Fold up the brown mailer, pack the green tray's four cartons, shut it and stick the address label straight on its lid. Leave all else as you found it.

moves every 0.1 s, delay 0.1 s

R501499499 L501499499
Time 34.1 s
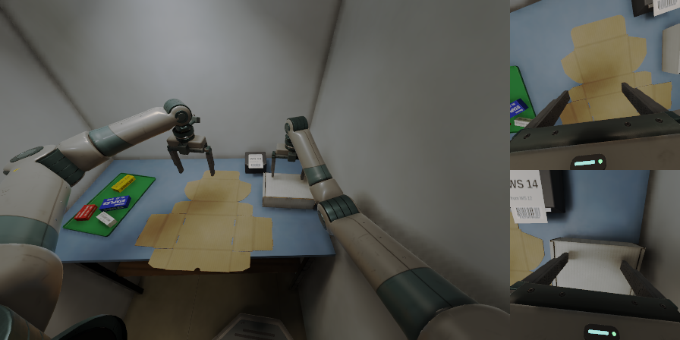C544 R535650392500600500599500486128e557612315 L434630380500600500599500486128e371573324

R501497499 L501496499
R501490499e499489502 L501490498e502492502
R500481498e499481502 L501481498e502484502
R500471498e499473502 L501472498e502476502
R501468498e499469502 L501468498e503473502
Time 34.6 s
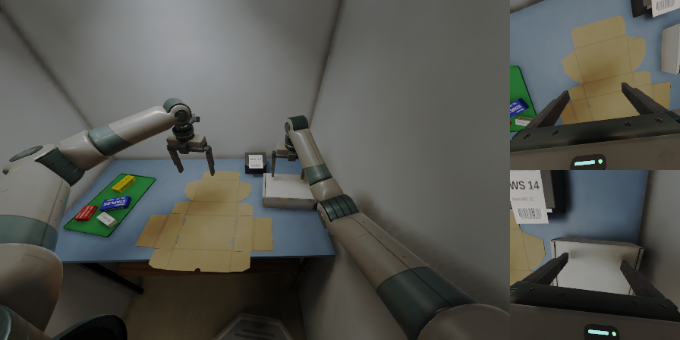C544 R535650392500600500599500486128e557612315 L435629380500600500599500486128e371572323

R501468498e499468502 L501467499e503472502
R501469499e499468502 L501469499e503472502
R501471499e499469502 L501471499e503473502
R501472499e499470502 L501472499e502474502
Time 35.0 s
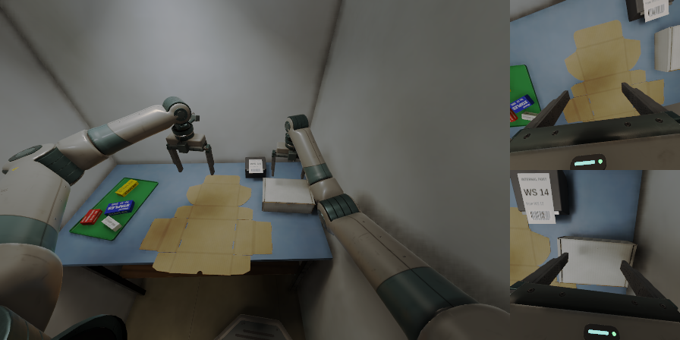C544 R535649392500600500599500486128e557611315 L434628380500600500599500486128e371572324

R501473498e499471501 L501473499e502475502
R501477498e499472500 L501477499e502476501
R501484498e499478500 L501484499e502482501
hold
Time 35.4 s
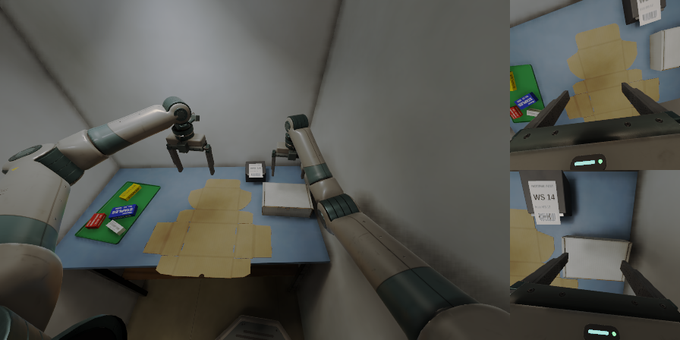C544 R535649392500600500599500486128e557611315 L434628380500600500599500486128e371572324

hold
hold
hold
hold
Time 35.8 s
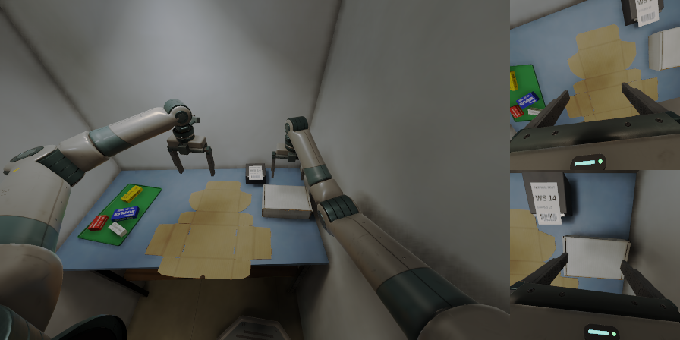C544 R535651392500600500599500486128e557612315 L434630380500600500599500486128e371573323

hold
B500501499
L501498498 B497506497
B494516493
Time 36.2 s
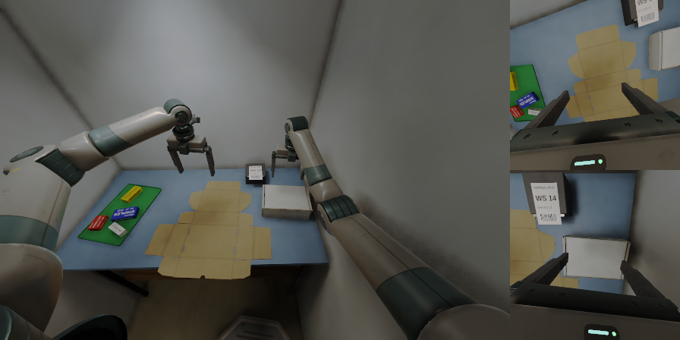C544 R535650392500600500599500486128e557612315 L434630380500600500599500486128e371573323

B490526488
B487536483
B484544479
B481551476
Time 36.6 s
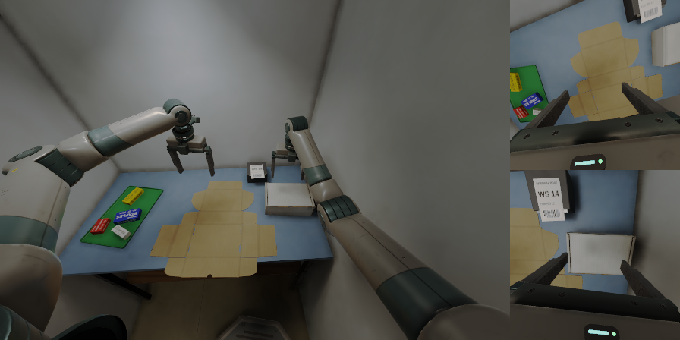C544 R535650392500600500599500486128e557612316 L434630379500600500599500486128e371573323

B479555474
B478559471
B478562470
B478564470
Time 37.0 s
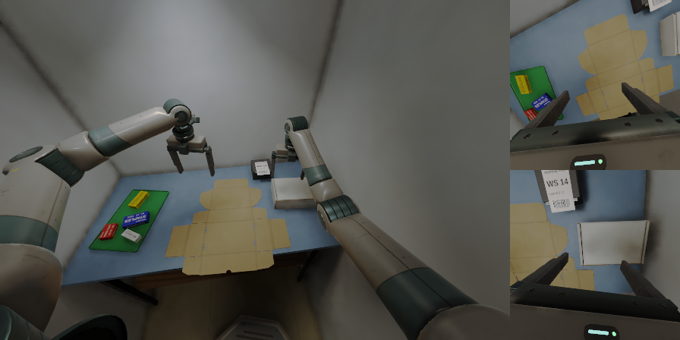C544 R535650392500600500599500486128e559612317 L434630380500600500599500486128e373573323

B478563470
B478560471
B480555474
B482549476
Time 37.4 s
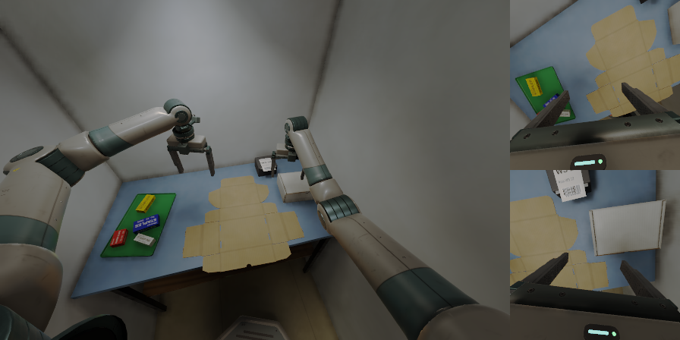C544 R535650392500600500599500486128e558612315 L435630380500600500599500486128e372573324

B484543479
B487535483
B490526488
B494516492
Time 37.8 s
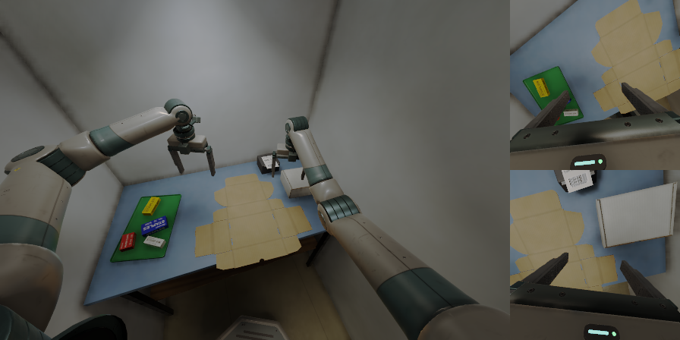C544 R536650392500600500599500486128e559612316 L435630380500600500599500486128e373573324

hold
hold
hold
hold
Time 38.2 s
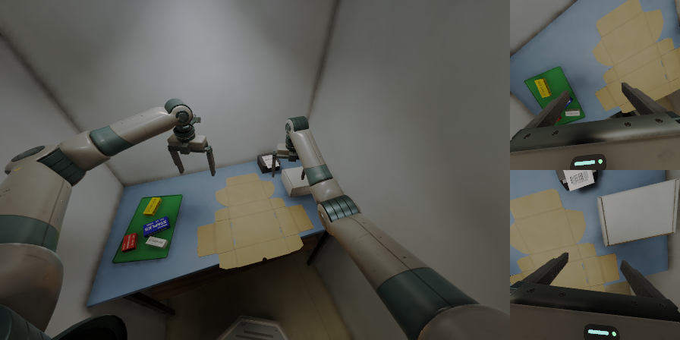C544 R536650392500600500599500486128e557612315 L435630380500600500599500486128e372573324

hold
R497498498
hold
hold
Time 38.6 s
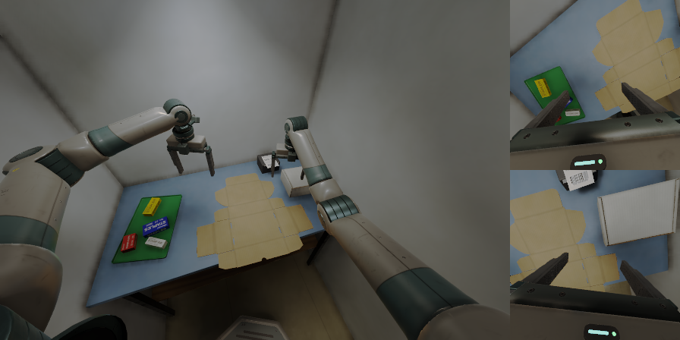C544 R535650392500600500599500486128e557612315 L434630380500600500599500486128e371573323

hold
hold
hold
hold
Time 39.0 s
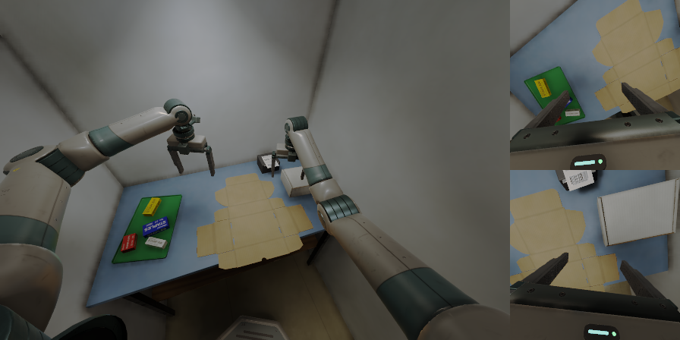C544 R535650392500600500599500486128e557612315 L435630380500600500599500486128e371573323

hold
R501502504505501496460 L504501497498502494460
R502505510511501492460 L508504496496503486460
R502509517521502486460 L514507496494505475460
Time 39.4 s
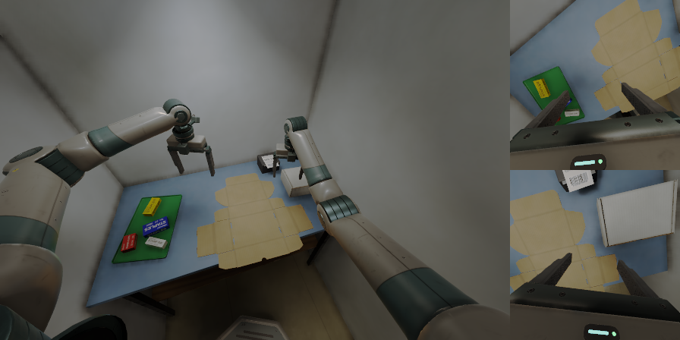C544 R535651393502600502599498486096e557612315 L435630379503600499599497485111e371573323

R502511523528502483460 L519507496494506467460
R501511526534501482460 L524506496495505461460
R501509527537499482460 L529504498496503458460
R500507525539496485469 L533503501497499457460
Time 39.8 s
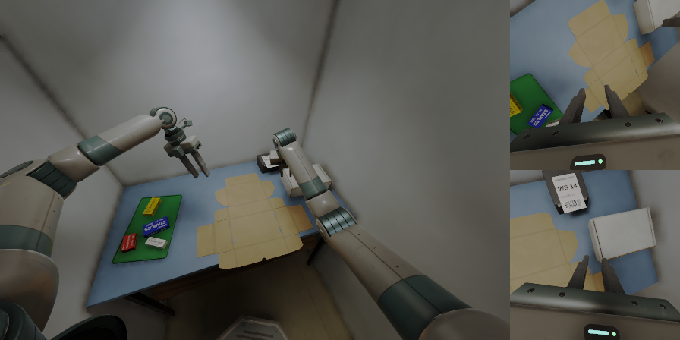C544 R536655401521593531597484481018e557620309 L441633378537592490590462481033e366579318

R497505523539492487500 L536502505498496456481
R493503519537487489500 L537502509499490457500
R489501516535481490500 L536502513499485459500e501546477
R486500513532476492500e541524466 L535503516498480462500
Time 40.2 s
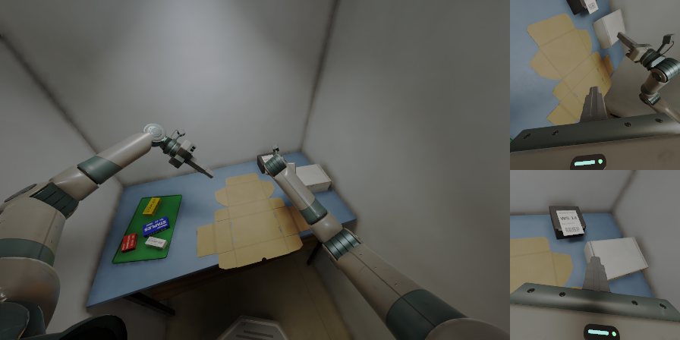C544 R535657409529568567596477482000e563633298 L453634380576564490563424487000e364591311

R484500511529471493500e548517469 L532504520496476465500
R484501508525468493500e553509474 L530505522493472468500
R485502504521465493500 L527506523489470471500
R487503500517463493500 L522508522485468474500
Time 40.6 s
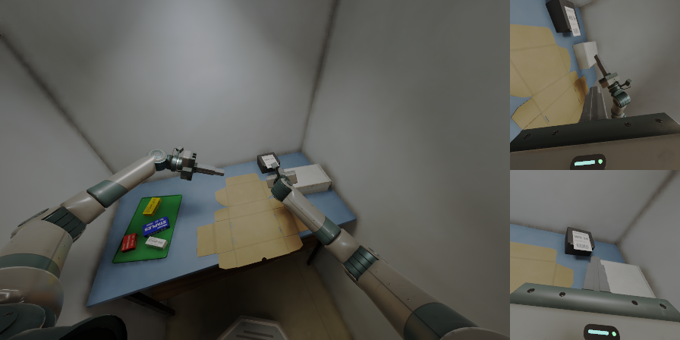C544 R530657413510541591596471503000e576640288 L463636387594531510531405504000e365606303

R488502496513462494500 L520509521482468476500
R490501493509461495500 L520512517477470479500
R491500490505462496500 L522514513473474482500
R493503488498466496500 L524519508469481488500
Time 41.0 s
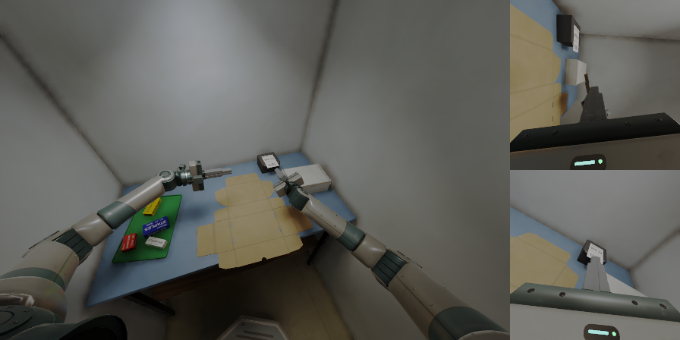C544 R525658412473529592585461537000e594636284 L469639393592512538501405530000e367619294

R494506488492471496500 L524522503468488495500
R498509490485480494500 L518524498470495503500e492455535
R504511492481487492500 L508525493474500510500e489442541
R508510491478494490500e510403553 L496525489478504516500e490435541
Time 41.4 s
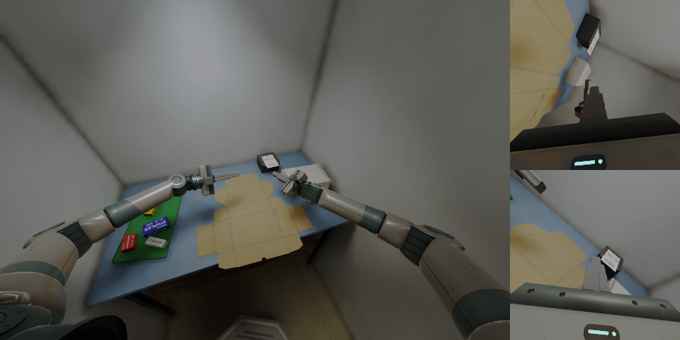C544 R521661408449538577568462563000e610617293 L477647395587522544490420560000e367616297

R513508488476499488500e499401551 L487524485482508520500e493434539
R516506484474504487500 L482521481486513525500e498434537
R520505481472509485500 L479520476489517530500e504437536
R524505481471514484500 L476519472493520533500
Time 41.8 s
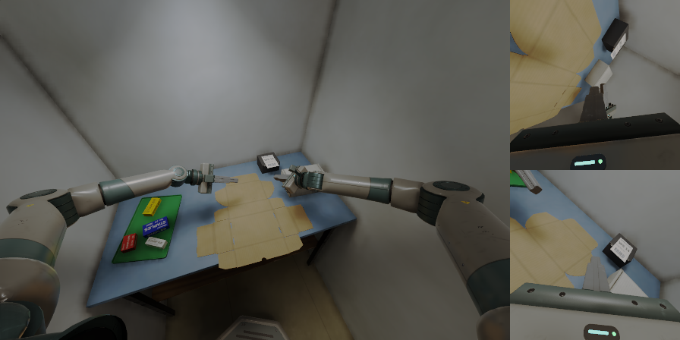C544 R524664404453561564563473573000e613589307 L474654390583548529513433573000e364595309

R527504483471518484500 L473518470496522536500
R528503484472521485500 L468517468499524537500
R526501485472523486500 L464514469501525537500
R522500485472525488500 L459512470503525537500e514462520
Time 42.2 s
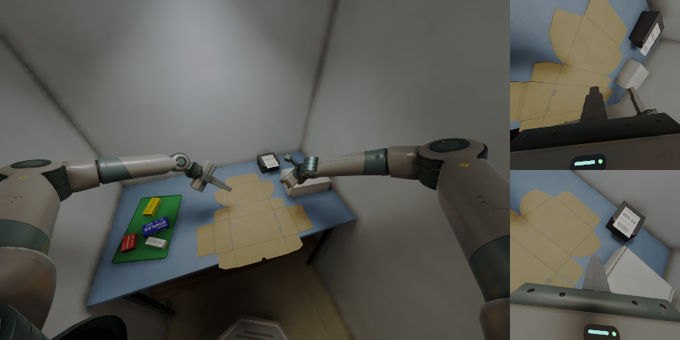C544 R532666399475584548573484566000e604566317 L465660381563577509553448567000e366578318

R517499484472527490500 L457510471504526537500e517465520
R513498481471528492500 L455508472504526537500e518468519
R509496480472528495500 L455506473504527536500e519473518
R507495480474525497500 L459503475503525532500e518477516
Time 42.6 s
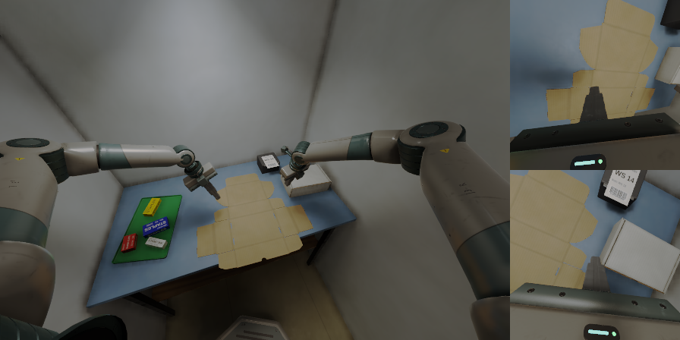C544 R538667395496597524589493545000e593559323 L451664372530595501585473546000e369567323

R506497482477522499500 L465504478502522527500e517484514
R505512486484515500500 L477517484501516519500
R503531491 L489534488
R502547494497503500500 L497549492
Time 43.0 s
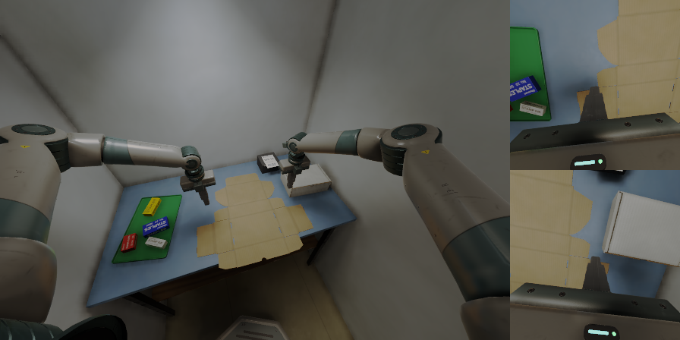C544 R540668390500600501597500525000e585562326 L440667367503600500597497526000e373560327

R501554496 L501555494
R502551496e482537499 L502551496
R501542497e483531498 L502542496
R501528497 L502528497
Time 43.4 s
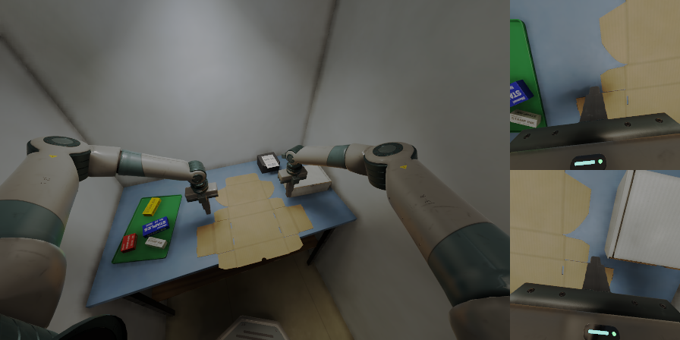C544 R540684389500600499597500524000e580574325 L440684365500600499597500523000e377569328

R501515498 L500516497
hold
L501502498
hold
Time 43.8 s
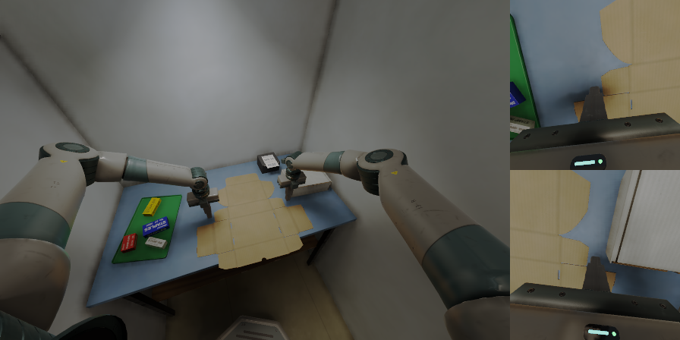C544 R540690389500600500597500524000e578579325 L440690364500600500597500523000e379574329

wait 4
R501498498 L501498498
R502498497 L501497498
R502498497 L501497498
hold
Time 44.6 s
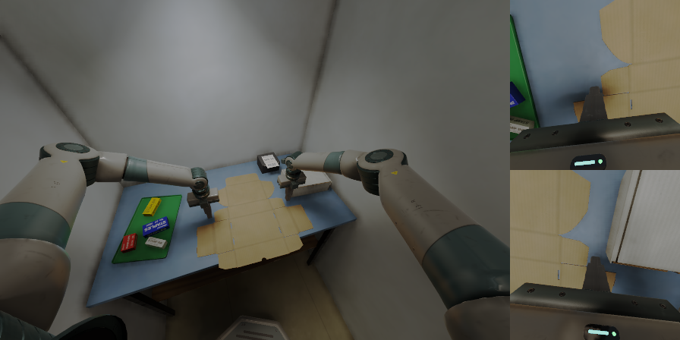C544 R540690389500600500597500524000e578578325 L440690364500600500597500523000e379574329

hold
hold
R499507499 L501507500
R498514499 L502514501e510507505
R495518498 L504518501e513511506
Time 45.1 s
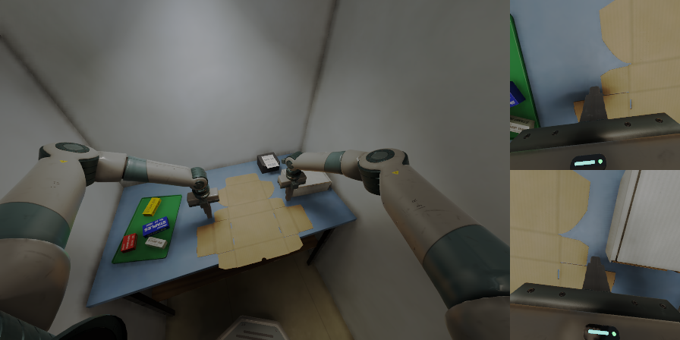C544 R540690389500600500597500524000e578579325 L440690364500600500597500523000e379574329

R494516497 L507516502
R492510496 L509510501
R491504496 L510505501
L508500500
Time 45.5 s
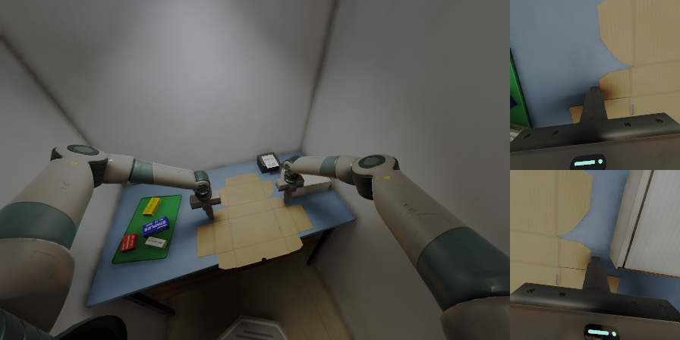C544 R539695388500600500597500524000e575583325 L441695365500600500597500523000e383577330

R496498497 L505499500
R497495497 L505495500
R497490498500500501500 L505491499
R496483497 L506484500
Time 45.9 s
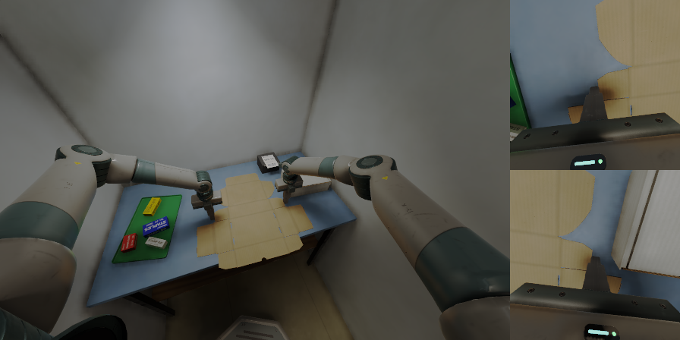C544 R538695388501600500597499523000e574583325 L442695365499600500597501524000e384577331

R493478496 L508478500
R490475495 L511475501
R489477495 L511476501
R497489498 L504487500
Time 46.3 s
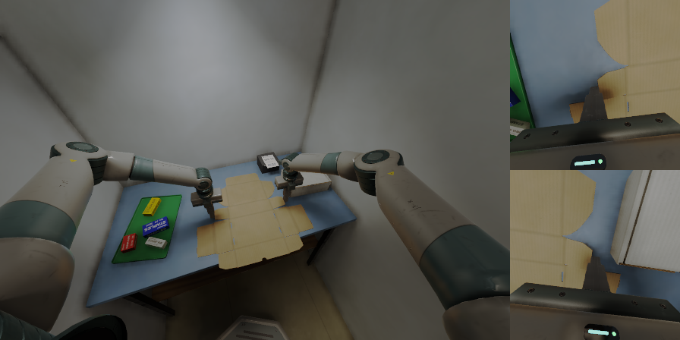C544 R537690388501600500597499523000e576579326 L443690365499600500597501524000e383574331

R507504500 L494502497
R511520501e495518497 L490518496e499510497
R509527501 L492527497e505515500
R502522499 L499522498
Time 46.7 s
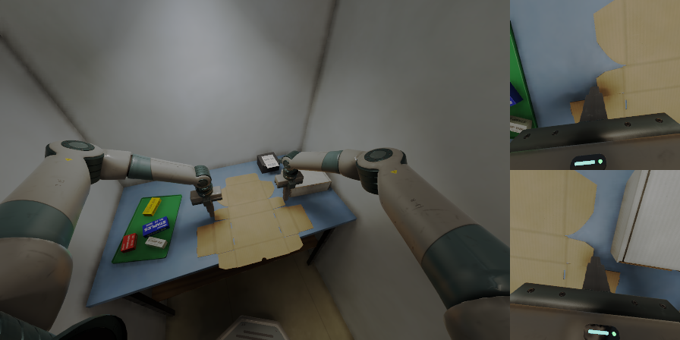C544 R537689388500600500597500523000e577579326 L442689365500600500597500523000e381574330

R497511497 L505512500
R494497497500500504500 L507497500502500496500
R493486496498500509500 L509487501503500491500
R489480495497500515500 L512479501504500485500
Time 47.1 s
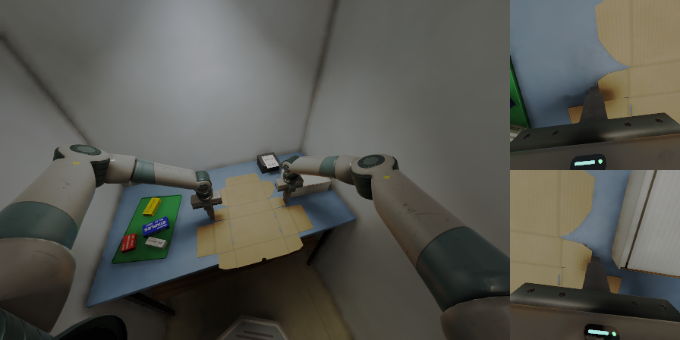C544 R538695388499600500597501523000e575582325 L442695365500600500597500523000e383577330

R485477494496500518500 L516476503505500482500
R482478493496500515500 L519476504504500485500
R479480493 L522479504
R477484493499500505500 L524482505
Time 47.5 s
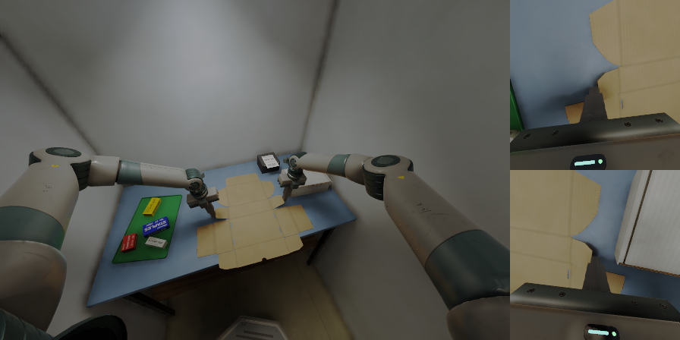C544 R535688388484599496596516523000e582582324 L445689366516599504596484523000e374575326

R476488492 L526486505
R478489494 L524489505
R478489493e490493504 L524489505e517497512
R476491492500500501500e487495504 L525491504e519498513
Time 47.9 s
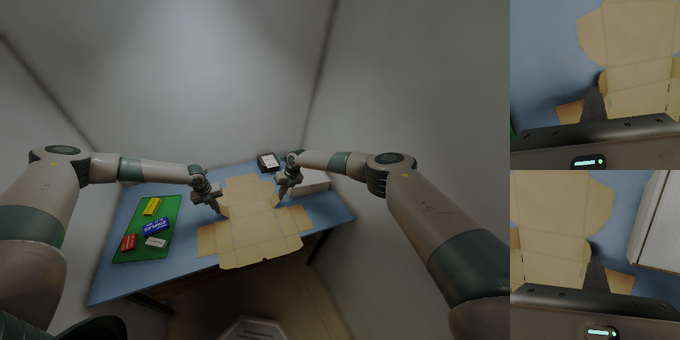C544 R528685386480598495595520523000e582580324 L452685368520598505595480523000e376574327

R475494491e485498504 L526494505501500499500e520500513
R473499491499500504500e485505503 L529499506501500497500
R471503491498500506500e486512500 L531504507502500494500
R471510491498500508500 L531510506502500492500
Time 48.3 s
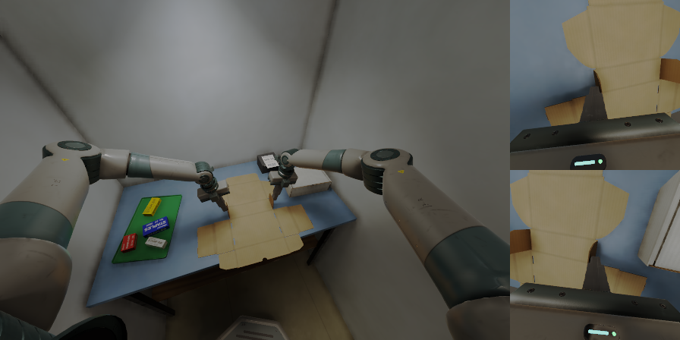C544 R519682384479598495595521523000e579578325 L460682370521598505595479523000e382574331

R471515491498500509500 L529515506502500491500
R476519492498500508500 L525519505502500492500
R481521494499500507500 L520521503502500493500
R487521495 L515521502
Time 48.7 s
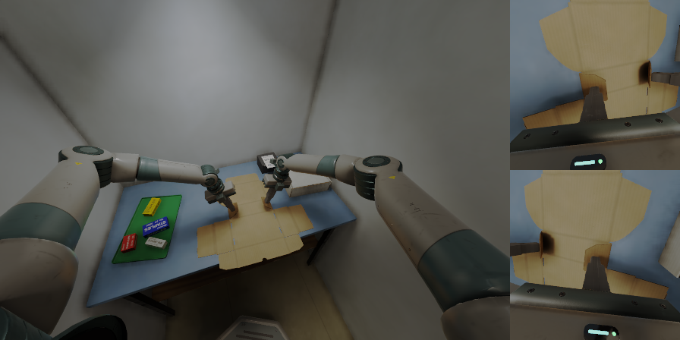C544 R510687382471595493593530522000e576584324 L469687372529595507593470523000e385579331

R491518496 L510519501
R495512497500500501500 L506512500
hold
R500502498
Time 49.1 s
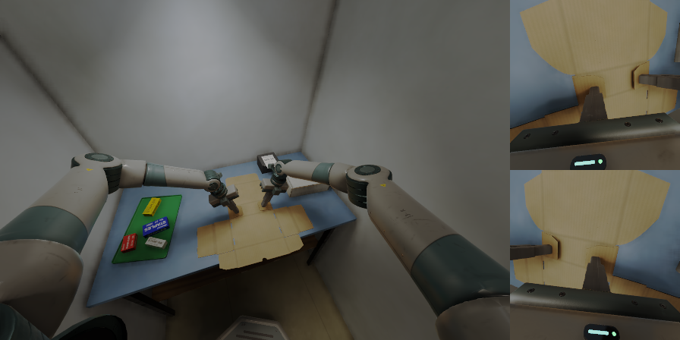C544 R507693381467594492591534522000e572590323 L473693373533594508591466522000e388584331

R502499499 L500500498
R511486501500500497500 L491486496499500503500
R522471503501500494500e513472506 L480472493498501506500e490476501
R534466505503500488500 L469467488497500512500
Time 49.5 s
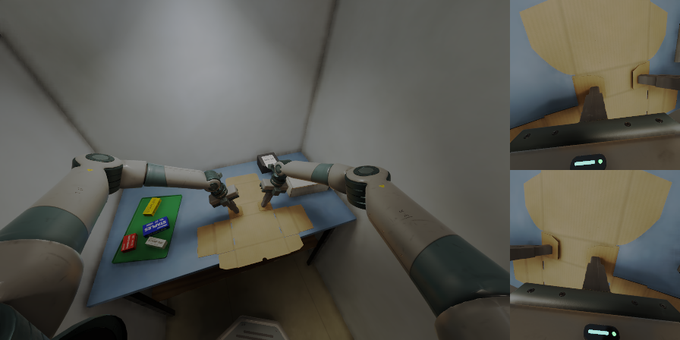C544 R507693381468594492592533522000e572590323 L473693373532594508592467522000e388584332

R540470503505500483500 L464471484496500517500
R542480500506500479500 L464481480495500522500
R542488496506500478500 L466488477494500523500
R545495486504500482500e507471503 L469494467495500519500
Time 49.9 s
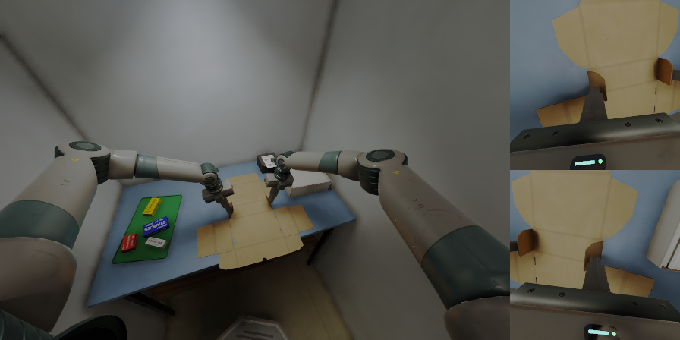C544 R518684382483598496596517523000e578577326 L462684369517598504596482523000e385574332

R548499474503500488500e524476498 L471498455e492491497
R552502462e542482491 L473501443499500507500e479496489
R552503452e556494483 L476503435e474500485
R548505446e559500479 L483506430
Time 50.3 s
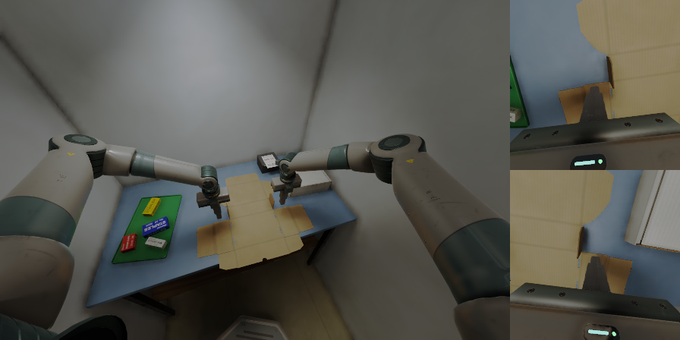C544 R530683377498600500597501523000e584568325 L454683359502600501597498523000e383570331

R543509442e555505477 L491508429
R534512438499500500500e552512474 L501512429499500500500
R526514436e543515476 L508513432
R518514440 L512513439
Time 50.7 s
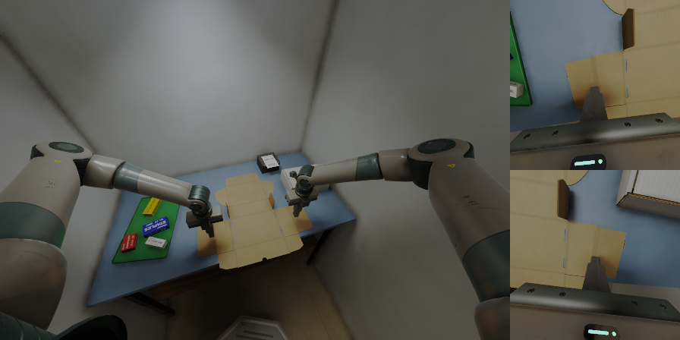C544 R546685359500600501597500523000e603568318 L448685335500600501597500523000e376573327

R513511450 L512511449
R509507464 L509507465
R505504478 L505504479
hold
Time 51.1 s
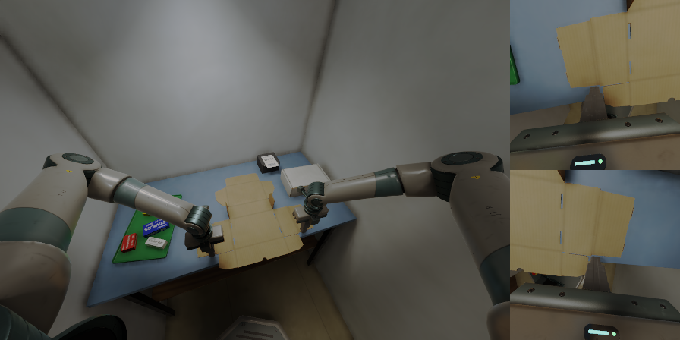C544 R551689342500600501597500523000e613571312 L451689318500600501597500523000e377581327

L501501496
L500500498
hold
hold
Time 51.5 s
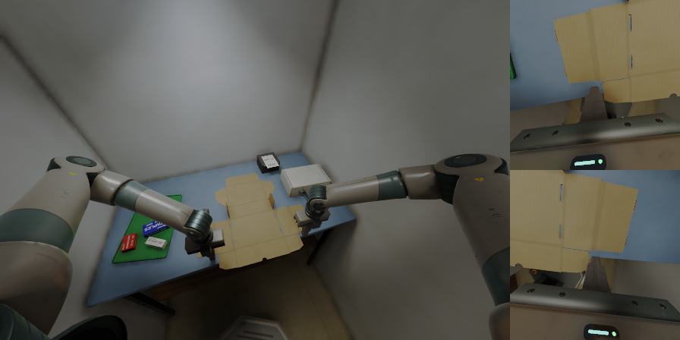C544 R552690340500600500597500523000e614571311 L452690316500600500597500523000e378583326

hold
hold
hold
R500500500 L500500499
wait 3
R500507499 L501507499
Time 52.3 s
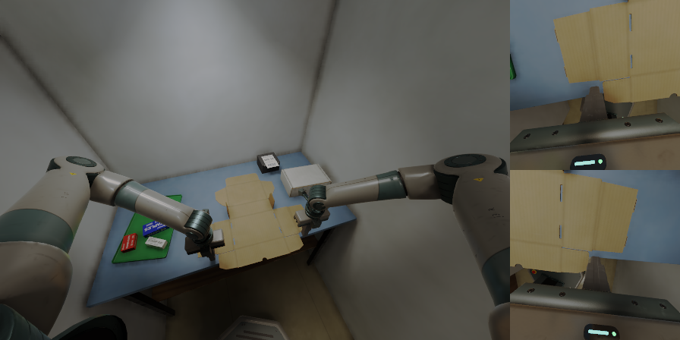C544 R552690340500600500597500523000e614571311 L451690316500600500597500523000e378583326

R500514499 L503514499
R498517499 L506517499
R495516498 L508515500
R492510497 L510510501
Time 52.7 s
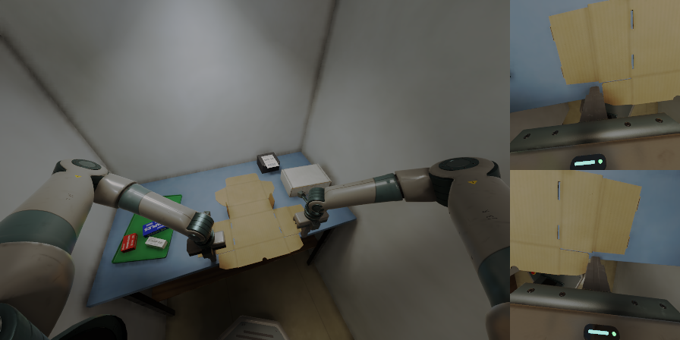C544 R552694340500600500597500523000e613574311 L452694316500600500597500523000e379585326

R490504497 L510505501
hold
R496499498 L505500500
R497496498 L505496500e503495504
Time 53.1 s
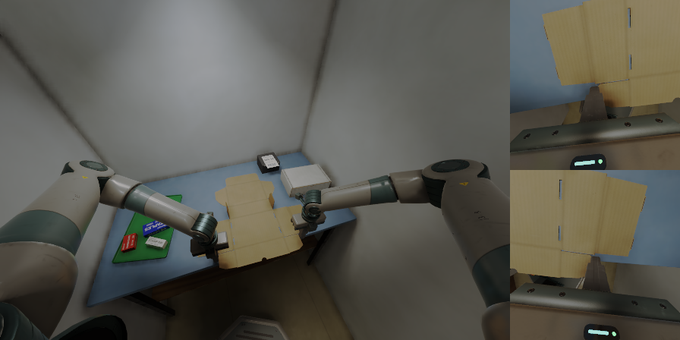C544 R550696340501600500597499523000e611576313 L454696317499600500597501524000e382587328

R497491498 L505492500
R496484498e501487502 L506485500
R493478496e501486502 L507478500
R490475495e499486503 L510475502
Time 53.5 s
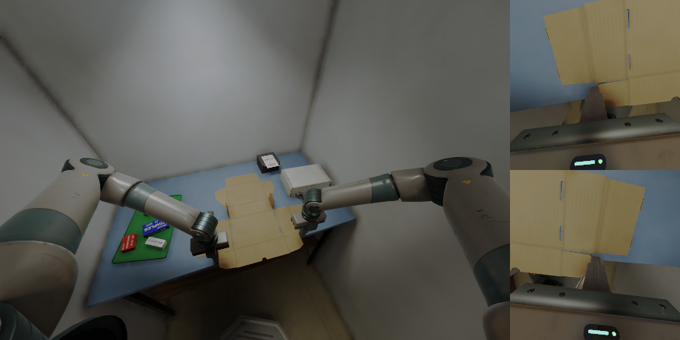C544 R550693340501600500597499523000e611575312 L454693316499600500597501524000e382586328

R489477495e500488502 L510477502
R497489498e502493500 L503488500
R507504501 L493502498
R510519502 L490518497
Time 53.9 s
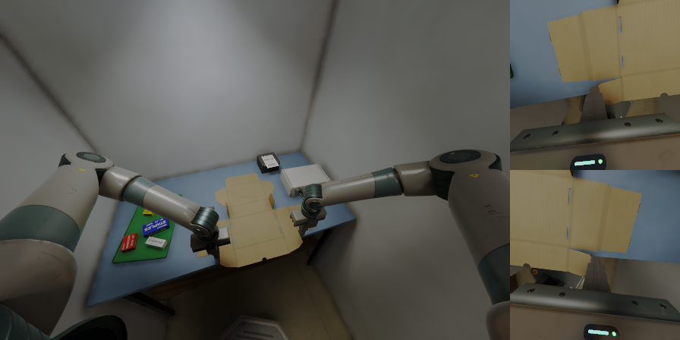C544 R548687339501600500597499523000e611570313 L456688317499600500597501524000e383582330

R509527501 L492527497
R502523499 L498523498
R496512498 L504513499500500499500
R493498498500499504500 L507498501501500496500
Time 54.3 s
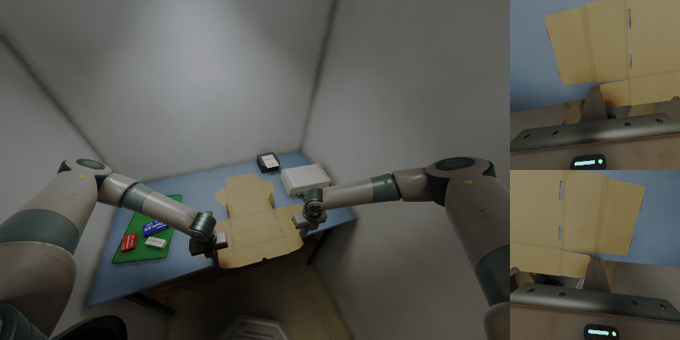C544 R550694340500600500597500523000e612574312 L454694316500600500597500523000e381586327

R492487497498500509500 L508487501502500491500
R489480495496500515500 L511480502504500485500e472489484
R485477494495500518500 L515477503505500482500
R482477494497500515500 L519477504504500485500
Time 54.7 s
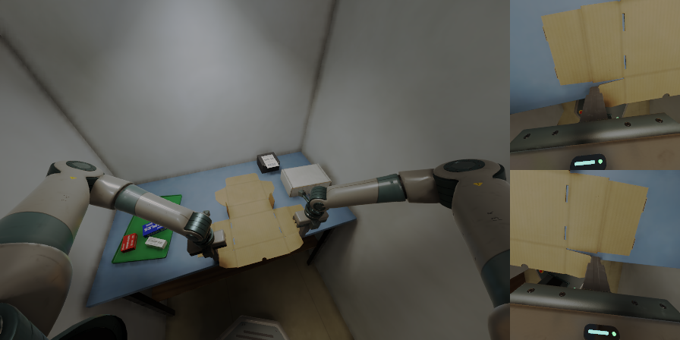C544 R548692339491600497597510523000e615574310 L456692317509600502597491524000e377585325

R479480494 L521479504503500490500
R478484493499500505500e496494504 L523482505
R476488493 L525487506
R478489494 L523489506
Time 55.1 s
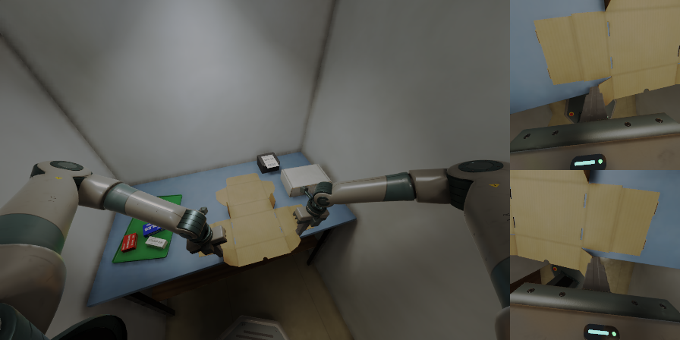C544 R542686338480598495595520523000e619573308 L462686318520598505595480523000e372583323

R477490493 L524489505
R476492492 L524492504
R474494491500500501500 L526494505e524501516
R472499491500500503500 L528499506501500497500e521505512
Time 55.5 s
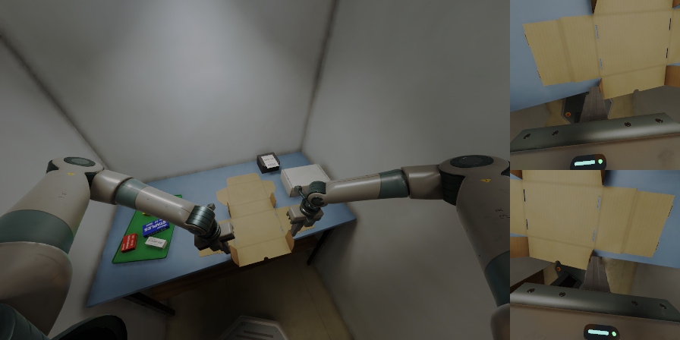C544 R535683336480598495595521523000e615572310 L469683320520598505595479523000e378583326

R470504491499500506500 L530504507502500494500e517509508
R470510491498500508500 L530511507502500492500
R471515492498500509500 L529516506502500491500
R476519493498500508500 L525520505502500492500
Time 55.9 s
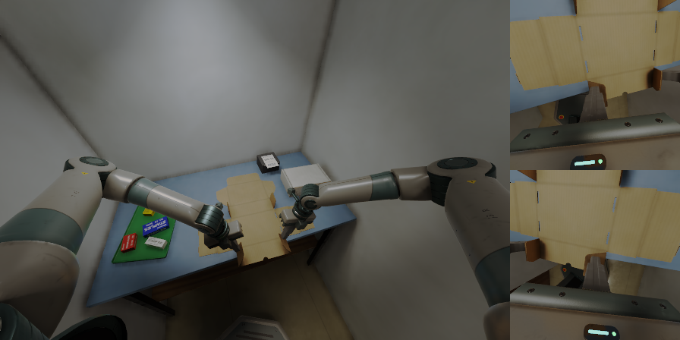C544 R525684334474596494594527523000e611574312 L478684322526596506594473523000e384585329

R480522494498500507500 L520522503502500493500
R486521495499500505500e491519500 L514521502
R491518496 L509518501
R495512497 L505512500
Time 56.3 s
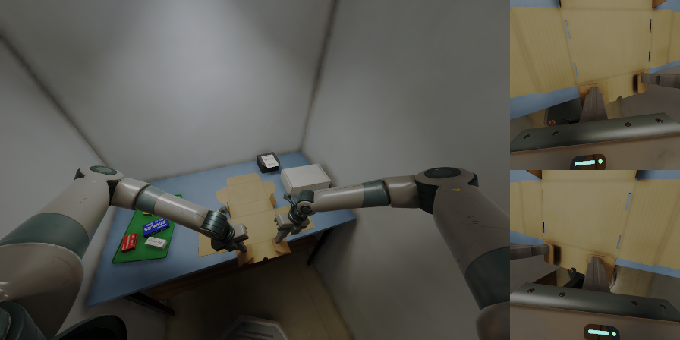C544 R519691332468594492592533522000e609582312 L485691324532594508592467522000e386592328

hold
hold
R501500499 L501501499
R510486502501500497500 L497493498
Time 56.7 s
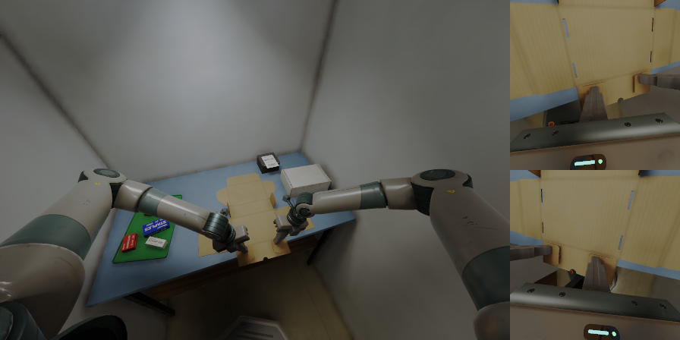C544 R519693333467594492591534522000e608584313 L485693324533594508592466522000e387595328

R522472504502500493500 L492484497500500501500e494487502
R534465506503500487500 L483475494499500504500e492477504
R538468503504500482500 L476471492498500508500
R539477500506500478500 L474475490497500511500
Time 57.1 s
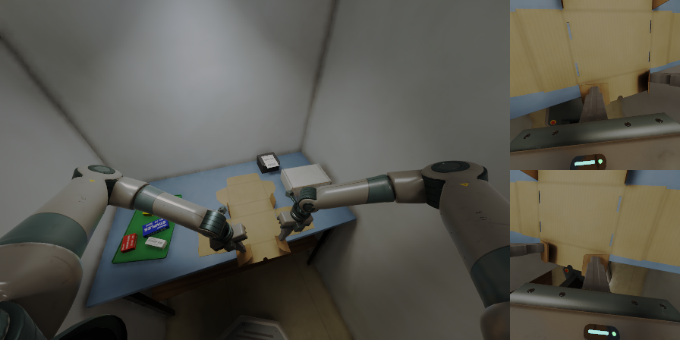C544 R525686333475597494594526523000e610577312 L482688323531595508592468522000e385592328

R536485497507500477500 L476481490497500513500
R530491495512501483500 L479487490496500514500
R524494493517501492500 L481491490496500514500
R519496490522500500500 L482493492496500515500
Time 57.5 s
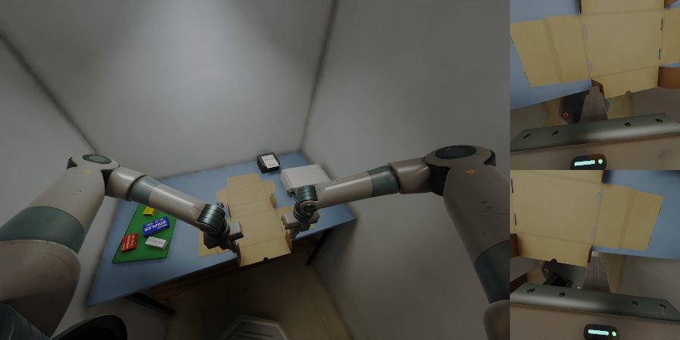C544 R537681333497600503597502524000e609568315 L475683320518598504596482523000e386584330

R515497487524500505500e533518475 L483494493496500514500
R512498485525500507500 L484495499494500511500
R509498484525500507500 L484497507492500507500
R507498485526500507500 L485500518489500503500e496483502
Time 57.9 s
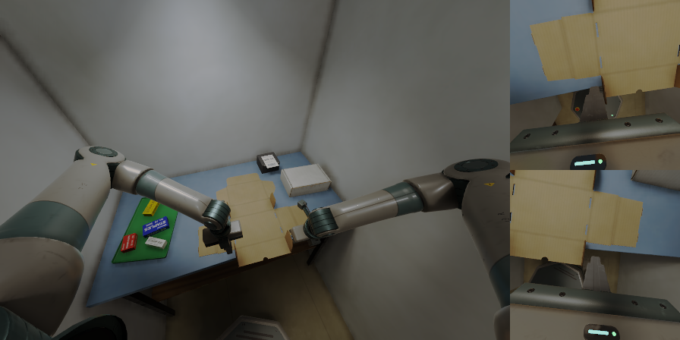C544 R541681329493596529597500524000e618572308 L469681319504600499597497524000e390581334

R505499485526500507500 L486503526487500499500e491484499
R503501484526500507500e529556450 L488504531486500497500
R502501483526500507500e525559446 L490505534486500496500
R501502483526500507500 L494505534486500496500
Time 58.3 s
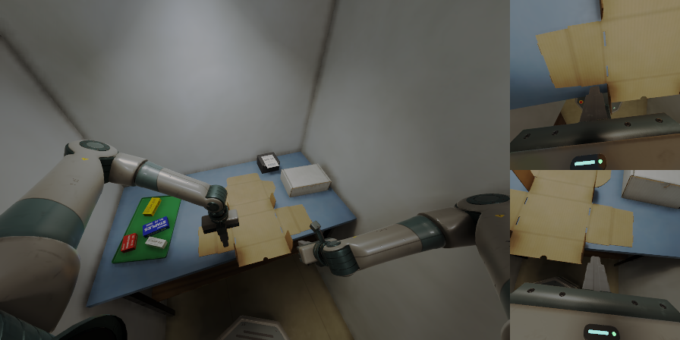C544 R543681324487583554597500524000e628587295 L465682327503599485597500524000e388576334

R499502483526500507500 L497505535487500496500
R496501485526500507500 L501506535486500496500
R491500487526500507500e502549452 L504506535486500496500
R488498490526500507500 L505507535487500496500
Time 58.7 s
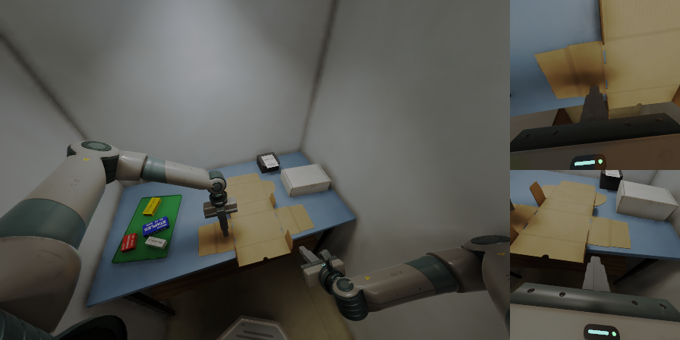C544 R543682320482564574597500524000e632604279 L464684339507595470597500524000e389577335

R484497492526500506500 L506506533488500496500
R481496495526500506500 L506505528489500497500
R478495497524499506500 L505503522491500497500
R483495498518499505500 L503502515
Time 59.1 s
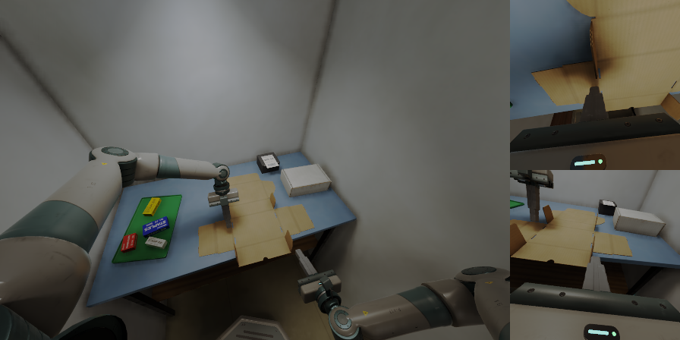C544 R538682318479540589597500523000e630619267 L466686349510589456597500524000e397583337

R488496498511499503500 L501501508497500499500
L501500503
hold
R499499499501500500500
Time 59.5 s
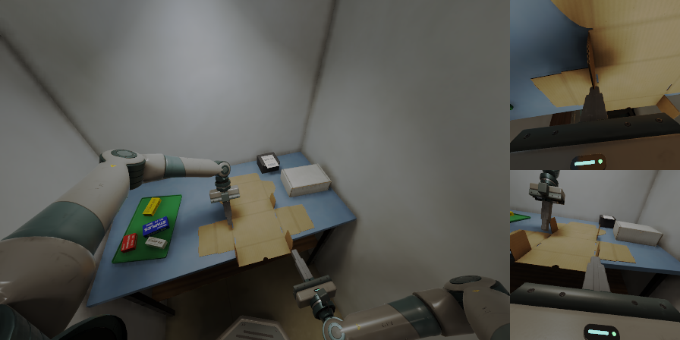C544 R534681317477528593597500524000e626626264 L466687352512587453597500524000e401585337

hold
hold
R500499499500500500526 L499499499501500500526
hold
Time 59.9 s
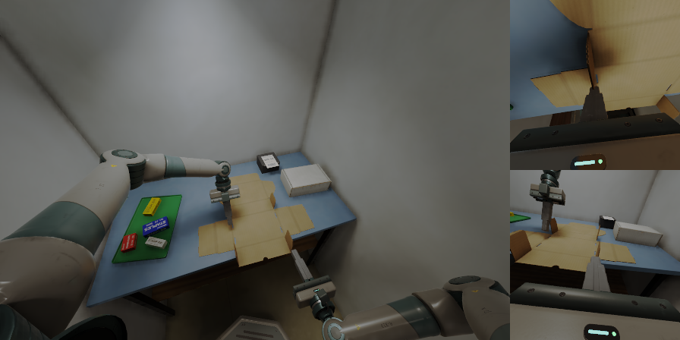C544 R534681317477528593597500524000e625626264 L467687353512587453597500524000e401585337

hold
L500499499500500500500
R500500501e498499505 L500499501
R500502510e497497509 L500500512
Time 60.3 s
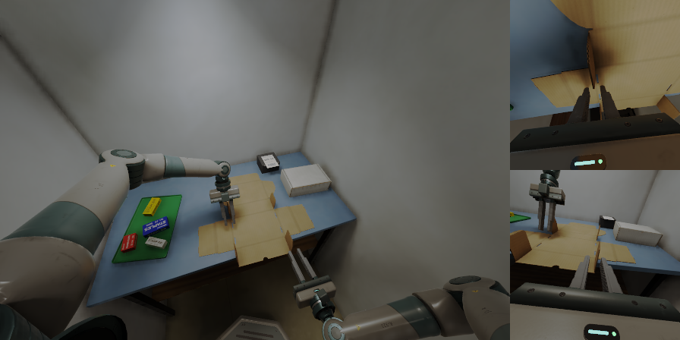C544 R534681317477528593597500524026e625626264 L466687353512588453597500524026e401585337

R499505521500501500500e494497514 L499501525500501500500
R496508533e490497518 L495502539
R492510540e487498522 L491503547
R491510539e486499521 L489503545
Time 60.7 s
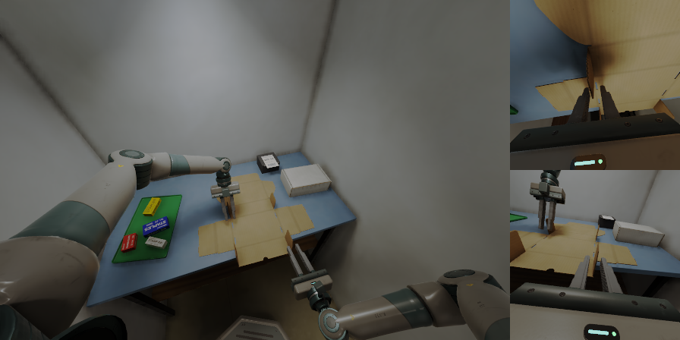C544 R534683324478528594597500523026e624625268 L466687361511587453597500523026e405587339

R492509532e488499518 L490502538
R495505520 L494500524
hold
hold
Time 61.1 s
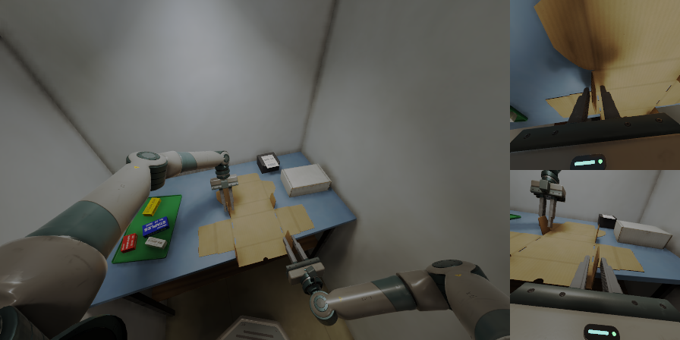C544 R532686334478528594597500523026e620625273 L463688372511587452597500523026e415589340

L499499500
hold
hold
R499500499500500500474 L500499499500500500474
hold
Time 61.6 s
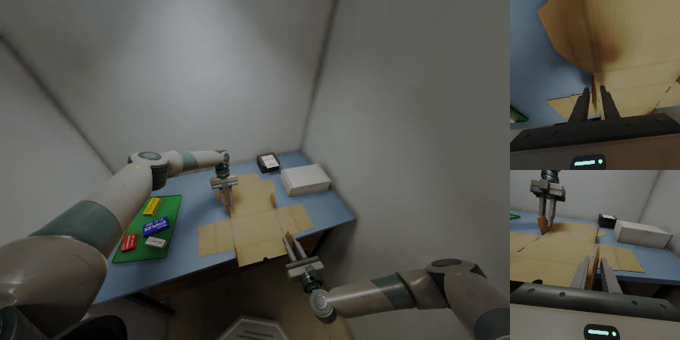C544 R531686335478528593597500523026e620625274 L463688373511587453597500523026e416590340

R500499499
R500499499
hold
hold
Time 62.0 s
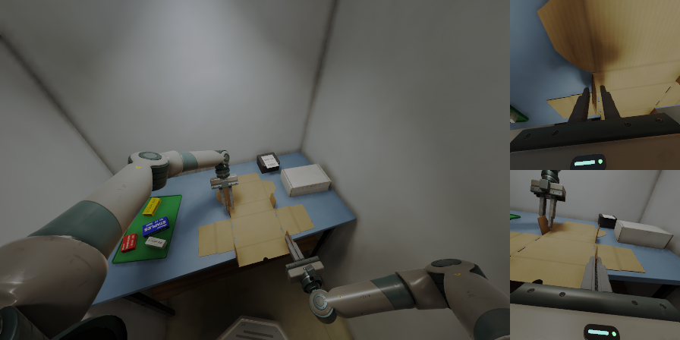C544 R531686335478528593597500523002e620625274 L463688373511587453597500523026e416590340

hold
hold
L499499499501500500500
R500498501496500499500 L499497498505500501500
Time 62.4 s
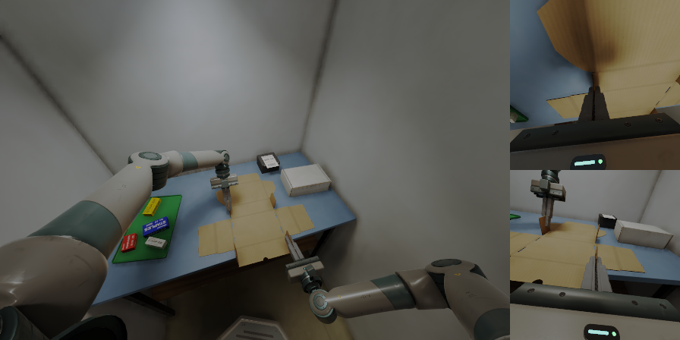C544 R531686335478528593597500523002e620625274 L463688373511587453597500523002e416590340

R499498503491500497500 L500496496510500503500
R499497505484500496500 L500494495516500505500
R498496507480500495500e504474525 L500493493520500505500e467469499
R498497508477500494500e502470531 L501492491523501505500e469467499
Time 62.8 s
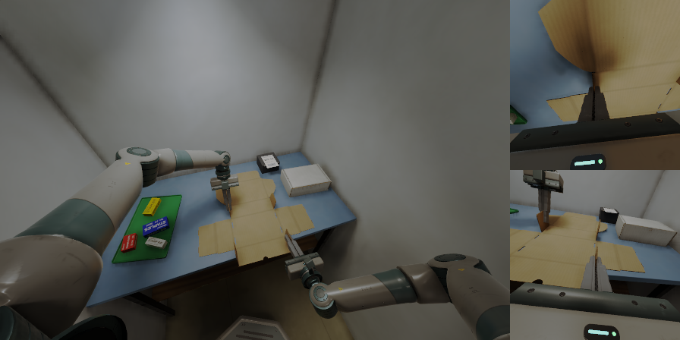C544 R531685336478539590597500524002e621622276 L463687373508593464597501524002e410586340

R497497508476501494500e498467536 L501492490524501505500
R497498508475501493500 L502492488524501505500
R497498508475501493500 L503492488524501505500
R497499509475501493500 L503493487524501505500
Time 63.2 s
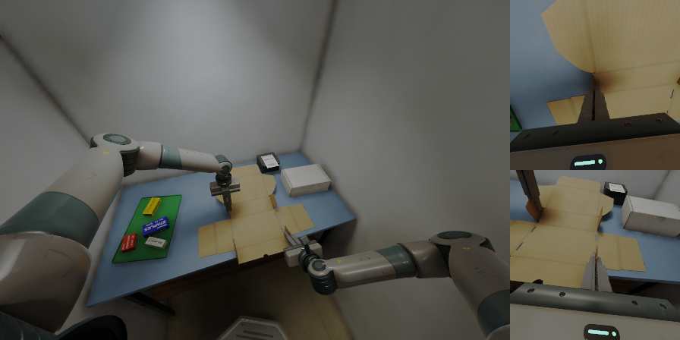C544 R530685339481562576597500524003e622612286 L463685370501600490597501524002e400574340

R497499509475501493500e485460540 L504494487524501506500
R497500510475502493500e481460540 L504495487523501506500
R497501510476502493500e479461538 L505496487523502506500
R497501510476502494500e477463535 L505497487523502506500
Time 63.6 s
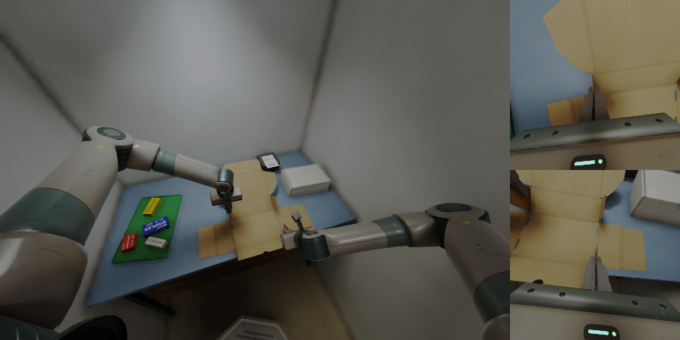C544 R530685341486583555597500525003e618599298 L464684367494598519597501525002e399569340

R497502510476502494500 L505498486524502506500
R497503510476502493500 L505500487524502506500
R497503510476502493500 L505501487524502506500e516538498
R497504510476502493500 L505503488524501506500e516548494
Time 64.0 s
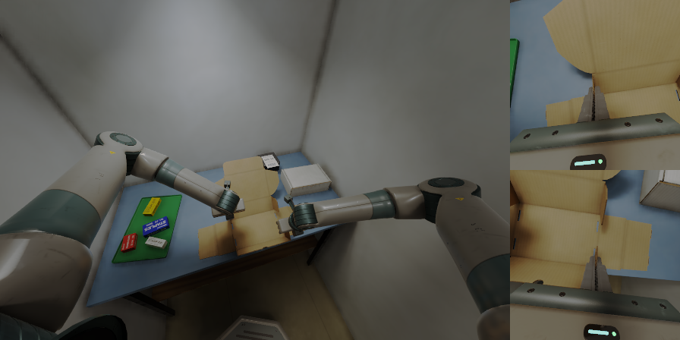C544 R530686344492595529597500525003e612587309 L465682364489589545597500524002e402574340

R497505510476502493500 L504504488524501506500e519551492
R496505509476502493500 L504505488524501506500e518556488
R496506509477501493500 L504506489524501506500e521555486
R496506508477501493500 L503507490523500507500e523552486
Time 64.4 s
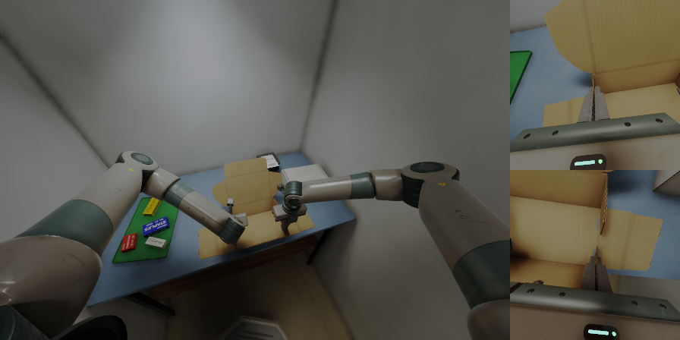C544 R529688347499600501597501524002e601581317 L466683360484572568597500523002e407589338

R496506507478501494500 L503508491522500506500e522549484
R496506505481501494500 L502508492519501505500e516546481
R496505503484501496500 L502508493516501504500e508541480
R496503502490501497500 L501507495510501503500e503528485
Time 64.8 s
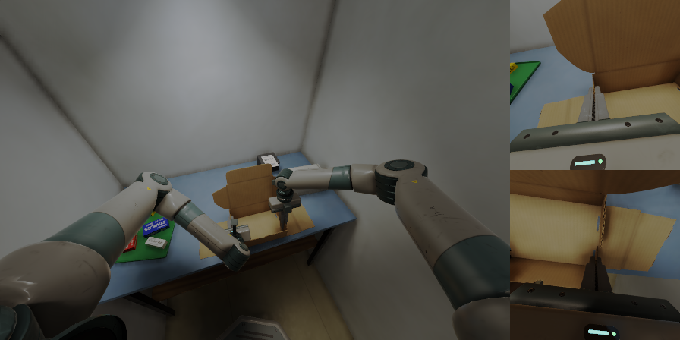C544 R529690349506597477597500524002e589584321 L467684357480552583597499523002e414605334

Le501516491
hold
hold
hold
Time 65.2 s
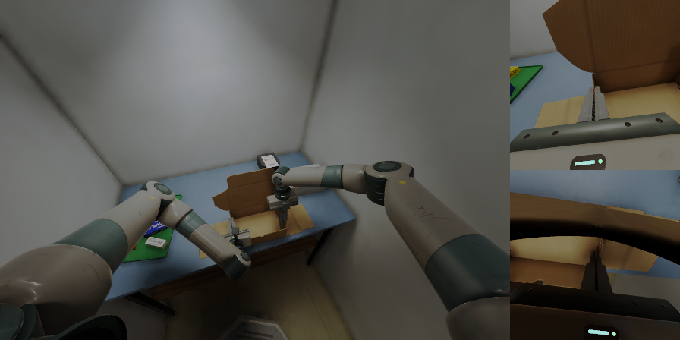C544 R529690349507595471597500524002e583586323 L467684356480545587597500523002e415612330

R497500500500501500512
hold
hold
hold
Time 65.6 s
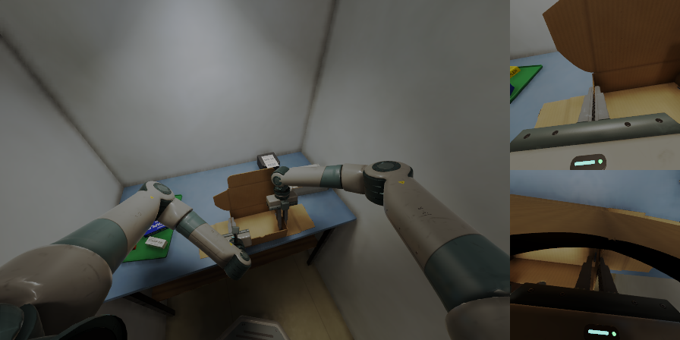C544 R528690349507595471597500523014e583586323 L468684356480545587597499523002e415612330

R501497499
R501484499
R501467500
R503449501
R508441504e518463502
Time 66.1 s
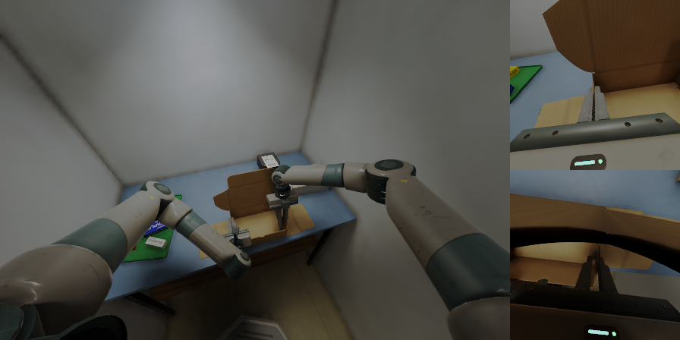C544 R528686349507595471597500523014e584584323 L467684356480545587597499523002e415612330

R524452514504500501500e528466497
R540470526509500502500e535475492
R553491534512500503500e541487486
R559505536514500504500e542496483
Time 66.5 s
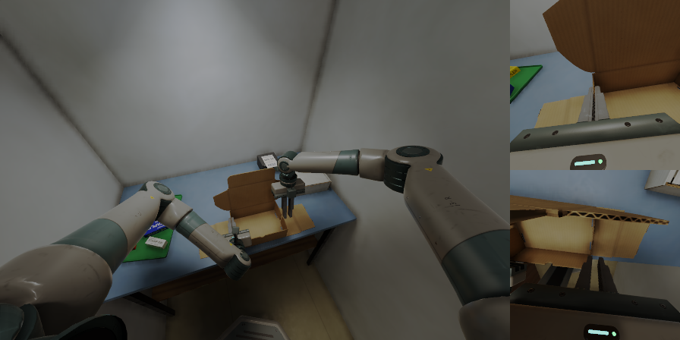C544 R534671353506597475597500523014e593573323 L468684356480545587597499523002e415612330

R559520532514500504500
R557530526514500504500
R550534519513500503500
R541531513511500502500
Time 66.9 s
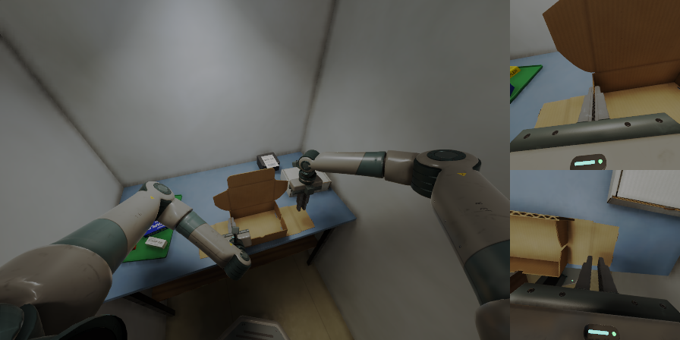C544 R552676364502599489597501523014e606573316 L467684356480545587597499523002e415612330

R527521508508500501500
R516512505505500501500
hold
R503502500
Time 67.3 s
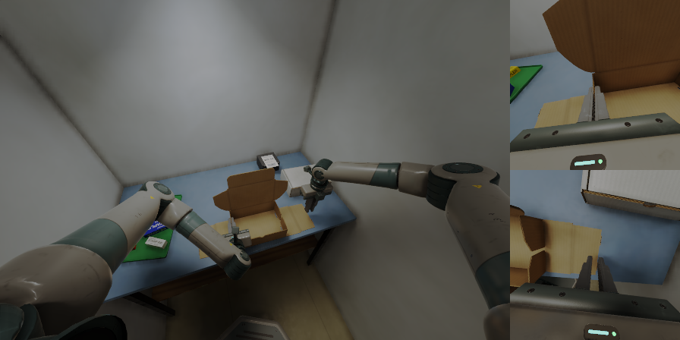C544 R562683367500600499597500523014e613577311 L467684356480545587597500523002e415612330

hold
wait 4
R499499500
hold
hold
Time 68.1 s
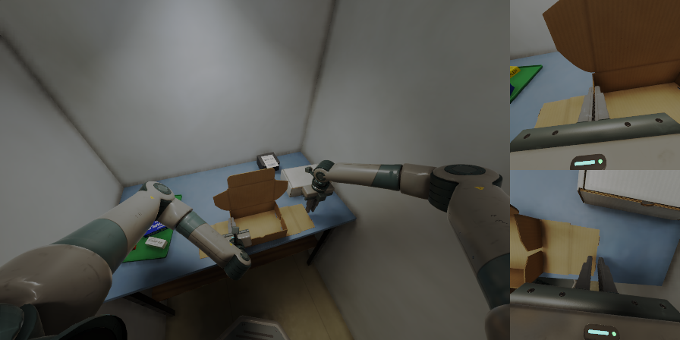C544 R564684367500600500597500523014e614578310 L467684356480545587597499523002e415612330

R499499499
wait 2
R508510503500499500486
R515520505500497500500
R516527505
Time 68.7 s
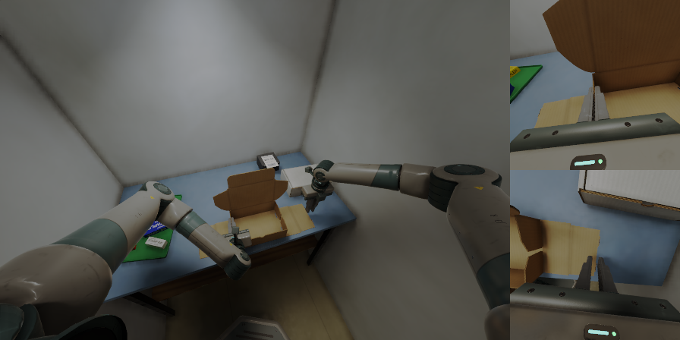C544 R564685368500600500597500523013e614578310 L467684356480545587597499523002e415612330

R512527504e492516501
R504523501
R497517499
R491511497
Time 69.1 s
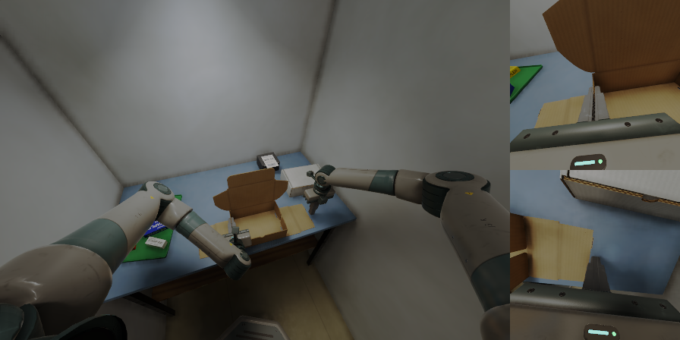C544 R568693369499600500597501526000e612583310 L467684356480545587597499523002e415612330

R488505496
R490501497
R491499497
R492494497
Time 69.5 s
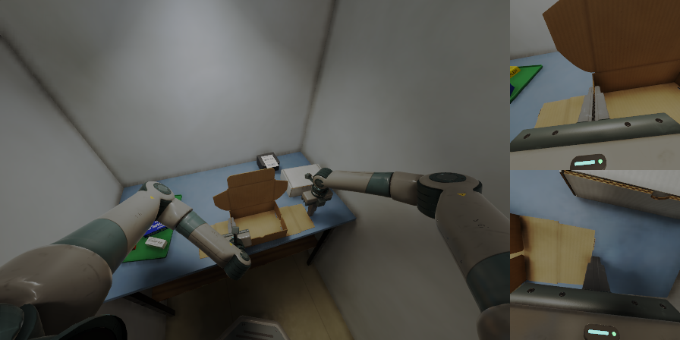C544 R567696369501600500597499525000e610584311 L467684356480545587597500523002e415612330

R492487497500500501500
R490477498
R486470497
R480467495
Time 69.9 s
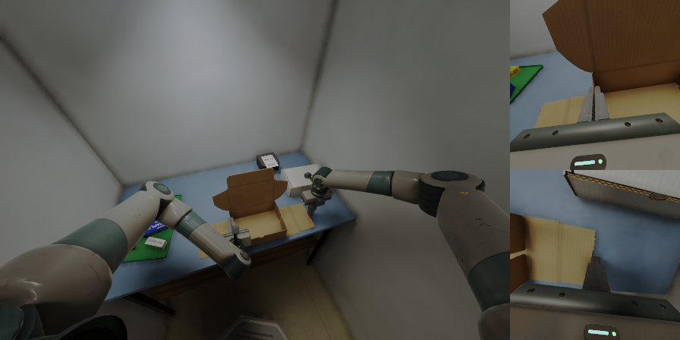C544 R566693368501600500597499525000e611583310 L467684356479545587597500524002e414612330

R479470495e499484505
R493486499e501493501
R510505503e502503498
R516526505
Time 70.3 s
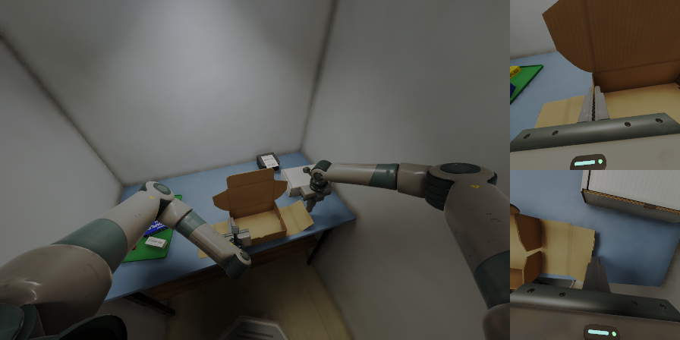C544 R562684368501600500597498525000e612577312 L467684357479545587597500524002e415612330

R514538504
R505533501
R498518499
R493499498500500502500
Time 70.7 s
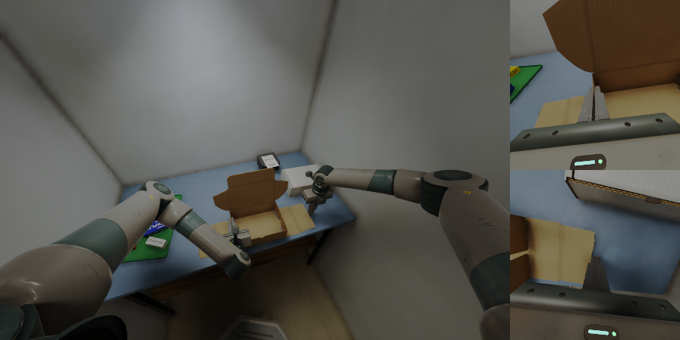C544 R567694369500600500597500525000e611583310 L467684356480546587597500523002e415612330

R491486497499500504500
R488478496498500508500
R484474495498500510500
R478475493498500509500
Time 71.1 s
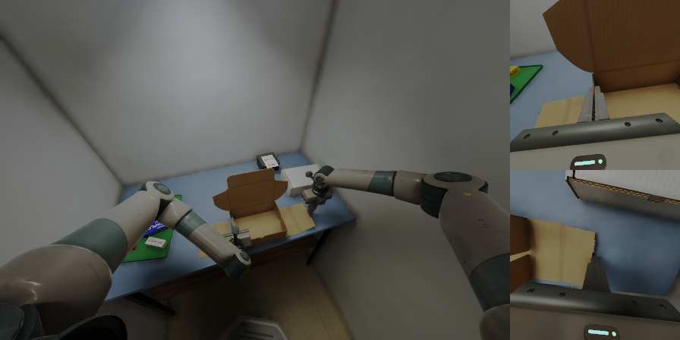C544 R565692369497600499597503525000e612583310 L467684356479545587597500523002e415612330

R473477492498499508500e502492501
R468480490498499507500
R465485489498499507500
R462491488498499506500
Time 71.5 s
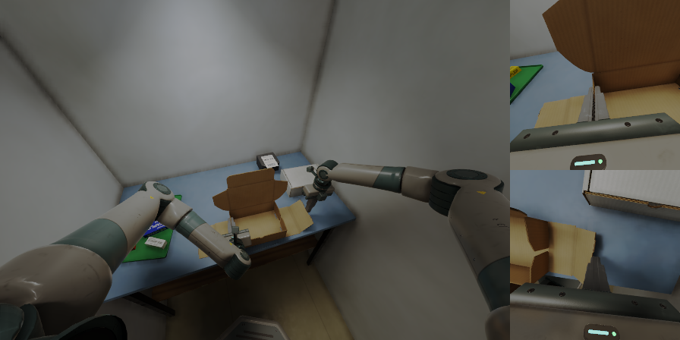C544 R560684368489599498596511525000e615580309 L466685357479545587597500524002e414612330

R465491490
R463483491500500499500
R461475492502500492500
R458472494503500487500e464475526
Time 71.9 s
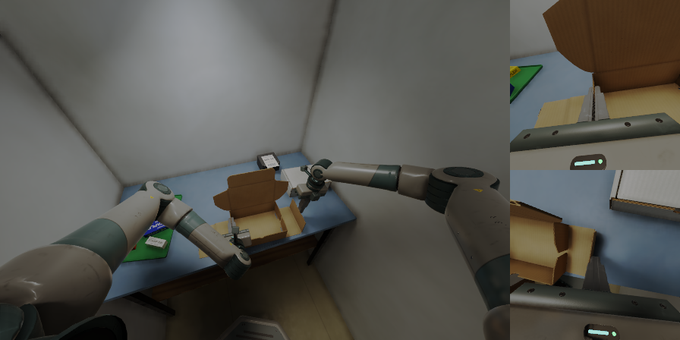C544 R548681364485599496595516525000e613579311 L467684356480546587597500523002e415612330

R458474496504500486500e457477528
R468482498503500489500e465483521
Re478492512
hold
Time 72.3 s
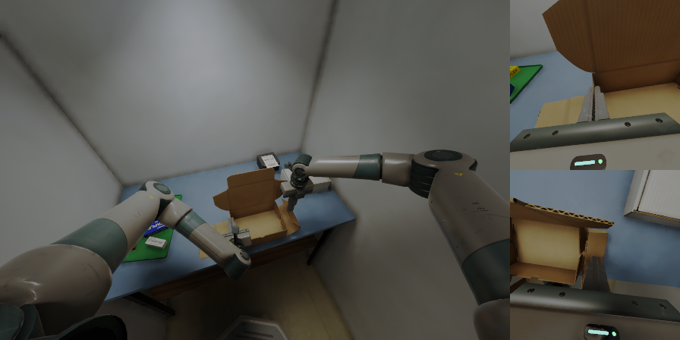C544 R536673363498600499597502526000e602572318 L467684356480546587597499523002e415612330

hold
hold
hold
R499499499500500500540
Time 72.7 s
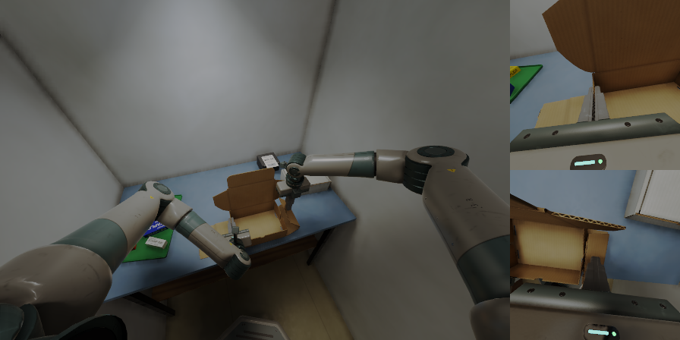C544 R535672363500600500597500525000e599572320 L467685356480546587597500523002e415612330

R497499499500500500540
R490501497500500501540
R483503495500500501540
R477506493500500500535
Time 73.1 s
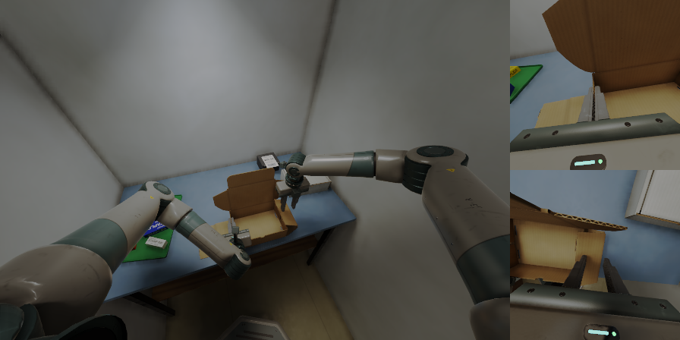C544 R534672363500600500597500526041e599572320 L467685356480546587597500523002e415612330

R474508492
R474510492
R476512493e480509506
R481515495e482509505
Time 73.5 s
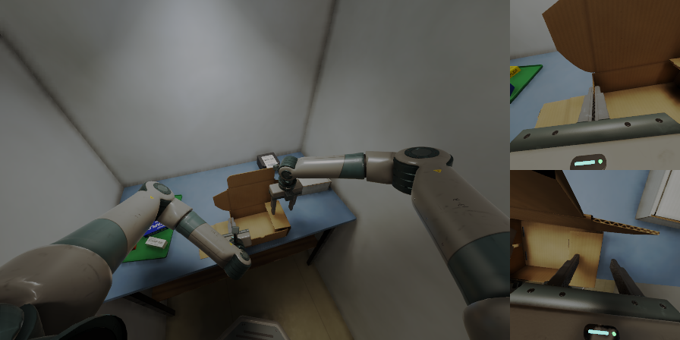C544 R526675361500600500597500526076e594574322 L467685356480546587597500523002e415612330

R488519496
R497522498
R504524500
R510524502
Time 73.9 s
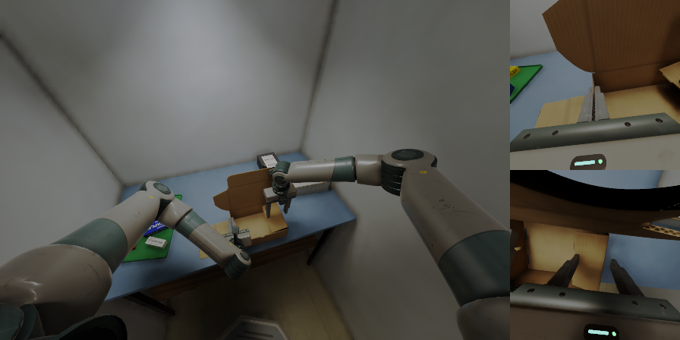C544 R521680360500600500597500526076e589577323 L467684356480546587597499523002e415612330

R512524503
R511523502
R508522501
R505517501
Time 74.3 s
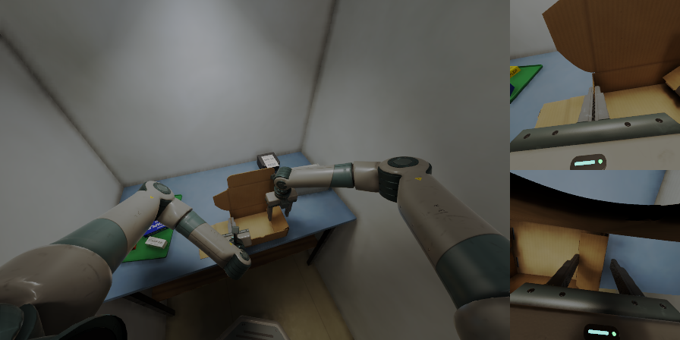C544 R524687360500600500597500526076e590582322 L467684356480546587597499523002e415612330

R503513500
R501507500501500500500
hold
hold
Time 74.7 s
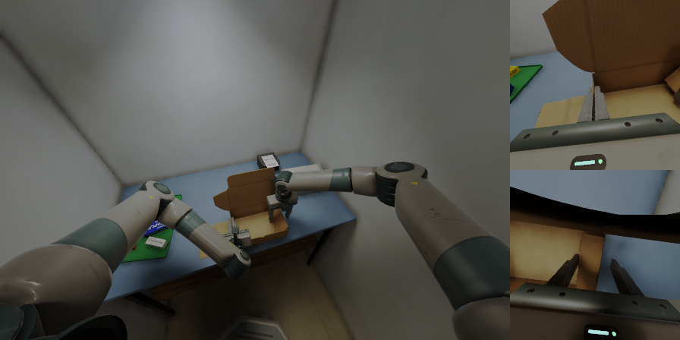C544 R525692361500600500597500526076e589585321 L467684356480546587597499523002e415612330

R501500499
hold
hold
R501500499500500500460
R501500499500500500460
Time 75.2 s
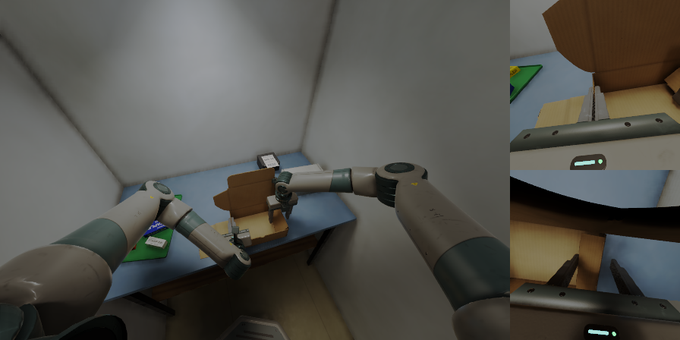C544 R525693361500600500597500526076e590585321 L467684356480546587597499523002e415612330

R501499500500500500460
R503498500500500499463
R500498500
hold
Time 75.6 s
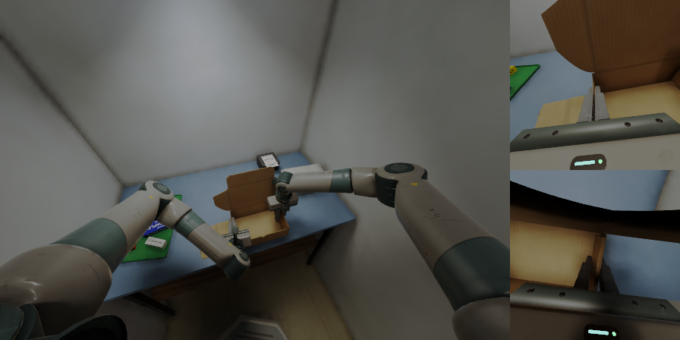C544 R526693360501600500597499526012e589585321 L468684356482546587598498522002e414611330

R496499499
R496500499
R496501499
R496501498
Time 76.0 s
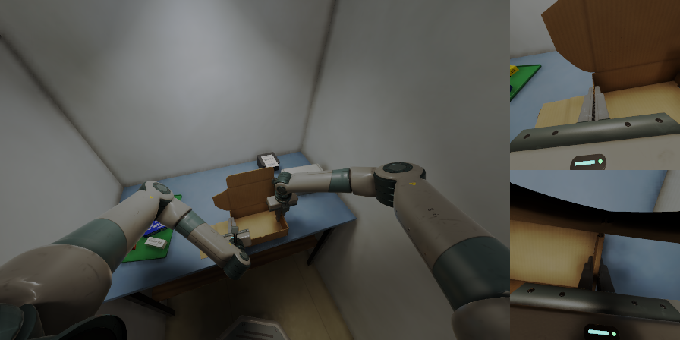C544 R526693361502600501597498526009e589585321 L468684356481546587597498522002e414612330

hold
hold
hold
L497503499500499501518
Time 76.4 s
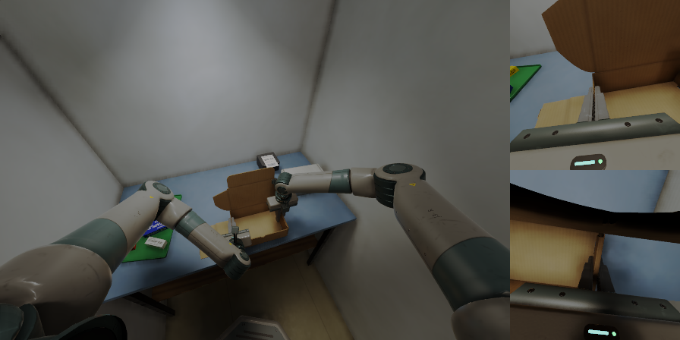C544 R526694361501600500597499526009e589586321 L467684356481546587598499522002e414612330

Le499504497
Le497506495
hold
L498501500
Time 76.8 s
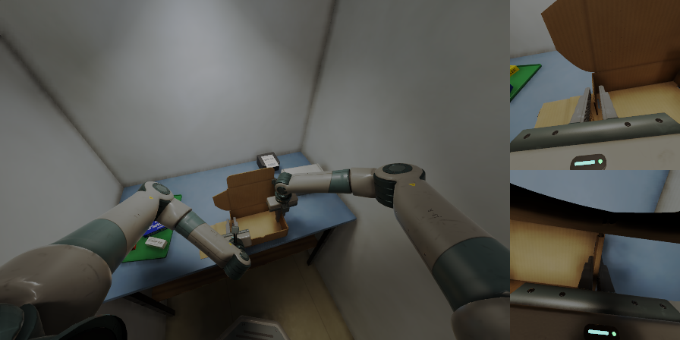C544 R526694360501600500597499526009e589586321 L467685356481546587597499522020e414612329

L499490497e494503497
L500478495
L503472493500499501500
R500498499 L509473490499500500500e490509491
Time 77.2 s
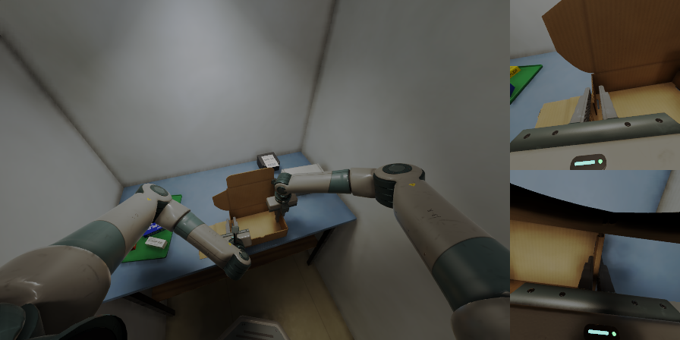C544 R525694360501600500597499526009e589586320 L468682355480546586597499523020e412613328

L511475490e478532470
L510477490499500499500e473546456
L517479489497499498500e483553450
L530483485495499496500e503558447
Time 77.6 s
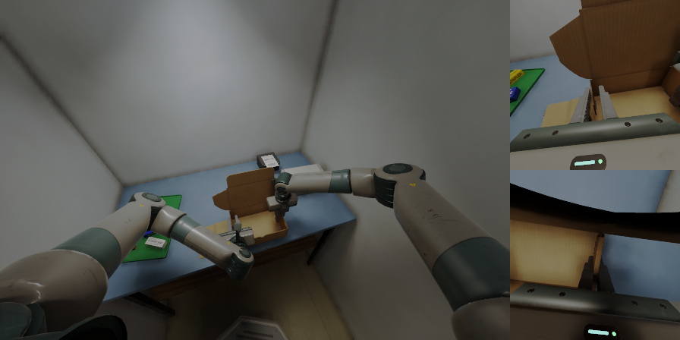C544 R525694360501600500597499526009e589586320 L471674352481548585597499523020e407620322

L544487480492499494500e524562444
L552490477491499493500e539562442
L554491477491499493500e549556443
L551492477491499494500e553546447
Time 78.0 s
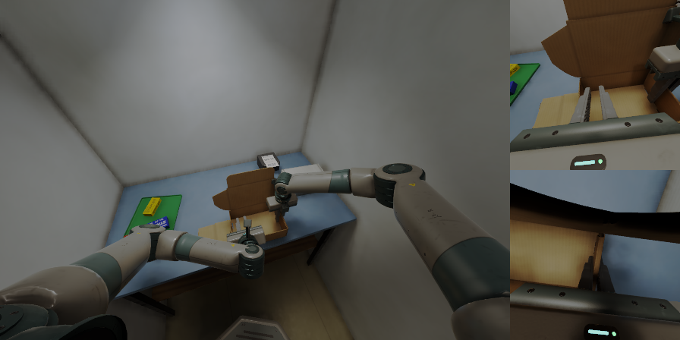C544 R525694360501600500597499526009e589586320 L483669347483556581597495524020e412638305

L539494482493500495500e544532459
L524497488
hold
hold
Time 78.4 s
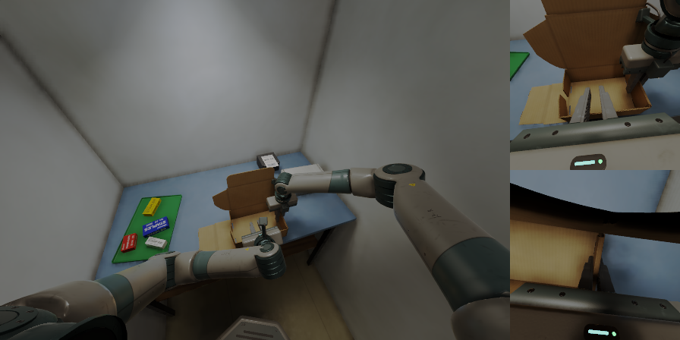C544 R525694360501600500597499526009e588586321 L496668341485564575596492525020e425651291

hold
hold
L503499499501500500480
L517499503e519506492
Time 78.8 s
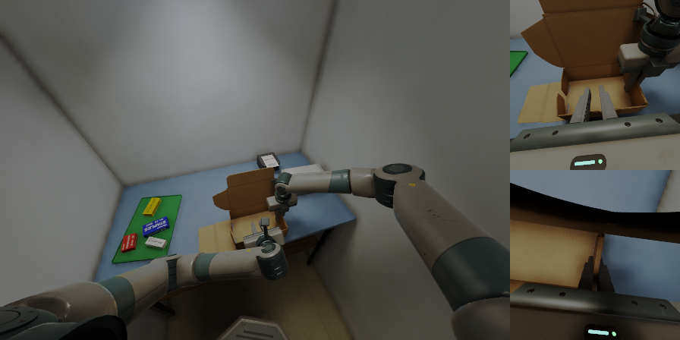C544 R525694360501600500597499526009e589586320 L497668341486564575596492525020e427651290

L533500508e539510483
L549500512e557513473
L557500515e568512467
L560500515500500500500e573509463
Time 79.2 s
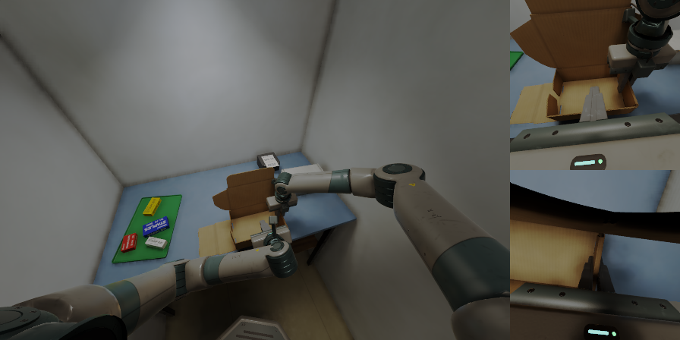C544 R525694360501600500597499526009e589586321 L506668343486564576596492525000e436654285

L558501514e568503468
L544507510e549499480
L529514507e525497495
L514516504e507498502
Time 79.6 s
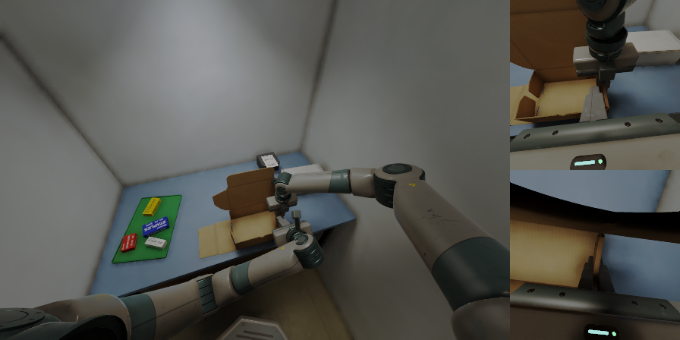C544 R525694360501600500597499526009e588586321 L523669347485564575596492526000e457656275

L505515502
L501513501
L500513500e499503492
L499514500
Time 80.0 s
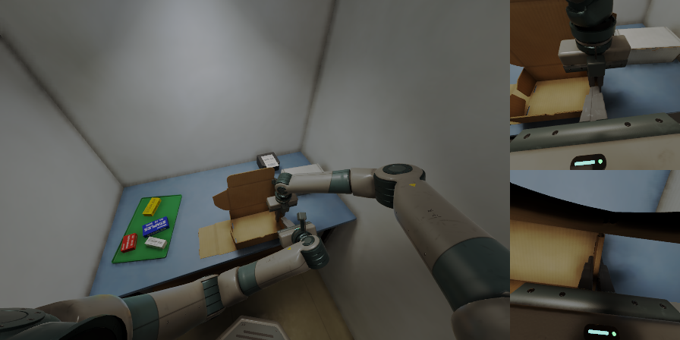C544 R526695361500600501597500526009e589586320 L527673349485564576596492526000e459655275

L499517499
hold
L499517499
hold
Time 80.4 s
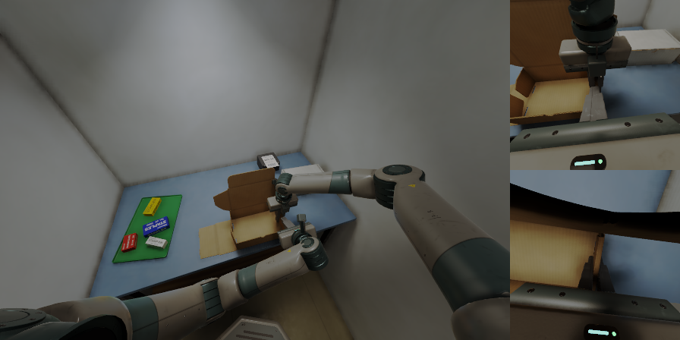C544 R526695361500600500597500526009e589587321 L527674350485562577596490526000e460656274

L500515499
hold
hold
R498498499500501500507 L500516499
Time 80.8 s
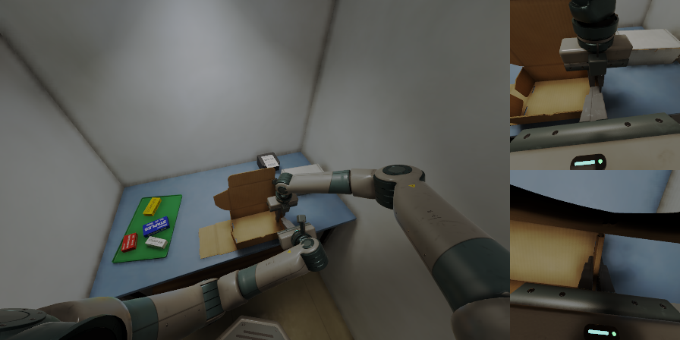C544 R526695361500600500597500526009e589587321 L527674350485561578596491526000e459656273

R498500499 L500517500
R498500499500500500507
hold
hold
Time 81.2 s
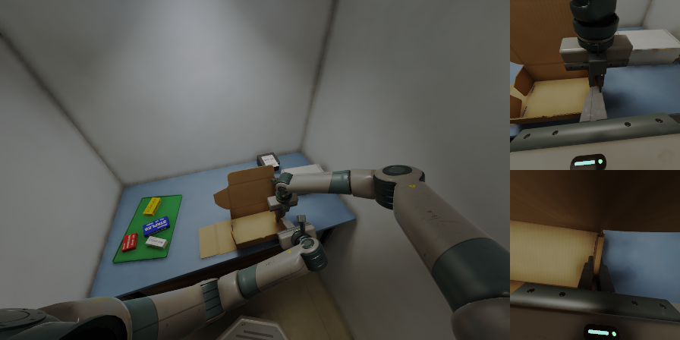C544 R526695362499600500597501526009e589587321 L527675350485561578596490526000e459656274

hold
hold
hold
L499518500
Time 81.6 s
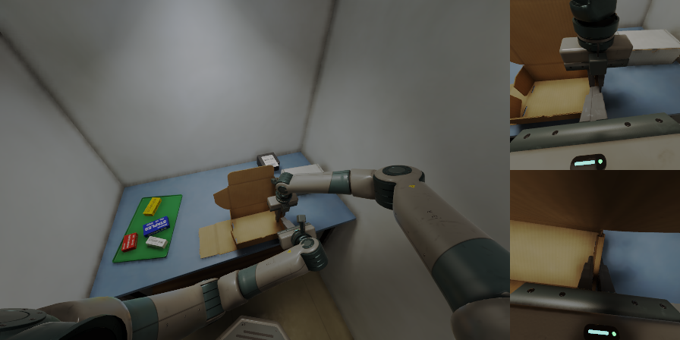C544 R526695362499600500597501526009e589587322 L527675350485561578596490526000e459656274

hold
L499519500
hold
hold
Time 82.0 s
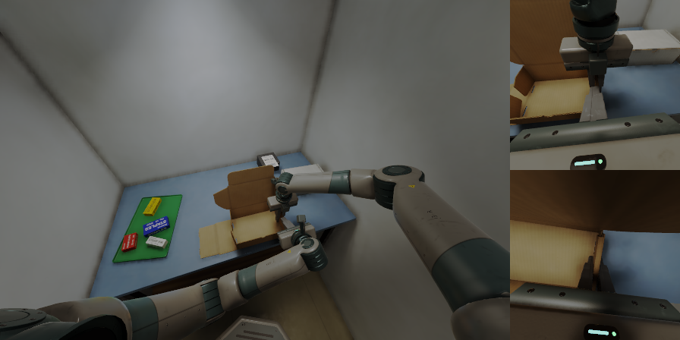C544 R526695362499600500597501526009e589587322 L527675351485561578596490526000e459656274

hold
hold
L499519500
L499520500
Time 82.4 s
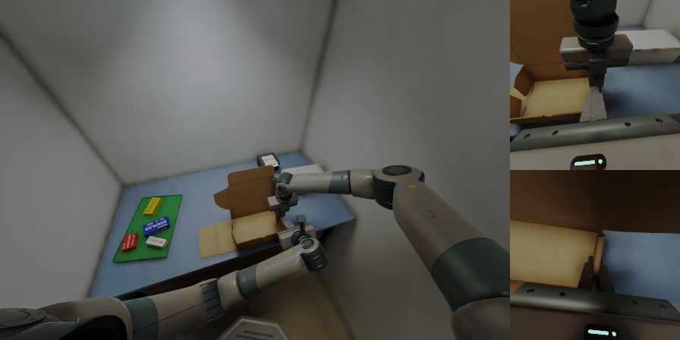C544 R526695362499600500597501526009e589587322 L527675351485561578596490526000e459656274

hold
hold
hold
hold
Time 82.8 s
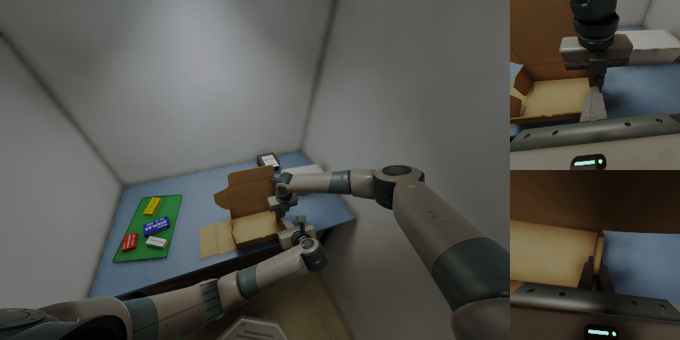C544 R526695362499600500597501526009e589587322 L527675351485561578596490526000e459656274

hold
hold
Le493497512
L500519500e487492529
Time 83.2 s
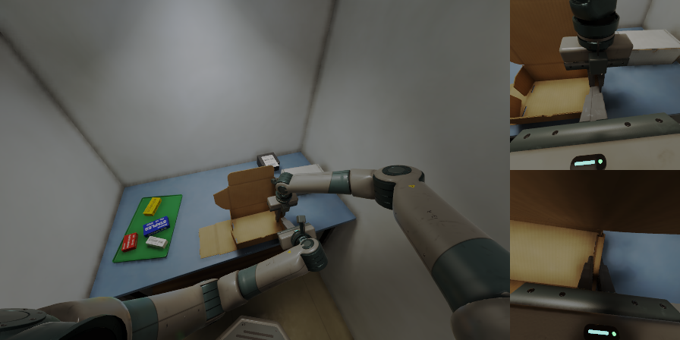C544 R526695362499600500597501526009e589587322 L527675351485561578596490526000e459656274

R498500499 Le483486543
Le482481550
Le484478552
R498500499501501499500 Le486475551
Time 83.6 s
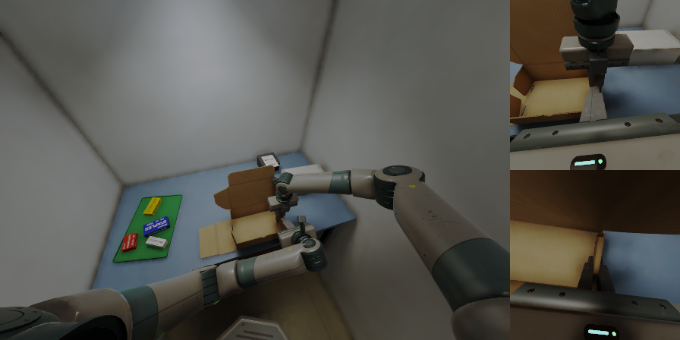C544 R526695362499600500597501526010e589588321 L528675350485561578596490526000e456653285

R498500499501501499507 Le489472550
Le492470548
Le494468546
Le497466543
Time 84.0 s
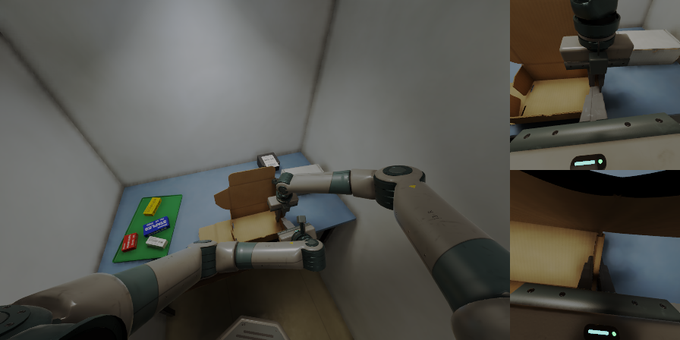C544 R526695362499600500597501526010e590587321 L528675350485561578596490526000e454644301

Le500464541
Le503463539
Le505461536
Le508460534
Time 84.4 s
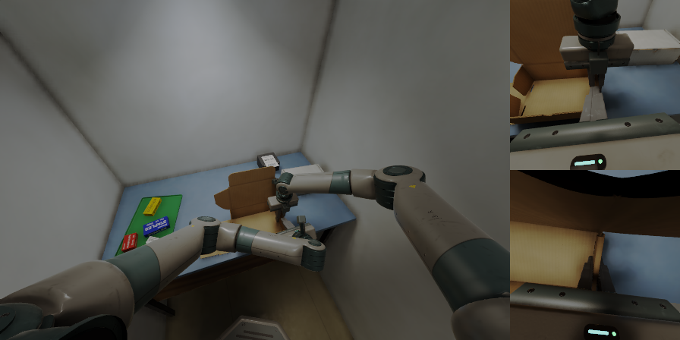C544 R526695362499600500597501526010e590587321 L528675350485561578596490526000e455632315

Le511458531
Le514457529
Le516456526
L499517499e518456523
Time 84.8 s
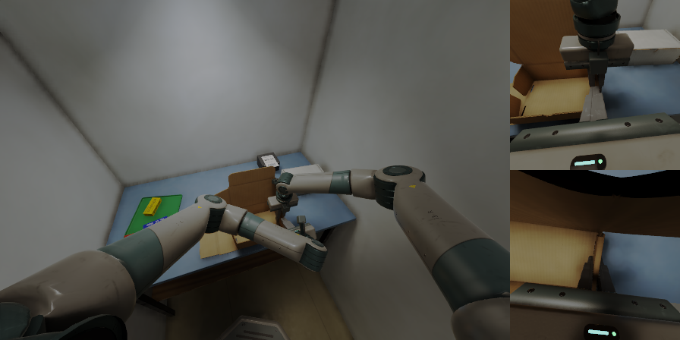C544 R526695362499600500597501526010e590587321 L528675350485561578596490526000e460618326

L499507498e513463518
L499495497e506472514
L494483495e495478513
L485472492
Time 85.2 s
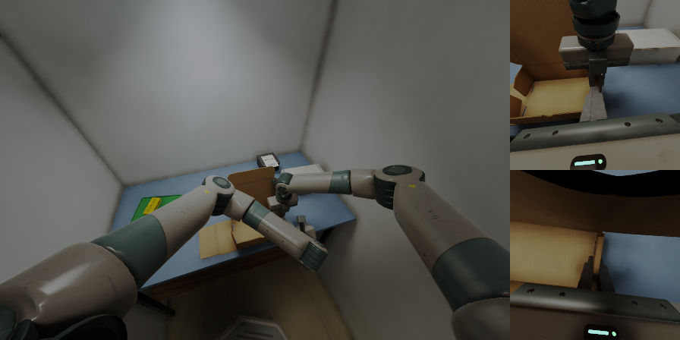C544 R526695361500600500597500526010e589587321 L527675350485562577596491526000e465606331

L468473487
L449482484e459493512
L436493481e451498510
L431498481e450493511
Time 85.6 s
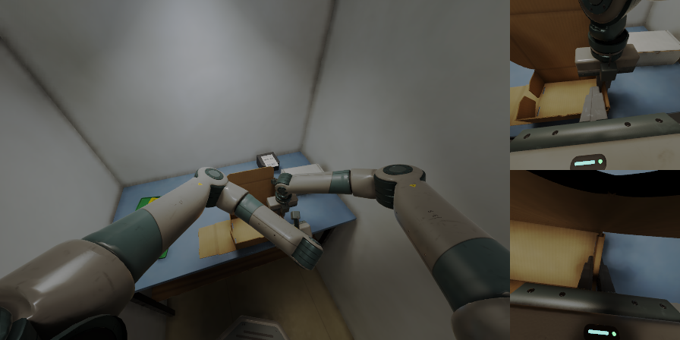C544 R525695360500600500597500525010e588587320 L519668346486564576596491525000e457601335

L429500484495500499500e443487511
L429501488490500499500e431482511
L429502492484500498500e417477508
L429503495480500497500e406471503
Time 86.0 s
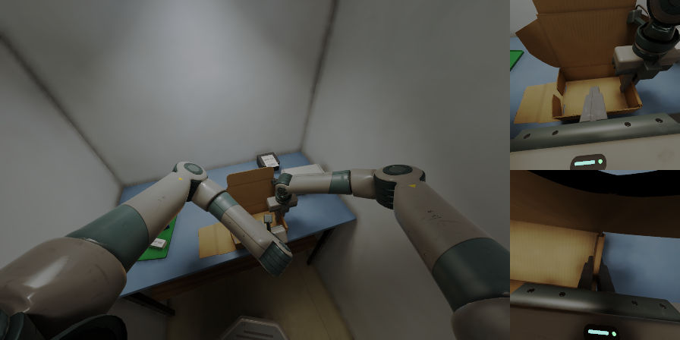C544 R525695360500600500597500525009e589587320 L497668341487567573597491525000e440598338

L430503497477500496500e398464497
L430503497476500496500
L431501497476500496500
L432501496476501496500
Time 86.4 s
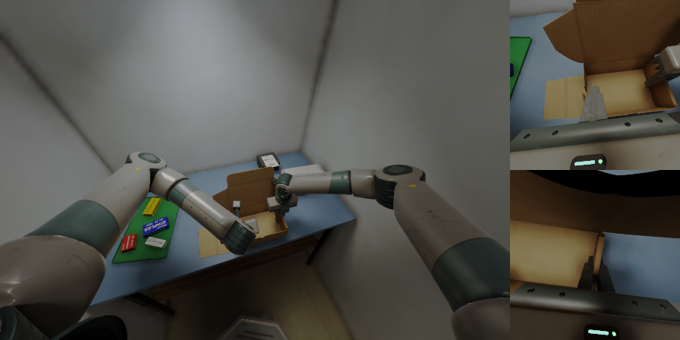C544 R525695360500600500597500525009e589587320 L475669341490583555596494526000e409588339

L434505494475501495500
L437511491475501495500
L441522487476501495500
L446531483476501495500
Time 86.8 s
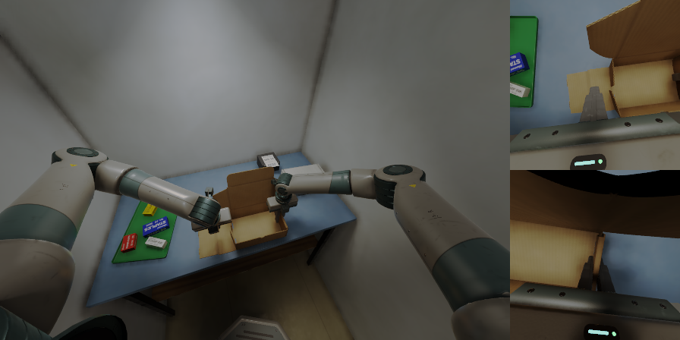C544 R526695360500600500597500525009e589587320 L453671340494595531597498526000e379577328

L453534482479500496500
L461531483482500496500
L473522487487500498500e486499487
L485513492492500499500e494498495
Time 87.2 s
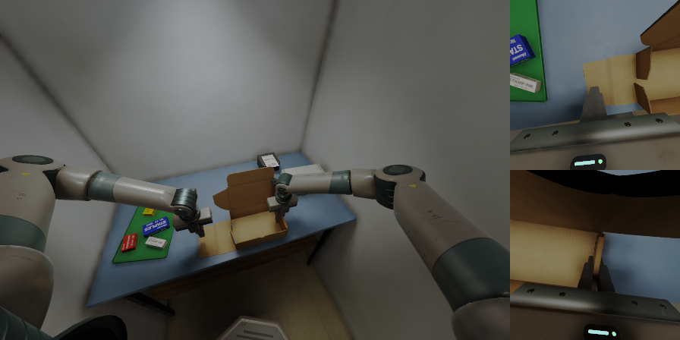C544 R526695360500600500597500525009e590587320 L437681335499600507597499526000e364575317

L494506496
hold
hold
hold
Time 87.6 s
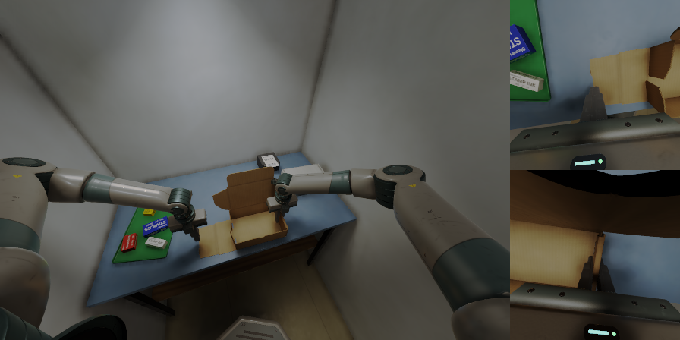C544 R526695360500600500597500525009e589587320 L433684333500600500597500526000e362575315

R501500499500500500490 L492509498
L485519497
L483526496
L487526497
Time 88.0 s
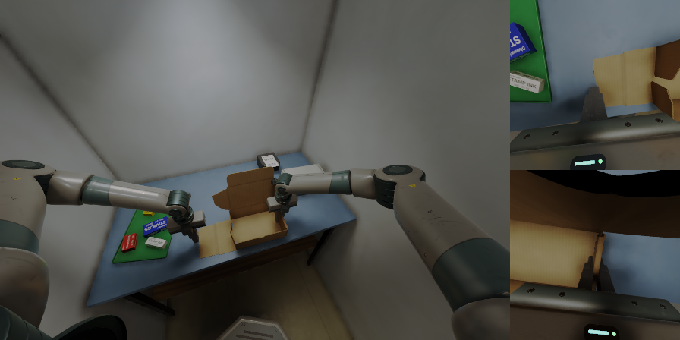C544 R526695360500600500597500525009e589587320 L430688333500600500597500526000e361576314

L496522498
L504517500
L511511501
L513505503
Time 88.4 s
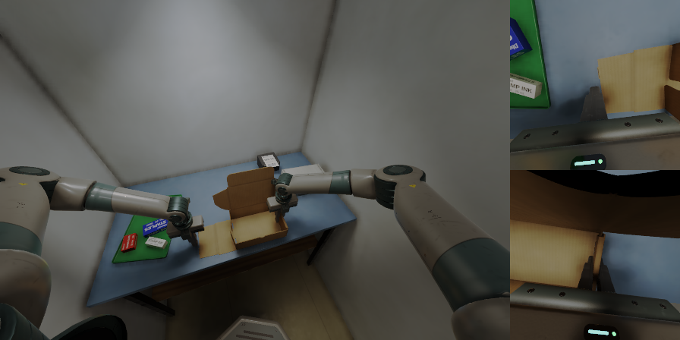C544 R526695360500600500597500525009e590587320 L429695333500600500597500526000e361580313

L510501502
L507499501
L506494501e502495504
L506487501
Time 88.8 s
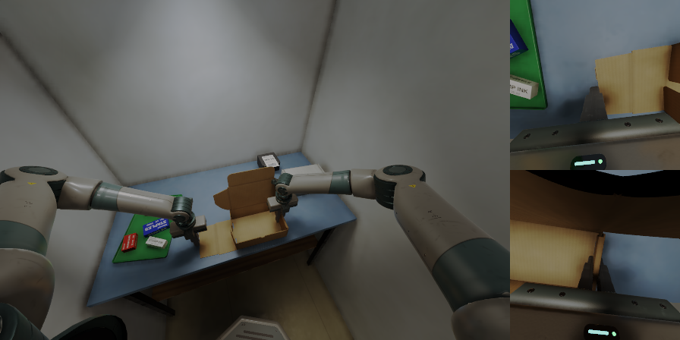C544 R526695361500600501597500525009e590587320 L431696333499600500597501526000e364581315

L508478501
L511470502
L516467503
L518469504
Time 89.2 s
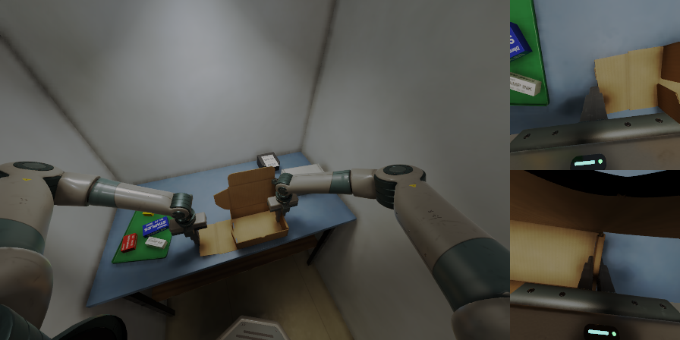C544 R527695361501600501597499525009e590587320 L432689334498600500597502526000e363578316

L504485500
L488504495
L481526493e491509489
L485538494e499516495
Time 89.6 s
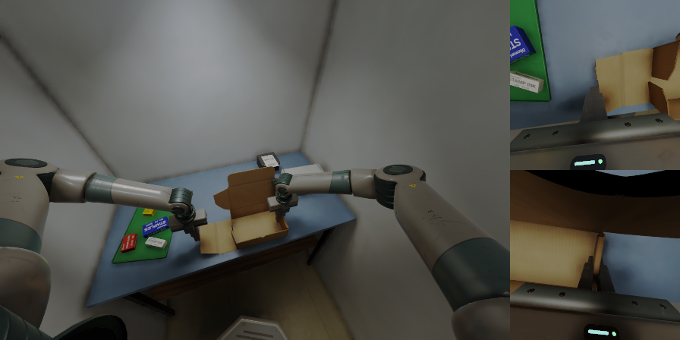C544 R526695361500600500597500525009e589587320 L432686334499600500597501525000e362575316

L495532497
L503517500500500499500
L508499501501500498500
L508487501502500495500
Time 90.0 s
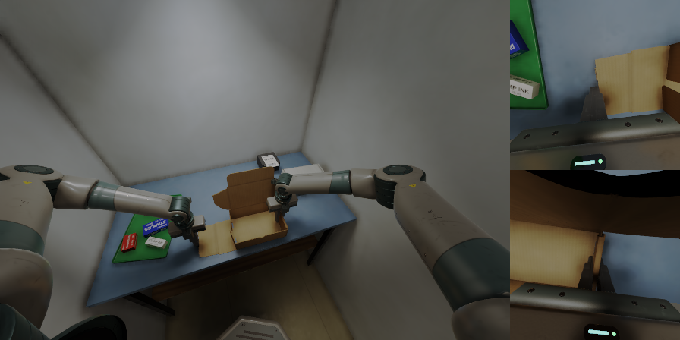C544 R526695360500600500597500525009e590587320 L430695333500600500597500526000e362579314

L512478502503500492500
L515474504503500490500
L521473505502500491500
L526475506502500492500
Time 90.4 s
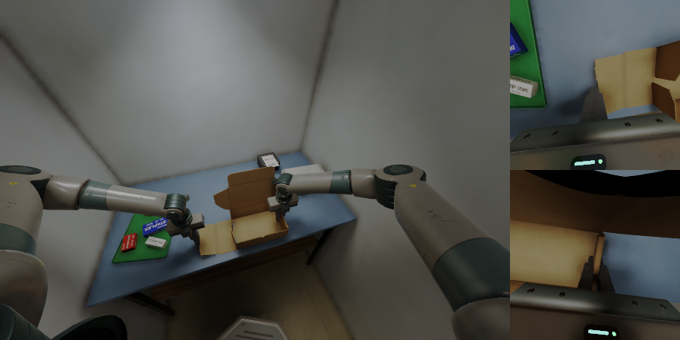C544 R527695361500600501597499525009e590587320 L433689334507600502596492525000e359577312

L531479507502500494500
L534483509502500494500e512497513
L537488509502500494500e514500515
L535491509e517502517
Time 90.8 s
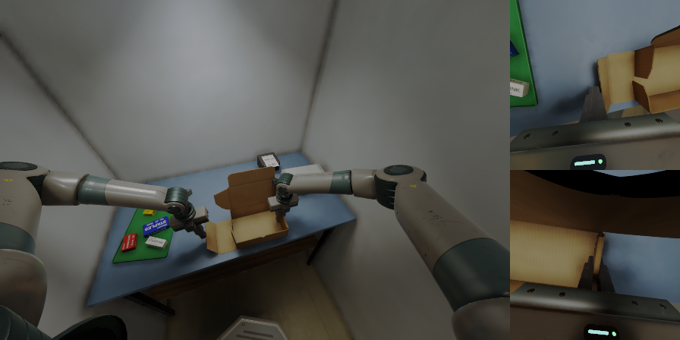C544 R526695361500600500597500525009e590587320 L441683336514599503596486525000e359575313

L535483511500500501500e527495527
L537474513498500508500
L540471517497500513500
L539474517497500514500
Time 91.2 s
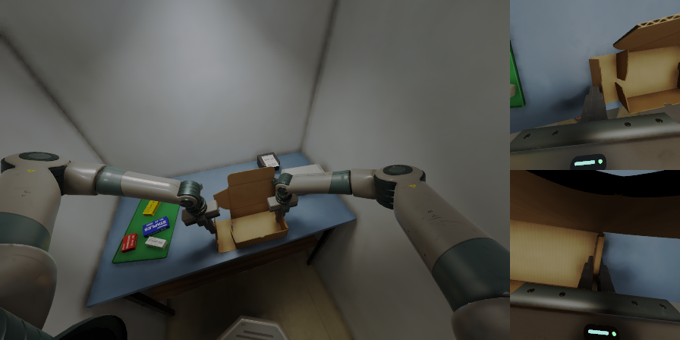C544 R526695361500600501597500525009e590587320 L452678340511599503596488525000e368574321

L529482513498500511500
hold
hold
hold
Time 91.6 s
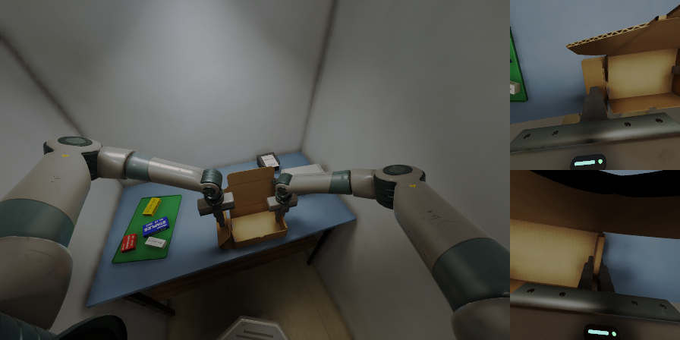C544 R525695360500600500597500524009e589587320 L460672343500600500597500525000e382571332

hold
hold
L502499500500500500540
L504499501500500500540
L510500503500500500540
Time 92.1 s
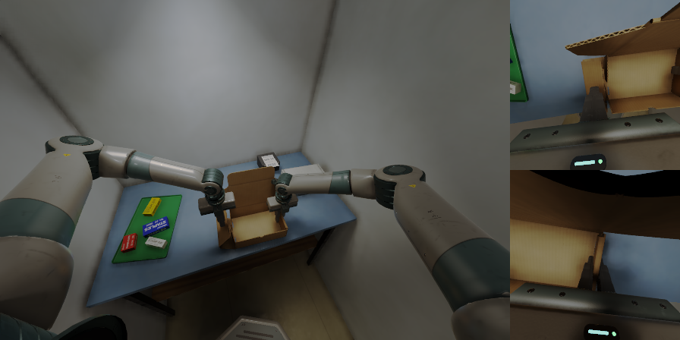C544 R526695361500600500597500524009e589587320 L461672343500600500597500525000e384571332

L517503504500500500540
L523506505500500500540
L526508506500500500540
L526510506501500500536
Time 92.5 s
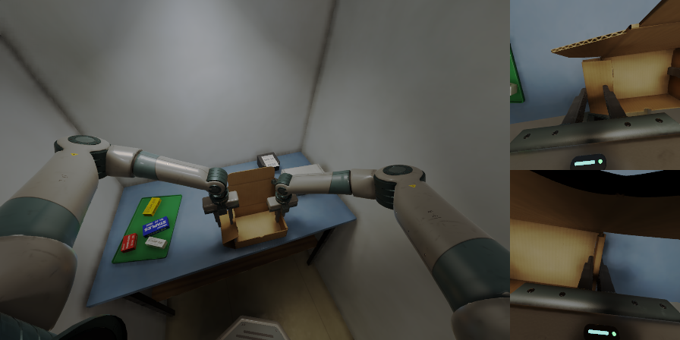C544 R526695361500600501597500524009e589587320 L465673345500600500597500525040e388572334

L525512505
L519515504e522510508
L513518502
L503521500
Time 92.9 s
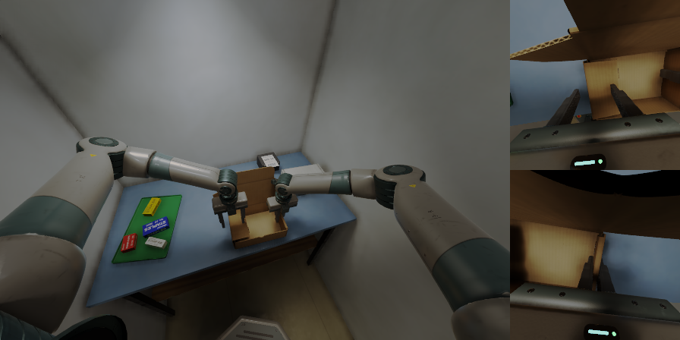C544 R525695360500600500597500525009e589587320 L472677347500600500597500525075e395575337

L496523498
L490524496
L489524496
L490523496
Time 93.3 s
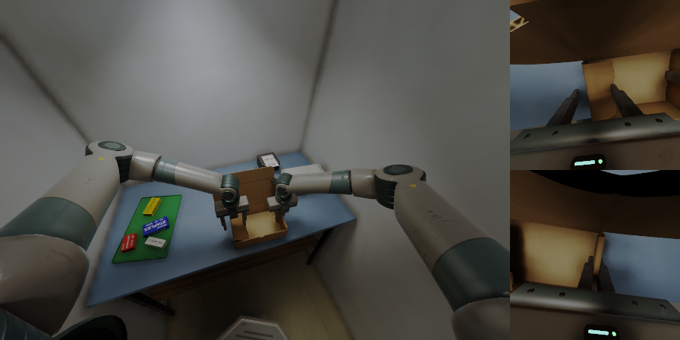C544 R525695360500600501597500525009e589587320 L472683347500600500597500525076e396579337

L493522496
L495517498
L498513498
hold
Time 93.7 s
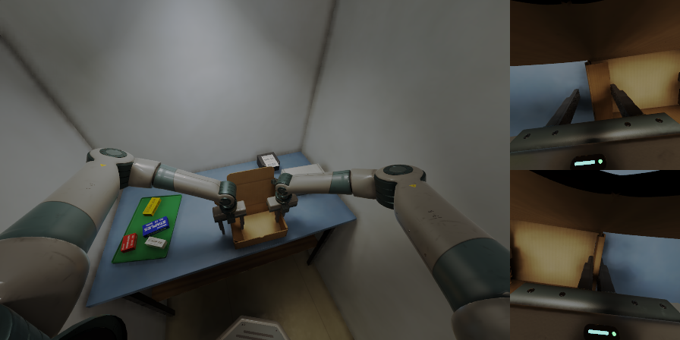C544 R525695360500600501597500525009e589587320 L470690346500600500597500525076e395584335

hold
hold
hold
L500500499500499500460
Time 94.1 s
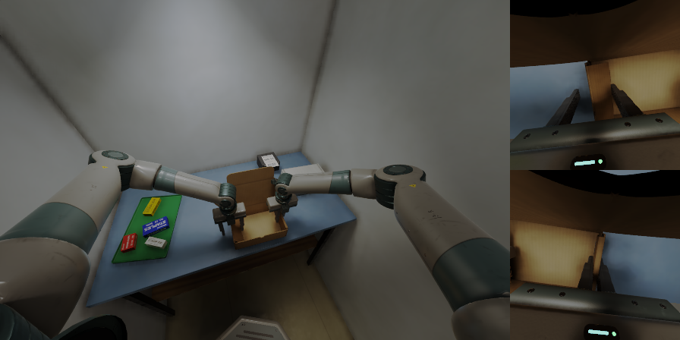C544 R525695360500600501597500525009e589587320 L470692346500600500597500525076e395585335

L500500499500499500460
L500500499500500500460
L498499499500500501460
L497499499500500501463
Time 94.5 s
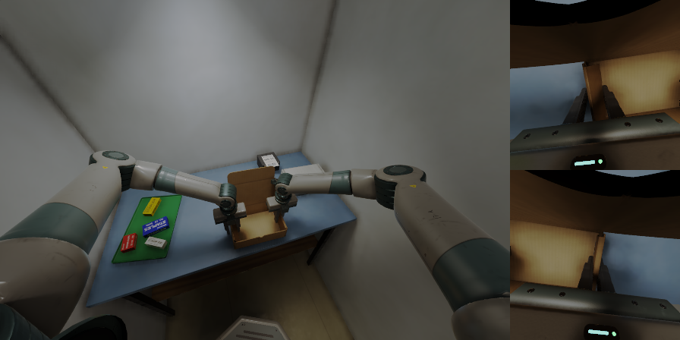C544 R524695360498600500597502525009e590587320 L470693346501600500597499525025e396585335

hold
hold
L500499499
L500501499e502499501
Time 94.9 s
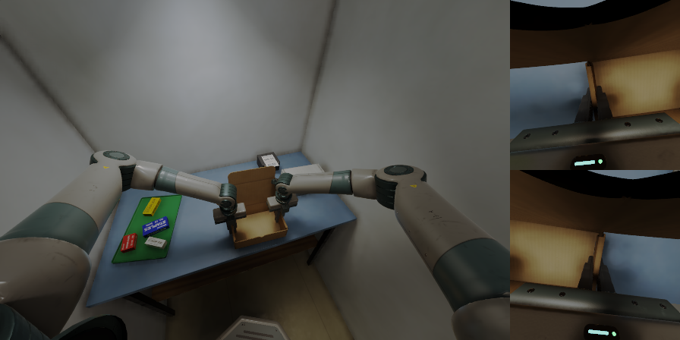C544 R525695360498600500597502525009e590587320 L470693346499600500597501525010e396585335

hold
hold
hold
hold
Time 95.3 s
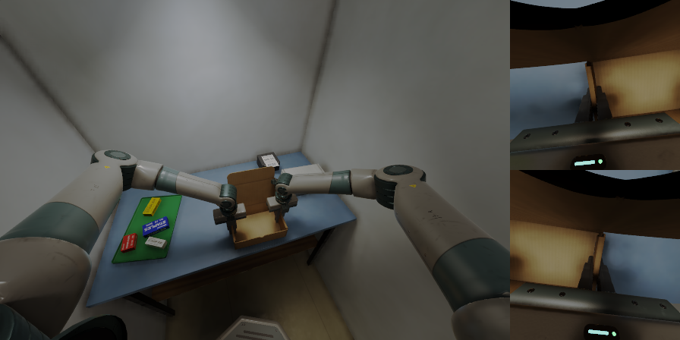C544 R525695360499600500597501525009e589587320 L469694346499600500597501525009e397585335

hold
R502499499500500499511
hold
hold
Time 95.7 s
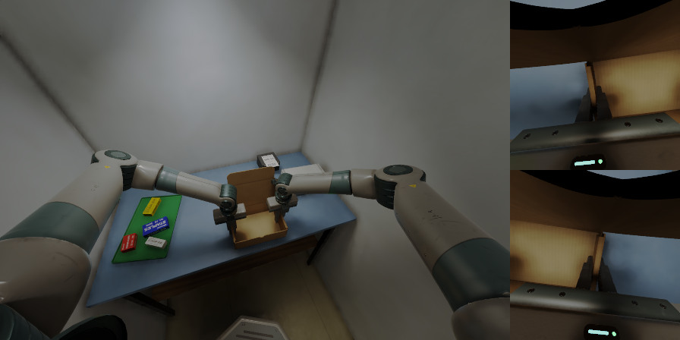C544 R525695360499600500597501525020e589587320 L469694346499600500597501525008e397585335

hold
hold
R500489499e499491503
R500474499
R500455499 L501499499
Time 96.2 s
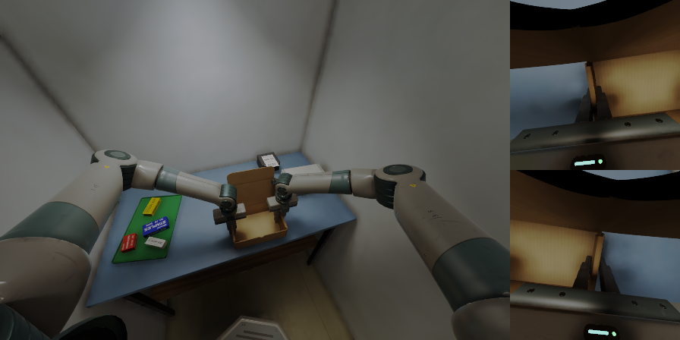C544 R525694360500600500597500525020e589586320 L469694346499600500597501525008e397585335

R500443498
R497443496503500501500
R493452492507500503500e515469500
R489467489512500504500e516479497
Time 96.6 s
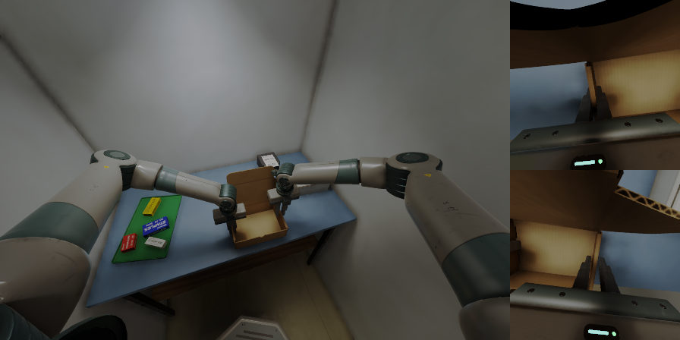C544 R525679360500600501597500525020e593576321 L470694346500600500597500525008e396585335

R485480486517501506500
R482490484520501508500 L500499499
R480494483521501509500
R479496482521500509500
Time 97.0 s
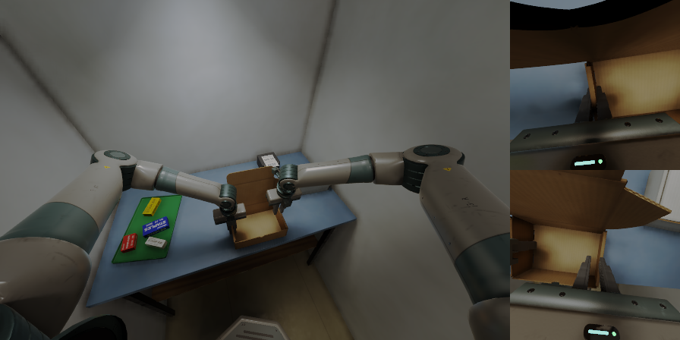C544 R521671357495598518597501525020e599572319 L470694346500600500597500525008e396585335

R478496482522500509500
R479496482522501509500
R479496482523501509500e505537488
R479495482523501509500
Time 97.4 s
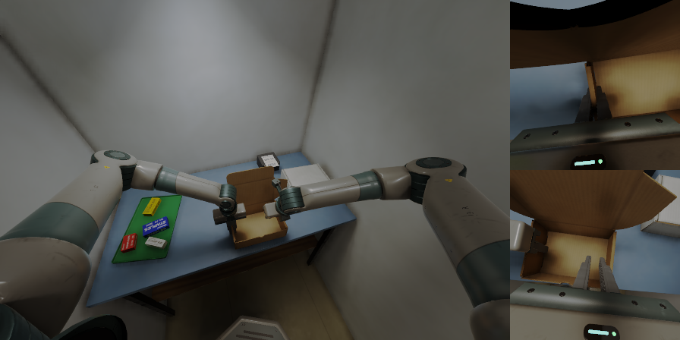C544 R514670352486590540597504525020e603579316 L469694346500600500597500525008e396585335

R479494482523501509500
R479494482523501509500
R479493482522501509500
R483494485518501508500
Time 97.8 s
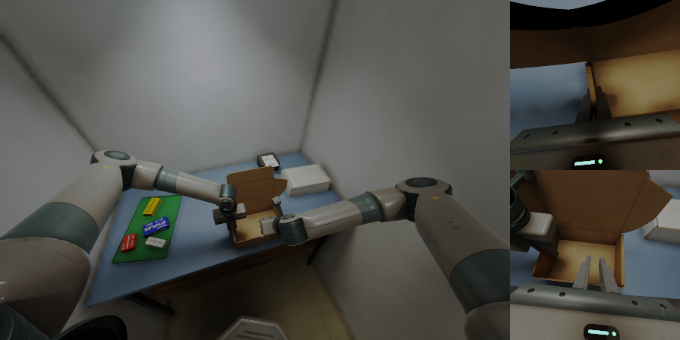C544 R508669346479576561597506525020e602593312 L469694346500600500597500525008e396585335

hold
hold
hold
R500499499
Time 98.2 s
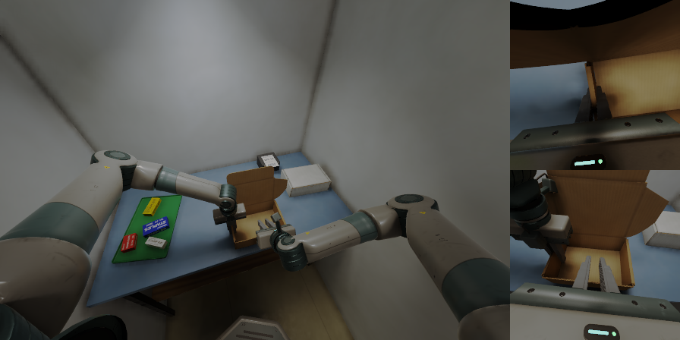C544 R504668343475565572596509525020e601603308 L469694346500600500597500525008e396585336

hold
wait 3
R501498499
Re501496502
hold
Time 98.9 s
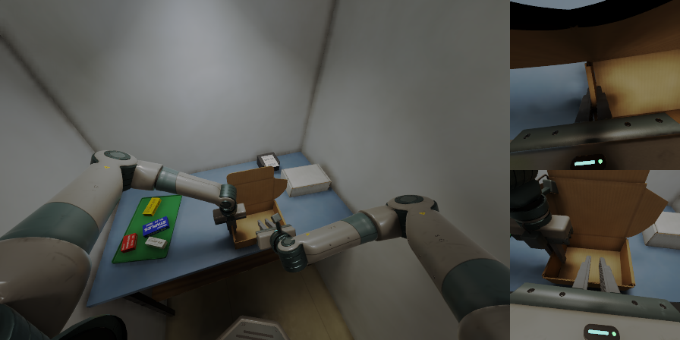C544 R504668343475564573596509525020e601603308 L469694346500600500597500525008e396585335

R501499499
hold
hold
R484500494500500500480
R466500489e466512510
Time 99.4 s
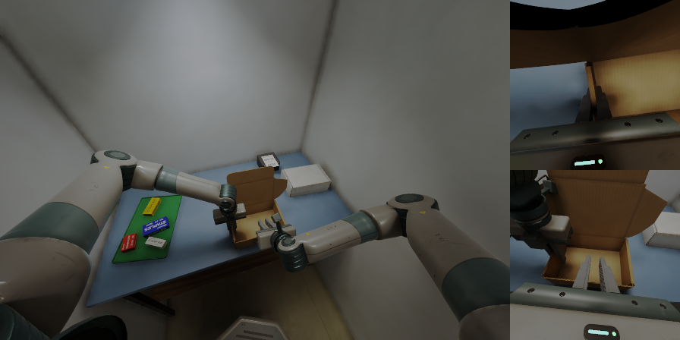C544 R504668343475564573596509525020e601603308 L469694346500600500597500525008e396585335

R449500484e448518513
R441500483e439520512
R439500482e437520509
R442502482e439520505
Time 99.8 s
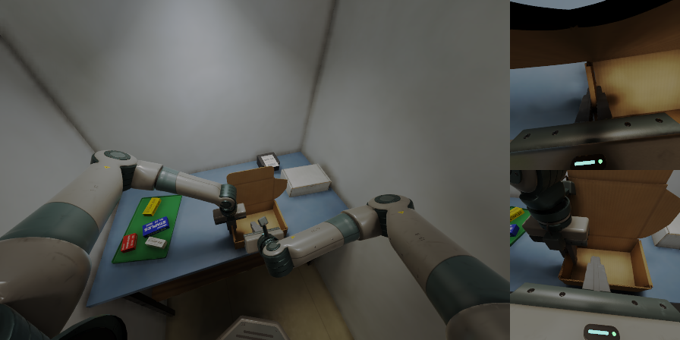C544 R491668340475564573596509525000e588608312 L469694346499600500597500525008e396585335

R456507486e454517501
R471514490e470515497
R486515494e486511496
R495514497e495508496
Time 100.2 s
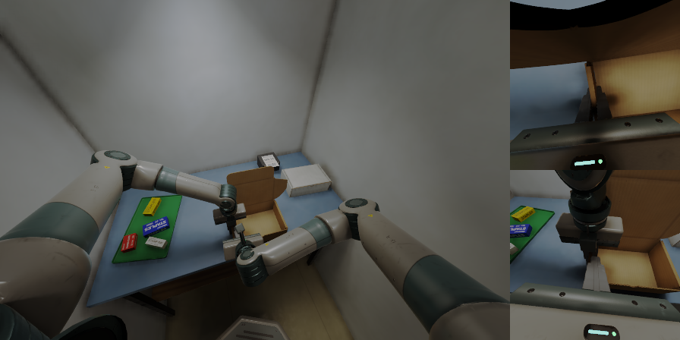C544 R476670335476564573596508525000e571614313 L470694346500600500597500525008e397585336

R499513498e500506496
R500513500e501505497
R500514500e501505496
R500516499e501505497
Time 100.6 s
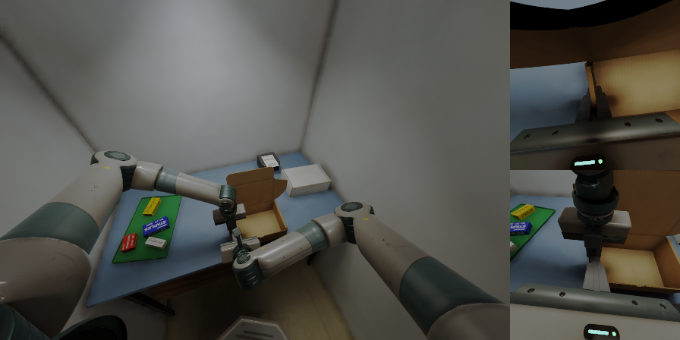C544 R474674335475564573596509525000e569616311 L469695346500600501597500525008e396585335

R501517498
R500516497498499499500
hold
R500514497
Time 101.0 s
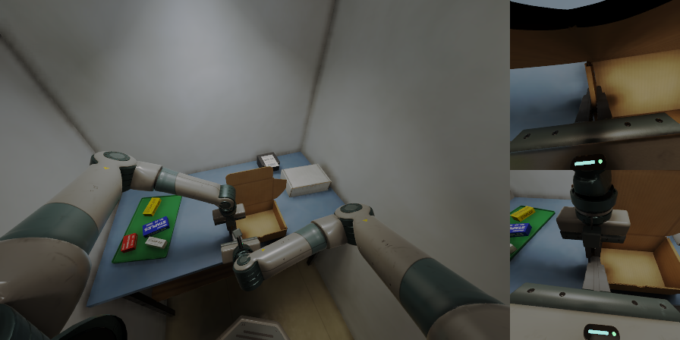C544 R474674336475562575596509525000e569617311 L469695347500600500597500525008e396586336

hold
hold
R500515497 L502497499500500500507
R500516497 L502499499
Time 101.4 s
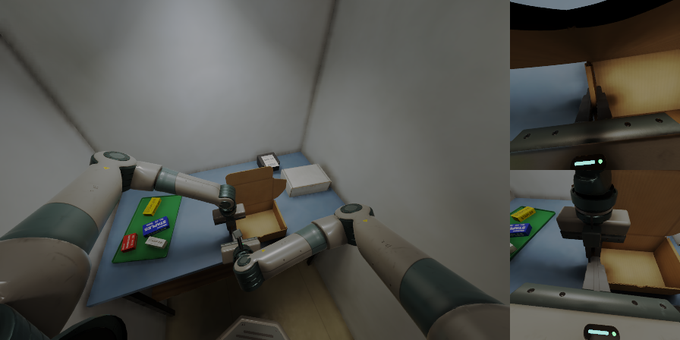C544 R474675337475561575596509525000e569617311 L469695347500600500597500525008e396586336

L502500499500500500507
hold
hold
R500514497
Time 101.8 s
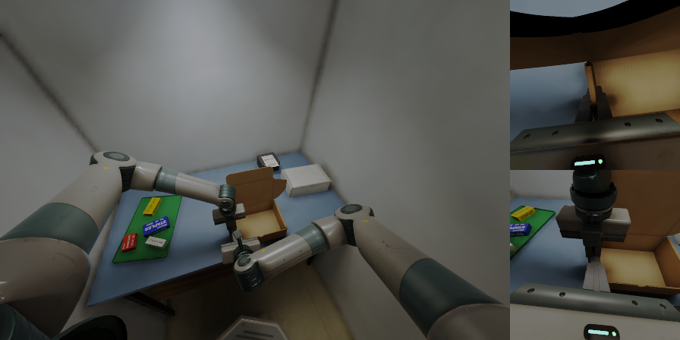C544 R474675337475561575596509525000e570617311 L469695347501600500597499525009e396586336

hold
R500513497
R501504496
R502494495
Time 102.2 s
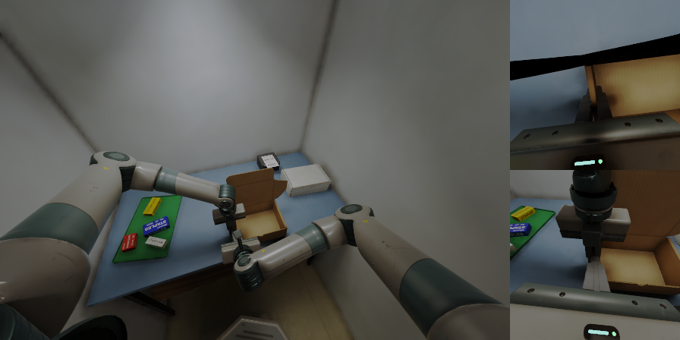C544 R474675337475561575596509525000e570617311 L469695347501600500597499525009e396586336

R507482496e506486508
R514472498e514479510
R530471504e532474509
R547476509e550474503
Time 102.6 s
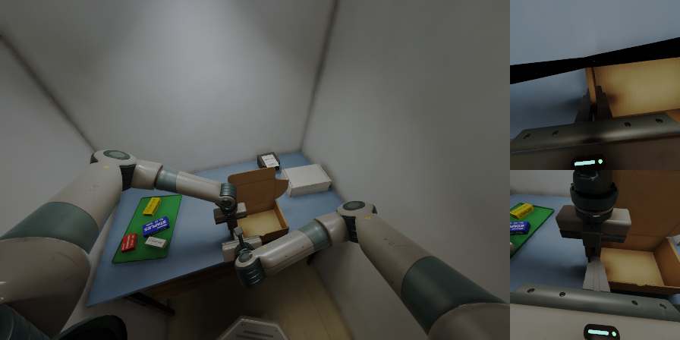C544 R476673336475564572596508526000e571615312 L471693345501600498597499525010e397585335

R561482513e564474497 L493510501503500502507
R563495515e566476491 L500501499501500500507
R557499515e559479489
R547499512e549482489
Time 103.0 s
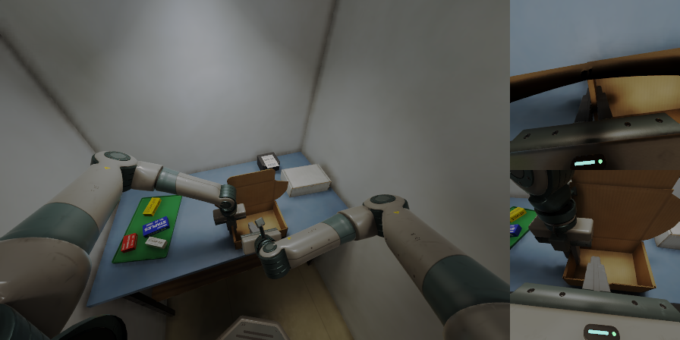C544 R493668340475564573596509526000e588607312 L470695346500600500597500525009e396586335

R532499507e533487492
R518499504e519492495
R508500501
hold
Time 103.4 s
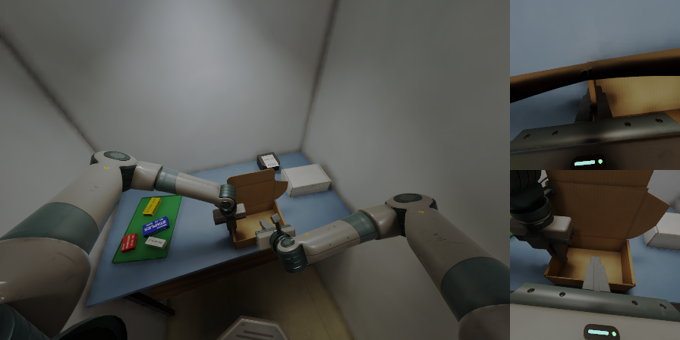C544 R503667343475564573596509526000e600603309 L469694346500600500597500526009e396585335

hold
hold
hold
R504489504498494496524 L499500498500500500490
R508479508496487493500 L497500498
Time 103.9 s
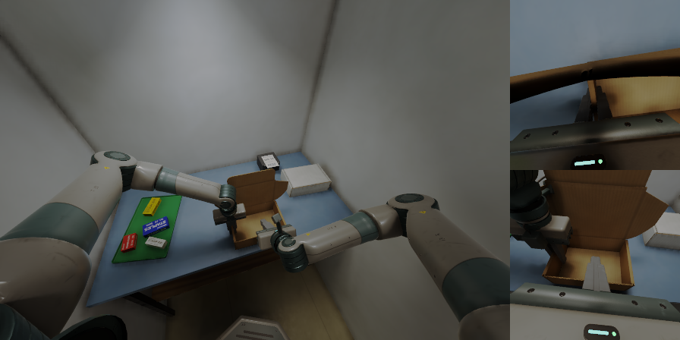C544 R504668343475564573596509526000e601602308 L470695346500600500597500526009e396585335

R511470513495482490500e520435515 L495500497
R512468513494480489500e520425515 L494500497
R513466514494480488500 L493500497
R513466514494479488500 L492500497
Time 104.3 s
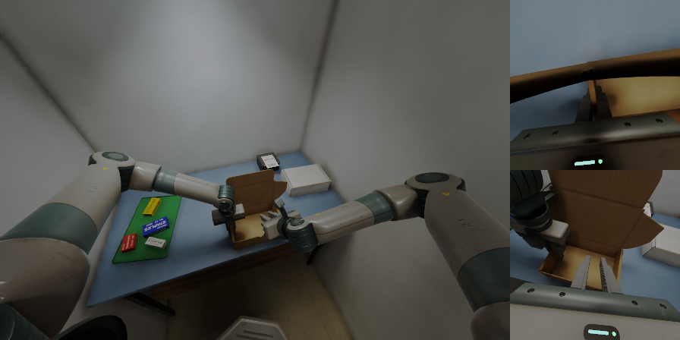C544 R507659347469571564590500543024e606587312 L468695346500600500597500525009e395585335

R513466514494479487500 L491500497
R513466514494479487500 L491500497
R513466514494479488500e497415502 L491500497
R514467514494479488500 L490500496
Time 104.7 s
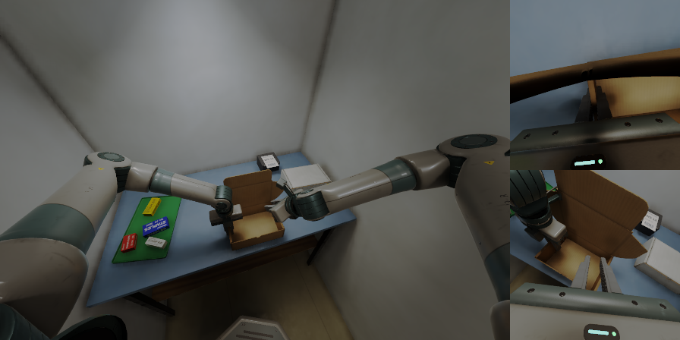C544 R511649352466579551577492563024e610561315 L466695345500600500597500525009e393585334

R513469515494479488500e484419498 L489500496
R511472518494480487500e477429499 L488500495
R507476521494480488500e471443501 L488499496
R502481525494480488500e468456504 L488499496
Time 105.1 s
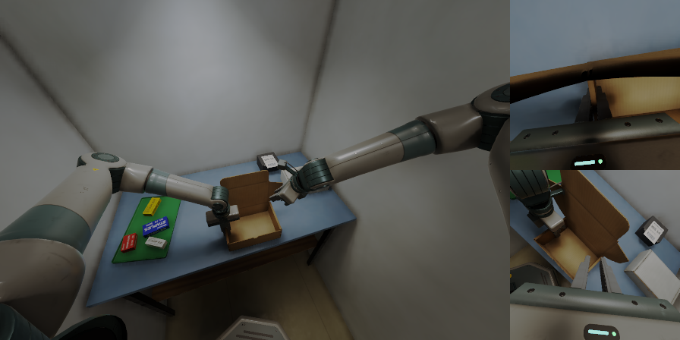C544 R516640357467587538559487580024e607536314 L462695344500600500597500525009e390585333

R498487529495480488500e471479508 L489499496
R494492532495479488500e478505512 L490499496
R492496533494479488500e480524516 L491499496
R491499533494478488500 L492499497
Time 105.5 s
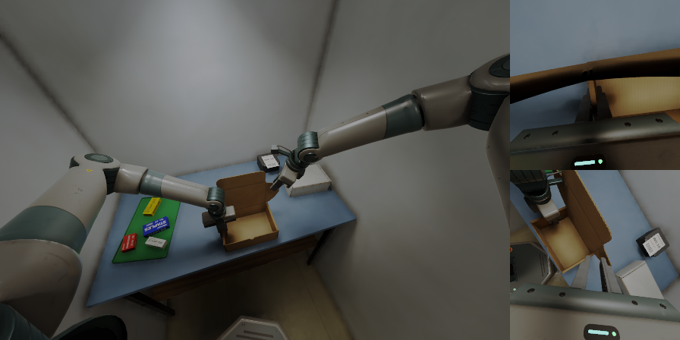C544 R515636367472593526538486591024e598526316 L459695343500600500597500525009e387584331

R491500533494478488500 L493499497
R490500533494478488500 L493499497
R490500534494479488500 L493499497
R490500535494479488500 L494499497
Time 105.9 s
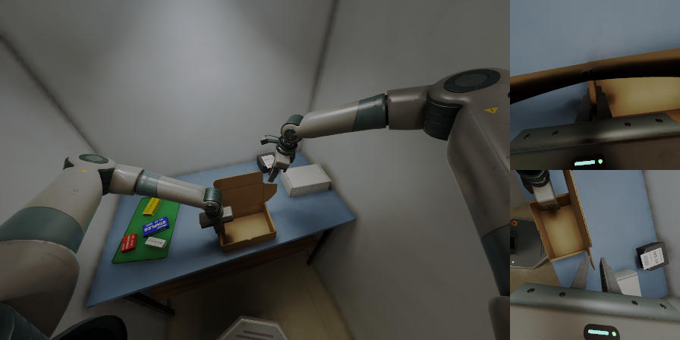C544 R512636378481597513514490599024e590534322 L456695343500600500597500525009e384584330

R491500535495479488500
R492500535495479488500
R492500535495479488500
R493500533496481489500
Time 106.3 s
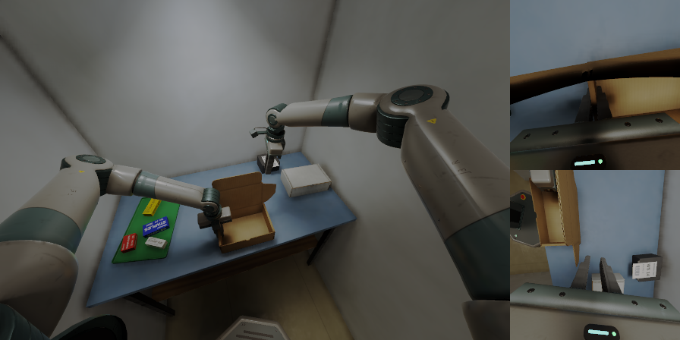C544 R510636390492600503490497599024e573542328 L455695342500600500597500525009e383584329

R495500523497486492500
hold
R501498504
hold
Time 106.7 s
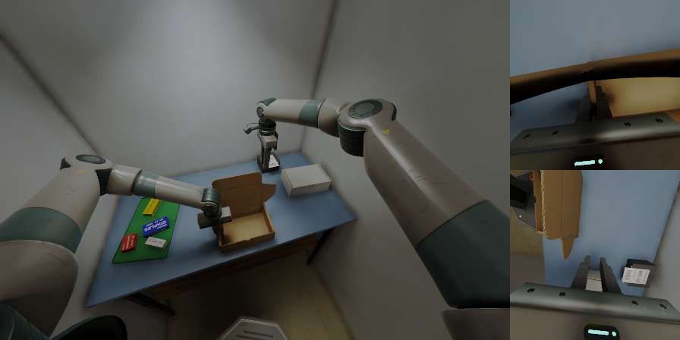C544 R508637398500600498475502597024e556550330 L456695342500600500597500525009e384583329

hold
hold
L500499499500500500515
hold
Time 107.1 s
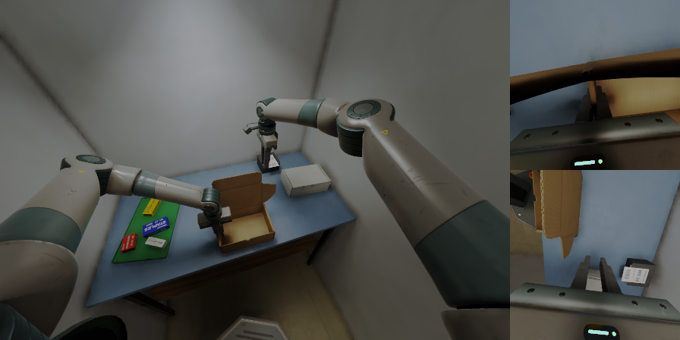C544 R508637398500600498474502597024e555550330 L455695342500600500597500526009e383584329

hold
hold
L501496499
L501486499
L501472499
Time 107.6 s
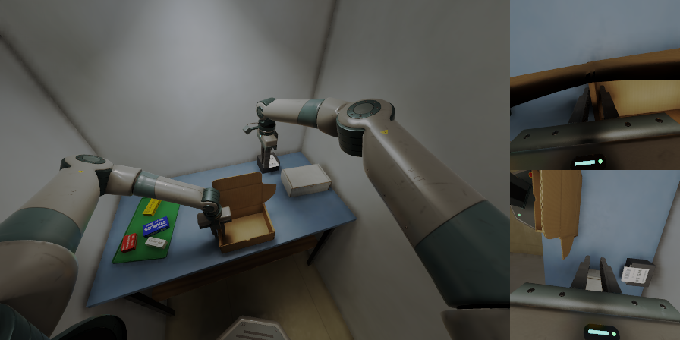C544 R508637398500600498475502597024e555550330 L455694342500600500597500526024e383583329

L501457499e494474503
Re493501500 L501447498e493467503
L502442493
L503443487
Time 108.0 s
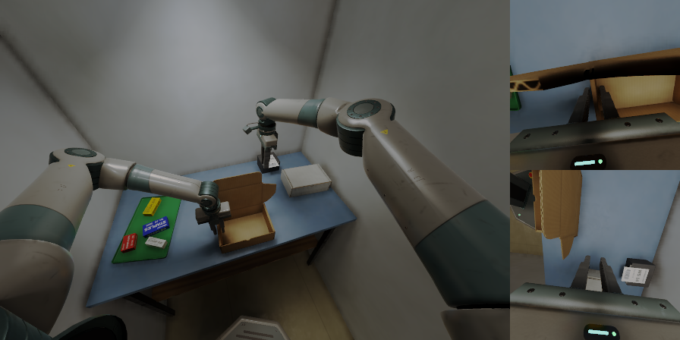C544 R508636398500600498475502597024e555549330 L455683342501600500597499526024e381577329

L505452481
L506463478
L505476482
L504486488
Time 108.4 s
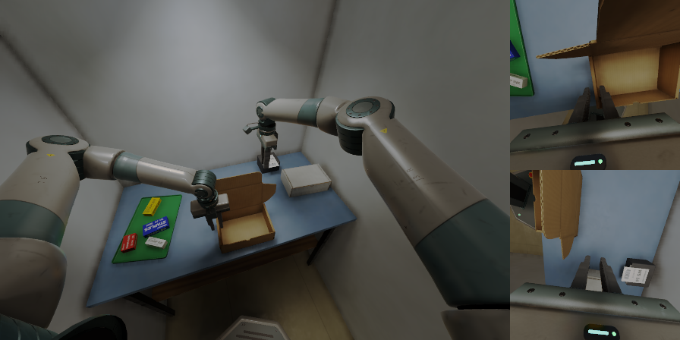C544 R508636398500600498475502597024e555549330 L456668338501600501597499526024e378568329

hold
hold
hold
hold
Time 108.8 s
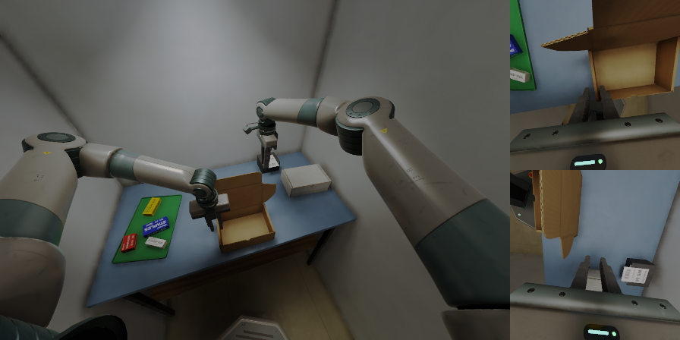C544 R508637398500600498475502597024e555549330 L457664335500600500597500526024e378567329

hold
hold
L502499499
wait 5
L500499499 B500499501
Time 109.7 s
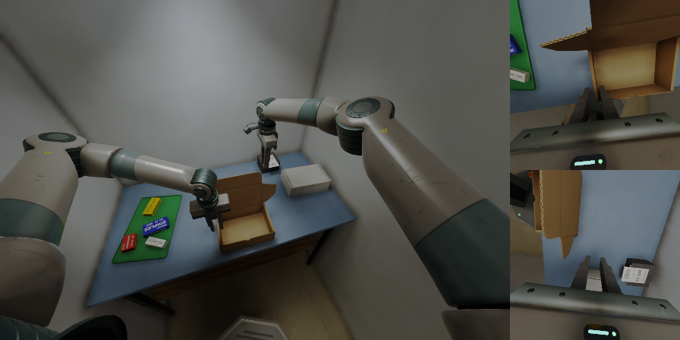C544 R508636398500600498475502597024e555549330 L457664335500600500597500526024e378567329

R502499498 L500499500500501501500 B500497503
R503499498500501500500 L500499501 B500495505
R504499498500502500500 L501499501500502500500 B500494506
R505499498 L500499502500502500500 B500492508
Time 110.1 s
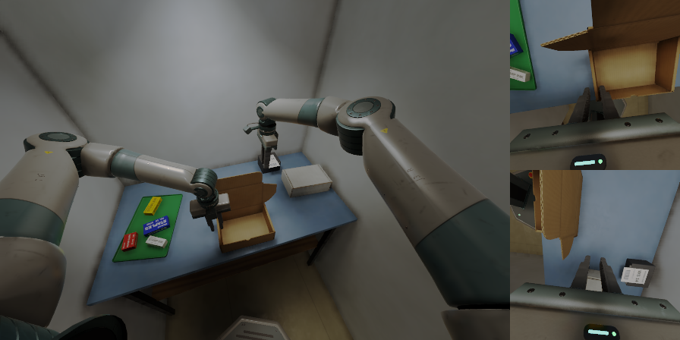C544 R509637398500600498475502597024e556549330 L457664335500600500597500525024e379567329

R505499498500502500500 L499499503500503500500 B500491509
R505499498500503500500 L499499504 B501490511
R506498498500503500500 L499499504500503500500 B501489512
R506499498500504500500 L499499505500503500500 B500487513
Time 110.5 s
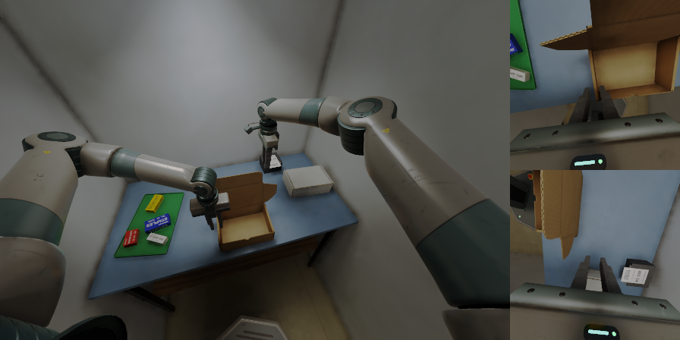C544 R510637398500600498478502597024e556549330 L457664337500600500598500522024e378567330

R507499498500504500500 L499499505500504500500 B500486513
R508498497501504500500 L499498505500504500500 B501486514
R509498498501504500500 L499499506500504500500 B501485516
R508499499500504500500 L498499507500504500500 B500484516
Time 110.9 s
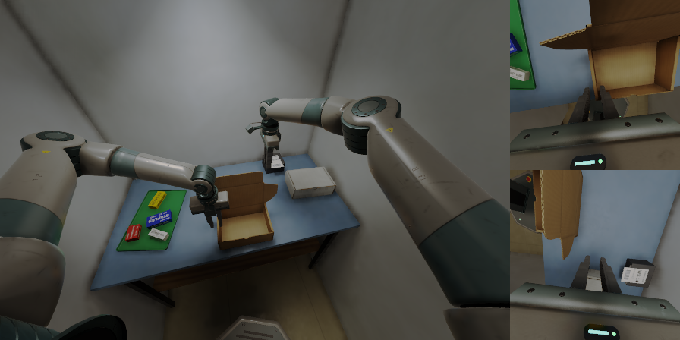C544 R512636398500600498482502598024e557548330 L456664339500600500598500518024e378566330

R507499498500504500500 L499499508501505500500 B500484517
R508499497500505500500 L499499507501505500500e503496502 B501484517
R508499497500505500500 L499499507501505500500 B501483517
R509499498500505500500 L499499508500504500500 B501483517
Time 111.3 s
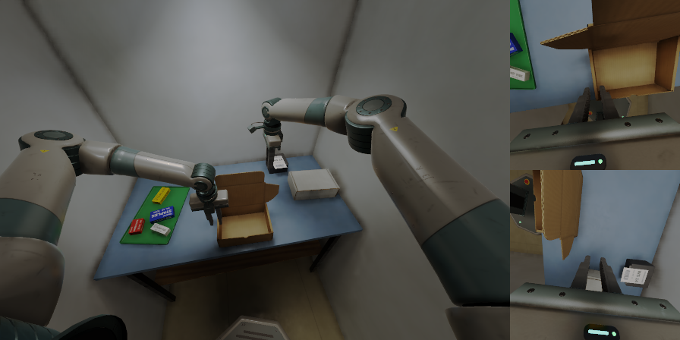C544 R514636398500600498487502599024e560548330 L456664341500600500599500513024e378566330

R509499498500504500500 L500499507500504500500 B500484517
R508499497500504500500 L499499507500504500500 B500484516
R507499496500504500500 L498499507500504500500 B501484516
R507499496500504500500 L499499507500504500500 B501485516
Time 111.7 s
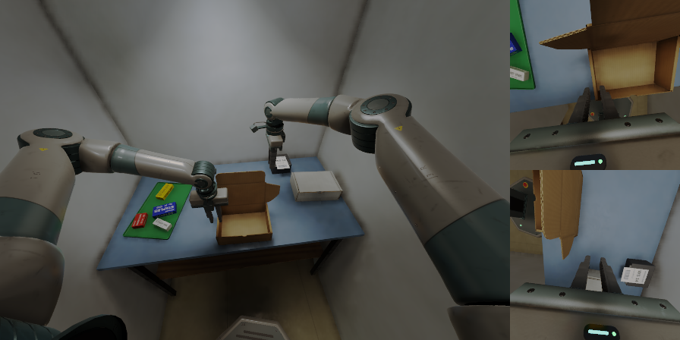C544 R516636398500600498492502600024e561547329 L455664344500600500600500508024e378564330

R508499498500504500500 L500499507500505501500 B500486515
R507499498500504500500 L500499506 B500487514
R507498497500504500500 L500499505500504500500 B501487513
R506499497500504500500 L500499505500503500500 B501488512
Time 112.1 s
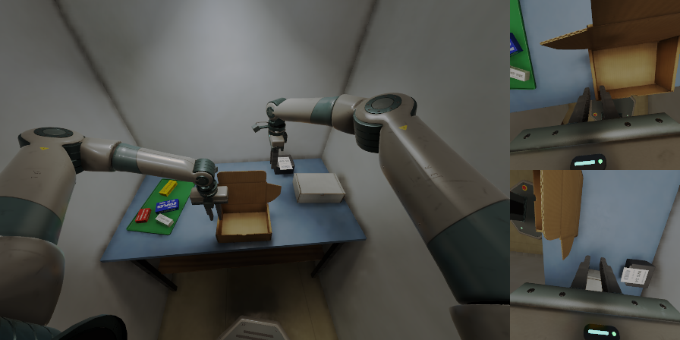C544 R518636397500600498496502600024e564547329 L455664346500600500600500504024e378564330

R506500497 L500499505500503500500 B500490510
R505500497500502500500 L500499504501503500500 B500491509
R504499497501502500500 L500499503 B500492508
R503498497501502500500 L500499502501502500500 B500494507
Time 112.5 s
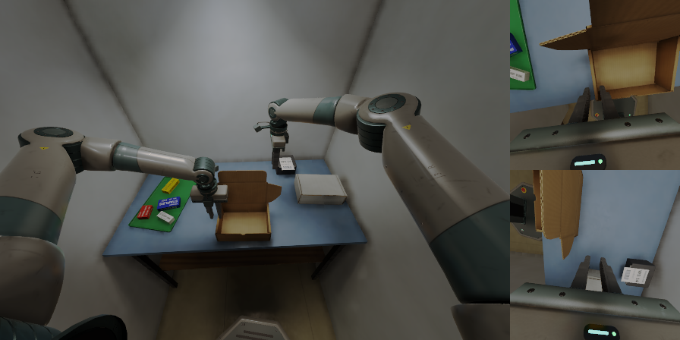C544 R519637397500600498499502600024e565546329 L454664348500600500600500500024e378564330

L500499502 B500496505
R502499498500501500500 L500499501500501500500 B500497503
R502499499
hold
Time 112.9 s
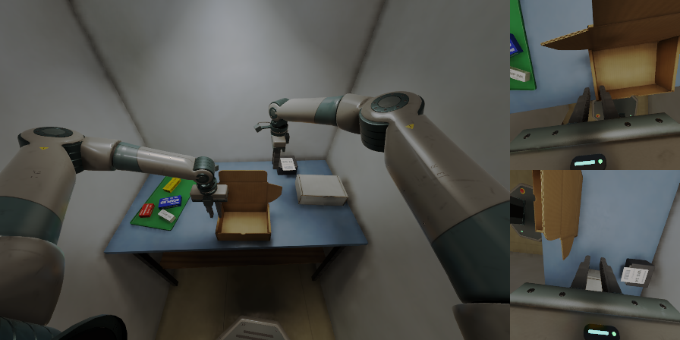C544 R520636397500600499501501600024e566546329 L454664349500600500600500499024e378564330

hold
hold
L487499505502501500529
L471499511504502500500
L454499518506503499500
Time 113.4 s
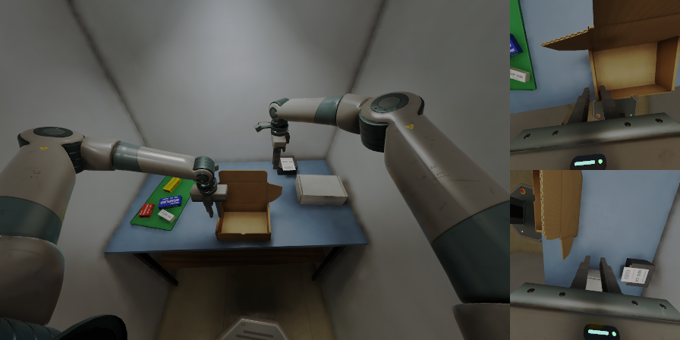C544 R520636397500600498501502600024e566546329 L454664350500600501600500499040e378564329

L444499523507504499500
L439499528508505499500e462494468
L439499532508505499500
L441500537509505499500
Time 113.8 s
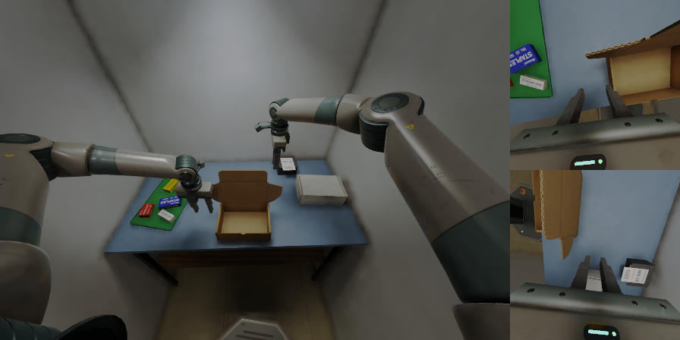C544 R520636397500600498501502600024e567546329 L438664357502600507600499494053e366563320

L444500541509505499500
L447501545509505499500
L449501548509505499500e490500489
L451501550509505499500
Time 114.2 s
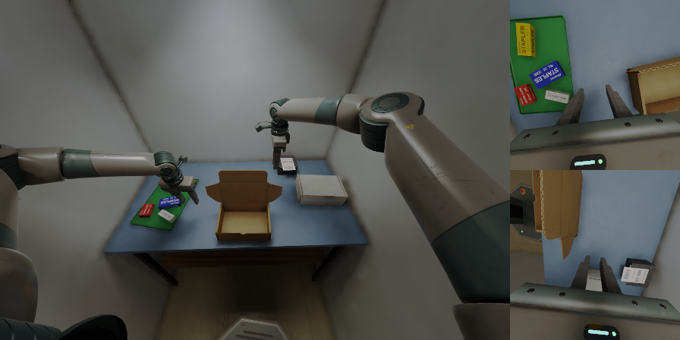C544 R520636397500600498501502600024e567546329 L419665370504599516599498489053e356562311

L452501552509505500500
L453501552509505500500
L453501553509505499500
L453501552509505499500
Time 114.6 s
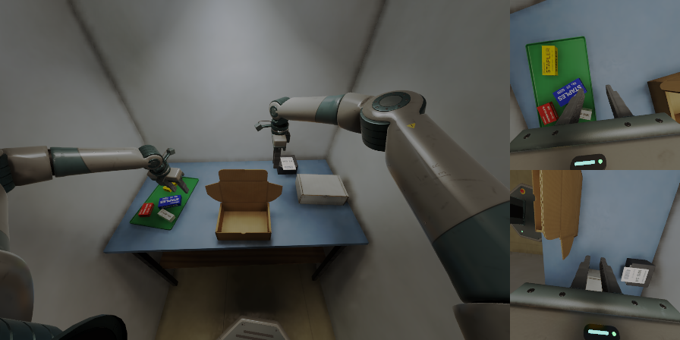C544 R520635397500600498501502600024e567545329 L404665387507597524598498483053e354561309

L453501552509505499500
L454501553509505499500e513513513
L454503552509505500500
L458512549510505499500
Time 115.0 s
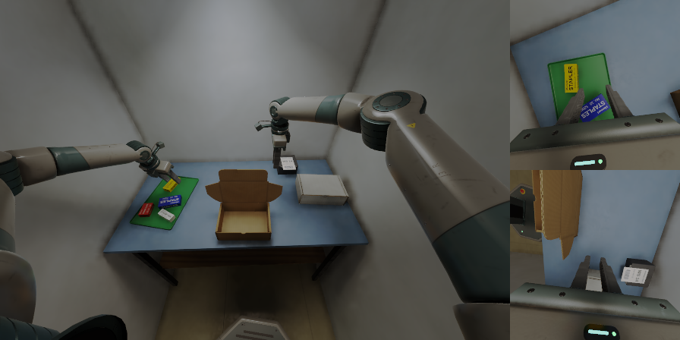C544 R520635397500600498501502600024e567545329 L389666404510594532597497477053e356565310

L463524542510505499500
L474534529510505499500
L486537517508504500500
L494529506506502500500
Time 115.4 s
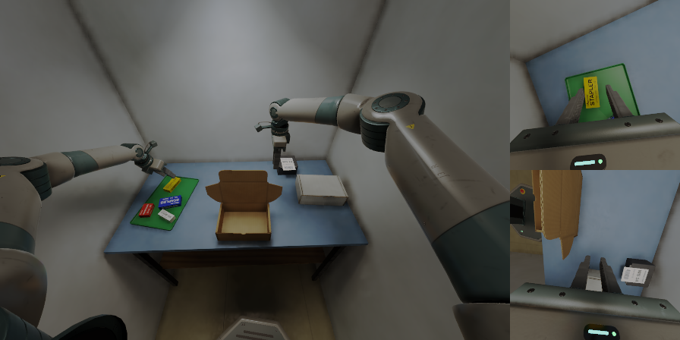C544 R520636397500600498501502600024e567546329 L377673419514590540596498471053e361574314

L500517501
L501507499
hold
hold
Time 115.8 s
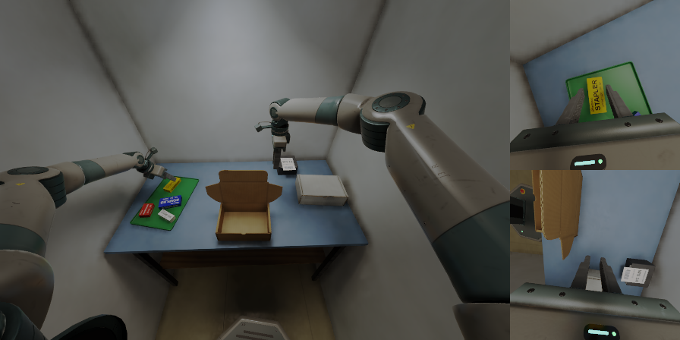C544 R521636397500600498501502600024e567546329 L375680421515588544595499469053e363581314

hold
hold
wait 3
L501497498
hold
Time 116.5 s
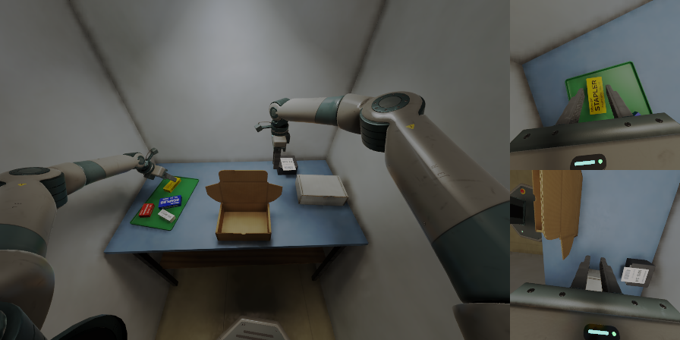C544 R520636397500600498501502600024e567546329 L375681421515588545595500469053e363581314

L501497498
L502497498
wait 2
L501498498
hold
L501504499
L502515500500501500500
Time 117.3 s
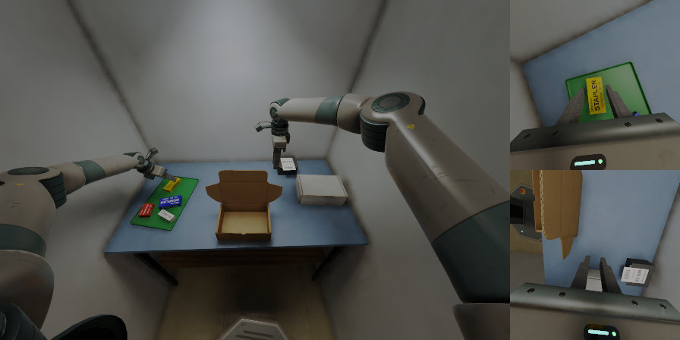C544 R521636397500600498501502600024e567546329 L375681421515588545595500469053e363581314

L502525501
L502529501
L501525500
L502516499
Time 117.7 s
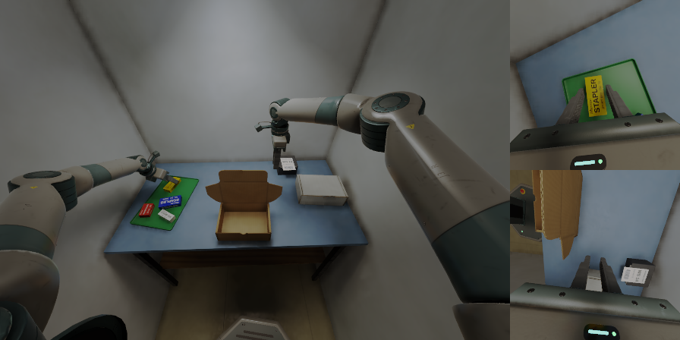C544 R521636397500600498501502600024e567546329 L375687421516588544595499468053e367586316

L501508499
hold
hold
hold
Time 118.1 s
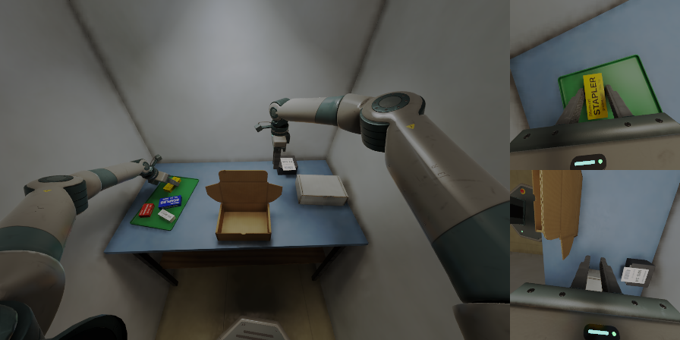C544 R520636397500600498501502600024e567546329 L376692422516588544595499468053e370590317

hold
L501498498500500501496
hold
L501497498500500500496
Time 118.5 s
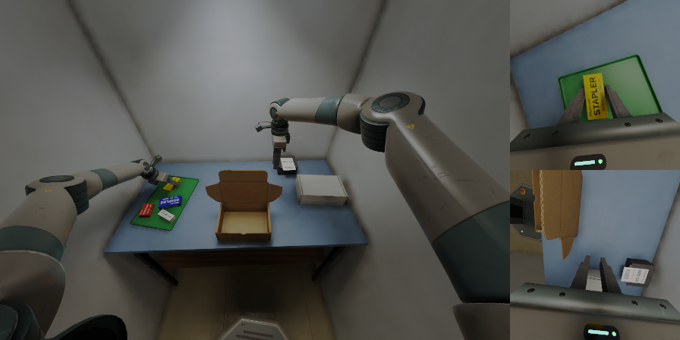C544 R520636397500600498501502600024e567546329 L375692422515588544595500468050e370591317

hold
L501497498501500500496
hold
L501498498500500500496
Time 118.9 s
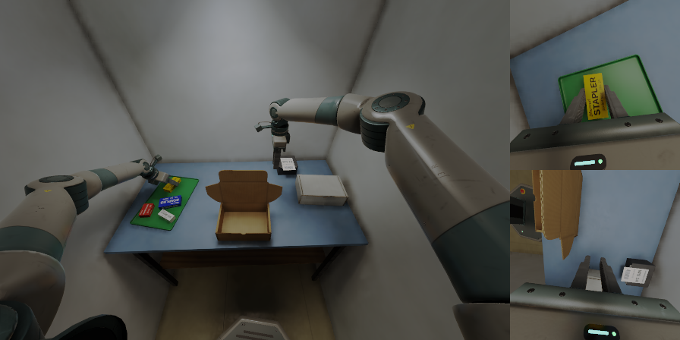C544 R520636397500600498501502600024e567546329 L375692422515588545595500468044e370590317

L501498498500500500500
L502489498e501493504
L502472498
L502452498500499500500
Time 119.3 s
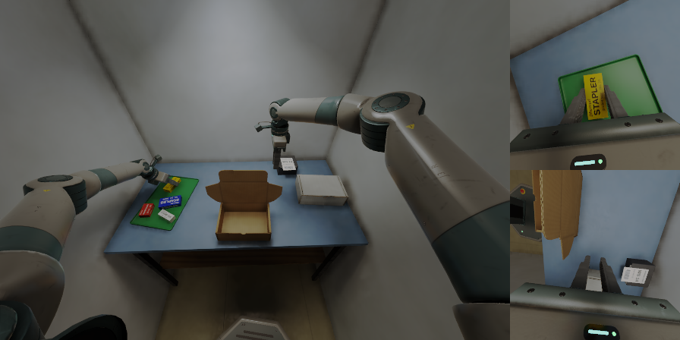C544 R520636397500600498501502600024e567546329 L376691422515588545595500468043e369590316

L503437496500498500500
L510437487500497500500
L524449472500496500500e472456482
L537467458500496500500
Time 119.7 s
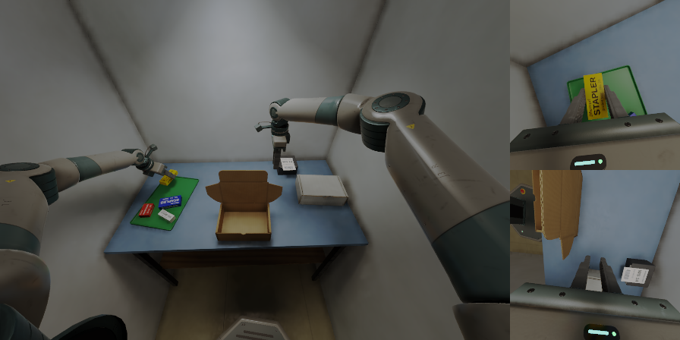C544 R521636397500600498501502600024e567546329 L377674420514588545596500470043e362577314

L546483448500496500500
L550493443499496499500
L552497441499496499500
L553498441500496499500
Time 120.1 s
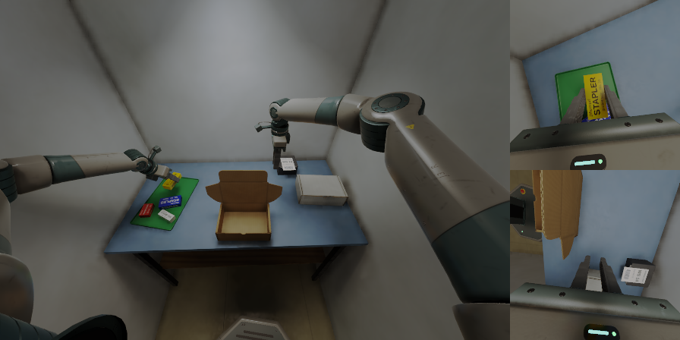C544 R521636397500600498501502600024e567546329 L390668405511588546597501475043e353567306

L553499441500496499500
L553499442500496499500e496506493
L553499443500496500500e499505498
L553499443500496500500
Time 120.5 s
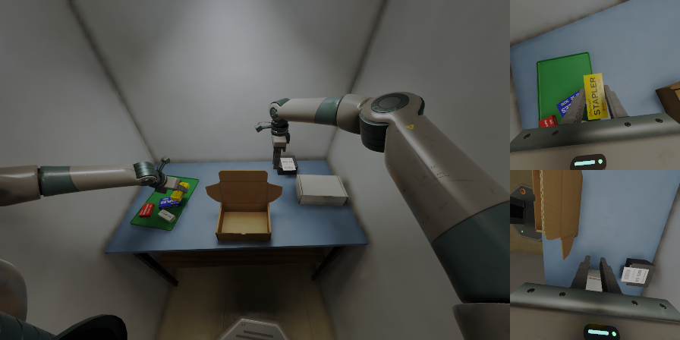C544 R521636397500600498501502600024e567546329 L406668386510588546598500479043e349567301

L552499443500496500500
L553498444500496499500
L554498445500496499500
L558499451500496499500e523520525
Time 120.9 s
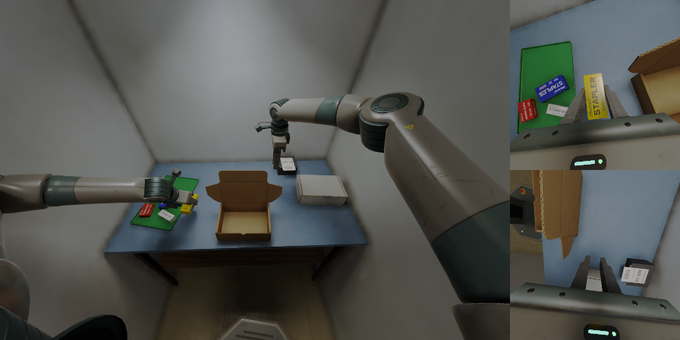C544 R520637397500600498501502600024e567546329 L423668368507588547599500484043e349571301

L563500459500496500500e534522537
L568500472500496500500e546524546
L572500485499496500500e556526550
L575500496499496500500e565526551
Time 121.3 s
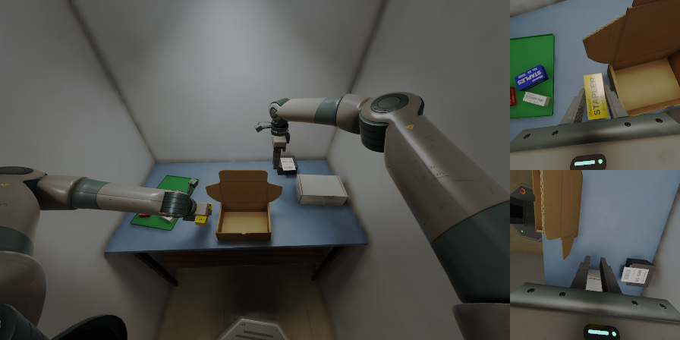C544 R520636397501600498501502600024e567546329 L442668356505588547599500488043e359577311

L576500503500496500500e571522550
L576501507500496500500e574520546
L575501509501496500500e576518540
L575501510500496500500e576517534
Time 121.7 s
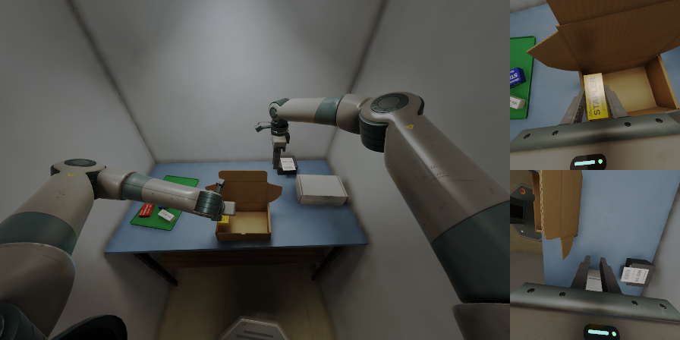C544 R520636397500600498501502600024e566546329 L466669357503588547600500493043e380585326

L576500511500496499500e577515529
L571500510500496499500e572513523
L563500509e564510517
L548500506501498500500
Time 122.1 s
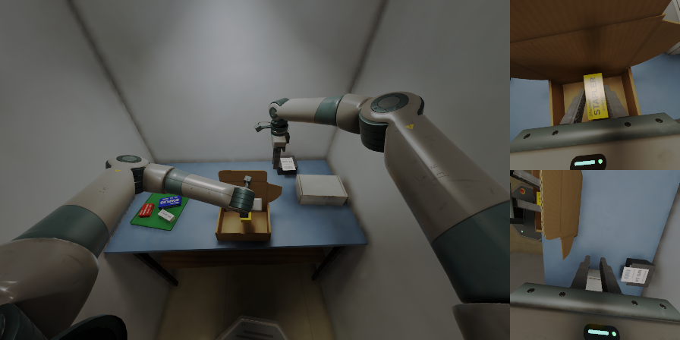C544 R520636397500600498501502600024e566546329 L489670360501588547600500498043e404590336

L530499503
L515499501
hold
hold
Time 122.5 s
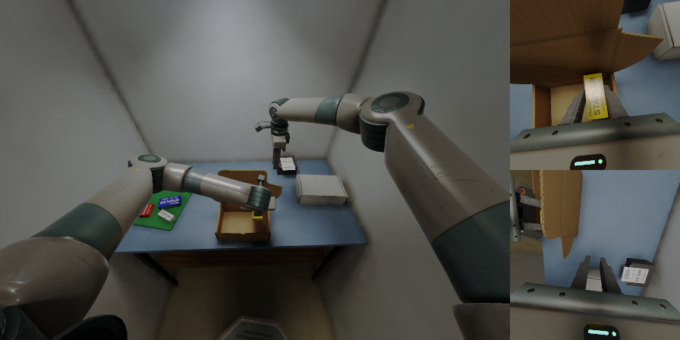C544 R520636397500600498501502600024e566546329 L499670362500588547600500499043e416592339

hold
hold
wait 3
L499500499
hold
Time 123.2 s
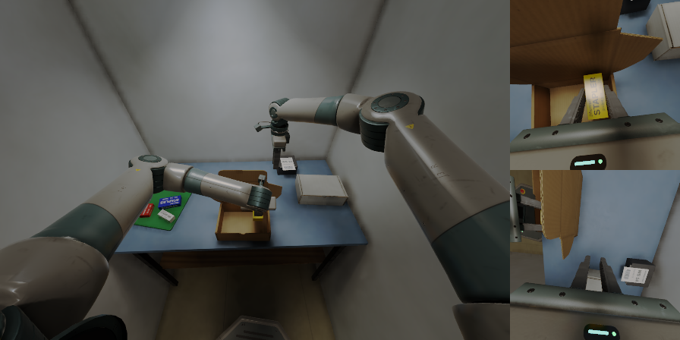C544 R520636397500600498501502600024e566546329 L499670362500588547600500499043e417592339

hold
hold
hold
L500513499
L500528500
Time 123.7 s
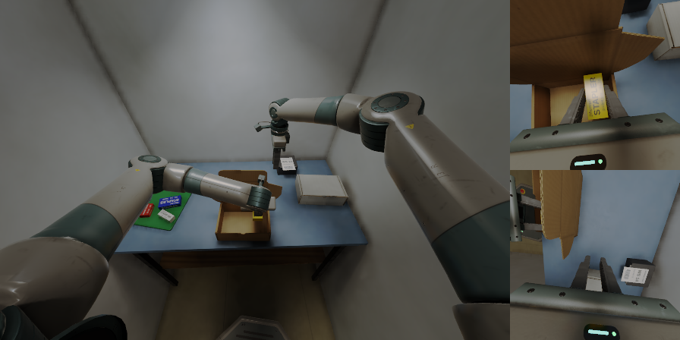C544 R520636397500600498501502600024e566546329 L499670362500588547600500499043e416592339

L500543500e505524491
L500550501e506526490
L500548499e506525490
L500540499e505521491
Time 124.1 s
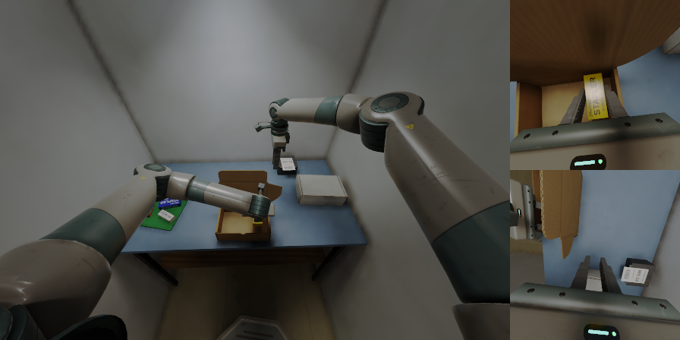C544 R520637397500600498501502600024e566546329 L499684363500588547600500499043e418598337

L500525498
hold
hold
hold
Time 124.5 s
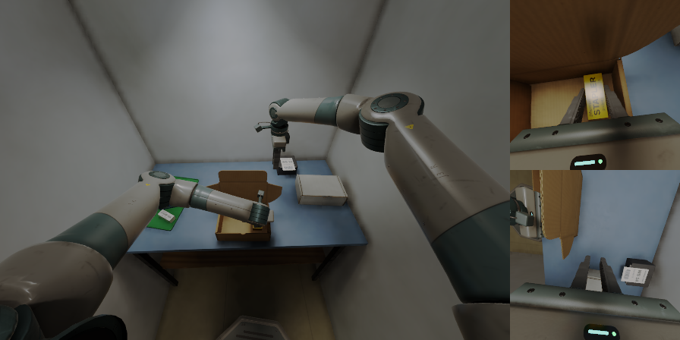C544 R520637397500600498501502600024e566546329 L499692362500588547600500499043e419604334

hold
L500499499500500500510
L500499499500500500507
hold
hold
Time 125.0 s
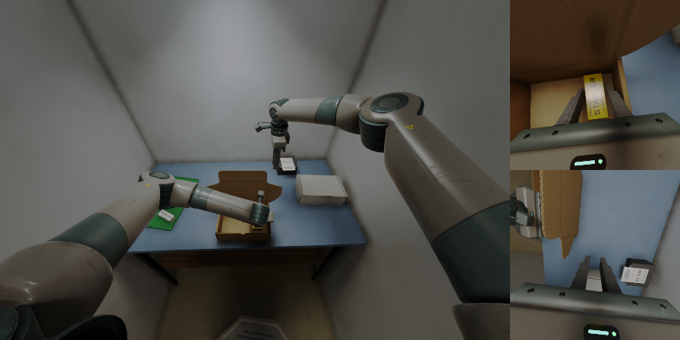C544 R520637397500600498501502600024e566546329 L499693362500588547600500499052e419604334

L500496499
L500483499
L501466499
L501448500e495472512
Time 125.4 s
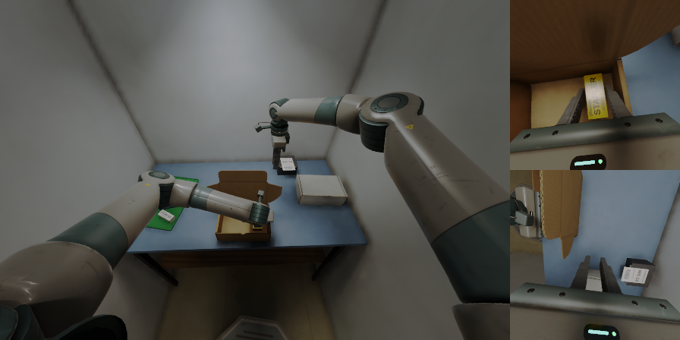C544 R520637397500600498501502600024e566546329 L499691362500588547600500499050e418604334

L498438500500499500500e493467513
L486439498500498500500e484464511
L472447497500497500500
L454464496500497500500
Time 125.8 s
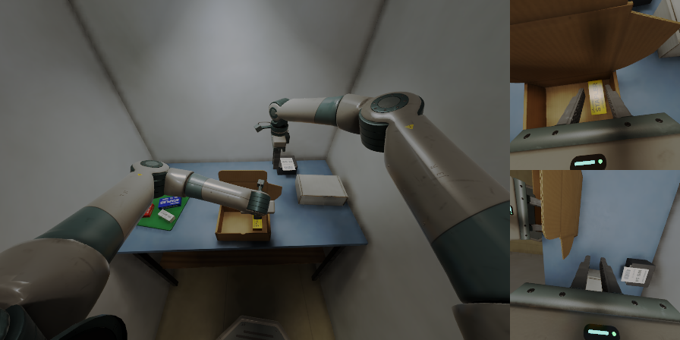C544 R520637397500600498501502600024e566546329 L498674363501588547600500500050e416594338

L441480496500496500500
L432492495500496501500e438487482
L428497495500496501500e436488477
L428499495e435486473
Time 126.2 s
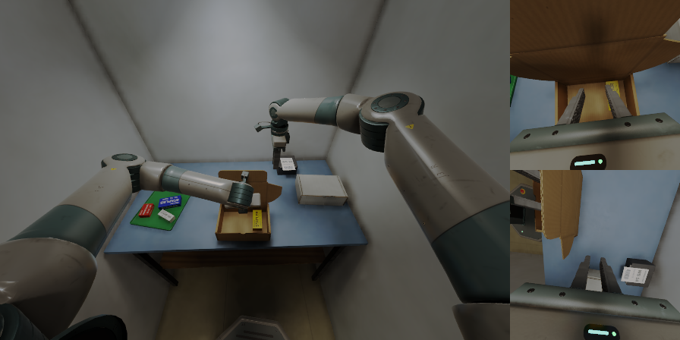C544 R520636397500600498501502600024e566546329 L481665362499588547600499504050e400588335

L428499495500497500500e435486468
L428499495500497500500e437485464
L428499494500496500500e439484461
L428499495500496500500
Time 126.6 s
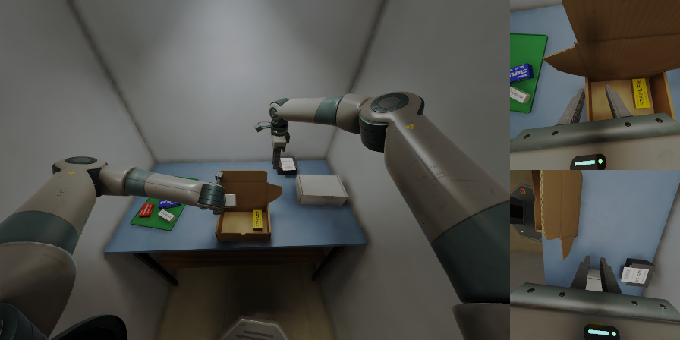C544 R520636397500600498501502600024e566546329 L458665361497588547600499507050e378583326

L428499497500496501500
L428500502500497501500
L429500507500497501500e456482456
L430500515500497500500e462480459
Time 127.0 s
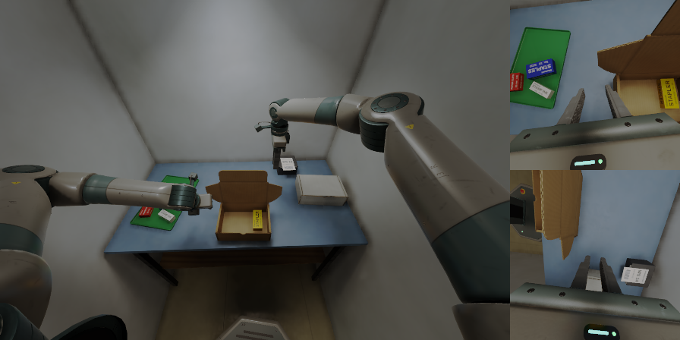C544 R520636397500600498501502600024e567546329 L435665361495588547599500511050e360578312

L432501521500496500500e469482464
L434501527500496500500e476485470
L436501531500496500500e482488476
L437501534e487489482
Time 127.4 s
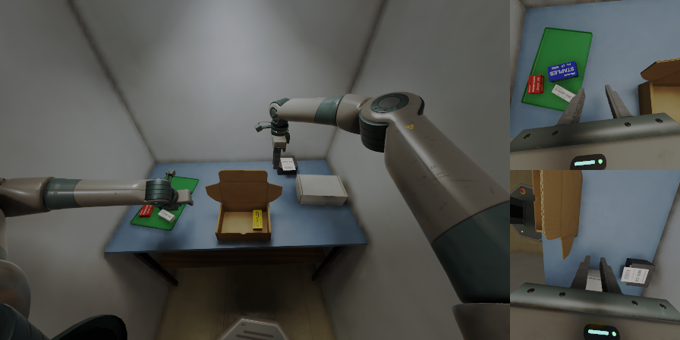C544 R520636397500600498501502600024e567546329 L413666367494588547599500514050e349573300

L438503534500497500500
L442512532501496500500
L448524528501496501500
L464534520501496501500
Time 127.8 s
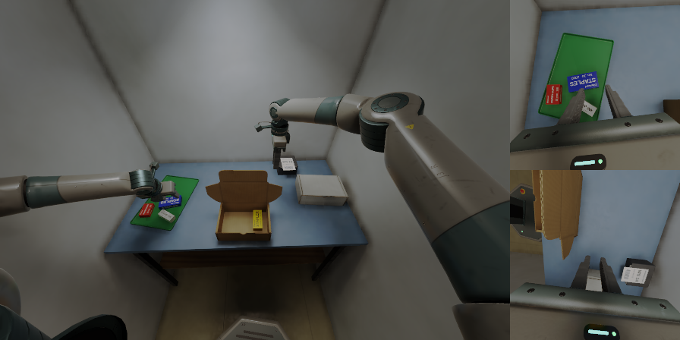C544 R520636397500600498501502600024e567546329 L393668379492588546598499518050e344570294

L479537512
L492529504
L497517500500499500500
L500507499
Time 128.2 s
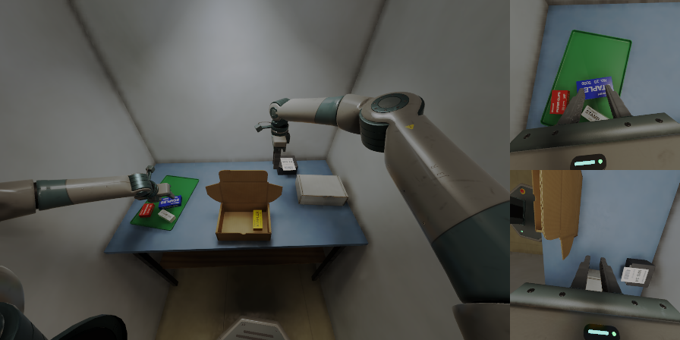C544 R521637397500600498501502600024e567546329 L384679384490588546598500521050e346574295

hold
hold
hold
hold
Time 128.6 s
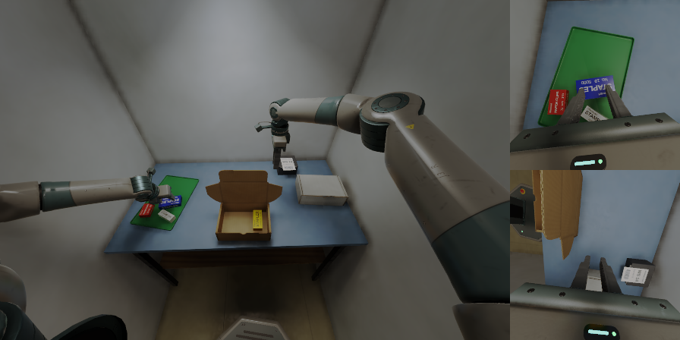C544 R521636397500600498501502600024e567546329 L384681384490588546598500522050e347575296

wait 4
L501498499500500500540
L501498499500500500540
L501498499500500500540
L501498498500500500526
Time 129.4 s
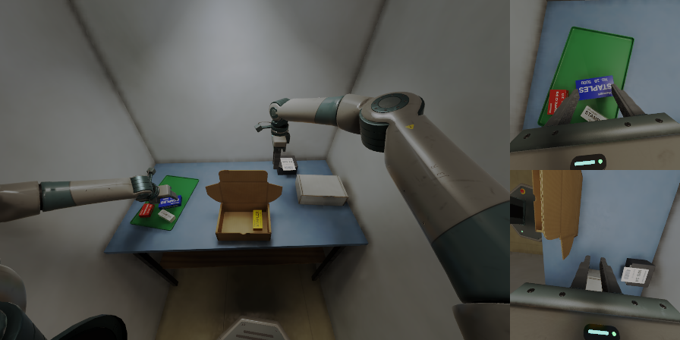C544 R521636397500600498501502600024e567546329 L384681384490588546598500522091e347575296

hold
hold
L501504500
L501515501e508507510
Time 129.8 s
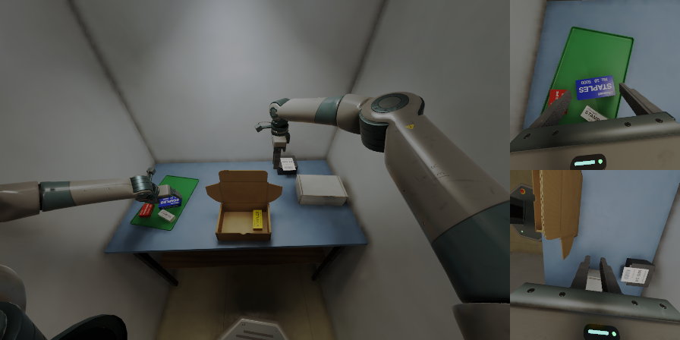C544 R521636397500600498501502600024e567546329 L384681384490588546598500522117e347575296

L501525502e511512513
L500529501e512515513
L501525500e510514510
L500517499e507509507
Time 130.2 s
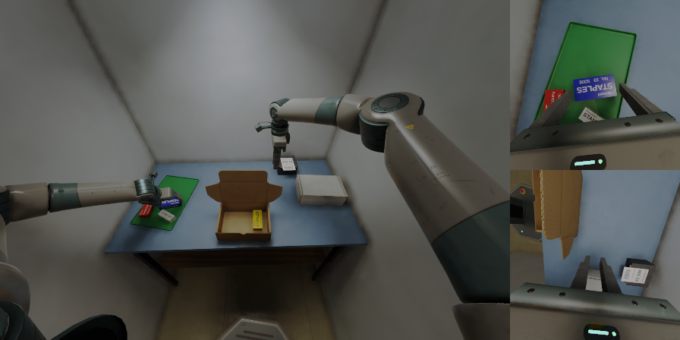C544 R521637397500600498501502600024e567546329 L384687385490589546598499522117e349577298

hold
hold
hold
hold
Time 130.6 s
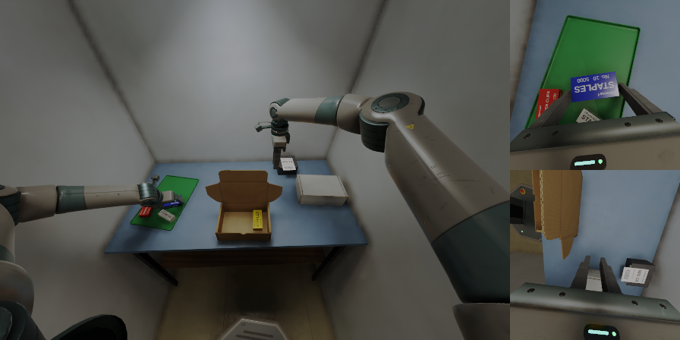C544 R521636397500600498501502600024e567546329 L383692385490588546598499522117e350579300

L501499499501500501496
hold
L501499499500500500496
hold
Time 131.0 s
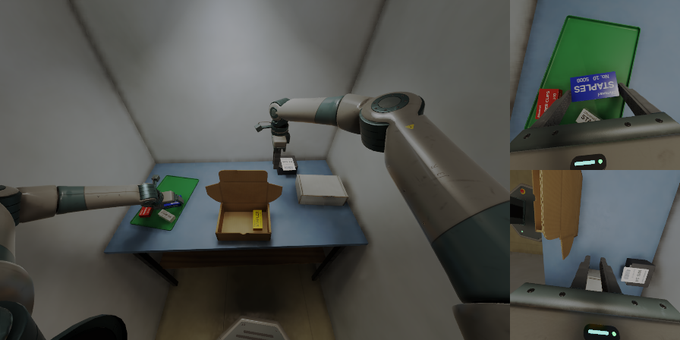C544 R521636397500600498501502600024e567546329 L383692385490588546598500522108e350580300

L501498499500500500496
hold
L501496498
L501482498
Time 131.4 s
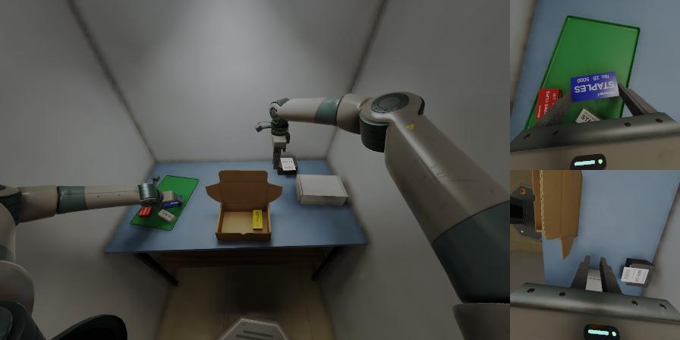C544 R521636397500600498501502600024e567546329 L384692385490588546598500522107e350580300

L501465499500501500496
L502447499500502500500
L506437496500503500500
L520443488500504500500
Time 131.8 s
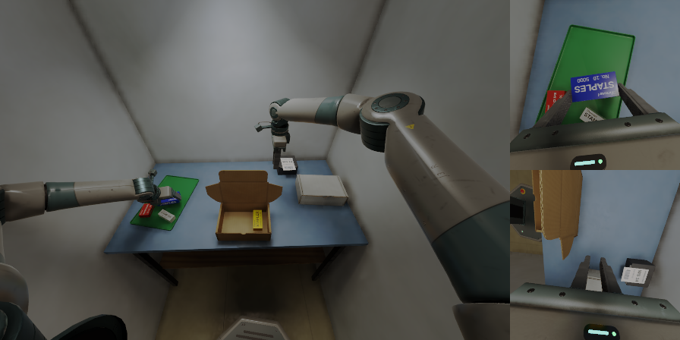C544 R521636397500600498501502600024e567546329 L384681385491588546598500521107e348576297

L535456478500504500500e494485494
L550473470500504500500e501494503
L558486466500504500500e506500510
L563494464500504500500
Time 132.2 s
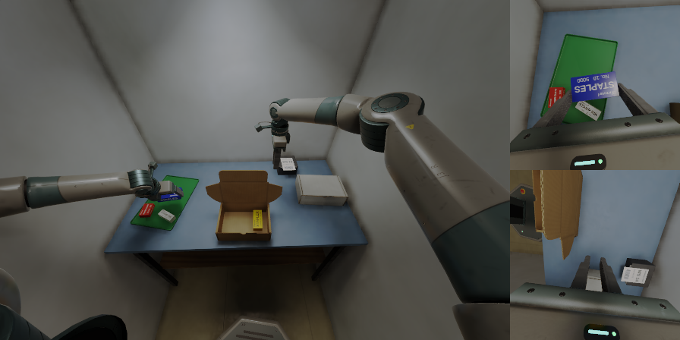C544 R521636397500600498501502600024e567546329 L394668378492588546599500516107e345570294

L564498462500504500500
L564499461500505500500
L564499462500505500500e521516526
L566498466501505500500e526517531
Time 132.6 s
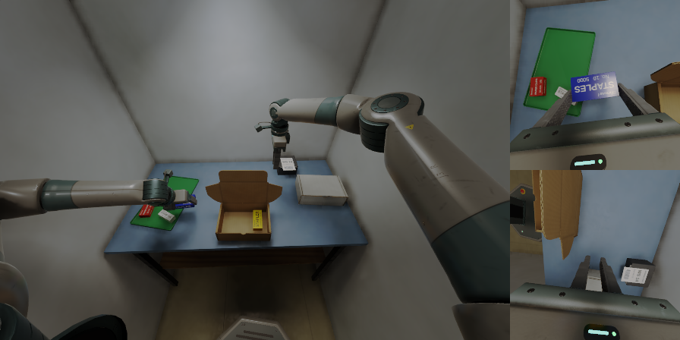C544 R520637397500600498501502600024e567546329 L414668366494588547599500512107e348573299

L568499470500504500500e533519537
L570500478500504500500e541521542
L572500487500504500500e548521545
L573501497500504500500e554520546
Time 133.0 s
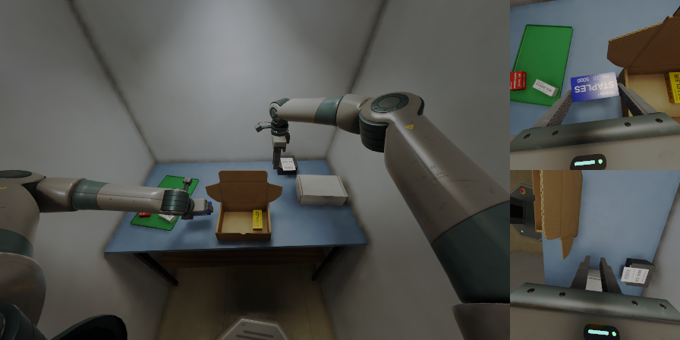C544 R520636397501600498501502600024e567546329 L435668358496588547600500507107e358579310

L573501505500504499500e558518544
L573502511500505499500e561516541
L571501513500505499500e561513537
L563501514501504500500e556511531
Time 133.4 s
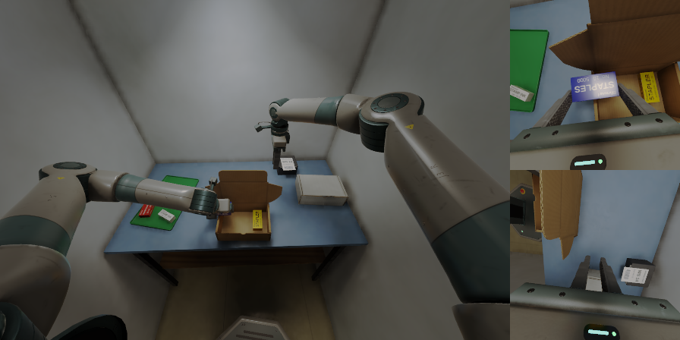C544 R520637397500600498501502600024e566546329 L458669359499588547600500503107e375585323

L553500511501503500500e548508524
L537500508
L522499504
hold
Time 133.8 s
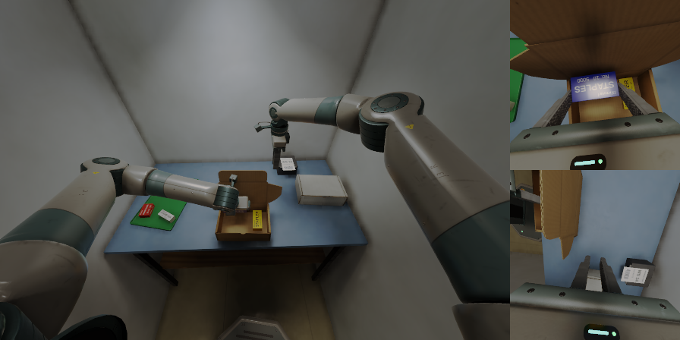C544 R520637397500600498501502600024e566546329 L474670363500588547600500499107e391588332

hold
hold
hold
hold
L501512499500501500500
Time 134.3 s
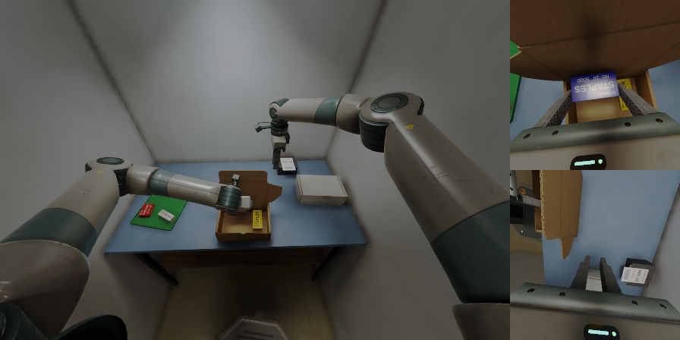C544 R520637397500600498501502600024e566546329 L476670363501588547600500499107e394589333

L501527498
L501544498e507525494
L501551498e509528493
L501548499e510527493
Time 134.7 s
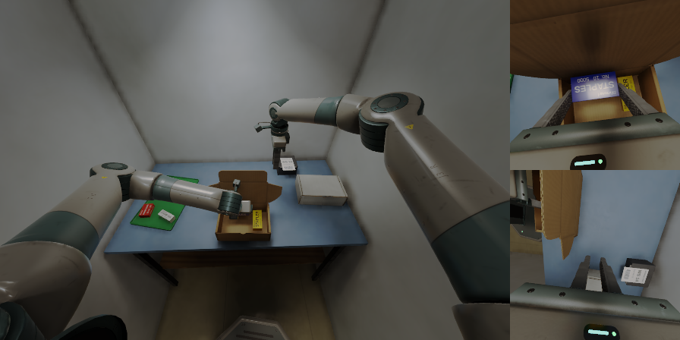C544 R520637397500600498501502600024e566546329 L476679363501588547600500499107e394593332

L501540499e508522494
L501525499
hold
L500503498
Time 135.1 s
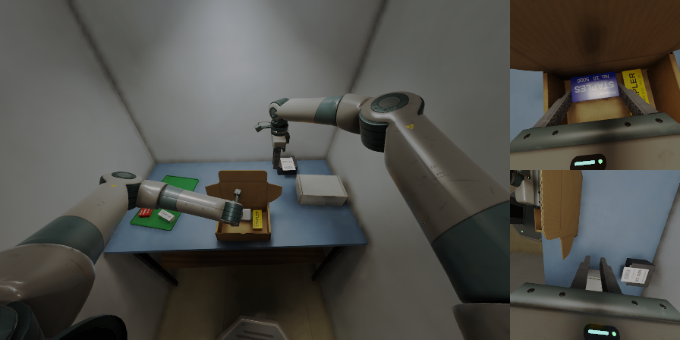C544 R520636397500600498501502600024e566546329 L476692363501588547600500498107e397600329

hold
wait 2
R500499498
R498499498 L498498499 B501498500
R495499497 L495498498 B502495500
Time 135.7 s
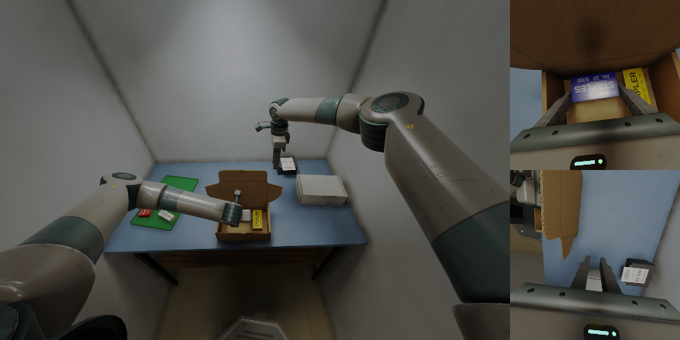C544 R520636397500600498501502600024e566546329 L476692363501588547600500498107e397600329

R492499497 L492498498 B502491501
R490499496 L490499497 B503489501
R489499495 L488499496 B503488500
R488499496 L487499497 B503490500
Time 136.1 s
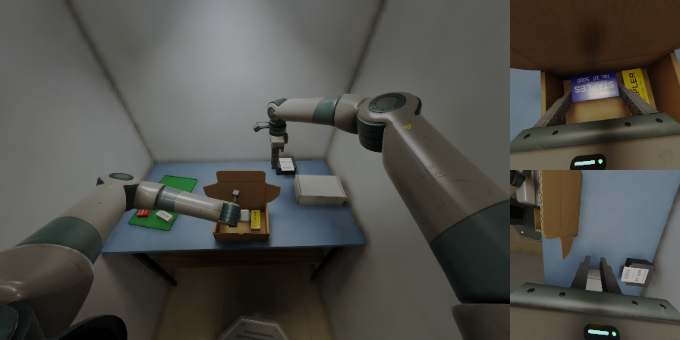C544 R518636396501600498501502600024e565546329 L474692363501588547600500498107e395600328

R489499496 L489499497 B502493500
B501496500
hold
hold
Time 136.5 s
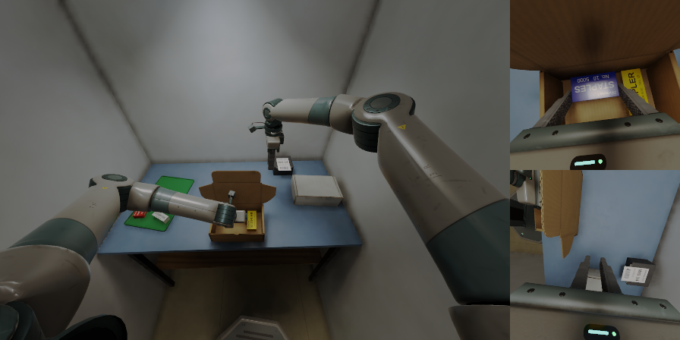C544 R514636396500600498501502600024e562546329 L469692362501588547600500498107e391600327

L500498499
hold
hold
hold
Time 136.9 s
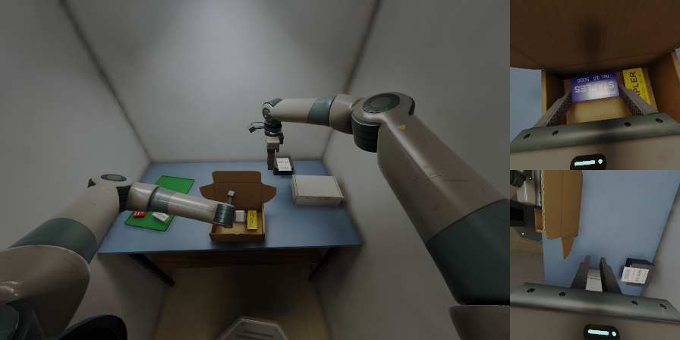C544 R514636396501600498501502600024e563546329 L469692362501588547600500498107e391600327

hold
L501498499500500500510
L501499499500500500507
hold
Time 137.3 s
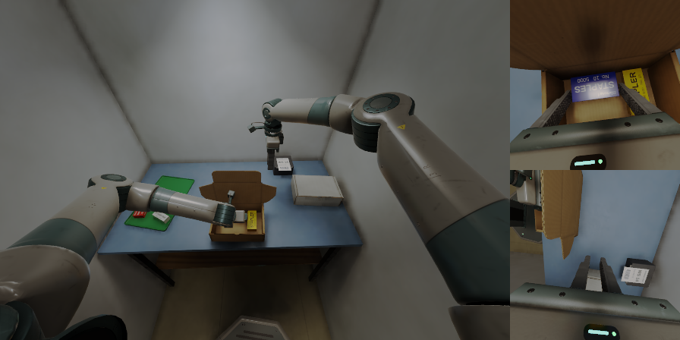C544 R514636396500600498501502600024e562546329 L469692362501588547600500498117e391600327

L500489499
L500474498
L500455499e493476507
L500442498499500500500e492466510
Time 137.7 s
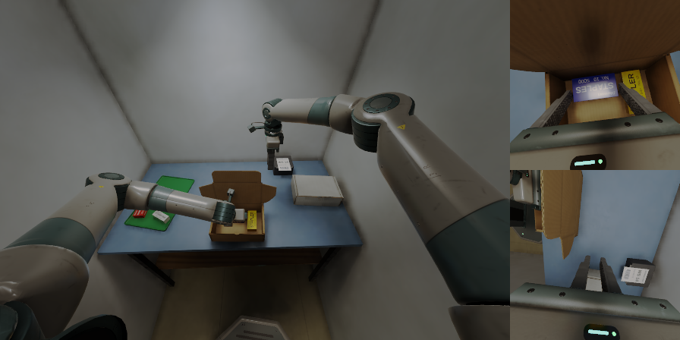C544 R514636396500600498501502600024e562546329 L469688362501588547600500498114e390598327

L493438499497499500500
L480442499494499500500
L463457499493499500500
L447474499492499500500
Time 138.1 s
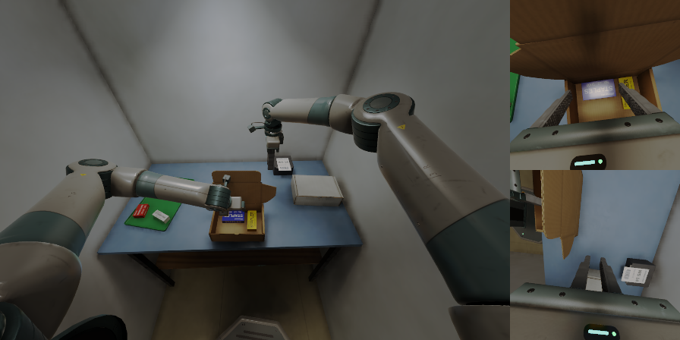C544 R514636396500600498501502600024e562546329 L466669362501590544600499499114e385587329

L436489499493499500500e447474469
L431496500493499500500e448476465
L429498500493499500500e451478462
L429499501493499500500e455479461
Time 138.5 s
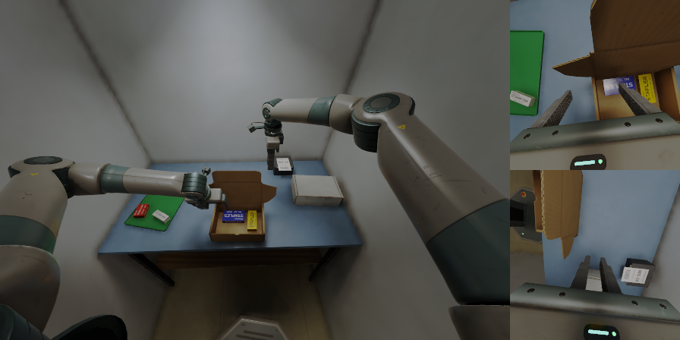C544 R514636396500600498501502600024e563546329 L446665363501593536600499500114e369578321

L429499501493498500500
L429500502493498500500
L429500502493499500500
L429500504493499500500
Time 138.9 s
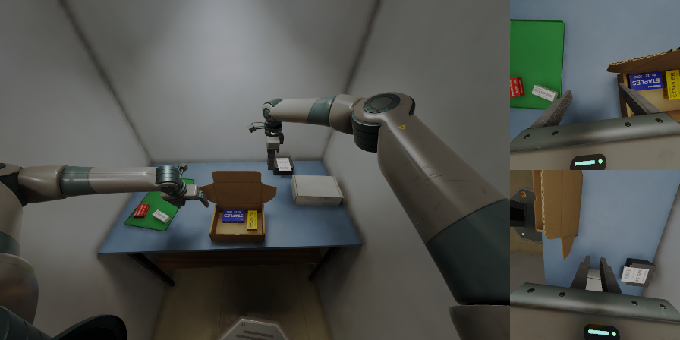C544 R514636396500600498501502600024e563546329 L423666364500596529600499501114e354572308

L429500505493499500500
L429500506494499500500e481488473
L429500506494499500500
L429500506494499500500
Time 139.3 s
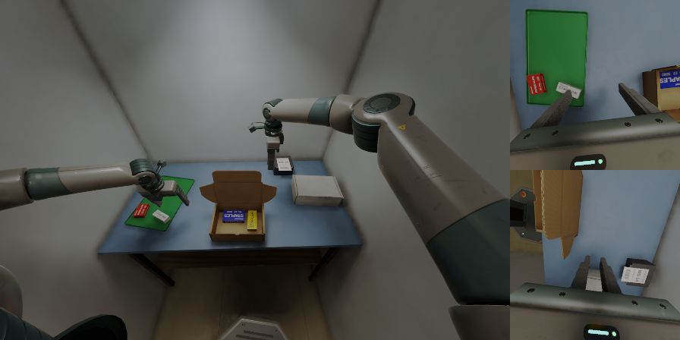C544 R514636396500600498501502600024e563546330 L400666366501598521600499502114e346568296

L429500506493498500500
L429500505493498500500
L430500506493499501500
L429500506494499501500
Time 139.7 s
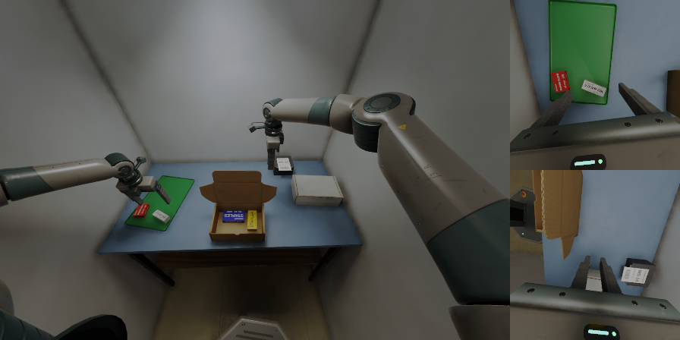C544 R514636396500600498501502600024e563546330 L377667369501599513600499504114e342565290

L433508505493499501500e504502507
L439520504493498500500
L454531503493499500500
L471537501494499501500
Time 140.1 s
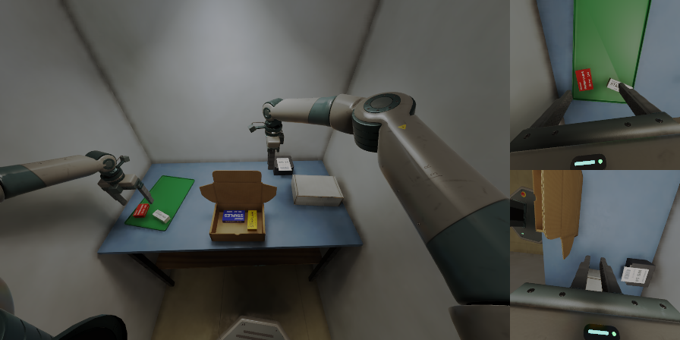C544 R514636396500600498501502600024e563546330 L356671371501600505600499505114e342566290

L486533500496499501500
L495522499
L499511498499500501500
hold
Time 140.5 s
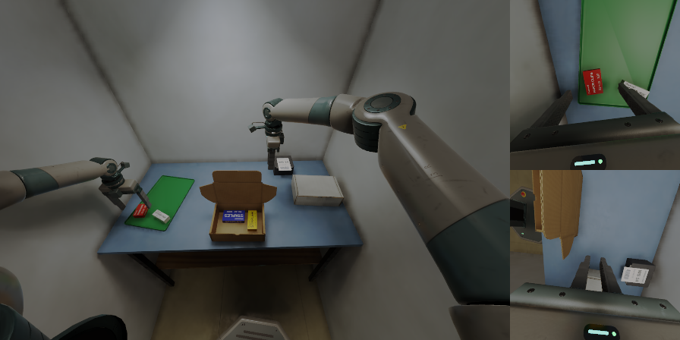C544 R514636396500600498501502600024e563546329 L351681371501600501600499506114e346571295

hold
hold
hold
L500509500500500500460
L499519500500500500460
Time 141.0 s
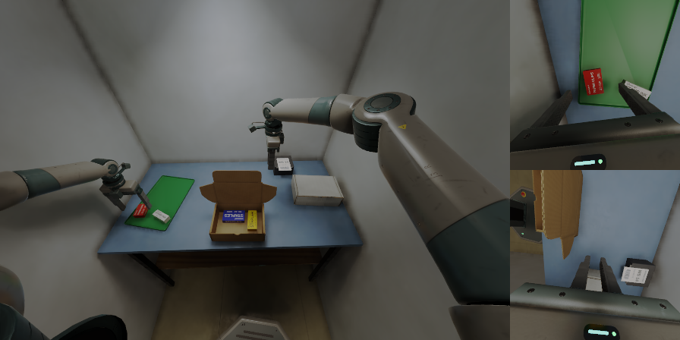C544 R514636396500600498501502600024e563546329 L351681371500600500600500506114e346572296

L499526500500500500460
L499526500500500500475
L500520499
L501512499
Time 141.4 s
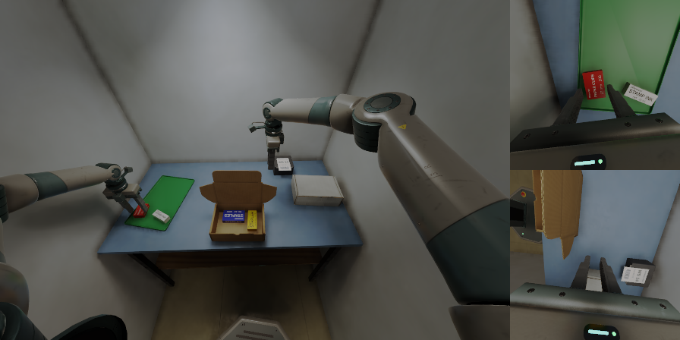C544 R514636396500600498501502600024e563546329 L350689372500600500600500506057e349576299

hold
hold
hold
hold
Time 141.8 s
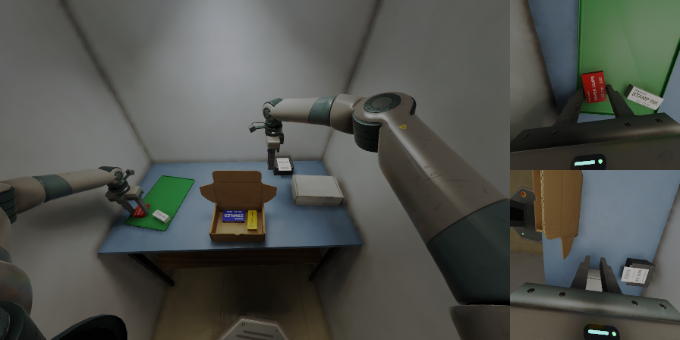C544 R514636396500600498501502600024e563546329 L350692372500600500600500506057e350578299

L501498499500500500496
hold
L501498498500500500496
hold
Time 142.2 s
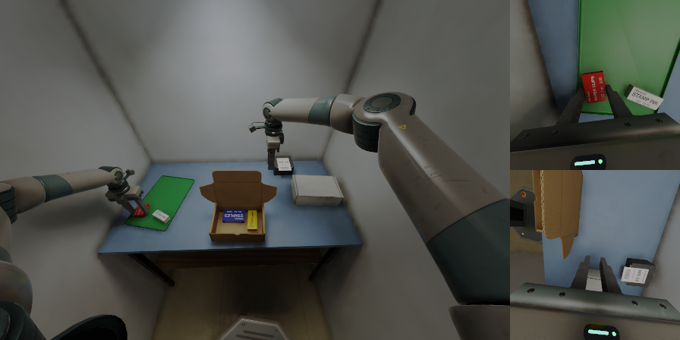C544 R514636396500600498501502600024e563546329 L350692372501600500600499506048e350578299

L501498498501500501496
hold
L501499499500500500496
L501499499500500500500
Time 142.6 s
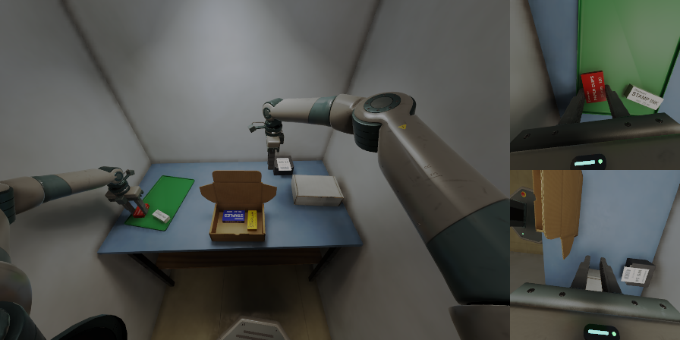C544 R514636396500600498501502600024e563546329 L350692372500600500600500506047e349577299

L501490499
L501474499e496486498
L502454499
L503438498500501500500
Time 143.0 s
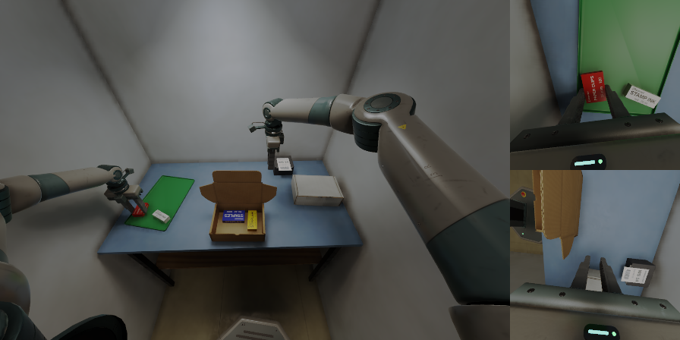C544 R514636396500600498501502600024e563546329 L350688372500600500600500506047e349576298

L514439495
L532450491
L551468488500501500500
L564483486e501492504
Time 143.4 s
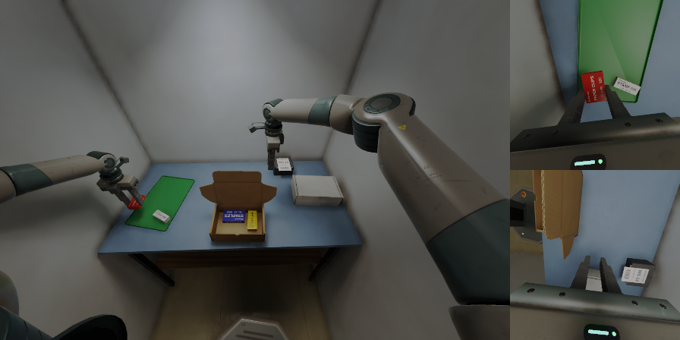C544 R514636396500600498501502600024e563547330 L356671371500600501600500505047e344568293

L571493484499502499500
L573497483
L574499482
L574499482500501500500
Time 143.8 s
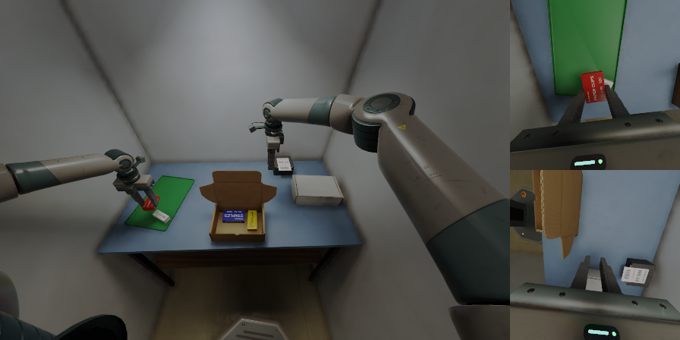C544 R514636396500600498501502600024e563546329 L377668366500600500600500503047e344565294

L574500482
L574499483500501500500e518506526
L574500483500502499500e522506530
L574500483e525504533
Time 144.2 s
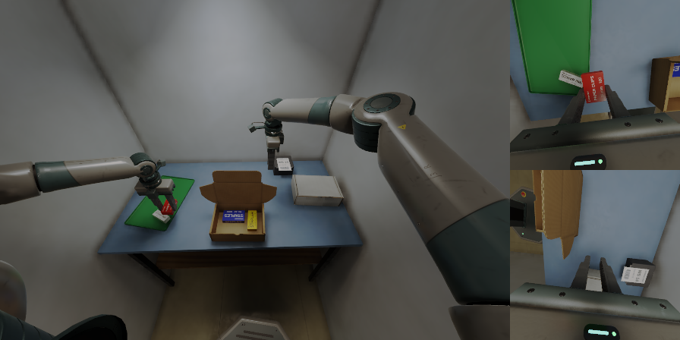C544 R514636396500600498501502600024e563546330 L401669360499600500600501502047e348567300

L574500482
L574499482
L573499482500501500500
L573500482
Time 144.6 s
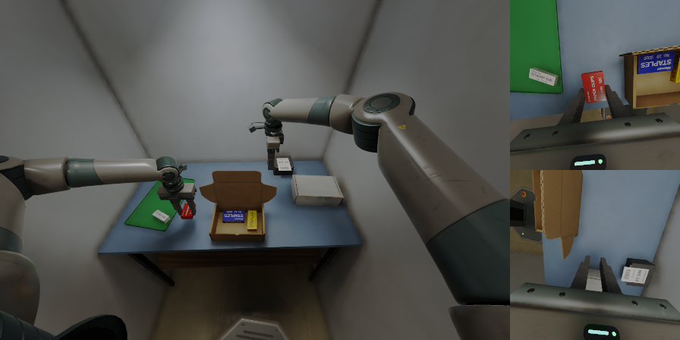C544 R514636396501600498501502600024e563546329 L424669355500600500600500501047e356569310

L573500483500502500500e544511539
L574500483
L569500484500502499500
L561500485
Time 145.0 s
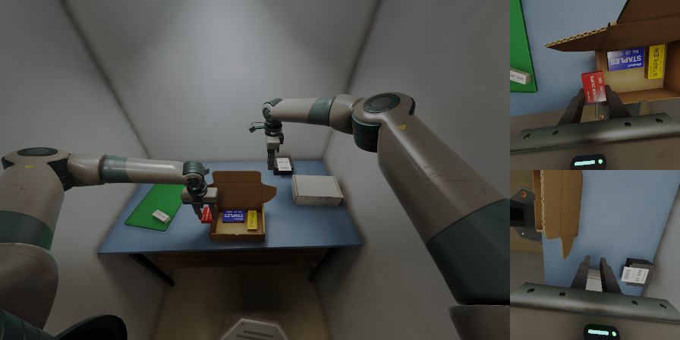C544 R514636396501600498501502600024e563546329 L447669350500600500600500499047e369573322

L546499488
L529498492
L515499495
L507499497
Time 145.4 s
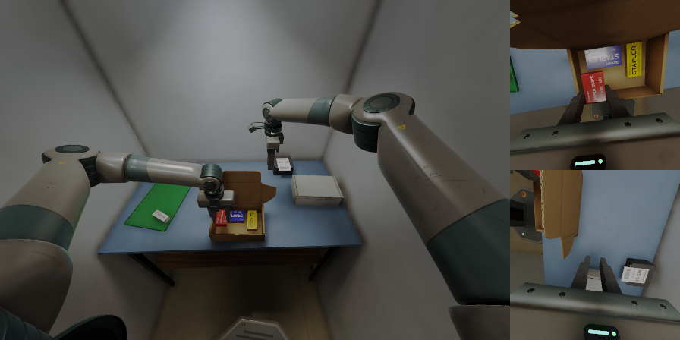C544 R514636395500600498501502600024e562546329 L460670346500600500600500499047e380576329

hold
hold
hold
L501513497
L502528496e508515501
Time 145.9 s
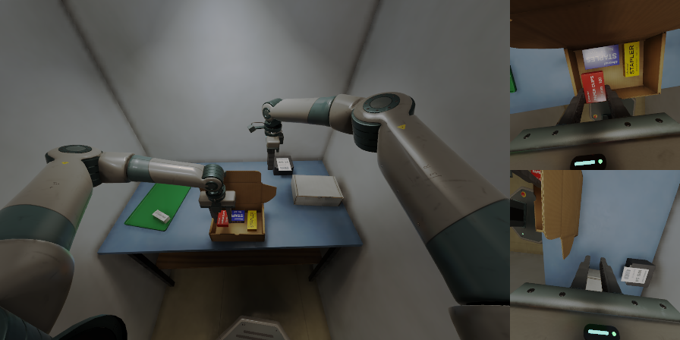C544 R514636396500600498501502600024e563546329 L462670346501600500600499499047e382576330

L502544496e511524500
L501551497e514528500
L501549498
L500541498
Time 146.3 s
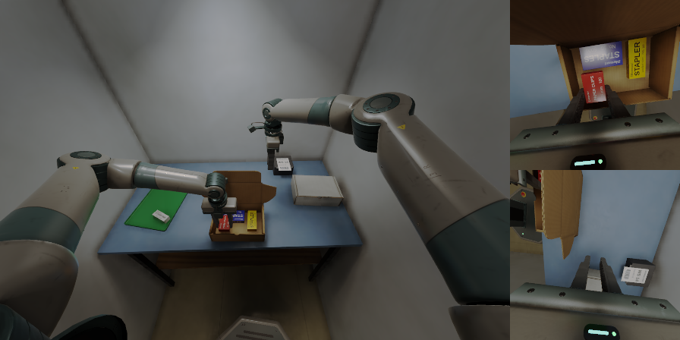C544 R514636396500600498501502600024e563546329 L462681345500600500600500499047e384582330

L500525499
hold
hold
hold
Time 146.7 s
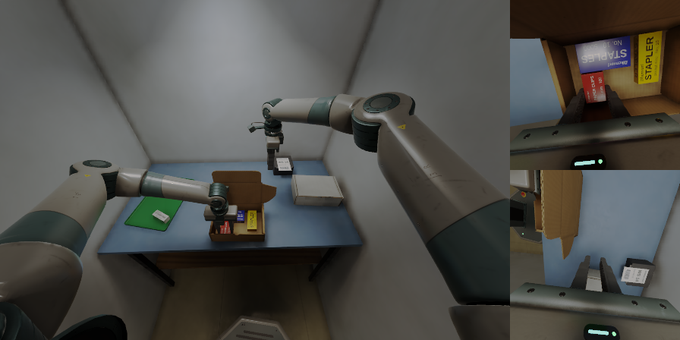C544 R514636395500600498501502600024e563546329 L462692345501600500600499499047e386588329

L501500499
hold
L501499499500500501510
L501498499500500501507
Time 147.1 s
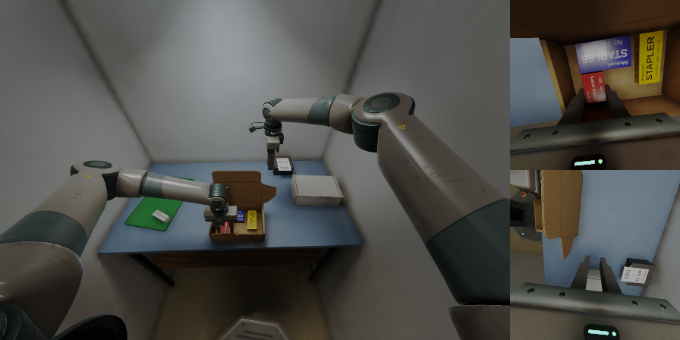C544 R514636396500600498501502600024e562546329 L462692345501600500600499499047e386589329

hold
hold
L500496499
L500483499
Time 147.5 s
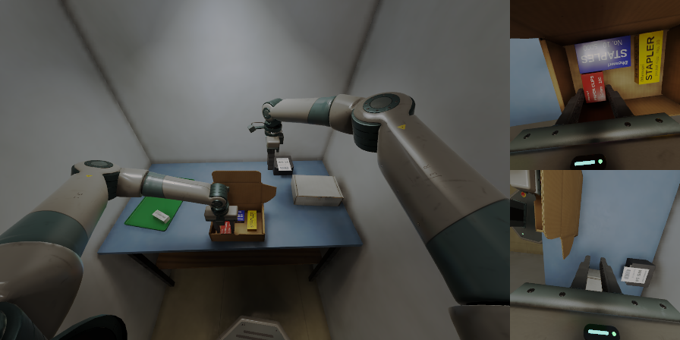C544 R514636396500600498501502600024e562546329 L462692345500600500600500499054e387589329

L501467499
L501449499500501500500e491471504
L499438499500502500500e489463504
L488439501500505500500
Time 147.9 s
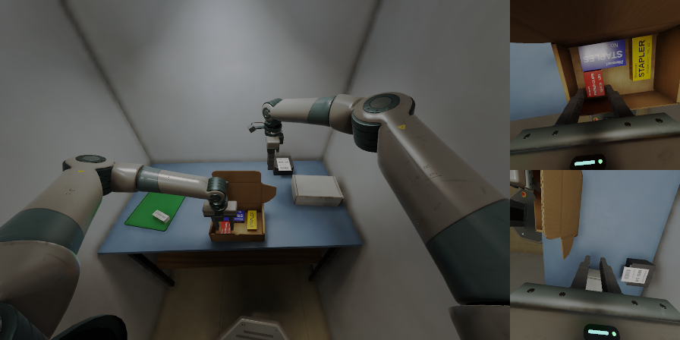C544 R514636395500600498501502600024e563546329 L462682345500600500600500498054e385584330

L473447504500508500500
L456465509500509500500
L443482512500509500500
L435494514499509500500
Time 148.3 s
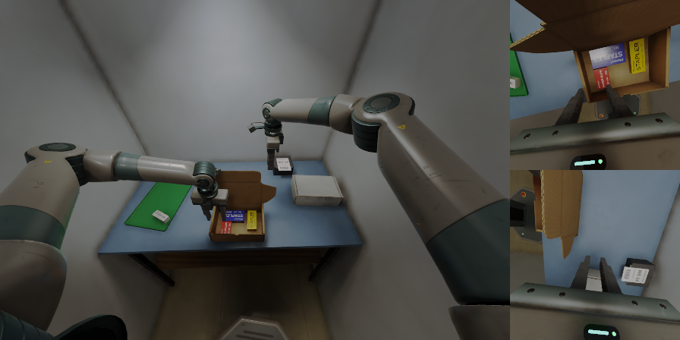C544 R514636396500600498501502600024e562546329 L455667347500600501600500491054e376573327

L431499515500509500500e460488467
L430500515500509501500
L430500515500509501500
L430501515500509501500
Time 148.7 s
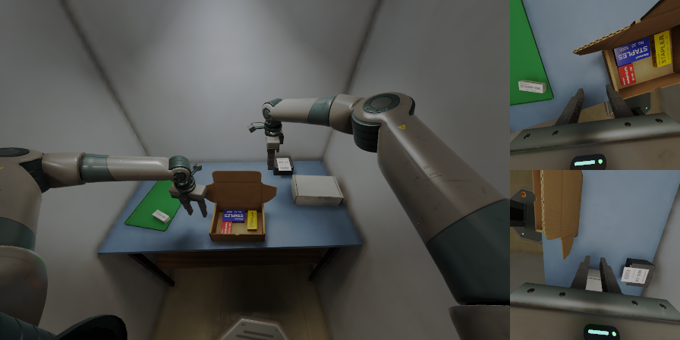C544 R514636396500600498501502600024e563546329 L431666353501600500598500480054e362569316

L430501515500509500500
L429501516501509500500
L429501515500508500500e479494473
L430501515501508501500e483494477
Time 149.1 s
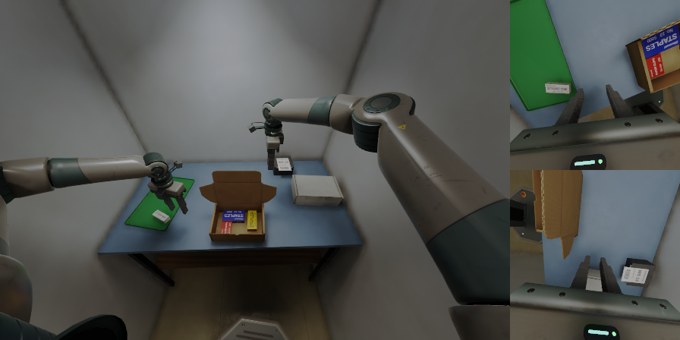C544 R514636396500600498501502600024e563546329 L409667358501600500596499470054e352567305

L431503515501509501500e486496480
L436513514501510501500e492501488
L444526512500510501500
L461536508500509501500
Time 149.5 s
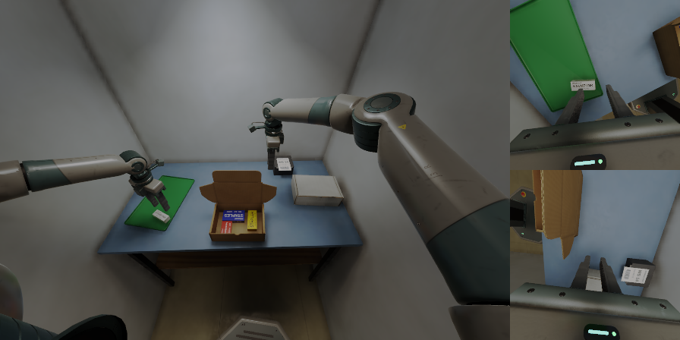C544 R514636396500600498501502600024e563546330 L387669364501600500592499461054e346565298

L478538504500508501500
L491529501
L497518500
L499508499501501500500
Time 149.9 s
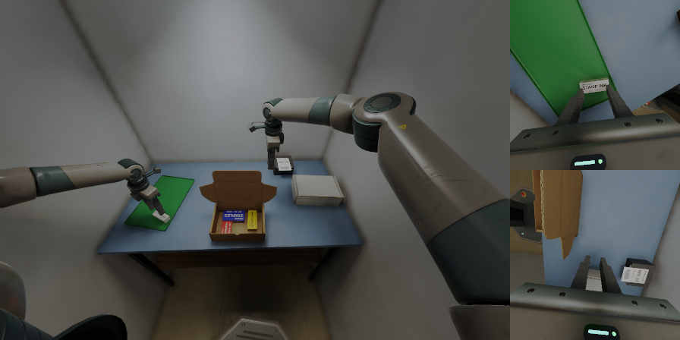C544 R514636396500600498501502600024e563546329 L379680366500600499589499454054e348569299

hold
hold
hold
hold
L501498499500500500537
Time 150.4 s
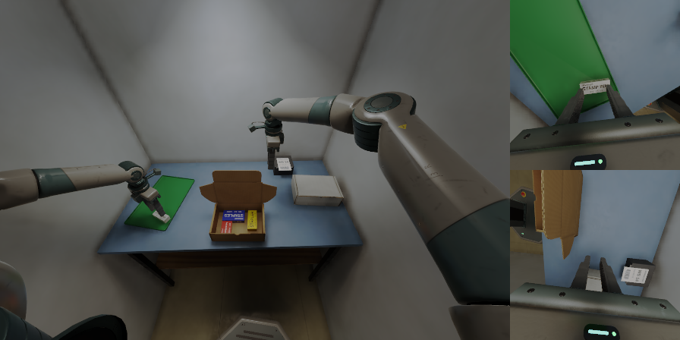C544 R514636396500600498501502600024e563546330 L379682366501600500588499453054e348570299

hold
hold
hold
L501504499
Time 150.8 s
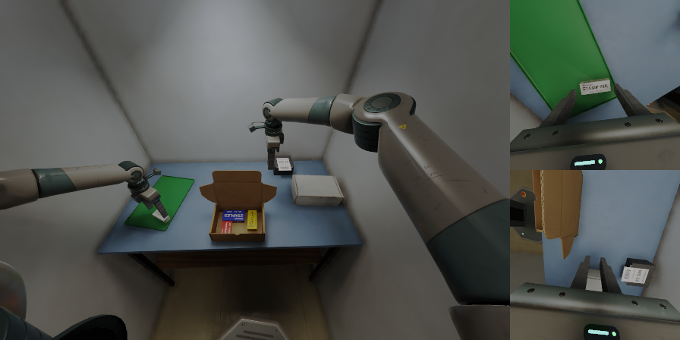C544 R514636396500600498501502600024e563546329 L379682366501600500588499453091e348570299

L502514498
L502522498
L502526498
L502522499
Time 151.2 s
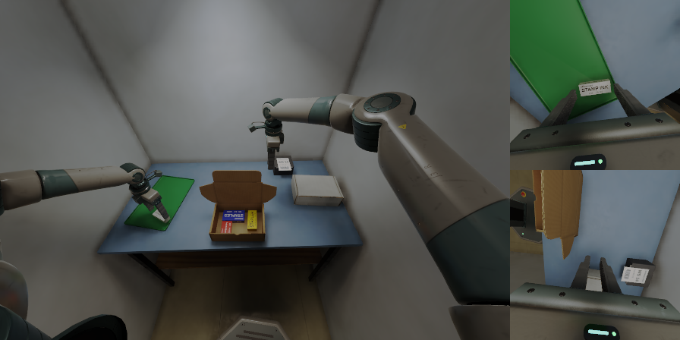C544 R514636396500600498501502600024e563546330 L379685366501600500588499453091e349571300

L501515499
L501507499
hold
hold
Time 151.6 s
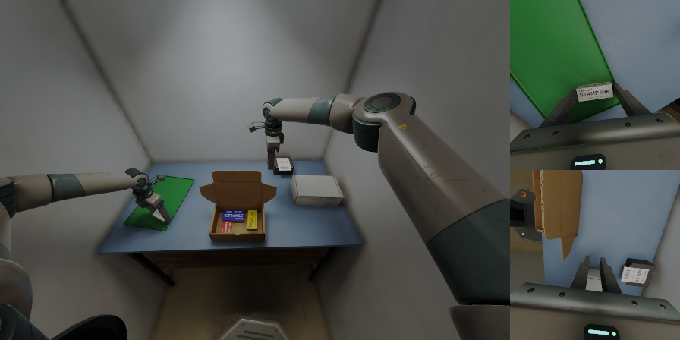C544 R514636396500600498501502600024e563546329 L379691366501600500588499453091e350575301

hold
L501499499500501501496
hold
L501499499500500500496
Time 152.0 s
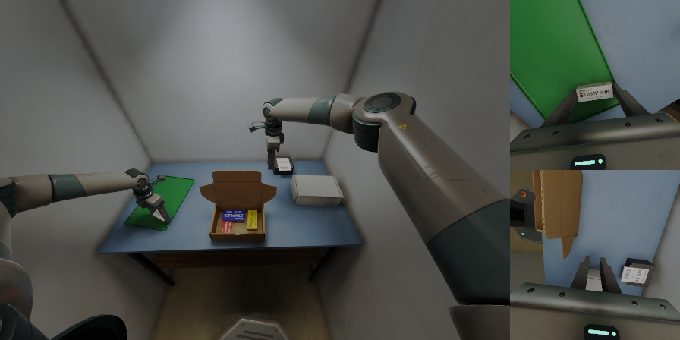C544 R514636396500600498501502600024e563546329 L379692366500600500588500453087e350575301

hold
L501498498501500500496
hold
L501498498500500500496
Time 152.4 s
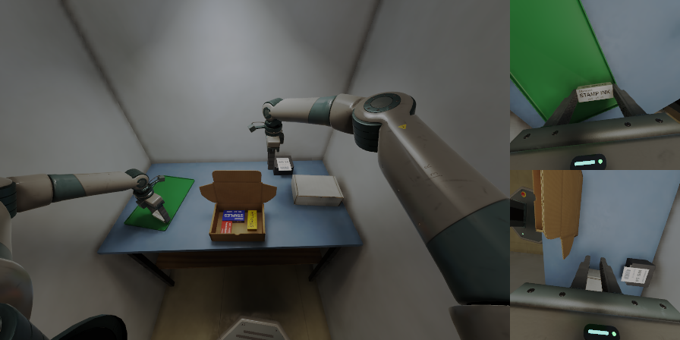C544 R514636396500600498501502600024e563546329 L379692366500600500588500453081e350575301

L501498499500500500500
L501489500
L501473499500500500506
L502453499500498500500e491480491
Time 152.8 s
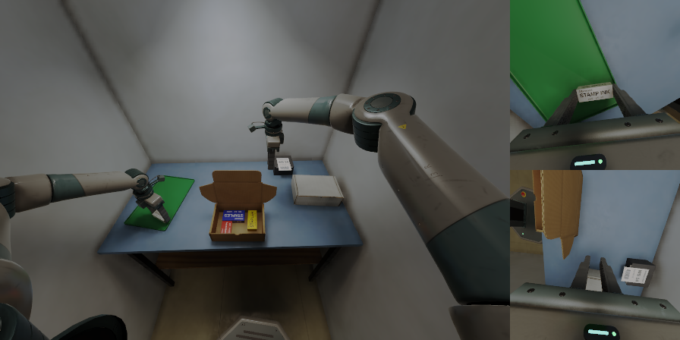C544 R514636396500600498501502600024e563546329 L379690365500600500588500453080e350574301

L503437498500496500500e489474489
L515438495500493500500e492475493
L535452491500491500500
L555470487499491500500
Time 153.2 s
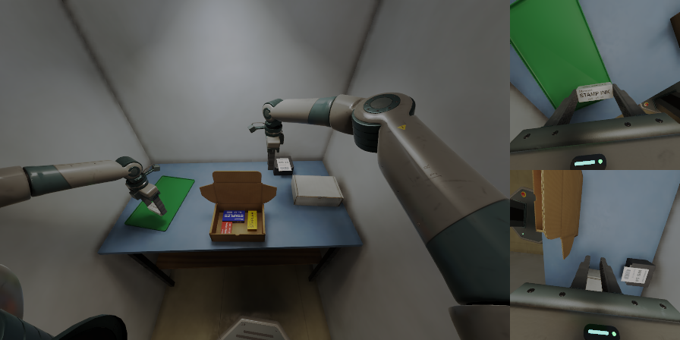C544 R514636396500600498501502600024e563546330 L382673365501600501590500457080e346568297

L567485484499491500500
L574494483499491500500
L575498482500491500500e523505531
L576499482500491500500e527507534
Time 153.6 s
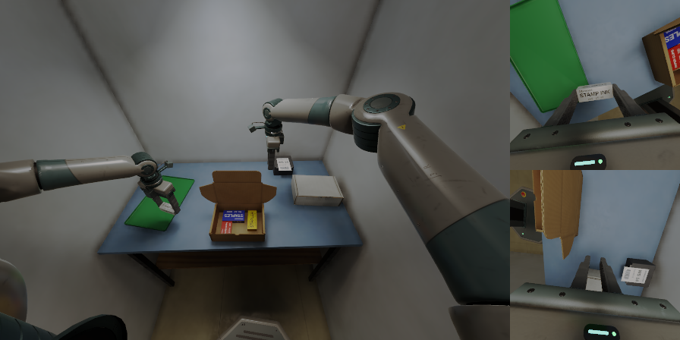C544 R514636396500600498501502600024e563546329 L402668360500600500594500467080e349566301

L576500482500491500500e530507536
L576500482500492499500e534510537
L576500482500492499500e539510539
L576500482500492499500
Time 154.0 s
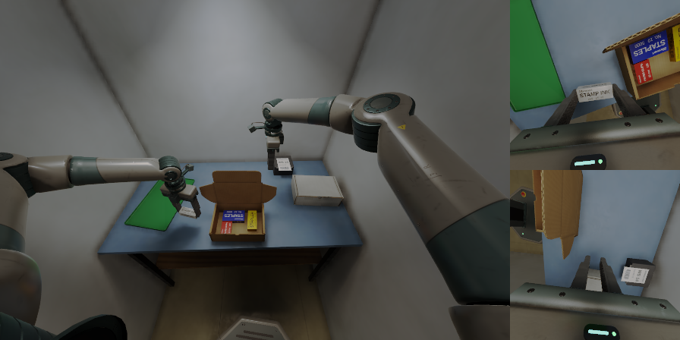C544 R514636396501600498501502600024e563546329 L426669355500600500597500476080e358568312

L576500482500491500500
L576500482500491500500
L576500482500491500500e554515537
L576500482500491499500e557514535
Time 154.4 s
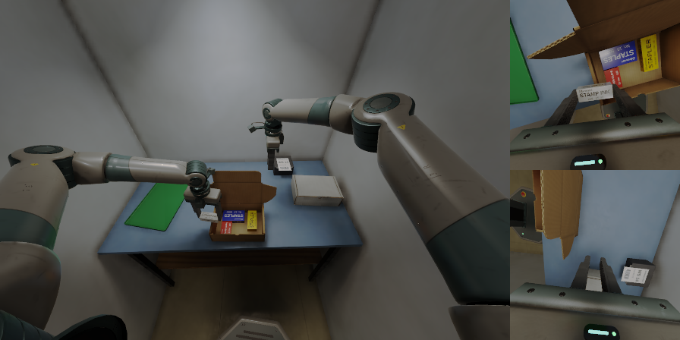C544 R514636396501600498501502600024e563546329 L450669349500600500599500486080e372572324

L576500482500491499500e561514533
L571500483500492499500
L563500485500493500500
L548500488500495500500
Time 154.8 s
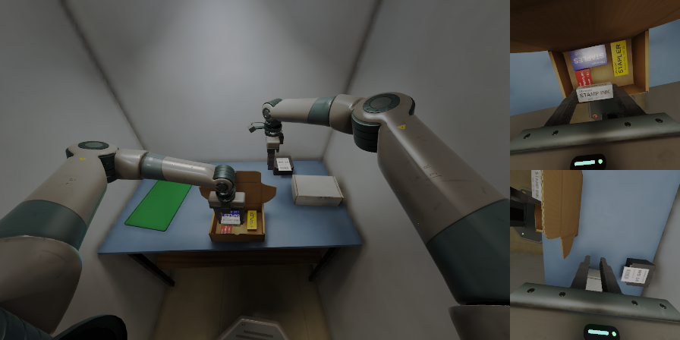C544 R514636396500600498501502600024e562546329 L473669344500600500600500495080e390577334

L530499491
L516499495
hold
hold
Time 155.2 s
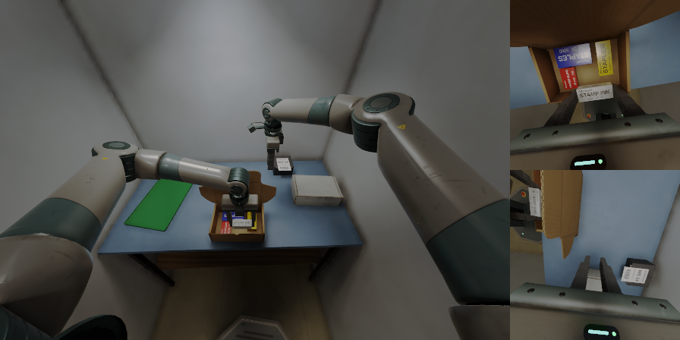C544 R514636395500600498501502600024e562546329 L482670341500600500600500499080e400579338

hold
hold
L500513498
L500528498
L500544498e506526495
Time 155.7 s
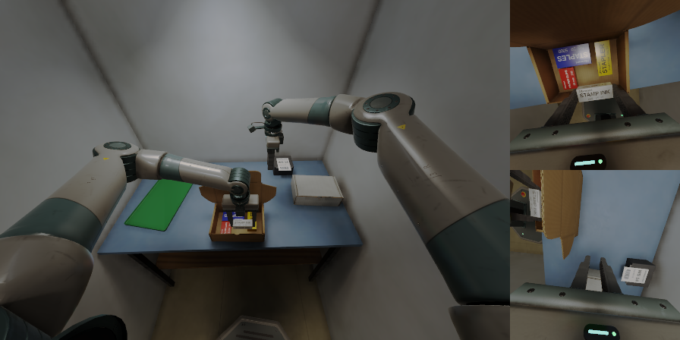C544 R514636396500600498501502600024e562546329 L483670342500600500600500499080e401580338

L500552498e508530494
L500549499e508528494
L500541498e507523495
L501525498
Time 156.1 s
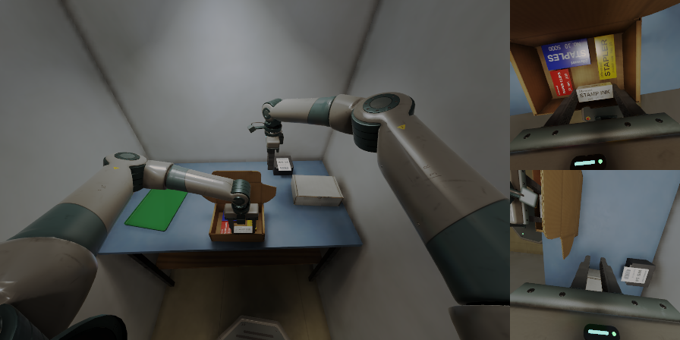C544 R514636396500600498501502600024e562546329 L483686341500600500600500499080e403589336

L501513499
hold
hold
L500499499
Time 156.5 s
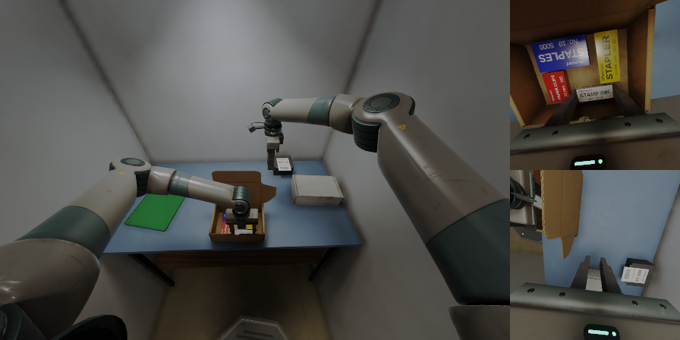C544 R514636395500600498501502600024e562546329 L483692341500600500600500498080e404592336

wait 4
L500499499
hold
hold
R501499498500500500503 L500499499500500500510
L500499499500500500507
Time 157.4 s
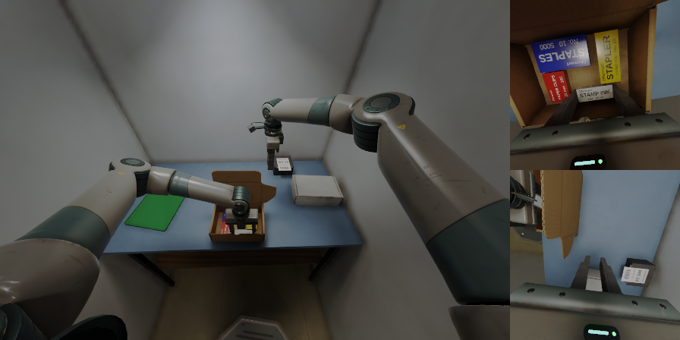C544 R514636396500600498501502600024e562546329 L482692341500600500600500499080e404592336

hold
hold
R500499497500500500503 L501490499
R500499495 L501475499
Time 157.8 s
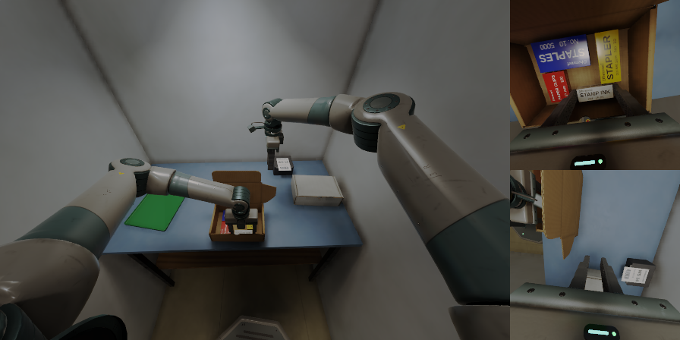C544 R514636395501600498501502600027e562546329 L482692341500600500600500499087e404592336

R500499492 L501459499500502500500
R500499490 L500448498500505500500
R500499488 L499445499500511500500e494464508
R500499488 L498448499500517500500
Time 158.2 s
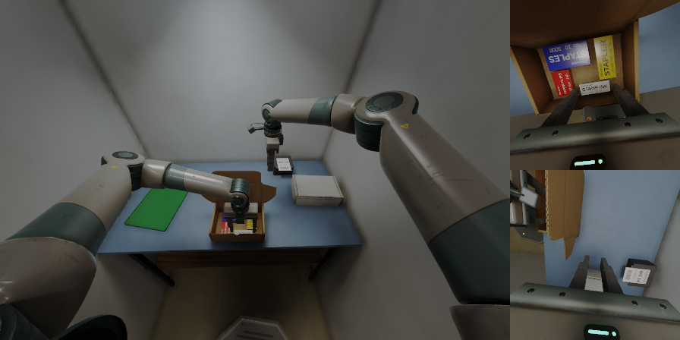C544 R513636394501600498501502600027e563546329 L482680341500600500600500496087e402587337

R499500487501500500500 L495453500500522500500
R499500486 L489459502500524501500
R499500485 L480464504500525501500
R499500484 L473469506500525500500
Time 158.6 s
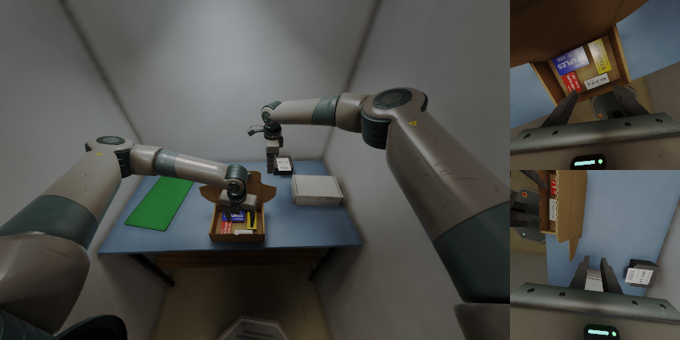C544 R513637390501600499501501600027e566544329 L480665342500600500596500473087e399575338

R499500483 L468472507500525500500
R498500482 L465473508500525500500
R498500483e505495498 L464473508500525501500
R499500483 L464473509500525501500
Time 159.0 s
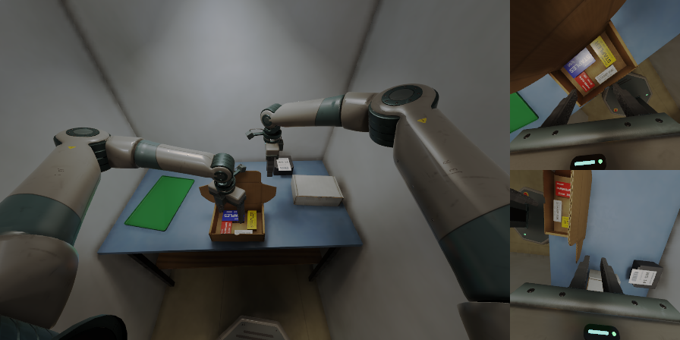C544 R512637385501600499501501600027e569542328 L470656345501600500585500447087e390567336

R500500483 L464474508500525501500
R500500483e504500500 L464474508500525500500e470478483
R499500484e505497498 L465474508500525500500
R499500485 L465474510500525500500
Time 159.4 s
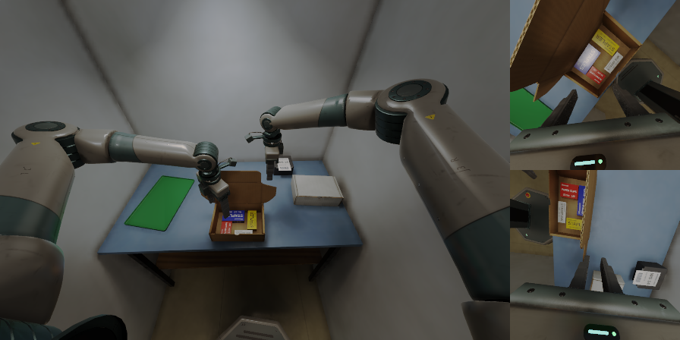C544 R512637380501600499501501600027e571540328 L458648348501600500567500426087e379561330

R499500486501500500500 L468476512500525500500
R499500487 L471479516500524501500
R500499488 L477483521500525501500
R500500489 L483486527500525501500
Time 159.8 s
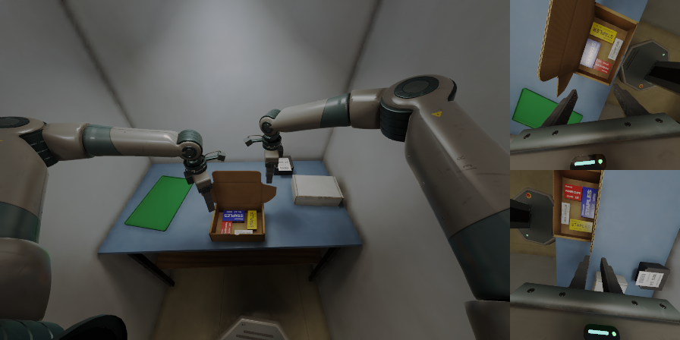C544 R511638376501600500501500600027e573538327 L448641353501600500544500410087e370555325

R501500490 L488490533500525500500
R501500491 L493494537500525500500
R500499492 L496497538501524500500
R500499493 L499498536501522501500
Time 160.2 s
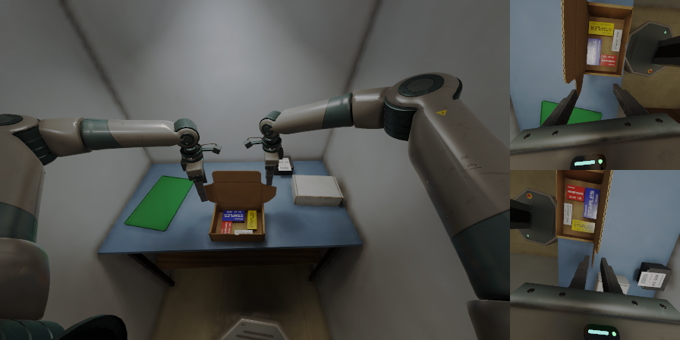C544 R511638373501600500501500600027e574537327 L444638364501600499518499402087e370553324

R500499494 L500498529501517501500e515498511
L501498519501511500500
hold
L500499503
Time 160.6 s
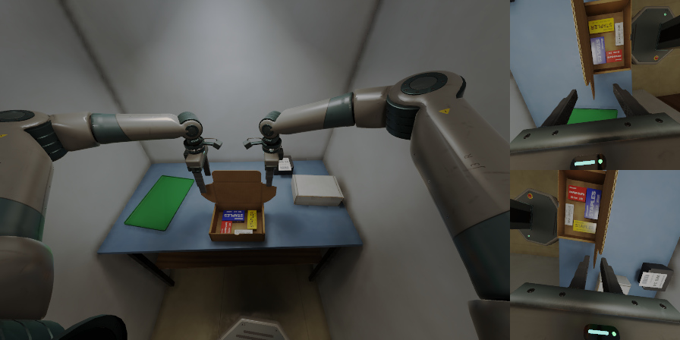C544 R511637372501600500501500600027e574536326 L444637372500600500500500400087e374552327

hold
hold
hold
hold
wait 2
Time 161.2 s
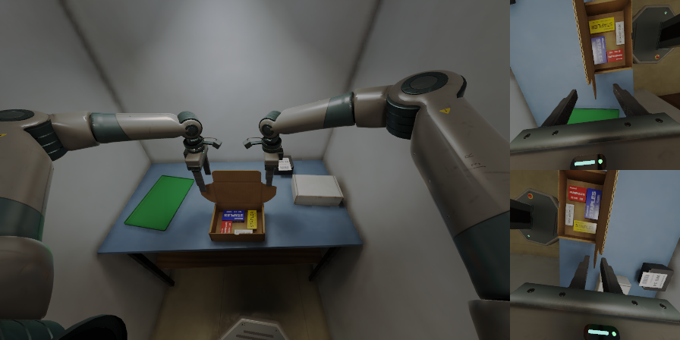C544 R511637372501600500501500600027e575536326 L444637373501600500499500400087e374552327

R502500498 L502498498
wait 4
L502499499
R503499499 L504499499 B500501501
R506498498 L507499500500501501500 B499502502
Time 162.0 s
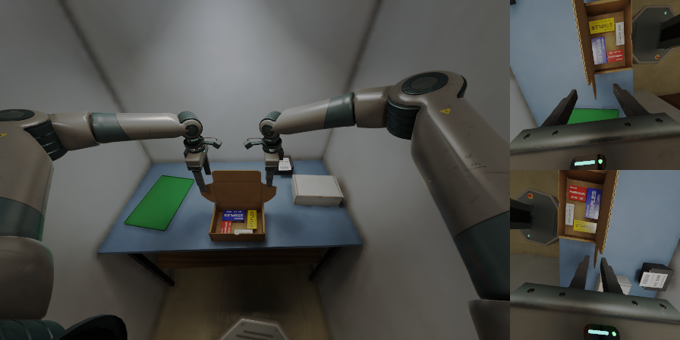C544 R511637372501600500501500600027e575536326 L444637373501600500499500400087e374552327

R511499498500501500500e506499499 L510499501 B499504504
R515498498e510498498 L515499501500502500500 B499506506
R520499499500502500500e514499497 L519499502 B499508507
R523499499500502500500e518500496 L523500503500502500500 B498509508
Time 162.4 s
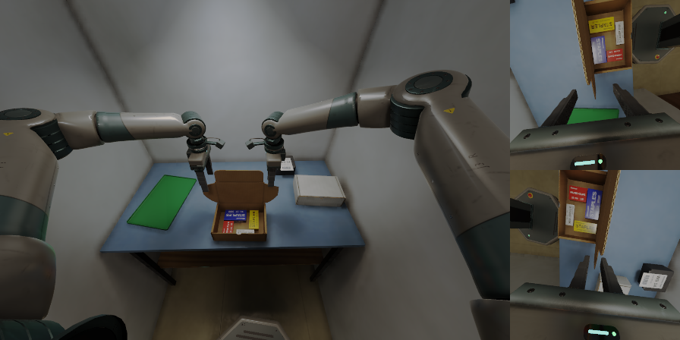C544 R513638372501600500502500600027e576536326 L446638374500600500498500400087e376552329

R527499498500503500500e521501495 L528499504500502500500 B497511510
R531498497500503500500e524499493 L532499504500503500500 B497512511
R535499496500503500500e526499492 L535498504500503500500 B497513512
R538499496500503500500 L538499504501504500500 B497513513
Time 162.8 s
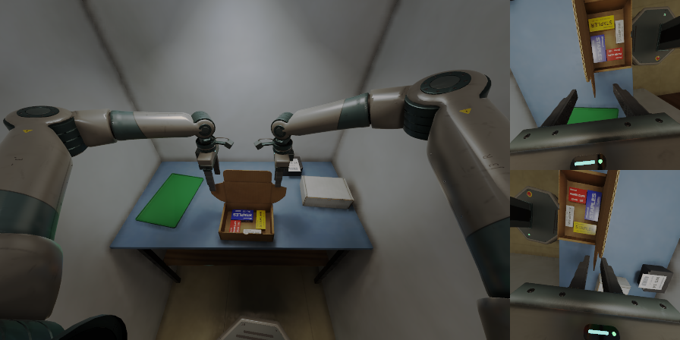C544 R521638371501600500504500600027e583535324 L455638375500600500496500400087e383553332

R541500496500504500500 L541499504501504500500 B497514514
R543499495500504500500 L543499504501504500500 B497515515
R544499494500504500500 L545499504500504500500 B496516515
R544499494500504500500e530499487 L545499504500504500500 B496516515
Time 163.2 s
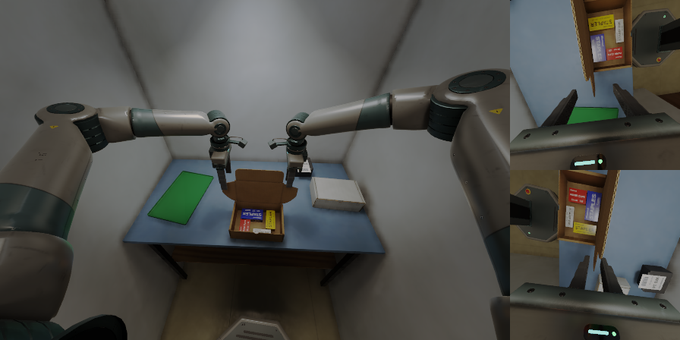C544 R534638370500600500508500600027e593534320 L467638377500600500491500400087e393553338

R544499493500504500500 L546498503500504500500 B496516515
R544499493500504500500 L546498502500504500500 B497516515
R544499493500504500500 L546499502500504499500e543501512 B497516515
R543499493500504500500 L544499502500504499500 B497515515
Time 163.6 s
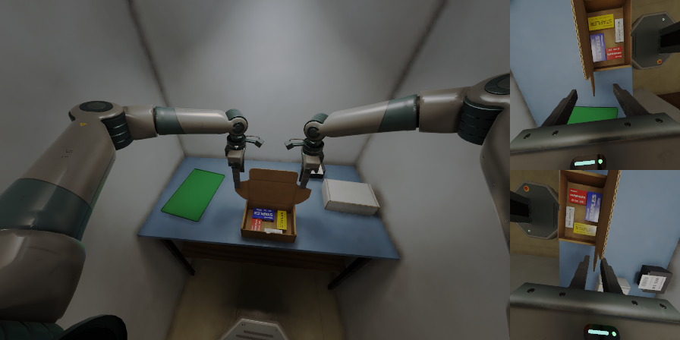C544 R548638369500600500513500599027e604533315 L481638378500600500487500401087e406554343

R541499493500504500500e526501485 L542499501501504499500 B496514514
R538499492500504500500 L540498500501504500500 B497513513
R536499491 L537499499 B497512512
R533499492500503499500 L534500500500503500500 B497511511
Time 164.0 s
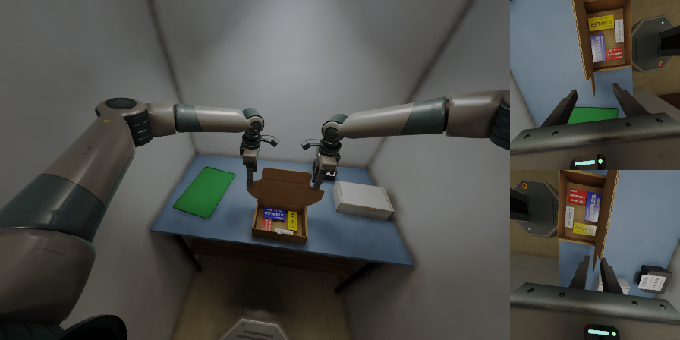C544 R561638367500600500517500599027e613533309 L495638379500600500483500402087e418553345

R530499493500503499500 L530500500500503500500 B498510509
R525499494 L526499499 B499509508
R520499495500502500500 L522499499 B499508507
R516499495e508501494 L517499499501502500500 B498506505
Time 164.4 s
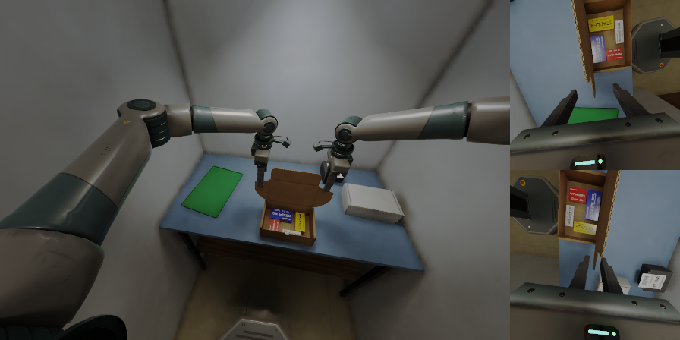C544 R570638365501600500520500598027e619534305 L505638379500600500479500402087e428555347

R511498496500501500500e505501496 L512498498 B499504503
R508498496e501500499 L508498498 B499502502
hold
hold
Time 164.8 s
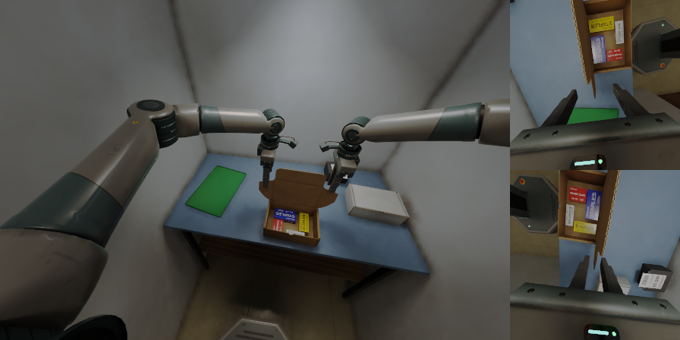C544 R575638364500600500521500598027e622533302 L510638379500600500478500402087e432555347

hold
hold
hold
L499499498
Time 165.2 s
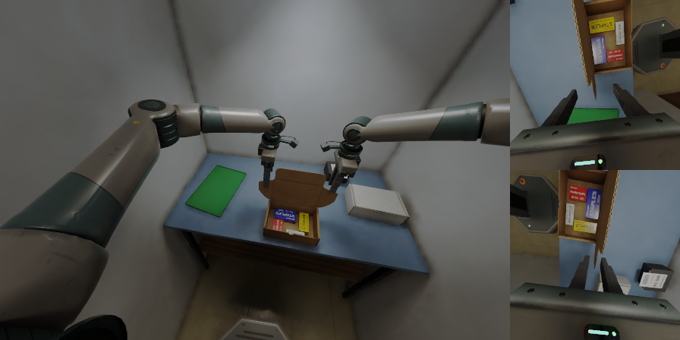C544 R575638363500600500522500598027e622533302 L510638379500600500478500403087e432555347

hold
hold
hold
R498509500499500500497e499515505 L498509500499500500460
R498519501e499528508 L498519501498500500460
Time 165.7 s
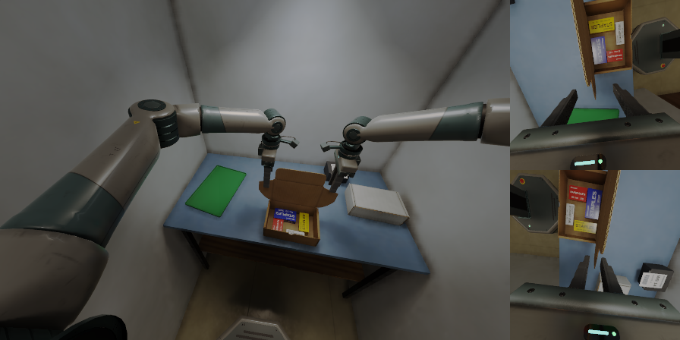C544 R575638363500600500521500598027e622533302 L510638379500600501478500403087e432555347

R498528502498500500500e497532510 L498528502498501500460
R498529503498500500500e494529511 L499529502498501500465
R498521502e493518509 L499521501
hold
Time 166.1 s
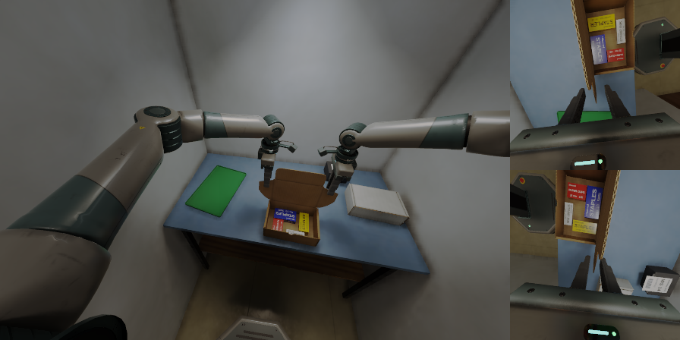C544 R575645364500600498521502598024e622541304 L510645380500600498477498403037e434560347

R499502499500500500500 L498503499
R499499498
hold
hold
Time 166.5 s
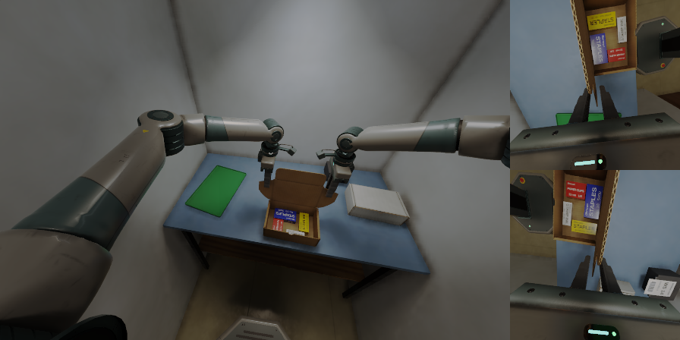C544 R575648365500600497521503598024e621543305 L510648380499600498477498403023e434562347

hold
hold
hold
hold
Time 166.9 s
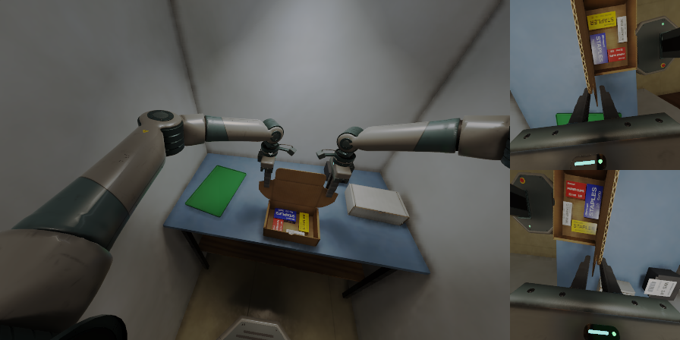C544 R575648365500600497521503598024e621543305 L510648380499600498477498403023e434562346

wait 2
R497498499 L497499499
hold
L497499499
hold
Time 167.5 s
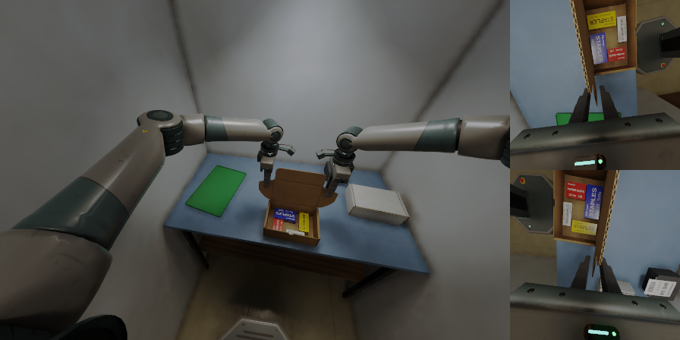C544 R575648365500600497521503598024e621543305 L510648380499600498477498403023e434562346

hold
R499499499
hold
R499499499500500500476 L499499499500500500476
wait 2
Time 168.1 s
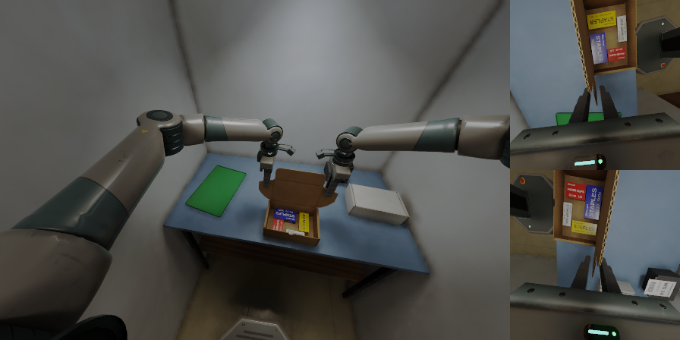C544 R574648365500600497521503598010e621543305 L509648380499600498477498403020e434562347

hold
hold
R498499497500506500500 L499499497500494500500
R498499496500514500500 L499499495500486501500
R497499494500521500500 L498499493500479501500
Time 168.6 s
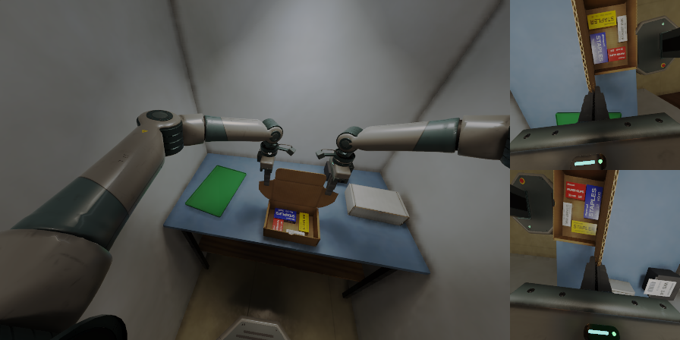C544 R574648365500600497523503597002e621543305 L509648380499600498478498402002e434562346

R497499493500525500500 L499499492500475501500
R496499493500526500500e497497502 L499499492500474501500
R496499493500526500500e499501501 L499499493500473501500
R495499493500526499500e502509500 L500499493500473501500
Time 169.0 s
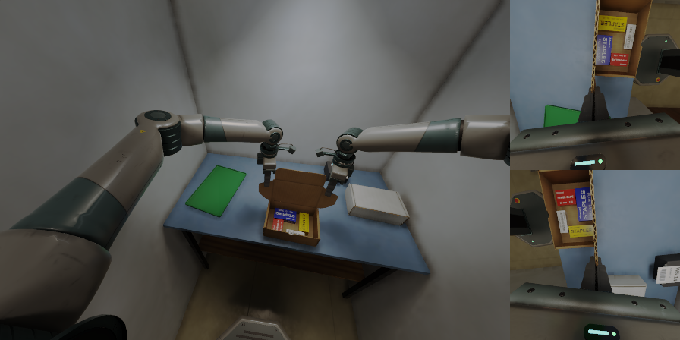C544 R574648363500600498546502589002e622542305 L509648378500600498502498400002e433562346

R495499493500526499500e502510500 L500499493500473501500
R495499494500527499500 L501499493500474501500
R494499495500527500500 L501499493500474501500e504498500
R494499495500527500500 L501499493500474501500
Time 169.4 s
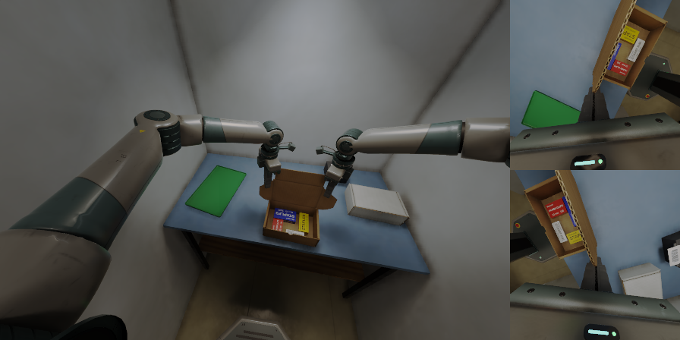C544 R573648361500600498569501572002e622543304 L510648376499600498531499405002e432561347

R493499495500526500500 L502499494500474501500
R493499495501526499500 L502499494501473500500
R493499496501526499500 L502499494501473500500
R493499496501526500500e494496504 L502499494500473500500
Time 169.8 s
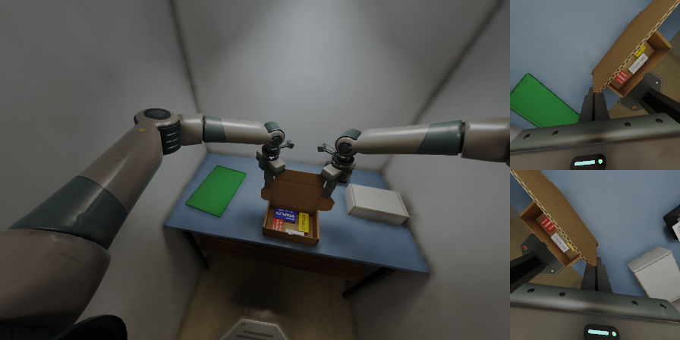C544 R571648360500600498587501549002e622543304 L510648374499600499557499418002e433560347

R493499496500526500500e494496504 L503499494500474500500
R493499496501526500500 L503499494501474500500
R492499495503526499500 L503500493502474500500
R492500494504526499500 L503500492504474499500e501497500
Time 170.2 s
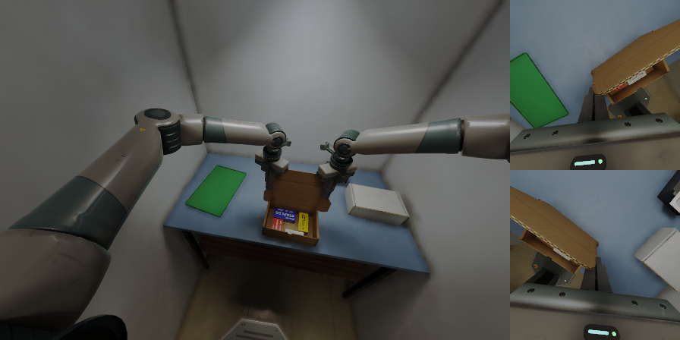C544 R569648359500600499597500522002e621541305 L512648373500600500578500438002e433560347

R492500494505526500500e501503500 L503500491504474499500
R492500495505526500500e504511499 L503500492504474498500
R492500495505525500500 L503500492504474498500
R493502492509523500500 L502502489508477497500
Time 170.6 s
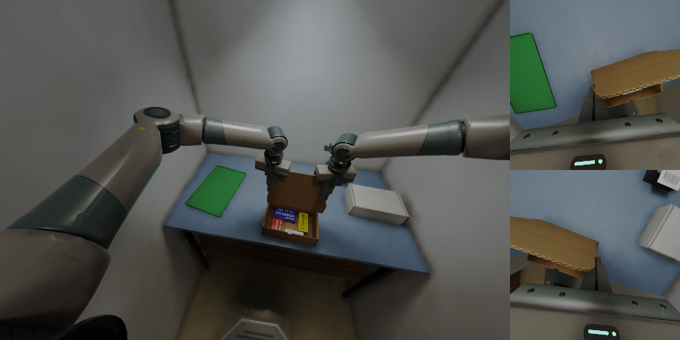C544 R567648358501600503600499494002e622541304 L513649371501600504593501462002e433560347

R493504487514519499500 L500504486513481495500
R493507482519513498500 L497506481518487494500
R493509478522508497500 L495508478521492494500
R494512477523504496500e514527492 L494511477523495494500
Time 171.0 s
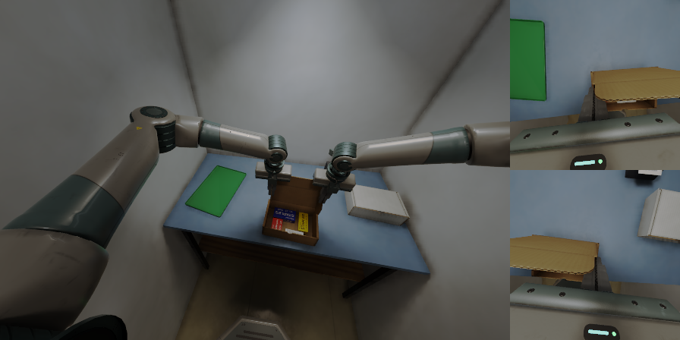C544 R565650355504599516596500472002e624542302 L514650367504598517599499484002e430559346

R495514476524502496500e514541492 L494513478524497494500
R496516478525500495500e510550495 L494515479524499495500
R497517479524499495500 L494516480525501496500
R497519480524498494500e502561496 L494517481525502496500e511531498
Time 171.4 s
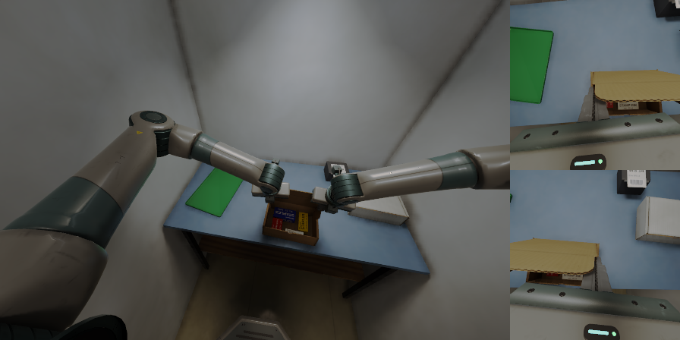C544 R564653349510590542595503470002e628552300 L512654361510590542599496486002e428563347

R497520482524497494500e500567493 L494518483525503497500
R497521483524497493500e498576488 L494519484525502497500
R498522484524498493500e495577485 L495520485525502497500
R498523485524498493500e494578479 L496521487526501497500
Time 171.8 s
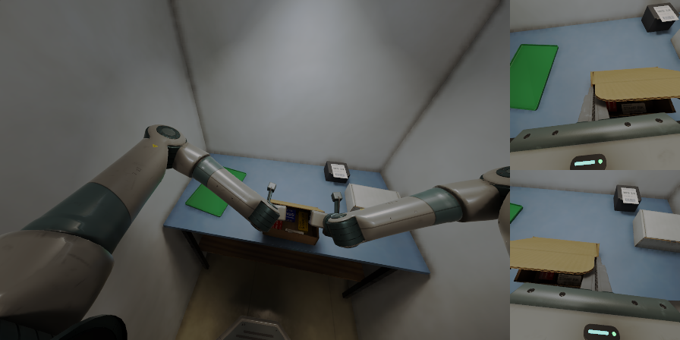C544 R562659344515574565597504474002e629572299 L511660355515574565598496482002e433574346

R499524486524499493500e494578472 L497522488526501496500e519557485
R499525488524499493500e493577465 L497523490526501496500e509567478
R499525489524499493500e493572461 L497522491525501496500e499572473
R499519491518499494500e494553468 L497517493519501497500e496557476
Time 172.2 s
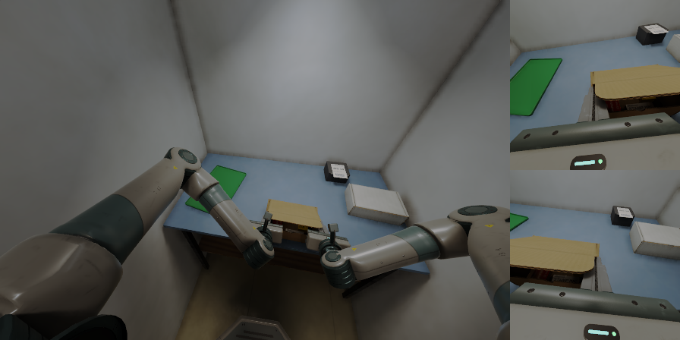C544 R562667340519552583597503477002e626597291 L510667352519552583598498479002e439591341

R500512493
R500506495504500498500 L498503497505500499500
hold
hold
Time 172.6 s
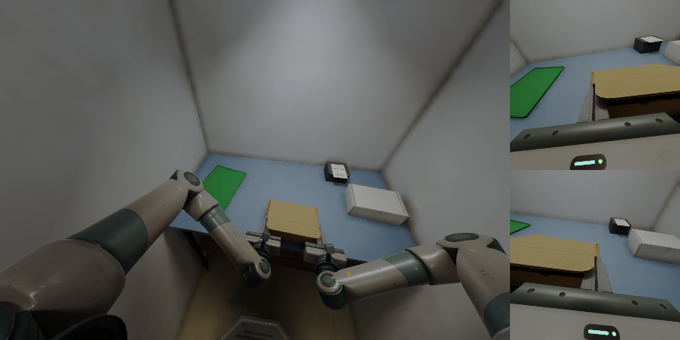C544 R562671339520538590597502478002e624611284 L510672351521538590598499478002e438605336

hold
R500501498499500500540 L499499499500500500540
R500501498499500500540 L499499499500500500540
R500500499500500500540 L499499499500500500540
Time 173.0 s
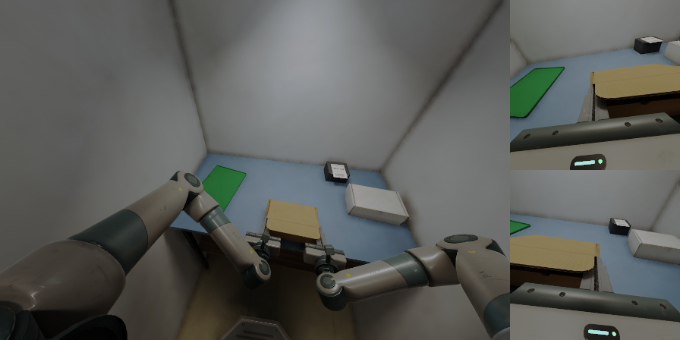C544 R562672338520537591597502478019e624611283 L509672350520537591598499478012e438606335

R500499500500500499518 L499499499500500500532
hold
hold
R499498498
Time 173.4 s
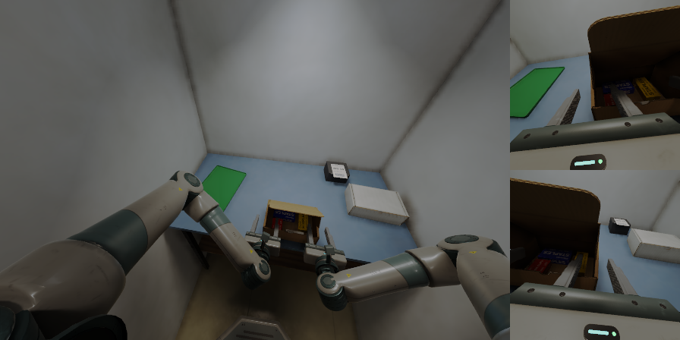C544 R562672338520537590597501478061e624611283 L509672350520537591598499478074e438606335

R500494487500500500500e506505488 L498493487e493509495
R502490473499500500500e513511473 L497486473e487520489
R511490467493500502500e526504462 L498481464500504504500e486522488
R522493469486500503500 L501478462499508510500e490515492
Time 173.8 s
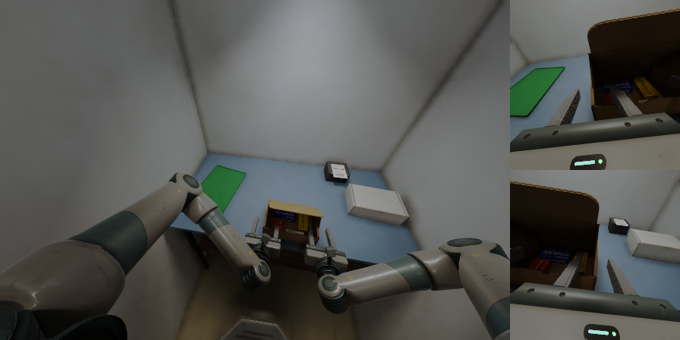C544 R562671335520538590597501478061e626612280 L509671347521538590598499478074e436608334

R532497480480499504500 L506478466499512515500e494509495
R536499491476499504500 L510478470498514518500e500502498
R532497505475500505500 L513477473498514519500e510493504
R525493516474500505500 L513476475498515520500e518483509
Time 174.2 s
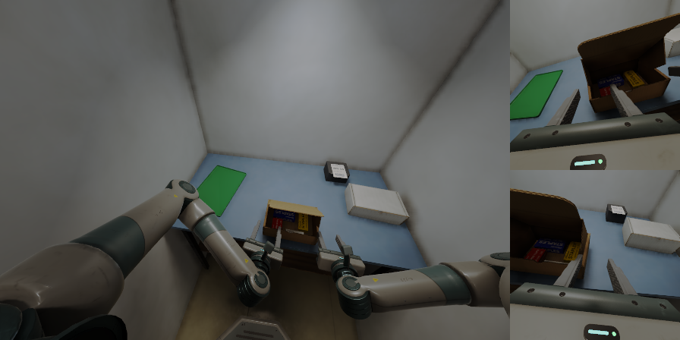C544 R571669328518555582598500478061e638604271 L510664337525542587594512468074e434612332

R517489527474500505500 L514474479498515520500e523475513
R512486534474500505500 L513472483498515520500e523469516
R510484538474500505500 L514470488497515520500e523463517
R508482539474500506500 L514468493497515520500e520458518
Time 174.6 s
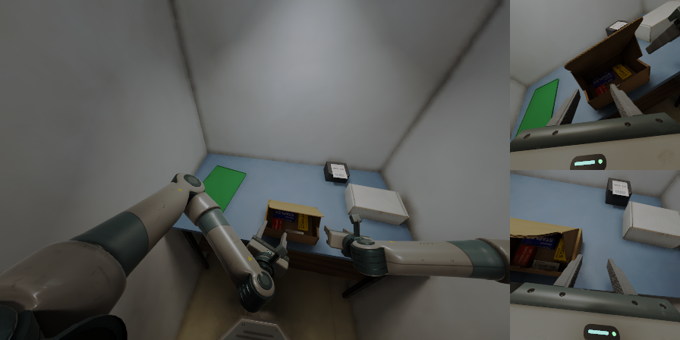C544 R577668334515574566598499478061e644587272 L514657330528549583584529454074e440606335

R505483538474500506500 L514467496497515520500e519454517
R501484537474500506500 L514466498498515520500
R491490537474500506500 L514466498498515520500
R480496537475501506500 L514466498497515520500
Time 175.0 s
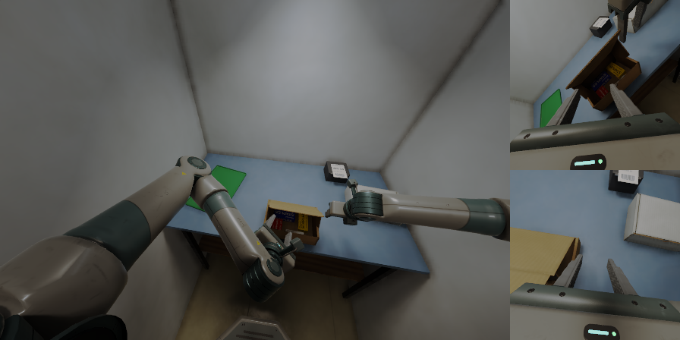C544 R581663348510591539598499479061e643572281 L520646328529559575565546439074e447592340

R469502537475501506500 L514467499497515520500e519436512
R463506536475501506500 L513467500497515520500e521425510
R459508535475500506500 L513469504497515520500e516426507
R458509534475500505500 L513471507497515520500
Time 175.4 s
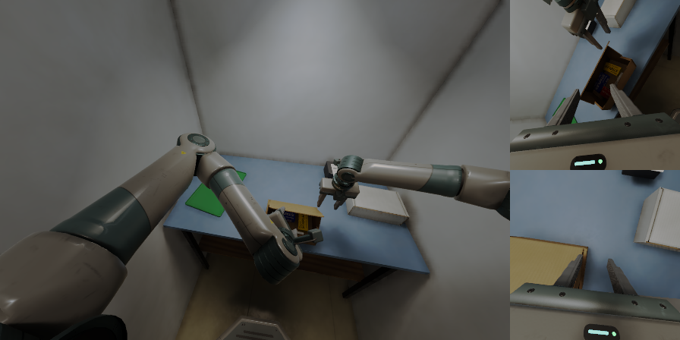C544 R574663360504599512598499478061e631568297 L525636328527567569542556429074e453574344

R458510531476500505500 L513475512497514519500
R457511528477500505500 L512479517497514518500
R455517520479500505500 L511481521497514518500
R451527511482500504500 L512482524497514519500
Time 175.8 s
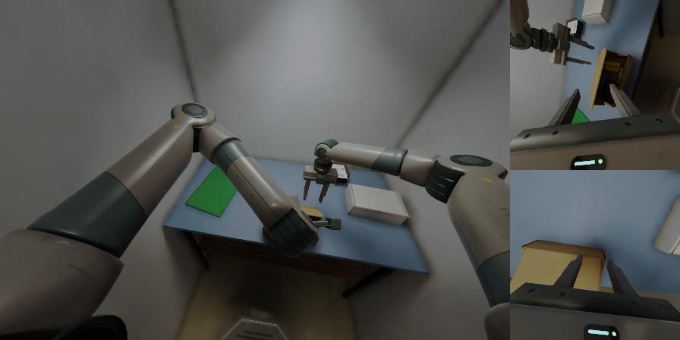C544 R562667371497599484598499479061e608574314 L529628331522574563517561422074e456555345

R456534503487501503500 L512483524498514518500
R469537498 L512484524498514517500
R483531496497500500500 L509486519498511514500e499486498
R493520496 L506490512499508509500e498493499
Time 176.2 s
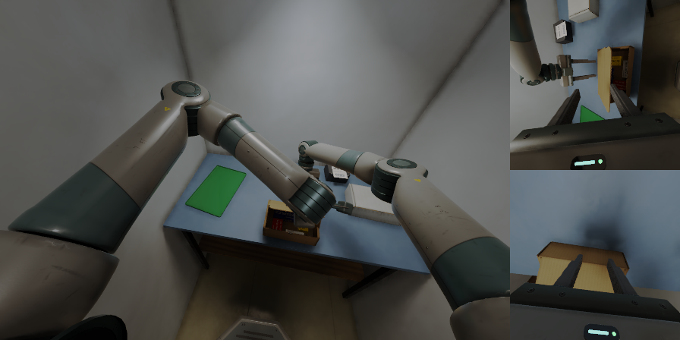C544 R548677374493594467598500478061e585584322 L533623339516580558492560420074e456543343

R497511497 L503495506e498500500
R499504498 L501498502500502502500e497501501
hold
L499499499
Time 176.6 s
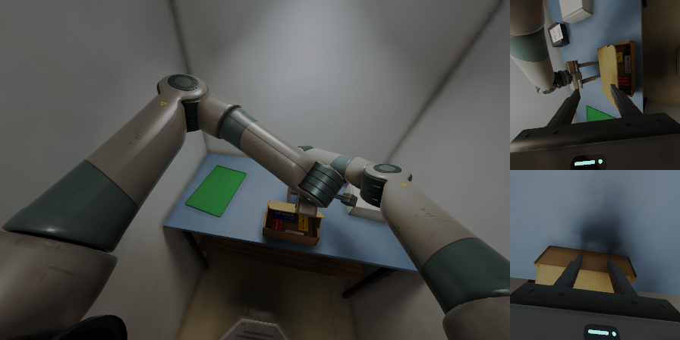C544 R546682374493594466598499479061e581588322 L535621342513582556482558420074e456541343

hold
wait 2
L498508496504499499500
L497517493507499498500
L497525495507499498500
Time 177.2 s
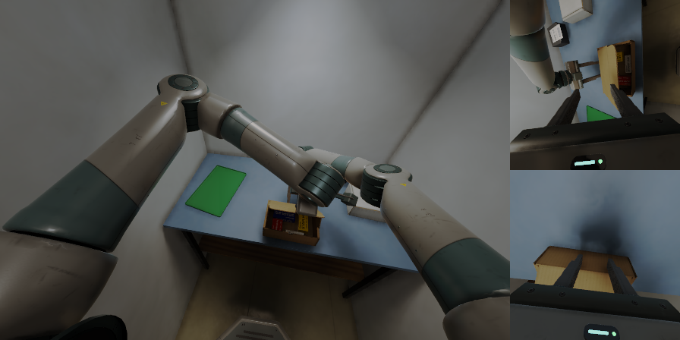C544 R546682374493594467598499479061e581588322 L535621342513581557482558421074e456541343

L499526500506500499500
L499520504504500499500
L500514505
L499511500
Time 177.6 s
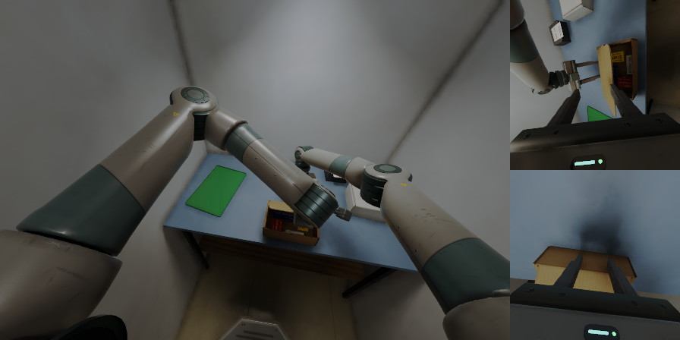C544 R546682374493594467598499479061e581588322 L535629342513577562483564425074e460548343

L498512494
L497518489
L496523487
L497528487
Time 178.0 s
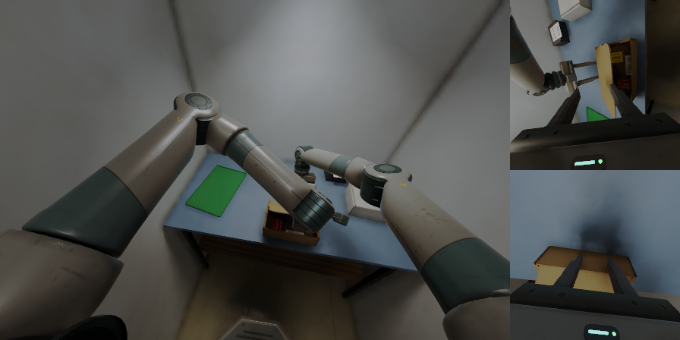C544 R546682374493594467598499479061e581588322 L535633341514577563483564425074e461551344

L497530489e509521498
L498532493e507524498
L498533496e507525497
L499533501503499500500e506524498
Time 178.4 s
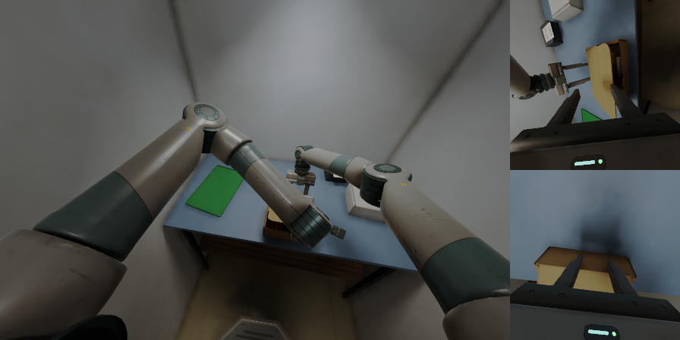C544 R547682375493594467598499479061e581588323 L534641336514577562483563424075e463557343

L500533506
L501532511504499499500
L501531510503500499500
L501527510500500500500
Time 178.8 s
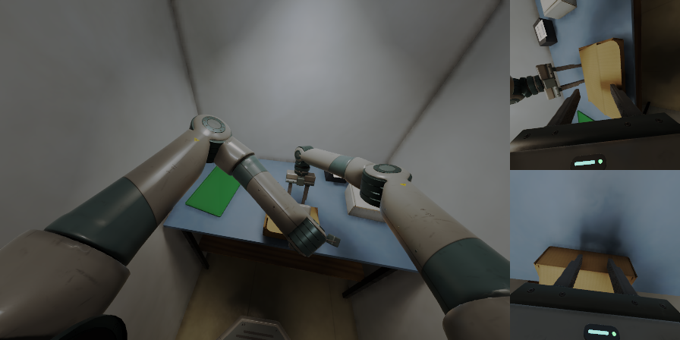C544 R546682374493594467598499479061e581588322 L534652337513577563483564425074e465565342

L501524512496500501500
L501520514491500502500
L502517514486500503500
L502518513482500504500
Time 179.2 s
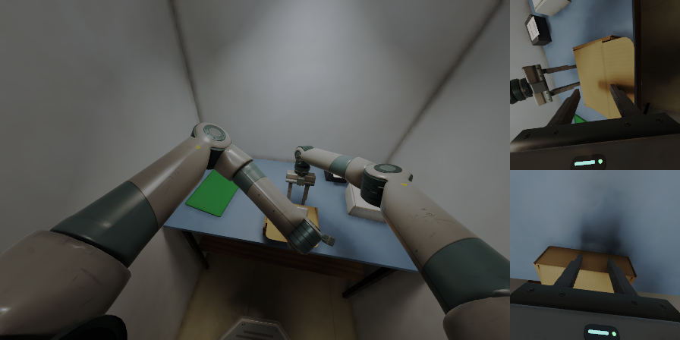C544 R546682374493594467598499479061e581588322 L534660341512579560483561423074e463569342

L502521513479500504500e483499504
L502522511480500503500
L502520509481500502500
L501515505482500502500
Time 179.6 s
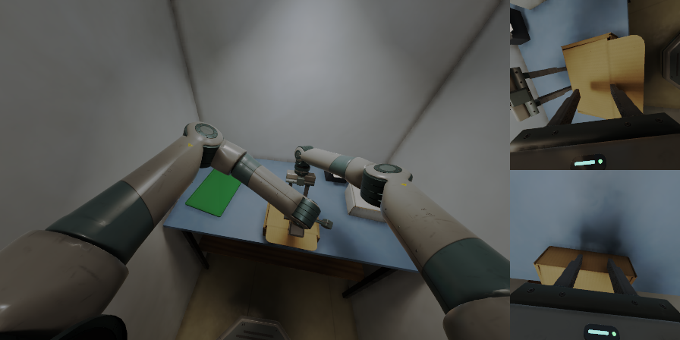C544 R546682374493594467598499479061e581588322 L535667345508590542480543412074e458569343

R501497499500500500500 L500510501482500503500
R511486508502500500500 L499506496481500504500
R523474518504499499500 L498505493479500504500
R534466526507497498500 L499504493478500504500
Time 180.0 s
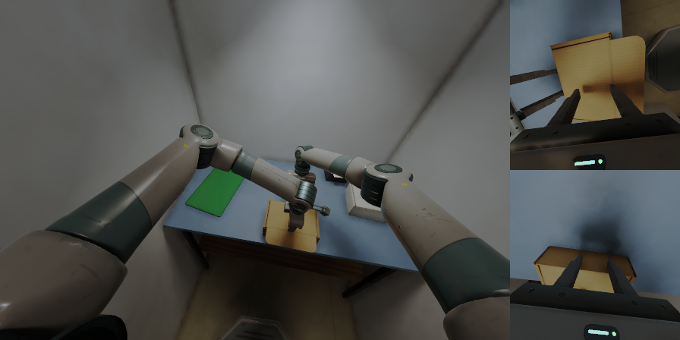C544 R547681374493594467598500479061e582587322 L535671346504597522479523405074e456571344

R539466527508494497500e508475504 L499505494479500504500
R537473524509489495500 L499507495482500503500
R534481519510484493500 L499509496486500502500
R530488515511480492500 L500511497
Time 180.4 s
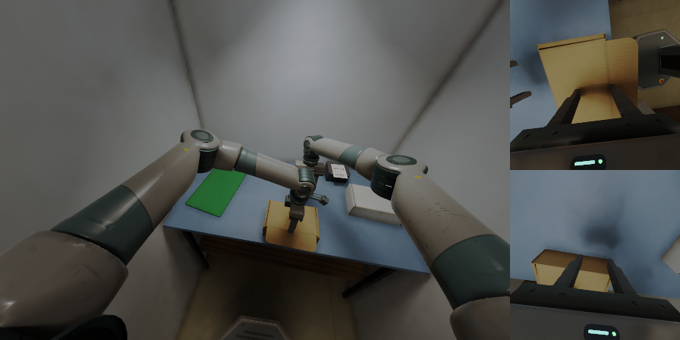C544 R559672383498597474599498484061e586580322 L535673344499600499479499402074e456575343

R530490513511479491500 L499511498
R530492513511479491500 L500509499
R530493513511478491500 L500507499
R530494514511478491500 L500496502502500500500e502495501
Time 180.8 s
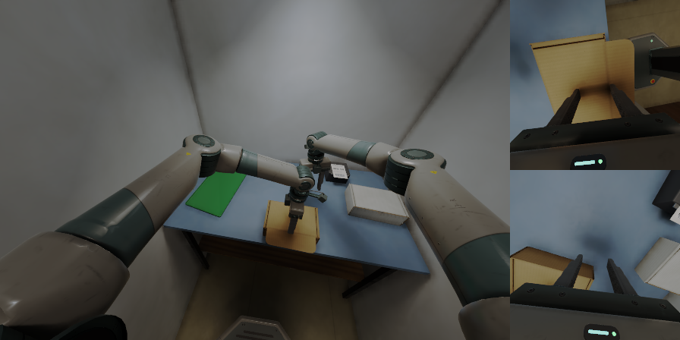C544 R569668388511599487599490506061e593575322 L535675345498600493479493403073e457578343

R530494514511478491500 L501483505504500499500e500486503
R529492515511478491500 L501473507505500499500e498479504
R528491514511478491500 L501469506506500499500e497477504
R527491512511478491500 L500476503
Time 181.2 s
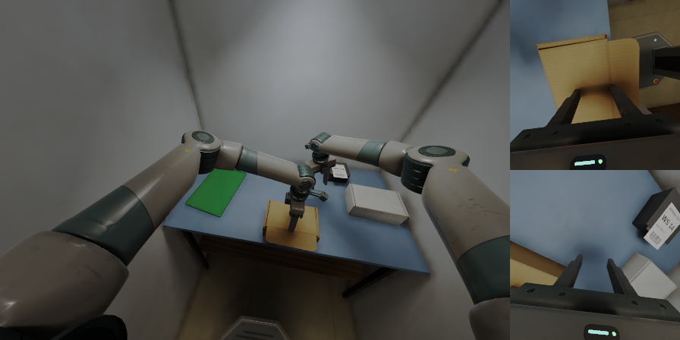C544 R578667392522597503594478527061e600571318 L535672346499600496479496402074e456574343

R527492512511479491500e520491491 L499485501
R527494513511479491500e519492491 L499492501
R527497514511478491500
R527498514511478491500
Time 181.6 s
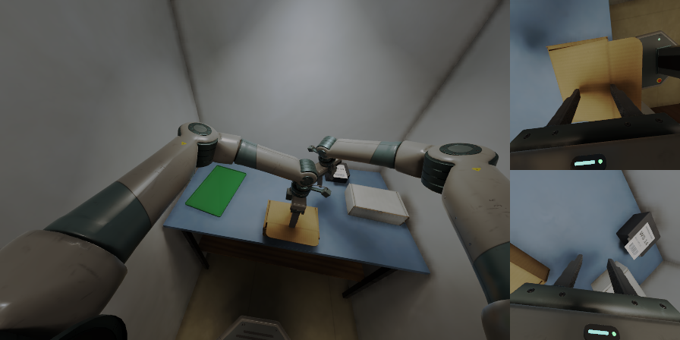C544 R588664397529593521582465545061e607567315 L536666347500600500479500402074e456569344

R526499514511478492500
R526500513511478491500
R526500513511478491500
R525501513511478491500
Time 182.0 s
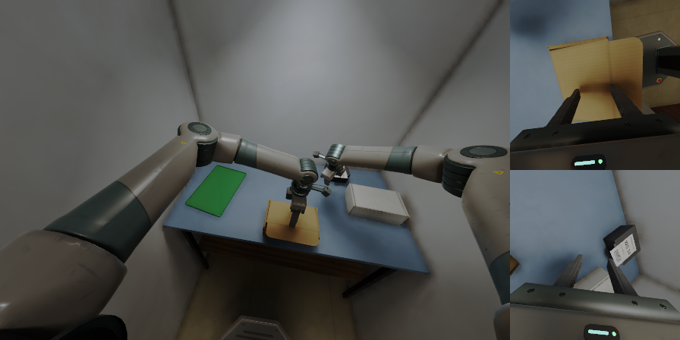C544 R597664402531587539565451558061e615566310 L536665347499600500479500402074e456569344

R525500513511478491500
R525501513511479491500
R524500513511478492500e518508484
R524500513511478492500e517509484
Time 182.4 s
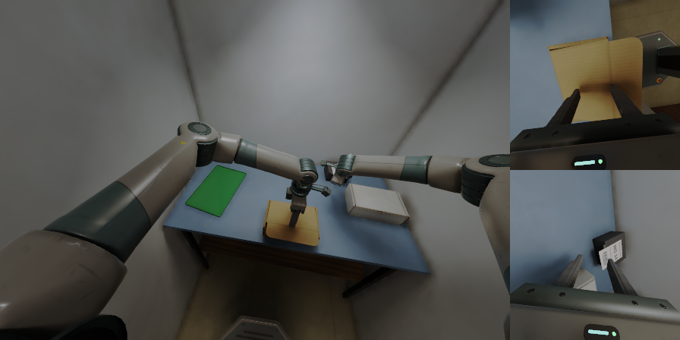C544 R605665406528578555544438565061e622568305 L535665347499600500479500402074e456569344

R523500512511478492500e516511484
R522501511511479492500
R520500510510481492500
R515499507508486494500
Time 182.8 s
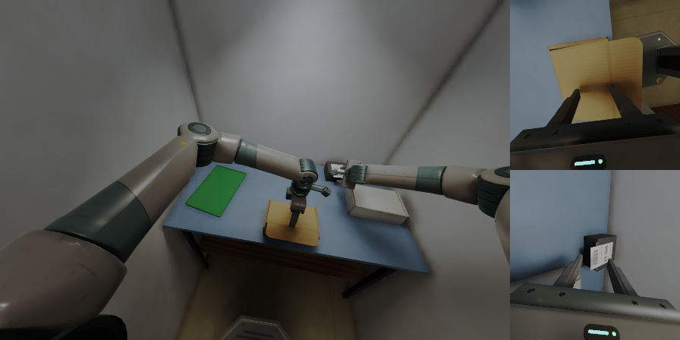C544 R613666411519569570523428565061e628571299 L535666347499600500479500402074e456569344

R508499503
R503498501503496498500
hold
hold
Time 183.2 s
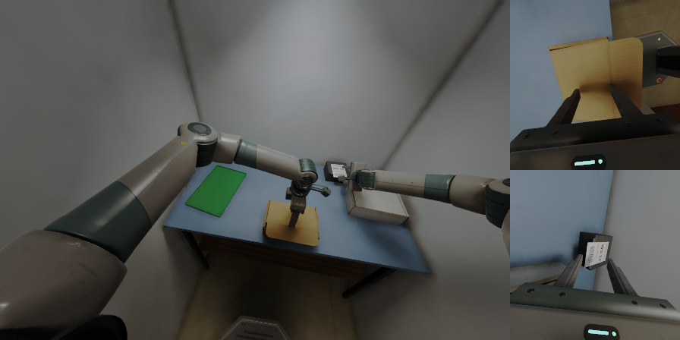C544 R617666413514563576511423562061e631574295 L535666347499600500479500402074e455569344

hold
hold
R492498496497507503500 L499497499501500499526
R485498491494513505500 L499495498
R478497488491518507500 L499493498502500499500
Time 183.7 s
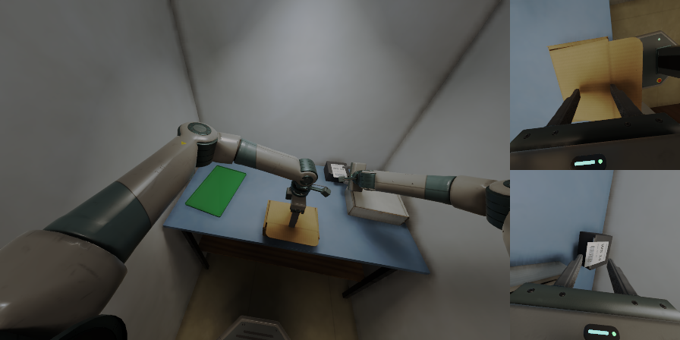C544 R617666413514563576512423562061e631574295 L535666347500600500479500402084e455569344

R476497485489520508500 L498492498502500500500
R474497485489521508500e477484523 L498492497502500500500
R475498484489521508500 L499491497502500500500
R474498484489521508500 L499491495503500499500
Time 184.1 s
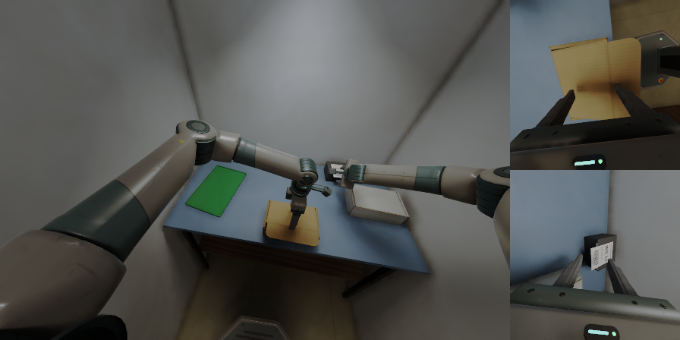C544 R610666409523572566531431565061e627570301 L535664347500600502479502402100e455567344

R475497484489521508500 L499491494503500499500
R474496484489521509500 L498492493503500499500
R473496484489521509500 L497493491
R473497484489521509500 L497494490
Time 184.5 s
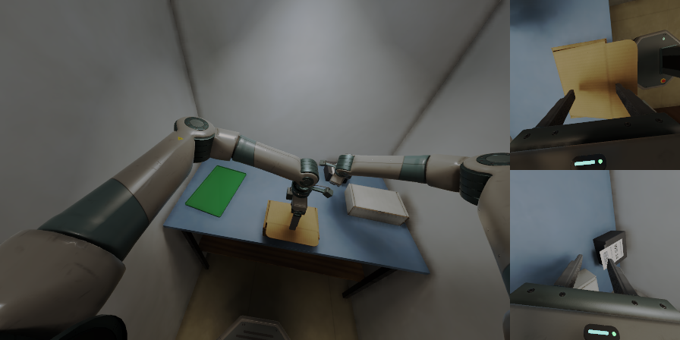C544 R602665405529581551552442563061e620567307 L535661345501600505479505402100e454565345

R473498484489521508500 L497495489501500500500
R473499484489521508500 L497497488
R472500484489521508500 L497498487502500500500
R472500484489521508500e472503516 L496499486
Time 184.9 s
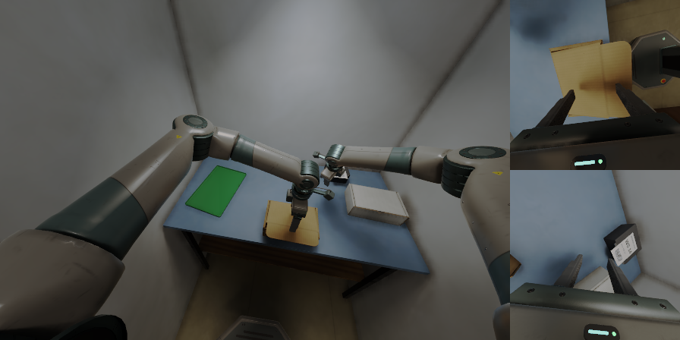C544 R594665400531589533571455554061e613566312 L535660342501600507479507402100e454564345

R472501484489521508500 L496500487
R472502484489521509500 L496502488501500499500
R470504484489521509500 L497504489501500499500
R470505484489521509500 L497507490
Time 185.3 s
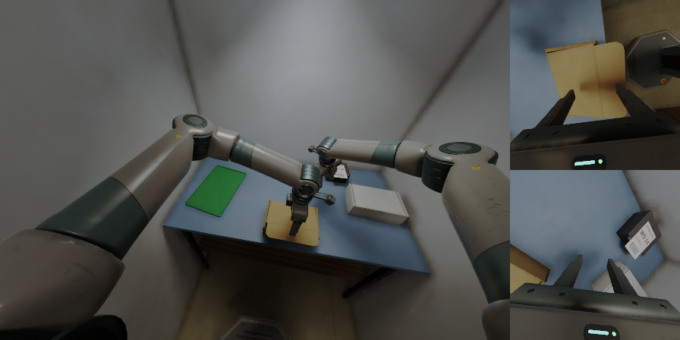C544 R586665395528595516586468540061e606567316 L534660339501600508479508403100e454564345

R470505485490521508500 L498508491501500500500
R470505485490521508500 L498509493
R471504485490521508500 L498509494501500500500e504504499
R470504485489521509500 L498509497
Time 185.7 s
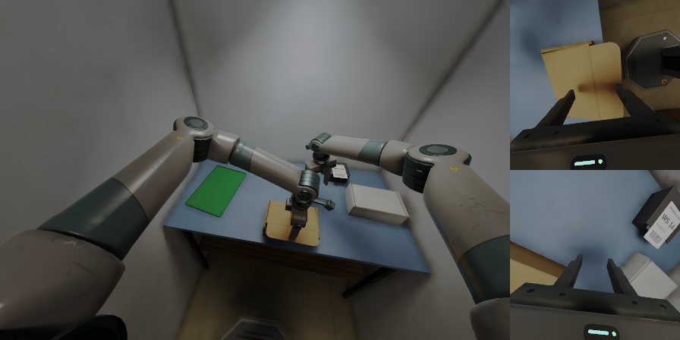C544 R577667391520598499596481522061e598571319 L534662336502600509479509403100e454565345

R470504485489521509500 L498509498
R470504485489520508500 L499509498
R469505485490520508500 L499508499501500500500
R467507484490519508500 L499507499
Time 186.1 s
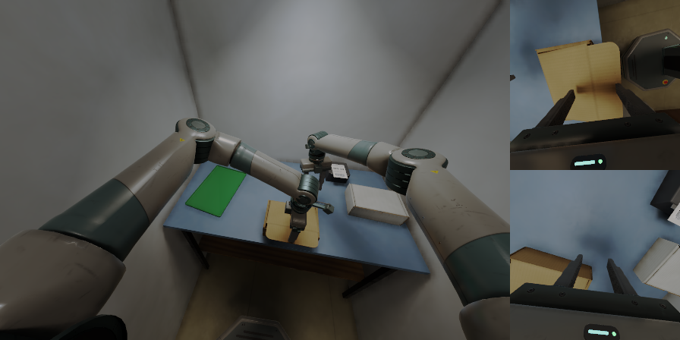C544 R567669387508598484600492500061e591576322 L533665335502600510479510403100e455567344

R465509482490517507500 L499507500
R460516476490512505500e472519504 L499506500
R456523472491507503500e471521503 L499507499
R462527473493503502500e475521501 L498513498
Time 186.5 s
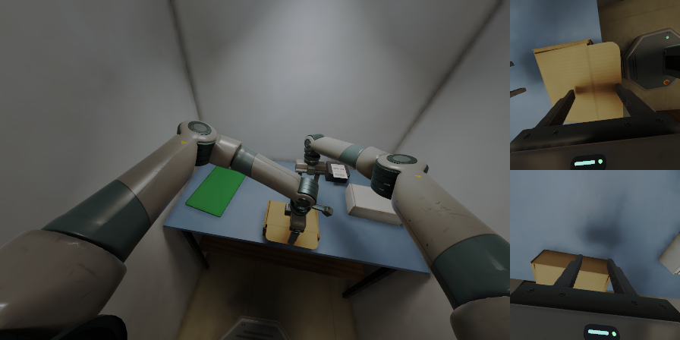C544 R558672383497596474599498483061e585581323 L533668335502599510479510403100e455568344

R474527478 L498521496501500499500
R487520486 L498523497505500499500
R494512491 L499521498509500498500
L500516500515500497500
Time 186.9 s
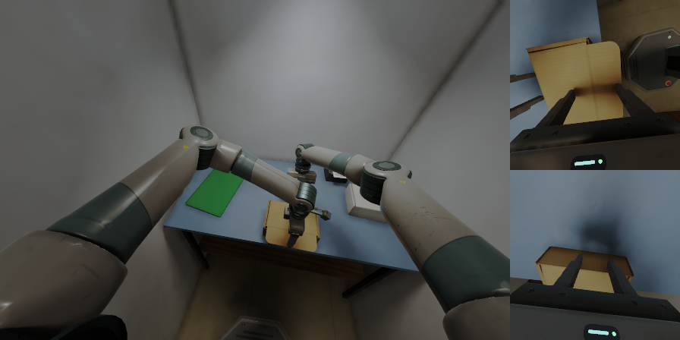C544 R547681375494594467598499479061e580587323 L533673335502599511479512403100e456572343

L500512502519500496500
L501509505520500496500
L501507507519500496500
L501505509517500497500e511508496
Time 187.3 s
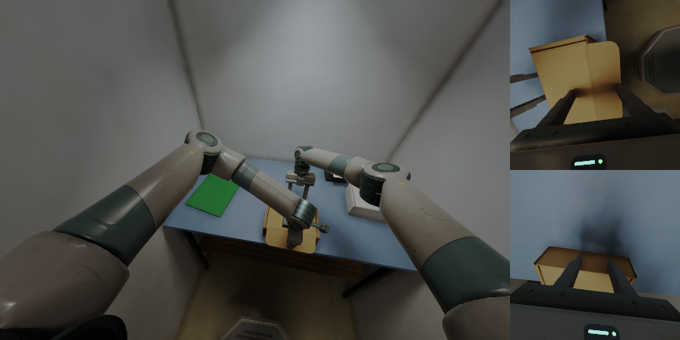C544 R546682374493594467598500479061e580587323 L533678336506596529480529406100e458575343

L502504509514500497500e511507496
L501502509510500498500
L501501508507500499500
L501500506505500499500
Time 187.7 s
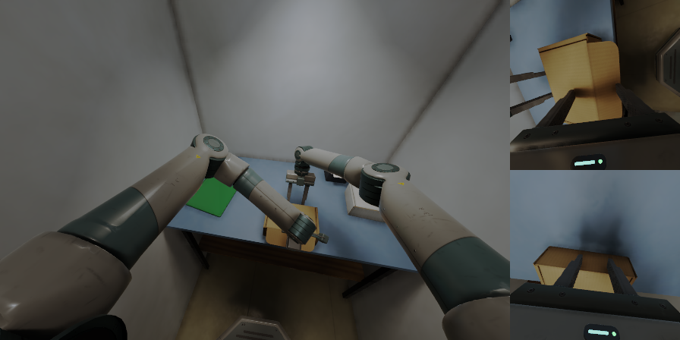C544 R546682374493594467598500479061e580587323 L534679338509590543481544412100e461577342

L500499503
L497494494501500500500
L495488484499500500500
L494482477497500501500
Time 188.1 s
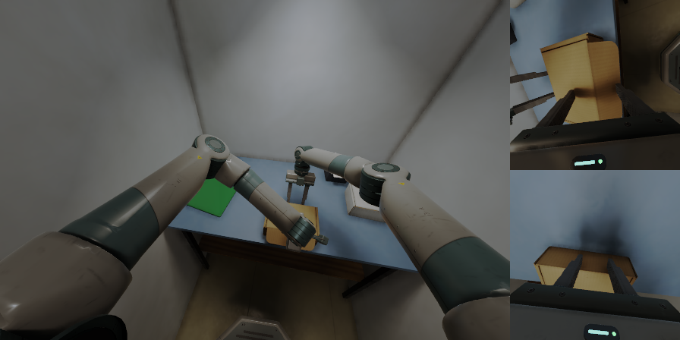C544 R546682375493594467598500479061e580587322 L534679338510589545481546413100e462578341

L494479475496500501500
L495483480496500501500
L497488487
hold
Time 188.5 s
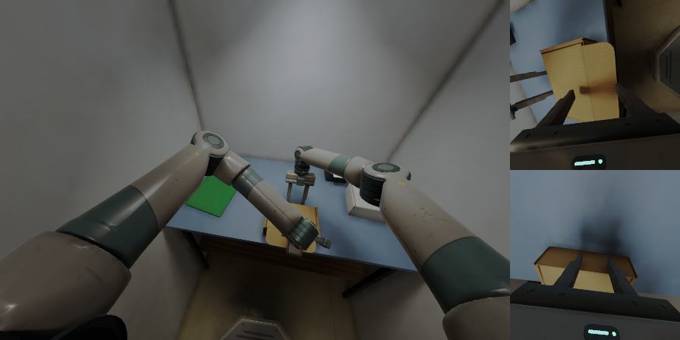C544 R546682374493594467598500479061e580587322 L532674331509590542481543412100e462575342

hold
hold
hold
L500490501495500501500
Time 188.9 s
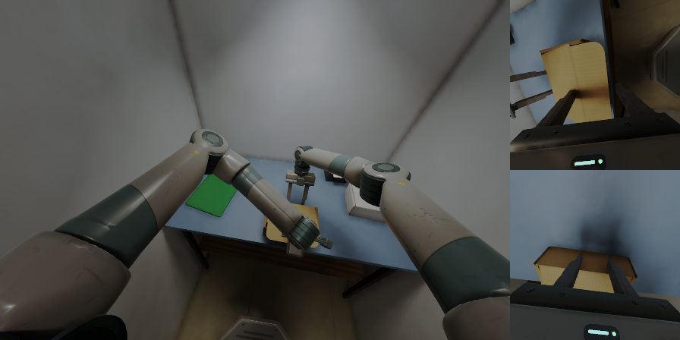C544 R546682374493594467598500479061e580587322 L532672330509591541481541411100e461574342

L501482502492500502500
L501481503492499502500
L501487501494500501500
L500493500
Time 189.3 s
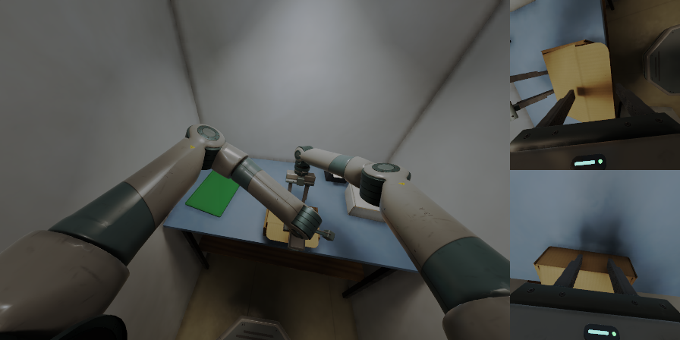C544 R546682374493594467598500479061e580587322 L533668331507594534480535408100e460570343

hold
hold
hold
L500499502e501497500
L501499505
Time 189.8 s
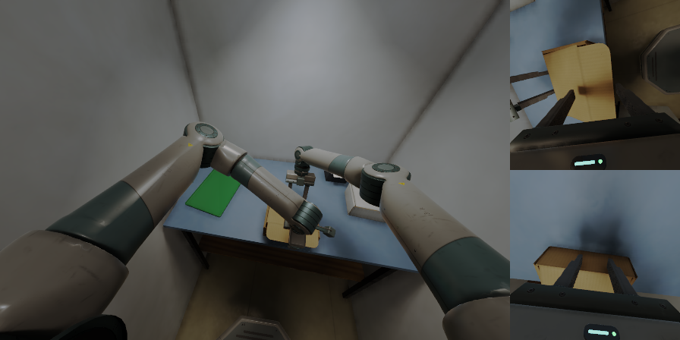C544 R546682374493594467598500479061e580587322 L533667331507594532480533408100e459569343

L502499508501500500500
L502499510502500499500
L502499513503500499500
L502500517503500499500
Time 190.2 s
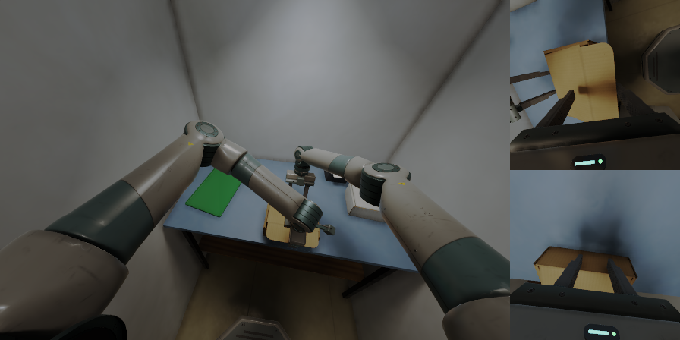C544 R546682374493594467598500479061e580587322 L533667333507594533480533408100e459568343

L503501519504500499500
L504501523
L505502525
L505502526500500500500
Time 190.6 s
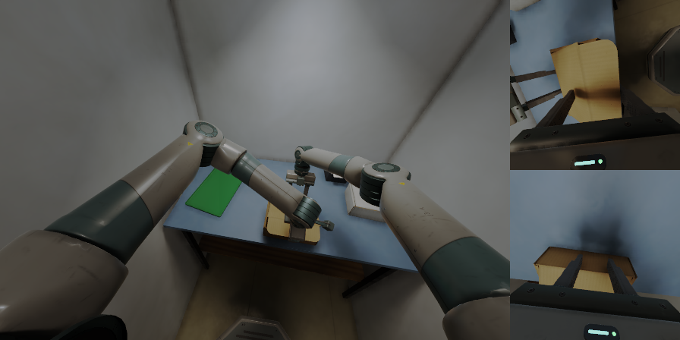C544 R546682374493594467598500479061e580587322 L535667339508593536480537409100e459568343

L504503525498500501500
L504503522496500501500
L503502516
hold
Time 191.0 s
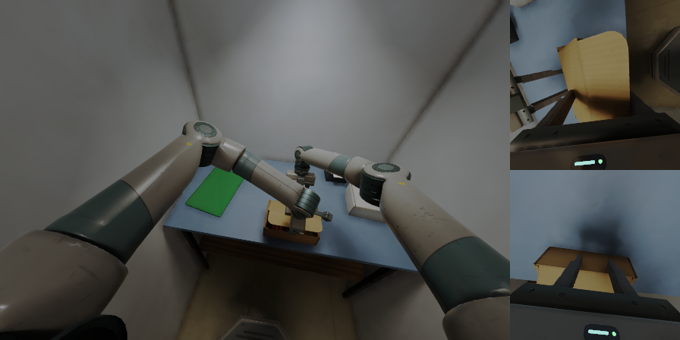C544 R546682374493594467598500479061e580587322 L536668347507594534480535408100e458568344

L500500503
hold
hold
hold
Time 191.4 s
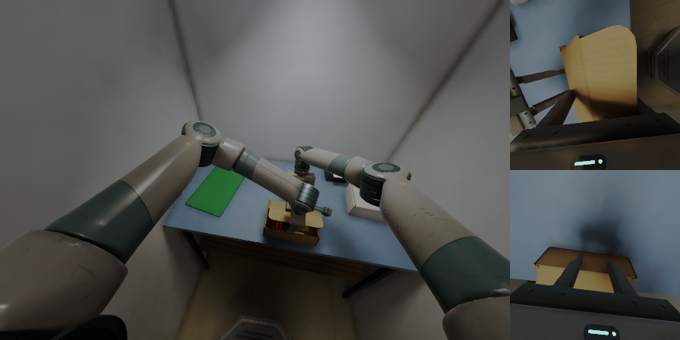C544 R546682374493594467598500479061e580587322 L537669349507594533480533408100e458568344

L497499491498500500520e500500500
L495500482495500501500e500500500
L494501472491500502500e499501500
L493502466488499502500e498504500
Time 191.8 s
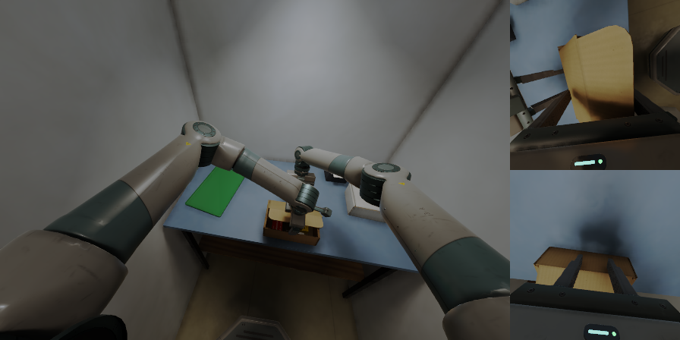C544 R546682374493594467598500479061e580587322 L536669347506595531480532407120e458568343

L492503463484500503500e497506500
L492505464481500504500
L493508471479500504500
L495511477479500504500
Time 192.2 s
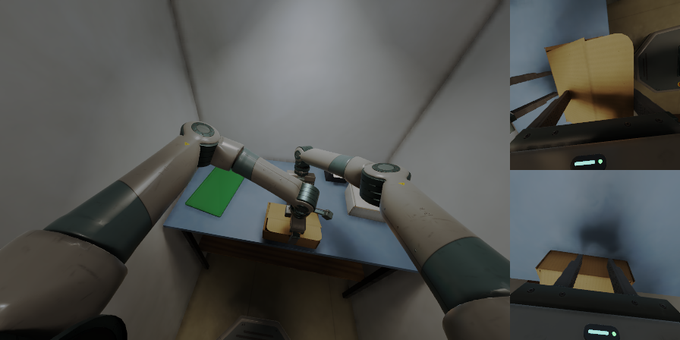C544 R546682374493594467598500479061e580587322 L534670337503599517479517404122e457569344

L497512485482500503500
L499510494
L501508504494500501500
L502509511500500500500
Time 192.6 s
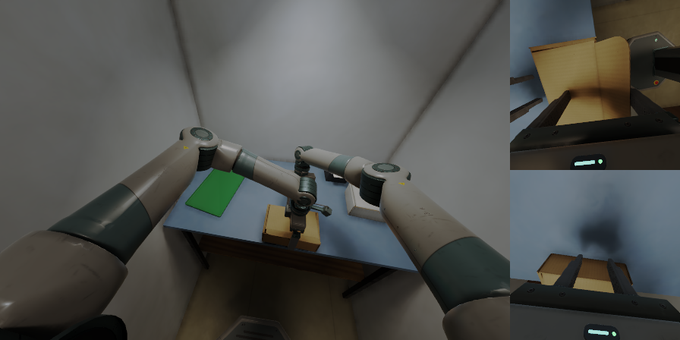C544 R546682374493594467598500479061e580587322 L533672333500600500479500402122e456573343

L502511514508500499500
L501514512514500497500
L500515508518500497500e508502498
L500513506519500496500e508502498
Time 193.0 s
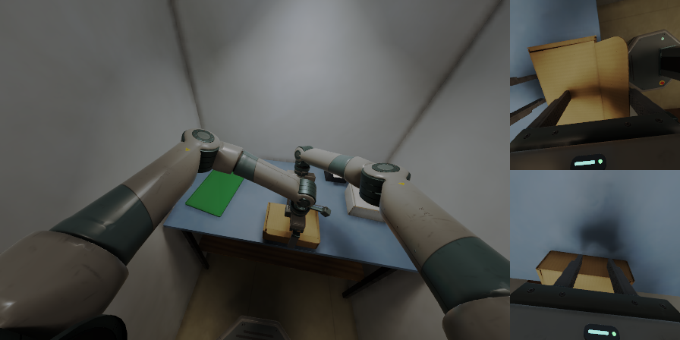C544 R546682374493594467598500479061e580587323 L534675336501600507479507402121e457574344

L500511505520500496500
L500510504519500496500
L500509502517500496500
L501507501515500497500
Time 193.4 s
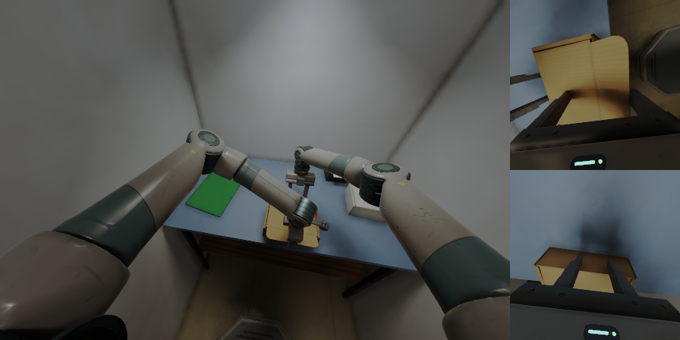C544 R546682374493594467598500479061e580587323 L534679338506596529480530407121e460575342

L500505500511500498500
L500504500509500498500
L500504501508501498500
L500504503509501498500
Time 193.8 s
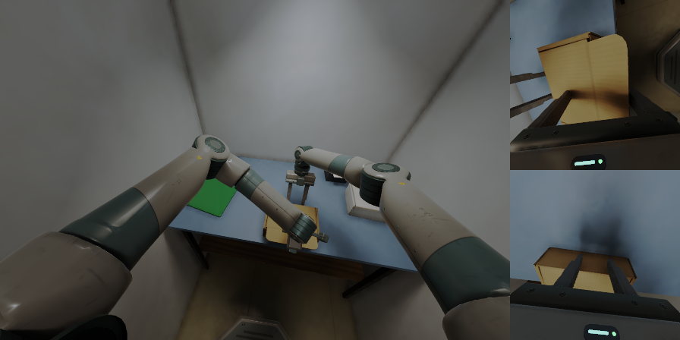C544 R546682374493594467598500479061e580587322 L535681339508590543482544412120e462578341

L500503503
hold
L501498505
L501494508498500501500
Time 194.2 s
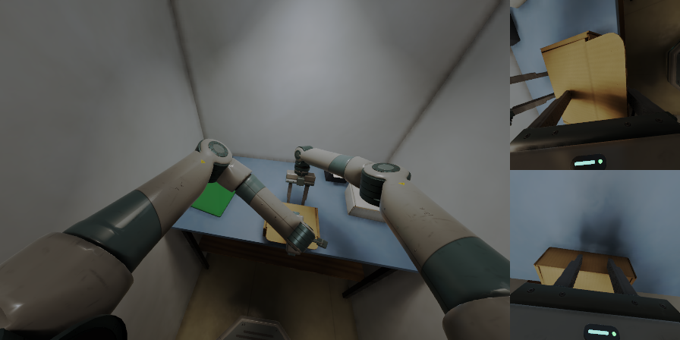C544 R546682374493594467598500479061e580587323 L535682340511586550482551416120e464581340

L501488511492500502500
L501482512485500503500e489473508
L502478512479500504500
L502477512477500504500
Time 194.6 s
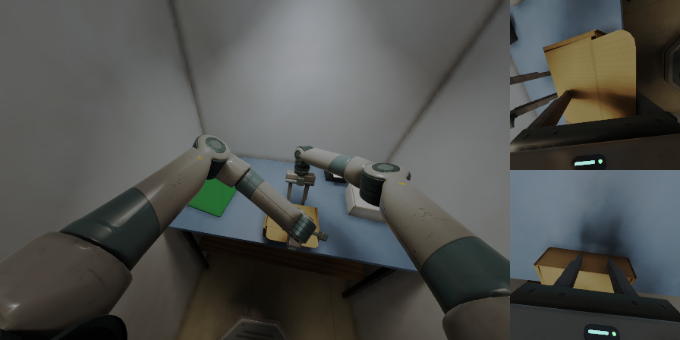C544 R546682374493594467598500479061e580587322 L535680343509589544481545413120e462577341

L503478511480500503500
L503481510485500502500
L502486507
hold
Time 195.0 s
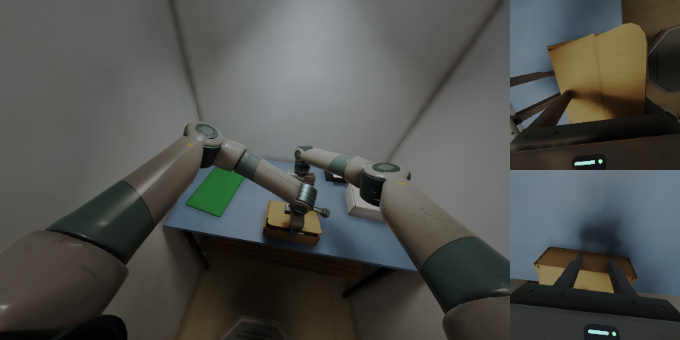C544 R546682374493594467598500479061e580587322 L536673347504597523479523405120e459569343

hold
L500498500499500500500
hold
hold
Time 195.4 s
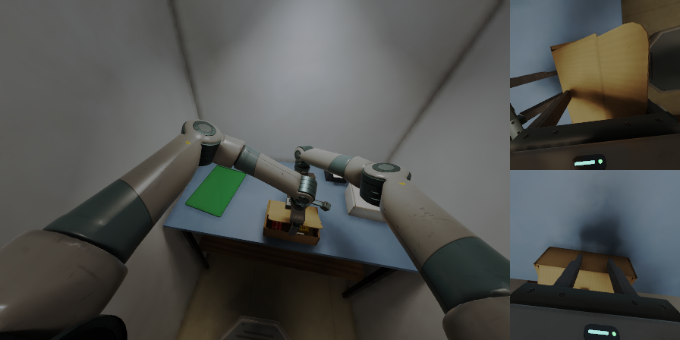C544 R546682374493594467598500479061e580587322 L537671348504598519479520404120e458568343

L499499499
hold
L498498497
L496490486
L494479473
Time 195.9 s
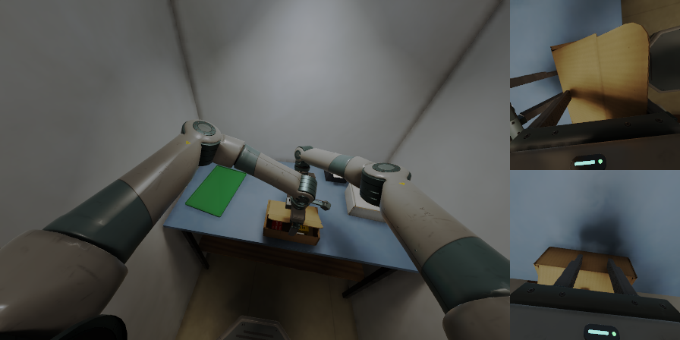C544 R546682374493594467598500479061e580587322 L536671347504598519479519404120e458568343

L492464462
L492454458e498469502
L493450464e498467502
L494454472e500467500
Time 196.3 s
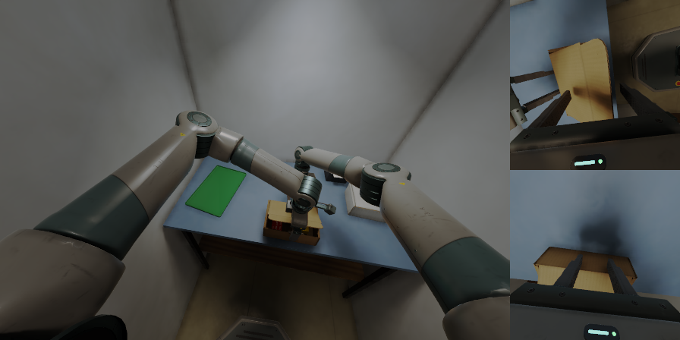C544 R546682374493594467598500479061e580587322 L534660337504598519479520404120e457562344

L496467482e499478500
L497480490
hold
hold
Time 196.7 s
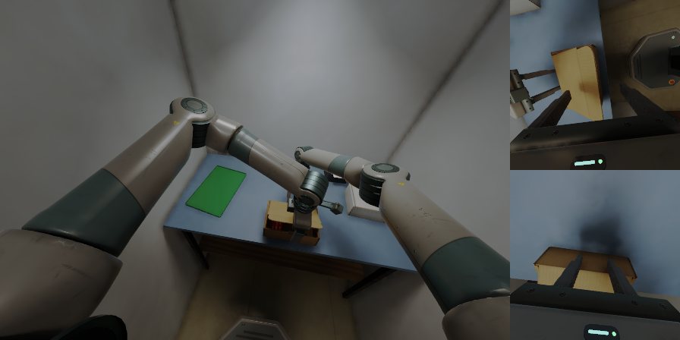C544 R546683374493594467598500479061e580588322 L533650331504598519479520404120e456553345

L499498499500499500500
hold
hold
hold
L501486506503500500500
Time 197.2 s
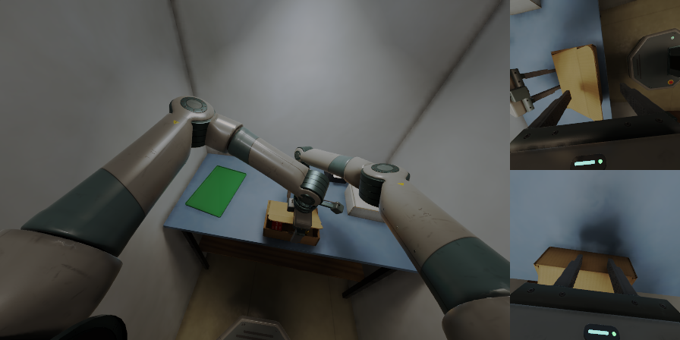C544 R546683374493594467598500479061e580588322 L533650331504598519480519404120e456553344

L502474514505500499500
L504466524507500499500
L504470531507500499500
L504490531505500499500
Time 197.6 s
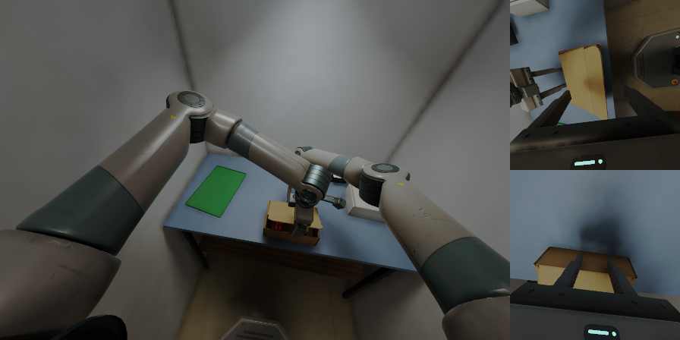C544 R546683374493594467598500479061e580588322 L534644335504597523480523405120e456549344

L504512525501500499500
L501532511496500500500
L499543499492500501500e503533501
L497549493491500502500
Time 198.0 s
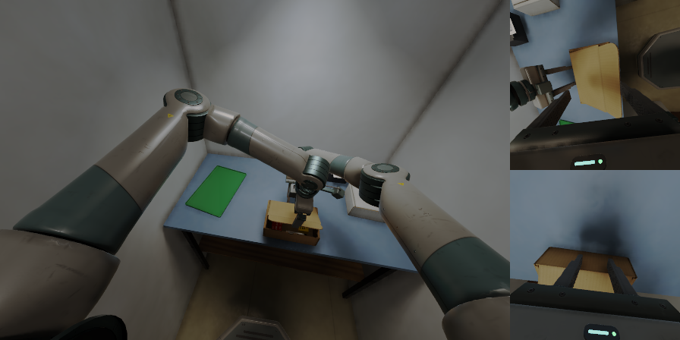C544 R547683375493594467598500479061e580588322 L536644343505597524480525405122e455550345

L497552491490500502500
L497551491490500502500
L497551492490499502500
L497549490492500502500
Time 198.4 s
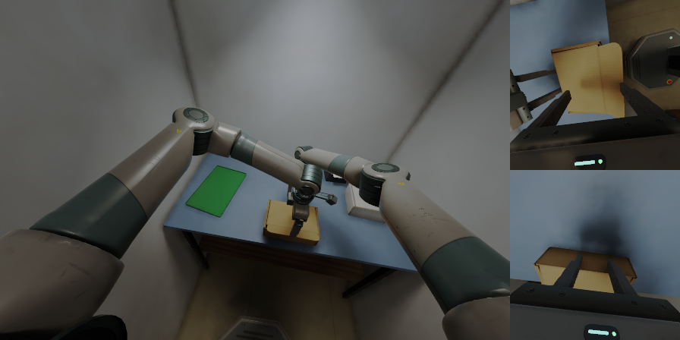C544 R546683375493594467598500479061e580588323 L535658340502599513479513403120e456561345

L497544491e504531496
L498534493503500499500
L498523496510500498500
L499514499516500497500
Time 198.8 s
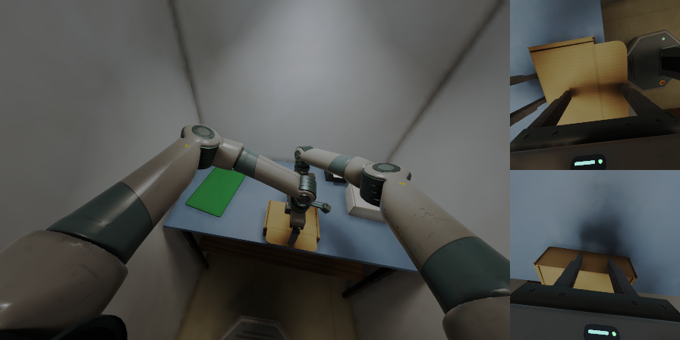C544 R546682374493594467598500479061e581587322 L534674338500600505480505402120e457571343

L500510501518500496500
L501508504518500496500
L501507507517500496500
L501506508515500497500
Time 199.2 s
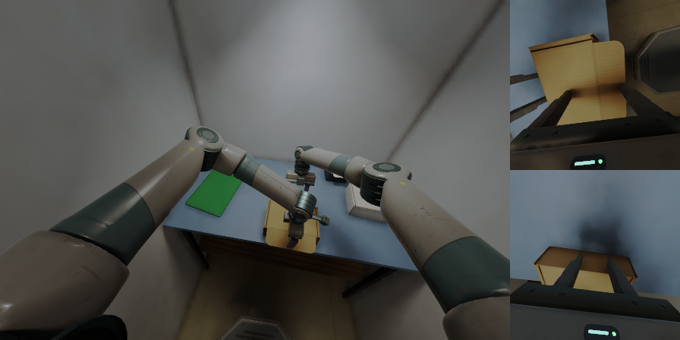C544 R546682374493594467598500479061e581587323 L534678338504597522480523405120e459572343

L501505509512500498500
L501504507509500499500
hold
L500502504
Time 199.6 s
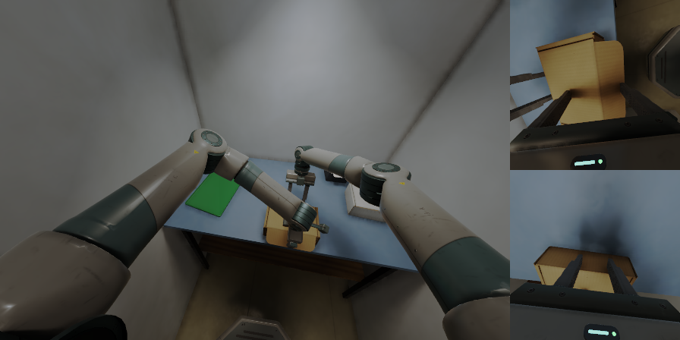C544 R546682374493594467598500479061e580587323 L535679341507594535481535408120e461574342

hold
hold
hold
L499503501502500499508
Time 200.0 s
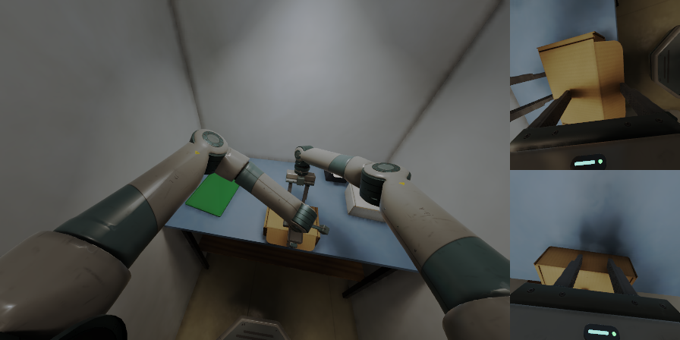C544 R546682374493594467598500479061e580587323 L535679341507593536480536409120e462574342

L499504500
L498505498
L498505497501499500500
L497505497
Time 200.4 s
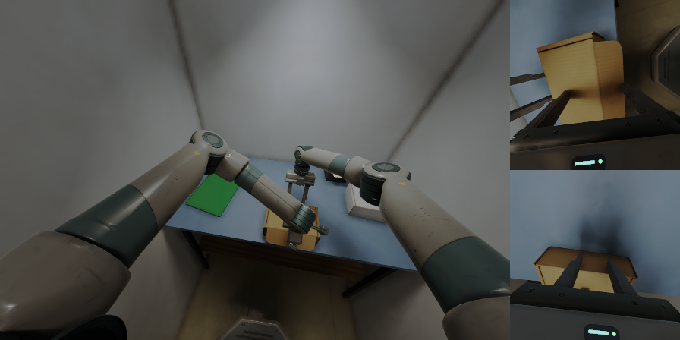C544 R546682374493594467598500479061e580587323 L535680341508593536480537409128e461575342

L498505498501500500500
L498504500
L498505501
L498504501501500500500
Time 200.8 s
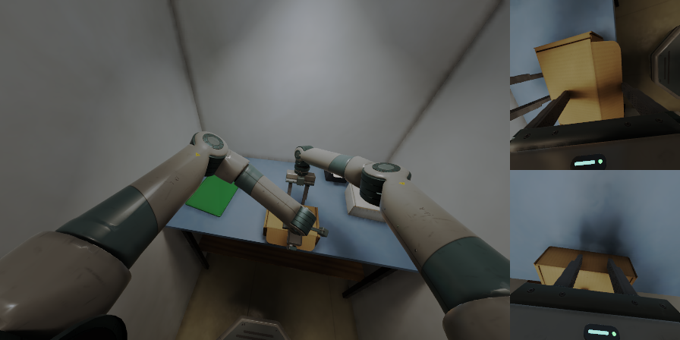C544 R546682374493594467598500479061e580587323 L535681340508593536481537409128e461576342

hold
L498504501
hold
hold
L498503499501500500500
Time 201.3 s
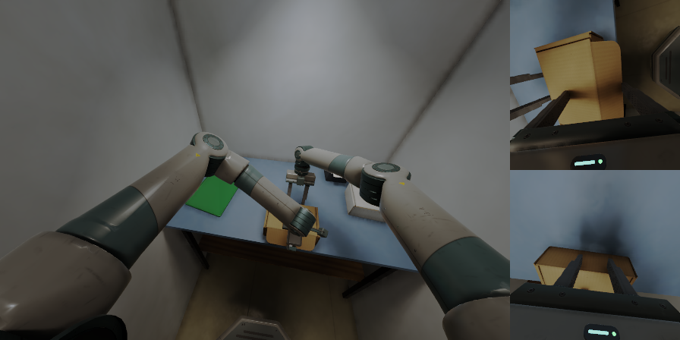C544 R546682375493594467598500479061e580587323 L535681340508593537481538409128e461576342

L498502497502500500500
hold
L498502497
hold
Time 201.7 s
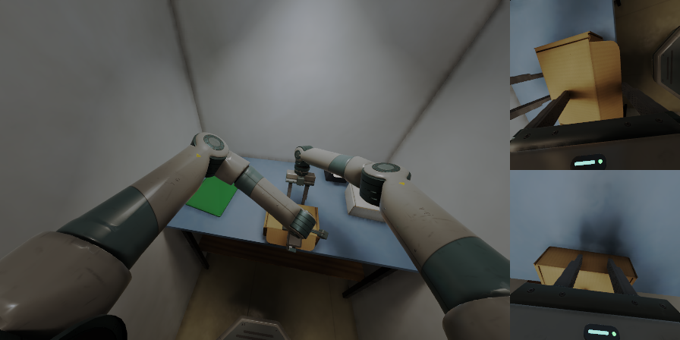C544 R546682374493594467598500479061e580587323 L535681339508592538481539410128e462576342

hold
hold
L498502499501500500500
L498502499502500500500
hold
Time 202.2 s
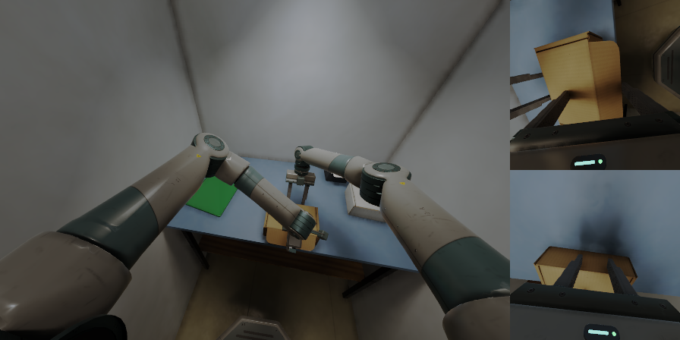C544 R546682374493594467598500479061e580587323 L535681339508592539481540410128e462577342

L498502499
hold
hold
hold
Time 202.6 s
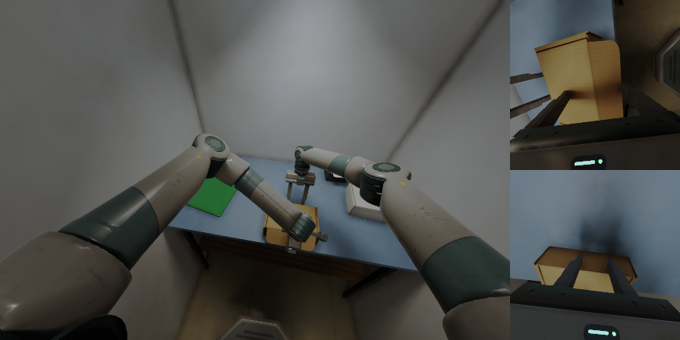C544 R546682374493594467598500479061e580587323 L534681339509591541481542411128e462577341

L499503500
L499504501500500500500e502501499
L499505502
L499506503500500500500
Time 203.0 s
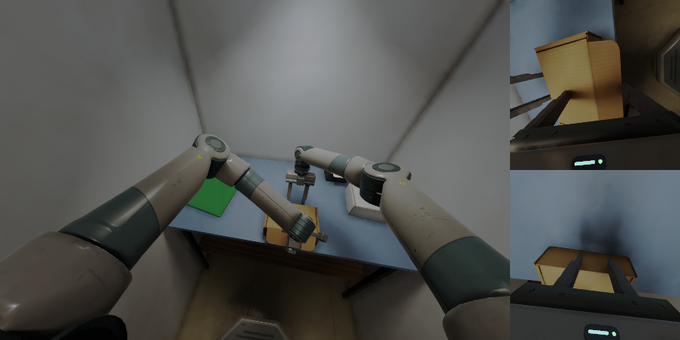C544 R546682374493594467598500479061e580587323 L535682339509591541481542411128e462577341

L499504504
L500501505
L500498507
L500496507
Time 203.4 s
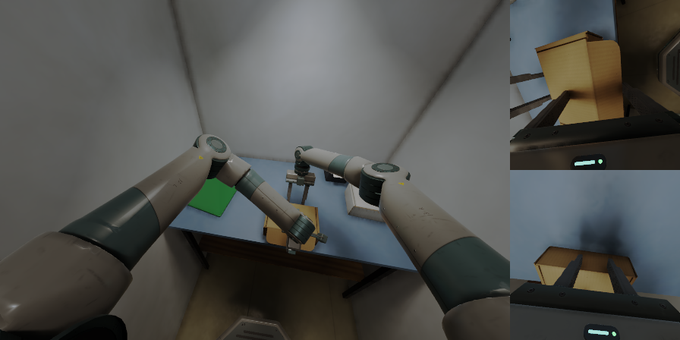C544 R547682375493594467598500479061e580587323 L535682340509590542481543412128e463577342

hold
L499497505
hold
hold
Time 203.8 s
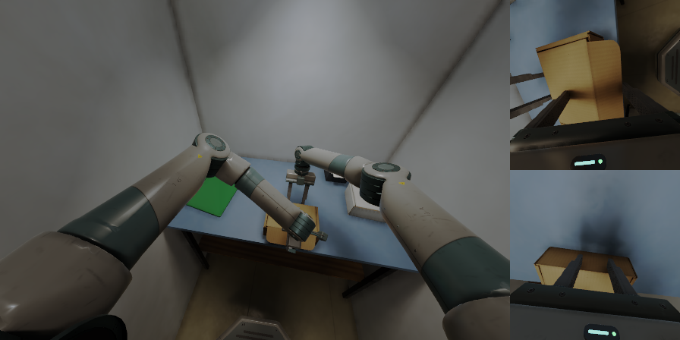C544 R547682375493594468598500479061e580587322 L535681340509591541481542411128e462576341

hold
L500496506498499501500
L500494508497499501500
L500492510495499501500
L501492511494499501500
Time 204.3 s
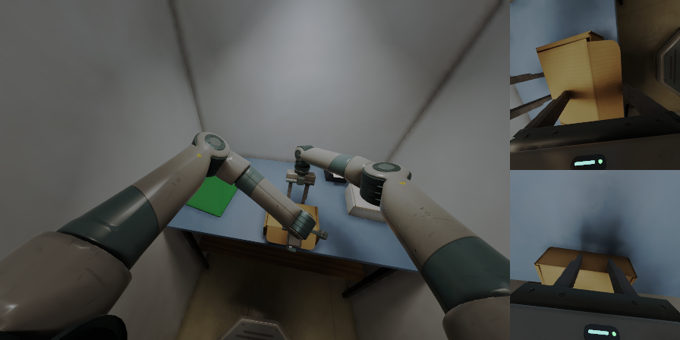C544 R547682375493595468598500479061e580587323 L535681340508591540481541411128e462576342

L501492512494499501500
L501492512494499502500
L500492510493499502500
L500492509492499502500
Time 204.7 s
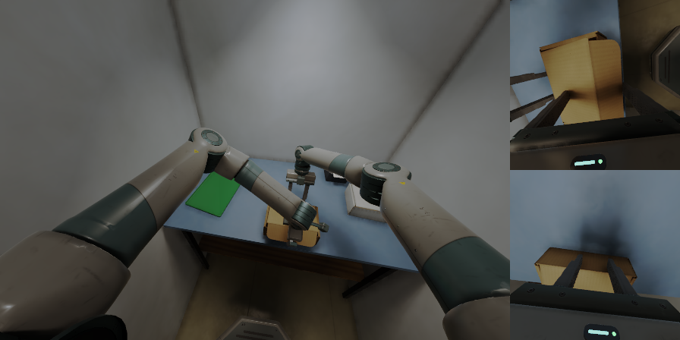C544 R547682376494595468598500479061e581587323 L536678343507593535480536409128e461573343

L500493507491499502500
L499493506491499502500
L499493505491500502500
L499493504491500502500
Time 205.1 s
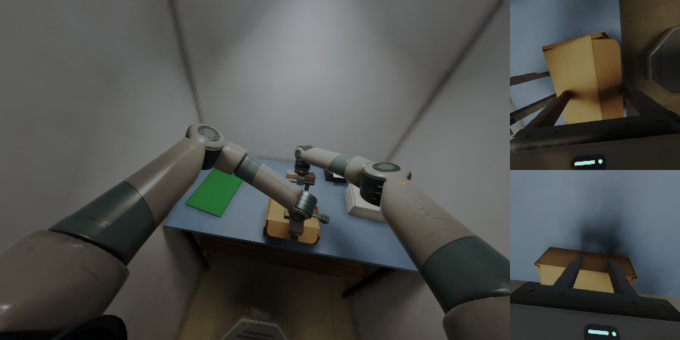C544 R547682375494595468598500479061e580587323 L536675344505596528480528406128e460570343

L499493503491500502500e498495501
L499493503491499502500
L499495503493499501500
hold
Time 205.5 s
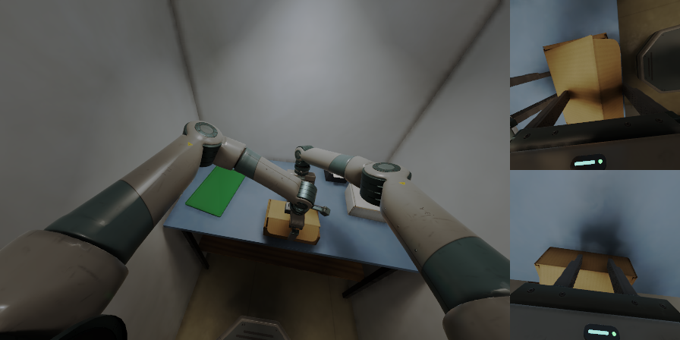C544 R547682375493595468598500479061e581587322 L536673345504598519479520404128e459568344

hold
hold
hold
L499498503502499500491
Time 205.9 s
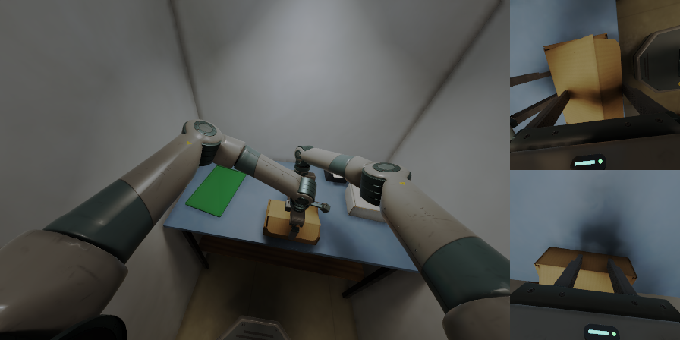C544 R547682375493594468598500479061e580587322 L536672345503599517479517404128e458568344

L500495505505499499500
L500492507508500498500
L500491506509500498500
L500491505
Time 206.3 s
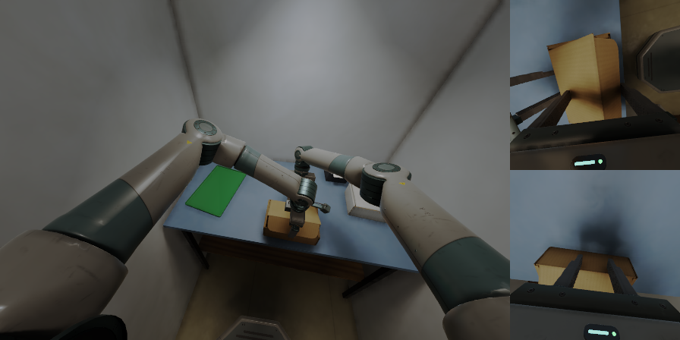C544 R546682374493594467598500479061e580587322 L536672346504598521480521404120e459567343

hold
hold
hold
hold
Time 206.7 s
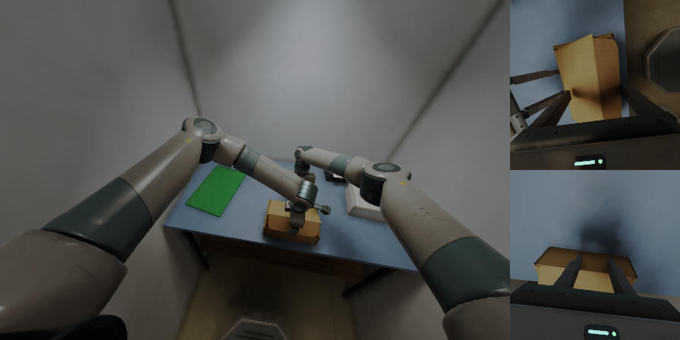C544 R546682375493594467598500479061e580587322 L536670347505596526480527406120e459565344

L499498501501500500460
L499498501501500500460
L499498501501500500460
L499500498500500500490
L499501499499500500492
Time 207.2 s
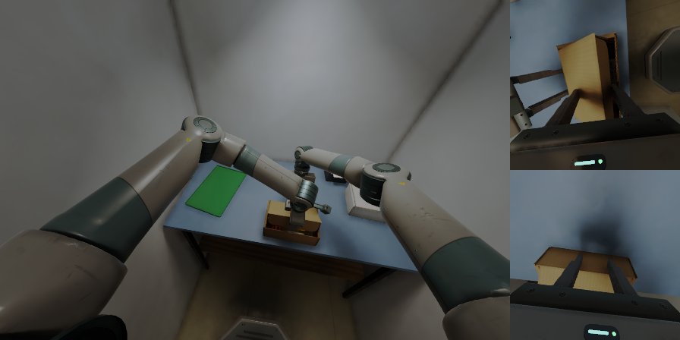C544 R546682374493594467598500479061e580587322 L536669348506596528480528406078e459565344

L499500499
hold
hold
L499499501503499500500
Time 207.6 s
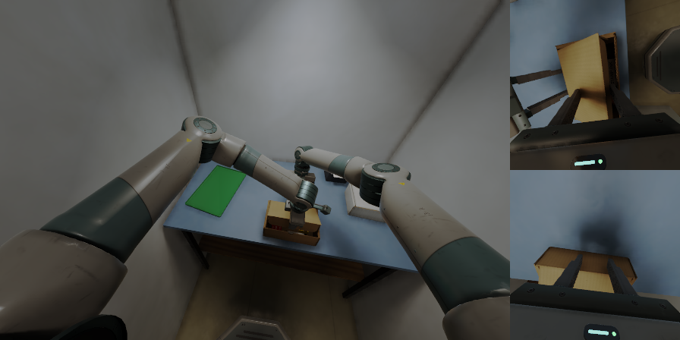C544 R546682374493594467598500479061e580587322 L536670348506596527480528406071e459565344

L500499504508499499500
L500500504508500498500
L500501502502500499500
L499503499496500500500e500501500
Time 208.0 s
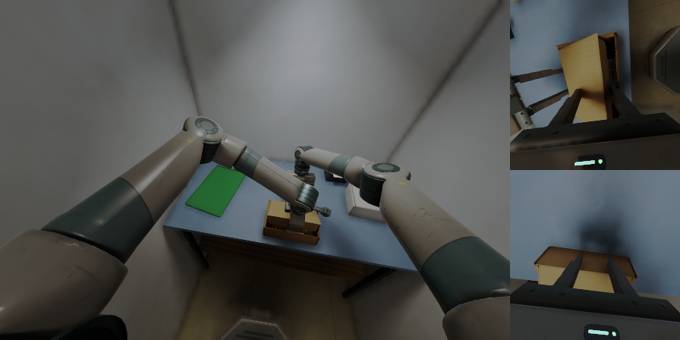C544 R546682374493594467598500479061e580587322 L536670349506594532480533408070e459565344

L499503498494500501500
hold
hold
hold
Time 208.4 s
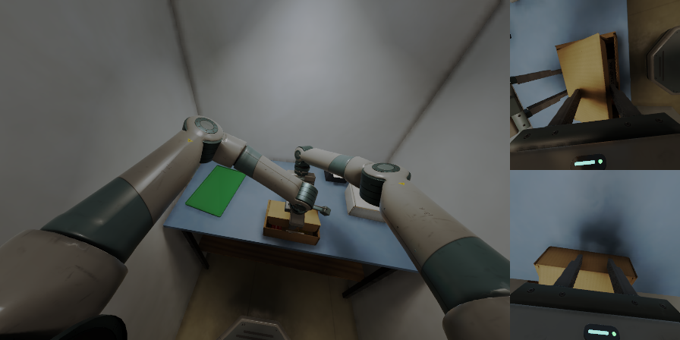C544 R546682374493594467598500479061e580587322 L536670348506596529480529407071e459565344

hold
L499499499500500500500
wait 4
L500501497496500501500
L500503494492500501500
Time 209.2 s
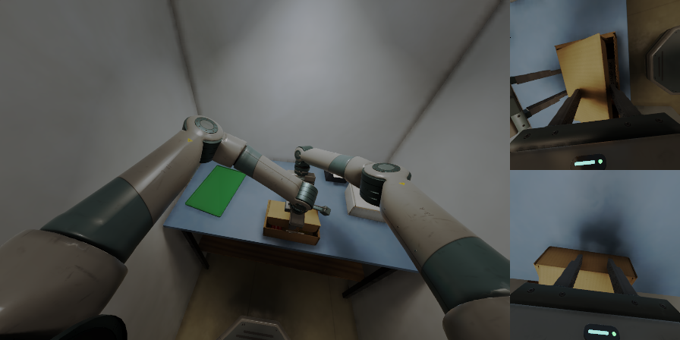C544 R546682374493594467598500479061e580587322 L536670348506596529480529406071e459565344

L499505489488500502500
L499505486486500502500
L499504487488501502500
L499502491
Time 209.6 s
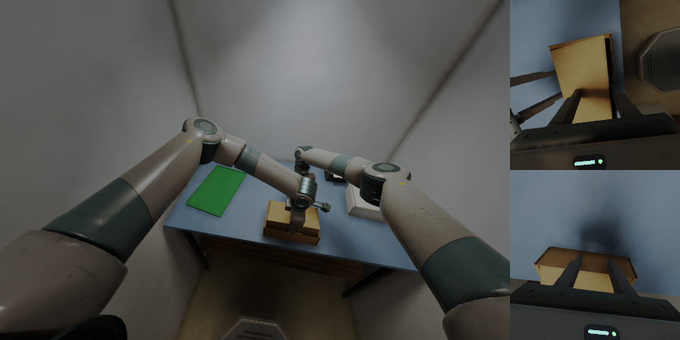C544 R546682374493594467598500479061e580587322 L536671346504598518480518404072e459566344

hold
hold
hold
hold
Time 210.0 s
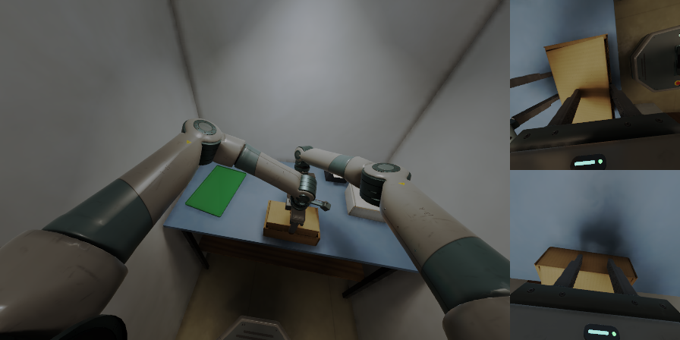C544 R546682374493594467598500479061e580587322 L536672345503599514479514403072e459567344

hold
R512486508502500500500 L500501497499500500506
R525474518504500499500 L499501497498500500500
R538465525507499498500 L499501497495499501500
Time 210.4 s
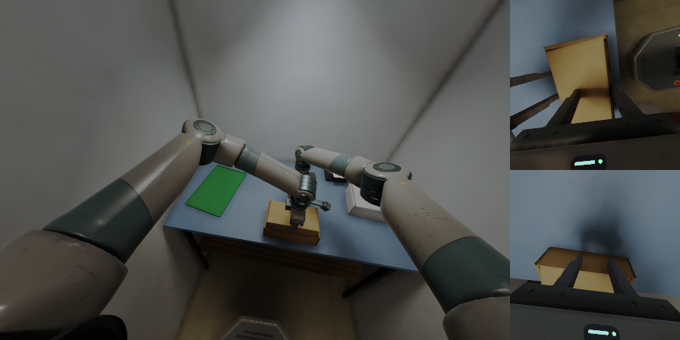C544 R548681375493594468598500479061e581587322 L536672344503599513479514403078e459567344

R542465526508496497500 L499501496491499502500
R539473522509490496500 L499503495488500502500
R535480518510484494500 L499505495485500502500
R531487515511481492500 L499507496486500502500
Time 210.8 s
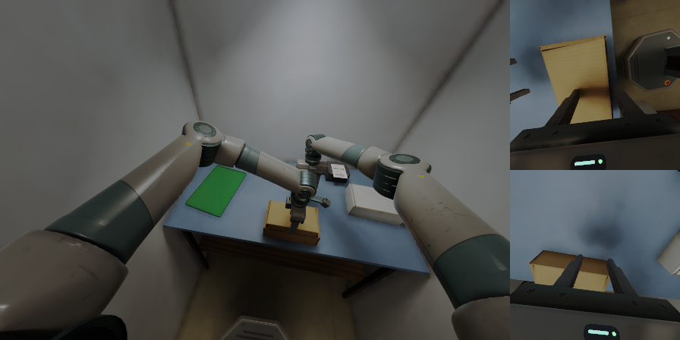C544 R561671383498597476599498485061e587580322 L536672344501600505479505402078e458568343

R530490513511479491500e515484498 L499509497488500502500
R529492512511478491500e515485498 L499510498492500502500
R530493513511478491500 L499514498
R530494514511478491500 L499516498
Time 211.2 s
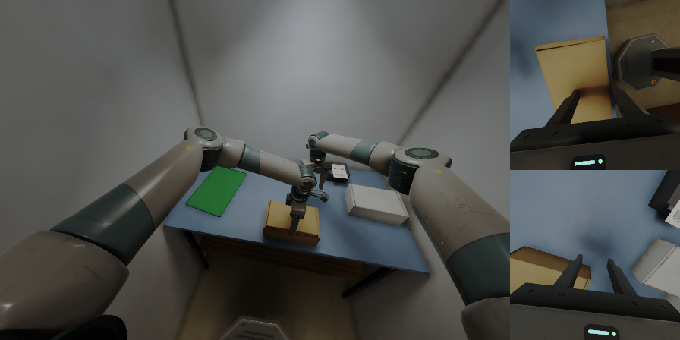C544 R571668388512599489599489507061e594574322 L536673344499600494479494402077e459572344

R530494515511479491500 L499515498
R529494515511479491500 L499504501500500500500e502499500
R529494515511479491500 L500491504502500500500
R529494514511478491500 L500481507503500499500
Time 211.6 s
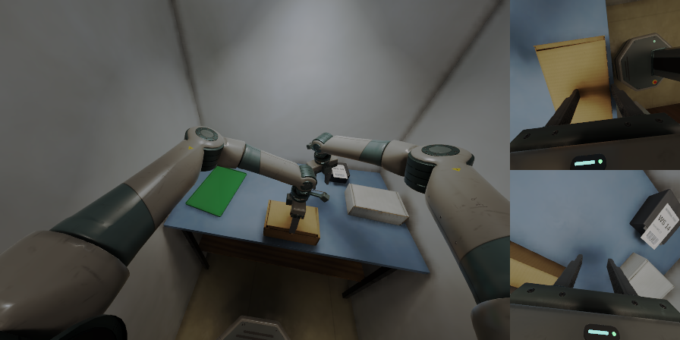C544 R581666393523597505593477528061e601570320 L537673345499600496479495402077e460572344

R529493513511478491500 L501474508504500499500
R527493511511478491500e521492490 L500476504
R526493512511478491500e519493490 L499484501
R526496513511478491500
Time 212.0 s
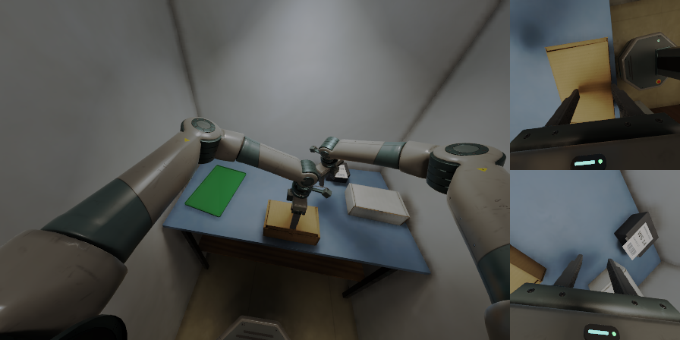C544 R590664397529593522581464546061e608567314 L536666346500600499479499402078e458566343

R526499514511478491500 L499496500
R526501514511478491500
R526501513511479491500
R525501513511479491500
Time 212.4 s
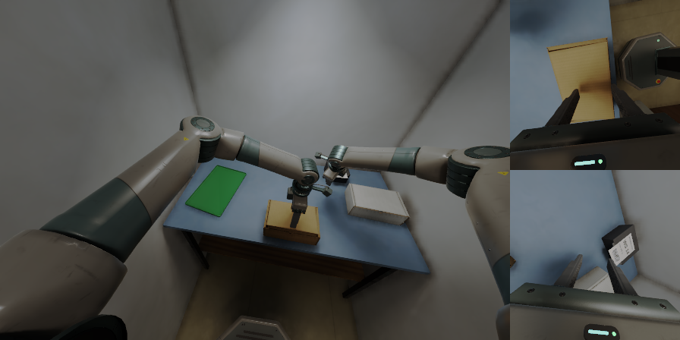C544 R597664401530587538566452558061e616565310 L537665347500600499479499402078e458565344

R524501512511478491500
R525501512512478491500
R524501512512478491500
R524501512512478491500e518510482
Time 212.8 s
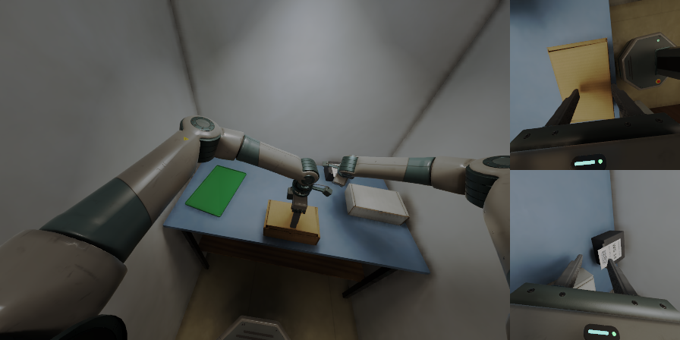C544 R607665406527577557543437565061e623567304 L537665347500600499479499402078e458565344

R524501512511478491500
R522500512511479491500
R520500510510481492500
R514499507507486494500
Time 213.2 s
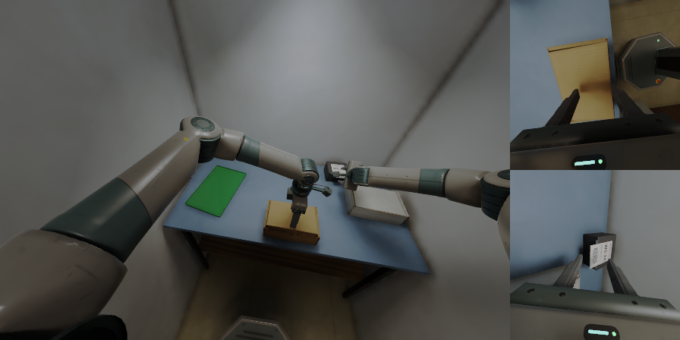C544 R615666411519567572521426564061e628571298 L536666347500600499479499402078e458565344

R508499503
R503498501502496498500
hold
hold
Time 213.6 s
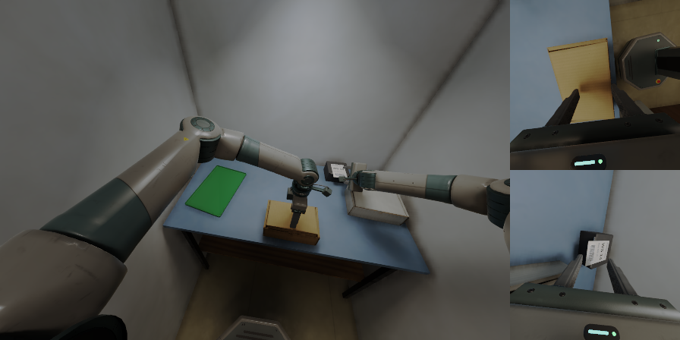C544 R618666412514563576512423562061e631573295 L536666347500600499479499402078e458565344

hold
hold
L500506504504500499500
L500513508506500499500
L500519508506500499500
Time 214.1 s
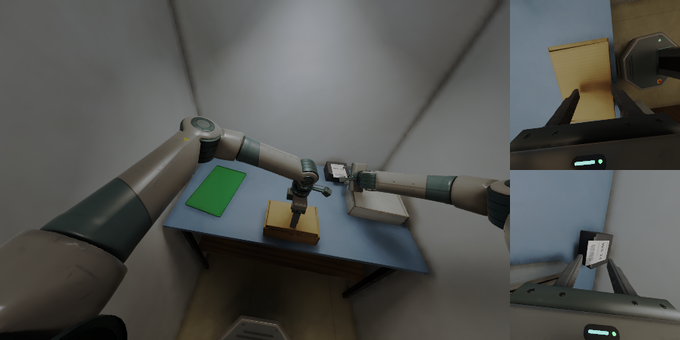C544 R618666412514563576511422562061e631574295 L536667347500600501479501402078e458565344

L500522506504500499500
L499521503503500499500
L499518501
L499518501
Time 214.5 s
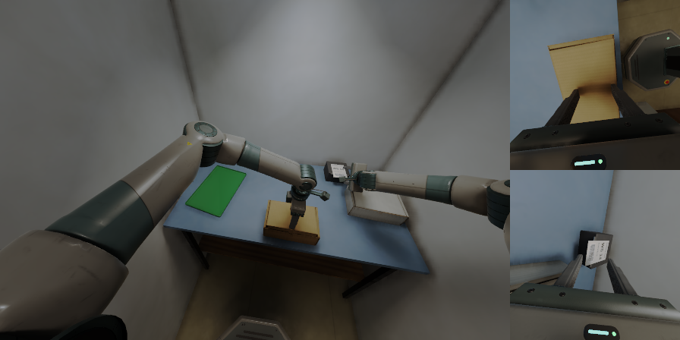C544 R618666412514563576511422562061e632574295 L537671350501600505479505402078e459568344

L499518502
L499518502
hold
hold
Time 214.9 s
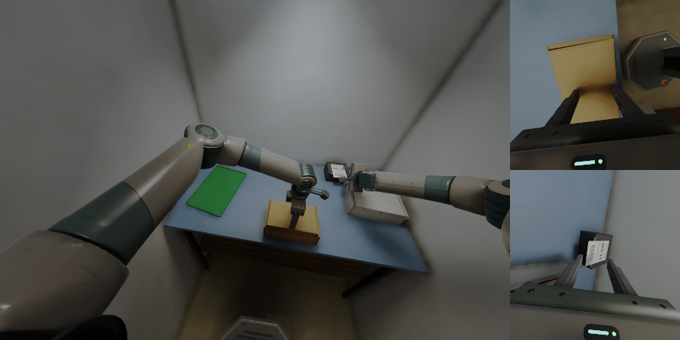C544 R618667413514563576511422562061e632574296 L537672350501600502479502402078e460570344

hold
R490497486497499503500 L499505502
R480495471494498505500 L498493502
R469493454490497508500 L491481503507500497500e485480505
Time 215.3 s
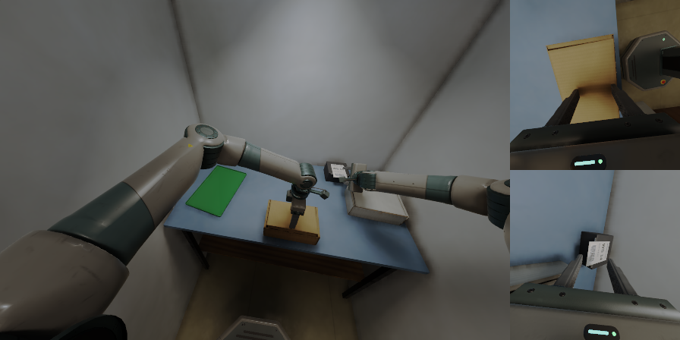C544 R618666412514563576511423562061e632574296 L537672350500600501479501402078e460570344

R461490444487496509500 L482470504506500495500e471474508
R456488436486496510500e519471481 L467472505505500492500e453475509
R454488433485496510500e517474481 L456481504504501490500
R454493432485496511500e516483480 L449492505503501489500
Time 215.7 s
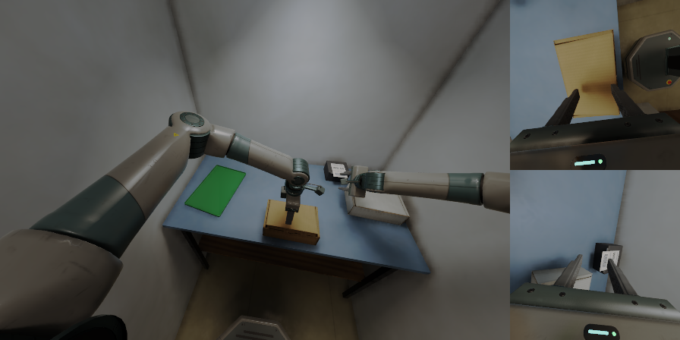C544 R604663393503574567516433573061e637564289 L531664351506600507479508402078e451563345

R455500433484495511500e515491480 L448498506503502488500
R459510433484495512500e512498483 L448500507502502488500
R461519433484495511500e509500487 L448502506502502488500
R463525432485495511500 L450507505502502488500
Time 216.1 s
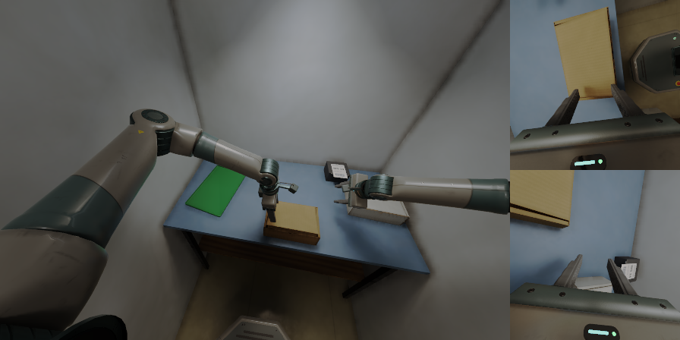C544 R592664373491584554520448583061e643561282 L515663354519598510479514403078e428561347

R463528432485496511500e506513489 L454515502503502488500
R464528433485496511500e505515490 L466527498503502488500
R466527436485496511500e503514493 L479535495503501489500
R471522446487496509500 L490535494502501491500
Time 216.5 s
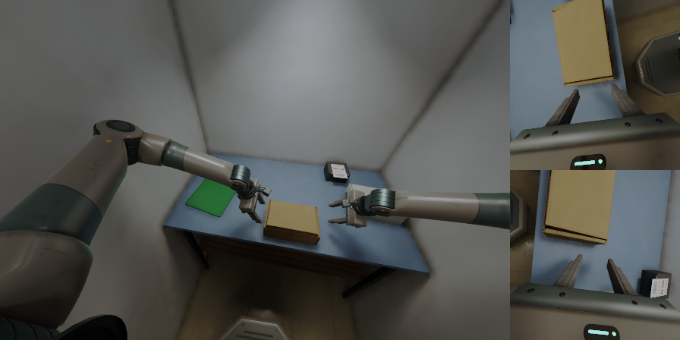C544 R580673352478589539521465591061e646564277 L502669355532594512479519404078e406566343

R477518457490497507500 L495529495501501493500
R485511472494498505500 L498519496
R491506483 L499510497
R495502491 L499504498
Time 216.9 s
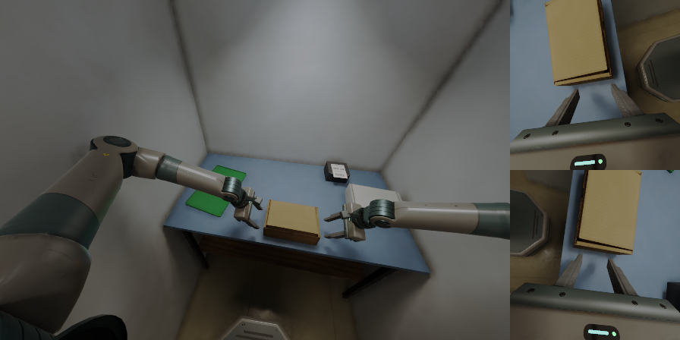C544 R573678339470591529521476595061e647567276 L500678353539591513479522405078e399576339

L499501499501500499500
R499500498499500500500
hold
hold
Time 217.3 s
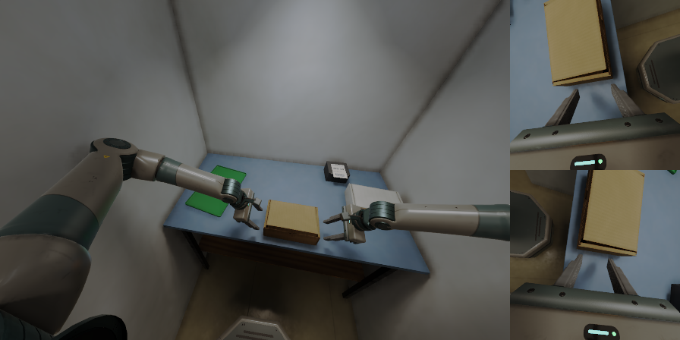C544 R573679338469591528521477595061e647568275 L500679354539591513480523405078e399577339

hold
R496508499500500500470 L502508498500500500460
R493517500 L505517497500500500460
R490522500 L509522496500500500469
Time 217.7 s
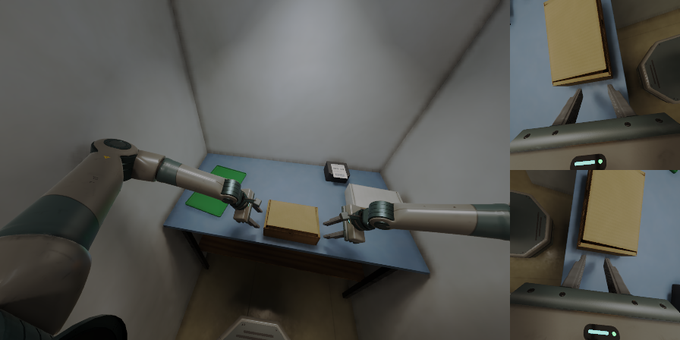C544 R572680338469591528521478595031e647568276 L500680354540591513480523405046e399578339

R488521502 L511521496
R487514501 L512514496
R487507501 L511507496
L508502497
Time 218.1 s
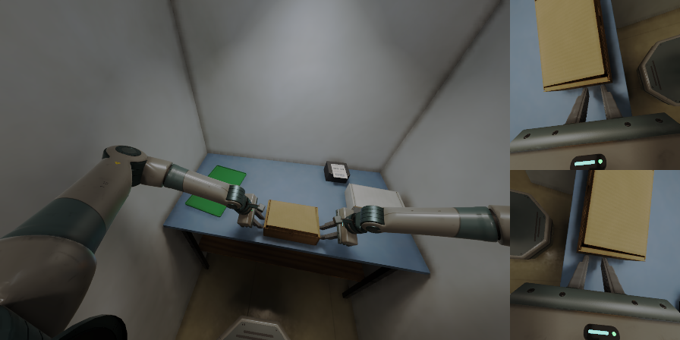C544 R569687339469591528521478595031e644573279 L504686352539591513480522405030e403583338

hold
hold
hold
R495495501497499502500 L504495499496500500500
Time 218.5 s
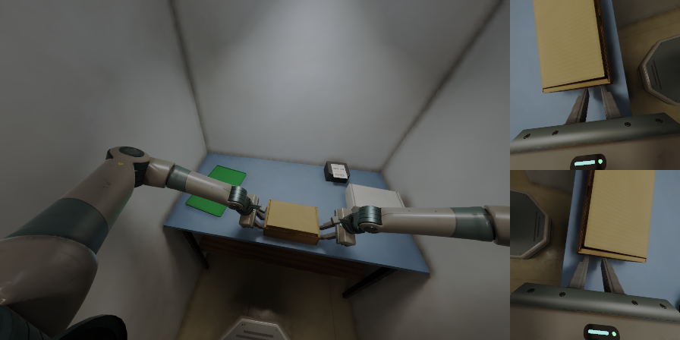C544 R568687339470591528521478595031e643574280 L505687352538591514480523405030e404584339

R496491502492499503500e493487514 L504491500491500500500
R497485505487499503500e490482519 L504485503486500501500
R498481508483500504500e489485519 L504481506482500502500
R498479509480500505500e488493518 L504479508480500503500
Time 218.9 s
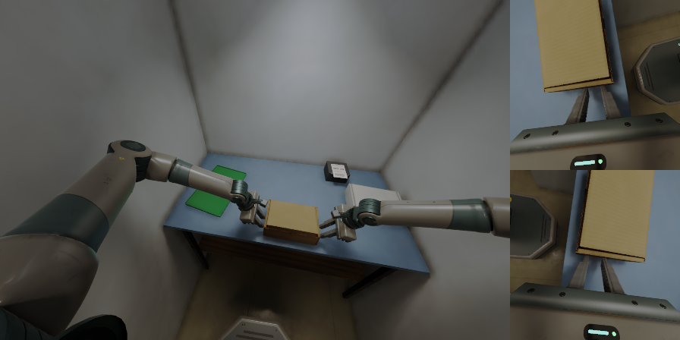C544 R569685340469593519520487597031e642571283 L505685353536593505480513403030e407580341

R498478510479500506500 L505478509479500503500
R498478511479500506500 L505478510478500503500e520496505
R498478512479500506500 L505479510478500503500
R498479513478500506500 L505479512478500503500
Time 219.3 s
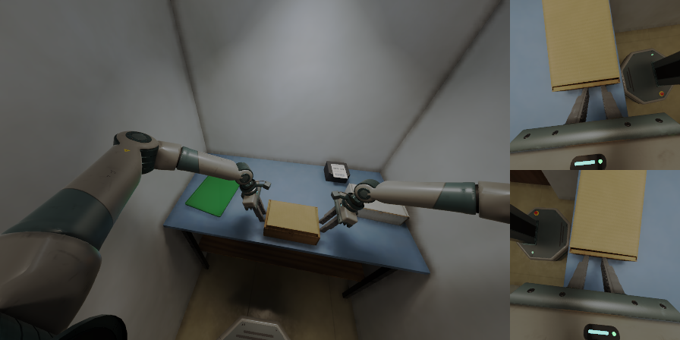C544 R569679343464593498521510597031e639569288 L505679357532594484480490403030e412575343

R498480514478500506500 L505480512478500502500
R498481514479500505500 L505482512478500502500
R499483514481500505500 L504484512479500502500
R500485513483500504500 L503486511482500502500
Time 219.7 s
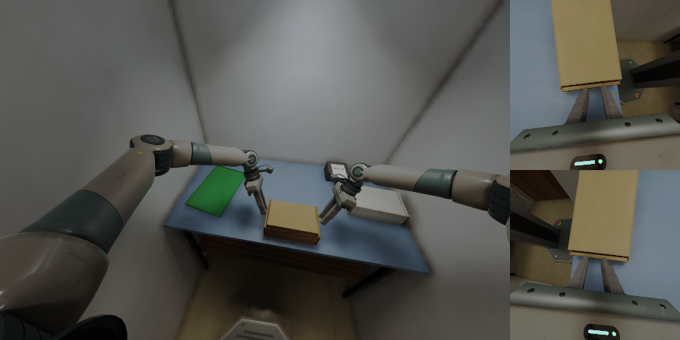C544 R570674347459589479520531593031e631571295 L507674361528589465481469407030e421578344

R500488511485500504500 L503488510484500502500
R500491509487500503500 L502490509488500502500
R500493506490500502500 L501493506490500502500
R500495504 L500495504
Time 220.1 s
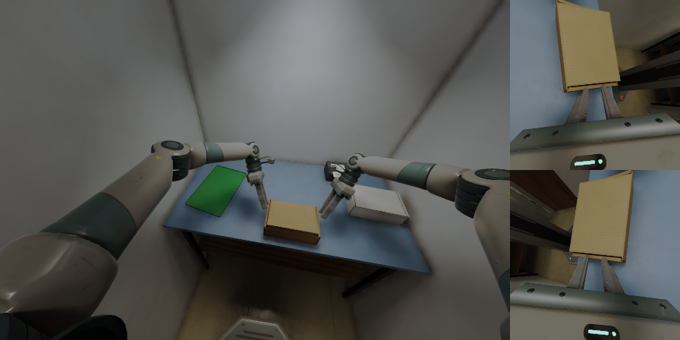C544 R570670352455581463518549585031e623575303 L508670365526581447482450415030e434583343

L500497501
hold
hold
hold
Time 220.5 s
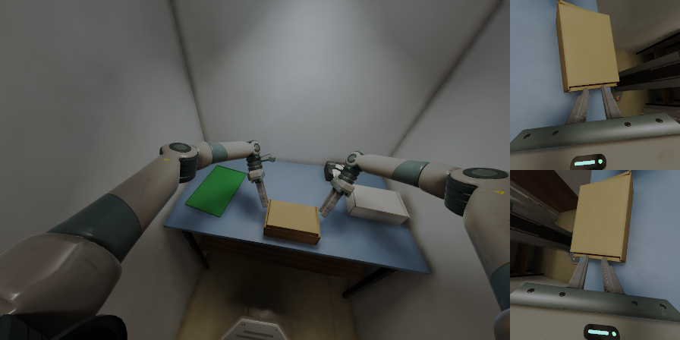C544 R570669352455579460518552583031e619577305 L508669366525579444483447417030e439584343

hold
hold
Le505510497
Le503516495
Le503521494
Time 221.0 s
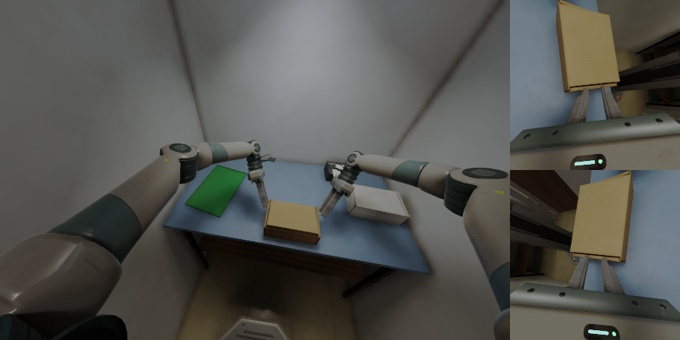C544 R570670352455579460518552583031e619577305 L509670366525579444483447417030e439585343

Le503523493
Le503523492
Le506523492
Le507522492
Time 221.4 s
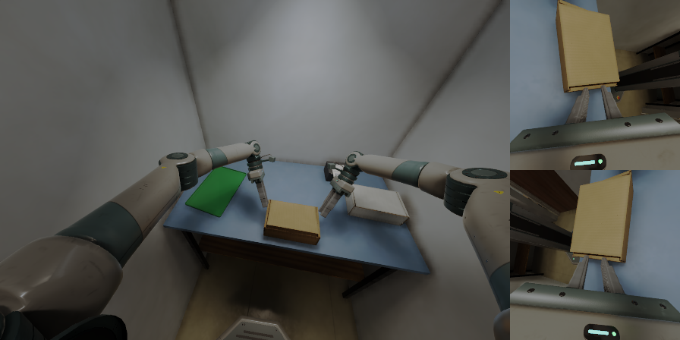C544 R570670353455579460518552583031e619577305 L509670366525579444483447417030e438591341

Le509522491
Le510521491
Le511520491
Le513519492
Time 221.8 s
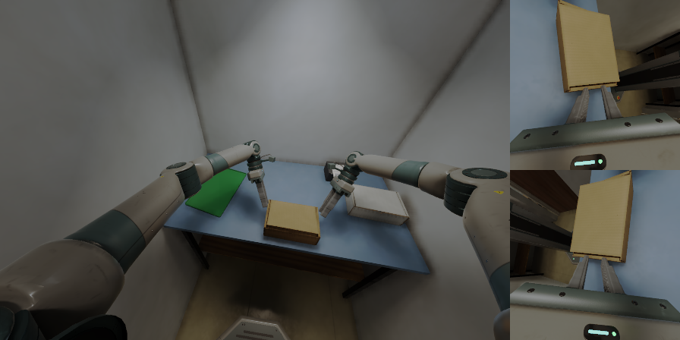C544 R570670353455579460518552583031e619577305 L508670366525579444483447417030e438598338

L499499498e514519491
Le515518491
R497495504500499499500 L495497495503500500500
R494489511501498497500e484493514 L489494490507500500500e476521488
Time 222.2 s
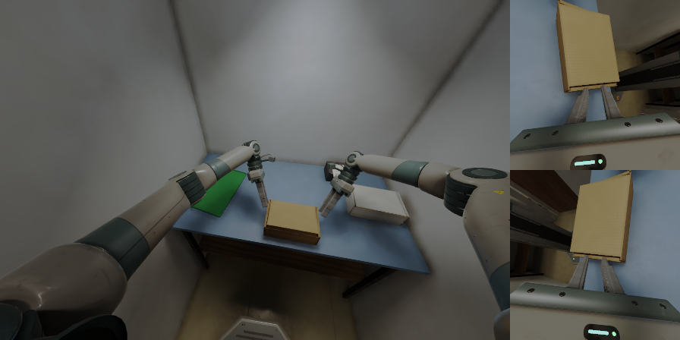C544 R570670353455579460518552583031e619577305 L508670366525579444483447417030e440605335

R490484518502498495500 L482491485512499501500e457521488
R486483525503497492500 L477488481515499501500
R481486532504496490500 L473486477518499501500
R477493538505496488500 L471484473520499500500
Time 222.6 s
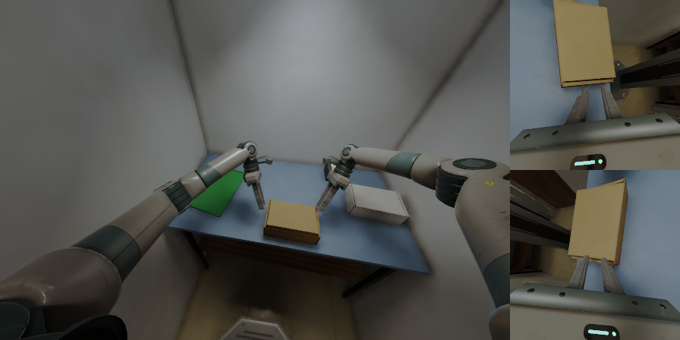C544 R567666359460583460518550585031e615573309 L503667362524586455484458411030e429612331

R472504544506495488500 L472485470522499500500
R468514545507495487500 L475487466523499500500
R465523542507494487500 L482491463524499501500
R464530537507495486500 L489496461525499501500
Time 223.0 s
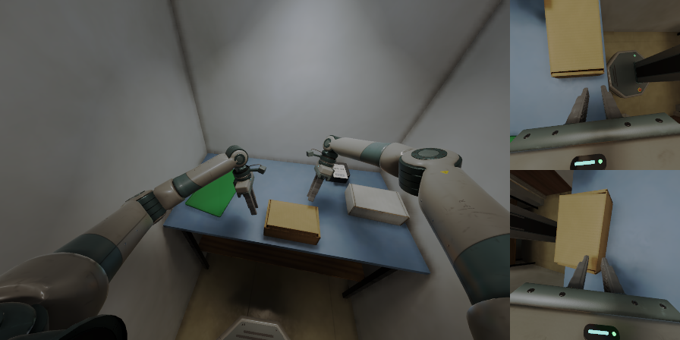C544 R559667373474589463520542588031e598573319 L495663353524595479486482403030e409616325

R463537529507495486500 L499502459525499501500
R465542517507495487500 L506507457525499501500
R471542502505496490500 L512511456525499500500
R479537490504497493500e474517499 L515512455525499500500
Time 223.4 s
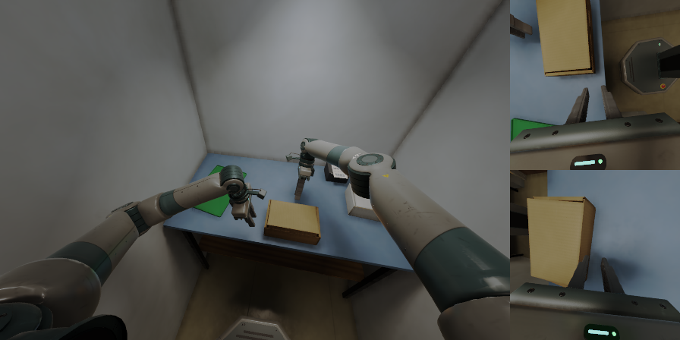C544 R548679382489594468520534592031e573582326 L494664340523597507487510401030e400621317

R487525480 L517513454525499501500
R492512474 L518512455525499501500
R495504471 L520512457526498501500
R495501469 L522511461526498500500
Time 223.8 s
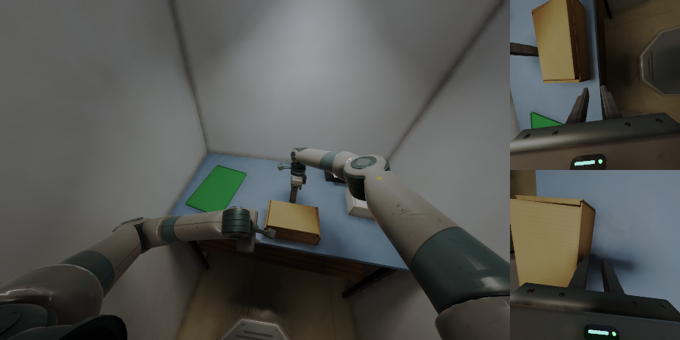C544 R544687378494595470520530593030e571584326 L499669326522591534488537408030e402631310

R494500467 L526510465526498500500
R494499468 L531510471526498500500
R494499469e520491497 L537510477526498501500
R495499474e515491497 L543510483526499501500
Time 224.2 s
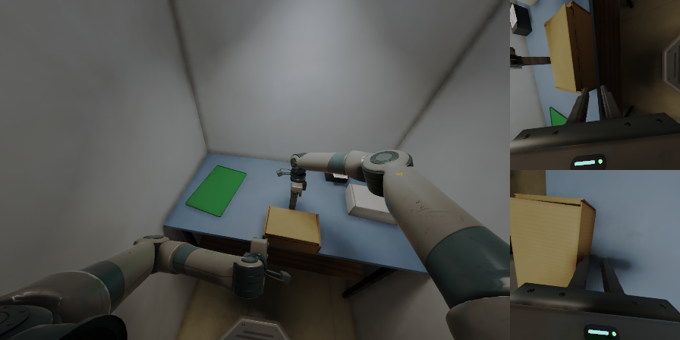C544 R542687368494595470520530593030e581579325 L507673316521578559490561422030e413642301

R497499481e508494499 L547509488526499501500e552526469
R498499488 L548508490525499501500e547527459
L543507491523499501500e539526455
L535505493519499500500e530520459
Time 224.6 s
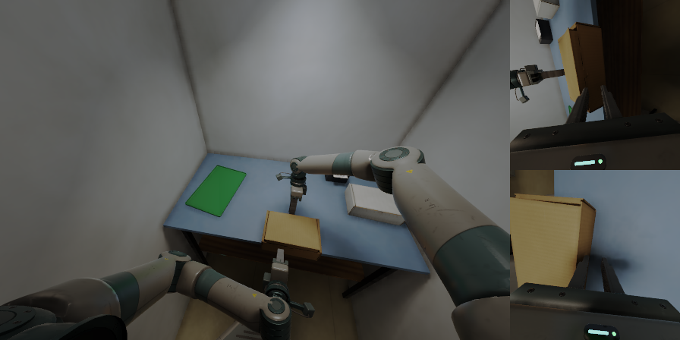C544 R540687363494595470520530593030e585576324 L521677312519559578490580441030e429651291

L523503495513500500500e518514469
L513502497507500500500e508509479
hold
hold
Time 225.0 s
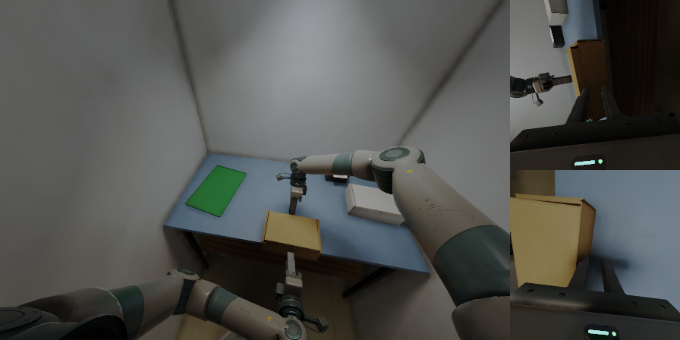C544 R540687363494595470520531593030e585576324 L529678311518548586490588453030e437656280

hold
hold
R504489511 L499499499500500500540
R510478523 L499500501500500500540
R519467535502500500500 L501503509500500500540e497501497
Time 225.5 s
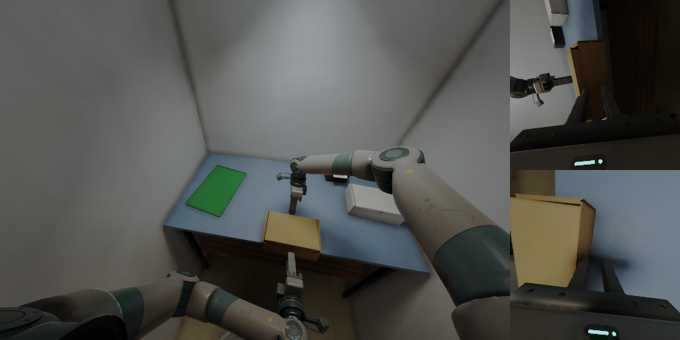C544 R540687363494595470520531593031e585576324 L529678311518547586490588454034e437657279

R525463538504500499500 L504508519500500500540e496502494
R534465536510500498500 L506511527500500500540e497500498
R541470531517500497500 L507513532501500500525e499497507
R547473526522500496500 L508512535
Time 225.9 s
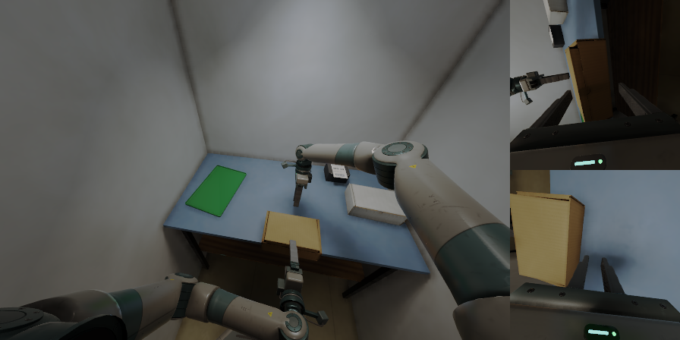C544 R548677375494596474520527594031e585571325 L531680315518547586490588454114e437657277

R550475522524499496500 L508510535
R550475521524499496500 L507507533
R550475521524499496500e549477477 L505505528
R549476521524499496500e547483474 L503499519499501500500
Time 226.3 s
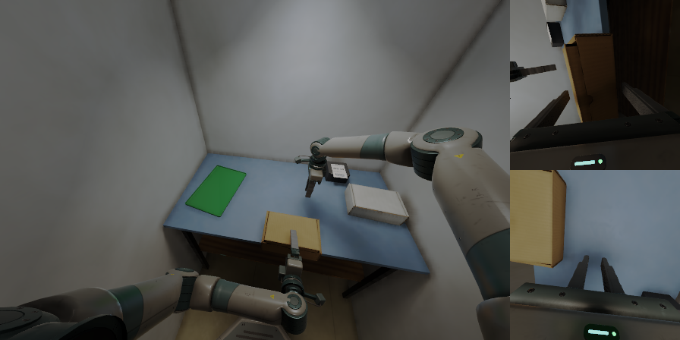C544 R563669383499600498520502598031e601559320 L533684326518547587490588454128e437656281

R549478521524500496500e546494472 L501493510498501500500e499497508
R549483523524500495500e541500472 L501486504496500500500e502496510
R550490525524500495500e535505475 L500482503495500500500
R549497528524499495500 L501478505494500501500
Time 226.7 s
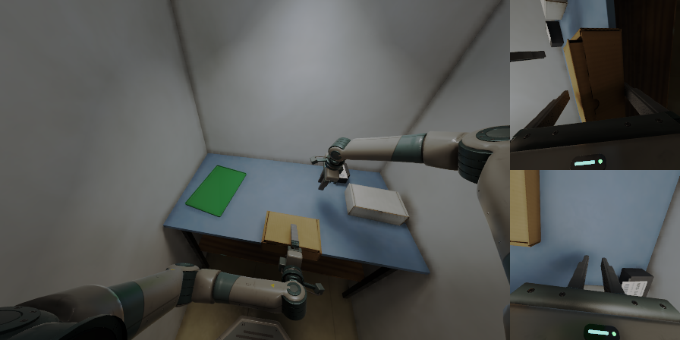C544 R580662390504597524519475595031e616555310 L534683331518549585490587453128e438654284

R549503529524499496500 L500476507493500502500
R548506530524499496500 L501474509492500502500
R549507530525499496500 L501474510492500501500
R549508530525499495500 L502474512492500501500
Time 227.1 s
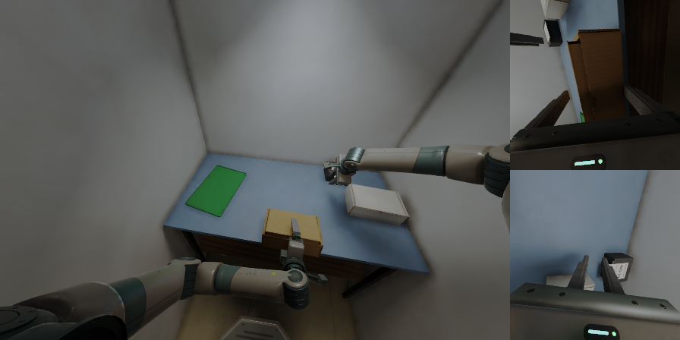C544 R596663400509587548517451585031e625559303 L534676334517556581488583446128e439652288

R548507529524499495500 L502475513492500501500
R543506526522499496500 L502476515492500502500
R537505521519500496500 L502477516492500502500
R525503514513500497500 L502479517493500501500
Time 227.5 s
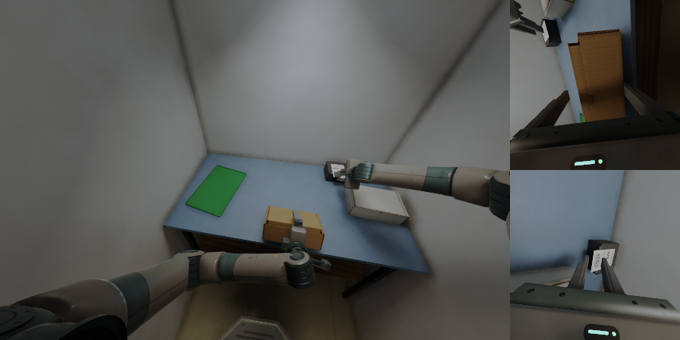C544 R611665409512571569513430570031e631571296 L535669338517563576487577438128e443650293

L503481517493500501500
L502484516494500501500
L502487513495500501500
L501491508
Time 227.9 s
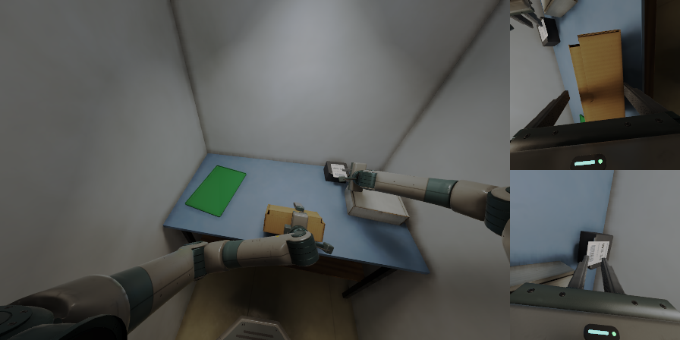C544 R618666413514563576511422562031e632578293 L536663343515570570485572432128e447646298

L500495504
hold
L499498500
hold
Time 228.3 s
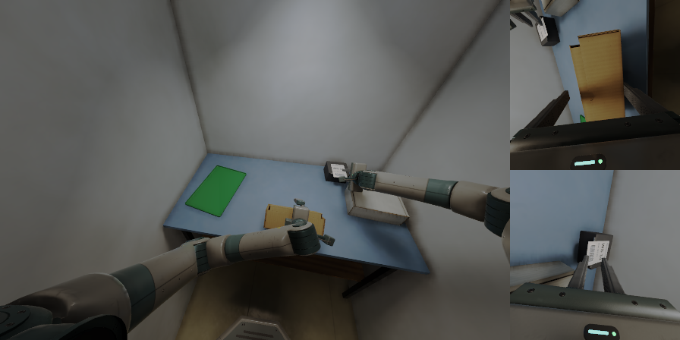C544 R618667413514563577511422562031e632578293 L537661345515572568485570430128e448645300

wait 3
L498499500
hold
hold
L499501499498500500495
L499503498497500501500
L499504497496500501495
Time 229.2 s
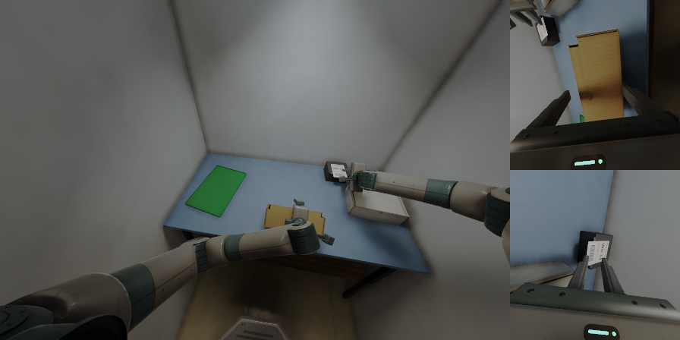C544 R618667413514563577511422562031e632578293 L537661346515572567485569429123e448645300

L498504496496500501500
L498504495496500501495
L498504495
L498503497498500500495
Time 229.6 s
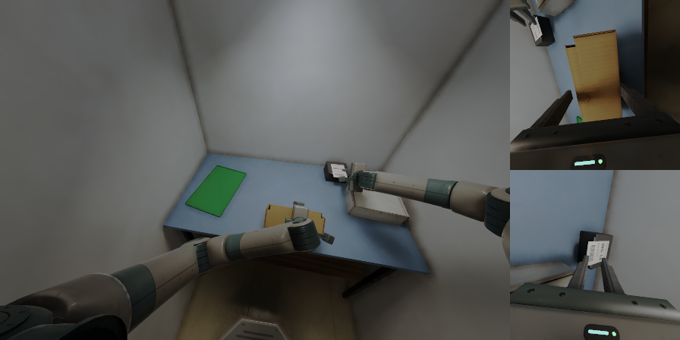C544 R618667413514563577511422562031e632578293 L537663345514576564484565426113e449645300

hold
L499500499499500500495
hold
L499499499500500500495
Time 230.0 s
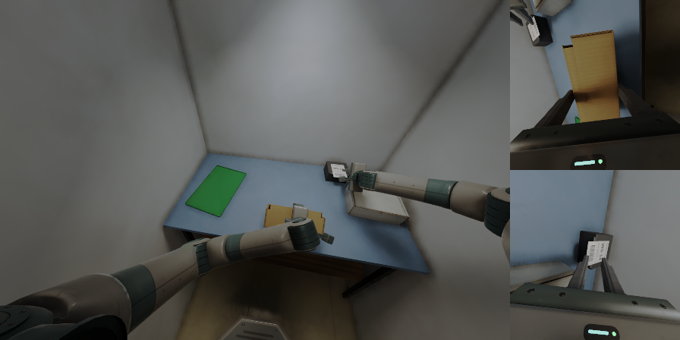C544 R618666413514563577511422562031e632578293 L537663344514577563484564425103e449645299

hold
L499499499500500500495
hold
L499499499500500500495
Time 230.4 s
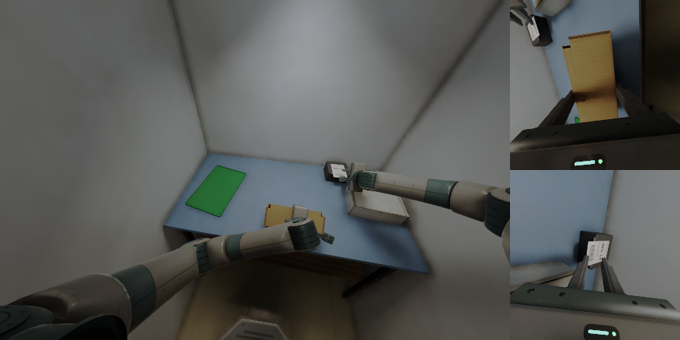C544 R618667413514563577511422562031e632578293 L537663344514577563484564425094e449645299

hold
L499498500500500500514
L500494507497500500500
L502490514493500501500
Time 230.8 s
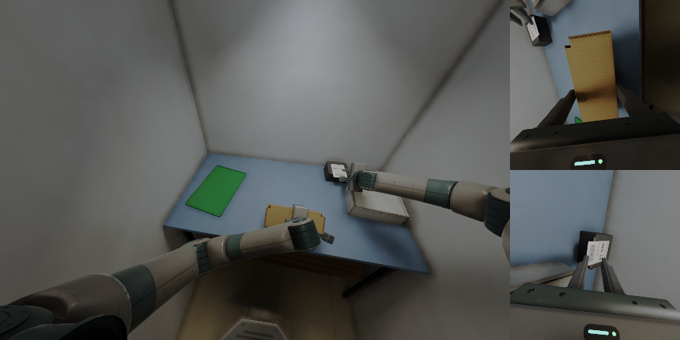C544 R618667413514563577511422562031e632578293 L537663344513577562483564425104e449645299

L503489519490500502500
L504491519488500502500
L503493518488500502500
L502495516488500502500
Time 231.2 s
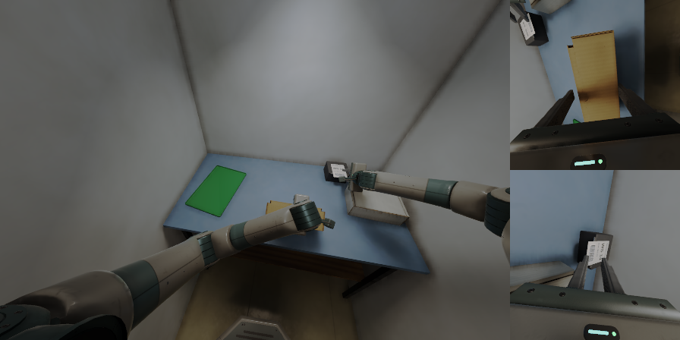C544 R618667413514563577511422562031e632578293 L538661350512584554482555418104e453641303

L502496513489500502500
L501497510491500502500
L500497506
hold
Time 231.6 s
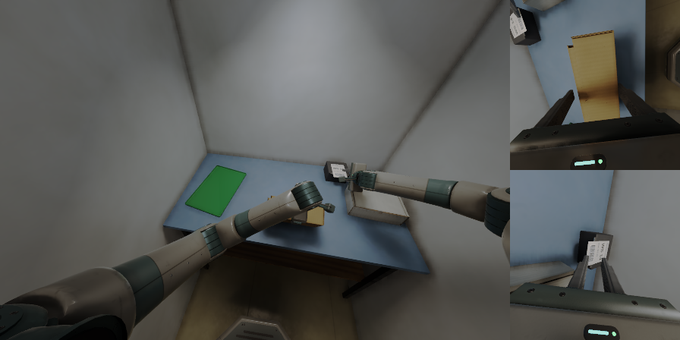C544 R618667413514563577511422562031e632578293 L539660354509590543481544412104e457637307

hold
hold
L499500497500500500495
L498501495
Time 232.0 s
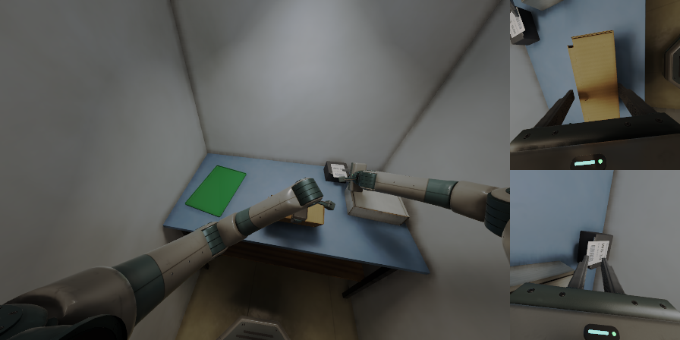C544 R618666413514563577511422562031e632578293 L539660355509590542481543412102e458636308

L498502493500500500495
L497503493
L498502493500500500495
L498502494
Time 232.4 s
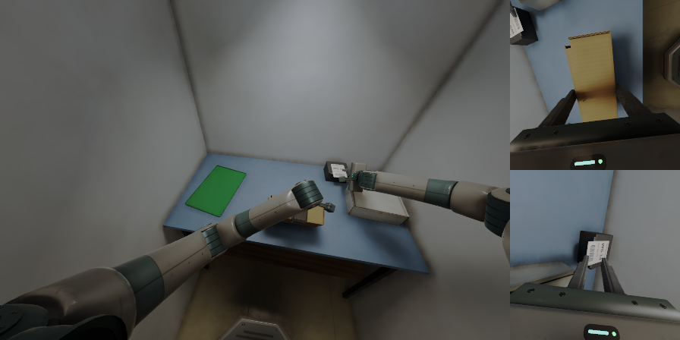C544 R618666413514563577511422562031e632578293 L538661353509590542481543412089e458637307

L498501495500500500495
hold
L499499498500500500495
L499499499
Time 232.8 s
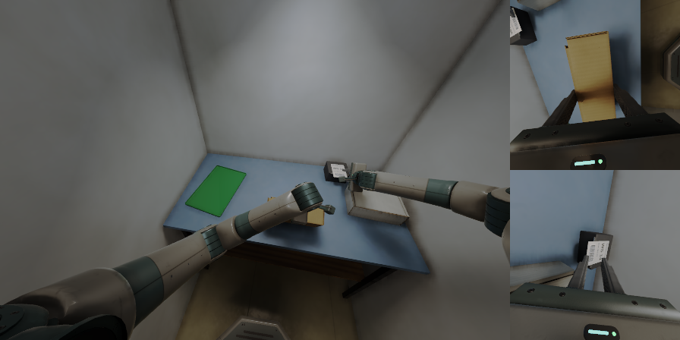C544 R618667413514563577511422562031e632578293 L538661352509590542481543412080e458638307

L499499499500500500495
hold
L499499499500500499495
hold
hold
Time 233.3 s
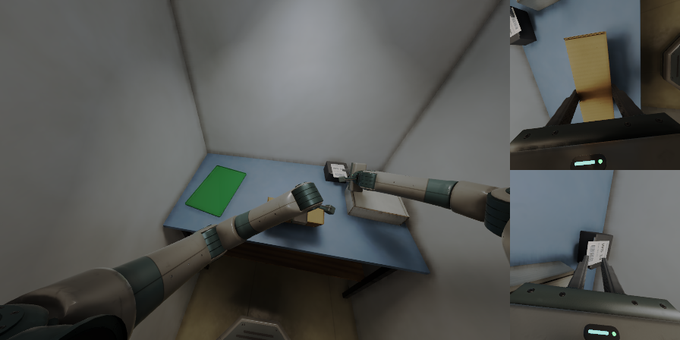C544 R618667413514563577511422562031e632578293 L538661352509590542481543412076e458638307

hold
R499498499500500500530 L499497498505500499540
L498496496509500498500
L498495495513500497500
R499498498 L497495493514500497500
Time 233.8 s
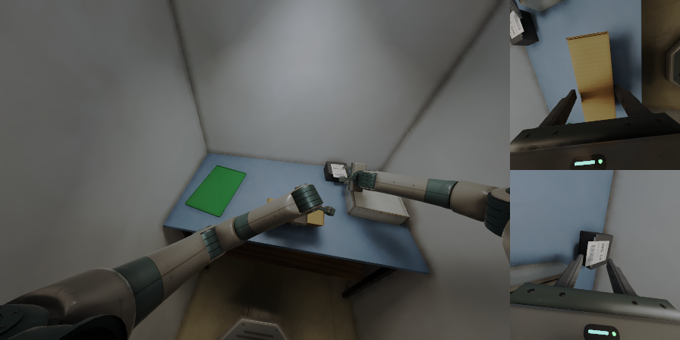C544 R618667413514563576511422562061e632578293 L538661352510589545481546413108e457638306

L497497491514500497500
L497500487514500497500
L496503484514500497500
L496505482513500497500
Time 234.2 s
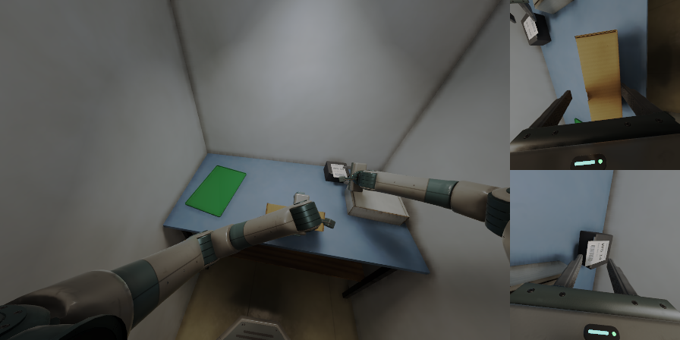C544 R618666413514563577511422562061e632578293 L538660349512580558483560421116e452642303

L495511478513500497500
L494517474512500497500
L493523473512500498500e481515480
L493527473512500498500
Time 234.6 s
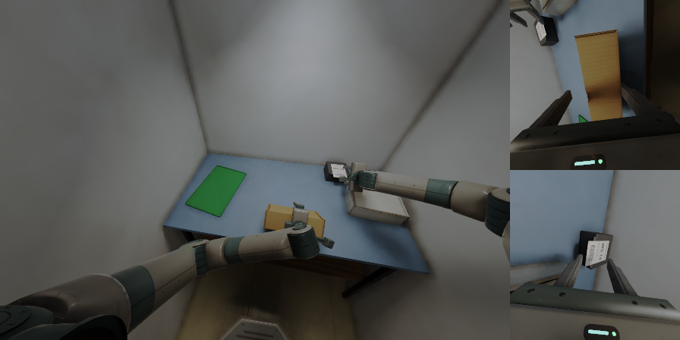C544 R618666413514563576511422562061e632578293 L536663343515570569486571431116e447646298

L494529476512500498500
L495530479512500498500
L496528483511501497500
L497526486510501498500
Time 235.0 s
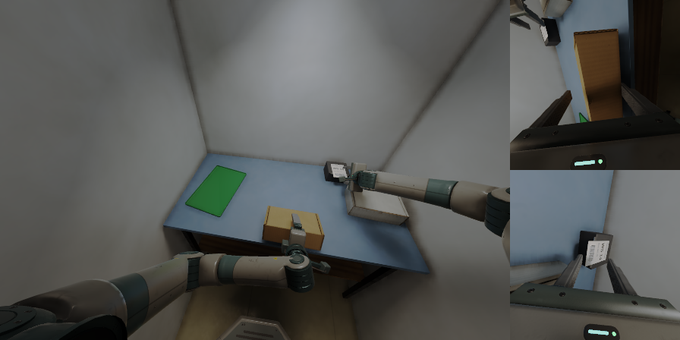C544 R618666413514563576511422562061e632578293 L535673336516560578487580441116e441651291

L497523489508501498500
L498520492507500498500
L498517494506500499500
L499514496505500499500
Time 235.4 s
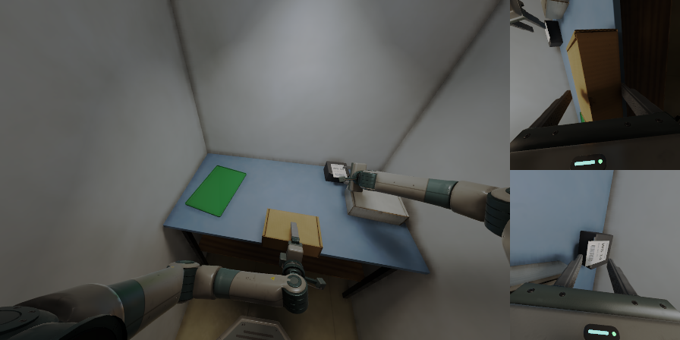C544 R618667413514563576511422562061e632578293 L534681332518551584489586450116e438654285

L498512497
L498510496
L496505488501500500500e499502497
L495499479
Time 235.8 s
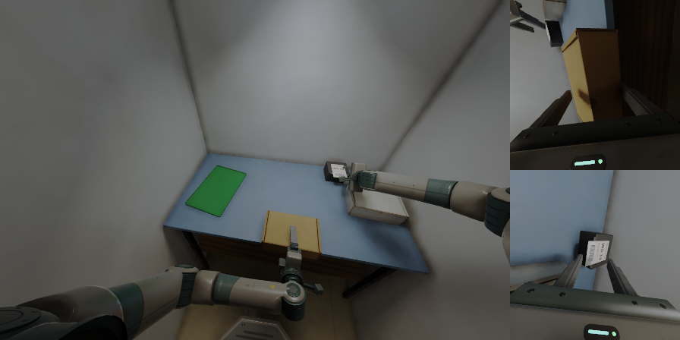C544 R618667413514563576511422562061e632578293 L534685331519547586490588454116e437655283

L494488476499500500500
L495479480496500501500
L497473491492500502500
L500473501489500502500
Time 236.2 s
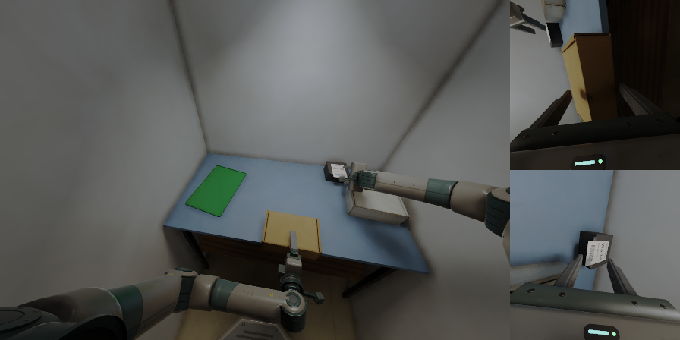C544 R618666413514563576511422562061e632578293 L533684326519548586490588453116e436656281

L502479510488500502500
L503487516489500502500
L504493522491500502500
L504497526492500501500e508490520
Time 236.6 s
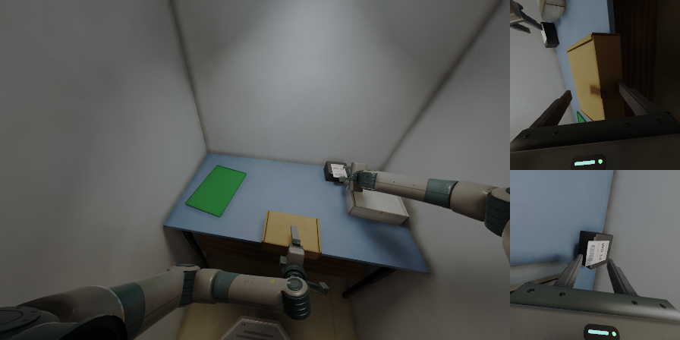C544 R618666413514563576511422562061e632578293 L533676327517559579487581442116e439655284

L505499530494500501500e507488522
L505501533494500501500
L505501532495500501500
L505500528
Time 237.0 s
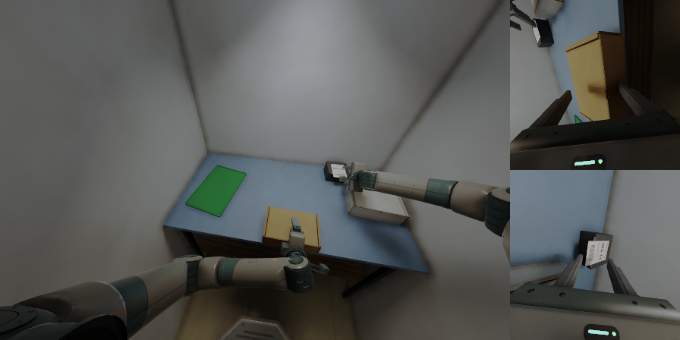C544 R618666413514563576511422562061e632578293 L535676336516566574486575436116e442651290

L504500521497500500500
L502499513497500500500
L500495504494500501500
L499489497491500502500
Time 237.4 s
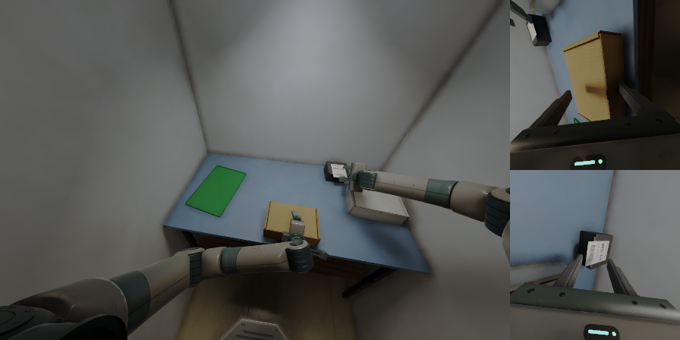C544 R618666413514563576511422562061e632578293 L536677344515569571485572432116e443649294

L498479494487500503500
L498471495483500503500
L499466500480500504500
L500466504480500504500
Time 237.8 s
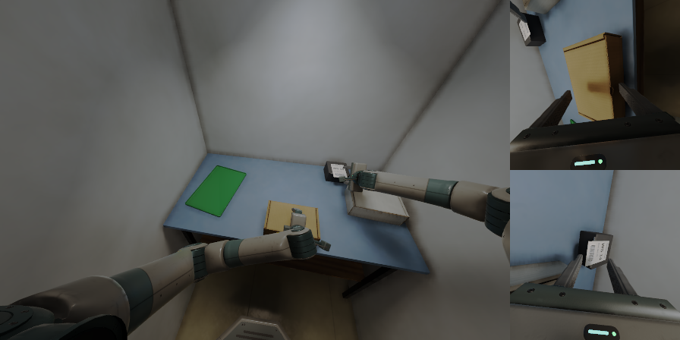C544 R618666413514563576511422562061e632578293 L536672343513578561484563424116e447647297

L500474505485500503500
hold
hold
hold
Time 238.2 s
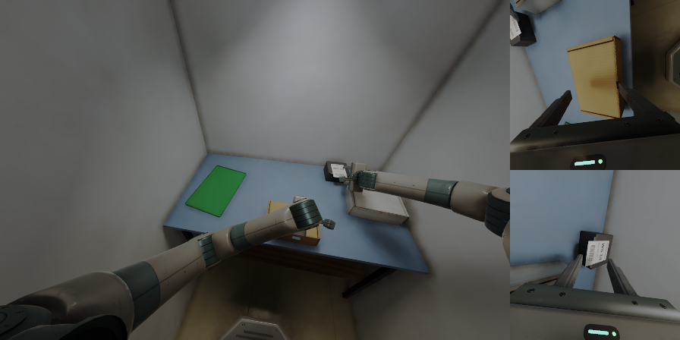C544 R618667413514563576511422562061e632578293 L536663344510588546482547414116e454642303

hold
hold
R500505508
R500512517500501500500
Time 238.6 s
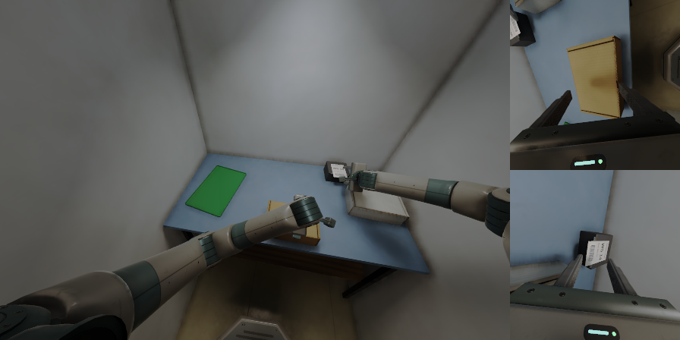C544 R618666413514563577511422562061e632578293 L537663344510589546482547413116e455641303

R501517524
R501517525
R501512517
R500506508
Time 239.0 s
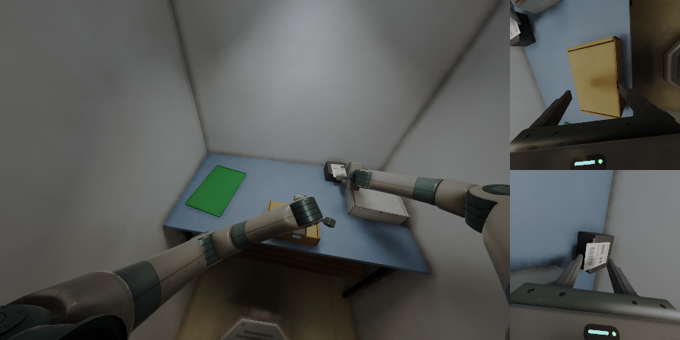C544 R618671419514563576512422562061e626582298 L536663344510588546482547413116e455641303

hold
hold
hold
hold
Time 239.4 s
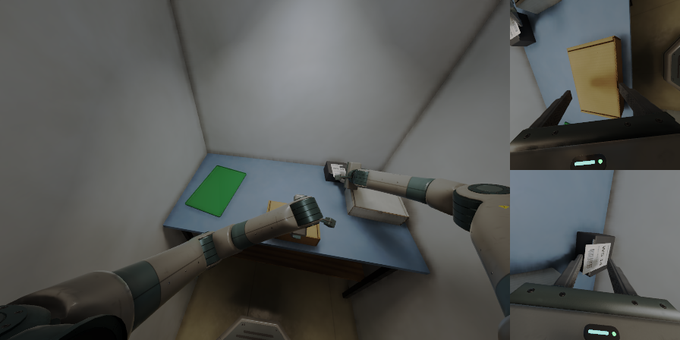C544 R619673421514563576512422562061e624583300 L537663344510588546482547414116e455641303

hold
hold
R499498499500500500460 L493500504498493499460
R499498499500500500460 L487500509495486498460
R499498499500500500460 L483500513493480498460
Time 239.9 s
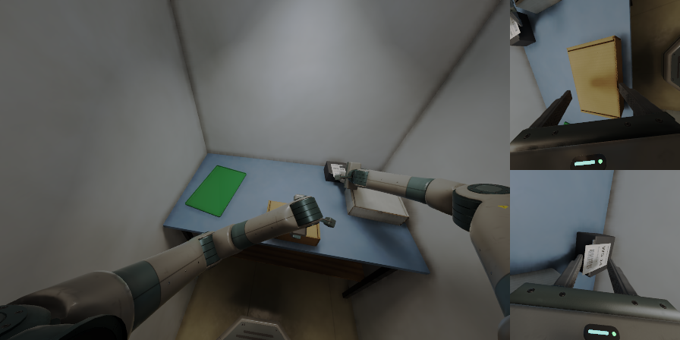C544 R619673421514563576512422562061e624583300 L536663345509589545483546413116e455641303

R499498498e497498504 L482501514492477498460e509496502
R498493495 L481501515492477498460e501488515
R498485492501500500460 L481500515493476497475e491478529
R497478488501500500480 L480500517493476497500e486473536
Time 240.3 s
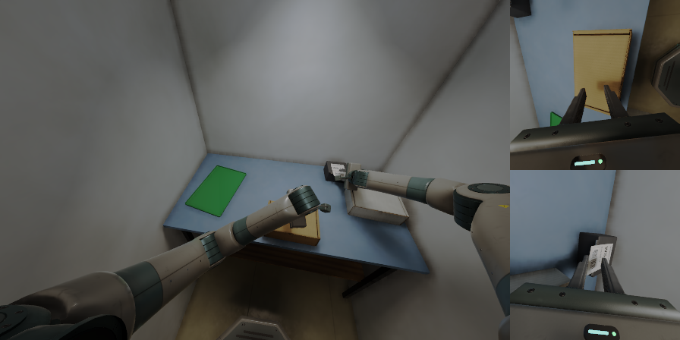C544 R619673421514563576512423562020e624582300 L531663349502592539505539408035e457640304

R495474479 L480501516492476498500e486473535
R494465471 L480500514492477498500e488475529
R493457466 L481499513492477497500e490478524
R488455461 L481499513492476497500e491480520
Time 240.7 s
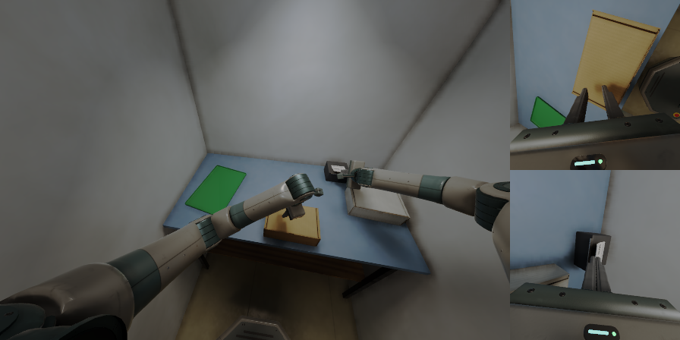C544 R618665415514563576512422562000e631577294 L525664354495595531530531410034e453632313

R480457458 L481500514492476497500e493483517
R466469456 L481500515492476497500e494485515
R454483456500500500500 L482501515492477497500e495487513
R444494456 L482500514492477497500e496488511
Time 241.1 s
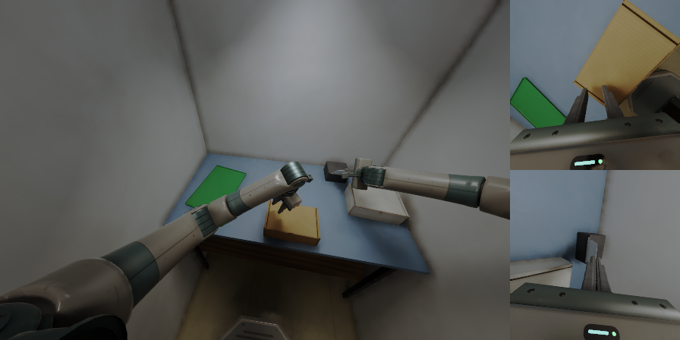C544 R614654405514563577512422562000e639569287 L520664359491597521551523417034e450627320

R440499457 L483500514492477497500e497489509
R439501457501501500500 L483500514492477497500e498489509
R439502457 L483500514492477497500e498490508
R439503457 L483500514492477498500e495488510
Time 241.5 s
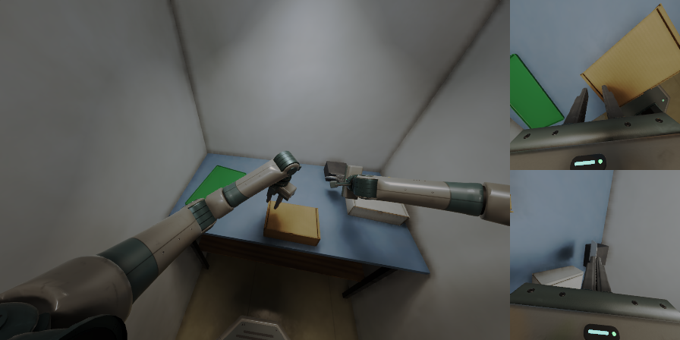C544 R595651390515563577512422561000e640571286 L515665364490599508573513433034e448624323

R439503458 L483500514492476498500e493486512
R439502458 L483500514492476498500e491483514
R440503458500501499500 L483499514492476497500e489482514
R439502458 L484499514493478497500e488482513
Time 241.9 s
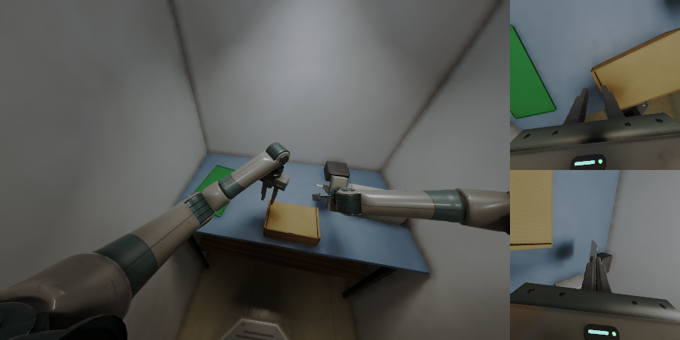C544 R575653377515562577513422561000e635576291 L510665369492600497588506454034e446620326

R440503458 L486499513494479497500e488482513
R443502460 L489499509495485498500e491485510
R447502462 L493498505497490499500e494488508
R453501467501501500500
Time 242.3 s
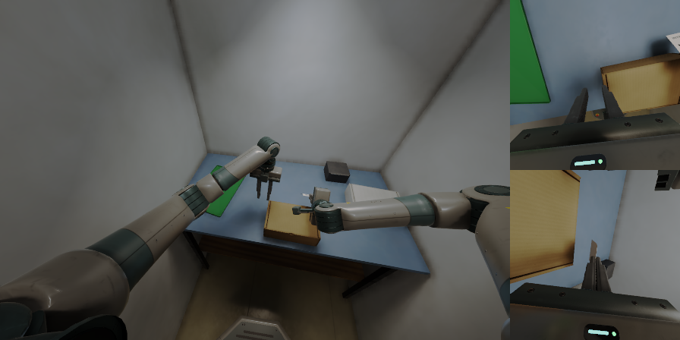C544 R557654364516562577512421561000e624584299 L506665373496599488597501475034e442615330

R459502471 L498499500
R467501476
R474501481
R483500487
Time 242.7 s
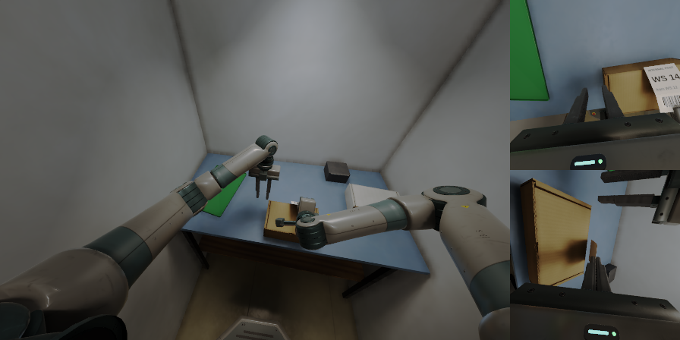C544 R543655354517561577513421560000e613592305 L505665374497599486598500479034e441613331

R490500492e491503505
Re495498504
hold
hold
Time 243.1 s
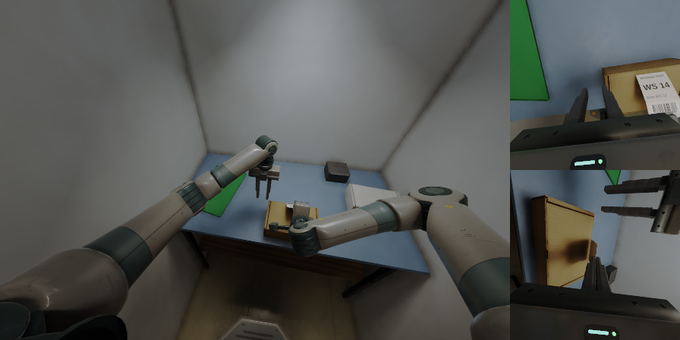C544 R539655351517561577513421560000e609594307 L505665374497599486598500479034e441613331

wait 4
L500499498
hold
hold
R498500496
R496501494500501500500
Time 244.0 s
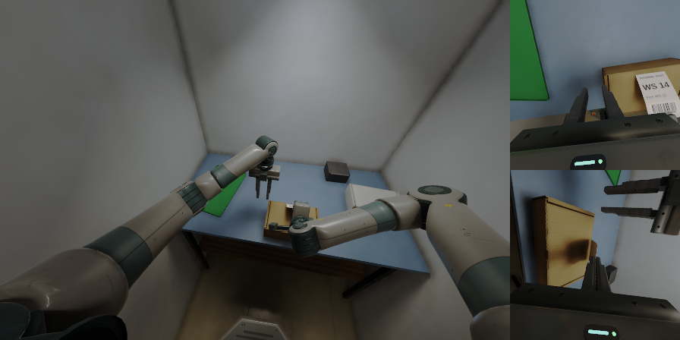C544 R539655351517561577513421560000e609594308 L505665374497599486598500479034e441613331

R496503493
R497506494
R497510491
R497515487
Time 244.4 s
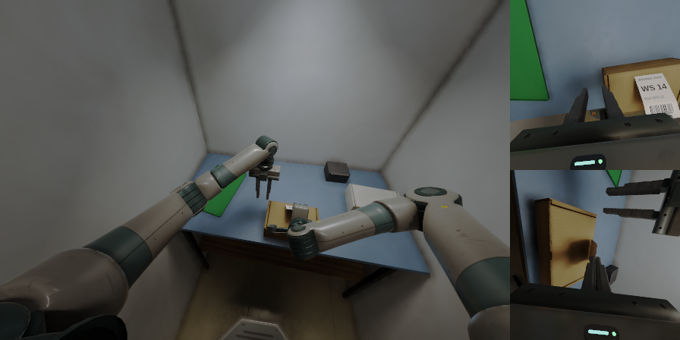C544 R538656350517561577514421560000e607595308 L505665374497599486598500479034e441613331

R496519484
R496522483
R496525484
R497525486
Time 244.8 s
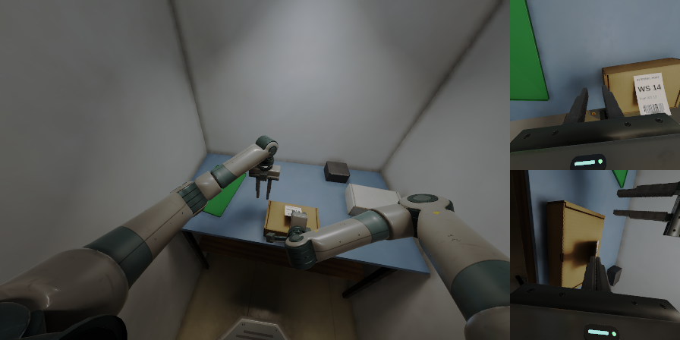C544 R537663345517561577513421560000e606600306 L505665374497599486598500479034e441613331

R498524489e495514495
R498520492
R498514495
hold
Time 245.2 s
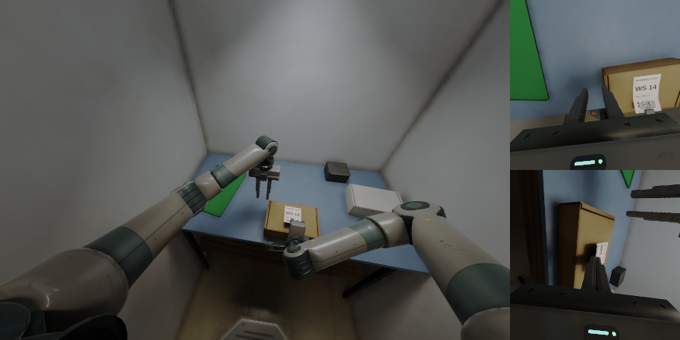C544 R536670342518561577513421560000e604606304 L505665374497599486598500479034e441613331

hold
hold
hold
R499499498500500500514 L513499495e507491505
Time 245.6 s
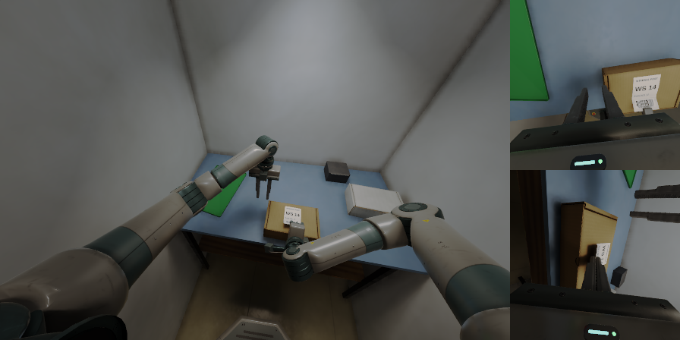C544 R536671342518561577514421560000e604607304 L505665374497599486598500479034e441613331

R499498497 L528500491e515484508
R498497488 L544500486e527481508
R496496478 L553501483e539484504
R492499462 L559501481
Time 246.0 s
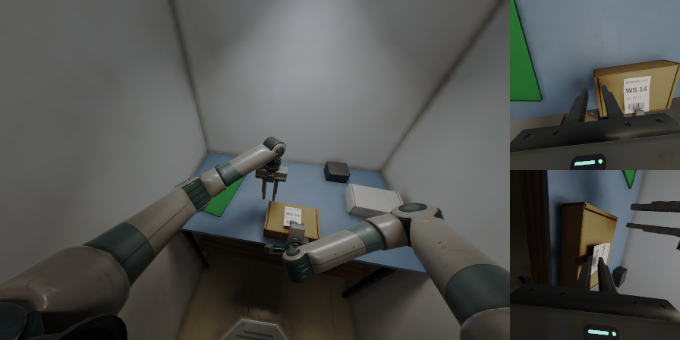C544 R536671340518561577514421560014e604607304 L514665371497599486598500479034e445610332

R490505454500499500500 L561502481
R492523462e488525489 L558508481
R496538479e492522488 L552514483
R499541499e497514492 L537521488
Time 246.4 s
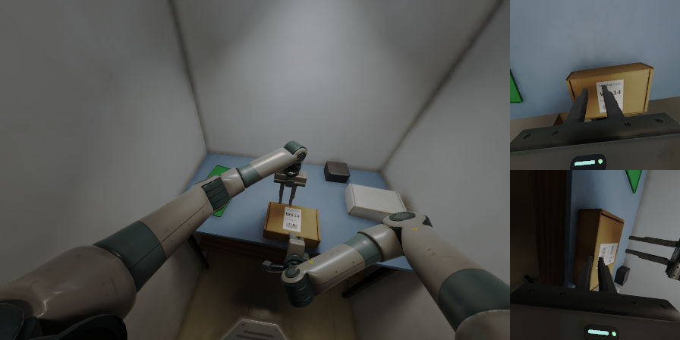C544 R533675329517561577513421560014e600614302 L533667366497599486598500479034e461607331

R502534511e501506495 L521525493
R502521512 L508522497
L502515497
L498508491
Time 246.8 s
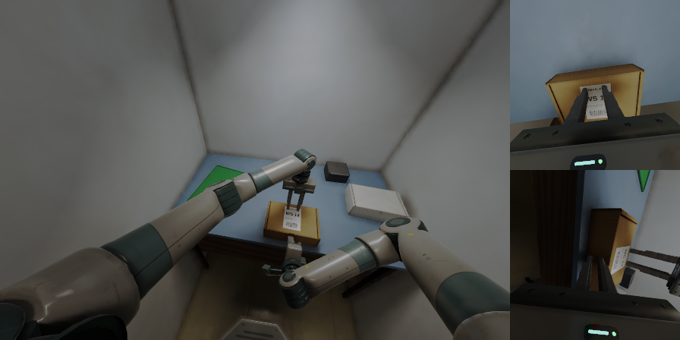C544 R533685331517561577513421560014e599618299 L540675363496599486598501479034e470607328

L496503483
L494503472
L492504463
L490504457
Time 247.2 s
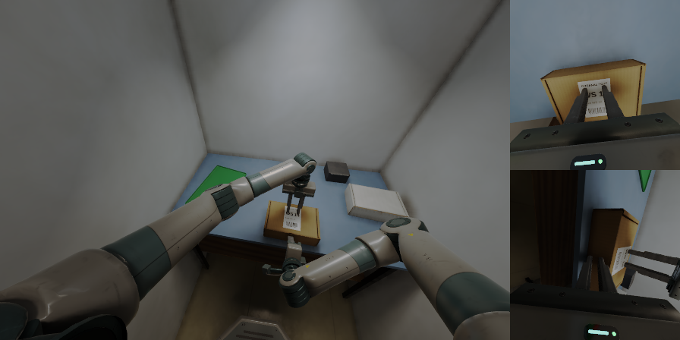C544 R534686331517561577513421560014e599618299 L540676359497599487598500479034e468611327

L489504454e478523491
L489503454e478517495
L490503457e479509499
L491503463e483501504
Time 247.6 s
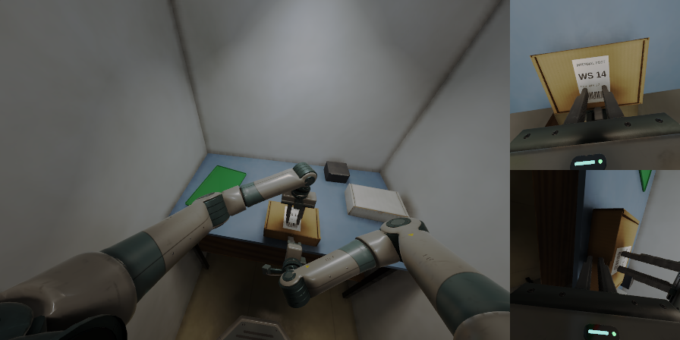C544 R534686331517561577513421560014e599618299 L537676346498599489598500479034e460618324

R499499500 L492501470e486496506
R498496493 L494493478e490492508
R496494486 L496485486e494487510
R496494485 L498483493e497487509
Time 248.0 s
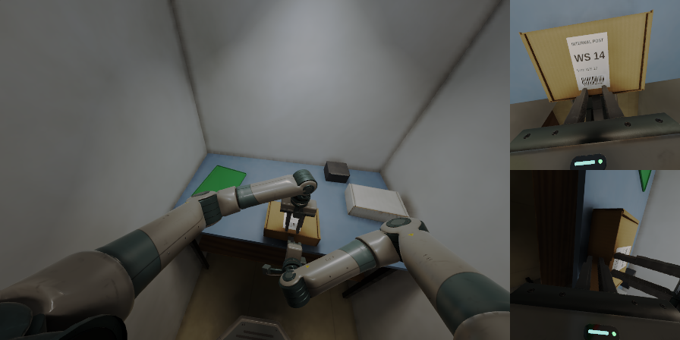C544 R533685330517561577513421560014e599618299 L535676337497599487598500479034e455618326

L499487496e499490507
hold
hold
R499499499
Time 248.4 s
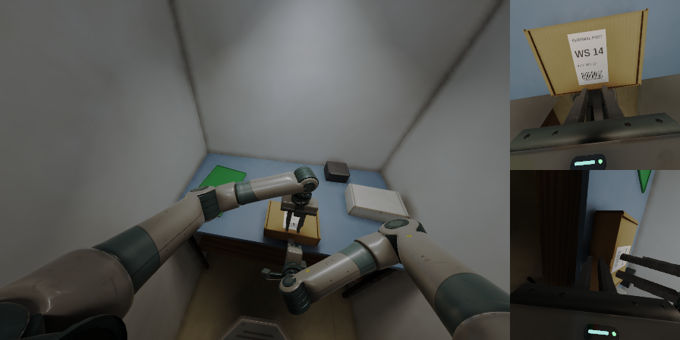C544 R533684327517561577513421560014e599619299 L535672336497599487598500479034e454614328

hold
R500497498500500500540 L499498499500500500526
R505488493500500500540 L499490499e499490506
R513476489499500500535 L498480501e496478513
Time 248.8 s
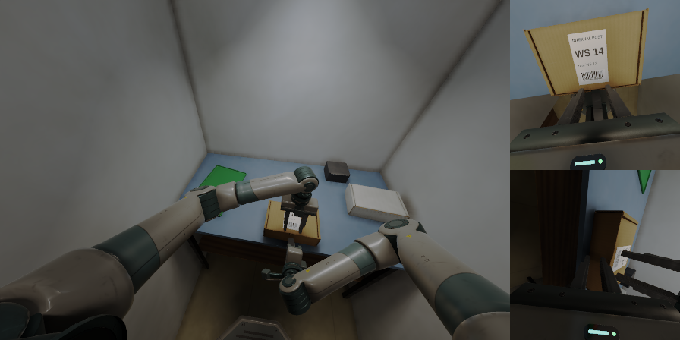C544 R533684327517562577513421560040e598619299 L535672336497599486598500479060e454614328

R525465490496500501500 L494470506e491465521
R534459495492500502500 L488465512e488463522
R542458504487500502500 L482468520e483468519
R545459511485500503500 L477472527
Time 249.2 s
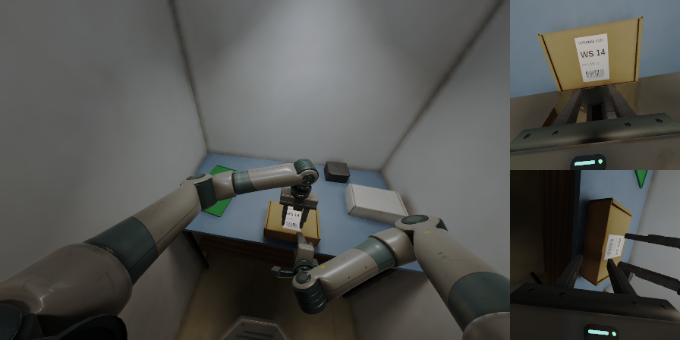C544 R541674325516566574514425564060e607613298 L533663339497599487598500479060e452606334

R547460514483500503500 L473477531
R547461515483500503500 L471479533
R546461515483500504500e556425473 L471481531
R543462514484500504500e549429470 L474484529
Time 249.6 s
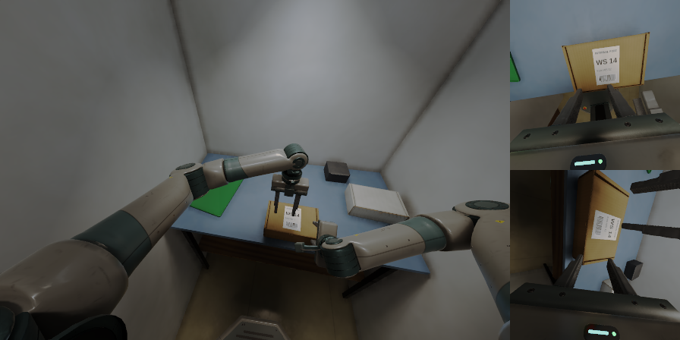C544 R556661329513579560516438577060e626591294 L525656348497599486598500479060e445599338

R537467512486500503500 L478487524
R529473510489500503500 L483489519e489485506
R518483506 L488493512e492487505
R509490503
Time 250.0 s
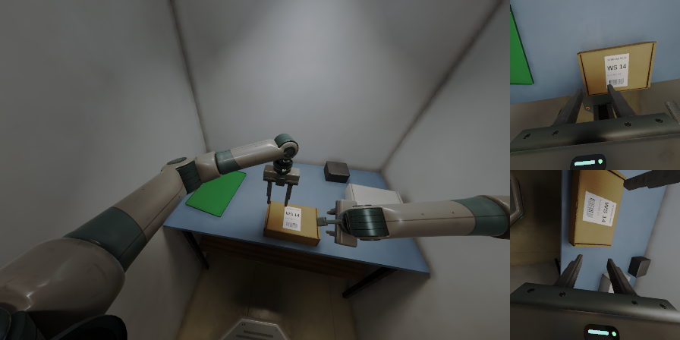C544 R568652333510587548518451585060e640571285 L518652356497599486598500479060e440595340

hold
hold
hold
hold
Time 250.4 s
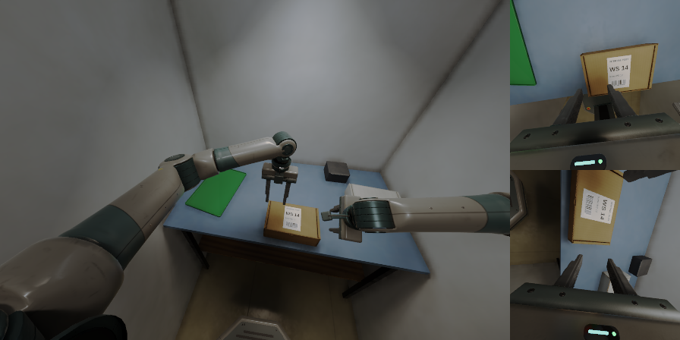C544 R570650334509588546519453586060e642568282 L518651358497599486598500479060e439592341

hold
hold
hold
hold
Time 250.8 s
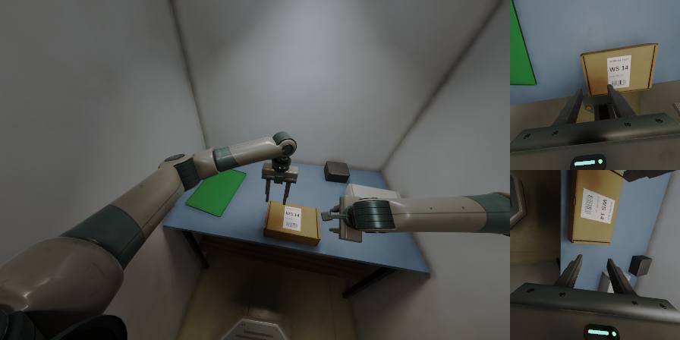C544 R570650334509588546519453586060e642568282 L518651358497599486598500479060e439592341

hold
hold
hold
hold
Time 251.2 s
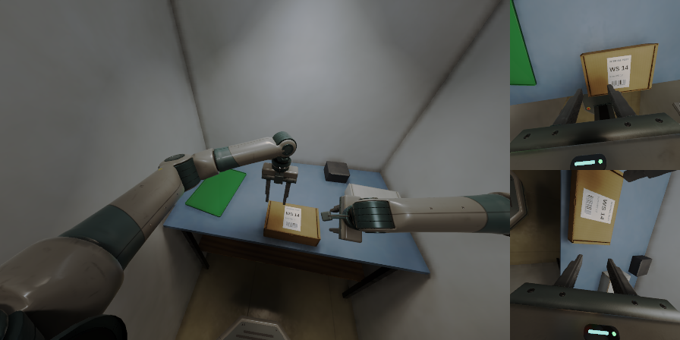C544 R570650334509588546519453586060e642568282 L518651358497599486598500479060e439592341

done
